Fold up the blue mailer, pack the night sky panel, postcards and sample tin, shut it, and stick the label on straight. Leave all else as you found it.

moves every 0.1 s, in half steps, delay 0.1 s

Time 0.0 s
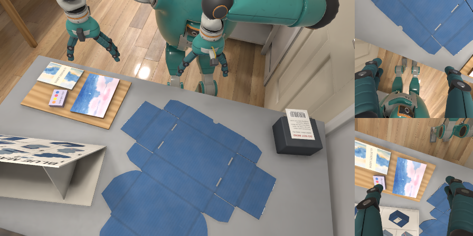C560 R443639386500600500600500509126t500425646i512574647m488574647e402601446 L531638372500600500400500492126t500575645i512426647m488426647e603591388

hold
R500494500 L500494500
R501478502e496502493 L500476500e497500497
R501462502499500498500e495500485 L498458501497500500500e495492497
R500452500e495488485 L498452501e494480500
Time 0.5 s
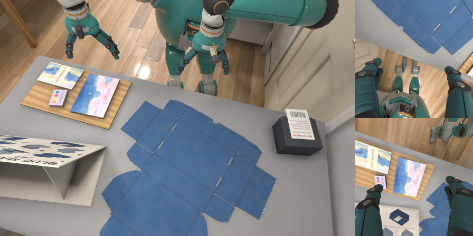C560 R444634386500600499600500509126t500425646i512574647m488574647e402601445 L531632372500600499400500492126t500575645i512426647m488426647e603590387

R500454500e498476489 L501456502e494474502
R502464499e500468494 L502464499e495474504
R502484499e499478496 L502484499503500500500e497486503
R502498499503500500500e498498494 L499500498e499504496
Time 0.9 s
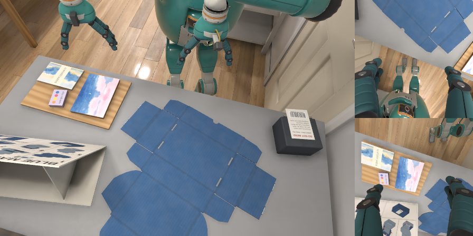C560 R443626387500600499600500508126t500425646i512574647m488574647e402596443 L531625373500600500400500492126t500575645i512426647m488426647e602585388

R500502497 L499502498
hold
hold
hold
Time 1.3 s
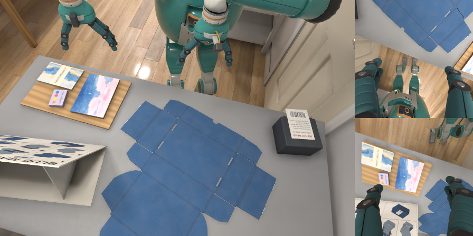C560 R443626386500600500600500508126t500425646i512574647m488574647e402596442 L531625372500600500400500492126t500575645i512426647m488426647e602586388

B500501498
B502506492
B505513484
L504500499 B508519475
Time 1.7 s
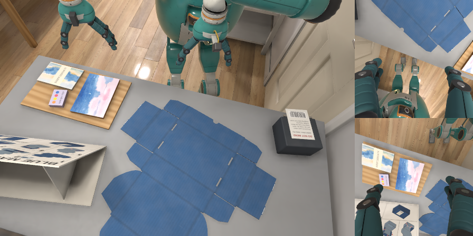C560 R443627388500600500600500506126t500425646i512574647m488574647e403596445 L530625372500600500400500494126t500575645i512426647m488426647e602586385

B510525467
B511529461
B513531458
B513532457
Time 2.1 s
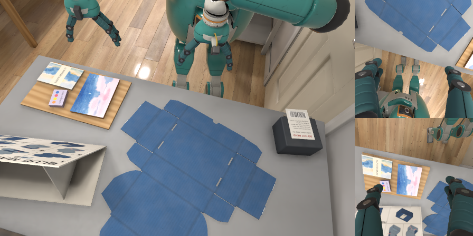C560 R446626395500600500600500494126t500425646i512574647m488574647e413596456 L531625369500600500400500506126t500575645i512426647m488426647e603586375

B513532457
B512530460
B511527464
B509522470
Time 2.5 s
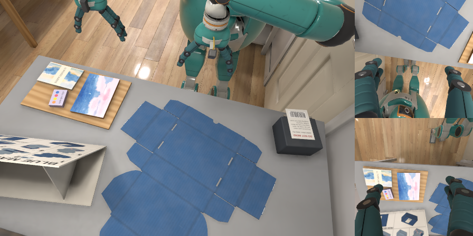C560 R450626402500600500598500482126t500425646i512574647m488574647e424596467 L531625366500600500402500518126t500575645i512426647m488426647e603586363

B506516478
B504509487
hold
hold
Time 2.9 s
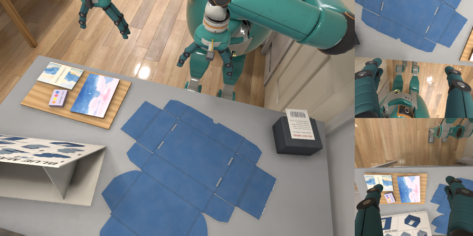C560 R451626405500600500597500478126t500425646i512574647m488574647e429596471 L530625365500600500403500522126t500575645i512426647m488426647e602586358

hold
hold
hold
hold
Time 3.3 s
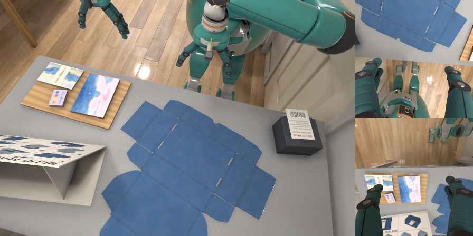C560 R451626405500600500597500478126t500425646i512574647m488574647e428596471 L530625365500600500402500522126t500575645i512426647m488426647e602586358

hold
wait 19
R498502494498502501500
R494506484495504507500
R489512472493504514500
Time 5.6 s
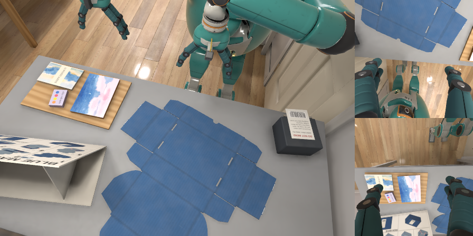C560 R450627402496600498597503476126t500425646i512574647m488574647e428595471 L530625365500600500402500522126t500575645i512426647m488426647e602586358

R486518459490506519500
R480520449487508525500
R474518438481508530500
R469516429476504534500
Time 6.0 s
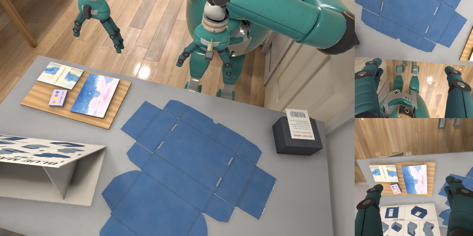C560 R446631392480597489594516470126t500425646i512574647m488574647e430590467 L530625365500600500402500522126t500575645i512426647m488426647e602586358

R465514425473500539500
R464508421470496542500
R467500418465490543500e517462477
R471492420465482543500e520456483
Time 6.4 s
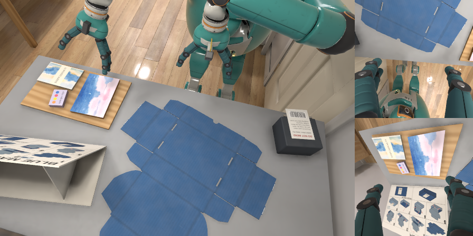C560 R438633375454583469587537467126t500425646i512574647m488574647e433582461 L530625365500600500402500522126t500575645i512426647m488426647e602586358

R478484419465472546500e524452485
R490484430473466542500e524456485
R502484438477462538500e525458489
R511488448482460534500e528458492
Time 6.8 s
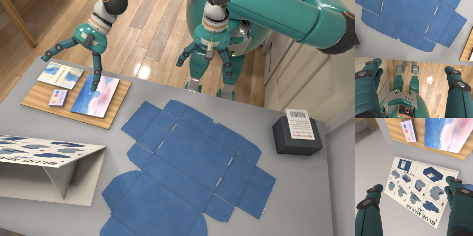C560 R434629358442557441579557478126t500425646i512574647m488574647e439571457 L530625365500600500402500522126t500575645i512426647m488426647e602586358

R520494462488458529500e526462496
R523500475495456525500e527462501
R524510488501460523500e527464501
R523516499506464519500e525468502
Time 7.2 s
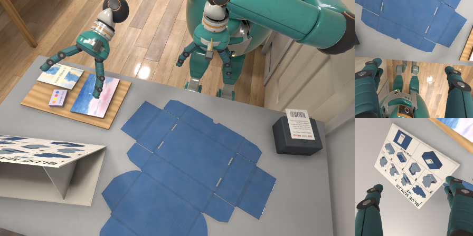C560 R439629352454544422570571499126t500425646i512574647m488574647e445562456 L530625365500600500402500522126t500575645i512426647m488426647e602586358

R521518506509468513500e524472503
R515520511511474509500e522476505
R512518514509480508500e518480503
R508514512508484506500e514486504
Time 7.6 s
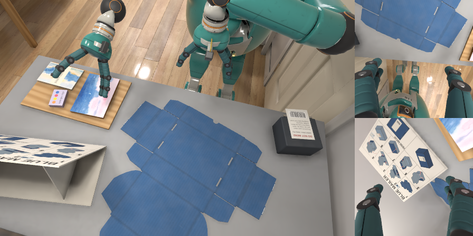C560 R443633354467546418562576518126t500425646i512574647m488574647e450557457 L530625365500600500402500522126t500575645i512426647m488426647e602586358

R505508509507490505500e510490502
R502506506e506496500
Re502498499
R500500500500500500500
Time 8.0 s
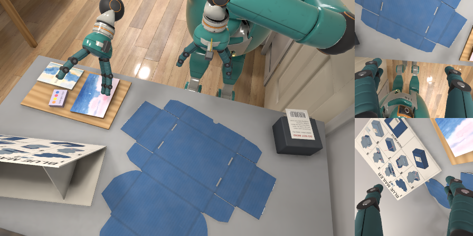C560 R444635356470548418560577523126t500425646i512574647m488574647e451556457 L530625365500600500402500522126t500575645i512426647m488426647e602586358

hold
hold
hold
R502498496499496498500
R508492491496492498500
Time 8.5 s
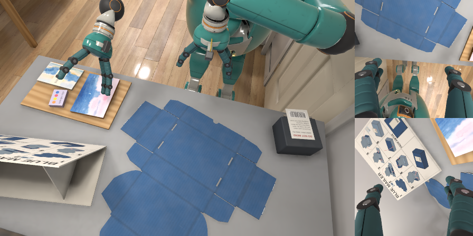C560 R444634355470548417560577523126t500425646i512574647m488574647e451556458 L530625365500600500402500522126t500575645i512426647m488426647e602586358

R515484484495486497500
R523478478493478495500
R529474475490472495500
R533468474489466496500
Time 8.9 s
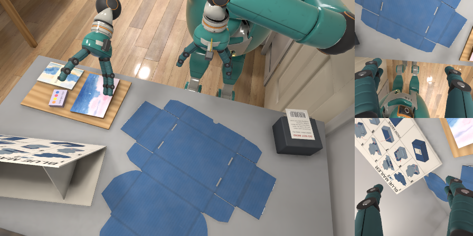C560 R448631351483545412558576527126t500425646i512574647m488574647e446560462 L530625365500600500402500522126t500575645i512426647m488426647e602586358

R540466476489462499500e468538525
R547468478489456502500e466546519
R551472483490452506500
R552480487491450511500
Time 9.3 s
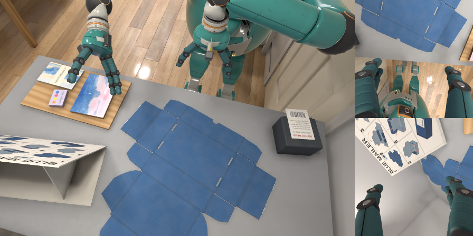C560 R459623346511537408548579538126t500425646i512574647m488574647e438571466 L530625365500600500402500522126t500575645i512426647m488426647e602586358

R555490490493448516500
R554500493497448521500e464574486
R550512494499450527500
R545524491502452533500e472580461
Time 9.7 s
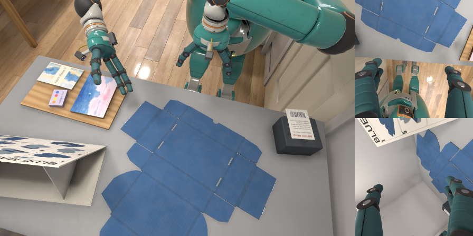C560 R471622345541538417519585548126t500425646i512574647m488574647e430587464 L530625365500600500402500522126t500575645i512426647m488426647e602586358

R538534486503456537500e480572446
R534538481504460544500
R526542475506464547500
R516540470508470549500
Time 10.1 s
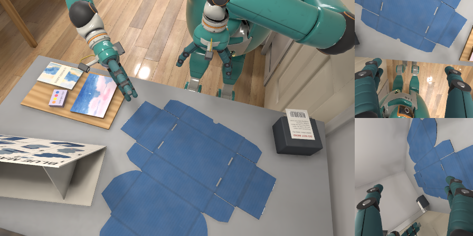C560 R479630342551555434476583550126t500425646i512574647m488574647e428602450 L530625365500600500402500522126t500575645i512426647m488426647e602586358

R510534465507476552500
R505524459507482554500
R500512457506488553500
R497500460505494549500e527508427
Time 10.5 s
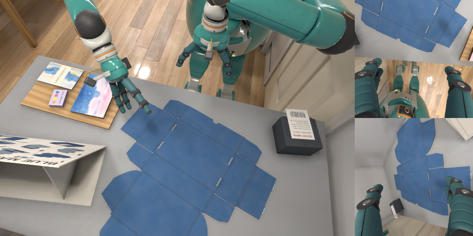C560 R480637334536576445438563547126t500425646i512574647m488574647e432607431 L530625365500600500402500522126t500575645i512426647m488426647e602586358

R494492463504498544500
R494484466503500540500
R495478470502502536500
R498478476500504531500e528494455
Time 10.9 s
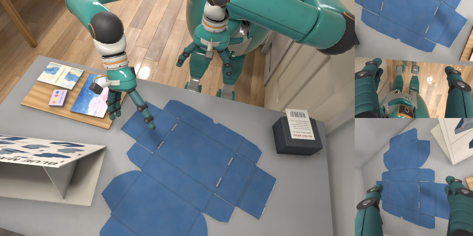C560 R478634326511585448421539547126t500425646i512574647m488574647e438605418 L530625365500600500402500522126t500575645i512426647m488426647e602586358

R497480481500504524500
R500486487499502517500
R499492493499502508500
hold
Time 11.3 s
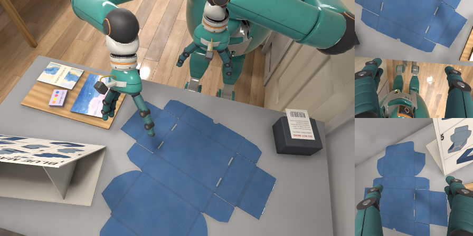C560 R477630322495585448417525549126t500425646i512574647m488574647e442604412 L530625365500600500402500522126t500575645i512426647m488426647e602586358

R500498500500500500500
hold
hold
R498536501t500503500i500497500m500497500 L507504484496502498500t500497500i500503500m500503500e507486502
R494570502500500503500t500512500i500488500m500488500 L514508464493504498500t500488500i500512500m500512500e515476503
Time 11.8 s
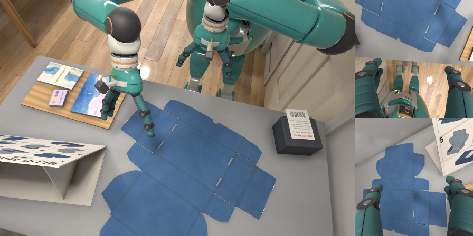C560 R477633322495585447417525549126t500426646i512573647m488573647e442605413 L531625364501600499403501523126t500574646i512427647m488427647e603585358

R491584502 L521510442489506496500t500488500i500512500m500512500e522468505
R494576502t500510499i500489499m500489499 L529514423486508493500t500490500i500511500m500511500e525480502
R498546501t500507499i500490499m500490499 L536516403482510492500t500493500i500511500m500511500e524494498
Rt500506500i500489500m500489500 L541522394479510491500t500494500i500511500m500511500
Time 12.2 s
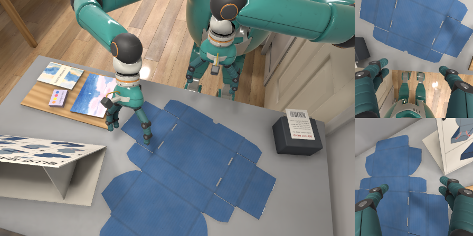C560 R476648322494585448416524549101t500439645i512558646m488558646e440611415 L537629347505599489404508528102t500561646i512442647m488442647e608581359

R500500500t500506500i500495500m500495500 L543522390478510493500t500494500i500510500m500510500
Rt500506500i500494500m500494500 L544524389477512491500t500494500i500504500m500504500
Rt500508500 L541522388477512491500t500493500i500503500m500503500
R500500500t500499500 L541522388478512490500t500501500i500502500m500502500
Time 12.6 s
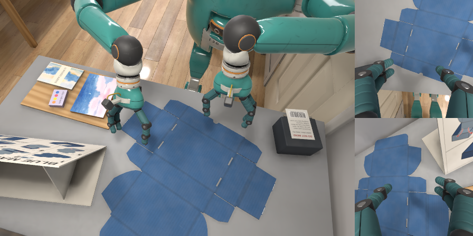C560 R476648322494585447416524549086t500447645i512550646m488550646e440611415 L546633322510596472408519534086t500553646i512450647m488450647e613584357

Rt500509501i500489500m500489500 L543522390478512490500t500493501i500510500m500510500
Rt500502500i500499500m500499500 L543522390477510491500t500497500i500501500m500501500
Ri500498500m500498500 L543524390477510491500t500494500i500503500m500504500
Rt500500499i500504500m500504500 L543526390477512491500t500499499i500496500m500496500
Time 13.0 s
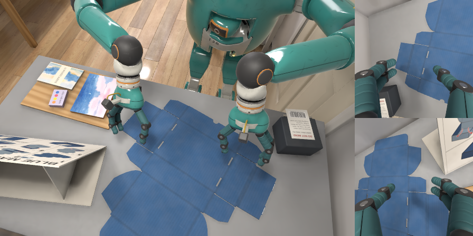C560 R476648322494585447416524549078t500451646i512546646m488546646e440611415 L556639297514589456413532537077t500549646i512455647m488455647e616588356

L540528390477512491500
L540530392478512493500
L534528405481510493500
L529524420482508494500
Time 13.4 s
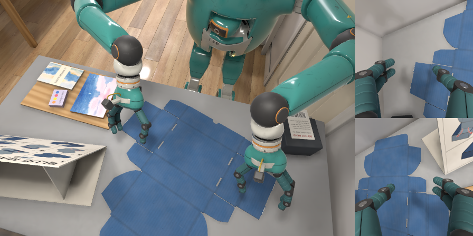C560 R476648322494585447416524549079t500451645i512548646m488548646e440611415 L565645273515580442419543539079t500549646i512452647m488452647e615595354

L519518442486508496500
L513512463490504498500
L506506482494502500500
hold
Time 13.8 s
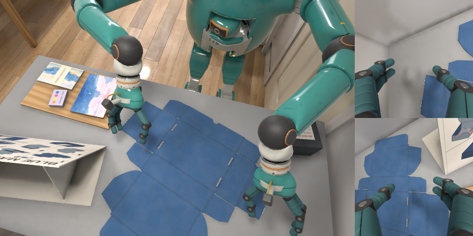C560 R476648322494585447416524549079t500451645i512548646m488548646e440611415 L568647264515576436421548539079t500549646i512452647m488452647e613598354

hold
hold
R500542500 L501542502
R501586502 L503586503
R504604502 L503606503
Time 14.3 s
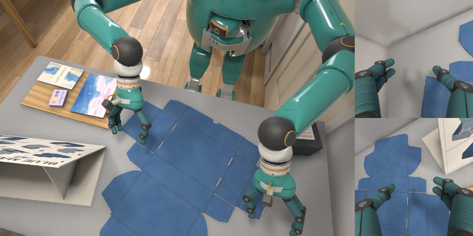C560 R476655323494585448416524549079t500451645i512548646m488548646e440615416 L569654264514575436421548539079t500549646i512452647m488452647e614603353

R504590502 L503592503
R501556504 L503554503
R500520503 L501518502
R500508500 L500508503
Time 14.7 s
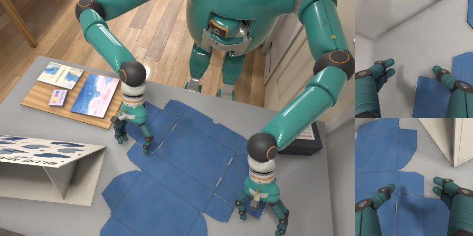C560 R476670323494585447416524549079t500451645i512548646m488548646e440621416 L569669265514575436421548538079t500549646i512452647m488452647e614609353

R501516502 L501516502
R501518502 L501520502
R500516503 L502518506500500497500
R499514508500492500500 L505510525504506486500t500501500
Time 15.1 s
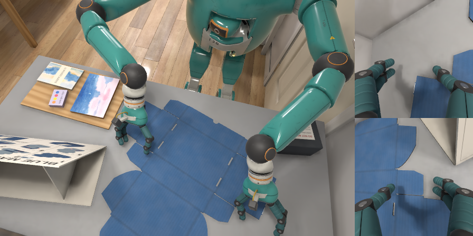C560 R476673323494585447416524549079t500451645i512548646m488547646e440622417 L569672266514575435421548538078t500547646i512452647m488452647e614611353

R502514514502482499500 L511508546509514474500
R502512517502478499500 L513506555511516467500t500505500
R500512518500478497500m500504501 L513504558511516464500t500507500
R498510520500480497500m500506501 L513504558511516464500t500509500
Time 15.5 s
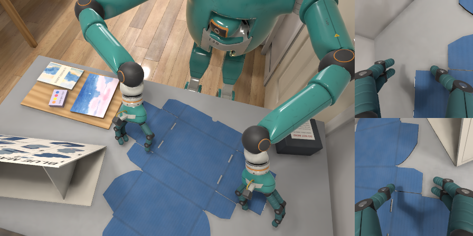C560 R477673326500585447410523537077t500451645i512548646m488544646e437621421 L571672275522575437435559548074t500543645i512452647m488452647e617606353

R498510523503480497500 L513504558513518466500t500511500
R503510531503486497500m500509501 L513504558513518466500t500512500
R508510543502492499500m500510501 L514504559511514467500t500513500
R513510549502494499500m500511500 L516506562507506478500t500513500
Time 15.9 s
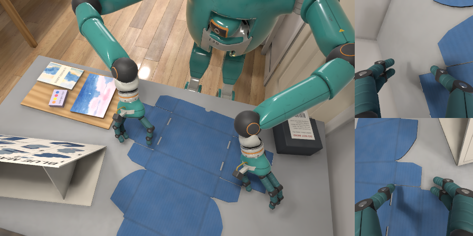C560 R478673332507585447406523525078t500451645i512548646m488545647e434619426 L574670289533572439460569560075t500544645i512452647m488452647e619602353

R512512551503496497500m500510500 L522506566505498490500t500514500
R513512549503496497500m500509500 L523508567503494497500t500514499
R513512549502494496500m500508500 L523510567503494497500t500514499
R513512549502494496500 L522510568503494497500
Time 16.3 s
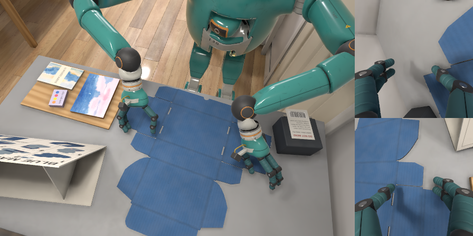C560 R481673342510584447405523520080t500451645i512548646m488549647e431617433 L578670302537572441461570560077t500546646i512452647m488452647e624599353

R511510546503496497500 L522510568502494499500t500514499
R507490526 L522510568502494499500t500515498
R502468506503504495500 L522508563503494497500
R513466494505522490500m500499500 L514488538t500516498
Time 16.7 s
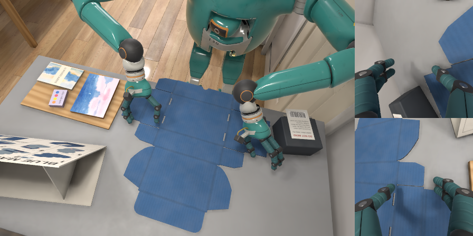C560 R482671348511585448405524519082t500452645i512548646m488554647e430614436 L582670315539572442459569559078t500547646i512452647m488452647e629597354

R526484493510540487500m500495500e514506461 L503468516
R532496494511548485500m500494500 L483474533506510500500
R530496495511550485500 L465492567510524502500t500495501
R530496495513550484500 L459502585513528502500t500489502
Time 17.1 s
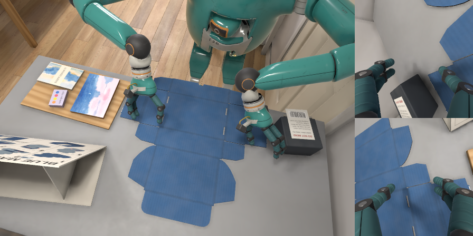C560 R488667347503588452420531552080t500451645i512548646m488549647e433617427 L579665325534575443463566565092t500561644i512452647m488452647e629594354

R532496494513550484500 L459504585514528504500t500489502
R532496494512550487500 L458504583514528504500
R530496495512550487500 L458506583514528504500t500496500
R530498495511550485500 L458506583514528504500
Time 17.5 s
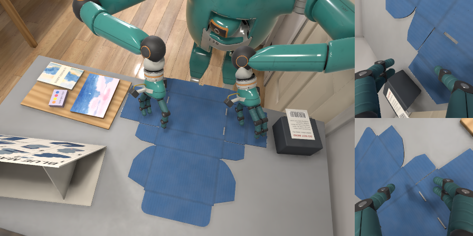C560 R494666346497591459445533577080t500451645i512548646m488549647e440621416 L571666342521580444476560577081t500551646i512452647m488452647e626593354

R530498495511550485500 L460506582514528504500
R530496495512550487500 L458506580515528505500
R532496494514550485500 L457506582515530505500
R529500494511550485500 L458506583514530504500e457502502
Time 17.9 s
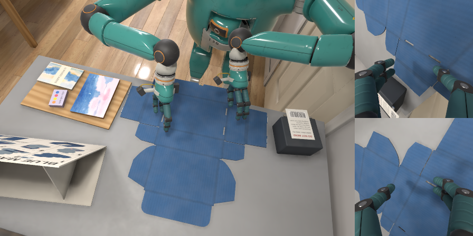C560 R500666345493595469482529594080t500451645i512548646m488548647e447624407 L561667360506586450491550586080t500549646i512452647m488452647e619594354

R527504495511550485500e529506470 L458506583514528504500e454500502
R526520496510544487500 L458508580514528504500
R522534495508536491500 L459514578511528504500
R511528498506520495500 L462534572507526499500
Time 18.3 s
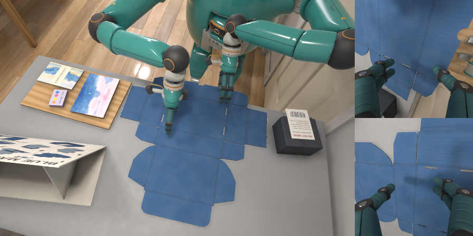C560 R506668344494597479519522596080t500451645i512548646m488548647e453627401 L552669379494591459510542590080t500549646i512452647m488452647e608596355

L467548560503524495500
R500500500 L480534535502514496500
L493512511
hold
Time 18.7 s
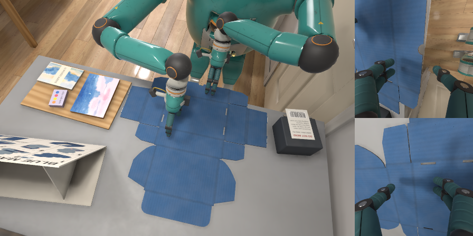C560 R507671344494598481525520595080t500451645i512548646m488548647e454627401 L546676390490592462523539589080t500549646i512452647m488452647e598601357

hold
R491512489499496498500 L497502500t500497500i500503500m500503500
R484520482499494498500 L494504500t500491493i500511490m500511490
R488520486 L495506497500498500500t500490491i500511490m500511490
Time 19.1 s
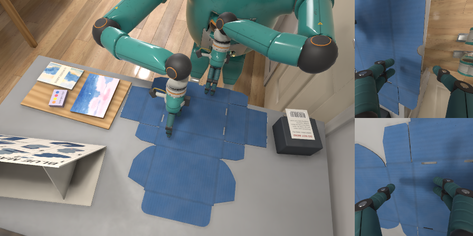C560 R506672342495598480523521595080t500451645i512548646m488548647e453628402 L546677390490592462523539589077t500547646i512453647m488453647e598602357

R496516495 L495506497t500491489i500513485m500513485
R500518500 L495506497500498500500t500495493i500504493m500504493
R500522500 L495506497500498500500i500504494m500504494
R500522500 L495506497500498500500
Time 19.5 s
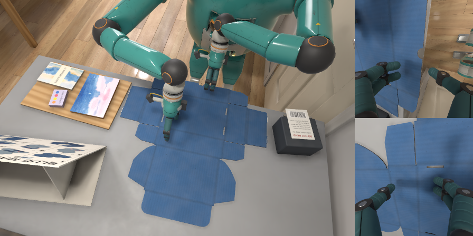C560 R505674341496598480522520595079t500451645i512548646m488548646e454629402 L544678389491592462522539589051t500536634i512467633m488467633e597602357

R500522500498500501500i500501501m500500501 L493508495t500500498
L496518495t500498497
L498528494t500497497
L495526485t500499502i500501500m500501500
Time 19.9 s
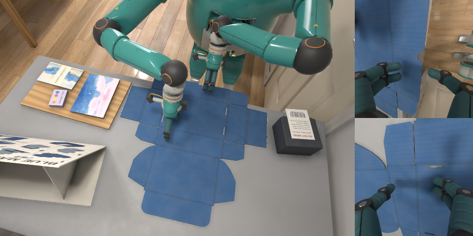C560 R505674341496598482522519596079t500451645i512547646m488547646e454629401 L544681389491592462521539589048t500534631i512469631m488469631e596605357

R499520498i500502502 L493518477t500497502i500504499m500504499
L494508471t500499499i500501500m500501500
Ri500503502 L494502468i500498501m500498501
Rm500501501 L495484475i500496502m500496502
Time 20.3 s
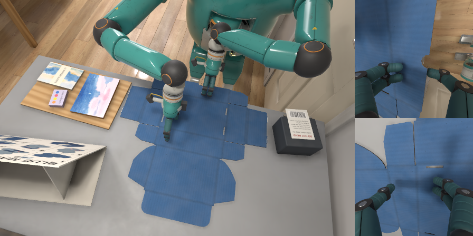C560 R505674341496598482522519596079t500451645i512547646m488547646e454629401 L542683384491592461521540589042t500532631i512472629m488472629e599606356

L497464487t500500499i500496502m500496502
L498452491i500499501m500499501
Rm500501501 L495452485
L493454477
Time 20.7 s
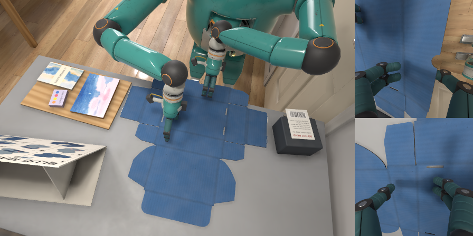C560 R505673341496598482522519596079t500451645i512547646m488547647e454628401 L542675381491592462521540589049t500535631i512469631m488469631e601600356

Ri500504501 L492458470t500496498
L489466462
Rm500503501 L485472455501498502500t500493497
L485480449t500493497e518484500
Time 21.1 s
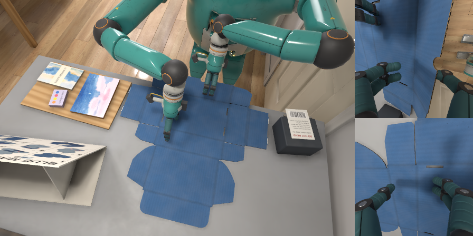C560 R506674341496598482522519596078t500451645i512547647m488547647e454629401 L541668375491592462521539589050t500536631i512469631m488469631e606595355

Ri500505501 L485486449t500493497e516488500
Rm500503501 L484494448t500493497e514496498
Ri500506501 L484502448t500493498
Rm500505500 L487512448t500493498
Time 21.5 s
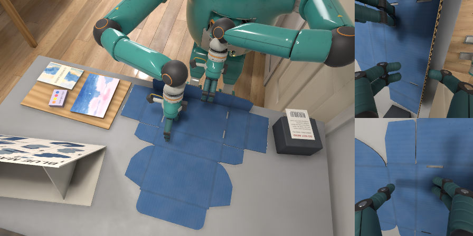C560 R506674341496598481522519596077t500451645i512546647m488545647e454629401 L538666365491592462521539590047t500533629i512469631m488469631e609594355

Ri500507501m500506500 L490522451
Rm500507500 L491530455t500495499
Ri500508501 L492534462
Rm500507500 L495524475t500498501
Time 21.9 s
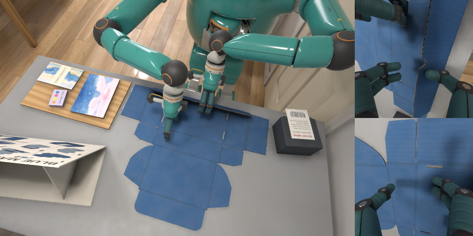C560 R506674341496598481522519596078t500451645i512546647m488546647e454629401 L536670357491592462521539590043t500529626i512469631m488469631e610598354

Ri500509501m500508500 Lt500500503
Ri500510501 Lt500502505
Ri500511500m500509499 Lt500503506
L499510493499500498500t500504506
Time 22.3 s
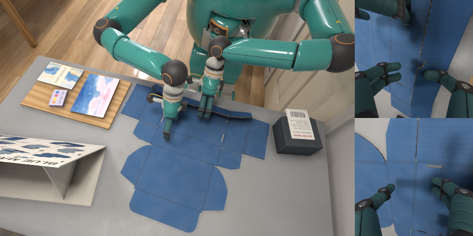C560 R505674341495598481522520596077t500451645i512545647m488546647e454629401 L536671355490592462521539590041t500527625i512469631m488469631e610598354

Ri500512500 L503504495499510498500t500504506
Rm500508500 L509498495499520498500t500505506
Ri500513500m500507500 L508492488499516498500t500506506
Ri500513500 L502490480t500505504
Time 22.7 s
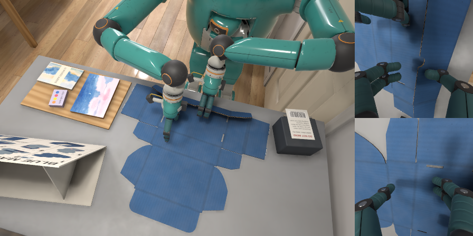C560 R505674340495598481522520596079t500451645i512546647m488549646e454629401 L536670355487592463529539587044t500530630i512469631m488469631e613596354

Rm500506500 L496502477t500503502
Ri500514499 L495518475
L495526475t500497500
Ri500515499 L493528474t500495500
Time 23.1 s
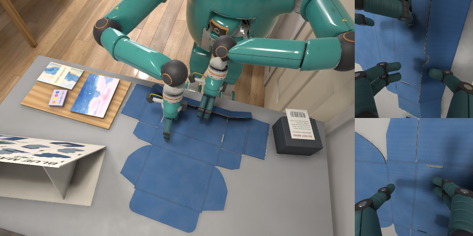C560 R505674341495598480522520595079t500451645i512546647m488549646e454629401 L536669352487592464531538587051t500538631i512469631m488469631e614597354

L495526478t500495501
Ri500515499 Lt500496502
Lt500496503
Ri500516500m500506501 Lt500496503
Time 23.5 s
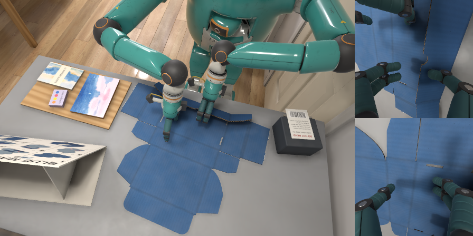C560 R505674341495598480522520595079t500451645i512547646m488548646e454629402 L535671351487593465531538587048t500534628i512469631m488469631e614598354

Lt500495504
hold
Rt500504499i500503499m500499500 L495512488497500500500t500493503i500505500m500505500
Rt500510493i500490489m500489490 L499498496497506500500t500494502
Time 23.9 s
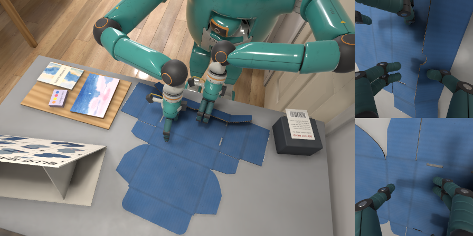C560 R505674341495598480522520596079t500451645i512547647m488548647e454628401 L536671351487593464532538587046t500532628i512469631m488469631e614598354

Rt500512489i500489488m500489489 L504482507498510501500t500495501i500505500m500506500
Rt500512486i500488486m500488486 L510478523498508501500t500497500i500505500m500506500
Rt500510495i500498502m500498502 L514484535t500498500i500505500m500505500
Rt500510499i500494502m500494502 L514498541503500497500t500503500i500505500m500506500
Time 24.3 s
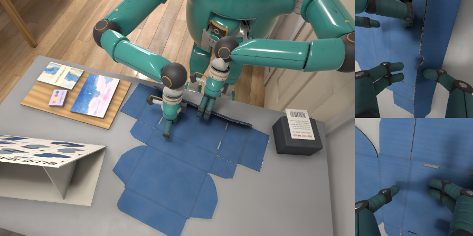C560 R505677341495598481522520596050t500466633i512533633m488533634e454630402 L537667354484592465536539585033t500526629i512475631m488476631e616595354

Rt500495504i500497496m500498496 L513510539512500495500i500505500m500506500
Rt500495498i500498493m500499493 L508518538519500492500i500505500m500506500
Rt500497496i500500495m500501494 L506524537521500490500i500505500m500506500e489508499
Rt500503497i500500501m500500501 L506526537522500489500i500505500m500506500
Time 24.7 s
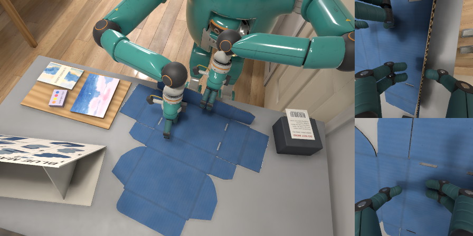C560 R505676341495598480522521595048t500466633i512531631m488531632e453630402 L539669363488596474538529588030t500529630i512481631m488483631e615596354

Rt500511495i500493498m500493498 L506524534521500490500i500505500m500506500
Rt500501500i500500499m500499499 L504514520515500495500i500505500m500506500
Rt500504498i500496497m500495496 L501506507i500506500m500500499
Rt500495500i500504500m500503500 Li500506500
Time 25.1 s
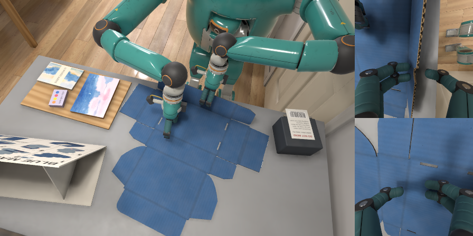C560 R505676341495598480522521595039t500472630i512528630m488528631e453630402 L541673369493599486539516591024t500529630i512487631m488489631e614598354

R500496500 Lt500505502i500506500
R500472500i500503501 Lt500506502i500503499m500499500
R497450500502502499500 Lt500501501i500502498m500503499
R490456498506512492500 Lt500492498i500505496m500508497
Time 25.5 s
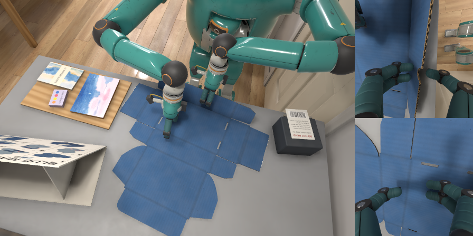C560 R505672341495598480522521595045t500468629i512531630m488530631e453627401 L540673369493599486539516591027t500533631i512492631m488487630e614598354

R480474496511522482500 Lt500485495i500509494m500511495
R478482495515526477500 Lt500486494i500509494m500510494
R476484494515526477500 L500500503500498500500t500485492i500514495m500514495
R476482494514526480500 L499490517500488500500t500490495i500512497
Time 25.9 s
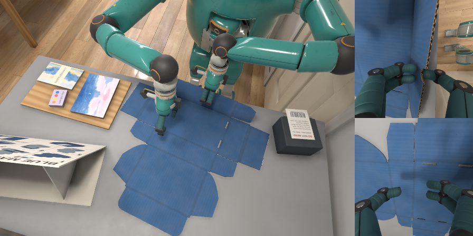C560 R501666340506599488539508592045t500468629i512531631m488531631e451626403 L540673369493599486539516591003t500519626i512500625m488498625e614598354

R475482495516526479500 L497478527500478500500t500491497m500509499
R476484497515526477500 L497466524500480500500t500489495m500510497
R478486495513526478500 L497456515500486500500t500487495i500508495m500510496
R476484494514526480500 L498450507t500487494i500508494m500510494
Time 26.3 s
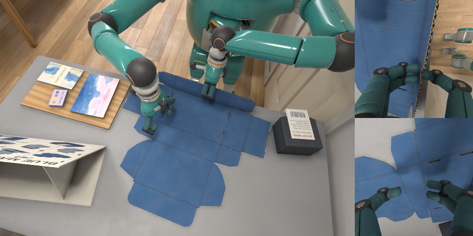C560 R497662340521598497557491582045t500468629i512531631m488531631e450625404 L540667374495599485527516595000t500518627i512503628m488502628e611594355

R476482494514526480500 L501450502502498499500t500486493
R475484495513526478500 L500450500
R476484497515528477500 L500450500t500487493i500510492m500510493
R476484497516528479500 L500448500
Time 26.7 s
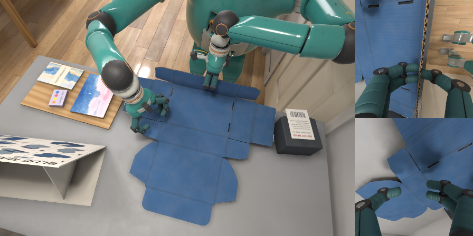C560 R491657338539592501570470564045t500468629i512531631m488531631e448625406 L540655374496599485525515596000t500517628i512502629m488502629e612588356

R476484497514526480500 L500452500e505466509
R476484497513526478500 L500472500e501476507
R478484495513526478500 Le501494502
R476486494515526477500
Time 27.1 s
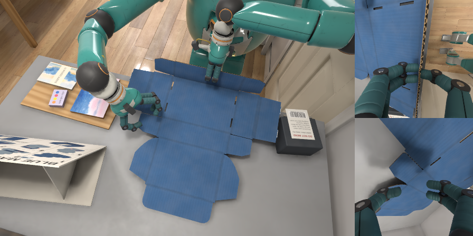C560 R486654338553584501575452545045t500468629i512531631m488531631e447625408 L540648374496599485525515596000t500517628i512502629m488502629e613584357

R475486495515526477500
R476488497514526480500
R476490497514526480500
R476496494513526478500
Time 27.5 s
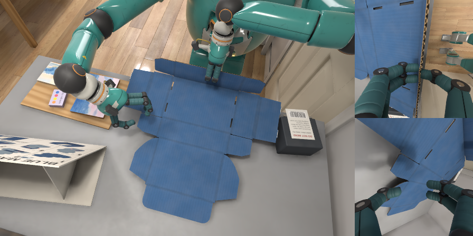C560 R482651337565576498573437526045t500468629i512531631m488531631e445626410 L540648374496599485525515596000t500517628i512502629m488502629e613584357

R477508491513526478500 Lt500488494m500511492
R477534485513522481500
R480560480510518487500
R486584475506510492500
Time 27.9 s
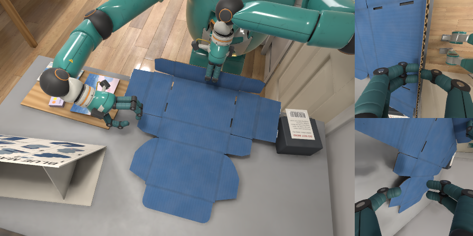C560 R477655334575566493566425507045t500468629i512531631m488531631e446631411 L540648374496599485525515596000t500517628i512503629m488502629e613584357

R492592475
R498560486
R499520496
Li500511491m500511491
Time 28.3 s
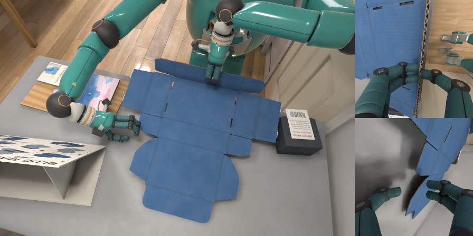C560 R476670330577564492564423504045t500468629i512531631m488531631e451634407 L540648374496599485525515596000t500517628i512503629m488502629e613584357

hold
R503500500
R522500505500502500500
R542500509
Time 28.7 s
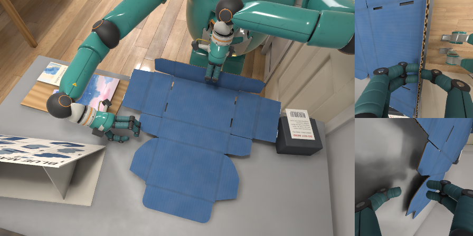C560 R478670330576564491564424504045t500468629i512531631m488531631e450635408 L540648374496599485525515596000t500517628i512503629m488502629e613584357

R551500507
R554500498
R554500493
R554502493
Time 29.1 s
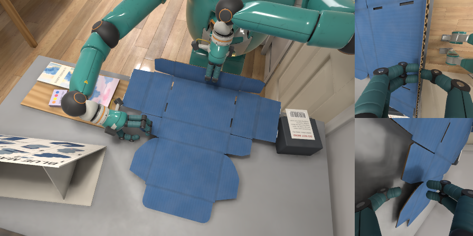C560 R488670331576564491565424503045t500468629i512531631m488531631e449638410 L540648374496599485525515596000t500517628i512503629m488502629e613584357

R553500494 Lt500488495i500511490m500512490
R552500493
R553500491e518516490
R550500491 L500502500
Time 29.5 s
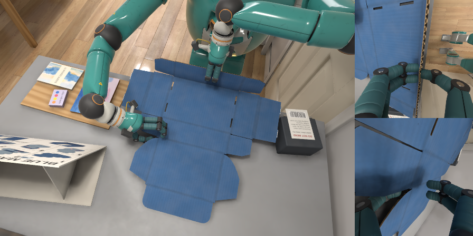C560 R501670329576564491565424503045t500468629i512531631m488531631e452641408 L540648374496599485525515596000t500517629i512503629m488503628e613584357

R530502492 L500522500
R508500493 L500544500
R498500494 L500554500
R499498493 L500554500
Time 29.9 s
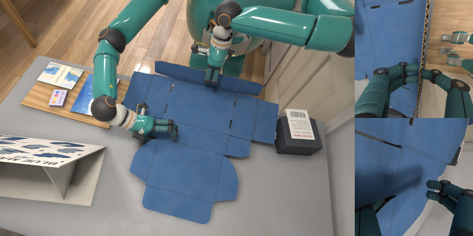C560 R505670327576564491565424503046t500468629i512531631m488531631e454641407 L540656374496599485525515596000t500517629i512503629m488503628e612588356

R499498493 L500554500
R498498494 L500554500
R498500494 L500554500
R498500494t500501500 L500550500
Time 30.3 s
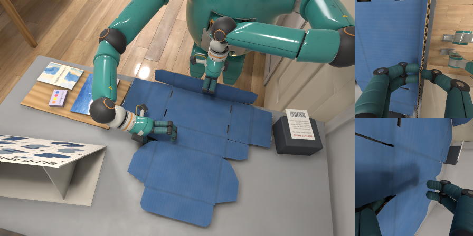C560 R505670326576564491564424504046t500467629i512531631m488531631e455641405 L540667374496599485525515596000t500518629i512503628m488503628e610596355

L500532500t500488495m500512489
hold
hold
hold
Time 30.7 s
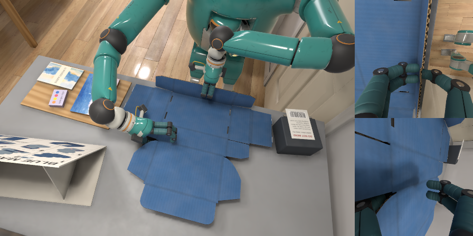C560 R504670325576564491564424503046t500468630i512531631m488531631e456641405 L540671374496599485525516595000t500518629i512503628m488503628e610598354

Lt500494498i500506496m500506495
Lt500500501i500501500m500501500
Lt500502500i500499500m500499500
Lt500503500i500497500m500497500
Lt500503500i500495500m500496500
Lt500507501i500486501m500487501
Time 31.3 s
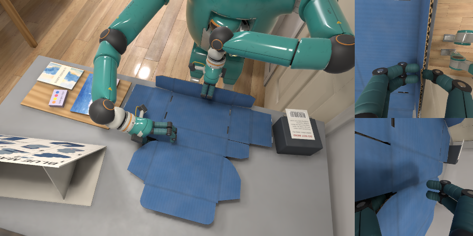C560 R504670325576564491564424503046t500468630i512531631m488531631e456641405 L540672374496599485525515596002t500521629i512501628m488501628e610598354

Lt500514501i500480501m500480502
Lt500515506i500478502m500477502
Lt500510504i500483502m500483502
Lt500503501i500486501m500485501
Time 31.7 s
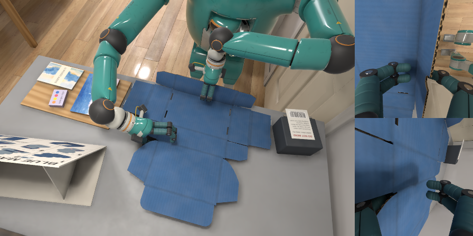C560 R504670325576564491564424503046t500468630i512531631m488531631e456641405 L540672374496599485525515596037t500535633i512480630m488481630e610598354

Lt500497497
Lt500496496
Lt500497498
Li500499500
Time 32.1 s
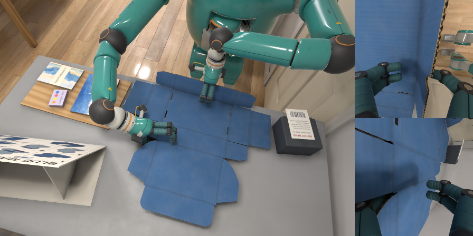C560 R504670325576564491564424503046t500468630i512531631m488531631e456641405 L540672374496599485525515596046t500533630i512470630m488469630e610598354

hold
Rt500501500
hold
Rt500500501
Rt500500501 L497504500502500499500
L493510498504500499500
L490516498507500499500
L489518499509500498500
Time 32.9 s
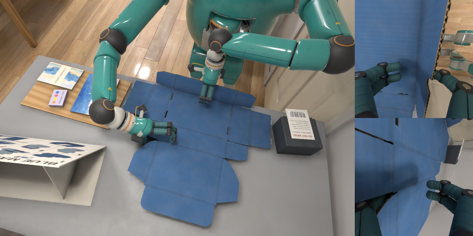C560 R504670325576564491564424503046t500468631i512531631m488531631e456641405 L539674374496599487525513596046t500532630i512470630m488469630e609600354

L489516499509500498500
L487516498509500498500
L487516498509500498500
L487516498509500498500
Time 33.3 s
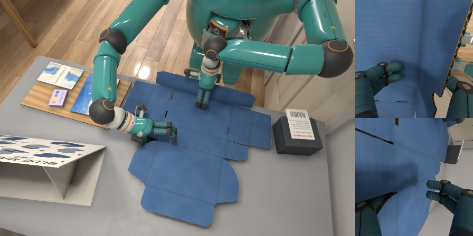C560 R504670325576564491564424503046t500468631i512531631m488531631e456641405 L536678374498600494525506597046t500532630i512470630m488469630e607604354

L487516498509500498500
L489516499509500498500
L487516498509500498500
L487522498509500498500m500499501e489512502
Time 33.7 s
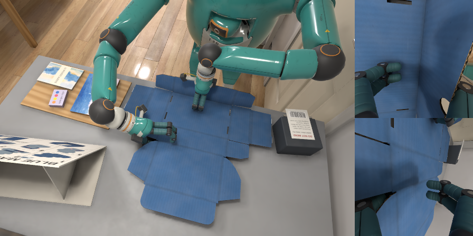C560 R504670325576564491565424503047t500466631i512531631m488531631e456641405 L533680373500600501525499597044t500532630i512471629m488470629e605607355

L490522498509500498500i500498502m500498502
L493520501t500499499i500496503m500497503
R501494504493498498500t500504499 L496520501i500495504m500496504
R499486514482492494500 Lm500495505
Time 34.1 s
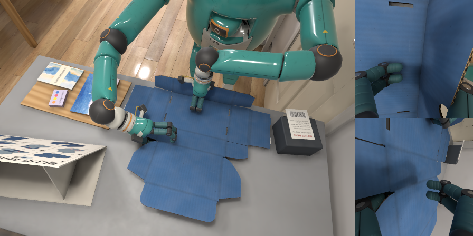C560 R504670326576564491564424504049t500465631i512531631m488531631e455641406 L532681373500600504525496597043t500532629i512472628m488472628e604607355

R498482523474486491500t500505499 Li500494505
R499482527471486488500 Li500493505m500494506
R499482527471486488500t500506499 Li500492506m500493506
R498482525472486489500 Li500491506m500492506
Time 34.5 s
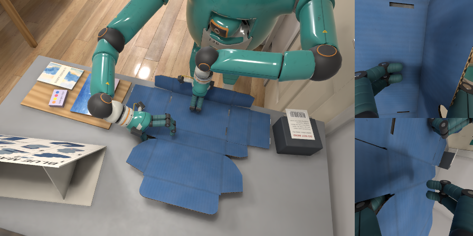C560 R504667330582556486557422525049t500465632i512531631m488531631e451646413 L532681373500600504525496597042t500532629i512473629m488472628e604607355

R499482530471486488500t500506498 Lt500500501i500490506m500492506
R500484534470490489500t500506498 Li500489506m500491506
R502484536470492489500t500506498 Lm500491506
R500486537468492488500 Li500488505m500490506
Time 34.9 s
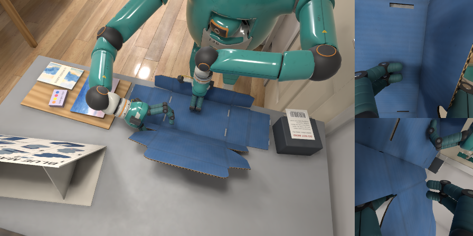C560 R505663336587546483548426547046t500468631i512531631m488531631e448651421 L532681373500600504525496597043t500532630i512472630m488471630e603607355

R500492537468492490500 Li500488505
R500498534469492498500 Li500487505m500490506
R502504533467492502500t500503499 Lm500489506
R500506531466492503500 Li500487506
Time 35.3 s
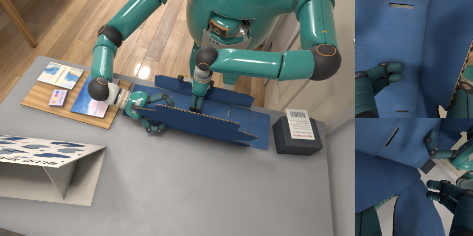C560 R506661345591536478540441570044t500469631i512531631m488531631e446656430 L532681373500600504525496597044t500532630i512471630m488471630e603607355

R502508533470492505500t500502499 Li500486505m500488506
R504508536474492504500
R504510536477492504500t500501499 Li500486505
R504512536478492505500 Li500486505m500488506
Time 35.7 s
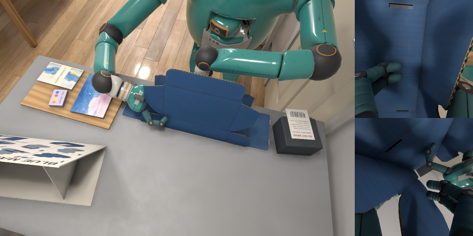C560 R507662351591534476537457582045t500469631i512531631m488531631e445660438 L532681374500600503525497597044t500532630i512470630m488470630e603607355

R504516536478492508500t500501499 Li500486505
R504520536479492510500 Lm500487506
R506524534484492511500 Li500486505
R506530532492494515500t500505498e497506527
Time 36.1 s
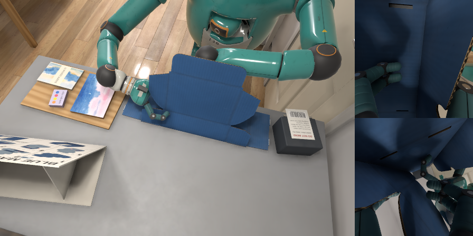C560 R509664358590535476535474590049t500464632i512531631m488531631e445662444 L532681374500600503525497597045t500532630i512469630m488470630e603606355

R505528527499496514500t500507498 Li500486505m500487505
Lm500486505
R499512508504498502500t500508498
Rt500509498
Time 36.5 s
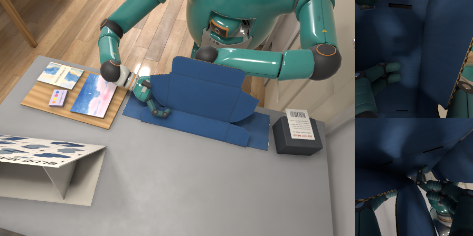C560 R509667361588541476534480592050t500464632i512531631m488531631e444662446 L532681374500600503525497597046t500532630i512469630m488469630e603607355

Rt500510497
hold
Rt500511497
hold
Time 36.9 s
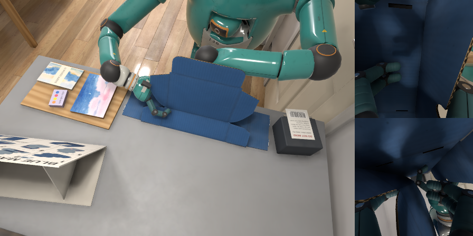C560 R509667361588541476534480592049t500464632i512531631m488531631e444662446 L532681374500600503525497597046t500532630i512469630m488469630e603606355

Rt500512497
Lm500486505
R499502496509500495500t500512497
R495490478515504487500t500512496
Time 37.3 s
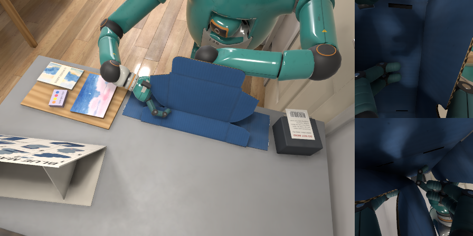C560 R509666360589539477534477591045t500469632i512531631m488531631e444662446 L532681374500600503525497597046t500532630i512468630m488469630e603606355

R492480462521508482500t500510496
R489480454528512484500
R488486449534512487500t500503499
R487494445533512490500t500499500 Li500488506
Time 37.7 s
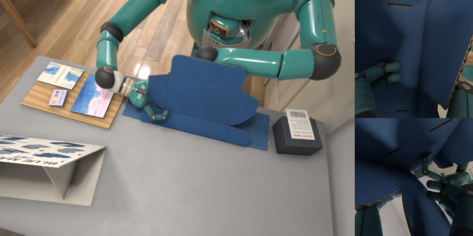C560 R507662352591534477537457583037t500476629i512531631m488531631e445660437 L532681374500600503525497597046t500532630i512468630m488469630e603607355

R487504445535512491500t500497500
R489512447535512491500t500496501
R492512460526510493500t500495501
R496508480t500495501 Lm500487505
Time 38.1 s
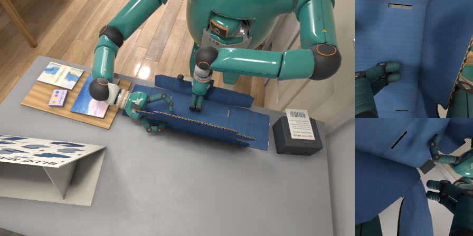C560 R505663341591534477540437567042t500472629i512531631m488531631e448657428 L532681374500600503525497597046t500532630i512468631m488469630e603606355

Rt500496500 Li500488505
Rt500497500
hold
R497502497
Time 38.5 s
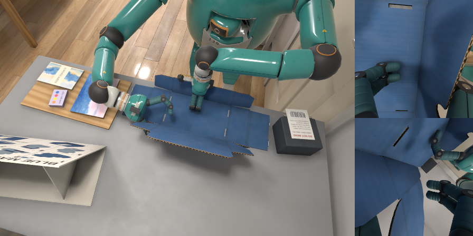C560 R505663341591534477541437566046t500467630i512531631m488531631e448657428 L532681374500600503525497597046t500532630i512468631m488468631e603606355

hold
R496504495t500501500 Li500489505
R495504494
hold
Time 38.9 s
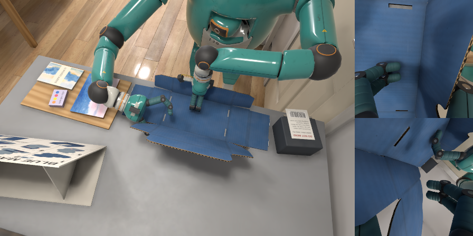C560 R505664340591534477541437566046t500468630i512531631m488531631e448657427 L532681374500600503525497597046t500532630i512468631m488468631e603606355

hold
R487510503491494511500 L513512497497500500500t500499500i500495504m500494504
R474518507481486521500 L527504501489502502500t500497499i500503501m500503501
R471518509480482525500 L537498503486500502500t500496500i500504499m500505499
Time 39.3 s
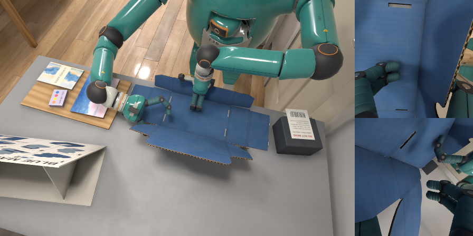C560 R501666341589540479542445572045t500468630i512531631m488531631e447655427 L534680374499600498526502597048t500531630i512466633m488466633e605605354

R472516511480484525500 L538488507487500503500t500494500i500505498
R471516512478484524500 L535480507485500505500t500495500
R471518512478482524500 L532480507484500503500t500495499i500506499m500506499
R471520512480482525500 L531480508484500503500t500496500
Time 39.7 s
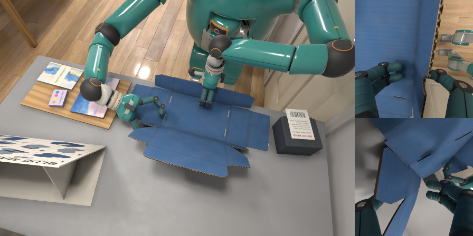C560 R495669344583552482539466585045t500468630i512531631m488531631e444652428 L542677375496599486525514596036t500525629i512472631m488472631e611600354

R471520512480484525500 L529482507484502503500t500498500i500505500m500505500
R471518512478484524500 L520490504490502503500i500505500m500505500
R474518512477484525500e492496512 Lt500499500i500505500m500505500
R471518512478484527500 Li500505500m500505500
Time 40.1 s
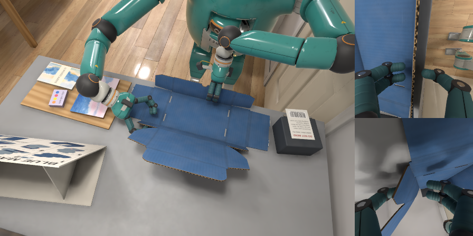C560 R488674346574565483532488594045t500468630i512531631m488531631e442649430 L546674376493597478526523594027t500523630i512478631m488478631e614597354

R474518512481484524500 Lt500498500i500505500m500505500
R485512507489490515500 Lt500497500i500505500m500505500
Lt500496500i500505500m500505500
R500500500 Lt500496500i500505500m500505500
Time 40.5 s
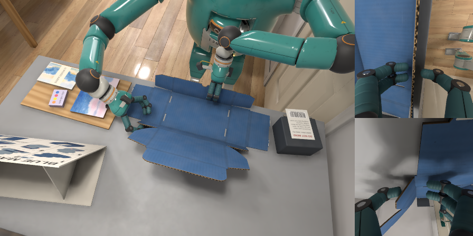C560 R484676348568571482526500597045t500468630i512531631m488531631e440648432 L546674376493597479526522594018t500520630i512484631m488484631e614597354

Lt500496500i500505500m500505500
Lt500496500i500505500m500505500
L500500500502500499500t500496500i500505500m500505500
L499502496510500497500t500496500i500505500m500505500
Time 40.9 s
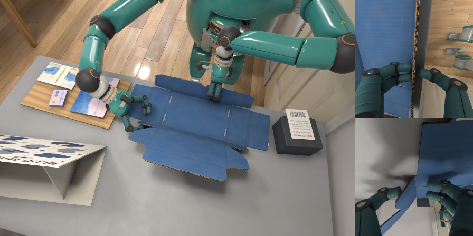C560 R484676348568571482526500597045t500468630i512531631m488531631e440648432 L546674376494598479526522594008t500515630i512490631m488490631e614597354

L496506493517500496500t500496500i500505500m500505500
L498508491520500493500t500495500i500505500m500505500
R503500503 L499506493519500494500t500495500
R510496521 L499504496511500498500t500497498i500502499m500502499
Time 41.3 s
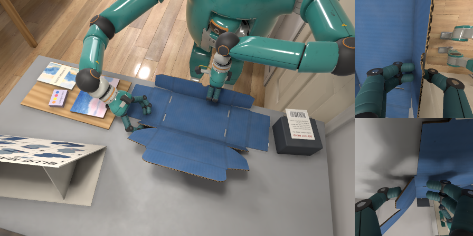C560 R485676348568571482526500597045t500468630i512531631m488531631e440648432 L546675374498600493526507596000t500512631i512494631m488494631e615600353

R517490541 Lt500492494i500506496m500506496
R522486550 Lt500487490i500510493m500510493
R526482549 Lt500486490i500511493m500511493
R535480541 Lt500486491i500511493m500512493
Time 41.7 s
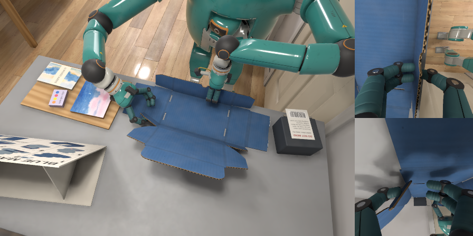C560 R489673358568571482526500597046t500468630i512531631m488531631e437647441 L546675374498600495527506596000t500510628i512495630m488495630e616600353

R544480530
R553484515t500500499 L500502500502498499500
R557492502
R559496492
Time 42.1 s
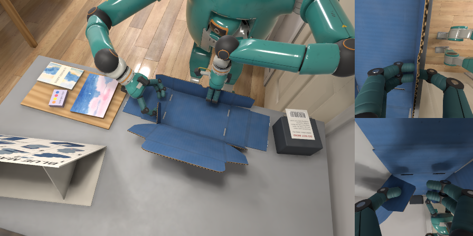C560 R500670362568571482526500597046t500468629i512531631m488531631e437647441 L546675374499600495526505596000t500510629i512495630m488494630e616600353

R548498491
R492496507
R437496528t500501500e482490547
R409496538 L500504500500500500500
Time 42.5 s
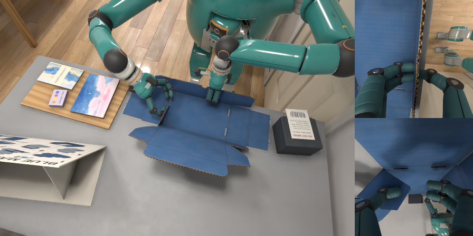C560 R499669364568571482526500597046t500468629i512531631m488531631e436647443 L546675374499600495526505596000t500510629i512495630m488495630e616600353

R408496540
R416500546
R428504557
R459512572500500500500
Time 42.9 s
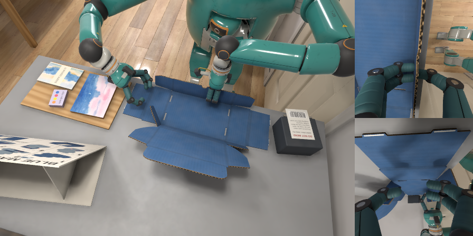C560 R481669374568571482526500597045t500468629i512531631m488531631e431642458 L546675374498600495526505596000t500510629i512495630m488495630e616600353

R495520583e499500588
R528524579
R551524562
R573518527
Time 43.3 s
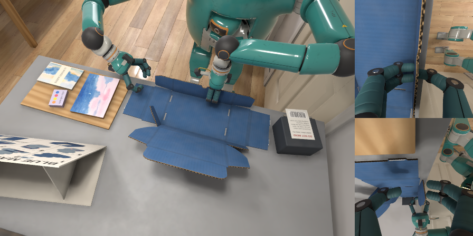C560 R486674391568571482526500597045t500468629i512531631m488531631e432643474 L546675374498600495526505596000t500510629i512495630m488495630e616600353

R582510491
R547494462
R503482448
R483480443
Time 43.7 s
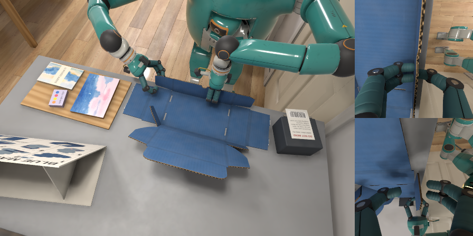C560 R495672383568571482526500597045t500468629i512531631m488531631e432644465 L546675374498600495526505596000t500510629i512495630m488495630e616600353

R483480443
R488484439
R495488439t500499500m500499499e509510440
R513492441m500498499
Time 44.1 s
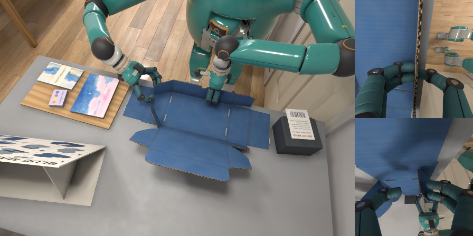C560 R493670372568571482526500597046t500468629i512531631m488533631e433645452 L545675374498600495526505596000t500510629i512495630m488495630e616600353

R534498450
R547498462m500498499 Lt500488492i500512492m500512492
R557500475t500500501
R564502479m500499500
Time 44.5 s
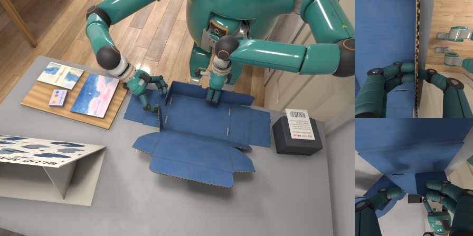C560 R502669363568571482526500597045t500469629i512531631m488530630e436647441 L546675374498600495525505597000t500510629i512494630m488495630e616600353

R564502482
R562506489t500499501
R560510496m500501501
R545508509
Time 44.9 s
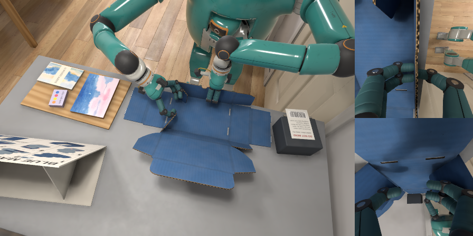C560 R517671361568571482526500597046t500468630i512531631m488530630e441650434 L546675374498600495525505597000t500510629i512494630m488495630e616600353

R527504516
R512504514 L498502501
R501502504
R481498490
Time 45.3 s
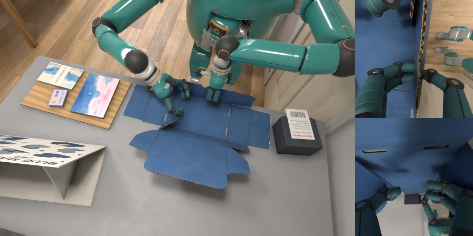C560 R519671363568571482526500597046t500468630i512530631m488530631e441651434 L546675374499600495526505596000t500510628i512495630m488495630e616600353

R466494482500500500500i500501500
R474496485
Rt500500499m500501500
R499500498
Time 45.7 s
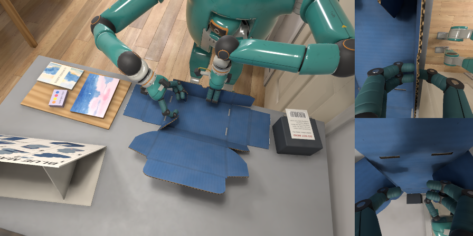C560 R514670360568571482526500597046t500468630i512531631m488530631e440650434 L546675374498600495526505596000t500510628i512495630m488495630e616600353

hold
hold
R500500500
R501500502
R503498503
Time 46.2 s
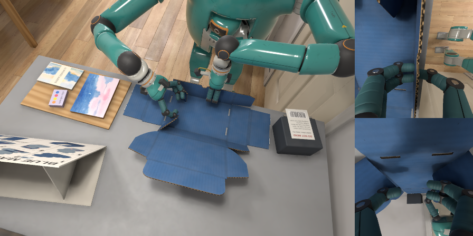C560 R514670360568571482526500597046t500468629i512531631m488531631e440650434 L546675374498600495526505596000t500510628i512495630m488495630e616600353

hold
hold
R461500513e489498528
R421500525500498500500
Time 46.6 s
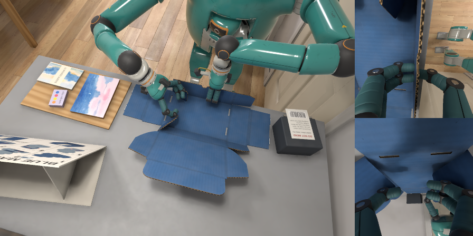C560 R514670361568571482526500597046t500468629i512531631m488531631e439650436 L546675374498600495526505596000t500510628i512495630m488495630e616600353

R407500533t500500501
R411500534501498502500
R416502543502498506500
R421506549503500510500
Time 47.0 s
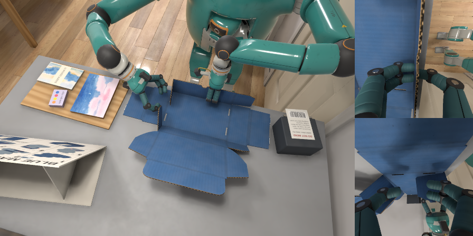C560 R494670368568572483525500597046t500468630i512531631m488531631e433644450 L546675374498600495526505596000t500510628i512495630m488495630e616600353

R425508557503500513500
R427508560503500516500 L499500498502500499500
R430510563505500515500e489470567 L499484493513500497500
R434512564503500513500e495476568 L498464489526500493500
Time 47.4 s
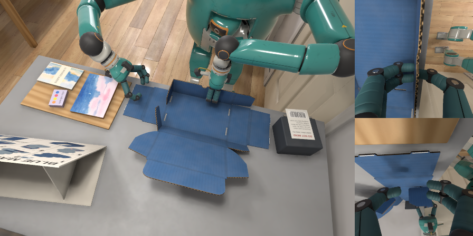C560 R477671381560579484525500597046t500468630i512531631m488531631e429636465 L546675374499600497526503597000t500510629i512495630m488495630e616600353

R446524570502500509500 L496456483532500491500
R463532571502500506500 L496456483532500491500
R481522545 L494458481533500493500
R496508514502498499500 L494462481530500492500
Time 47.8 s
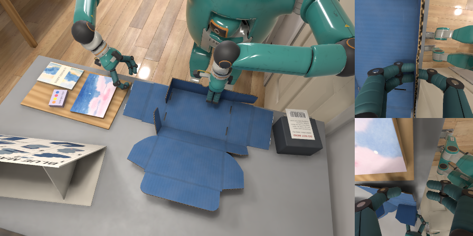C560 R467676396555582485525500597046t500468630i512531631m488531631e430634480 L545665371505598520525479595000t500510629i512495630m488495630e616600353

R517502496498498491500 L497478487519502494500
R536502490496500483500
R545500488495500478500 L500500500500500500500
R542500488495500478500 L501504502e501490502
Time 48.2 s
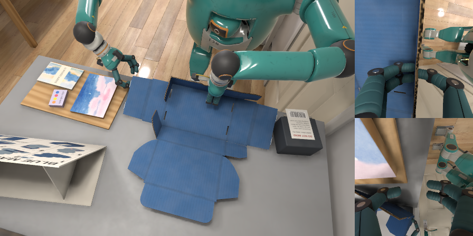C560 R473677395564575484524500597046t500468630i512531631m488531631e431639479 L544661369508595532525467591000t500510629i512495630m488495630e614601353

R525500492497500487500 L502518509485500505500e508490501
R508500493 L504534517472500508500e513492500
R496498477 L507544520468500509500
R489496457t500500499 L504542517467500507500
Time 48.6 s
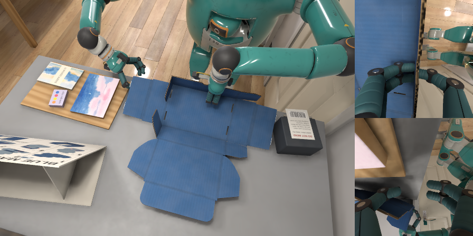C560 R476677392568571483524500597046t500468630i512531631m488531631e432642476 L545668372504599515526484595000t500510629i512495630m488496630e617599353

R486496446 L503546516468500506500
R487498448 L502546514472500508500
R493498467 L502528509482500507500
L501508504
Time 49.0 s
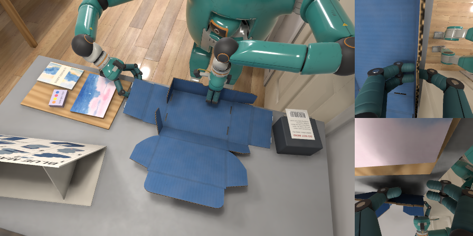C560 R474676382568571483524500597046t500468629i512531631m488531631e431642466 L545676374498600495526505597000t500510629i512495630m488496630e616599353

L501500502
hold
hold
R503492492493492504500 L500504500
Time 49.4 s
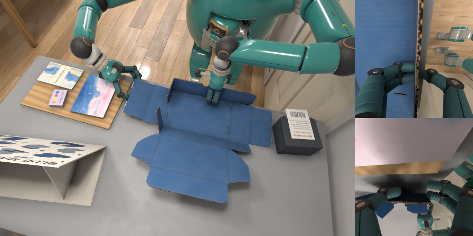C560 R474676382568571483524500597046t500468629i512531631m488531631e431642466 L546676374498600495525506597000t500510629i512495630m488496630e616599353

R510482481484480506500t500500501 L500512500
R516478476477474507500 L500516500
R516478476475472508500 L500516500
R514480483475472508500 L498510501
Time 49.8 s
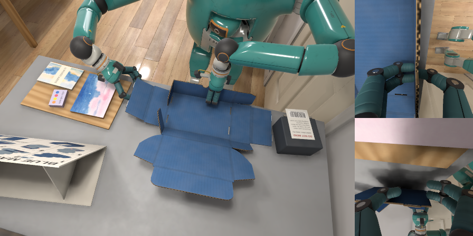C560 R476672378568572483509514599046t500468630i512531631m488531631e431643460 L546679374498600495525505597000t500510629i512494630m488496630e615601353

R511482488475474505500
R509484492475474505500t500499500
R509484492474474507500
R509484492473474505500
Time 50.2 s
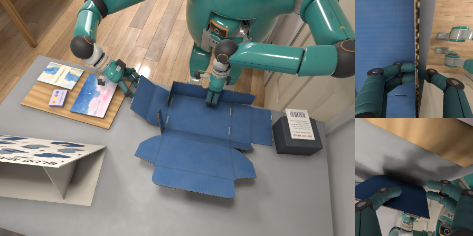C560 R478668375568572484488532594046t500468630i512531631m488531631e432644457 L546679374498600495525506597000t500510629i512495630m488496629e615601353

R508484493474474504500e507514486
R510486494475474505500 L500506500
R513488494474474507500t500500499
R515490495474474507500
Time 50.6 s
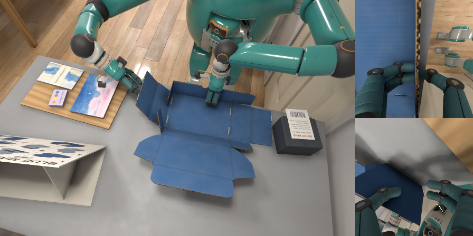C560 R480665374569571484469549582046t500468630i512531631m488531631e433646454 L546679374498600495525505597000t500511629i512495630m488496629e615601353

R515490495474474507500
R515490495474474507500
R513490494474474507500
R515492493474474507500t500499501
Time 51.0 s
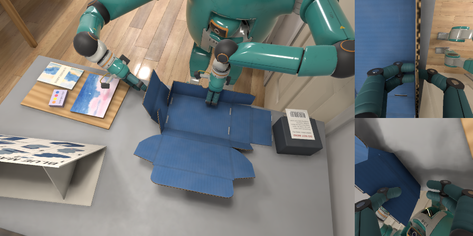C560 R484663373569571483452561562046t500468629i512531631m488531631e434647452 L546679374498600495525505597000t500511629i512495630m488496629e615601353

R516492489474474507500
R520492486475474505500
R518494484477474507500
R518494484475476508500t500500501
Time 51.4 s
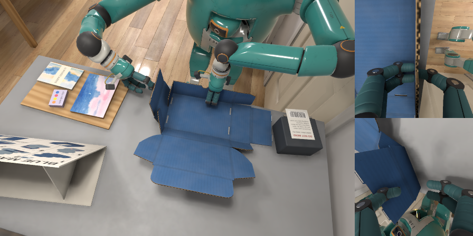C560 R487661370569571484439569539047t500467630i512531631m488531631e436649447 L546679374498600495525505597000t500511629i512495630m488496629e615601353

R522494486475478505500
R532496485481482503500
R542498485490490501500
R551504485496496501500
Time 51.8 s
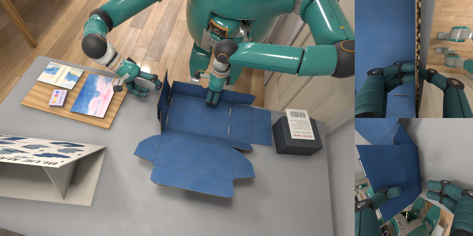C560 R493660367569570483432571517046t500468630i512531631m488531631e438651442 L546679374498600495525506597000t500511629i512495630m488496629e615601353

R552508487500498503500
R548510488503500510500
R541510489504500520500e513492460
R536510490505500527500
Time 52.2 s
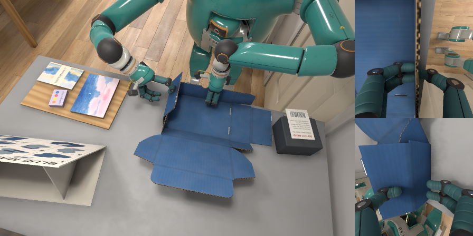C560 R504662364563576485426565517044t500470629i512531631m488531631e441651434 L546679374498600495525506597000t500511629i512495630m488496629e615601353

R535510491509500532500t500497502
R523510496508500525500
R509506498t500496503
hold
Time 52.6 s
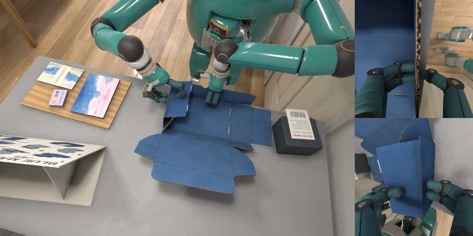C560 R509663363551585488417552519044t500470629i512531631m488531631e443646426 L546679374498600495525506597000t500511629i512495630m488496629e615601353

hold
L500502500
R500504500500500503500t500496502 L498498501
R493504501 L490498503
R482504500501498502500 L478498505500498500500
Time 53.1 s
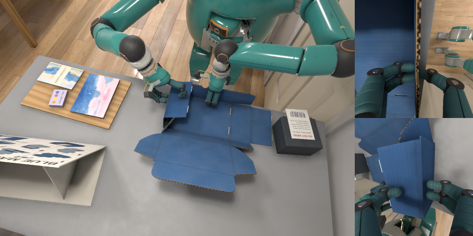C560 R508663363550586488416552519046t500468630i512531631m488531631e442646426 L545679374498600495525505597000t500511629i512495630m488496630e615601353

R467504502500496500500 L463498506500496500500
R454504502500494500500 L450498506500496500500
R444504503501494502500t500499501 L440498510500496500500
R437504504501494502500 L432498513500494500500
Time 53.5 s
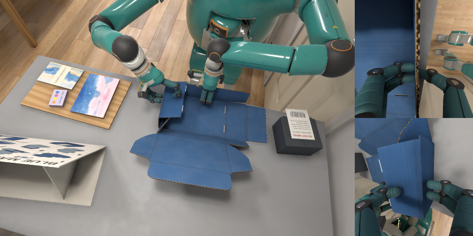C560 R501663363550586489416552516048t500467630i512531631m488531631e439644430 L537679376499600495522505597000t500511629i512495630m488496630e605602355

R436504505500492500500 L431498515500492500500
R437506504500492500500 L434498512500492500500
R444504503501494502500t500500501 L440498510500494500500
R453504503501494502500 L450498509500496500500
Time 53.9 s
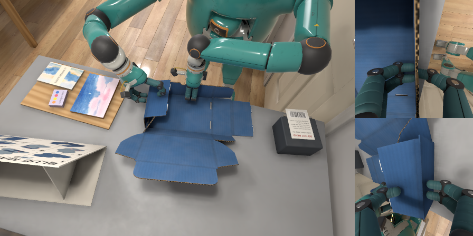C560 R487663364551585492415552511048t500466630i512531631m488531631e436641434 L523679379500600495516505599000t500511629i512495630m488496630e591604359

R464504504 L464498507
R476506502501496502500 L477500504501498502500
R487506500t500501501 L489500502
R496504501 L497500500500500500500
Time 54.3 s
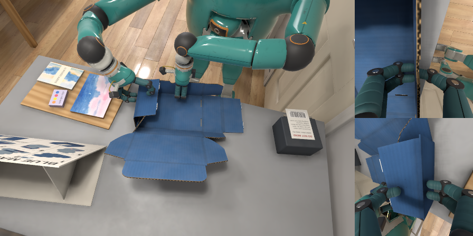C560 R481663364551586494415552509048t500466630i512531631m488531631e436640435 L516679380499600495513505599000t500511629i512495630m488496630e586605361

hold
hold
Rt500501501
B500499500
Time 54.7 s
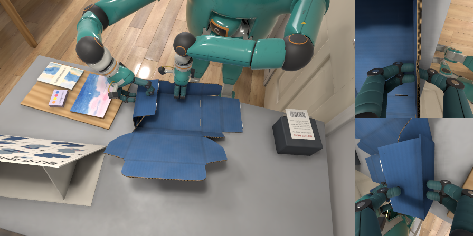C560 R481663364551586494415552509047t500467631i512531631m488531631e435640435 L516679380499600494513506599000t500511629i512495630m488496630e586604361

R502504499 L502498499
R503504497t500502501 L506498498 B499498500
R506506498 L507500496e507492496 B499496500
R509506498 L509500498 B499495500
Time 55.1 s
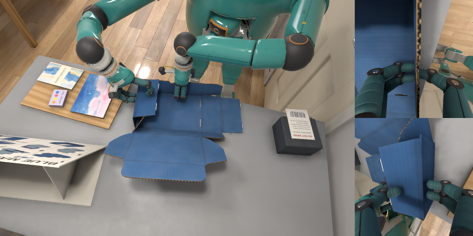C560 R481663364551586494415551508047t500467631i512531631m488531631e435640435 L516679380499600494513506599000t500511629i512495630m488496630e586604361

R509506498 L509498498 B499494499
R512504495 L513498494 B499494499
R513504494t500501500 L515500493 B499493499
R515504493500500500500 L518500493 B498492499
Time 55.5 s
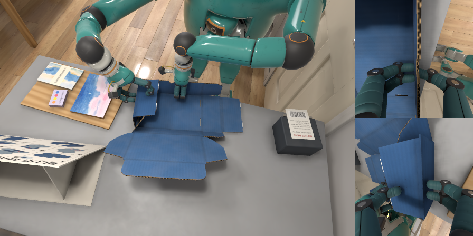C560 R481663364551586494415551509047t500467631i512531631m488531631e433641434 L516679380499600495513506599000t500511629i512495630m488496630e586603361

R518504493 L518500493 B498491499
R519504492 L519500492 B498490500
R521504490 L521500490 B498489500
R522504489t500501500 L523500490 B498488499
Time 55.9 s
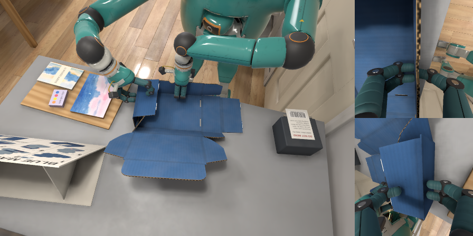C560 R481663364551586494415552508046t500468631i512531631m488531631e430642433 L516679380499600495514506599000t500511629i512495630m488496630e586603361

R525504489 L523500490 B498488498
R525504489 L525500489 B498487499
R526504488 L526500488500500500500 B497486499
R528504487e517510477 L528500487 B497486499
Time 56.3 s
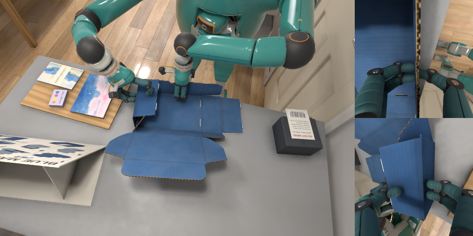C560 R481663364551586494415552509046t500468631i512531631m488531631e427643432 L516679380499600494514506599000t500511629i512495630m488496630e586602361

R528502487500498500500 L529498488 B497486499
R530504485 L531498487502500499500 B497485499
R530504485 L531500487 B497484498
R531504487t500500501 L531500487 B497484498
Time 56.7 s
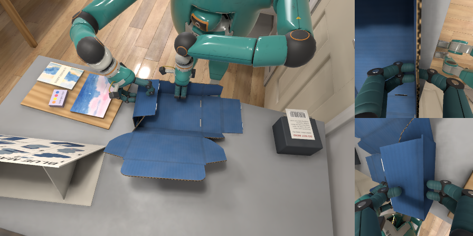C560 R481663364551586494415552508046t500468631i512531631m488531631e425644430 L516679380499600495514505599000t500511629i512495630m488496630e586602362

R532504485 L531500487500500500500 B497484499
R534504484501500502500 L532500485i500513492m500510494 B497484499
R532502485 L534498487 B497484498
R532504485 L534500487 B497483498
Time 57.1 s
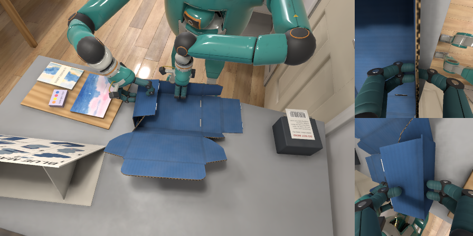C560 R481663364551586494415551509046t500468631i512531631m488531631e422644429 L516679380499600494514506599000t500511629i512495630m488496630e587601364

R534504484 L532500485 B497483499
R534504484500500500500 L532500485500498500500 B497483499
R532502485t500499501 L532500485 B497484499
R532504485 L531500487 B497484498
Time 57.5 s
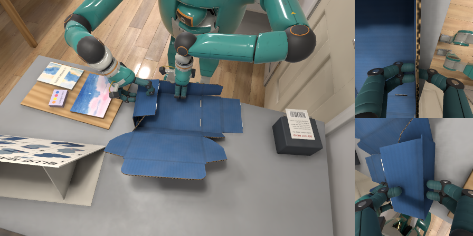C560 R481663364551586494415551508046t500468631i512531631m488531631e419645427 L516679380499600494513506599000t500511629i512495630m488496630e588601366

R534504484t500499500 L531498487e533492501 B497484498
R532502485 L531498487e531490502 B497484499
R532502485500498500500 L531500487e531494502 B497484499
R531502487t500499501 L531500487e534496503 B497485499
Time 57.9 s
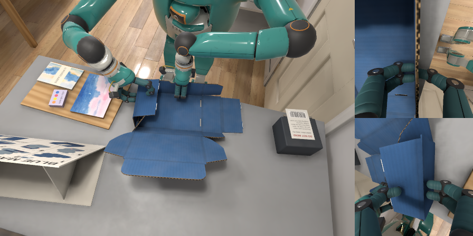C560 R481663364551586494415552508046t500468630i512531631m488531631e416645426 L516679380499600494513506599000t500511629i512495630m488496630e588600370

R530502485 L529500488502500499500 B497486499
R530502485 L528500489 B497486499
R528504487 L528500489 B498486498
R525502489 L525500489500500500500 B498487498
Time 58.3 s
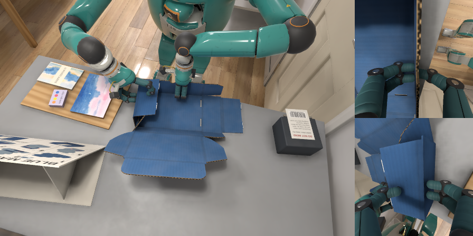C560 R481663364551586494415552508047t500467631i512531631m488531631e415644425 L516679380499600495513505599000t500511629i512495630m488496630e588599373

R525502489501500502500 L524500488 B498488499
R525502489 L522500489 B497488499
R523502490 L522500492 B498489499
R519502492 L519498492 B498490499
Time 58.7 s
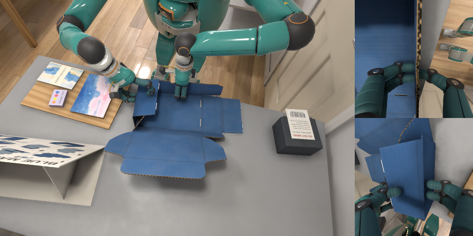C560 R481663364551586494415551509047t500467631i512531631m488531631e413644424 L516679380499600494514506599000t500511629i512495630m488496630e588599376

R519504492 L518500490 B498491500
R518504493500500500500t500500501 L518500493 B498492500
R516502494e516506491 L515498495 B499492499
R513502494 L512500495 B499493499
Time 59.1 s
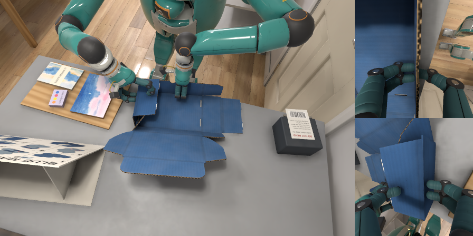C560 R481663364551586494415551509047t500467631i512531631m488531631e413644424 L516679380499600494514506599000t500511629i512495630m488496630e589599378

R510502494t500501500 L509500495 B499495499
R509502495t500501500 L509498495 B499496500
R507502496 L507500496 B499496500
R506502498t500500501i500499500m500499500 L504500499
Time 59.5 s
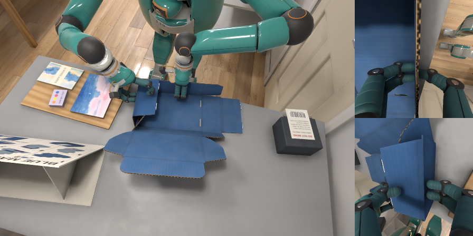C560 R481663364551586494415551509047t500467631i512531631m488532631e413644424 L516679380499600494514506599000t500511629i512495630m488496630e589599380

Rt500502499i500498499m500497499 L503500500 B500498500
Rt500503499i500497499
R502502499
Rt500502499
Rt500504499i500496500m500495500
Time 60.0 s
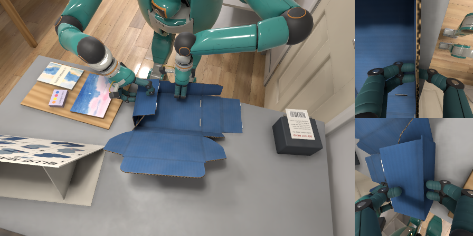C560 R481663364551586494415551509044t500469630i512530630m488531630e413644424 L516679380499600494514506599000t500511629i512495630m488496630e589599380

Rt500503499m500496500
Rt500502500i500497500
Rt500499500i500498500m500498500
Ri500499500
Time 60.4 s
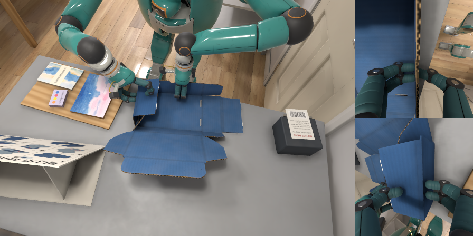C560 R481663364551586494415551509042t500471629i512529630m488530631e413644424 L516679380499600494514506599000t500511629i512495630m488496630e589599380

hold
hold
R500500500 L500500500500500500500t500490494i500509494m500507496
L500498500t500497499i500503499m500502499
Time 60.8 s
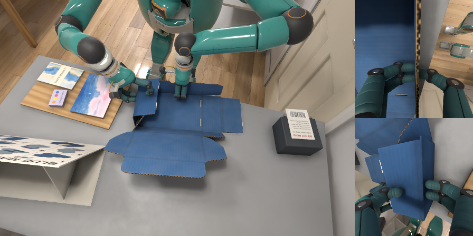C560 R481663364551586494415551509042t500470628i512529631m488530631e412644424 L516679380499600494513506599000t500511629i512495630m488496630e589599380

Rt500499501 Lt500501500i500499500m500499500
Rm500499500 L500496500t500502500i500498500m500498500
Lt500504499i500496499m500497499
Rt500500501 L500490500t500504499i500495499m500495499
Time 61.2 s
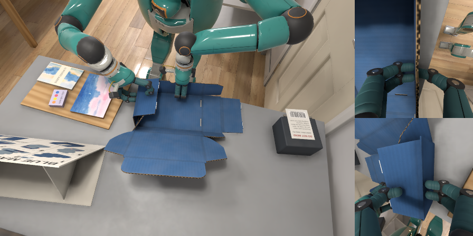C560 R481663364551586494415551509042t500470629i512528631m488529631e412644424 L516678380499600494514506599002t500513630i512493631m488495630e589599380

Rt500499501i500503500m500502500 L504454502500494500500t500512500i500486500m500485500
L510418502501486502500t500515501i500483501m500484501
L521414497507468505500t500511501i500485501m500484501
Rt500498501 L532430488513452510500
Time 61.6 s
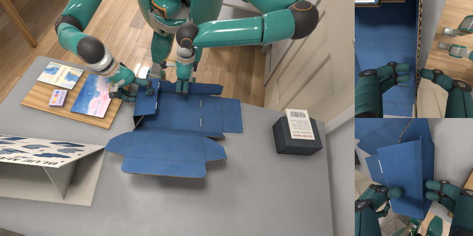C560 R481663364551586494415551509044t500469629i512530631m488530631e412644424 L518666380498600495505505600028t500526630i512479631m488481630e594592383

L540454482516442513500m500494500e560478533
Rt500498501 L543474479516440515500
Rt500498501 L541486478516440515500t500500499
L541490478517440514500
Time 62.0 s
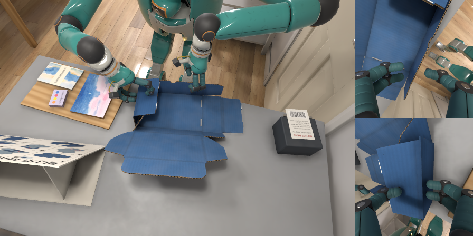C560 R481663364551586494415551509046t500468629i512531631m488531631e412644424 L527657376487599505457490590038t500529630i512473631m488473631e608589391

L544490478519440516500
L544490478517438517500
L541492478516438515500
L541494478517440514500
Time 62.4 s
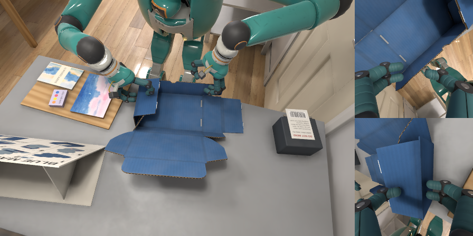C560 R481663364551586494415552509046t500467629i512531631m488531631e412644424 L536654371472596508423473558038t500529629i512473631m488473631e620590400

L540494476519440513500
L539496472522440510500
Rt500500501 L535500467526442509500
L533502464528444508500e508496512
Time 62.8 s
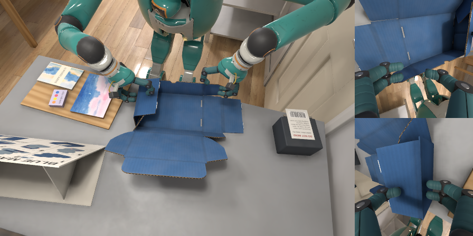C560 R481663364551586494415551509046t500467629i512531631m488531631e412644424 L545653365460591508410459513038t500529629i512473631m488473631e626591407

L528506462531444505500
L527506458534446505500
L526510457538448504500
Rt500500501 L523512454539450503500
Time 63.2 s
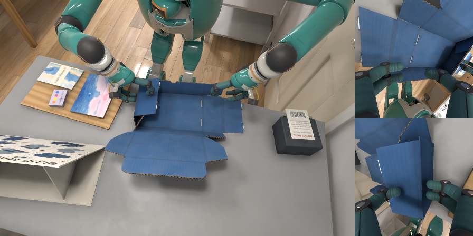C560 R481663364551586494415551509046t500467629i512531631m488531631e412644424 L550654357453588512414458470038t500529629i512473631m488473631e625592406

Rt500500501 L521512453539450503500
L521512453539448503500
L522512455539448503500
L523512456539450503500
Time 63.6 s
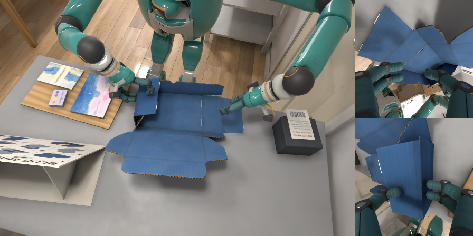C560 R481663364551586494415551509046t500468630i512531631m488531631e412644424 L555657347445581518435473429038t500529629i512473631m488473631e621595401

L523512454539450503500
L521512453539450503500
L518516456539450503500
L512522458541452502500
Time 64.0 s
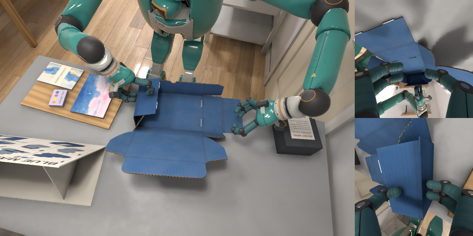C560 R481663364551586494415551509046t500468630i512531631m488531631e412644424 L559659337436574519469498405038t500529629i512473631m488473631e617600395

Rt500501501 L492538462546462498500e447532456
L472550471546476498500
L476536484528488499500
hold
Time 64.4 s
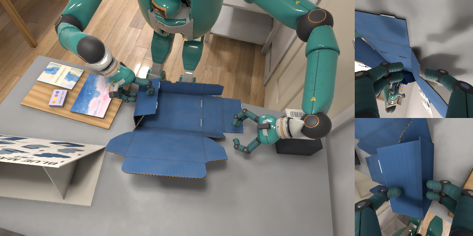C560 R481663364551586494415552509046t500468630i512531631m488531631e412644424 L556668330431567527493531405038t500529629i512473631m488473631e605608386

hold
hold
L481514506t500495500i500505500m500504500
Rt500499500 L464528510497500500500t500494500m500505500
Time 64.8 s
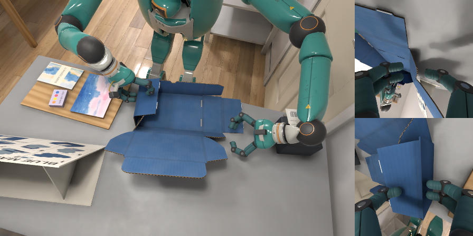C560 R481663364551586494415552509045t500468630i512531631m488531631e412644424 L556668330431567526494531405038t500528629i512473631m488473631e605608386

L455530512497502500500i500505500m500505500
L454522511496502501500i500505500m500505500
Rt500500501 L450512509494500500500t500498500i500505500m500505500
L451502508494498500500t500498500i500505500m500505500
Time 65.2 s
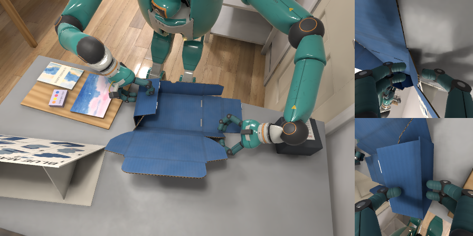C560 R481663364551586494415551509046t500467629i512531631m488531631e412644424 L546674333431568525493528404026t500523629i512479631m488479631e605609386

L469498503496500501500t500497500i500505500m500505500
Lt500497500i500505500m500505500
Rt500500501 Lt500496500i500505500m500505500
Lt500496500i500505500m500505500
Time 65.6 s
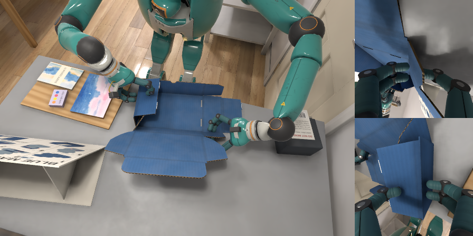C560 R481663364551586494415551509046t500468630i512531631m488531631e412644424 L540674334431568524493526404016t500519630i512486631m488485631e605608386

Lt500496500i500506500m500505500
L500500500497500500500t500496500i500506500m500505500
L501502504486500502500t500496500i500506500m500505500
L502502511473500502500t500500499i500500499m500505500
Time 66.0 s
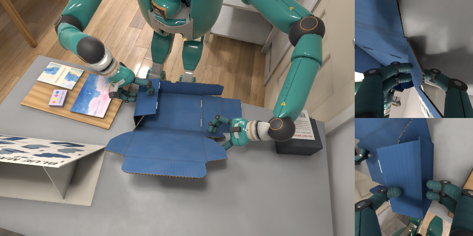C560 R481663364551586494415552509046t500468630i512531631m488531631e412644424 L540674334430569520493521403007t500516630i512491632m488491631e607608387

L500500516467500502500t500499499i500502499m500500499
L500498516464500502500t500493496i500506497m500503498
Rt500500502 L502496514463500503500t500487493i500510495m500507495e544478536
L502498514463500503500t500483489i500513492m500510493e540482534
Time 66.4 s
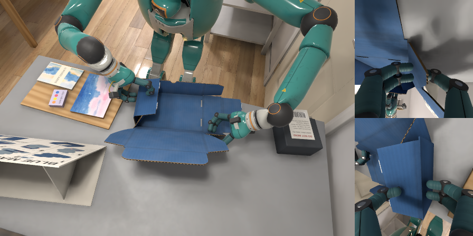C560 R481663364551586494415552509046t500468630i512531631m488531631e412644424 L540674336430571504493499400005t500515629i512491631m488494629e617603395

Rt500500501 L502500511463500503500t500487491i500513492m500508495e536486535
L503500510463500503500t500487492i500514492m500509495
L503500510463500503500
L500502513466500503500t500488493
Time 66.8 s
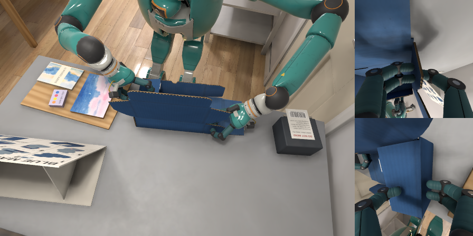C560 R481663364551586494415551509046t500467631i512531631m488531631e412644424 L541673338428568485493471405000t500512628i512492630m488497628e624600402

L501502510479500503500m500507496
hold
hold
L497502500497500500500
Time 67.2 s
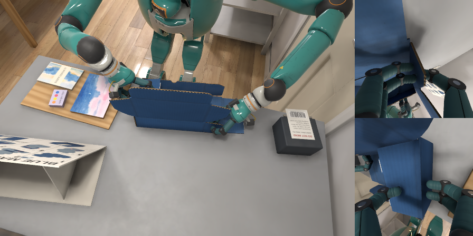C560 R481663364551586494415551509046t500468631i512531631m488531631e412644424 L541673340427564476494460409001t500513630i512491631m488498628e626600405

hold
R505504493502498511500
R511508488504496526500
R514510485503496534500
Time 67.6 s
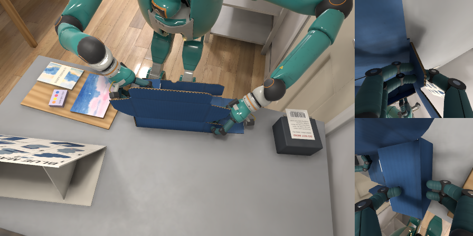C560 R481663363546589495412546508046t500468631i512531631m488531631e415640421 L541673340427565476494459409001t500513630i512491631m488498628e626600405

R514512488503496534500t500499501
R509518492503498534500
R507526496503498534500t500498501 Lt500485490i500515491m500505497
R507538499503500534500e533468477
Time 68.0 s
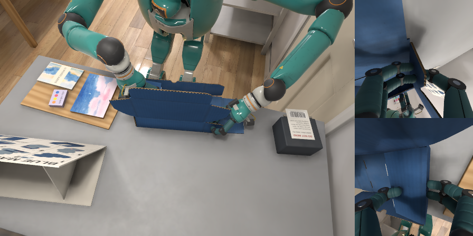C560 R482667361520598498402520507046t500468630i512532631m488532631e423633414 L541673340427565476494459409001t500513630i512491631m488498628e626600405

R506544500505500533500
R503532500503500521500
R503516500i500498500
Rm500498499
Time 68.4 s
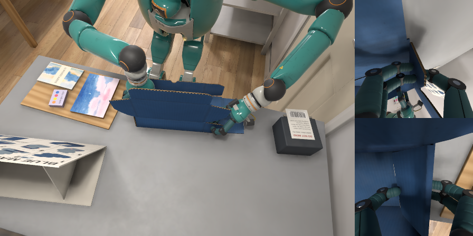C560 R482672361504600500400504508049t500467631i512532631m488532631e428630412 L541673340427564476494459409001t500513630i512491631m488498628e626600405

R503504500
Ri500497500
R497508503500500503500t500501501m500497500
R487512506
R482516507501500504500
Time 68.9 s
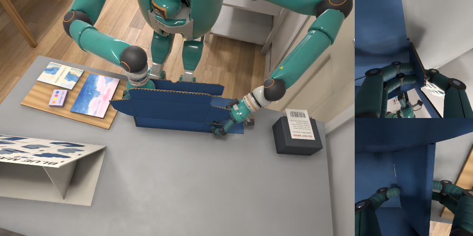C560 R481674362503600500400503508047t500466631i512530631m488530630e427630412 L541673340427564476494459409001t500513630i512491631m488498628e626600404

R481518506501502504500t500502500m500499500
R485520505i500501500m500501500
R493522504500500503500
R498516501
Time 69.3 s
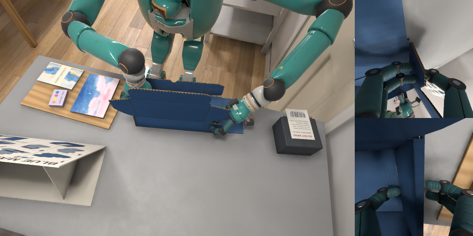C560 R478677363501600500400501509046t500467631i512530631m488530630e425632413 L541673340427564476494459409001t500513630i512491631m488498628e626600404

Rm500501500
hold
Rt500501500
hold
Rt500499500i500495500m500495500
Rt500499499
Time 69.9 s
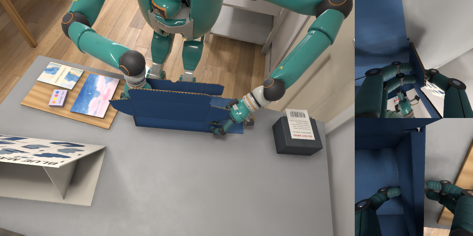C560 R478678363500600500400500508046t500468631i512531631m488531630e425632413 L541673340427564476494459409001t500513630i512491631m488498628e626600404

Ri500495500m500495500 Lm500504498
Ri500495500m500495500
Ri500495500m500495500
Ri500495500m500495500
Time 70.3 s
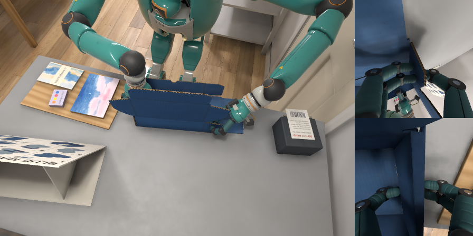C560 R478678363500600500400500508041t500466630i512524631m488524630e425632413 L541673340427564476494459409001t500513630i512491631m488498628e626600404

Ri500495500m500495500
Ri500495500m500495500
Ri500495500m500495500
Ri500495500m500495500
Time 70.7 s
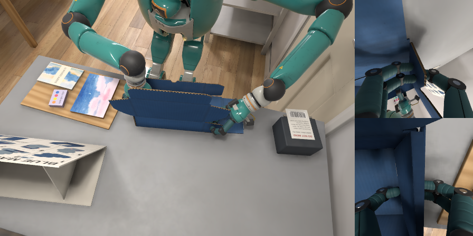C560 R478678363500600500400500508035t500466630i512518631m488519630e425632413 L541673340427564476494459409001t500513630i512491631m488498628e626600404

Ri500499500m500498500
Rt500506499i500496498m500497498
Rt500513497i500492496m500493496
Rt500517494i500488494m500489494
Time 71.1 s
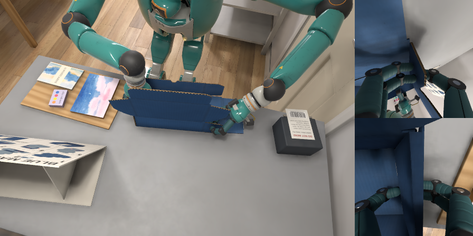C560 R478679363500600500400500508029t500470630i512516630m488516630e425633413 L541673340427564476494459409001t500513630i512491631m488498628e626600404

Ri500489494
R503496500t500513494i500486495m500486496
R504492499t500511495i500487497
R506492498t500511494i500488498m500489498
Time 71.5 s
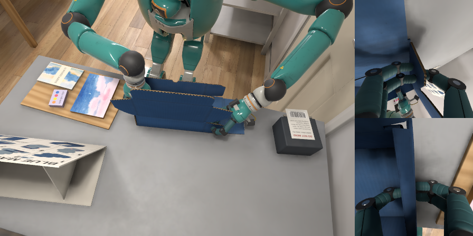C560 R477678363499600500400499509010t500481627i512508628m488508628e425632413 L541673339427564476494459409001t500513630i512491631m488498627e627600405

R509492498t500510495i500487496m500488496
R509492498t500511494i500486494m500486494
R509492498t500511494i500486494
Lt500485489i500516490m500503499
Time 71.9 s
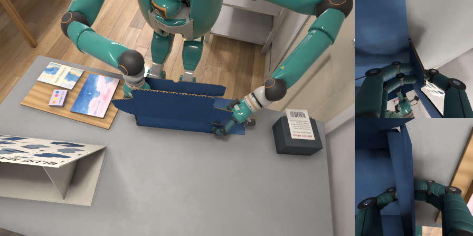C560 R477678363499600500400499509006t500483628i512506629m488505629e425632413 L542673339428564476494459409001t500513630i512491631m488498627e627600405

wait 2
R510498499m500489494 Lt500488493i500512493m500502500
Rt500508494i500489494m500490494 Lt500496498i500505498m500501500
R509500498t500507495i500490495m500491495 Lt500501500i500499500m500499500
R509500498i500491495 L493500504t500502500i500498500m500498500
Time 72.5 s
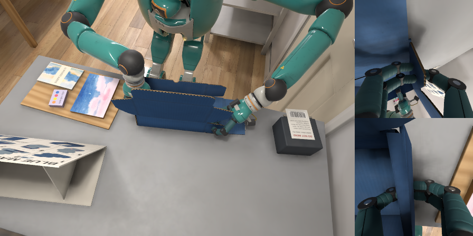C560 R477678363499600500400499509006t500482629i512505630m488505630e425632413 L542673339428564476494459409002t500514630i512491631m488498627e627600405

Rt500506496m500492496 L503490503t500503500i500496500m500496500
Rt500510496i500490496m500491496 L520474499t500504500i500496500m500495500
Rt500510496i500491497m500491497 L534454500499500498500t500506500i500492500m500488502
L538440507503498495500t500502500m500488503
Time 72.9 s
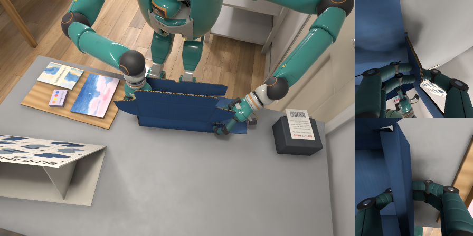C560 R478678363500600500400500508004t500481629i512503630m488503630e425632413 L544669340427564476494459409010t500518630i512487631m488494627e629598408

R500500500 L518440530507496484500i500496500
Ri500492495m500492495 L492446552509492474500m500495502
L477452562512490468500
L462460569514488464500
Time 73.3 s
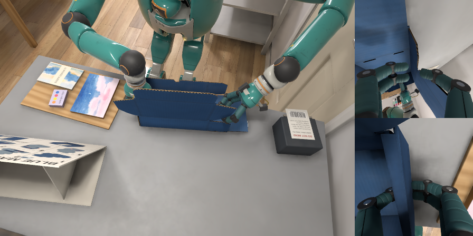C560 R478678363500600500400500508004t500481630i512502631m488503631e425632413 L546655349441578477492466406019t500519630i512482631m488483631e631590414

L450468574512488461500m500499500
L432478574506490461500
Rt500509495m500488492 L416490572500494460500t500499499e421470420
L404502569496496461500e392464405
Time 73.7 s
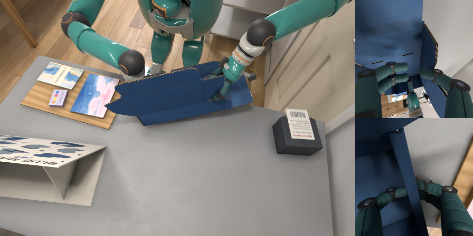C560 R478678363500600500400500508007t500482630i512503632m488507633e425632413 L536650363464590476492472404020t500520630i512482631m488482631e622585404

L399506563493498464500e367466403
L402510561491500468500e349468416
Rm500492495 L403510562487500472500e335470433
L403514559477502480500e329476454
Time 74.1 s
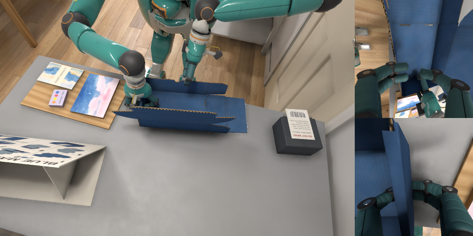C560 R478678363500600500400500508004t500481630i512502631m488502630e425632413 L512652379491594468484467407019t500519629i512482631m488482631e589578386

L403520556468504488500e328484474
L407528551458504497500e322498492
L411532544451506508500e328514508
L430532529455506515500e363524515
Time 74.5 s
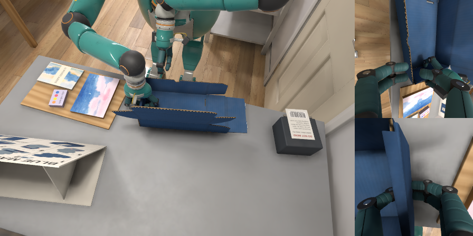C560 R478678363500600500400500508004t500481630i512502631m488502630e425632413 L494656388494583445480445419019t500519629i512482631m488482631e551577384

L454530513462506517500e402530515
L471522503473504515500
L483514502484504511500
L492506499490502506500
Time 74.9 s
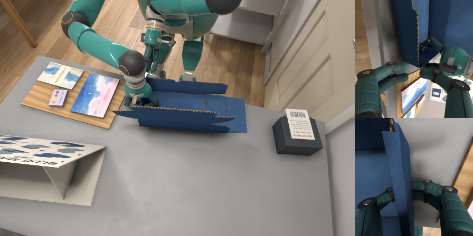C560 R478678363500600500400500508004t500481630i512502631m488502630e425632413 L484661390483565426485424436019t500519629i512482631m488482631e535583386

L498504501
hold
hold
L501504489500498500500
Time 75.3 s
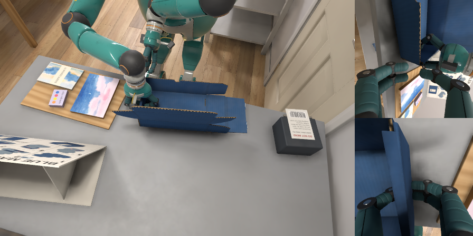C560 R478678363500600500400500508004t500481630i512502631m488503630e425632413 L483662390482563424486422439019t500519629i512482631m488482631e534584386

L500508476500496500500
L501508470
L500504469
L498502470e516492497
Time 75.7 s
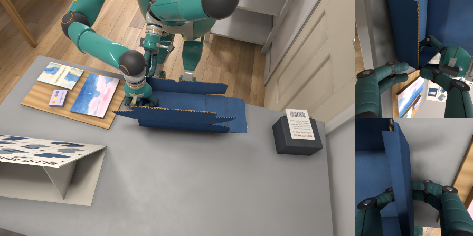C560 R478678363500600500400500508004t500481630i512502631m488503630e425632413 L483663385483563424487422439019t500519629i512482631m488482631e537585385

L498500473e514490498
L498498483500498500500e512496495
L499500493
L499510496
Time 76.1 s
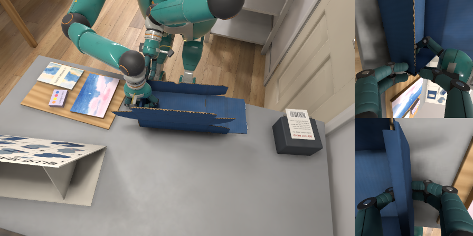C560 R478677362500600500400500509004t500481630i512502631m488502630e425632413 L483663381484563424487422438019t500519629i512482630m488482631e539583384

L499522498
L500522497t500500501i500500501
L502522496
L502522496
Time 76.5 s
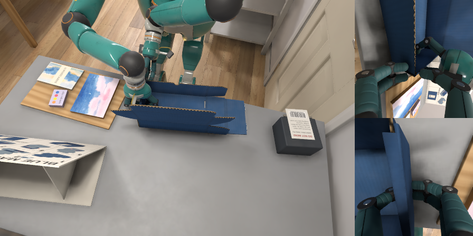C560 R478678362499600500400499509004t500481630i512502631m488503631e425632413 L483666381483562424488422439021t500520628i512482630m488482631e538586384

Lt500499501i500500501m500501500
Lt500496500i500502500m500503499
hold
Li500501500
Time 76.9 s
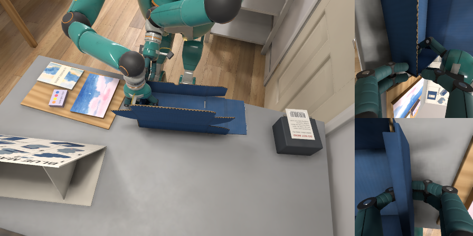C560 R478679362499600500400499509004t500481630i512502631m488503631e425632413 L483666381483562423488421439021t500522627i512483629m488485630e537587384

hold
Rt500507497i500494496m500494496
Rt500503499i500498499m500498499
Rt500499500i500501500m500501500
Rt500498499i500502500m500502500
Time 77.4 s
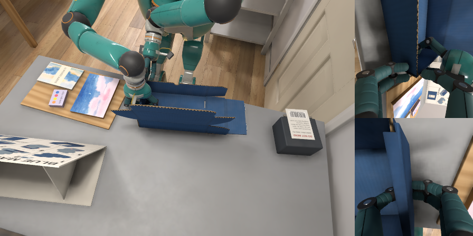C560 R478678363500600500400500509006t500480631i512504631m488504631e425632413 L483666381483562423488421439021t500522627i512483629m488485630e537587384

Rt500497499i500503499m500503499
Rt500496499i500504499m500504499
Rt500492499i500512498m500512498
Rt500497500i500515500m500515500
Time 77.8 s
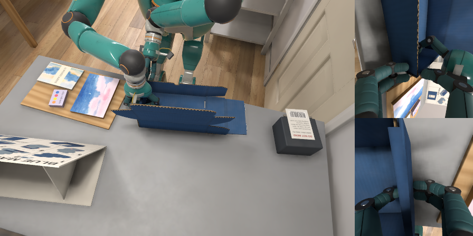C560 R478678363500600500400500508016t500475630i512509630m488509630e425632413 L483666381483562423488421439021t500522627i512483629m488485630e538587384

Rt500502500i500511500m500511500
Rt500505500m500506501
hold
hold
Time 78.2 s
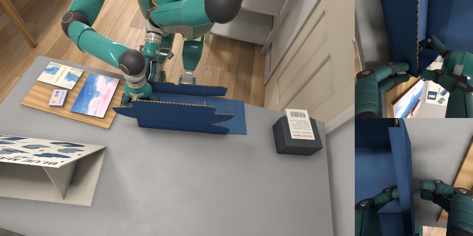C560 R478678363500600500400500508025t500478630i512520630m488520631e425632413 L483666381483562423488421439021t500522627i512483629m488485630e537587384

Rt500501500
Rt500501500
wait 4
R499502496
hold
hold
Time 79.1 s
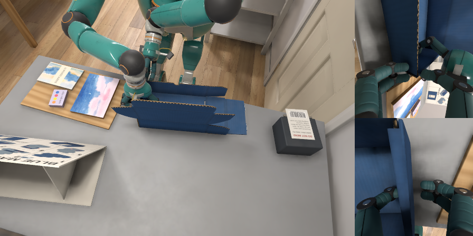C560 R478678363500600500400500508024t500479630i512520630m488520631e425632413 L483666381483562423488421439021t500522627i512483629m488485630e538587384

hold
R503498500t500491500i500509500m500508500
R504496502t500489500i500511500m500511500
R505496503
R505496503e497488497
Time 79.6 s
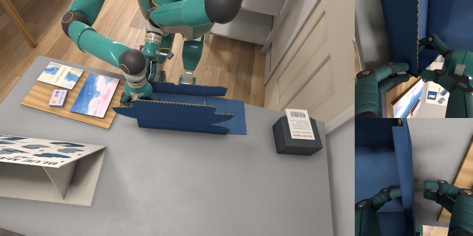C560 R479677363500600500400500508042t500470630i512529631m488529631e425632413 L483666381483562423488421439021t500522627i512483629m488485630e538587384

R505494503e496482495
R504494502e497484497
Re499492498
hold
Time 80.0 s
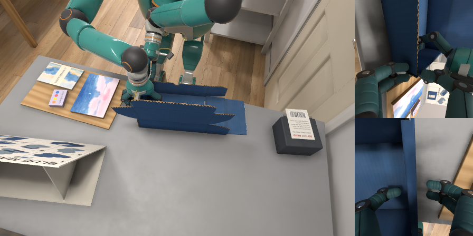C560 R480676364500600500400500508046t500468630i512531631m488531631e425629412 L483666381483562423488421439021t500522627i512483629m488485630e538587384

hold
R497464497499502493500
R495428494500506487500
R489418493503510482500e473454502
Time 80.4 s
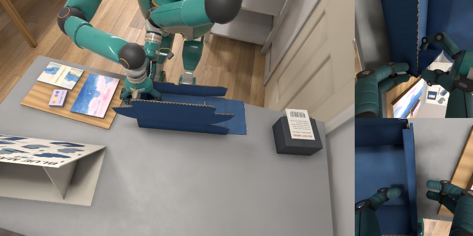C560 R480668364505600499401505511046t500468630i512531631m488531631e423626412 L483666381483562423488421439021t500522627i512483629m488485630e538587384

R479430494508516475500e464460507
R462460490515526469500e457490518
R450490488523534462500
R446504486526538459500
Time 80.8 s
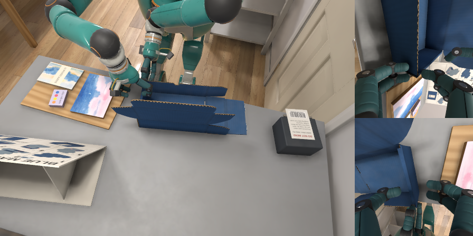C560 R472658362532594508410527534046t500468630i512531631m488531631e414623416 L483666381483562423488421439021t500522627i512483629m488485630e538587384

R450510485525540458500
R465520480525540458500
R481532474525540458500
R501544470522538458500
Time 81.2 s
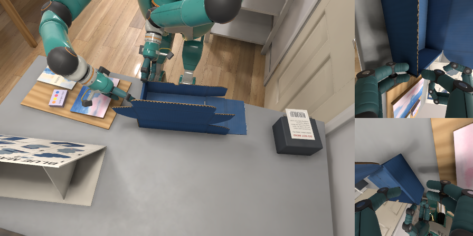C560 R466662359559580510433542561046t500468630i512531631m488531631e408632422 L483666381483562423488421439021t500522627i512483629m488485630e538587384

R514550464520536459500
R517546446515530469500
R518536435509520479500
R525520452504510489500
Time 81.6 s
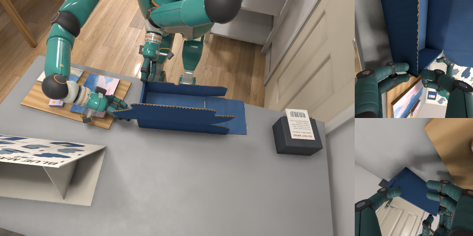C560 R471671347579561502461547579046t500468630i512531631m488531631e415639420 L483666381483562423488421439021t500522627i512483629m488485630e538587384

R530508480
R532502494
R531502500
R520502504
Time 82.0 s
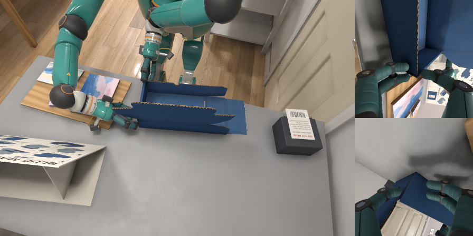C560 R477671346579561502462548579046t500468630i512531631m488531631e420639418 L483666381483562423488421439021t500522627i512483629m488485630e538587384

R506500510
R500500516
R500500516
hold
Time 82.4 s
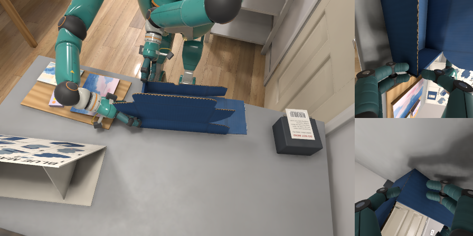C560 R478671348579561501462547579049t500465630i512531631m488531631e417641420 L483666381483562423488421439021t500522627i512483629m488485630e537587384

Rt500504499
Rt500505498
Rt500506498
Rt500507498
Rt500507498
Rt500508498
Rt500508497 L502516496
Rt500509497 L502520496
R502502506 L502522496
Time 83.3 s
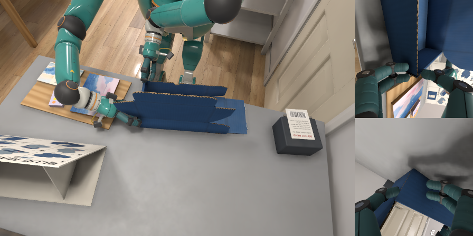C560 R478671348579561501462547580048t500465630i512531631m488531631e417641420 L483667381483562423488421439021t500522627i512483629m488485630e537587384

Rt500509497 L502524496
hold
Rt500509497
R502502499
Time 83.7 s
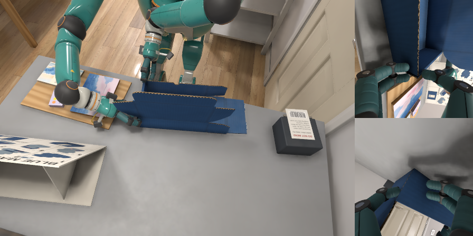C560 R478671348579561501463547580047t500466630i512531631m488531631e417641420 L483667381483561423488421440021t500523627i512484628m488485630e537587384

R501502492t500510496 L503520495
R500502487 L503510497
R498502486t500506498 L503498500
Rt500503500 L504488505e507480502
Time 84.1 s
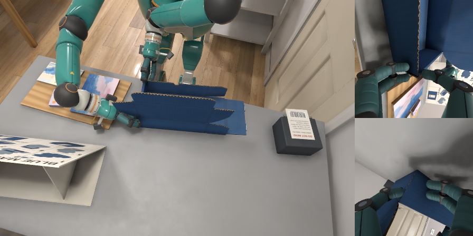C560 R478671346579561502462547579039t500475627i512531631m488531631e419640418 L483666381483562424488422439020t500521628i512483630m488485630e538587384

R500500497t500496502 L501480507i500502500
Rt500493502 L501484507t500500501i500499501m500497501
L500494503i500498501
Rt500496501
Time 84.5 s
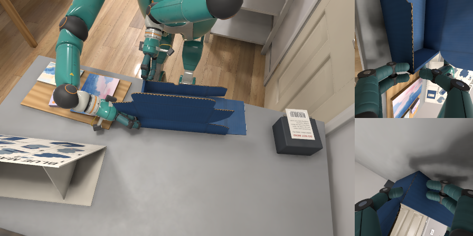C560 R478671345579561502462548579044t500470629i512531631m488531631e419640418 L483663382484563424487422439018t500518629i512483630m488483630e538584385

Lt500501501
hold
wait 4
R483502499t500507500i500495500m500495500 L522470505525498489500t500498500i500501500m500501500
R467502499 L548442507549496477500t500495498i500504499m500504499
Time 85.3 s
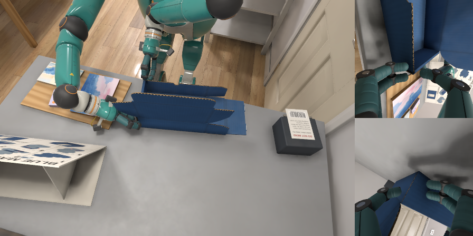C560 R476672345579561502462547579044t500469629i512530631m488530631e419639418 L485661383487569429485427433020t500519630i512482630m488482631e542581384

R462500498i500495500m500495500 L571440494557496480500t500498499i500501499m500502499
R461500504498498501500t500503500i500495500m500495500 L588458480557496490500t500495497i500504498m500504498e657474499
R466484531495494504500t500499499i500499499m500499499 L600474467553494497500t500499500i500501500m500501500e667494507
R474466562492488509500t500499500i500498500m500498500 L604486458546496505500t500497499i500503499m500503499e662516520
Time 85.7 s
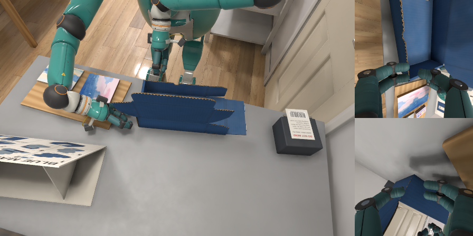C560 R468670348578562502459549577032t500475629i512524630m488524631e414639421 L504652379496592462482462409011t500514627i512485629m488486629e575574384

R487460564484476519500t500501499i500497499m500497499 L604496453537498516500t500502502i500499501m500499501e665530535
R502456548475464529500t500507497i500493498m500493498 L606498449526498525500i500499501
R512458532470458533500t500501500i500499500m500499500 L608504444522500529500
R514464525469456534500t500500501 L608506442520502533500i500499501
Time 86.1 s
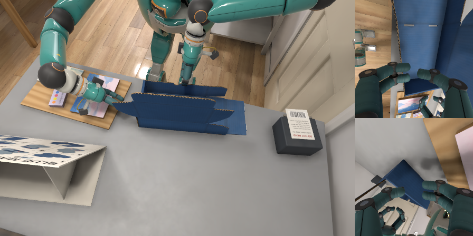C560 R467662359566575507438550560026t500478628i512520629m488521629e406633424 L524651371483597483487480403013t500516629i512485630m488485630e610582395

R511466522469456534500 L605512441519500534500
R511466522470456533500t500499501i500502501 L602522444518500537500
R517470523471456530500 L595544445517502538500
R521474521472454529500 L585562443517502538500
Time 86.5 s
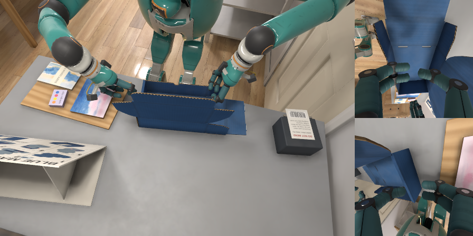C560 R469655364542590505412540524029t500476629i512523630m488522630e407624420 L546655358457590497491493401014t500516629i512485630m488485630e628590409

R527478522475450526500 L572568436513500536500
R533484520478446524500 L555566426510500533500
R540492519483444520500 L531554410508502528500e455550436
R544498518487442516500e536472477 L505538395503500519500e436552423
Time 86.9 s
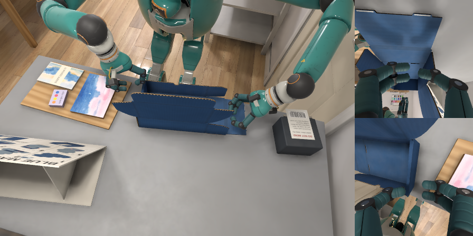C560 R475651368522597501404522481030t500476629i512523630m488522630e412618416 L560670343435576506492501400014t500516629i512485630m488485630e624600402

R543502516490446513500e533470480 L491520397498500510500e429550429
R539502514492454512500 L489508407498500504500
R540502516493454511500 L490502424
R544502518493448511500e532474485 L493500458
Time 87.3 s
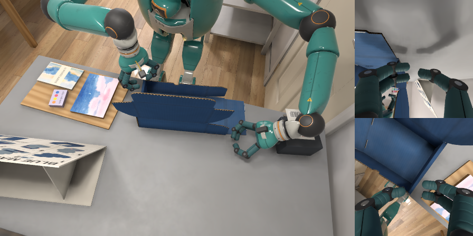C560 R483651371512599501418510444030t500476629i512523630m488522630e420614412 L559674322429570507491501400014t500516629i512485630m488485630e607610388

R545504522493442511500e532468485
R545502525492440509500e532480488
R541506526491440508500
R539508527491438508500
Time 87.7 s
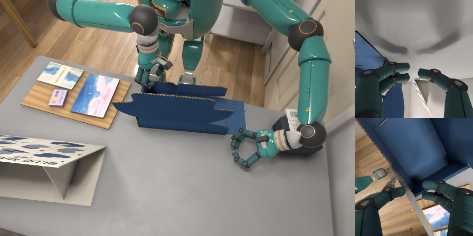C560 R493652376504600499450501413030t500476629i512523630m488522630e427609410 L558673319429571507491501400014t500516629i512485630m488485630e606611387

R536520527494442508500
R529542522497454505500
R521556516497468503500
R509536508498484501500
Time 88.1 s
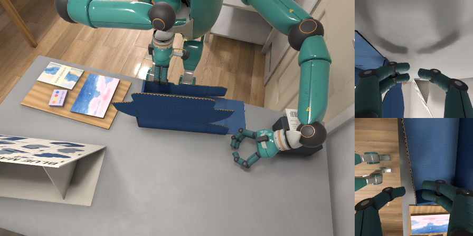C560 R500659381499600495487495401030t500476629i512523630m488522630e431613408 L558674319430571507491501400014t500516629i512485630m488485630e606611387

R501510502
hold
hold
R500522497t500506500i500495500m500496500
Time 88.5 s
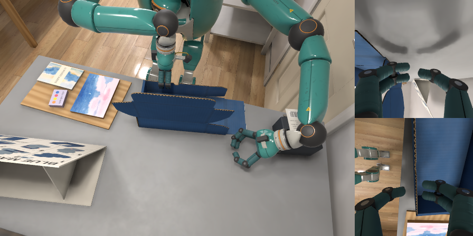C560 R501662382499600495492495400030t500476629i512523630m488522630e431613408 L558673319430571507491501400014t500516629i512485630m488485630e606611387

R502546493
R501554492502500499500i500495500m500495500
R501548492503500500500t500503500i500495500m500495500
R502530496i500495500m500496500
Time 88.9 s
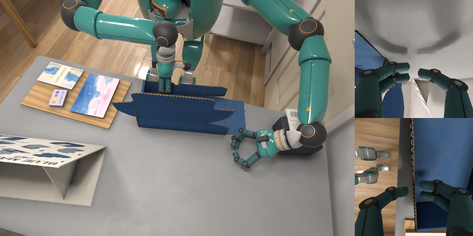C560 R501672380499600497492496400019t500482629i512517631m488517630e432619409 L558674319430571507491501400014t500516629i512485630m488485630e606611387

Rt500502500i500495500m500496500
Rt500503500i500495500m500496500
Rt500504500i500495500m500496500
Rt500504500i500495500m500495500
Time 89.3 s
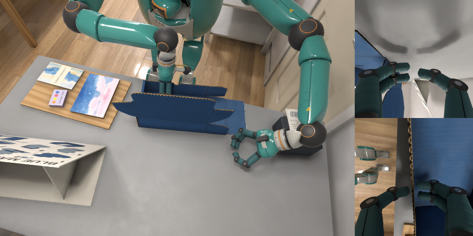C560 R501673380499600497492496400010t500485630i512512631m488513630e432619409 L558673319430571507491501400014t500516629i512485630m488485630e606611387

Rt500504500i500495500m500495500
Rt500504500i500495500m500495500
Rt500504500i500495500m500495500
Rt500502500m500495501
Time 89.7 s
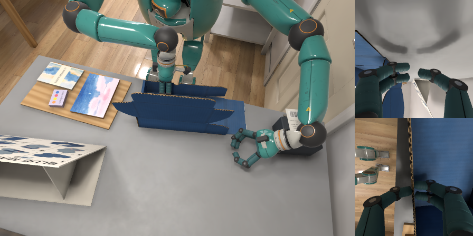C560 R501673380499600496492496400001t500489630i512507631m488507630e432619409 L558673319430571507491501400014t500516629i512485630m488485630e606611387

R497500500t500504496i500496497m500497498 L497500500
R490500498t500510492i500492494m500494495 L484500500
R482500494500498500500t500514489i500489492m500491492 L470498502500498500500
R478500493t500513491m500491494 L463498503
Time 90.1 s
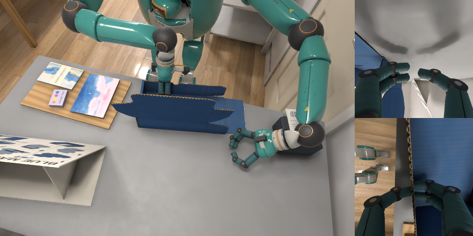C560 R499673379499600497492496400000t500490628i512505630m488506629e431619409 L555673319430571506492501400014t500516629i512485630m488485630e605610387

R476500494499498498500t500514491i500489493m500490494 L466500503500498500500
R479500494500498500500 L464502504500498500500
R480500496500498500500 L463500503
R489506496t500513491i500488493 L464500502500498500500
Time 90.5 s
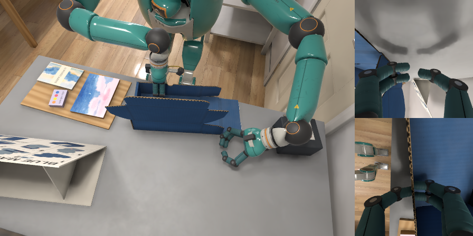C560 R494673378500600497494497400000t500491629i512505630m488506629e427619410 L547673320430571505493501400014t500516629i512485630m488485630e605609386

R496512498 L466500503
R499510498 L480500501
L494500500
hold
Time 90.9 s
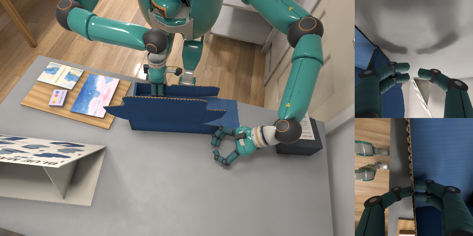C560 R494674378500600496494496400000t500491628i512505630m488506629e426620410 L542673320430571505494501400014t500516629i512485630m488485630e604609386

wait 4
L500502497
hold
hold
hold
L502500527
L504500557500498500500
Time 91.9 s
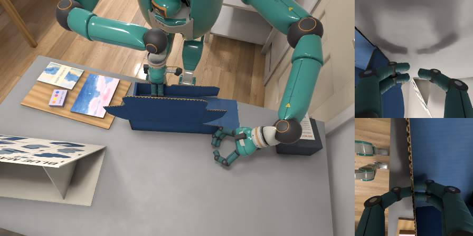C560 R494674378500600496494496400000t500491628i512505630m488506629e426620410 L542673322429571505494501400014t500516629i512485630m488485630e606608387

L506500569
L505500567e548470538
L503502566m500499501
L501500565500498494500
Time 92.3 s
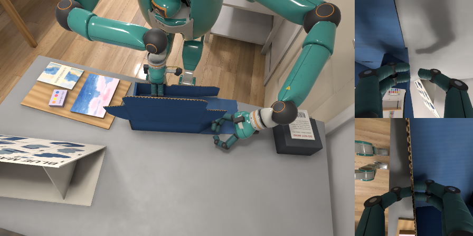C560 R494674378500600496494496400000t500491628i512505630m488506629e426620410 L543673337430571504495500400014t500516629i512485630m488486630e617602395

L495492565500498476500
L487484564500500460500m500498501
L474484559499500459500
L463490552498500467500
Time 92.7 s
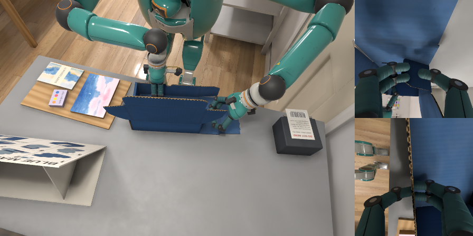C560 R494674378500600496494496400000t500491628i512505630m488506629e426620410 L541671351448586502496500400014t500516629i512485630m488485631e620592400

L452494539500500479500
L443496525501500489500e461482473
L436498515m500501499e457482471
L447500509e462492474
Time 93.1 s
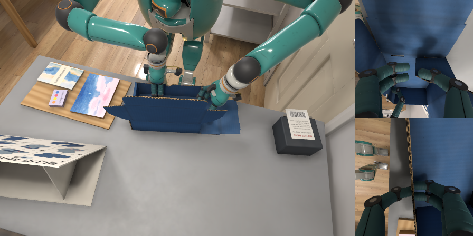C560 R494674378500600496494496400000t500491628i512505630m488506629e426620410 L528670358457590502496500400015t500516629i512485630m488484631e612587395

L508500501
R500510500 L575502496
L610502496t500501500
L609500501
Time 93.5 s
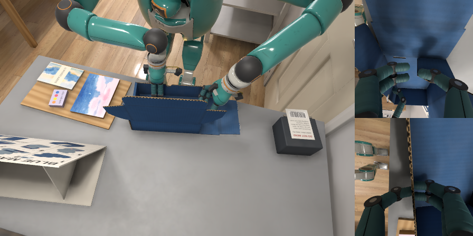C560 R494674378500600496494496400000t500491628i512505630m488506629e426620410 L541670358457590502496500400015t500516629i512485630m488484630e620589401

L593500526
L572502557
L546502584
Rt500513492i500488492 L522502602t500499500
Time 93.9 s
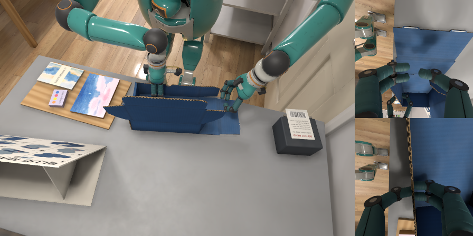C560 R494674378500600496494496400000t500491628i512505630m488506629e426620410 L557670370457590502496500400015t500517629i512485630m488485630e632589417

L507502607
L495500602
L455500570
L423500529
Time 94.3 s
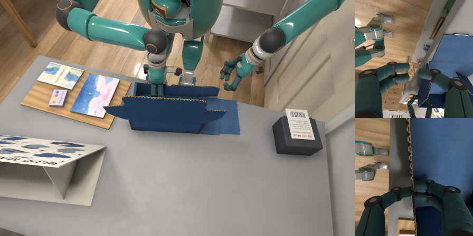C560 R494674378500600496494496400000t500491628i512505630m488506629e426620410 L554670390457590501496500400014t500516629i512485630m488485630e638589427

L441502480
L477500443
L497500429e471494459
L497500426t500501500
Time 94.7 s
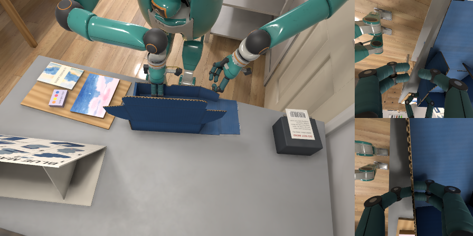C560 R494674378500600496494496400000t500491628i512505630m488506629e426620410 L546670382457590502496501400014t500516629i512485631m488485630e631589415

L492498426
L486502428
L476502431
L466500439
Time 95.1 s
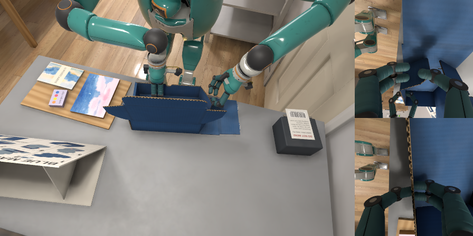C560 R494674378500600496494496400000t500491628i512505630m488506629e426620410 L542670364457590502496501400015t500516629i512485631m488485630e624589405

L453500451499500498500t500501501
L442500463
L434500478
Rt500513493i500484491 L427502492m500499501
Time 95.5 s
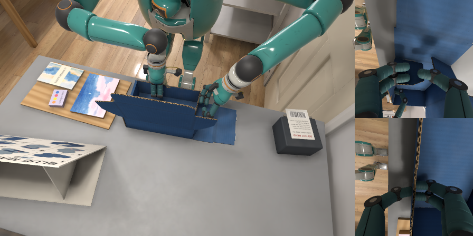C560 R493674378499600496493496400000t500490629i512508630m488505629e426620410 L532670358458591502496500400012t500515629i512485631m488487629e614589396

Rt500514491i500485493 L419502504t500503501e445490463
L429506506t500505502m500496502
L443506507t500506503m500497502
Lt500507503m500496502
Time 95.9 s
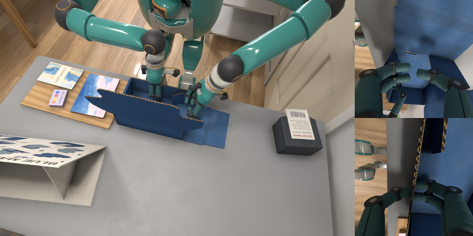C560 R492675378499600496492496400000t500490629i512508632m488504629e425620411 L520669358458591503494500400011t500514628i512486630m488486630e606588390

L483506504t500507503i500498501
Lt500507504
Li500497502
Lt500507504
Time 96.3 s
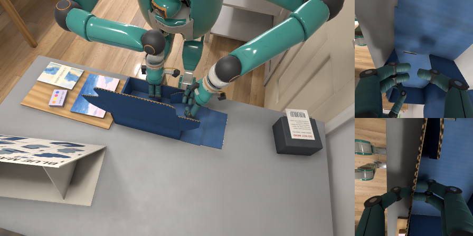C560 R492675378499600496493496400000t500490629i512508632m488504629e425620411 L520669358457590503493500400012t500515629i512487630m488485631e606588390

Li500496502
L489506502502496499500t500508503
L512506490502506499500t500508503i500495502m500498500
L542506472500516497500
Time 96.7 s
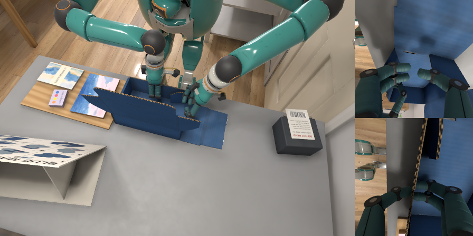C560 R493675378500600496493496400000t500490630i512509632m488504629e425620411 L520669357457590504490500401015t500517630i512485631m488484631e606589390

R510502499501500502500 L564508464502522496500t500506503i500497501
R507502499501502502500t500514489i500484489 L567510464503524497500i500501500
R507502499502504499500 L549510477t500502502i500502499m500501500
R506500498502504499500 L530508492502498499500t500499500m500502499
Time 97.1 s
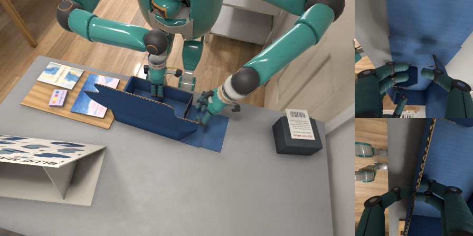C560 R494675378500600496490496401000t500490630i512509632m488504629e426620410 L532670350459591511475500403022t500523632i512483632m488483631e610592392

R506500498501506502500 L521502497502492499500t500498499
R506500500500506500500 L520500496502492499500t500496498
R504500499500506500500 L519502497500494500500t500496498
R503500497500506500500t500514490i500487492 L519502497500494500500t500496498
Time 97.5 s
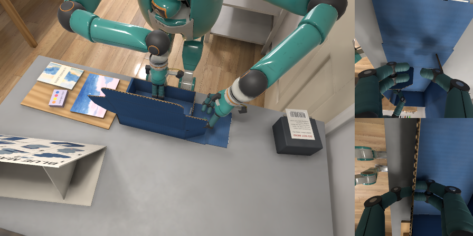C560 R495675377499600496485496401000t500490629i512506631m488505629e428620410 L537670350459591509480500402018t500519631i512484631m488484630e613592394

R503506500 L517500496500492500500
R501512502 L517500496500492500500
R500510500
hold
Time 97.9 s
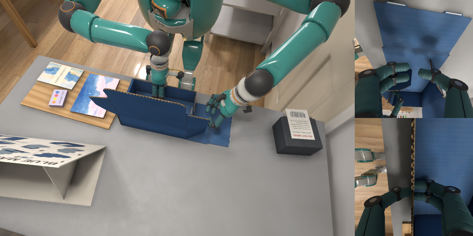C560 R496675377500600496483496401000t500490629i512506631m488505629e428620410 L540670349458591507485500401015t500517629i512484631m488484630e615592395

hold
hold
L496500498
L478500493500508500500
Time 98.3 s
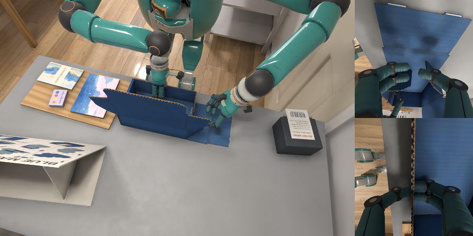C560 R496675377500600496483496401000t500490629i512506631m488505629e428621410 L540670349458591507485500401015t500517629i512484631m488484630e614592395

L456502488500514500500
L445502497500512500500e461500473
L445502510e466494479
L445500516e470492484
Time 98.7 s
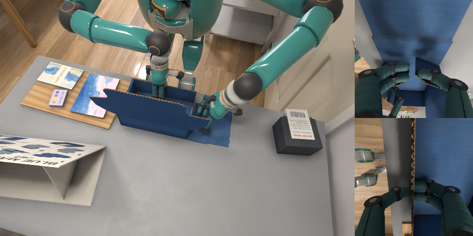C560 R496675377500600496483496401000t500490629i512506631m488505629e428620410 L529670349459591510478501403015t500516629i512484631m488484630e607592390

L445500516
L445502516
L445500516
L444500514
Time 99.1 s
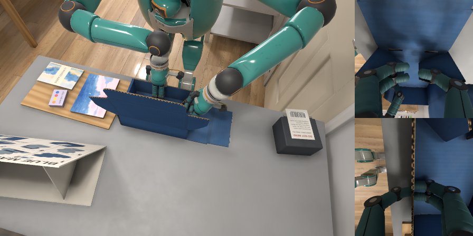C560 R496675377500600496483496401000t500490629i512506631m488505629e428620410 L515670353459591510478500403015t500516629i512484631m488485630e600592386

L447500511
L468500506
L491502502t500501501m500500501
L500502500
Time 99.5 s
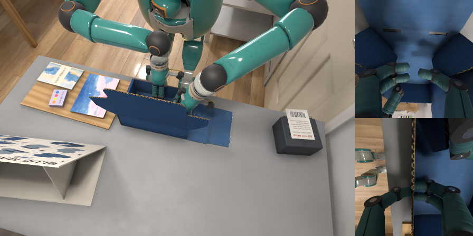C560 R496675377500600496483496401000t500490629i512506631m488505629e428620410 L510670354459591510478500403015t500516629i512484631m488485630e595591384

hold
Lt500505500i500496499m500496499
L500506500t500515501i500486499m500487499
L499510498t500520500i500483499m500485499
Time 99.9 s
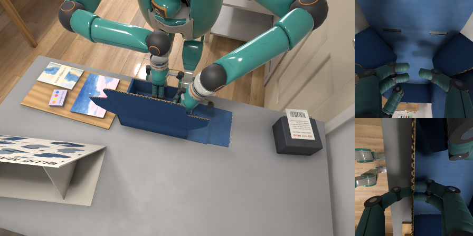C560 R496675377500600496483496401000t500490629i512506631m488505629e428620410 L509670354459591510478500403024t500522630i512481630m488481630e595592384

L500512497t500519500i500482499m500488500
L500510497t500514499i500487499
L499510498t500508500i500491499
L499510498t500498502i500502500m500501500
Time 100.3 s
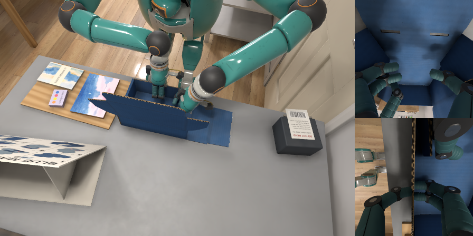C560 R496675377500600496483496401000t500490629i512506631m488505629e428620410 L509672354459591510478500403057t500540630i512463629m488469630e594593383

Ri500489493m500489494 L500512497t500490501i500509500m500504499
L500512497t500486499i500512499m500506498
L497506497m500505499
L498502494t500495499i500504500m500502500
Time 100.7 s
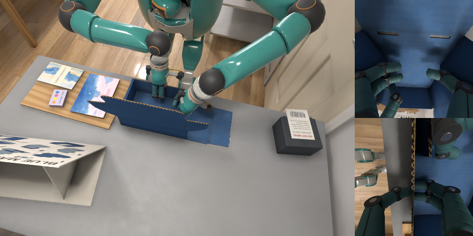C560 R496675377500600496483496401000t500490629i512506631m488505629e428620410 L509674354459591510478500403036t500528630i512473628m488475629e594594383

L499502493t500498498i500500501m500499501
L499502493t500501499i500498501m500497501
Lt500502500i500498501
L500498497t500503501i500498501m500497501
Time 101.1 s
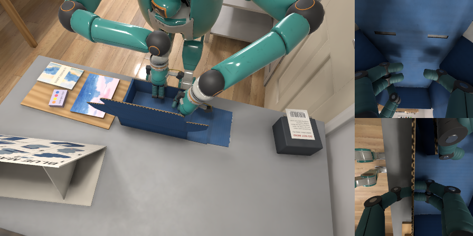C560 R496675377500600496483496401000t500490629i512506631m488505628e428620410 L509674353459591509478500403038t500527629i512472630m488473630e594594383

L508484501t500503501i500498501
L521472503t500503500
L551478495m500498500
L579494485t500502500i500499500e552494527
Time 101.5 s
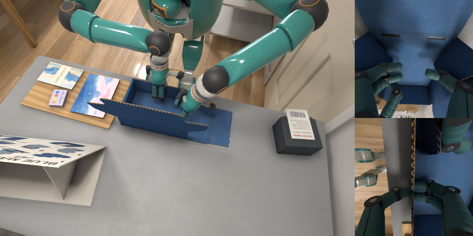C560 R496675377500600496483496401000t500490629i512506631m488505628e428620410 L515670353459591509478500403042t500530629i512471630m488471630e599592385

L591502480
L591502483i500499500
L594504493501500502500t500501500i500499500m500499500
L595506503501500504500
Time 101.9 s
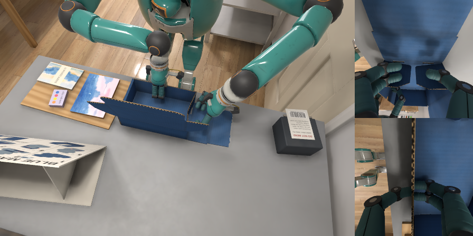C560 R496675377500600496483496401000t500490629i512506631m488505628e428620410 L535670350458590510478500402044t500531629i512470630m488470630e611593393

L593508510501502504500
R500506500503500500500 L592510516502502506500
R498488494514500498500 L591512520502500506500
R497466487527498495500 L589514524502500506500
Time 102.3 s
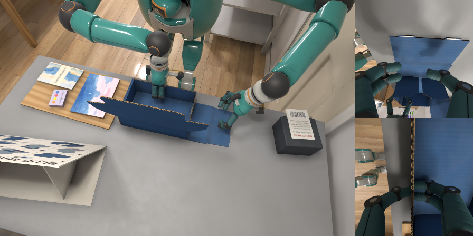C560 R495674377500600501483501401000t500490629i512506631m488505629e429620410 L556672353454588511477500403045t500532629i512470630m488469630e624594403

R496452483532498491500 L579524537501500504500
R496452483532498491500 L565532545501500504500
R494456481533500493500 L536524530
R496464480530500492500e538468489 L509508511503500503500
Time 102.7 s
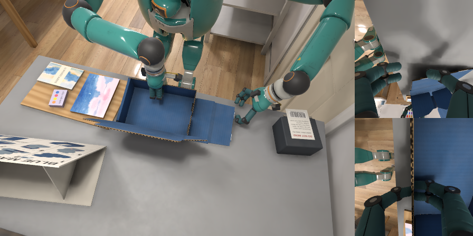C560 R495664374506597525484526405000t500490629i512506631m488505629e436616407 L569677361451587511477500403045t500532629i512470630m488469630e631594413

R498478486517500496500 L483502504505500515500e496500495
L464500507507500526500e494504490
L457498508508500530500
R500504503497500500500 L461502510508500530500
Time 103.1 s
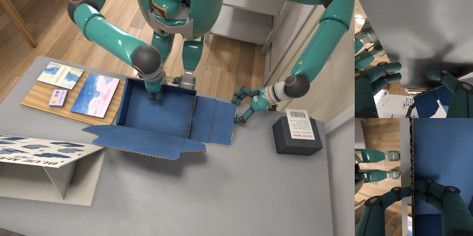C560 R494661372508594533485534407000t500490629i512506631m488505629e439612407 L563677362438577515477501403045t500532629i512470630m488469630e630595411

R502518509487500503500 L475500505504500520500
R504534517474500507500 L490500498
R504542520468500506500i500490494m500489492 L492498478
R504544520468500506500 L489498457
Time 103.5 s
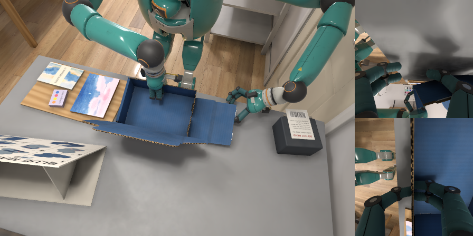C560 R495667375504598517484517403000t500490629i512506631m488505629e432614408 L559677361431571516477501403045t500532629i512470630m488469630e629597409

R504548517468500509500 L487498445t500500501
R505548515471500506500 L487496448
R502530509483498504500 L492498470
L497498490
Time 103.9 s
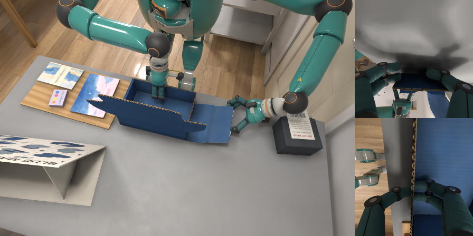C560 R496675377500600496483496401000t500491629i512507631m488505628e428616409 L556676351431571517477501403046t500532630i512470630m488468631e624600402

L500500497
R500508503
L499498498498502501500t500500499
L491490489489512502500
L485482479481522503500m500502500
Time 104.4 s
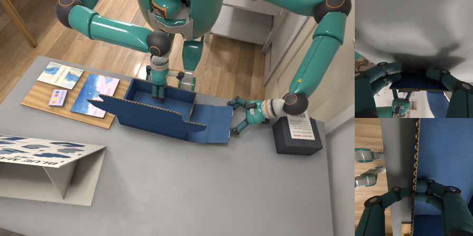C560 R496675377499600496483496401000t500491629i512507631m488505628e428616409 L556676350431571517473497404046t500532629i512470630m488468631e623600401

L481476474479528503500
L479478476476528502500m500501500
L481480484475528505500
L488482495475528508500t500501501m500499500
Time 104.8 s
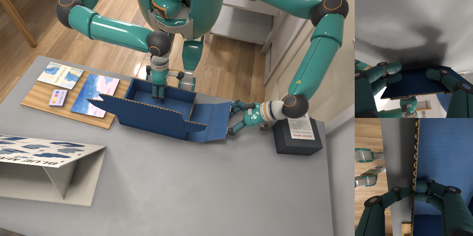C560 R496675377499600496483496401000t500491629i512507631m488505628e428616409 L552671346433572518457482412045t500532629i512470630m488470631e620601398

L490484498475526508500
L489486499475526508500
L487486498474526507500
L487484498474526507500e499494498
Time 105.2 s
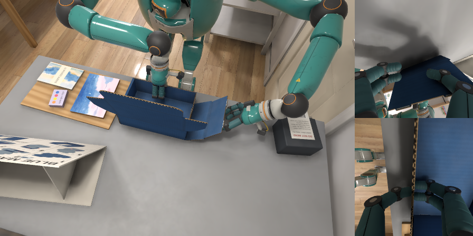C560 R496675377499600496483496401000t500491629i512507631m488505628e428616409 L550668345432571518442463428046t500532630i512470630m488469631e620601398

L487486500475528508500e497492497
L486490502475528508500
L484490503474526507500
L484490503475526505500t500500499
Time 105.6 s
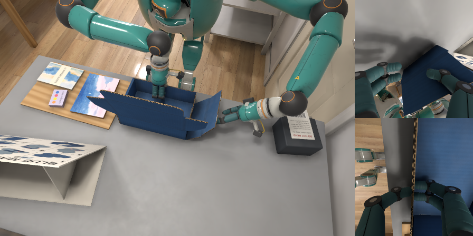C560 R496675377499600496483496401000t500491629i512507631m488505628e428616409 L547665345432571518432447450046t500532630i512470630m488469631e620600398

L486490502475526505500
L484490500474526507500
L482492500474526507500
L479492497474526507500
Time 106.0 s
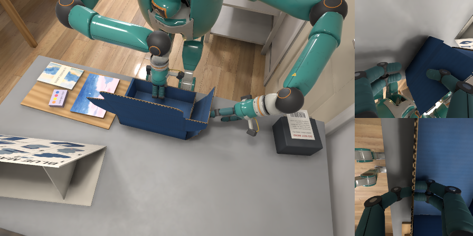C560 R496675377499600496483496401000t500491629i512507631m488505628e428616409 L543663345432571518427435479045t500532629i512470630m488469631e619600397

L478492495475526508500
L478492495477526507500
L476494497475526505500t500501501
L472496498477522507500
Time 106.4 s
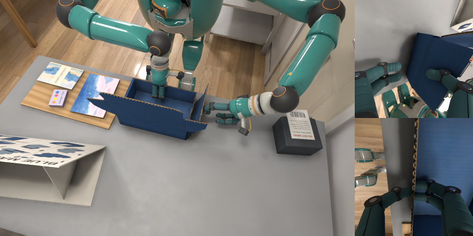C560 R496675377499600496483496401000t500491629i512507631m488505628e428616409 L538661345432571518429430507045t500532629i512470630m488469631e617601395

L461498504485514505500
L452500509493508504500
L447504511496504501500
L449510512499502496500e480496486
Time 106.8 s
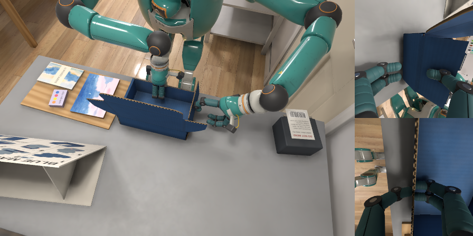C560 R496675377499600496483496401000t500491629i512507631m488505628e428616409 L528661346431570518432429517046t500532630i512470630m488469631e614603393

L454510511497500487500e470482481
L459510511495500478500e469476482
L464510510491500471500e466474482
L472512508491500468500e463474482
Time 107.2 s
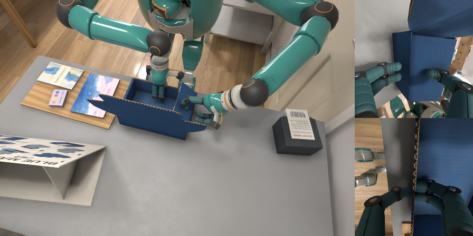C560 R496675377499600496483496401000t500491629i512507631m488505628e428616409 L521663348440578516424438520044t500531629i512470630m488469631e607598389

L484506503495498478500
Lt500502502
L497504500500500497500t500502502m500501500
hold
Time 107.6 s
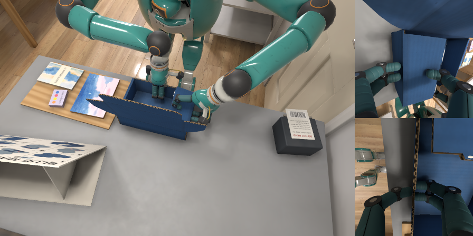C560 R496675377499600496483496401000t500491629i512507631m488505628e428616409 L518664349450586513417448521046t500532629i512468630m488468631e604596387

Lm500502500
hold
L497504500499500496500
L497508503497500484500
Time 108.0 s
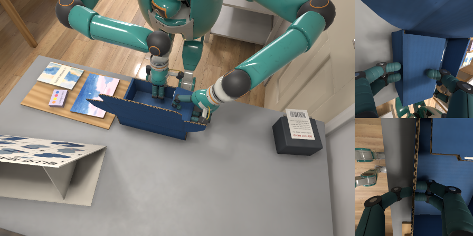C560 R496675377499600496483496401000t500491629i512507631m488505628e428616409 L518664349452587513416450522047t500532630i512468630m488468631e604595387

L497510505494500471500m500502500
L498512507493498467500i500501501
L500516506493498467500t500501502
L500522503493500467500
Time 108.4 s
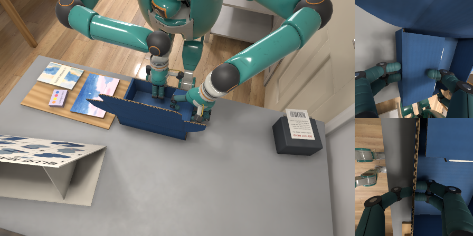C560 R496675377499600496483496401000t500491629i512507631m488505628e428616409 L518665350469595508408468523047t500533630i512469631m488469631e596591384

L498530501491500465500i500501500
L497538500490498467500
L499540498492498472500
L500526497497500484500
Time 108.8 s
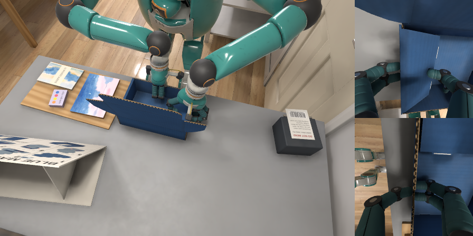C560 R496675377499600496483496401000t500491629i512507631m488505628e428616409 L518672350492600502403492525047t500533631i512469631m488469631e585590381

Lt500499500
hold
hold
L509510498500498497500t500497499i500503499m500503499
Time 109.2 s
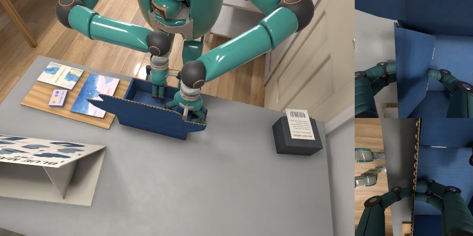C560 R496675377499600496483496401000t500491629i512507631m488505628e428616409 L518674350496600501403496525047t500533631i512469631m488469631e584590381

L517514496499498496500t500491496i500508497m500508497
L522518495499500496500t500490496i500508497e501496502
L522518495499500496500t500494497i500504499m500504499e503500500
L515520495t500497499i500502501m500501501e502508499
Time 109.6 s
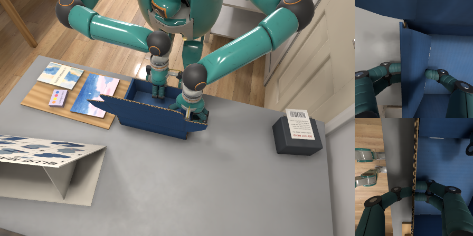C560 R496675377499600496484496401000t500491629i512507631m488506628e428616409 L522676349499600500403499525034t500527628i512476628m488476628e584590381

L510524497t500499500
Lm500501501
L503506497t500497500i500502500m500502500
Lt500499501i500498501m500499501
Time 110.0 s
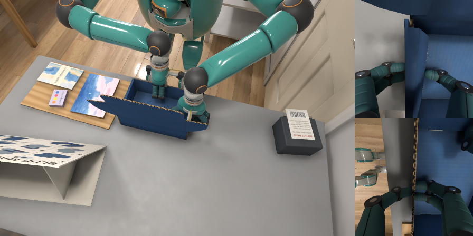C560 R496675377499600496484496401000t500491628i512507631m488506628e428616409 L523679349499600500403499525033t500527628i512477630m488477629e584591380

Lt500498502i500498501
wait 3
R500500500500500500500 L500500500500500500500t500497500
hold
hold
Lt500497499
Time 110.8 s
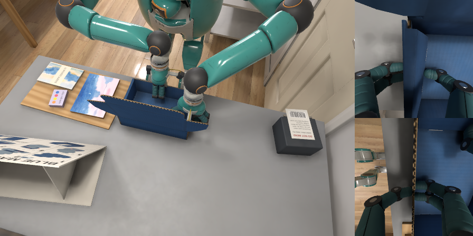C560 R496675377499600496483496401000t500491629i512507631m488506628e428616409 L522679349499600500403499525034t500526630i512475631m488475630e584591380

hold
R499502498 L502502499
R496506498t500513492m500487492 L503504497
R494510500503500500500 L503504497502502499500t500498499
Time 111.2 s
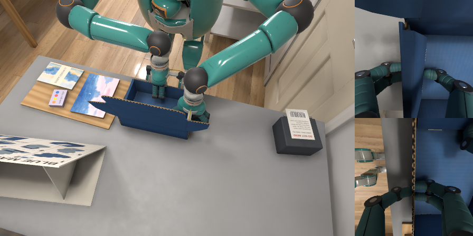C560 R496675377500600496484496401000t500491629i512507631m488506628e428616409 L523679349499600500403499525033t500526630i512475631m488475630e584591380

L503504497
hold
R494510500500500500500 L503504497
hold
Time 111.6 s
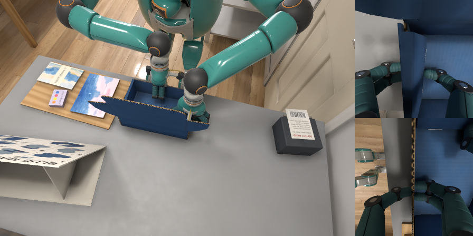C560 R496675377500600497483497401000t500491629i512507631m488506628e428616409 L523679349500600500403500526034t500526630i512475631m488475630e584591380

hold
Lt500499499i500505500m500505500
Lt500499500
Lt500499500i500505500
Lt500499500i500505500m500505500
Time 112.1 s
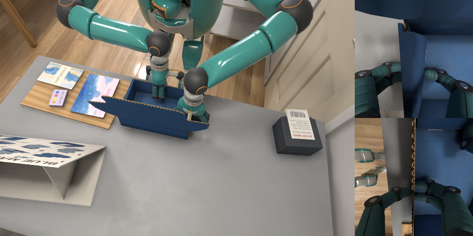C560 R496675377500600496483496401000t500491629i512507631m488506628e428616409 L523679349500600500403500526030t500527629i512479631m488479630e584591380

Li500505500m500504500
Lt500499500i500505500m500504500
Li500500499m500505500
Li500499500
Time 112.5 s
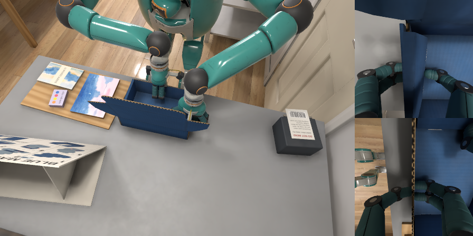C560 R496675377500600496483496401000t500491629i512507631m488506628e428616409 L523679349500600500403500526027t500528630i512482631m488484631e584591380

Lt500496499i500502499m500500499
Lt500490496i500507497m500504497
Lt500484493i500511495m500509495
Lt500482492i500513494m500512494
hold
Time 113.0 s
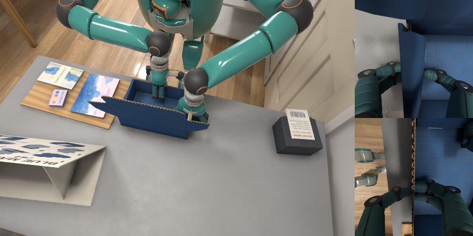C560 R496675377500600496483496401000t500491629i512506631m488506628e428616409 L523680349500600500403500526022t500524629i512484630m488485629e584592380

L499498498t500484492i500513494m500512494
L497496500t500486493i500513494m500512495
L496494501500500500500t500488494m500511495
L496492501t500489495i500512495m500511496
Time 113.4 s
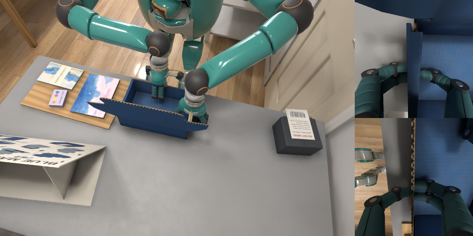C560 R495675377499600497483496401000t500491629i512506631m488505628e428616409 L524680348500600500403500525008t500515627i512490629m488490628e585591380

L494490502t500490495i500513495m500511495
L493490501t500490495i500513495m500512495
Lt500490495i500513494m500512494
Li500513493m500512493
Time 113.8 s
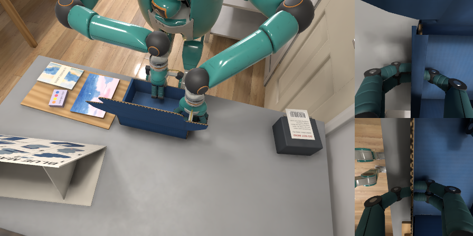C560 R495675377499600496483496401000t500491629i512506631m488505628e428616409 L524679348501600500403501525004t500513628i512491630m488492630e585591380

Li500513493m500512493
hold
L493498504
L493508504
L493514504
L493510504
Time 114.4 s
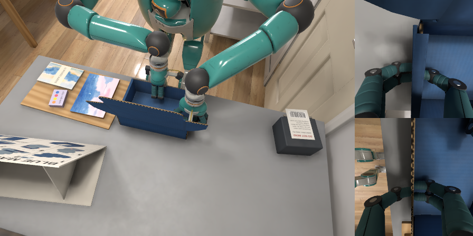C560 R495675377499600496483496401000t500491629i512506631m488505628e428616409 L524680348501600500403501525004t500513628i512492630m488492630e585592380

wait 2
L495506504t500493496i500509495m500508495
L495506504500500500500t500498499i500502499m500502499
L495504507500498500500t500501500i500499500m500499500
L498502507t500503500i500498500m500498500
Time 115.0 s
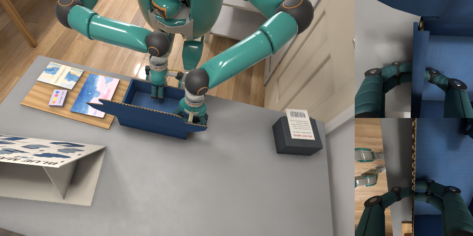C560 R495675377500600497483497401000t500491629i512506631m488505628e428616409 L524680348500600500403501524006t500514628i512491630m488491630e585592380

L498500507t500504500i500497500m500497500
L500494506501498502500t500506500i500493500m500494500
L497476505501498504500t500513502i500483500m500483500
L497460505502500506500t500516502i500481500m500481500
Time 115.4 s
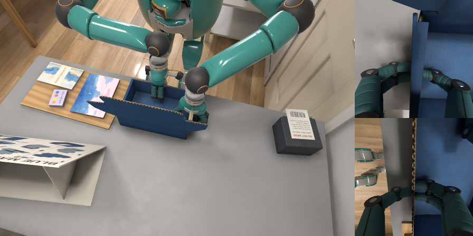C560 R495675377500600497483497401000t500491629i512506631m488505628e428616409 L523678350499600500403499523020t500521629i512483630m488484630e586590381

L495452507502500506500t500512502
L494452505501500507500t500506501i500493500
L494452505502500509500m500497500
L494452502503500513500
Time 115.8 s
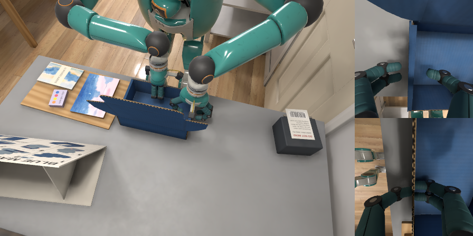C560 R495675377500600497483496401000t500491629i512506631m488505628e428616409 L522665351492600502403492523046t500533630i512469631m488469630e590587383

L490454503504500517500t500499499e522484513
L484460503504500517500
L471474506506502519500
L462492508506500519500
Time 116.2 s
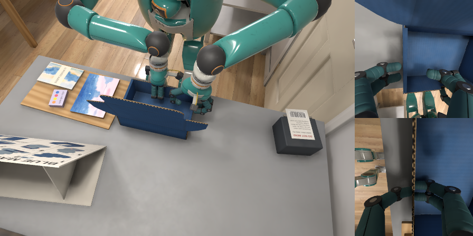C560 R495675377500600496483496401000t500491629i512506631m488505628e428616409 L518658352480598505405479523045t500532630i512469631m488469630e594585385

L474508504503500510500
L490516501
L500522500
L502522499
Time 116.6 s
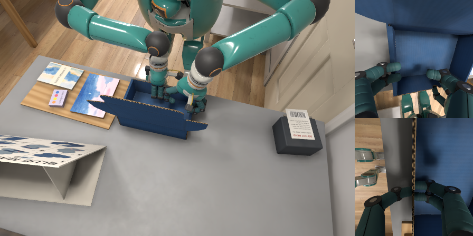C560 R495675377500600497483496401000t500491629i512506631m488505628e428616409 L514661353476597506406475523045t500532629i512469631m488469630e593587384

Ri500490495m500487491 L500520497
L502524499m500500501
L502524499m500499502
L502520499501500502500i500497502m500498503
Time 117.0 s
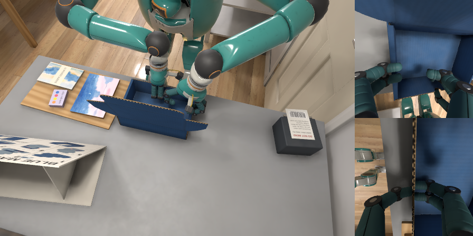C560 R495675377499600496483496402000t500491629i512507631m488506628e428616409 L514662353476597505406475523043t500532629i512472628m488471628e593587384

Li500496503m500497504
hold
Li500495504
Lm500496505
L499516498i500494504
L499500498m500495505
L502480499i500494503
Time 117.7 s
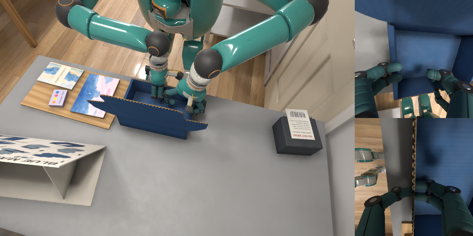C560 R495675377500600496483496401000t500491629i512507631m488506628e428616409 L514661353476597506406476522045t500532629i512469631m488469631e593587384

L502462499
L500452500i500501499m500501499
L500470500i500503498m500502497
Lm500502497
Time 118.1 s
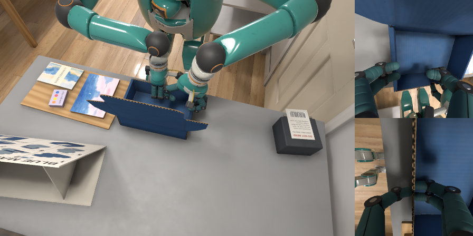C560 R495675377500600496483496401000t500491629i512506631m488506628e428616409 L514654353475597506406474522048t500532629i512466632m488467633e594585385

Lm500501498
hold
Rt500510494i500492497m500490494
Rt500503498i500497499m500496498
R500508500t500499500i500501500m500501500
Rt500498500i500502500m500502500
R500506500t500497500i500504500m500504500
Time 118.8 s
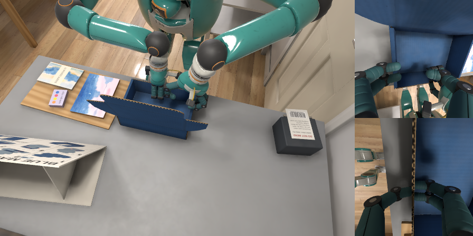C560 R495675377500600497483497401000t500489628i512507631m488506628e428617409 L514654353475597506406474522046t500532629i512468631m488469631e594585385

R502502499t500496500i500504500m500505500
R500490500t500488501i500514499m500513501
R496456498498506501500t500481501i500520499m500518502
R488424495497514500500t500483501m500518502
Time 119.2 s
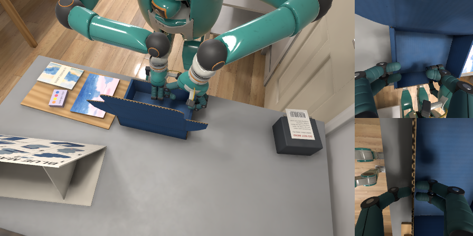C560 R495674377499600497483497402017t500481629i512516631m488514629e427614409 L514654353475597506406474522046t500532629i512468631m488469631e594585385

R477424491500530497500t500490501i500512500m500513501 L500500500
R467442486505546493500t500496501m500507501
R463466482505556490500
R460484481505560490500i500501500
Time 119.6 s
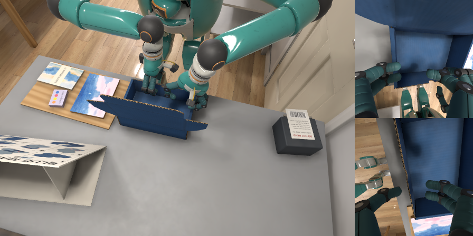C560 R489659374502600497457498410045t500468630i512531630m488530630e422608411 L514654353475597506406474522046t500532629i512468631m488469631e594585385

R462492483507562489500t500500499m500501500
R463494482505562488500
R465496480505560488500
R467496480507558489500
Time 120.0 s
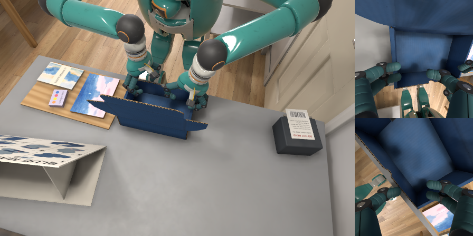C560 R480657370511599498417508444046t500468629i512531630m488531631e414609414 L514654353475597506406474522046t500532629i512468631m488469631e594585385

R472496479508560488500
R476494475508560488500
R482496473510558487500
R485498473510558487500
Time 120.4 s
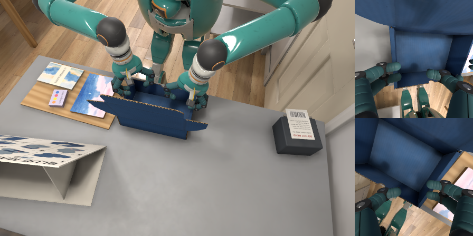C560 R476656366518598497403517481046t500468629i512531630m488531631e411611417 L514654353475597506406474522046t500532629i512468631m488469631e594585385

R488508474508556488500
R490516477507550489500
R497520487505530493500
R499522496
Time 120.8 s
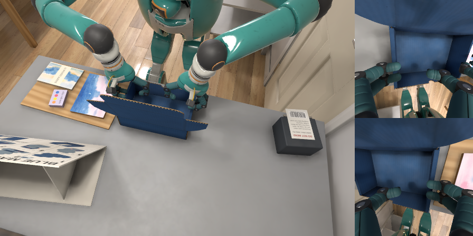C560 R473658360525597494406526521046t500468629i512531630m488531631e409613418 L514654353475597506406474522046t500532629i512468631m488469631e594585385

R500522500
R500520500
R500522500
R501528502
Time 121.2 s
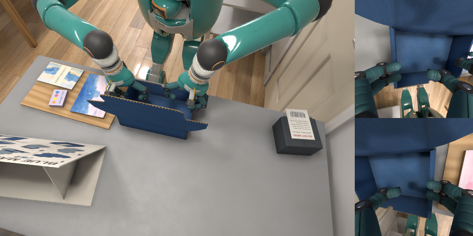C560 R473661360525597494406526522045t500468629i512530629m488529629e409614418 L514654353475597506406474522046t500532629i512468631m488469631e594585385

R503528500i500502503m500503503
Ri500504504
Rm500505505
Ri500505505
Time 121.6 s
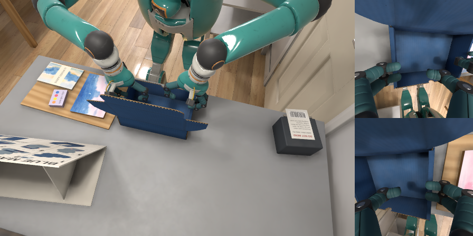C560 R473662360524597494406525523043t500468629i512528628m488528627e409615418 L514654353475597506406474522046t500532629i512468631m488469631e594585385

Ri500506506m500506506
Ri500506506m500507506
R503526500i500507506m500507506
Ri500507506m500507506
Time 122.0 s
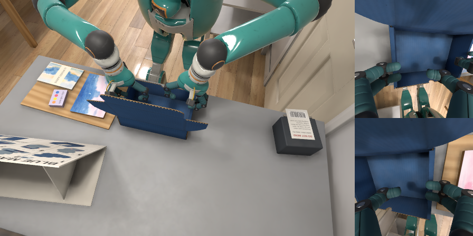C560 R473661360523597493406524523044t500468629i512529629m488529629e409614418 L514654353475597506406474522046t500532629i512468631m488469631e594585385

Ri500507506m500508506
Ri500508506m500508506
Rm500508506
Rm500509505
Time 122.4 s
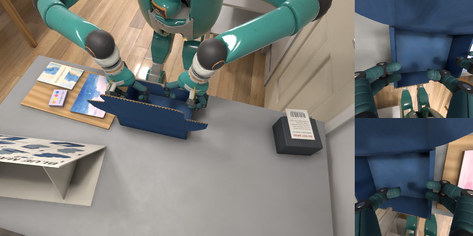C560 R473661360523597493406524522045t500468629i512530630m488530630e409614417 L515654353475597506406474522046t500532629i512468631m488469631e594585385

Rm500509505
Ri500508504
R500526500
R501510502i500509504
R503496500m500509505
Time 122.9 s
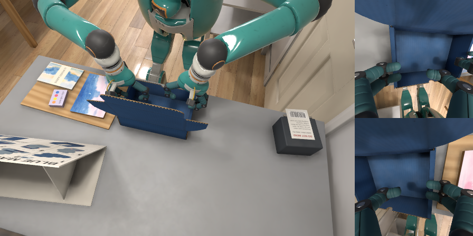C560 R474661360523597494406524522046t500468629i512531631m488530631e410614417 L515654353475597506406474522046t500532629i512468631m488469631e594585385

R509496498
R511502498499500496500i500504501
R507514499i500501500m500503500
R503526500i500499499m500501499
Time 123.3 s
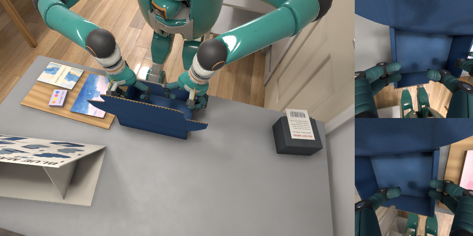C560 R475660360525597494406525523052t500468629i512537634m488537634e410614417 L514653353475597506406474522046t500532629i512468631m488469631e594585385

R503536500i500497499m500499499
R506540500i500497500m500499500
R506538500i500497501
Rt500500501i500498502m500500503
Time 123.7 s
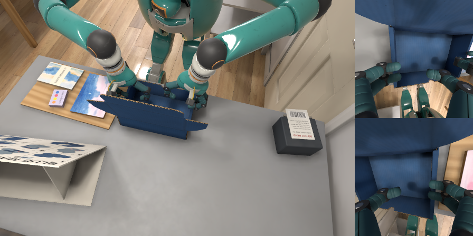C560 R474661360523597493406524523049t500468629i512534630m488533629e410614417 L514653353475597506406474523046t500532629i512468631m488469631e594585385

Rt500500501i500498503m500500504
hold
Ri500498504m500500505
hold
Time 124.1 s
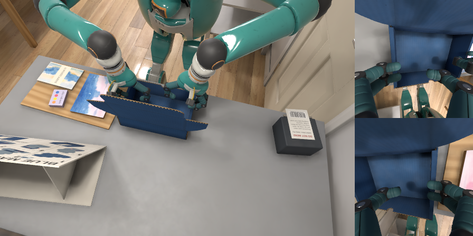C560 R474661360523597494406523523047t500468630i512530630m488532629e411614417 L514654353475597506406474522046t500532629i512468631m488469631e594585385

R510526499t500500499i500500504m500500505
R507506499
R503484500m500501505
R497464503i500502502
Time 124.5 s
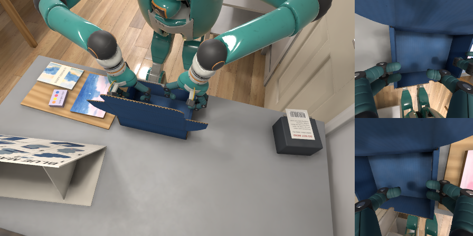C560 R475659360524597494406525523047t500468629i512531633m488532634e411614417 L515654353475597506406474522046t500532629i512468631m488469631e594585385

R494452502i500500499m500499500
R497470503i500500497m500499497
Rm500499497
hold
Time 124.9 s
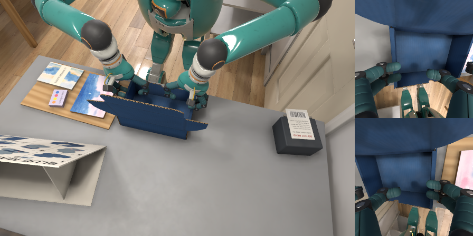C560 R474653360525597494406526522046t500468629i512531631m488531631e410611417 L514654353475597506406474522046t500532629i512468631m488469631e594585385

hold
R500500500t500500501i500501501
Rt500495507i500506507m500506506
Rt500482515i500520514m500520514
Rt500468515i500529515m500529515
Rt500468510i500531510m500531510
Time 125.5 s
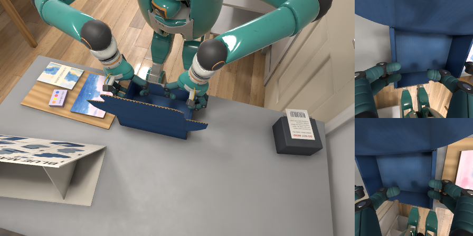C560 R474653360525597494406526522082t500450644i512550644m488550644e410611417 L514654353475597506406474522046t500532629i512468631m488469631e594585385

Rt500479503
Rt500487499i500510500m500510500
Ri500506499m500506499
hold
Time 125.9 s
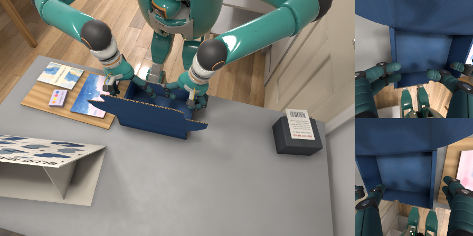C560 R474653360525597494406526522125t500427646i512570648m488570647e410611417 L514654353475597506406474522046t500532629i512468631m488469631e594585385

R497500500t500505499i500497499m500497499 Lt500503502i500497503m500496504
R483498499503502503500t500511500i500490500 Lt500506509i500488515m500488515
R466498497504506507500t500506501i500499500m500499500 L500500500500498500500t500520516i500482515m500482515
R449496496505508512500t500508502i500495502m500494502 L500498503502492496500t500523513i500480510m500480510e494486502
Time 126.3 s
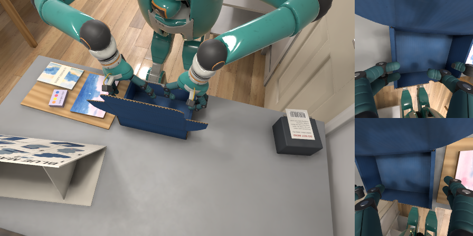C560 R472653360524597495406524524116t500433646i512566647m488568647e409610418 L514654353475597506406474522059t500536635i512460640m488460640e594585385

R431494496506510516500t500501500i500497500m500495500 L501496507502482493500t500523506i500482503m500482503
R415490493507514518500t500501499i500497499m500496500 L502492511504472489500t500514501i500487501m500487501
R407492493510516521500i500499499m500498499 L503490516507462486500t500508500i500492500m500492500
R404490493508516522500t500504500i500498500m500497500 L503486519508454482500
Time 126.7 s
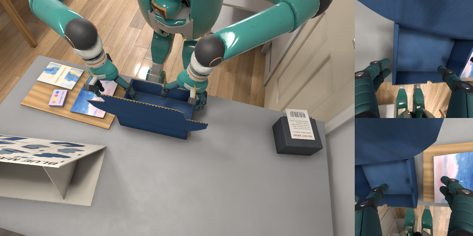C560 R452651359510600499407509535111t500436646i512564647m488564647e406606420 L515652355481598504402481501107t500563645i512438647m488438647e592580386

R404490493508516522500t500515502i500489502m500488502 L507486520509448479500
R404490493508514522500t500504501i500496501m500497501 L504486520509446479500
R404492493510514523500t500495499i500502499m500503499 L503486521509446479500
R404496493511516522500t500491498 L501486523509448479500e466472503
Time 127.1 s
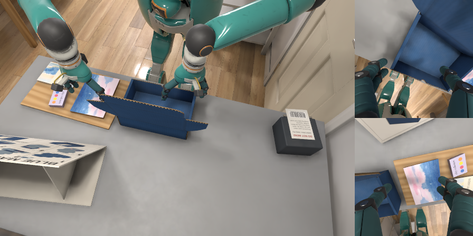C560 R433649357495600504411494544097t500444647i512558648m488557648e404602421 L516649359493600506406496466109t500564646i512437647m488437647e587575386

R410506493508514519500 L498486523509448479500
R435528495505510515500 L493486522510446481500
R463546497503506510500 L485486526508444482500
R486546499 L475490529507444484500
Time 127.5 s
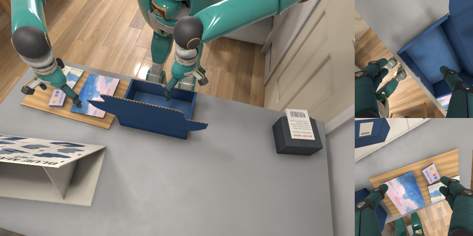C560 R416654357483598511417480552110t500436645i512563647m488563647e405603421 L515646365506599513432514428110t500564646i512437647m488437646e579571387

R497532500 L462492533507444486500
R500516500 L440494538506444492500e446484502
L420496542503444495500e436482505
L405500549502446499500e431486506
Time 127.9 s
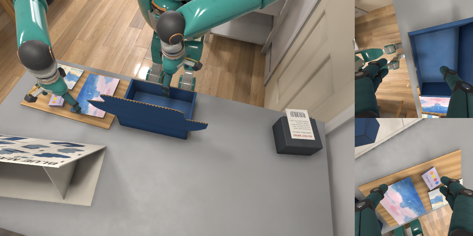C560 R415658356483598512417479552110t500436645i512563647m488563647e404605421 L505644373507598519465520409110t500564646i512437647m488437646e567567387

L398502550501446502500e428488509
L395500550501446502500
L397502552500446500500
L395502553500446500500
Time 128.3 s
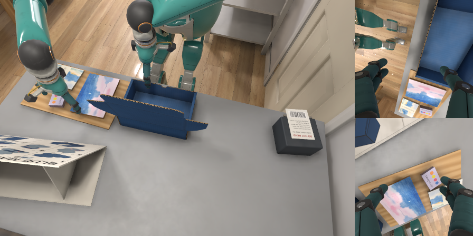C560 R415658356483598511417479552110t500436645i512563647m488563647e404605421 L482645384499598521505521402110t500564646i512437647m488437646e550565390

L394500551500444503500
L395502550500446503500
L397502552501446502500
L397502552500446500500
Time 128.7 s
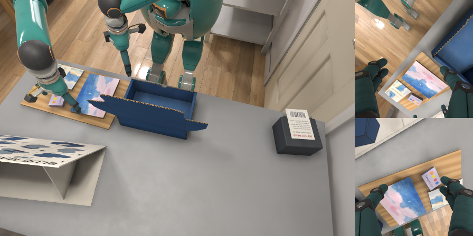C560 R415658356483598511417479552110t500436645i512563647m488563647e404605421 L459645396491598519544521412110t500564646i512437647m488437646e532563398

L397502552498446501500
L397508552500446503500
L406522547501450502500
L434544533501466502500
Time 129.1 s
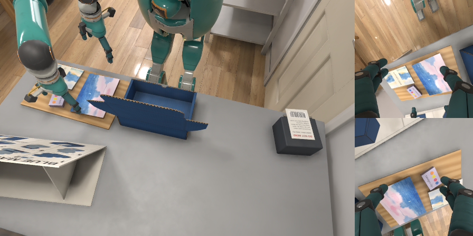C560 R415658356483598511417479552110t500436645i512563647m488563647e404605421 L436647407484598513575521437110t500564646i512437647m488437646e514566410

L463560516500482503500
L485554505498492501500
L497536500
L502518499
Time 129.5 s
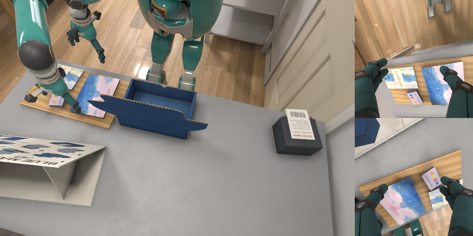C560 R415658356483598511417479552110t500436645i512563647m488563647e404605421 L428658410483598511583521448110t500564646i512437647m488437646e508572412

hold
L500500500
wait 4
L500500503
hold
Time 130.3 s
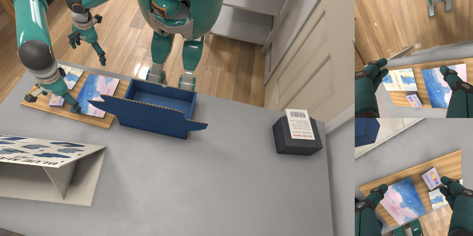C560 R415658356483598511417479552110t500436645i512563647m488563647e404605421 L429659410482598511583521447110t500564646i512437647m488437646e508572412

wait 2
Lt500501500i500499500m500499500
Lt500504500i500496500m500496500
Lt500507500i500492500m500492500
Li500491500m500491500
Lt500506500i500493500m500493500
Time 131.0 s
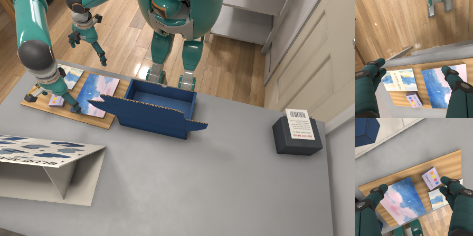C560 R415658356483598511417479552110t500436645i512563647m488563647e404605421 L429659411482598511583521447124t500571646i512430646m488430646e508572412

Lt500505500
Lt500503500
hold
Lt500499500i500501500m500501500
R504512502500502500500 L502510499t500491500i500510500m500510500
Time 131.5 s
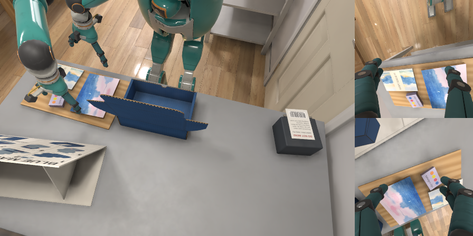C560 R415658356483598511417479552110t500436645i512563647m488563647e404605421 L429659411482598511583521447126t500575646i512426646m488426646e508572412

R507528505 L502526499500502500500t500494501i500503501m500503501
R507538505500502500500 L502536499500504500500t500488503i500509503m500510503
R504540505 L502538499t500498499i500504499m500504499
R504540505 L502540499i500502499m500502499
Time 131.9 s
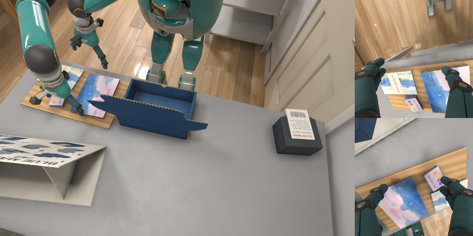C560 R417664357483598512418479553110t500436645i512563647m488563647e404609421 L429665410482598511582521446114t500565648i512433648m488434648e507576410

R503540503 L502540499t500502498i500500498m500500498
R501530502 L500528497t500499500i500500499m500501500
R500514500 Lt500488503i500510502m500511502
L500502500t500499500i500501500m500501500
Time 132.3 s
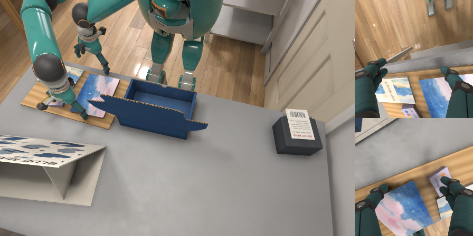C560 R417672358483598512418479553110t500436645i512563647m488563647e403612421 L429672410482598511582521446111t500565646i512436647m488437647e506579410

Lt500492501i500506501m500506501
L500500500t500505498i500497499m500496499
R500500503 L499500496i500497499
R502500509 L499500490
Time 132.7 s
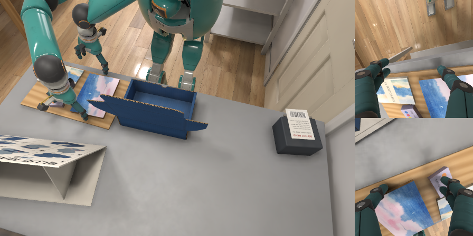C560 R417672358483598512418479553110t500436645i512563647m488563647e403612422 L429672410482598511582521446106t500562646i512439647m488439647e506579410

R503500513 L501500489t500502499
R503500513500502500500 L501500489
R500500513 L500500487
R500500513 L501500486
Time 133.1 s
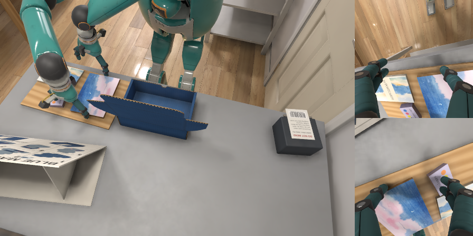C560 R417672360483598511419480554111t500434645i512563647m488563647e401612423 L429672408483598512582521446108t500563646i512437647m488438647e506580409

R502500511 L500498484
Rt500503501 L498498486498502501500
R504494507t500505502 L498492489t500504500
R504484507t500507502 L497480490t500505499
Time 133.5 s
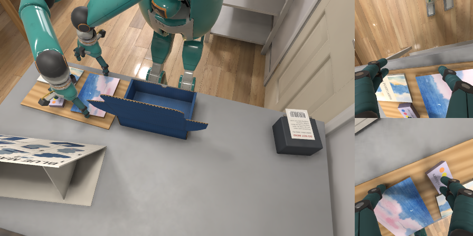C560 R417671361483598511419480556115t500431644i512563647m488563647e400611424 L430672407483598512582521447106t500561646i512437647m488438647e506580408

R502464506t500508502 L498458491t500506499
R502442506t500509502e500464500 L499436490t500507498
R502448506 L499442490e509468508
R502476506t500509502 L499470490t500508498e502482509
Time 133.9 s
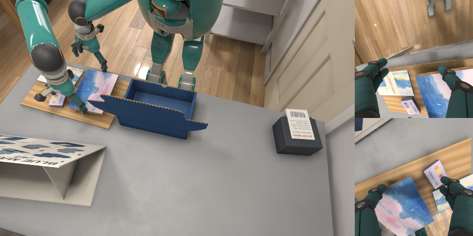C560 R418662361483598511420480556112t500433645i512563647m488563647e400605424 L429663407483598512582521448106t500561646i512437647m488438647e508575410

R501496507 Le501496502
Rt500508501 Lt500508498
Rt500508501
hold
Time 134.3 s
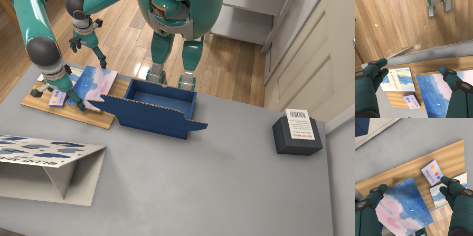C560 R417660361483598511420480556110t500436646i512563647m488563647e400605424 L429661408483598513583521448108t500563646i512437647m488438647e508574410

R504492507 L500486487t500507498
R502478506 L500472487t500507498
R499470511503502500500 L505466488496512501500
R493472519503512500500 L516468491496524501500
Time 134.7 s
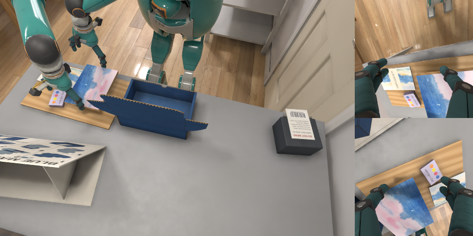C560 R417657361483598511420480557109t500437646i512563647m488563647e400603424 L430658407483598513582521447109t500564645i512437647m488438647e509572410

R490480525504520499500t500506501 L525474492497534503500
R488486529503526497500 L531478490497538503500
R489488530503528497500e482482518 L532484485496540501500
R492490533504528499500t500506501e483478520 L532486485496542501500
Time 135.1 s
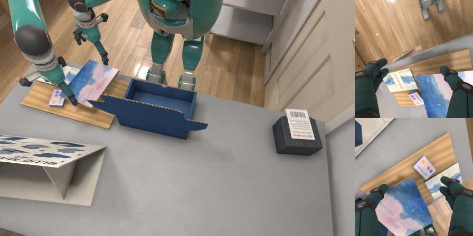C560 R414653365486598513434480573109t500436646i512563647m488563647e397600428 L436653408486598516569522431109t500564645i512437647m488438647e515569406

R495492534504530499500 L533488483496542501500
R499494533505530496500t500506501 L531488481497540503500
R500496534505528496500t500506501 L529490478497542503500
R502494533503528497500 L527490477497542503500
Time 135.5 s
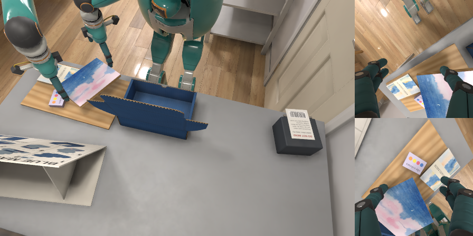C560 R412651371490598517456480588110t500436645i512563647m488563647e393599432 L444652406491598520549522416109t500564645i512437647m488438647e521569401

R507494533503528497500t500506501 L527490477495542504500
R512494532503528497500 L529490475497542503500
R516496531503528497500 L528490471497542503500
R520496530505528496500 L526490469498542504500
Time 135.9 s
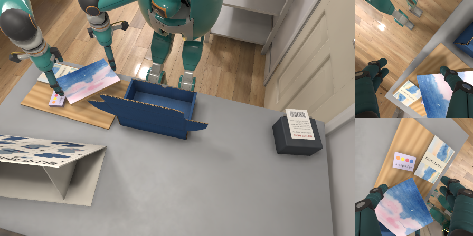C560 R411649377495598519482481596110t500435645i512563647m488563647e389598436 L452651402496598521524522405109t500564645i512437647m488438647e526569397

R526494528503526495500 L529490470498542504500
R533494527502526496500 L532490467498542504500
R545496525502528496500t500507502 L540490463498542504500
R557496520502528496500t500508502 L547492460497542505500
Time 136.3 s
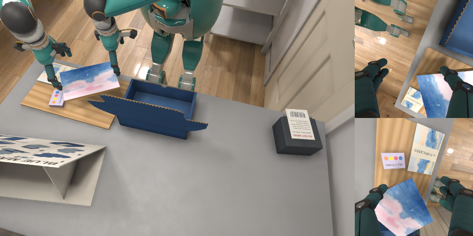C560 R416649383501598520511480597111t500435645i512563647m488563647e387597440 L463649395503597522496522403109t500564645i512437647m488438647e533571393

R580496510502524496500 L566492457497540505500
R605496502502522496500e525494468 L587494454498538504500e572488480
R621496497502520496500e538496455 L599496452500536503500
R627496494500518494500e544500449 L600496454498534504500
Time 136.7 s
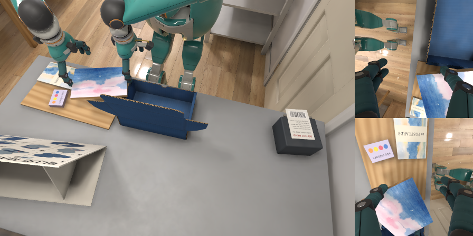C560 R434648384505598520534480592110t500436646i512563647m488563647e391597435 L483649385507598521473522406109t500564645i512437647m488438647e548569388

R628498493500518494500e548496451 L600496454498532504500
R628498493500516494500e557498446 L597496454500534503500
R628496490499516496500 L594496453500534503500
R627502489499516496500t500508501 L593500455500532503500
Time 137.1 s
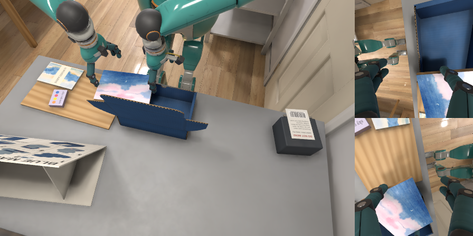C560 R456648383508598519548480585110t500436646i512563647m488563647e402596424 L504649375511598519458522412109t500564645i512437647m488438647e568569386

R615502483498512494500 L581500457500528506500
R597508478498506494500 L565508462500522506500t500506499
R573510474 L542510472500516503500
R551510477499494496500 L521510479
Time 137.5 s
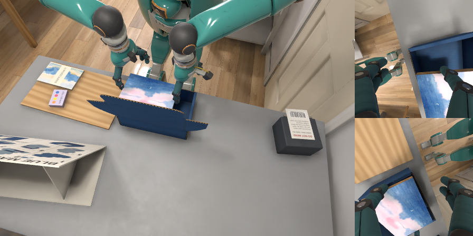C560 R476650379510598517559480578109t500436646i512563647m488563647e414597416 L523651366512598518447522418110t500564646i512437647m488438647e581572386

R535506486 L505506490
Rt500507501 L494500500
hold
Lt500505498
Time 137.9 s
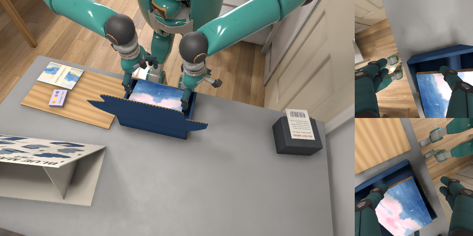C560 R480651376510598517559480578109t500436645i512563647m488563647e417598414 L526652363513598518447522418109t500564646i512437647m488438647e582573386

R513498497
R510500494498490494500 L484498506500506506500
R508502491498486494500t500506501 L485500507500502506500t500506498
R505504488499482496500 L485502507501500504500
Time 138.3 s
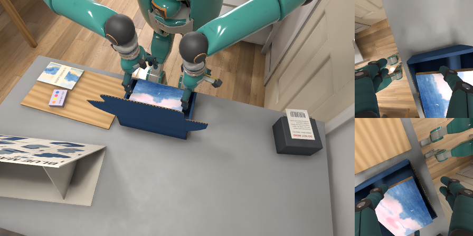C560 R479652376511598517558480579109t500436645i512563647m488563647e417598414 L526652363513598517448522417108t500563646i512437647m488438647e583573386

R504504486499482496500 L485504507501498504500
R507516489497484497500 L485516507501500504500t500506498
R509534495 L487532506e490506495
R511546498 L487544503
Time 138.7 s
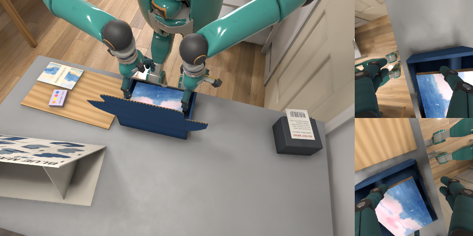C560 R478655373509598518553480583109t500436645i512563647m488563647e418601413 L526656364512597519453522415109t500564645i512437647m488438647e582575385

R513548500 L487546503
R513548500 L487548503
R513548500 L489548502
R513542500t500505501 L487540503t500506499
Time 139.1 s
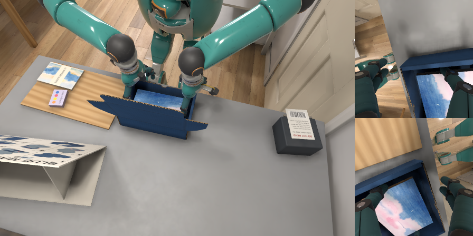C560 R478667373509598518552480583109t500436645i512563647m488563647e418607413 L526668364512597519453523415110t500564645i512437647m488438647e580580383

R513532500 L487532503
R511518501 L491518502t500505499
R504508502 L498506501
R498500501 L504498499498506504500t500504499
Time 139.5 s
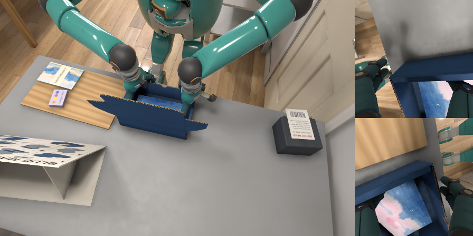C560 R478672374509598518552480583109t500437646i512563647m488563647e417609413 L526673364512598519452522415111t500566645i512437647m488438647e580582382

R494498502 L509498498
R493498501t500502501 L509498498t500501500
R494500500 Lt500499501
Rt500499500 Lt500496501
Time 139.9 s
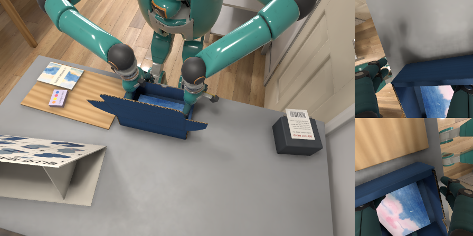C560 R477672374510598518550480584105t500441647i512563647m488563647e416609414 L528673363511598518450521416113t500568645i512437647m488438647e582582382

Rt500498500 Lt500496501
Rt500496499 Li500501500
R500470500t500493499i500503500m500503500 L500468500t500490500i500509500m500508499
R498422501t500493499 L500416500t500488500i500512500m500511500
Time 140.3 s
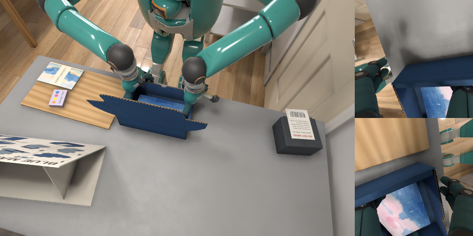C560 R477672374510598518549480585107t500438646i512563647m488563647e416608414 L528672364511598518450521416109t500565645i512438647m488438647e583581383

R484398506499500498500t500495499i500502500m500502500 L502390499497514503500t500489500i500512500m500511500e521448527
R462406511497498500500t500499499 L505396496494534505500t500493500i500512500m500512500e521454527
R432438519497494503500 L508418493492550507500t500495500i500512500m500512500e525468523
R407472527494492502500 L508440491491560508500t500495500i500512500m500511500e527480519
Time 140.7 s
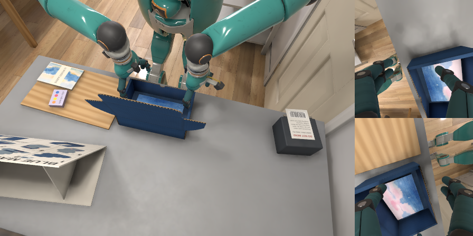C560 R471652376510598516548481585115t500433645i512566647m488566647e409598418 L528650363510599513435516425082t500552646i512453647m488452647e588571389

R391492530493490504500 L509454489489564509500t500493500i500512500m500512500e531488518
R390498531493490504500 L511462491489564509500t500492500i500512500m500512500e531496515
R391498530493490504500 L511466491489564509500t500491500i500510500m500511500e536498517
R391500530493490504500 L511466488488564510500t500491500i500505500m500505500e536500517
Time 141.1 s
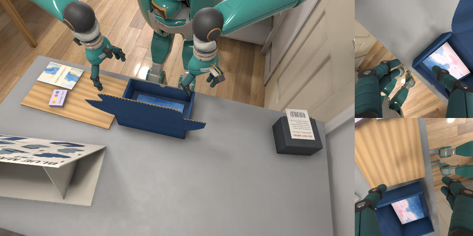C560 R447650382507599511543487590115t500433645i512566647m488566647e392597433 L530640360506600501407506464061t500544646i512467647m488466647e595570392

R390498531494490505500 L511468488489564509500t500488500i500504500m500504500e536502517
R390498531494492505500 L510468487489564509500t500492500i500501500m500501500e533502517
R391498530493492504500 L507470484490564506500t500494499i500507499m500508499
R390498531493490504500e464484581 L506470482488564505500t500497500i500501500m500501500
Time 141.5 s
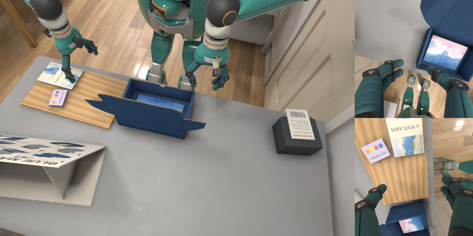C560 R420649390503600505536494593115t500433645i512566647m488566647e380595451 L532632356496599490402498518043t500533645i512472647m488472647e602570396

R390504531493490504500 L505472478487564503500t500493499i500505499m500505499
R394508530493490504500 L501474473487564500500t500485497i500509498m500509498
R417538523495494504500 L495478467487564498500t500499500i500498500m500498500
R452578512497496503500 L494480463485564495500
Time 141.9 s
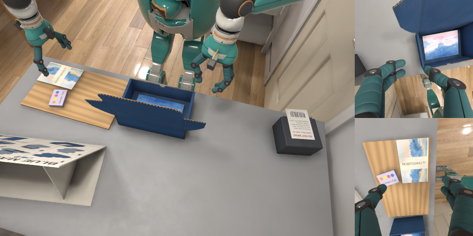C560 R399651396501600501530499596115t500433645i512566647m488566647e375594467 L532626352489598485418500558027t500523644i512478645m488478645e604572396

R480576504 L493482458484562493500e489498493
R494534502 L490482458484562493500e486496493
R500506500 L490480458482564492500
L490482458482564492500
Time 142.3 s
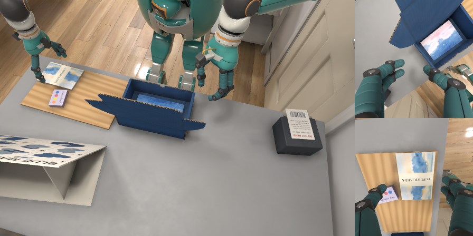C560 R395663397500600500528500596115t500433645i512566647m488566647e374596468 L530622342486597480455512588039t500529645i512473646m488472646e602572394

L488484452484562493500
L487486445484562493500
L484496429485554492500
L479510408488538495500e439512465
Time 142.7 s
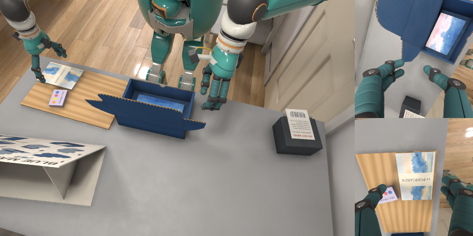C560 R395663397500600500528500596115t500433645i512566647m488566647e374596468 L528619331480595476500525597039t500529645i512472646m488472646e596575390

R500500500 L480516422493520498500
L491508465
hold
hold
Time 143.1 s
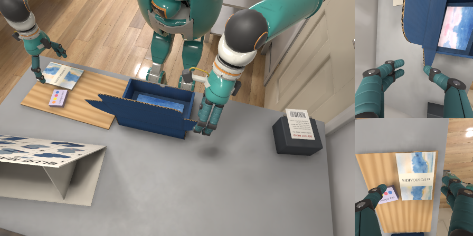C560 R395663397500600500528500596115t500433645i512566647m488566647e374596468 L524621318479595475513528595039t500529645i512472646m488472646e589577386

R501504502
R505522503500502500500
R508540506
R507548505
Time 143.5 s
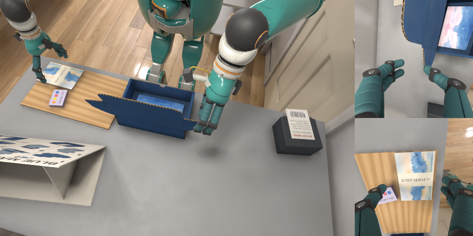C560 R396666398500600500529500596115t500433645i512566647m488566647e374598468 L525621318479594475513528595039t500529645i512472646m488472646e589577387

R503548503
R500534500
R500518500
R500508500
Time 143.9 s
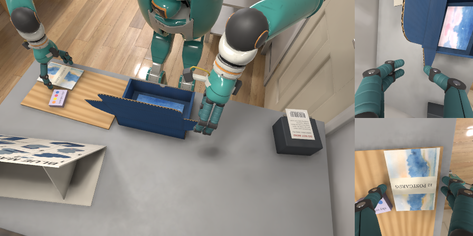C560 R397675398500600500529500596115t500433645i512566647m488566647e373600467 L525621318479594475513529595039t500529645i512472646m488472646e589577387

hold
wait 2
Rt500506500i500495500m500495500
R500502500
Ri500495500m500495500
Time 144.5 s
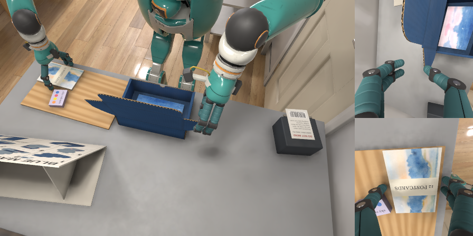C560 R397675398500600500529500596108t500438645i512563647m488562647e373600467 L525621318479594475513529595039t500529645i512472646m488472646e589577387

Ri500495500m500495500
Rt500502500i500495500m500494500
Rt500502500i500494500m500494500
Rt500503500i500494500m500494500
Rt500503500i500494500m500494500
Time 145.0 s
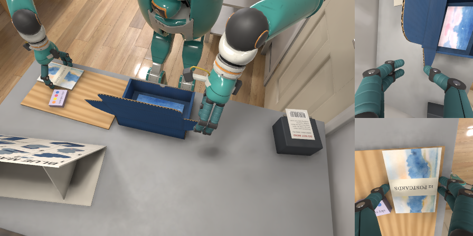C560 R397675399500600500529500596098t500441645i512556646m488556646e373600467 L525621318479594475513529595039t500529645i512472646m488472646e589577387

Rt500504501i500494501m500498501
R499502498500500500500t500501501i500497501m500497501
Rt500507501i500493501m500493501
Rt500512501i500488501m500488501
Rt500514501i500486501m500486501
R499500498i500485501m500485501
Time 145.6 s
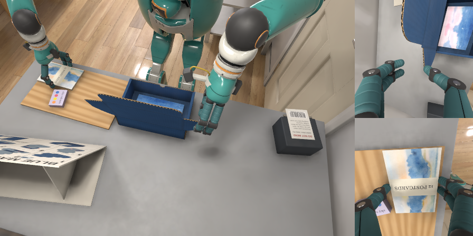C560 R397675399500600500529500596096t500443646i512556646m488556647e373600467 L525621318479594475513529595039t500529645i512472646m488472646e589577387

R500490497
R500476497t500513501
R500452500i500488500m500488500
R498436501
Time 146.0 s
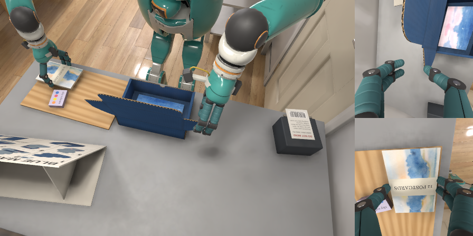C560 R397670398500600500529500596094t500442646i512554647m488553647e374599468 L525621318479594475513528595039t500529645i512472646m488472646e589577387

R500454500
R500484500
hold
hold
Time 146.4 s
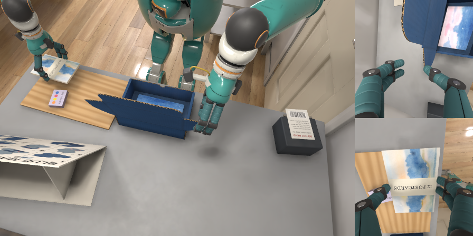C560 R397664398500600500529500596094t500442646i512553647m488553647e374597468 L525621318479594475513528595039t500529645i512472646m488472646e589577387

R502484499
R506470498
R528466487e507488481
R553470473
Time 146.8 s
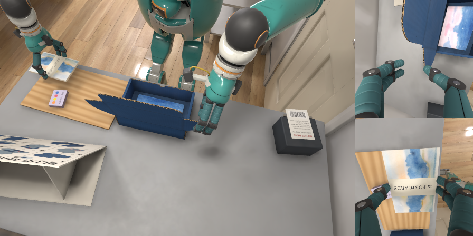C560 R399659397500600500529500596094t500442646i512553647m488553647e374596467 L525621318479594475513529595039t500529645i512472646m488472646e589576387

R572476462500498500500
R584484454
R590486452500498500500
R590486452500496500500
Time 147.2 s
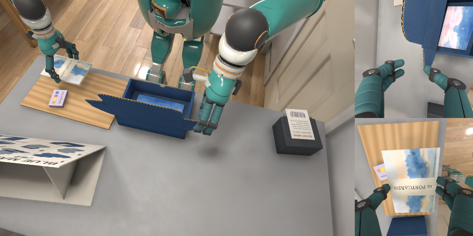C560 R419654386500600500527500596094t500442646i512553647m488553647e380597452 L525621318479594475513528595039t500529645i512472646m488472646e589576387

R590486452e544500423
R592486453500498500500e551492425
R591486456
R591488456499498498500
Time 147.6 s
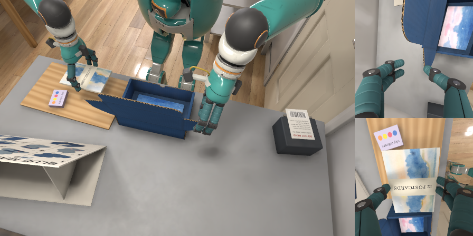C560 R437651377500600500526500597094t500442646i512553647m488553647e391596435 L525621318479594475513529595039t500529645i512472646m488472646e589576387

R594494462
R596496468500498500500
R597498472
R600498475
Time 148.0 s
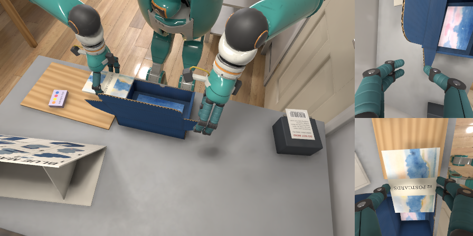C560 R461650368500600500525500597094t500442646i512553647m488553647e405597421 L525621318479594475513528595039t500529645i512472646m488472646e589576387

R600498475
R598500474499498498500
R598500474
R597502475
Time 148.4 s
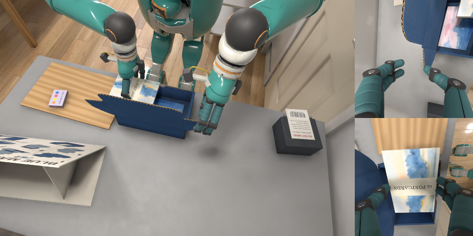C560 R480650363500600500524500597094t500442646i512553647m488553647e424597411 L525621318479594475513528595039t500529645i512472646m488472646e589576387

R581508475
R561518476
R533522480
R510524487
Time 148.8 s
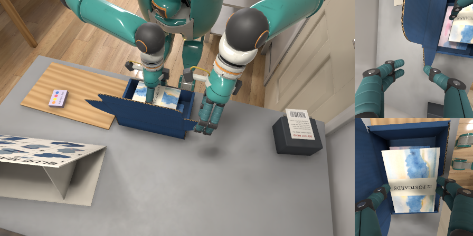C560 R494654358500600500524500597094t500442646i512553647m488553647e438599407 L525621318479594475513528595039t500529645i512472646m488472646e589576387

R499516493
hold
hold
hold
R494526500
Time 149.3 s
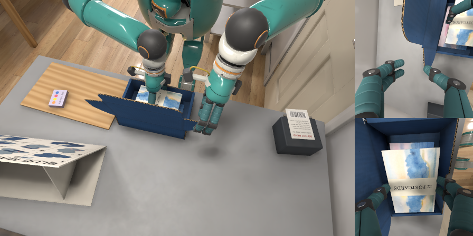C560 R494656357500600499524501597094t500442646i512553647m488553647e438600407 L525621318479594475513529595039t500529645i512472646m488472646e589576387

R492554499
R496566501
R500560500
R500542500
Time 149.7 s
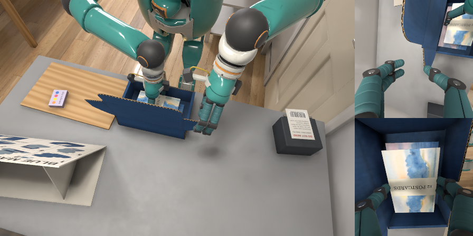C560 R493667357500600499524500597094t500442646i512553647m488553647e437607407 L525621318479594475513528595039t500529645i512472646m488472646e589576387

R500522500
R500512500
R500512500
R500508500
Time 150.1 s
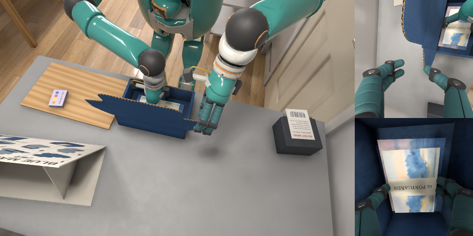C560 R493672357500600499524501597094t500442646i512553647m488553647e437609407 L525621318479594475513529595039t500529645i512472646m488472646e589576387

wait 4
R500498500
hold
hold
hold
Rt500508501i500495501m500495501
Rt500501500i500500501m500500501
Rt500498500i500501500m500501500
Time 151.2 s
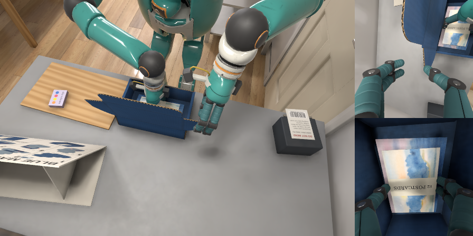C560 R493673357500600499524501597096t500441646i512554647m488554647e437609407 L525621318479594475513528595039t500529645i512472646m488472646e589576387

Rt500497500i500502500m500502500
Rt500496500i500503500m500503500
Rt500494500i500508500m500507500
Rt500497500
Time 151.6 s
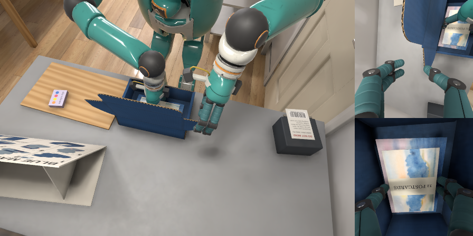C560 R493673357500600499524501597107t500435646i512560647m488559647e437609407 L525621318479594475513529595039t500529645i512472646m488472646e589576387

hold
Rt500502500
hold
R500472500
R500420500
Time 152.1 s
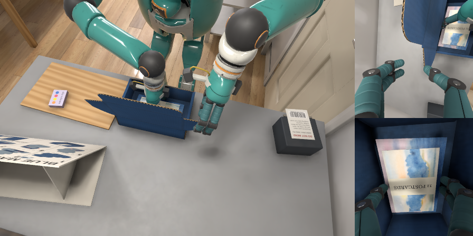C560 R493672357500600500524500597108t500436646i512563647m488561647e437608407 L525621318479594475513528595039t500529645i512472646m488472646e589576387

R481392503501492502500
R451402508501474502500
R420436511500456500500
R394472515500442500500
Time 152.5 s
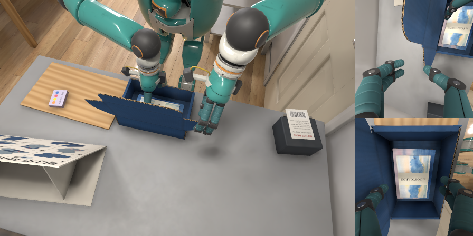C560 R486651358500600499510501599108t500437646i512563647m488562647e429598410 L525621318479594475513529595039t500529645i512472646m488472646e589576387

R381494515500434500500
R378498515500432500500
R380498516500432500500e415494549
R380498516498432501500e421496552
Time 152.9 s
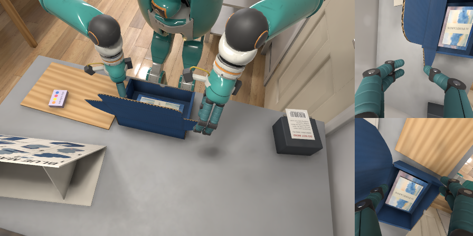C560 R460649361500600500462500592108t500437646i512563647m488562647e409598419 L525621318479594475513529595039t500529645i512472646m488472646e589576387

R380500516498434501500e428500554
R378500518498434501500e435504553
R380496516498432501500
R380500516501432502500
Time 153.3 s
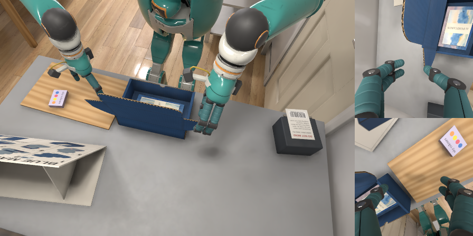C560 R429649366500600499418501557108t500437646i512563647m488562647e394598431 L525621318479594475513528595039t500529645i512472646m488472646e589577387

R378500515498432501500
R380506516498432501500
R401532514498444501500
R438576508501464502500
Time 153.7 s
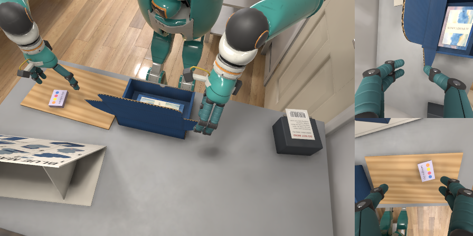C560 R407650369501600500401501516108t500437646i512563647m488562647e385600441 L525621318479594475513529595039t500529645i512472646m488472646e589576387

R470580505501482502500
R490542501
hold
hold
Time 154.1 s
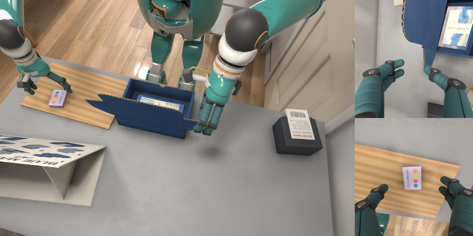C560 R401663370500600500400500504108t500437646i512563647m488562647e384605442 L525621318479594475513528595039t500529645i512472646m488472646e589576387

hold
R506520500t500509500i500492500m500493500
R508542501t500512500i500489500m500489500
R507550502t500511500i500489500m500489500
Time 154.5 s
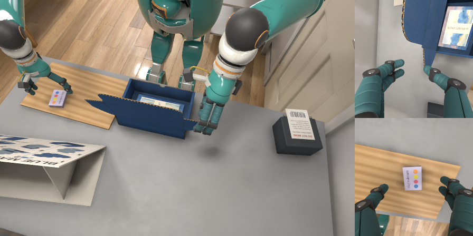C560 R401666370500600500400500504101t500441646i512559647m488558647e384607442 L525621318479594475513529595039t500529645i512472646m488472646e589576387

R501546502t500507500i500489500m500489500
R500534500t500504500i500489500m500489500
R500520500t500504500i500490500m500496500
R500508500t500506500i500495500m500496500
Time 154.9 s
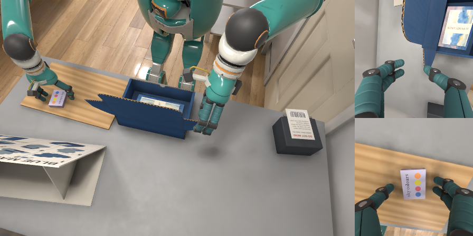C560 R402674370500600500400500504078t500450646i512545647m488545647e384610442 L525621318479594475513528595039t500529645i512472646m488472646e589576387

Rt500504500i500500499m500500499
Rt500501500i500497500m500495500
Rt500505500i500492500m500491500
Rt500511499i500488499m500486499
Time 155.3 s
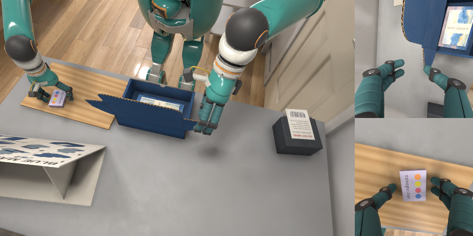C560 R402675370500600500400500504072t500454646i512542646m488543646e384610442 L525621318479594475513529595039t500529645i512472646m488472646e589576387

R503502500t500512499i500488499m500486499
Rt500513498i500487498m500486498e500494500
Rt500516497i500485498m500484498
Rt500515497i500486498m500486498
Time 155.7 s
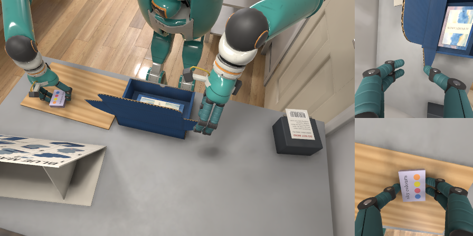C560 R402675370500600500400500504046t500466645i512529646m488529645e384609442 L525621318479594475513528595039t500529645i512472646m488472646e589577387

Rt500516497i500486498m500486498
Rt500517496
hold
hold
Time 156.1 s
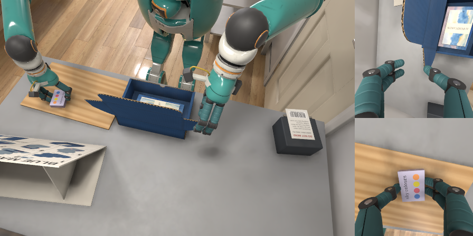C560 R402675370500600500400500504045t500466645i512527646m488528646e384609442 L525621318479594475513529595039t500529645i512472646m488472646e589577387

hold
R500494500
R500482500
R499458498
R500438500
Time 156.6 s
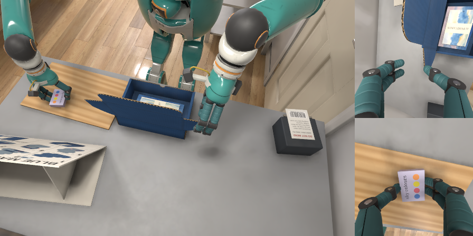C560 R402672371500600500400500504045t500466645i512527647m488528646e384607442 L525621318479594475513528595039t500529645i512472646m488472646e589577387

R500448500
R500478500
hold
hold
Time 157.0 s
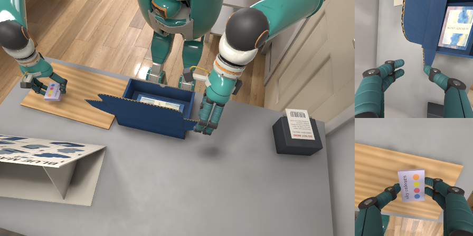C560 R402664371500600500400500504045t500466645i512527647m488528646e384605442 L525621318479594475513529595039t500529645i512472646m488472646e589577387

R500484500
R506470500500504500500
R521466500500520500500
R539472503500536500500
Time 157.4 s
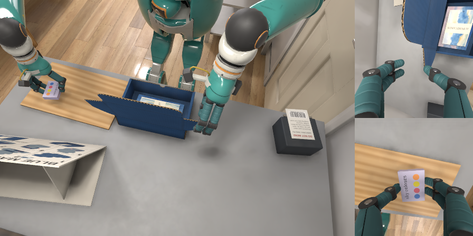C560 R403660371500600500400500508045t500466645i512527647m488528646e384603442 L525621318479594475513529595039t500529645i512472646m488472646e589577387

R554480504500548500500
R559484505502556499500
R562488505502558499500
R565490505502558499500
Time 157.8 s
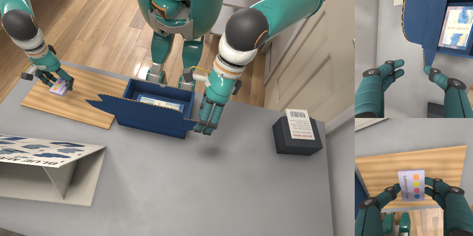C560 R415655371500600500410500544045t500466645i512527647m488528646e386601439 L525621318479594475513528595039t500529645i512472646m488472646e589577387

R564488503502558499500e517486480
R564488503502558499500
R565490505502558499500
R565492505502560499500
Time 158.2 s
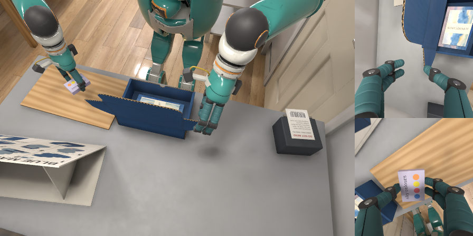C560 R429653372500600500438500578045t500466645i512527647m488528646e390599435 L525621318479594475513529595039t500529645i512472646m488472646e589576387

R569490501500560500500
R577490497500556500500
R587492491502548499500
R596496483502540499500
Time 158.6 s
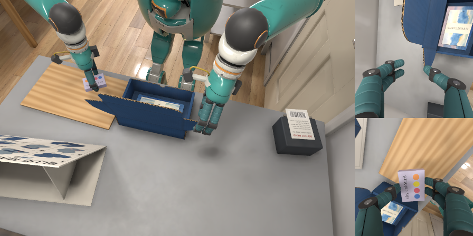C560 R445651372500600499476501597045t500466645i512527647m488528646e398598427 L525621318479594475513528595039t500529645i512472646m488472646e589576387

R597498478502532499500
R597498475500528500500i500486496m500486496
R597500475500526500500
R598500474500524500500
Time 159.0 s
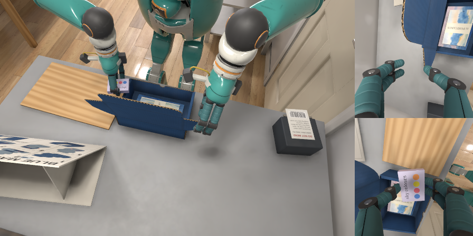C560 R469650366500600500503500600044t500466645i512527646m488528646e414598416 L525621318479594475513528595039t500529645i512472646m488472646e589576387

R597500472500524500500
R594500475500524500500
R580508476500520500500
R560518475499516498500
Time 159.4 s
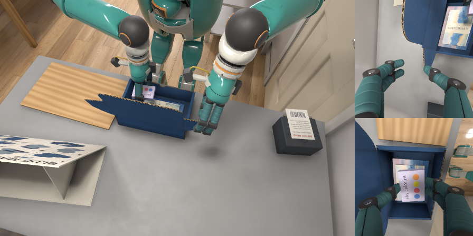C560 R488651361500600500519500598044t500466645i512527646m488527646e433598408 L525621318479594475513528595039t500529645i512472646m488472646e589576387

R531524478
R507524486
R498516494
R499506498500500500500
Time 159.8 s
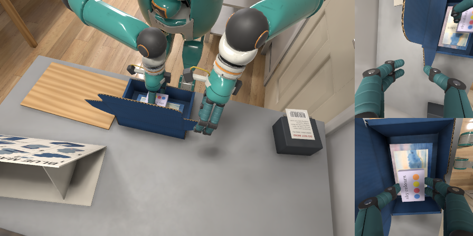C560 R493656357500600500524500597044t500466645i512527646m488527646e438601407 L525621318479594475513528595039t500529645i512472646m488472646e589576387

hold
hold
R497520497
R496542493
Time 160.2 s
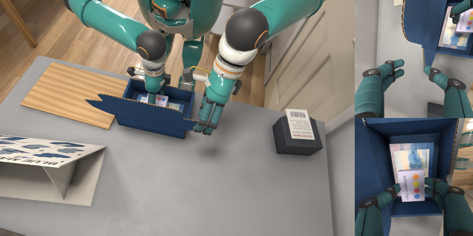C560 R493656357500600500524500597044t500466645i512527646m488527646e438602407 L525621318479594475513529595039t500529645i512472646m488472646e589576387

R498554494
R499550498
R500542500
R500530500
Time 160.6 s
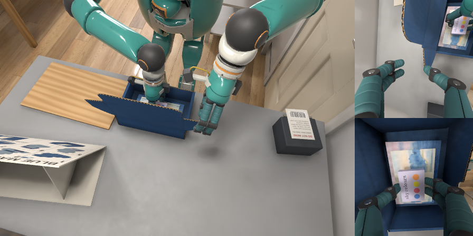C560 R493667356500600500524500597044t500466645i512527646m488527646e438607407 L525621318479594475513528595039t500529645i512472646m488472646e589576387

R500516500
hold
hold
Rt500513498i500489498m500490498
Rt500504499i500496499m500496499
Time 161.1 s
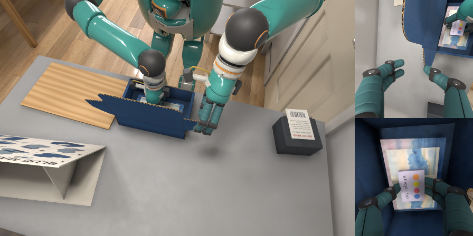C560 R493670356500600500524500597046t500465645i512527647m488528646e438609407 L525621318479594475513529595039t500529645i512472646m488472646e589576387

Rt500499500i500501500m500501500
Rt500498500i500502500m500502500
Rt500497500i500503500m500503500
Rt500497500i500504500m500504500
Rt500493500i500511500m500510500
Rt500496500
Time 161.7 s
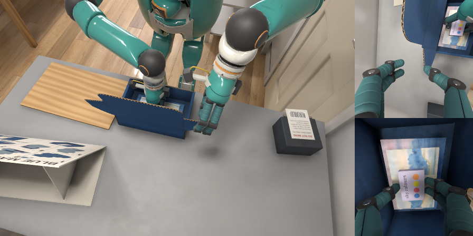C560 R493670356500600500524500597053t500461645i512531647m488531646e438609407 L525621318479594475513529595039t500529645i512472646m488472646e589576387

Rt500499500i500507500m500507500
hold
R500498500
R500486500
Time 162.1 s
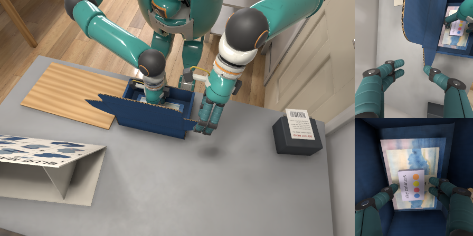C560 R493670356500600500524500597064t500459645i512539647m488539646e438608407 L525621318479594475513529595039t500529645i512472646m488472646e589576387

R500468500500498500500
R497446500498494501500
R494430500500488503500
R486430499500470506500
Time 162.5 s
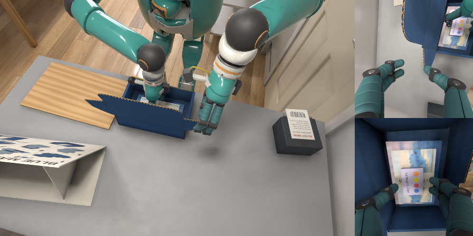C560 R492659356499600499519501598064t500459645i512540647m488540646e438602407 L525621318479594475513529595039t500529645i512472646m488472646e589576387

R477442498497450508500
R475454498498442510500
R473464497498442510500
R475470495496442511500
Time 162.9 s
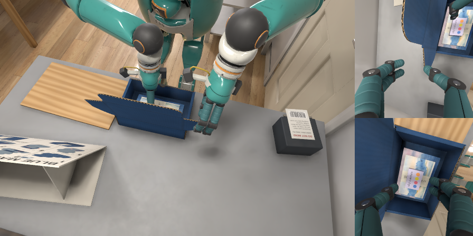C560 R487649355494600497484502599064t500459645i512540647m488540646e436596408 L525621318479594475513529595039t500529645i512472646m488472646e589576387

R475472498496440511500
R475474498498440510500
R473476497498442510500
R473476497495442510500
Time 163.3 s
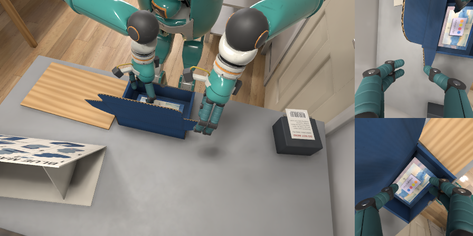C560 R482643355489599491442501582064t500459645i512540647m488540646e433592409 L525621318479594475513529595039t500529645i512472646m488472646e589576387

R473474497495442510500e472476513
R475474498498440510500e476476512
R473474499498440510500e474486512
R472474498496442511500
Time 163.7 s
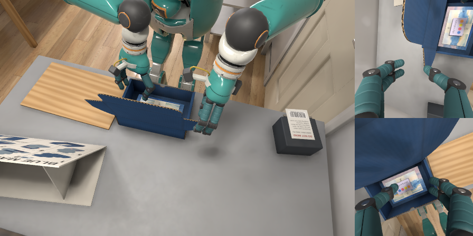C560 R476637354487598484412497548064t500459645i512540647m488540646e426588412 L525621318479594475513529595039t500529645i512472646m488472646e589576387

R472474498496442511500
R473474497498442510500
R473474497498442510500
R473474497496440511500
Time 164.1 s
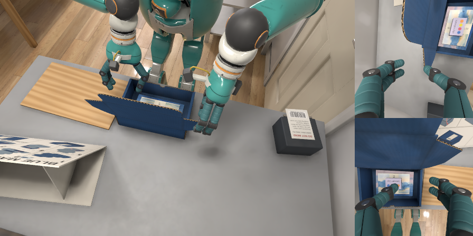C560 R470632353489597476401490506064t500459645i512540647m488540646e420586415 L525621318479594475513529595039t500529645i512472646m488472646e589576387

R472474498495440510500
R472476498497442508500
R472476498498442510500
R472476498496440511500
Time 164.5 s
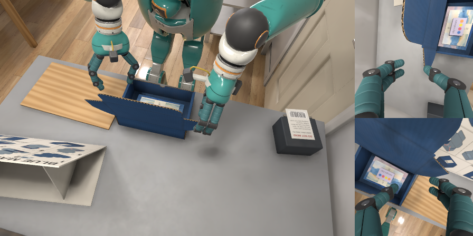C560 R463625352495595470412481457064t500459645i512540647m488540646e413585420 L525621318479594475513529595039t500529645i512472646m488472646e589576387

R472474495496440511500
R471474493498442510500
R471476491498442510500
R467480480496442511500
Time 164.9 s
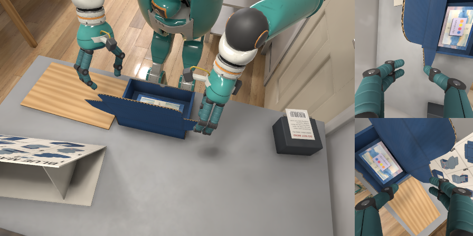C560 R457620351501594467436475427064t500459645i512540647m488540646e407585423 L525621318479594475513529595039t500529645i512472646m488472646e589576387

R467486468496444511500
R470498452498462507500
R476510441500480503500
R485514449
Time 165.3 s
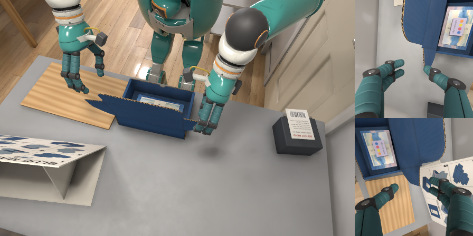C560 R451618343507594468466472410064t500459645i512540647m488540646e410587421 L525621318479594475513529595039t500529645i512472646m488472646e589576387

R491512465
R496506483
hold
R500500500498500501500
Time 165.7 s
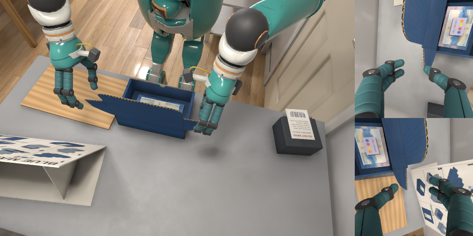C560 R449620336507594468468472410064t500459645i512540647m488540646e413588419 L525621318479594475513529595039t500529645i512472646m488472646e589576387

hold
L499500498
R497498497 L499500496 B499500500
R496500493 L496500493 B496501500
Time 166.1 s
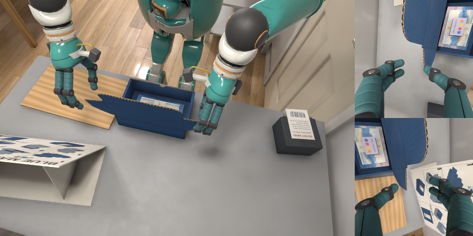C560 R449620336507594467468471410064t500459645i512540647m488540646e413588419 L525621318479594475513529595039t500529645i512472646m488472646e589577387

R494500490 L492498488 B493501501
R491498487 L491498484 B491501501
R490498482 L489500481500502500500 B490501501
R487502479 L486500478 B488502501
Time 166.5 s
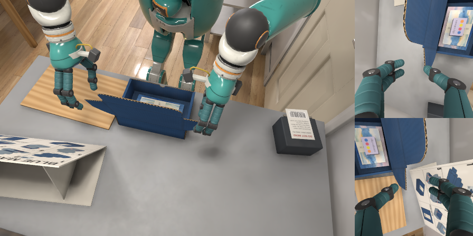C560 R449620336507594467469471410064t500459645i512540647m488540646e417588421 L524621318479594475513528595039t500529645i512472646m488472646e586577388

R486500475500502500500 L486500475 B486502502
R486498475 L486500475 B485502502
R485498476 L485500473 B485502502
R484502475 L484500472 B486503501
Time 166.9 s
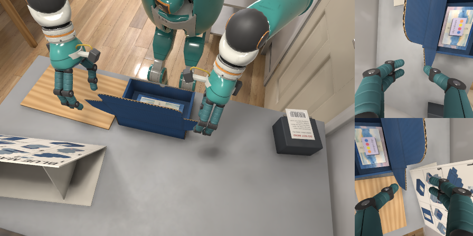C560 R449620337507594468468471410064t500459645i512540647m488540646e425588423 L525621318479594475513528595039t500529645i512472646m488472646e581579392

R486502475 L485500473 B487502501
R489502478 L488500476 B488502501
R489500481498502501500 L489500481499502498500 B489502502
R490500485 L490500485 B491501501
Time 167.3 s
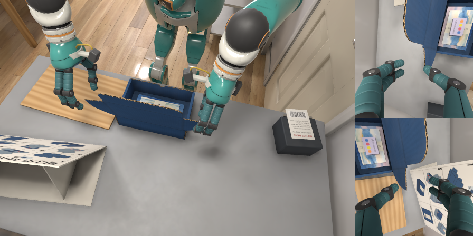C560 R449620337507594468468471410064t500459645i512540647m488540646e434587426 L525621318479594475513528595039t500529645i512472646m488472646e574581396

R495500488 L494500487 B493501501
R495502491 L494500490 B496501500
hold
R499500498
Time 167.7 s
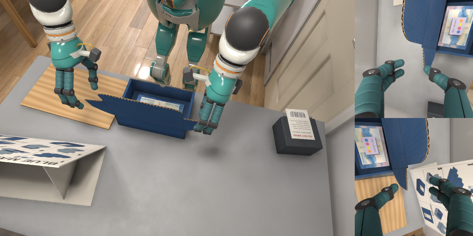C560 R449620337507594467468471410064t500459645i512540647m488540646e438587427 L525621318479595475514528595039t500529645i512472646m488472646e571582398

hold
hold
hold
Rt500504500i500496500m500496500 L496490501486500496500
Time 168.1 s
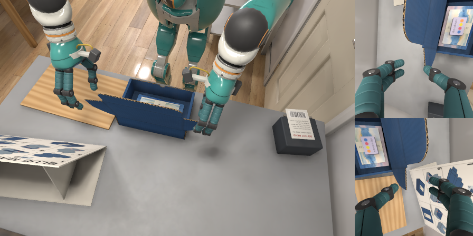C560 R449620337507594467468471410064t500459645i512540647m488540646e438587427 L525621318479595475514528595039t500529645i512472646m488472646e571582398

Rt500512500i500488500m500488500 L489482502475502492500t500495499i500503499m500504499
Rt500512500i500488500m500488500 L488476505472502492500t500498500i500502500m500502500
Rt500512500i500488500m500488500 L485478505472502492500t500494499i500505499m500505499
Rt500503500i500497500m500498500 L477480507472502492500t500501501i500500501m500500501
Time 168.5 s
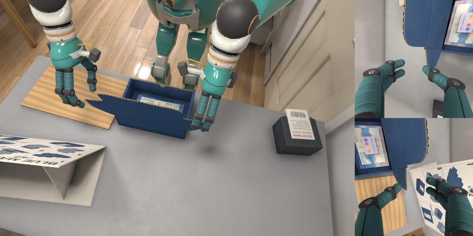C560 R449620337507594467468471410040t500471645i512528647m488528647e438587427 L522616318484589456517546587034t500526645i512475646m488475646e580576400

Rt500508498i500493498m500494498 L465482509474502494500
Rt500501500i500498500m500499500 L454488511483500496500
Rt500507499i500494499m500494499 L446498514
Rt500499501i500500501m500499501 L442502515
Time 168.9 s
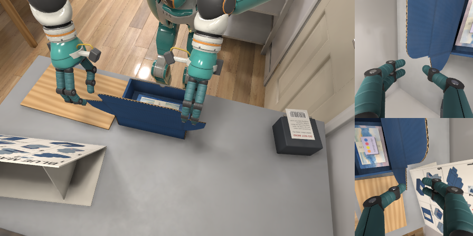C560 R449620337507594467468471410032t500475645i512524646m488525646e438587427 L514614320487583445519556580035t500527646i512474647m488474647e577573401

Rt500504500i500497500m500497500 L445502513
Rt500498501i500502501m500501501 L467500507
hold
Ri500502500 L500500500
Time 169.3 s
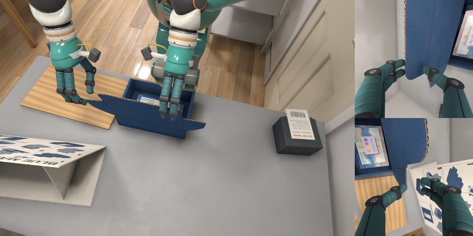C560 R449620337507594467468471410029t500477645i512523647m488523646e438587427 L505614322487583446519556581036t500527646i512474647m488474647e571574401

hold
hold
L500500500
Lt500495500i500505500m500506500
hold
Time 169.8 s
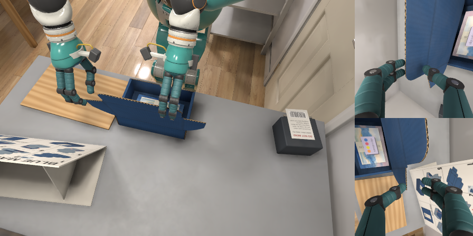C560 R449620337507594467468471410031t500476645i512524646m488524647e438587427 L505614322487583446519556581034t500526646i512475647m488475647e571574401

Lt500495500i500505500m500506500
Lt500495500i500505500m500506500
Lt500495500i500505500m500506500
Lt500495500i500505500m500506500
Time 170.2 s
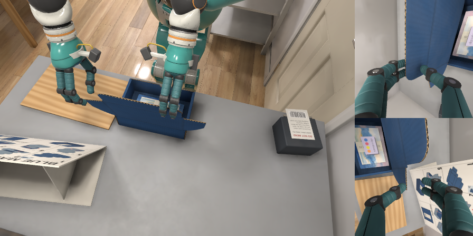C560 R449620337507594467468471410031t500476645i512524646m488524647e438587427 L505614322487583446519556581022t500520646i512480647m488482647e571574401

Lt500495500i500505500m500506500
Lt500495500i500505500m500506500
Lt500495500i500505500m500506500
Lt500499500i500505500m500502500
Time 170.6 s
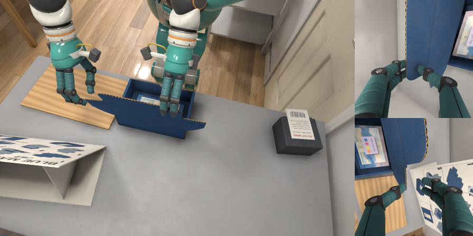C560 R449620337507594467468471410031t500476645i512524646m488524647e438587427 L505614322487583446519556581011t500515646i512486647m488488647e571574401

Li500506500m500501499
Lt500496498i500502499m500505498
Lt500489496i500505497m500509497
Lt500484493i500508495m500512495
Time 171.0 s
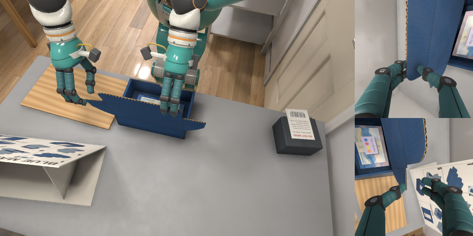C560 R449620337507594467468471410031t500476645i512524646m488524647e438587427 L505614322487583446519556581007t500514646i512489647m488490647e571574401

L501500504t500483493i500510496m500512495
L503498510t500485493
L505496515
L504498517t500487494i500509496m500512495
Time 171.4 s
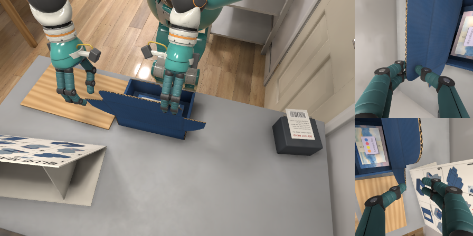C560 R449620337507594467468471410031t500476645i512524646m488524647e438587427 L506614324487583446519556581002t500510644i512491646m488491646e573573401

L504500517496500501500i500509496
L504504517489500502500
L504508517480500504500
L506512519474500507500e542486512
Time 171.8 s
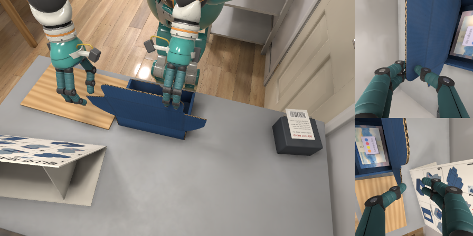C560 R449620337507594467468471410031t500476645i512524646m488524647e438587427 L507614329485576436518565574001t500509644i512490646m488491647e580571403

L506514519472500508500
L504518517471500506500t500490496i500511495m500513494
L503516513475500505500
hold
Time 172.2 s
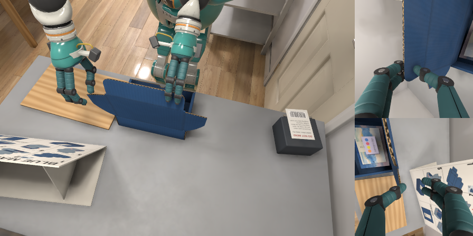C560 R449620337507594467468471410031t500476645i512524646m488524647e438587427 L507614332482562424515578560001t500507643i512489646m488490647e587569405

L500512500t500493497i500513494m500516493
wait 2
Lt500487494i500518492m500521490
L500512497498500501500t500484492i500520490m500523488
L500514497489500502500i500521490
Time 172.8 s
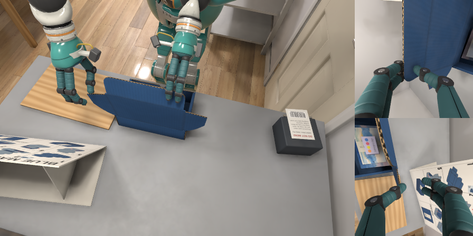C560 R449620337507594467468471410031t500476645i512524646m488524647e438587427 L507615332481560422514580558000t500507643i512489646m488490647e588569405

L500516497478500505500m500523488
L500516497474500507500
L499516496473500505500
L499518496471500506500
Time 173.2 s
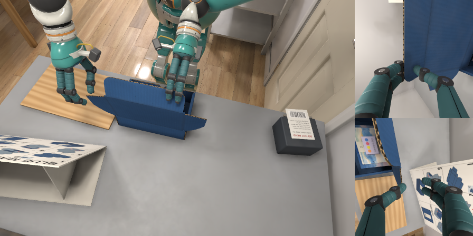C560 R449620337507594467468471410031t500476645i512524646m488524647e438587427 L507616332479545413511589544000t500507643i512490646m488490647e590572404

L499518496471500506500
L499518496471500506500
L499520496474500507500
L499518496480500504500
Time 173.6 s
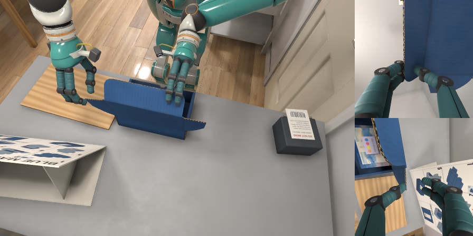C560 R449620337507594467468471410031t500476645i512524646m488524647e438587427 L507618331477525406506597525000t500507643i512490646m488491647e590578401

L499514496485500505500
L491518502490502503500e479496497
L482526507491502502500e441446511
L490520503491502502500e413408530
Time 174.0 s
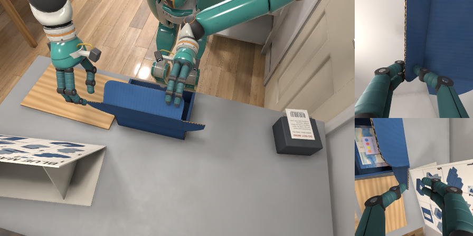C560 R450620337507594467468471410031t500476645i512524646m488524647e438587427 L505621332475515404503599515000t500507643i512492645m488492646e584575401

L508502493493498501500e426420534
L513496491e464462520
L510500494497498500500e490490506
hold
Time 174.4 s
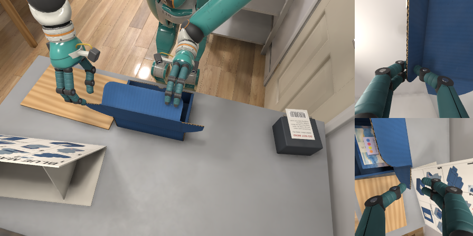C560 R449620337507594467468471410031t500476645i512524646m488524647e438587427 L507620331476512404503599512000t500508644i512492645m488493646e575564406

hold
hold
hold
L499496496507498499500t500491496i500509496m500511495
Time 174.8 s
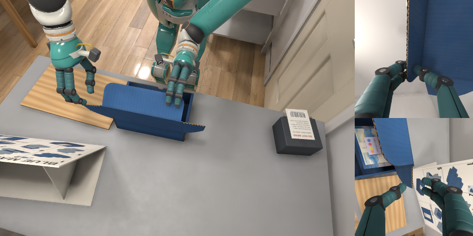C560 R449620337507594467468471410031t500476645i512524646m488524647e438587427 L507620331476512404503599512000t500508644i512492645m488493646e575564406

L498492494514498498500t500501500i500501500m500501500e512492505
L499490493516498497500t500501500i500499500m500499500e517494504
L498490494516498494500t500503500i500498500m500498500e512494505
L498490494517496496500t500504500i500497499m500498499e508492506
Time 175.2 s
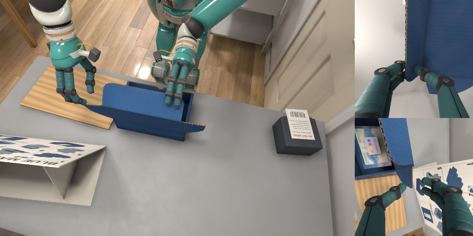C560 R449620337507594467468471410031t500476645i512524646m488524647e438587427 L507618330479524405506597523003t500509644i512488646m488489647e577562407

L499490493519498497500t500510501i500493499m500492499e508492506
L505488490530498492500t500516501i500487500m500486499e518490508
L515486487543500489500t500514501m500486499e525492508
R500500497 L521480485550500491500t500507501i500494501m500493501e524498503
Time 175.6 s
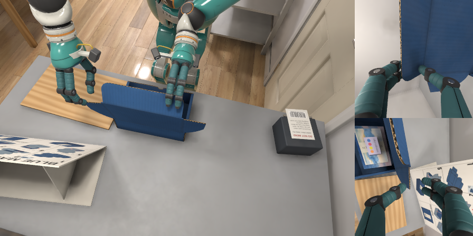C560 R449620337507594467468471410031t500476645i512524646m488524647e438587427 L508616327482546413510589545028t500523645i512478646m488478646e581560409

R499502493500498500500 L528482481552500490500m500498501e514506498
R499502493 L547488478552502490500
R499502493500498500500 L563494475550502491500
R498500491 L554504474550502497500
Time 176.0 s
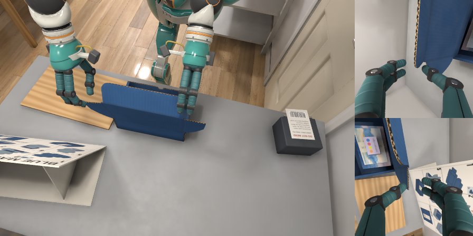C560 R449620335507594467469471409031t500476645i512524646m488524647e442587426 L518614323487576437515565575032t500525645i512476647m488476647e584563408

R499500493500498500500 L538518473549500505500
R499500496 L517526477545500509500
R497502497 L504528480538498510500
R499502498500498500500 L498524483530498511500
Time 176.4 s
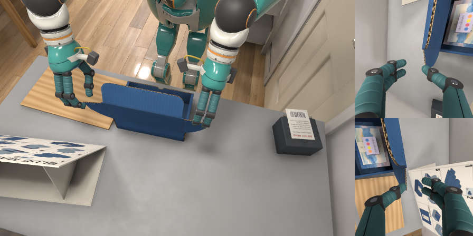C560 R449620334508594467470471409031t500476645i512524646m488524647e448587425 L523619319482592466512536592032t500525645i512476647m488476647e575574401

L499516490516498507500
L502506496
R500500500 L503498500500500500500
Re490500501
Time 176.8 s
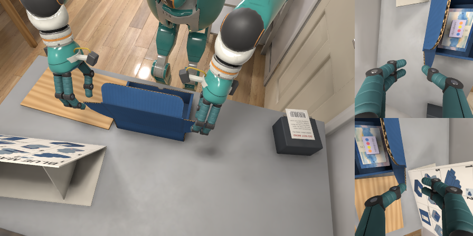C560 R449621334508594467471471409031t500476645i512524646m488524647e450586425 L523621318479594474511529595032t500525645i512476647m488476647e569578399

Re487500500
R500500500e484502503 L500500497
hold
R497504500498500501500 L501506502497500500500
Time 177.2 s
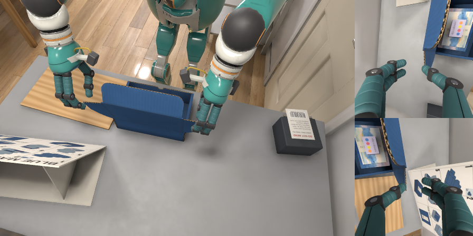C560 R449621334508594467471471409031t500476645i512524646m488524647e448587425 L523621318479594473511529595032t500525645i512476647m488476647e569578399

R500510503496500501500 L504514507496500501500
R502516509493500501500 L506518510494500502500
R502522514494502500500 L503522513496500501500
R502528514 L503530513496500501500
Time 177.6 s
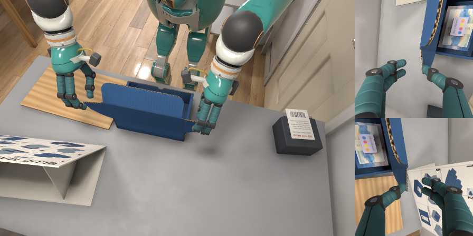C560 R449624336506593463470467410031t500476645i512524646m488524647e433590428 L524625320479593470511533594032t500525645i512476647m488476647e578577400

R503534510499500498500 L503536510
R504538507 L504538507
R501534507 L501534507
R501520504 L500520506
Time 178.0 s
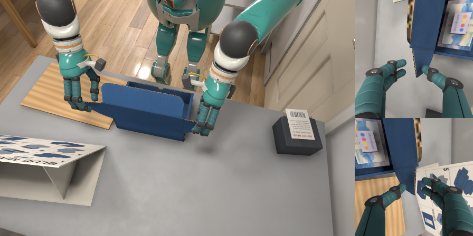C560 R449632338507593463470466411031t500476645i512524646m488524647e426594429 L524633322478592469511534594032t500525645i512476647m488476647e583578400

hold
hold
hold
Rt500505500i500495500m500495500 Lt500495500i500505500m500506500
hold
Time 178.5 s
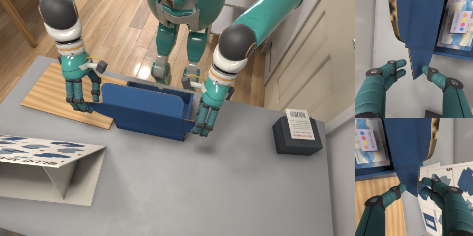C560 R449633338507593463470466411031t500476645i512524646m488524647e426595429 L525633322478592469510534594032t500525645i512476647m488476647e583578400

Rt500505500m500495500 Lt500495500i500505500m500506500
Rt500505500i500495500m500495500 Lt500495500i500505500m500506500
Rt500505500i500495500m500495500 Lt500495500i500505500m500506500
Rt500505500i500495500m500495500 Lt500495500i500505500m500506500
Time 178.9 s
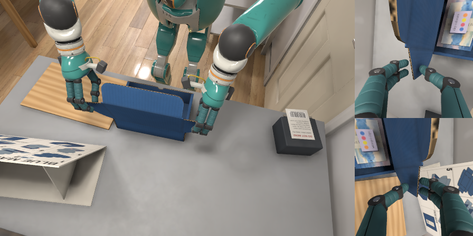C560 R449633338507593463470466411017t500483645i512517647m488517647e426595429 L524633322478592469511534594017t500518646i512483647m488484647e583578400

Rt500505500i500495500m500494500 Lt500495500i500505500m500506500
Rt500505500i500495500m500495500 Lt500495500i500505500m500506500
Rt500505500i500495500m500494500 Lt500495500i500505500m500506500
Rt500505500i500495500m500494500 Lt500500499i500505500m500506500
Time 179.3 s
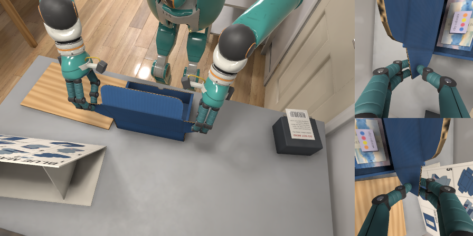C560 R449632338507593463470466411007t500488645i512512647m488512647e426595429 L524633322478593469511534594007t500514646i512488647m488490647e583578400

Rt500505500i500495500m500494500 Lt500501500i500505500m500505500
Rt500503499i500497499m500497499 Lt500499499i500501499m500502499
Rt500507496i500494497m500494496 Lt500492497i500503498m500504497
Rt500512493i500491495m500490494 Lt500487495i500506497m500507496
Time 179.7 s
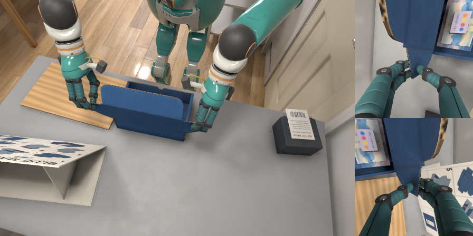C560 R449632338507593463470467411002t500490646i512510647m488509647e426595429 L524633322478593469511534594003t500513645i512491646m488494647e583578400

R500500503500504500500 L500500503500496500500t500485494i500509496m500509496
R505498512502518499500t500512494i500491496m500490496 L499498511503482500500e498484507
R510498518503532495500 L498498520505468503500t500488495m500510496e500474513
R511498519505536493500 L498498523507464505500m500510495
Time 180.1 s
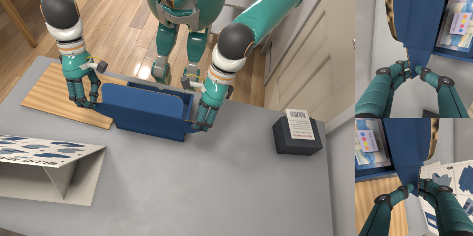C560 R450632340504593463458468415000t500492644i512509646m488509647e425594430 L525633324481593468498532595000t500510645i512492646m488494646e583575401

R514500520503536495500t500511495i500492497 L497500524507464505500t500489495
R516500518503536495500 L494500524507462505500m500511495
R517500520503536492500m500488495 L494500524507462505500
R520500520503536492500 L492500525505464506500
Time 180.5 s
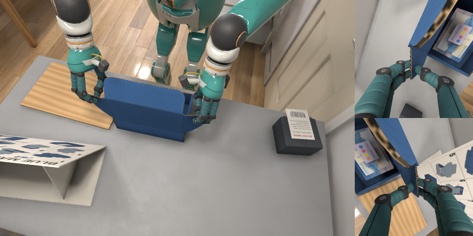C560 R452632344498594465435472429000t500493644i512508645m488510647e423593431 L525633329488594468470527592000t500510645i512494645m488494646e583571403

R520500520505536493500 L491500523505464506500
R518500518503536492500 L491500523505464506500
R518500518502536490500 L491500523505464506500
R518502518499536490500 L491502523502464509500
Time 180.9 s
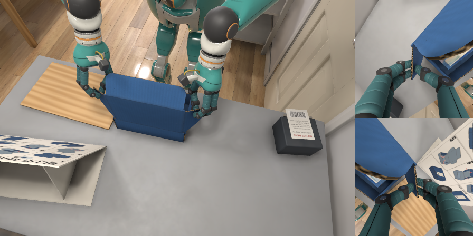C560 R454632349494595468416478450000t500493644i512508646m488509647e423591431 L524633334493595469445522581000t500509645i512494645m488494646e582568404

R519502516497536490500 L491502523501464510500e499480511
R519504516494534490500 L493504522498464513500e503480513
R519506516491534489500e487496509 L491506521496466514500e515492508
R517506514490534488500 L491506521496466517500e520498504
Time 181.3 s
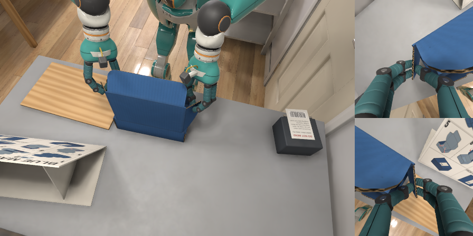C560 R457632352492594466406481472000t500493644i512508646m488508646e421591433 L523633338494594466426519565000t500509645i512494645m488494646e583565407

R518506511487532488500 L489506518493466516500i500505498e515496505
R518508511487532488500 L489508518492468518500e517500504
R517508514487534488500 L488508520492468518500e515500503
R519508513487534488500 L489508518492468518500
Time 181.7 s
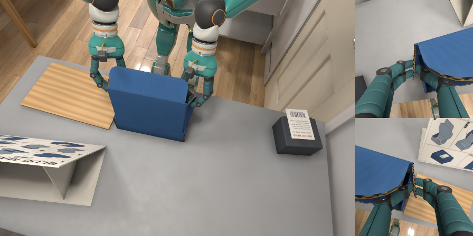C560 R461633355490591459401488498000t500493644i512508646m488508646e418591434 L521634342491591459411511544000t500509645i512494645m488495646e587564408

R518510511484532487500 L490510516492468518500e507498502
R515510514482530489500 L493510519490468516500e508504501
R514514517481528490500 L494514521486470515500e508502501
R515518521476524494500 L497518524479476515500e514504501
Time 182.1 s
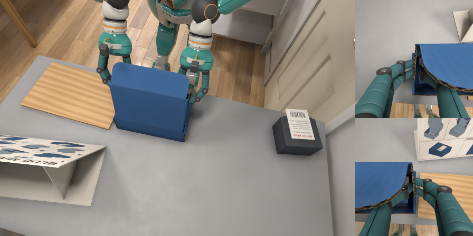C560 R464635358487586450403498523000t500492645i512507645m488508646e416592435 L519636346491586450402502520000t500510645i512494645m488495646e589564408

R512524526470516499500 L501524528473484515500e520510499
R508530530467506505500 L506530532468494512500
R503532529465498509500 L508532528464502507500
R501536528466492513500 L509534526464508502500
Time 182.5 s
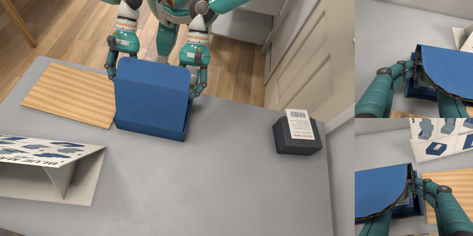C560 R466640364481572433405504531000t500492645i512507645m488508646e411596438 L520641352489572432401496512000t500510645i512494645m488495646e593566408

R499536527468488515500i500495498m500490496 L512536524465512499500
R498538523470486518500 L513536521466514497500
R497534518475488516500 L511532516470512496500
R498518510487492509500 L505518509483506499500
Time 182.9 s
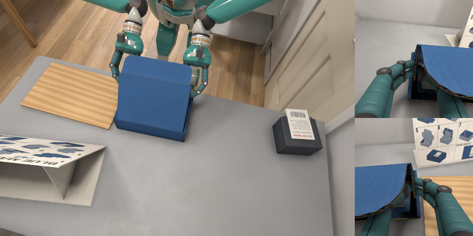C560 R467647369482552417402499521000t500492645i512507645m488508646e408603440 L522648357482553417402501522000t500510645i512494645m488495646e594574404

R497506503 L501506502494502500500
hold
hold
hold
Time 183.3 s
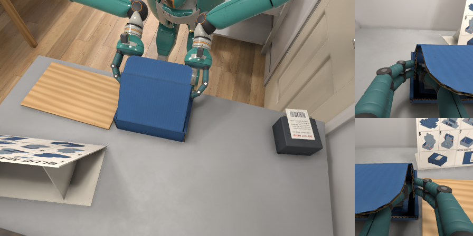C560 R467648370483549414402498519000t500492645i512507645m488507646e407604440 L522649358481548415403503524000t500510645i512494645m488495646e593575403

L500500500i500504499m500509496
Lt500495498i500502499m500504498
L501500502t500501500i500499500m500499500
Lt500502500i500498500m500498500
Lt500503500i500497500m500497500
L498500501t500503500i500496500m500496500
L498500501500498500500t500509500i500489501m500488501
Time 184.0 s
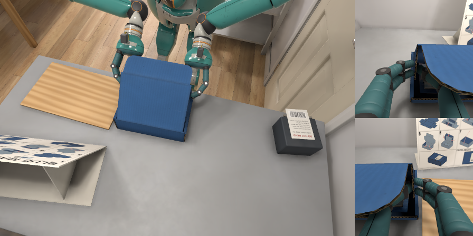C560 R467648370482549414402498519000t500492645i512507645m488507646e407603440 L523649358481548415403503524004t500513645i512492645m488492646e593575403

L500498503t500517500i500481501m500480501
L503494513t500523500i500476501m500474500
Rt500512494m500492497 L508490525t500526500i500473501m500472500e504486507
L524486537506496498500t500520500i500476500m500477500
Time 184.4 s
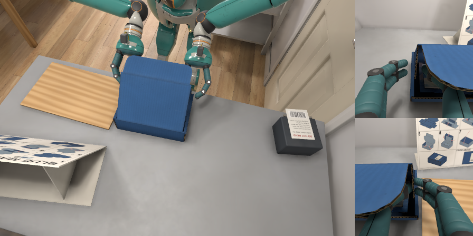C560 R467648370482549414402497519000t500492645i512507645m488507646e407603440 L523648360481549415403503523044t500533646i512472647m488471647e594573404

L542484540510492494500
L559488520513492491500
L574494494515494493500e587508536
L578494483515496493500t500501500e599522542
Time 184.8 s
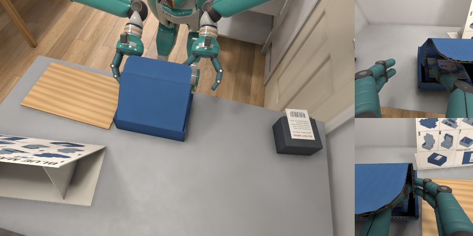C560 R466648370482549414402498519000t500492645i512507645m488507646e407603440 L534645366488556418402506519078t500548646i512453647m488453647e606571410

L574494479516498494500e593526547
L544492465527510501500e576516548
L512490450538526507500e555506543
L497486444538532510500e531506524
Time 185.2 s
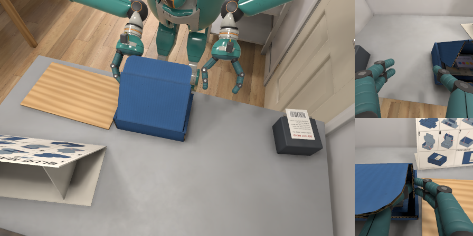C560 R466648370482549414402497519000t500492645i512507645m488507646e407603440 L546644360486570430403504524079t500549646i512452646m488452647e623575420

L496486446536530511500e511512504
L497488447534530513500e498518489
L497488447533530511500e485524473
L493488448535530510500e469524461
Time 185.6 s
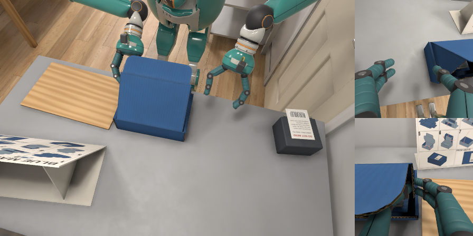C560 R466648370482549414402497519000t500492645i512507645m488507646e407603440 L545642348466583456411486544079t500549646i512452646m488452647e623579418

L480492449534532513500e448528445
L458494451529532515500
L431498462516526513500
L408500473503518510500
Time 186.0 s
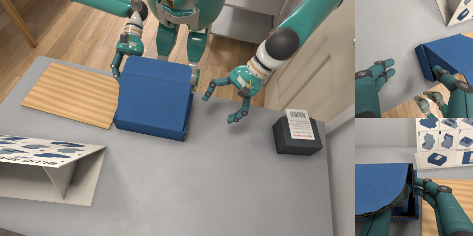C560 R466648370482549414402497519000t500492645i512507645m488507646e407603440 L536640337450586488427465558079t500549646i512452646m488452647e609585406

L401502480498514510500
L401504480496512511500
L401506477496512511500
L401506477498514510500e411526473
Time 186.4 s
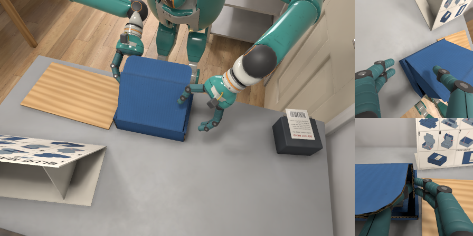C560 R466648370482549414402497519000t500492645i512507645m488507646e407603440 L513641333442581493436461566079t500549646i512452646m488452647e592590398

L401510482498514510500e407528477
L402516490499512508500e406530486
L409532504500510506500
L428542517500508500500
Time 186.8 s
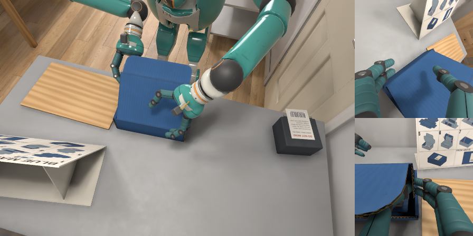C560 R466648370482549414402497519000t500492645i512507645m488507646e407603440 L494644331437578498445457572079t500549646i512452646m488452647e571597394

L461526513
hold
hold
hold
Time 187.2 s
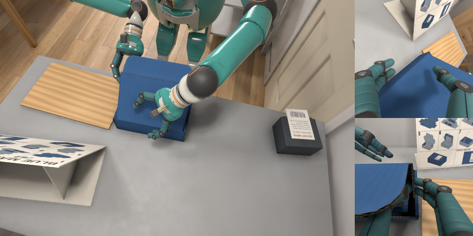C560 R466648370482549414402497519000t500492645i512507645m488507646e407603440 L487648333437578500447457573079t500549646i512452646m488452647e568599394

hold
L497510503503502500500
L495522507506502500500
L492528509507502499500
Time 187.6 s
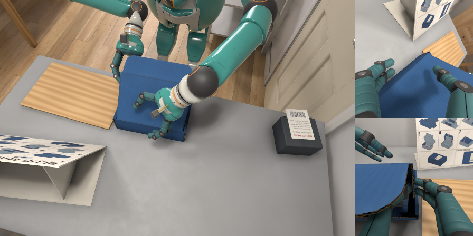C560 R466648370482549414402497519000t500492645i512507645m488507646e407603440 L487651334437578502447456572079t500549646i512452646m488452647e567600394

L492524509506502498500
L496520511507502496500
L502518514509504498500
L504518517510504499500
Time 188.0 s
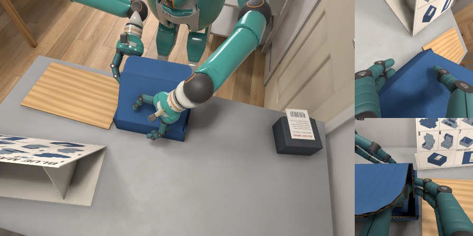C560 R466648370482549414402497519000t500492645i512507645m488507646e407603440 L486656337439579508448453571079t500549646i512452646m488452647e564603394

L505516515510502499500
L503512510506502498500
Rt500513494i500496499 L501510507503504497500
L500508506500504497500t500501500
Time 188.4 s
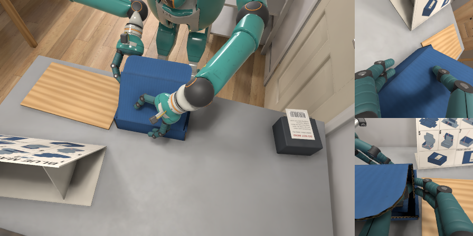C560 R467648370482549415402497519000t500492645i512507645m488507646e407604440 L486657338439578512448449568079t500549646i512452646m488452647e564605394

L500508506
hold
Rt500509496i500496499m500493498
Rt500503498i500499499m500498499
Rt500499500i500501500m500501500
Rt500498500i500502500m500502500
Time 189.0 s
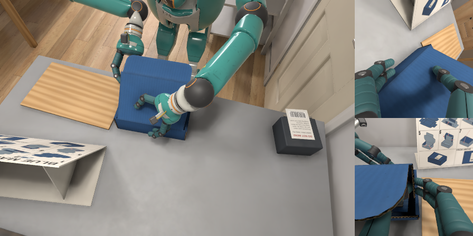C560 R467648370482549415402497519000t500491645i512508646m488508646e407604440 L486657338439578512448449568079t500549646i512452646m488452647e564605394

Rt500497500i500503500m500503500
Rt500496500i500505500m500504500 Lt500501500
Rt500487500i500512500m500512500
Rt500483500i500517500m500517500 Lt500499500
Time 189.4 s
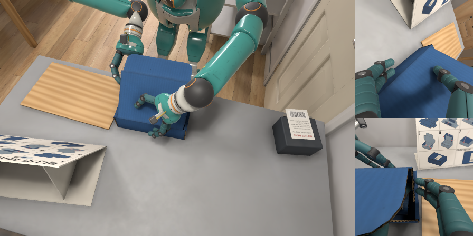C560 R466648370482549414402497519017t500482645i512516646m488516646e407604440 L486657339439578513448449569081t500550645i512452646m488452647e564605394

Ri500514501
Rt500492500
hold
Lt500498500
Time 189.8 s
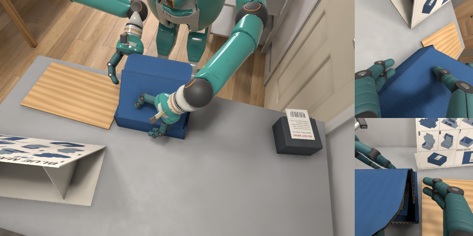C560 R466648370482549414402498519039t500471645i512527647m488528646e407604440 L486657339439579513449449569081t500550645i512452646m488452647e564605394

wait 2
R501500507 Lt500498500
R507496542497500503500 Lt500497500
R514490575495498504500
R526478586512494505500e504470499
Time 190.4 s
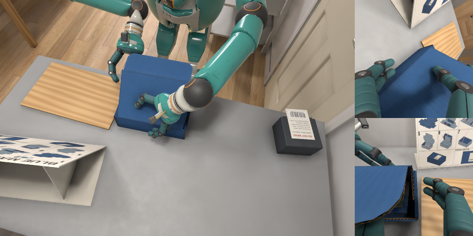C560 R468647376482547414402497518039t500471645i512527647m488528646e407604440 L486657339439579513449449569080t500550645i512452646m488452647e564605394

R534466579532490507500e516442497
R542458567544484512500
R545456559550476515500
R545460543548464519500
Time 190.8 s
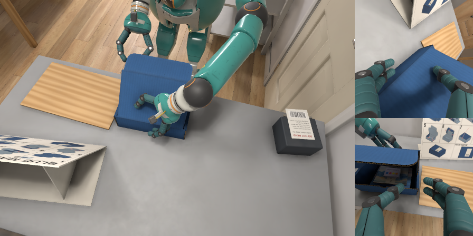C560 R475640393486566426401487507039t500471645i512527647m488528646e410590440 L486657339439578513449449569080t500549645i512452646m488452647e564605394

R542466527544456523500
R540470519541454526500
R540472513539452524500
R538476504537448521500
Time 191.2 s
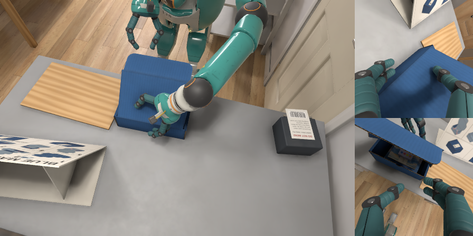C560 R484634399492585448409473469039t500471645i512527647m488528646e416582439 L486657339439579513448449569080t500549645i512452646m488452647e564605394

R537482497533446517500
R535486489532444512500
R534488481532444510500
R534490479531442508500
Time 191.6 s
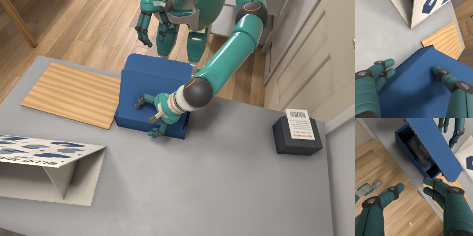C560 R492630398498595470434477429039t500471645i512527647m488528646e423582434 L486657339439579512448449569080t500549645i512452646m488452647e564605394

R534492479531442508500
R536492477532442507500
R534494479529446507500 Lt500498501
R521496487517466504500
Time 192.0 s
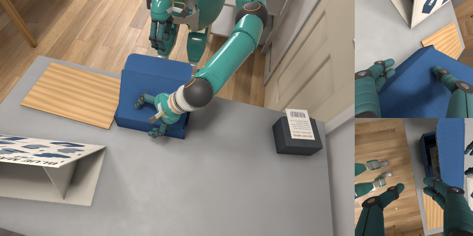C560 R501628394500600498476498403039t500471645i512527647m488528646e436585428 L486657339439579513448449569080t500549645i512452646m488452647e564605394

hold
Lt500497500
R497500500499500498500
hold
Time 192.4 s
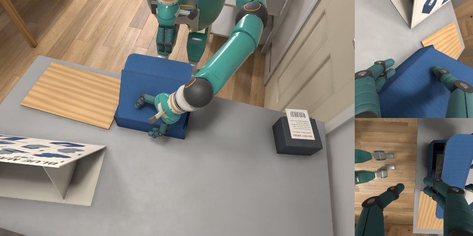C560 R502628394500600500481500402039t500471645i512527647m488528646e438585428 L486657339439579513449449569079t500549646i512452646m488452647e564605394

R499502496
R496500483500504500500
R491504471500506500500
R493516474
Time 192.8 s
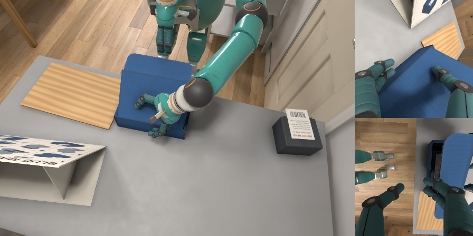C560 R501628391500600500480500402039t500471645i512527647m488528646e438585427 L486657339439579512448449569079t500549646i512452646m488452647e564605394

R496530483
R498536491494500502500
R499538496487502503500m500503501 Lt500499500
R500540500480502504500i500504500e483502504 L500506500
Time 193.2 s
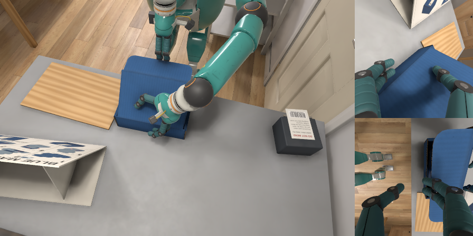C560 R500634388499600497479497402036t500471645i512525646m488524646e437589427 L486657339439578512448449569079t500548646i512452646m488452647e564605394

R500540506475500505500i500505500m500505501
R501540507475500505500m500505501 L501508502
R500540503477500504500i500505501m500505501
R499542498480500504500m500505501 L500508500
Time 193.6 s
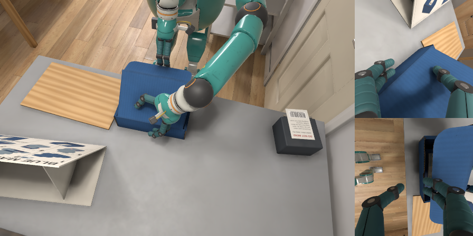C560 R501644389495597477480477405039t500471645i512527646m488527646e434589428 L487658339439578513449449569080t500549646i512452646m488452647e564605393

R499542496483500504500
R498540491485500505500i500503501m500504501 L499506498t500498499
R497538487487500503500 L499506498
R496538483490500501500
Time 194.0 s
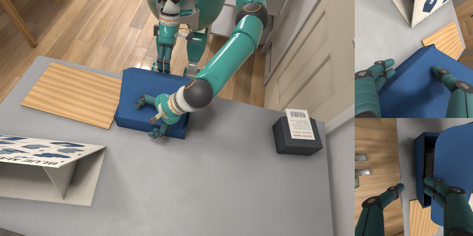C560 R500651387492594466481465408041t500471645i512529647m488529647e433592427 L486659339439579513449449569079t500549645i512452646m488452647e564606393

R496538480493500501500 Lt500499500
R495536478i500501500
R495530478i500500501m500501500 Lt500499501
R495520485500500500500i500499500
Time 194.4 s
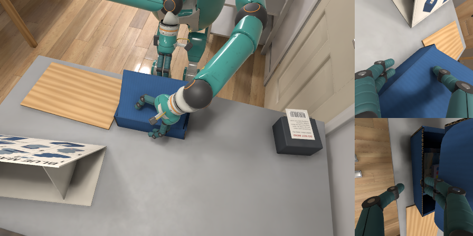C560 R499658383492592462481461410042t500471645i512530647m488530647e433597426 L486659339440579512449449569079t500549645i512452646m488452647e564606393

hold
hold
Ri500499499m500501500
Rm500501500
R500502500m500499500 L500508500497502500500
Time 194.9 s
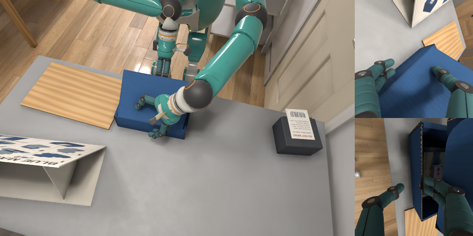C560 R499660382492592461481460410040t500471645i512528646m488529647e433597426 L487659339439579513449449569079t500549645i512452646m488452647e564606393

R501504502 L501512502497504500500
R501506502 L503518503497506500500
R501506502m500501500 L501520504494508500500
R501504502i500501501 L502522506493508498500
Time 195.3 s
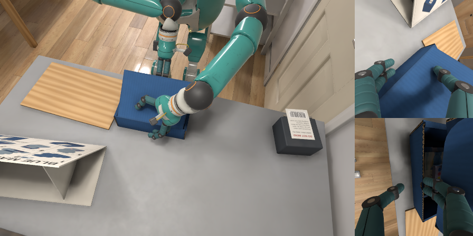C560 R499661383492592461481461410038t500471645i512527646m488527647e433598426 L487660339439578513451450572082t500551645i512452646m488452647e564607393

R501502502 L502522506493508498500t500496501
R501502502i500502501m500503500 L502522506495508497500t500495501
L504522505495508497500
R502500499i500503500 L504522505493508498500t500493500
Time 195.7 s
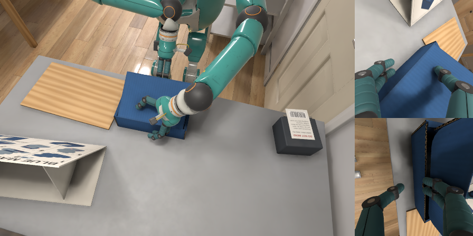C560 R499661383492592462481461410038t500471645i512526647m488526646e433598426 L487662340438578513454451575083t500552646i512452646m488452647e565608393

R502500499m500505500 L505522506493508498500
R500500500i500504500 Lt500492500
Rm500506501 Lt500492500
R499498496500502500500 L505518503t500491500
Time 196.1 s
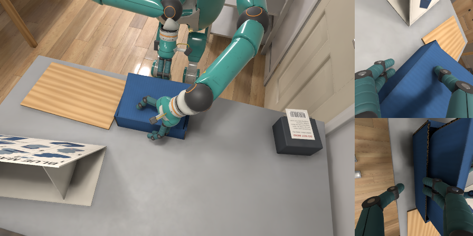C560 R500662384492592462481461410038t500471645i512526646m488526646e433598426 L486663340437577513456452576082t500552645i512452646m488452647e566608393

Ri500505500m500506501
R499494496502504499500i500505501m500506501 Lt500491500
R500468506503518495500m500507501 Lt500490501
R499442511505536488500i500506501
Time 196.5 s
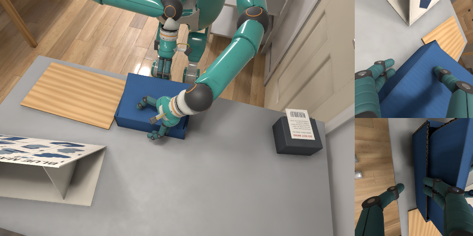C560 R500659385491593463475462411040t500471645i512527647m488529647e434597426 L486663340438577513456452576082t500551645i512452646m488452647e566608393

R495434497509554479500 Lt500489501
R490442479513568475500i500501500m500498500 Lt500490500
R487448472515572474500i500497499m500496499
R487452469513572475500
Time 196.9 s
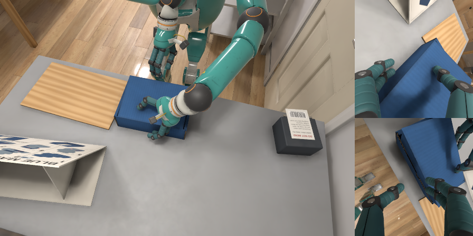C560 R498646382493596475431477432042t500471645i512531647m488531647e434593427 L487664341438578513457452577080t500549646i512452646m488452647e566609393

R487466464514574480500 Lt500491500
R490484461518576484500
R492498457518576487500
R491506455516574489500
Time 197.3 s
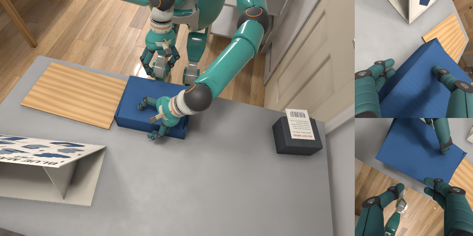C560 R495641374496599490402494480040t500471645i512529646m488529646e439593425 L487664341438578513457453577080t500549646i512452646m488452647e566608393

R490518458515568490500
R491530465512556492500
R496536483507532496500
R502536499502512499500
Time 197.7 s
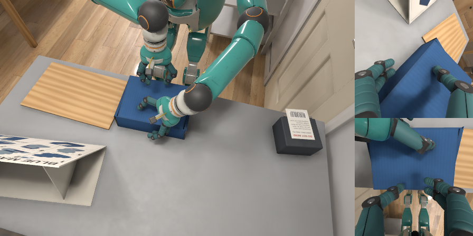C560 R494648368500600500402500521040t500471645i512529646m488529646e445597423 L487664341438578513457453577080t500549646i512452646m488452647e566608393

R502534506 Lt500491499
R501534507
R501534504
R501536502 Lt500493500
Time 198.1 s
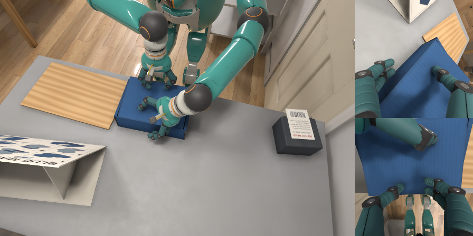C560 R494654369500600500402500522040t500471645i512529646m488529646e443601423 L487664341439578513457453577076t500546645i512452646m488452647e566609393

R501536502
R501534502 Lt500497500
R501522502m500499501 L499500498499500498500t500500501
Ri500500501 Lt500505500
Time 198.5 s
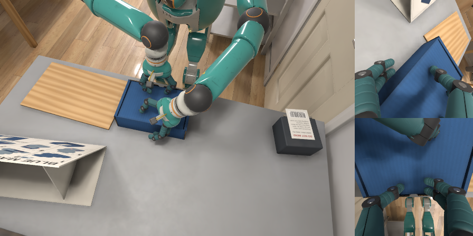C560 R494659370499600499402499522040t500471645i512528646m488528646e443603423 L487665340440579512456454578073t500542646i512452646m488452647e566609393

Lt500507500
hold
R500506500t500502500i500498501m500497500 L503492497500498500500t500495500i500505500m500504500
R492476497499500496500t500505499i500497500m500496499 L517454486502488499500t500488500i500512500m500511500
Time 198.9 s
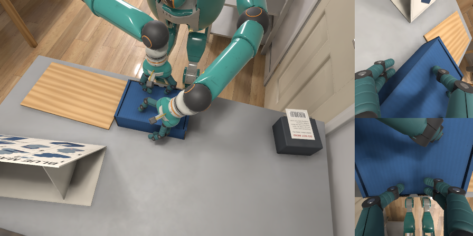C560 R494659370499600499402499522039t500472645i512528646m488528646e443603423 L487664340440579512456454577077t500547645i512453646m488453647e567608393

R479446494495500491500t500514496i500491498m500489497 L536420472502476496500i500512500m500511500
R456438485487498485500t500521493i500484496m500484496 L566420467505458493500t500489500i500512500m500512500e565428508
R431454478483498480500t500497501i500501501m500502501e417484529 L590442470509442489500t500489500i500512500m500512500
R421464473480500477500 L603454470508436488500t500489500i500512500m500512500
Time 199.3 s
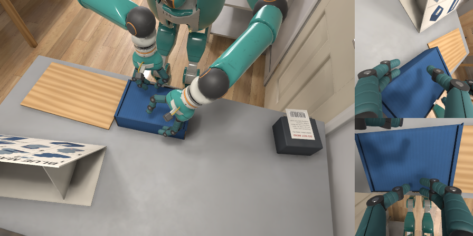C560 R485648366509599491403511520013t500487641i512517644m488516644e431599427 L501649333443582497432455558048t500532646i512467647m488467647e580594395

R421470473479500476500 L603458470508434488500t500493500i500512500m500512500
R420472474478500477500t500494502 L605462476508434491500t500495500i500505500m500506500
R418470472478500477500 L608464484506434495500t500496500i500505500m500505500
R420470471478500477500 L614478507504438505500t500493498i500504499m500505498
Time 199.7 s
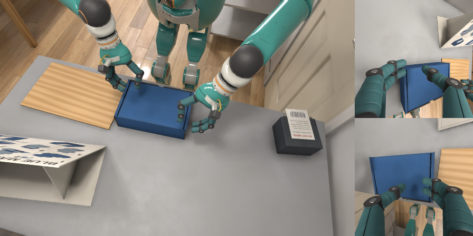C560 R468642360526593475406531517034t500474645i512525647m488525646e413601436 L525640327456586475410459515030t500524645i512477647m488477647e596581402

R425474474480500480500 L617492532499444514500t500498500i500502500m500502500e613462567
R456484485488502486500 L617502547494448521500e620474582
L612508557494450524500e621500589
R500500500500500500500 L610510561495452525500e619530593
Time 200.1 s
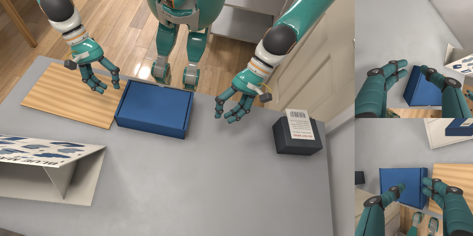C560 R458638356536587466410542514035t500473646i512525647m488525646e405603441 L551639336459579454418446481026t500522645i512479646m488479647e622576419

L610510558492454525500e611550599
L611508555491452523500e597556607
L609508557494452524500e579558611
L610508558494452524500e566560617
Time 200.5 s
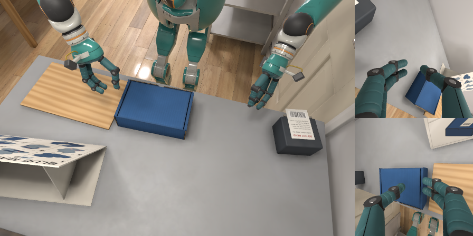C560 R458638356536587467410542514035t500473646i512525647m488525646e406603441 L575640348465568435441431459026t500522645i512479647m488479647e644588442

L612508557491452523500e551564617
L612510554491452523500
L609508554492452525500
L611514553494450524500e509538608
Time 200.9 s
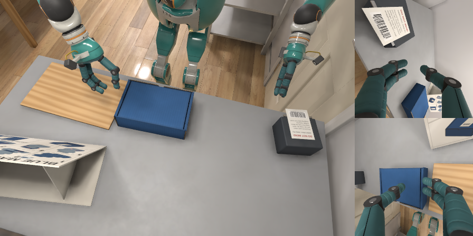C560 R458638356536587467410542514035t500473646i512525647m488525646e406603441 L601642360480558421473419448026t500522645i512479647m488479647e653602469

L603524541493454522500e500508589
L571558505495468515500e499502527
L533584471498484507500
L509560471500494503500
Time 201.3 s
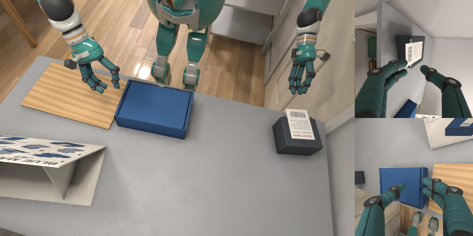C560 R458638357535587467410542514035t500473646i512525647m488525646e406603441 L617653362494553415495415447026t500522645i512479646m488479647e653605477

L502520490
hold
hold
L500512482
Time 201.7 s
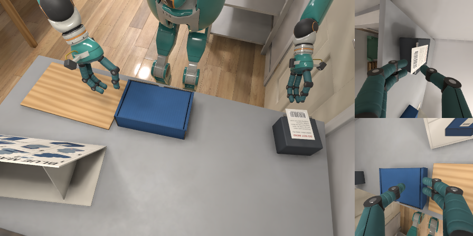C560 R458638357536587467410542514035t500473646i512525647m488525646e406603441 L617656361494553415496415447026t500522645i512479647m488479647e653606475

L501524465
L499526459
L497524463
L497514479e495490467
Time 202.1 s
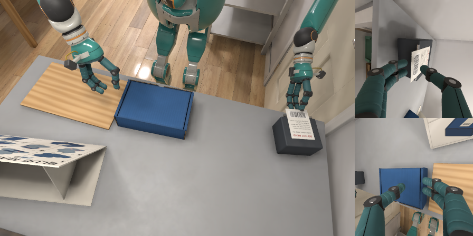C560 R458638356535587467410542514035t500473646i512525647m488525646e406603441 L617661352494553415496415447026t500522645i512479647m488479647e652606465

hold
L500500500
hold
Lt500496500i500504500m500505500
Lt500495500i500505500m500506500
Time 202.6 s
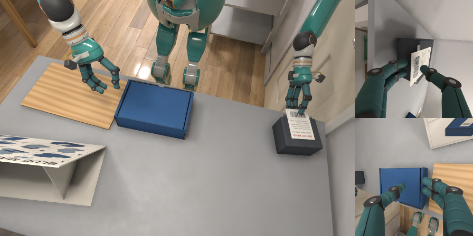C560 R458638356536587467410542514035t500473646i512525647m488525646e406603441 L617662352494553415496415447026t500522645i512479647m488479647e652604464

Lt500495500i500505500m500506500
Lt500495500i500505500m500506500
Lt500495500i500505500m500506500
Lt500495500i500505500m500506500
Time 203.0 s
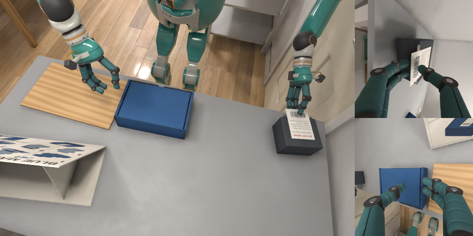C560 R458638356536587467410542514035t500473646i512525647m488525646e406603441 L617661352494553415496415447013t500515645i512485647m488486647e652604464

Lt500495500i500505500m500506499
Lt500495500i500505500m500506499
Lt500495500i500505500m500506500
Lt500499500i500505500
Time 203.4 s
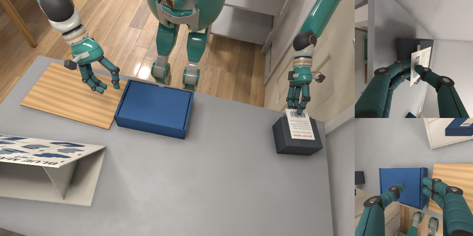C560 R458638356536587467410542514035t500473646i512525647m488525646e406603441 L617661352494553415496415447001t500510646i512491647m488492647e652604464

Lt500499499i500501499m500501499
Lt500496498i500502499m500503498
Lt500492496i500503498m500505497
Lt500490496i500505498m500507497
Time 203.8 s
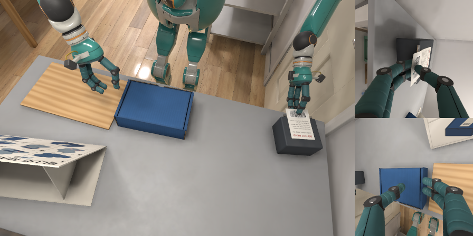C560 R458638356536587467410542514035t500473646i512525647m488525646e406603441 L617661352494553415496415447000t500510645i512493646m488493647e652604464

hold
hold
L501500502m500507497
L500486503
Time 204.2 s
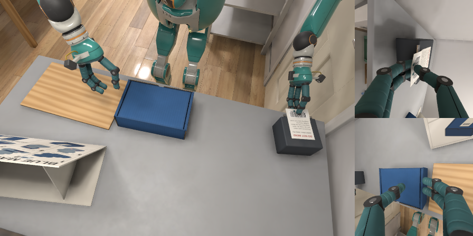C560 R458638356536587467410542514035t500473646i512525647m488525646e406603441 L617661352494553415496415447000t500508645i512493646m488493647e652604464

L500472506
L501466510
L502462511
L501464510
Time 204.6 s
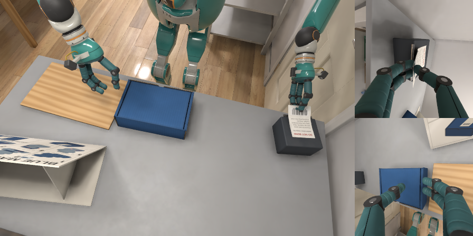C560 R458638356536587467410542514035t500473646i512525647m488525646e406603441 L617655353494553416496415447000t500507645i512493646m488495646e653602467

L502466509
L501466510
L500466513
L500468516
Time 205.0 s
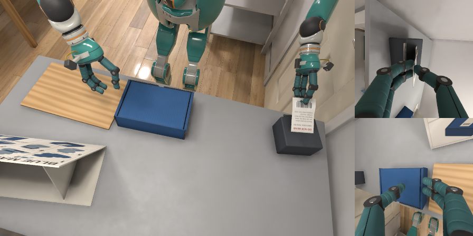C560 R458638356536587467410542514035t500473646i512525647m488525646e406603441 L617648356494553416496415447000t500507645i512493646m488495646e653601472

L500470516
L501482510
hold
hold
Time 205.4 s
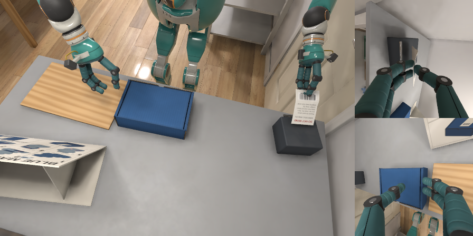C560 R458638356536587467410542514035t500473646i512525647m488525646e406603441 L617643358494553416496415447000t500507645i512493646m488495646e653600475

hold
hold
L486494496
L469486495
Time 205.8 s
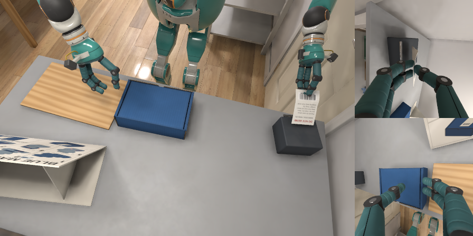C560 R458638356536587467410542514035t500473646i512525647m488525646e406603441 L617643358494553416496415447000t500507645i512493646m488495646e653600474

L448480492
L430478489500502500500e498494454
L411482489e494486437
L400486488500504500500e486476422
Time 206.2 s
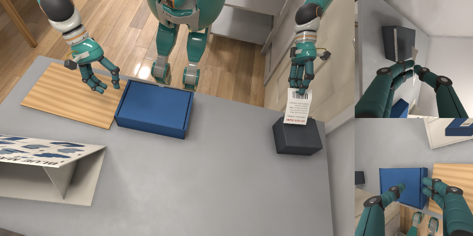C560 R458638356535587467410542514035t500473646i512525647m488525646e406603441 L601638356493553416496415447000t500507645i512493646m488495646e652598463

L396494489500506500500
L394498490500506500500
L396500492500506500500
L396498492500506500500
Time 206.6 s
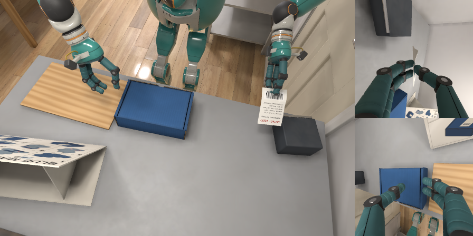C560 R458638356535587467410542514035t500473646i512525647m488525646e406603441 L581637354490553416494415447000t500507645i512493646m488495646e645589443

L396498492500508500500
L394500490500508500500
L394498490500506500500
L396500492500506500500e414466424
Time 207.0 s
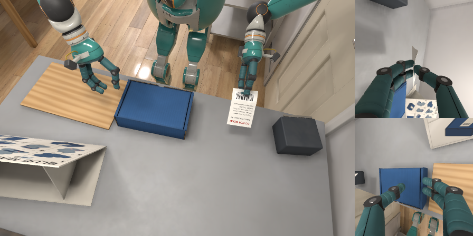C560 R458638356535587467410542514035t500473646i512525647m488525646e406603441 L557637352486553416491415448000t500507645i512493646m488495646e629580424

L395500495500506500500e407468432
L395500500500506500500e405476439
L394504512e405484444
L398506522500502500500e400490451
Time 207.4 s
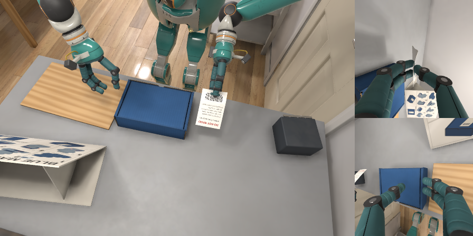C560 R458638356535587467410542514035t500473646i512525647m488525646e406603441 L534637352482553417489415448000t500507645i512493646m488495646e608574410

L400508531e400490460
L402510536e396490468
L402510539e393498473
L405510539e394504480
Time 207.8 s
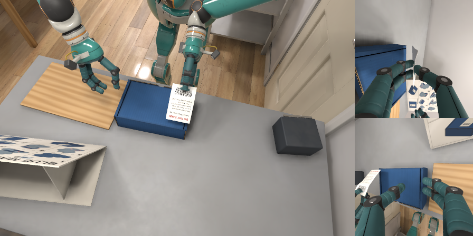C560 R458638356535587467410542514035t500473646i512525647m488525646e406603441 L511640359482553417488415448000t500507645i512493646m488495646e585573402

L416510535e404504490
L430508529e422504495
L447506521e443506498
L466506513e463504500
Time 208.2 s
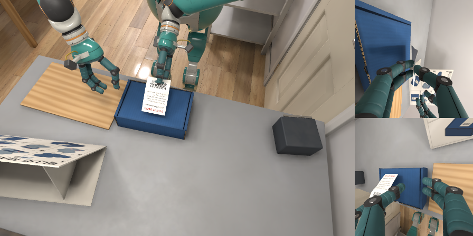C560 R458638356535587467410542514035t500473646i512525647m488525646e406603441 L494641366482553417489415448000t500507645i512493646m488495646e567574401

L484502506
hold
hold
hold
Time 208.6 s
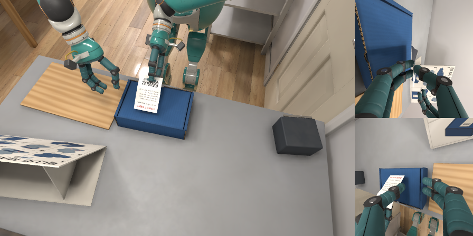C560 R458638356536587467410542514035t500473646i512525647m488525646e406603441 L491642368482553417489415448000t500507645i512493646m488495646e565574401

L500514497
L499526496
L499532496
L499530496
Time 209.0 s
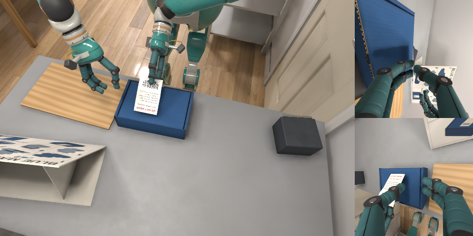C560 R458638356536587467410542514035t500473646i512525647m488525646e406603441 L490646367482553417489415448000t500507645i512493646m488495646e564577400

L501530502
L503530510
L503530516e487510498
L503524516e486510499
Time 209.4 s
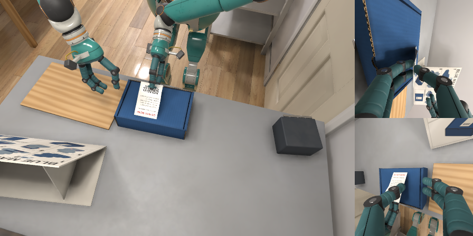C560 R458638356535587467410542514035t500473646i512525647m488525646e406603441 L491653368482553417488415448000t500507645i512493646m488495646e562581398

L502512509
hold
L500502500
hold
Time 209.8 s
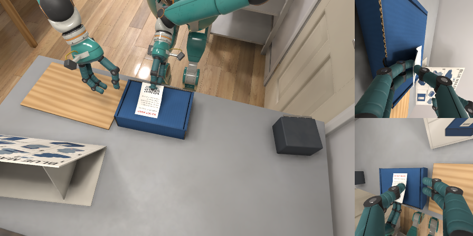C560 R458638356536587467410542514035t500473646i512525647m488525646e406603441 L491655370482553417489415448000t500507645i512493646m488495646e561582398

hold
hold
Lt500497499i500503499m500503499
Lt500499500i500501500m500501500
Lt500501500i500498500m500498500
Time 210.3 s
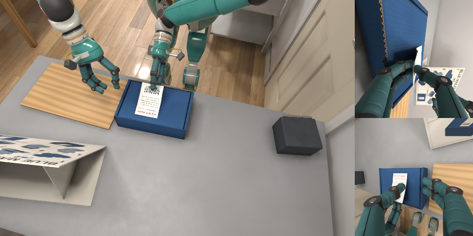C560 R458638356536587467410542514035t500473646i512525647m488525646e406603441 L491655370482553417489415448000t500508645i512493646m488494646e561582398

Lt500503500i500497500m500497500
Lt500504500i500496500m500496500
Lt500505500i500495500m500493500
Lt500504500m500493500
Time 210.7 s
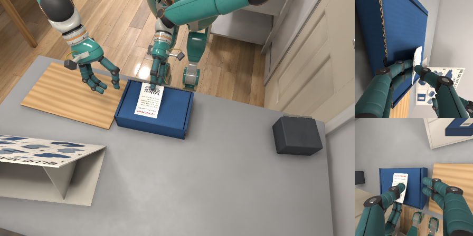C560 R458638356536587467410542514035t500473646i512525647m488525646e406603441 L491655370482553417489415448003t500511645i512490646m488491646e561582398

Lm500494500
Lm500495500
Lt500501500
hold
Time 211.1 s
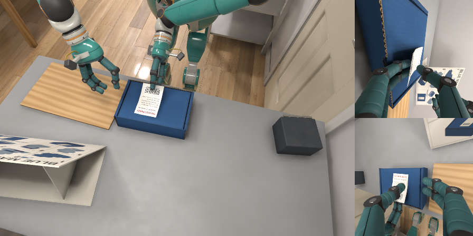C560 R458638356536587467410542514035t500473646i512525647m488525646e406603441 L491655370482553417489415448012t500514645i512487646m488484646e561582398

hold
Lm500501500
hold
L500496500500498503500m500502500
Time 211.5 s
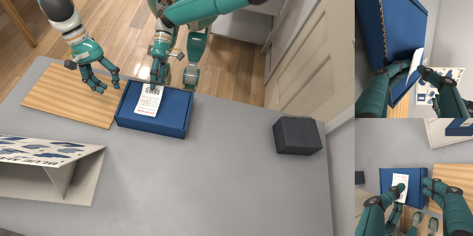C560 R458638356536587467410542514035t500473646i512525647m488525646e406603441 L491655370482553417489415448012t500515645i512487646m488484646e561582398

L502490499501496507500m500502501
L503492497502494511500m500502501
L502498496502492514500
L500506497502492511500m500502500
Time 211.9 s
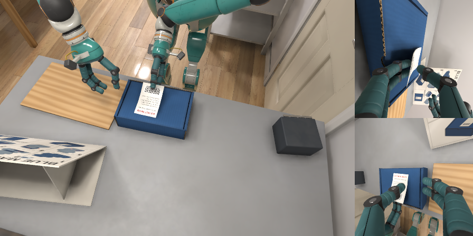C560 R458638356536587467410542514035t500473646i512525647m488525646e406603441 L492654369481553417496415447011t500515645i512487646m488485647e563583398

L500510497
L500510500
hold
hold
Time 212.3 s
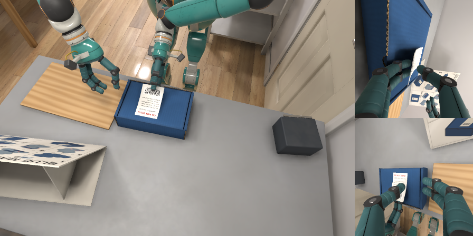C560 R458638356536587467410542514035t500473646i512525647m488525646e406603441 L492655369482553417500416447011t500515645i512487646m488487647e563585397

R536510490512500514500 L500500500
R571522481524500525500 Lm500500499
R587526476529500531500
R581526478529500531500 Lm500499499
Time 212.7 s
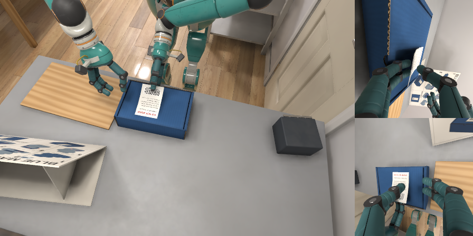C560 R467641354525594477406529518035t500473646i512525647m488525646e423600430 L492655369482553417500416447010t500515645i512487646m488487647e563585397

R568522484522500526500 Lm500499500
R553522489518500521500
R545522488516500518500
R539538490511500516500
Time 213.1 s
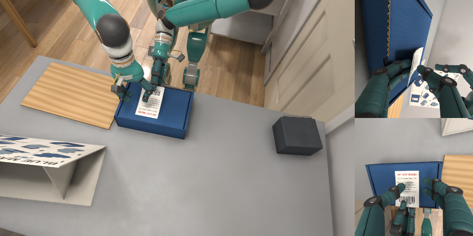C560 R482647350506600496402506521035t500473646i512525647m488525646e453598422 L491655369482553417500416446011t500515645i512487646m488486646e563585397

R529560494508500512500
R514558498505500506500
R504538499
R500524497
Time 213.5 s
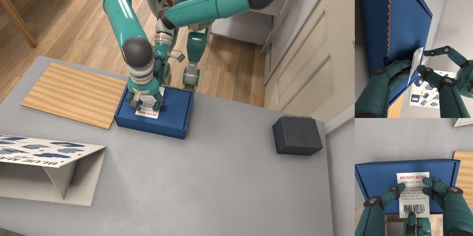C560 R486657350500600500402500521035t500473646i512525647m488525646e467603422 L492655369482553417500416446011t500515645i512487646m488486646e563585397

R500522500 Lm500499501
R500520500
hold
Lm500501500
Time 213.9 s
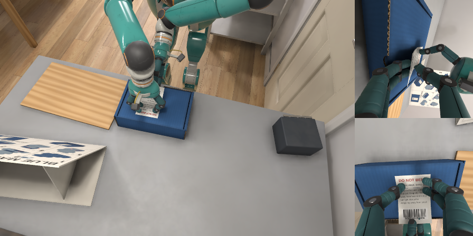C560 R486658350500600499402500521035t500473646i512525646m488525646e466604422 L492655369482552417500415447011t500515645i512487646m488485647e563585397

hold
Ri500501502m500500501 Lm500501499
Lm500501499
Ri500502502
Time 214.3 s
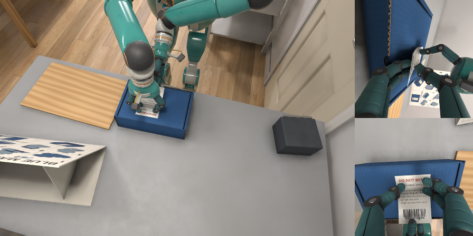C560 R486658350500600499402500521035t500473646i512525646m488525646e466604422 L492655369482552417500415447011t500515645i512487646m488486647e563585397

Rt500501500m500501501 Lt500502500i500497500m500499499
Lm500498499
Lt500502500
hold
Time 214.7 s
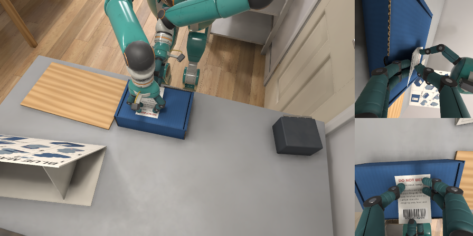C560 R486658350499600499402499521035t500473646i512525646m488525646e466604422 L492655369482552417500415447015t500517645i512484646m488484646e563585397

Ri500503502 L500498500
L500496500
L500494503
L502496509
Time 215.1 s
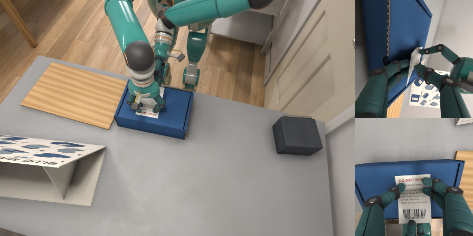C560 R486658350499600499402499521035t500473646i512525646m488525646e466604422 L492655369482552417500415447016t500517645i512484646m488483647e563584397

Rm500502501 L502498514
Ri500504502 L502500517m500503499
L502500517
Ri500504503 L502498514m500504498
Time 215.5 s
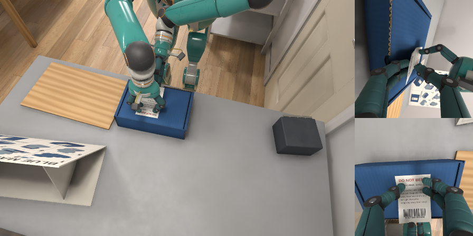C560 R486658350499600500402499521035t500473646i512525646m488525647e466604422 L492655371482552416501415447017t500517645i512483646m488481648e562585397

Lm500505497
hold
Lm500505496
L501500510e500488503
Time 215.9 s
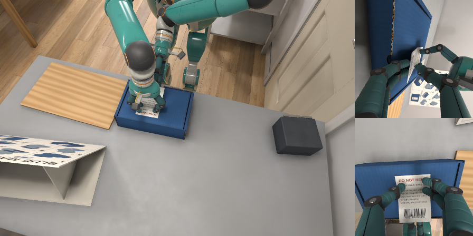C560 R486658350499600500402499521034t500474646i512525646m488525647e466604422 L492655371482552416501415447016t500517645i512483646m488483648e562585397

L502500514m500504496
Ri500505503 L503500519
L503498521m500505496
L501498520m500504497
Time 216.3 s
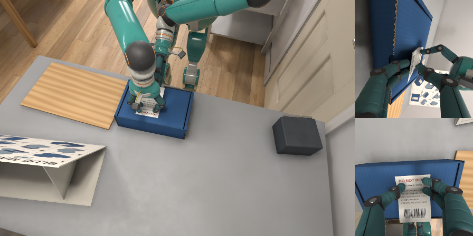C560 R486658350499600499402499521034t500474646i512524647m488526647e466604421 L493655374482552417501415447016t500517645i512483646m488485646e562584398

Lm500501499
Ri500507502 Lm500498502
Lm500497502
Lm500498502
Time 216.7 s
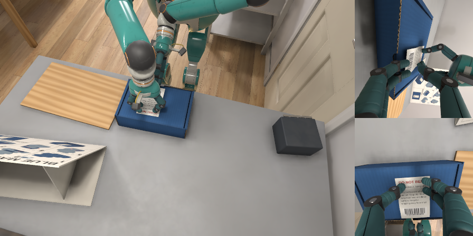C560 R486658350499600499402499521034t500474646i512524647m488526647e466604422 L493654376482552417500415447015t500517645i512483646m488485645e561583398

Rt500499500i500508502
Rm500501500
L499502496
Ri500508502 L498504494
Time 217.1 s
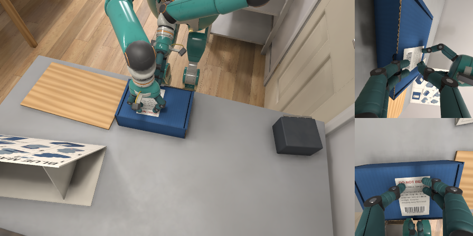C560 R486658350499600499402499521034t500474645i512524646m488526647e466604422 L493654375482552417500415447016t500517645i512483646m488484647e562583398

Ri500509502 L499504496
L500502497
R499518498i500509503
R499516498 L503500500t500504500i500497500m500496500
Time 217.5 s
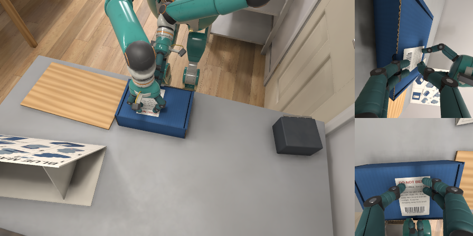C560 R486658350499600499402499521034t500474645i512525646m488526646e466604422 L493655375482552417500415447016t500517645i512483646m488484647e562584398

R499500498i500509503m500500501 L519486516504502499500t500512500i500489500m500488500
R497484500i500509503 L539470530507504496500t500516500i500484500m500484500
R502482511m500499500 L548472522509506495500t500513500m500487500
R509488526i500497499 L545482506510508494500e566468509
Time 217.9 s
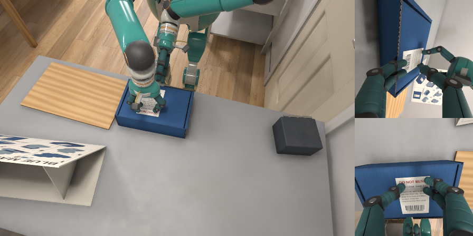C560 R486656350500600500402500521039t500473645i512532649m488527647e463602421 L499651379481556419498417444040t500529646i512472647m488472647e570579399

R509496535i500493498 L541488496512508492500e566472512
R509500532 L546488492513508491500e575478514
R506508519 L563486488518512490500e602476526
R504516507 L577480482519516489500
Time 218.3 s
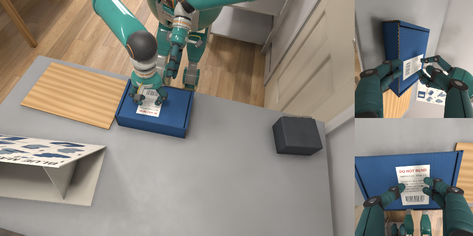C560 R488656357500600500402500521036t500473645i512527647m488526647e452602422 L511647378479566428487425435049t500534646i512467646m488467647e588573403

R501522502 L580480476518520487500
R500522500 L576482469515524487500
R499512498 L572484462512528490500e605506558
R500508500 L569486457511530491500e588508556
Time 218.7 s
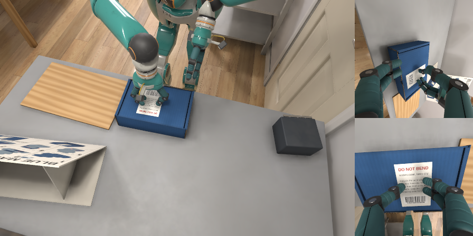C560 R488658357500600500402500521035t500473645i512526646m488526647e451604422 L526643373475575439471434431049t500534646i512467646m488467647e614573414

R500492500 L569486454509530489500e573512551
R501480504 L567484453509530489500
R505480525 L567484456508530491500
R510490542 L560486462506528492500
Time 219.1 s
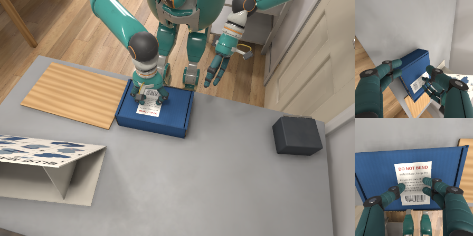C560 R488656358500600500402500521036t500473645i512526647m488526647e449602422 L541640363468581451452442435049t500534646i512467646m488467647e627576424

R505506530 L534492479503518495500
R501516510 L509498492
R500522500
R500520500
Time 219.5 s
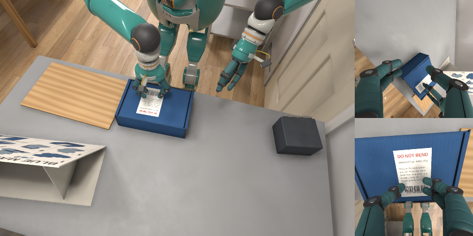C560 R489657363500600500402500521036t500473645i512526647m488526647e445603423 L547639359465583457443444439049t500534646i512467646m488467647e629577426

R501512502
R501506502
R501490502
R502478506
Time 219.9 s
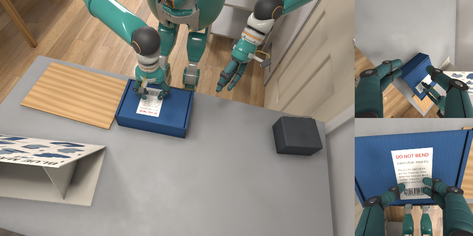C560 R489659363499600500402500521035t500473645i512526647m488526647e445603423 L547639359465583457443444439049t500534646i512467646m488467647e629577426

R507478526
R508492543
R505506530
R502516509
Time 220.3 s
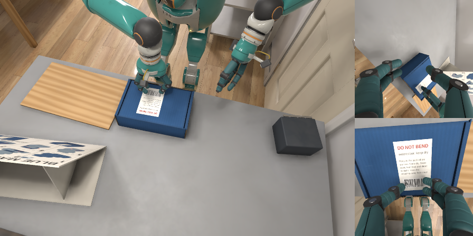C560 R491656370500600500402500521036t500473645i512526647m488526647e440602424 L547638359465583457443444439049t500534646i512467646m488467647e629577426

R502522499
R500522500
hold
R500502500 L500500500
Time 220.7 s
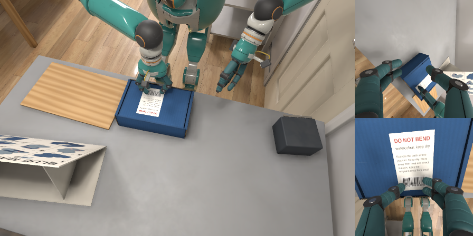C560 R491659370500600499402500521035t500473645i512525646m488526647e440603424 L547638359465583457443444439049t500534646i512467646m488467647e629577426

R500482500
R498456501
R489430499497500497500
R472422501495500494500
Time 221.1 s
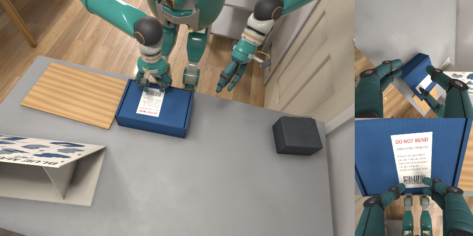C560 R490652370500600500402500521036t500473645i512526647m488526647e439599424 L547639359465583457443445439049t500534646i512467646m488467647e629577426

R442434503488500489500
R418454502484500485500
R406464501483500483500
R406466504483500483500
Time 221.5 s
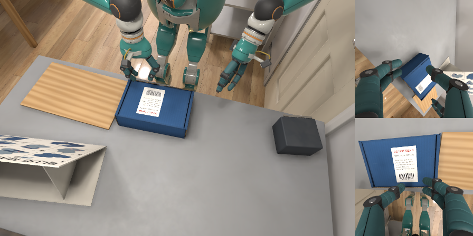C560 R476639370509599490403511521036t500473645i512526647m488526647e420595432 L547639359465583457443444439049t500534646i512467646m488467647e629577426

R406468504483500483500e409496562
R416472503484500485500
R450484500491500489500
R486494499
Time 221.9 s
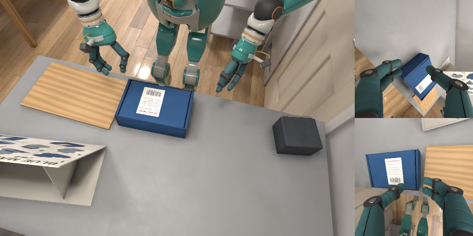C560 R458633371521595478405525518036t500473645i512526647m488526647e405595443 L547639359465583457443444439049t500534646i512467646m488467647e629578426

hold
hold
hold
hold
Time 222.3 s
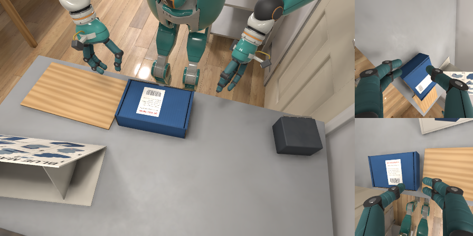C560 R458633370522595478405526518036t500473645i512526647m488526647e405595443 L547639359465583457443444439049t500534646i512467646m488467647e629578426

L500500503
hold
L501498502
hold
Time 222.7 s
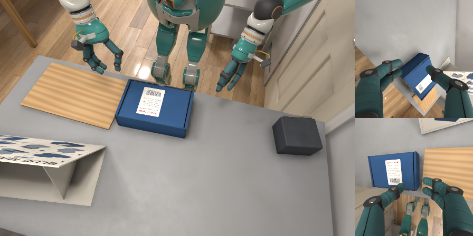C560 R458633370522595478405526518036t500473645i512526647m488526647e405595443 L547638359465583457443444439049t500534646i512467646m488467647e630578426

hold
hold
hold
hold
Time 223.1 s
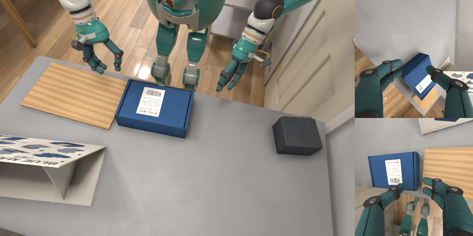C560 R458633370522595478405526518036t500473645i512526647m488526647e405595443 L547638359465583457443444439049t500534646i512467646m488467647e630578426

hold
hold
hold
hold
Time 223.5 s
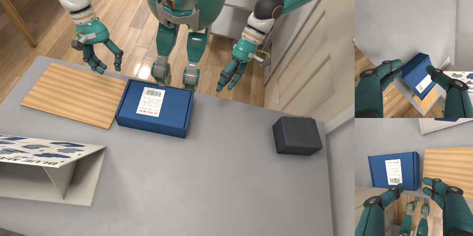C560 R458633370522595478405526518036t500473645i512526647m488526647e405595443 L547638359465583457443444439049t500534646i512467646m488467647e630578426

done
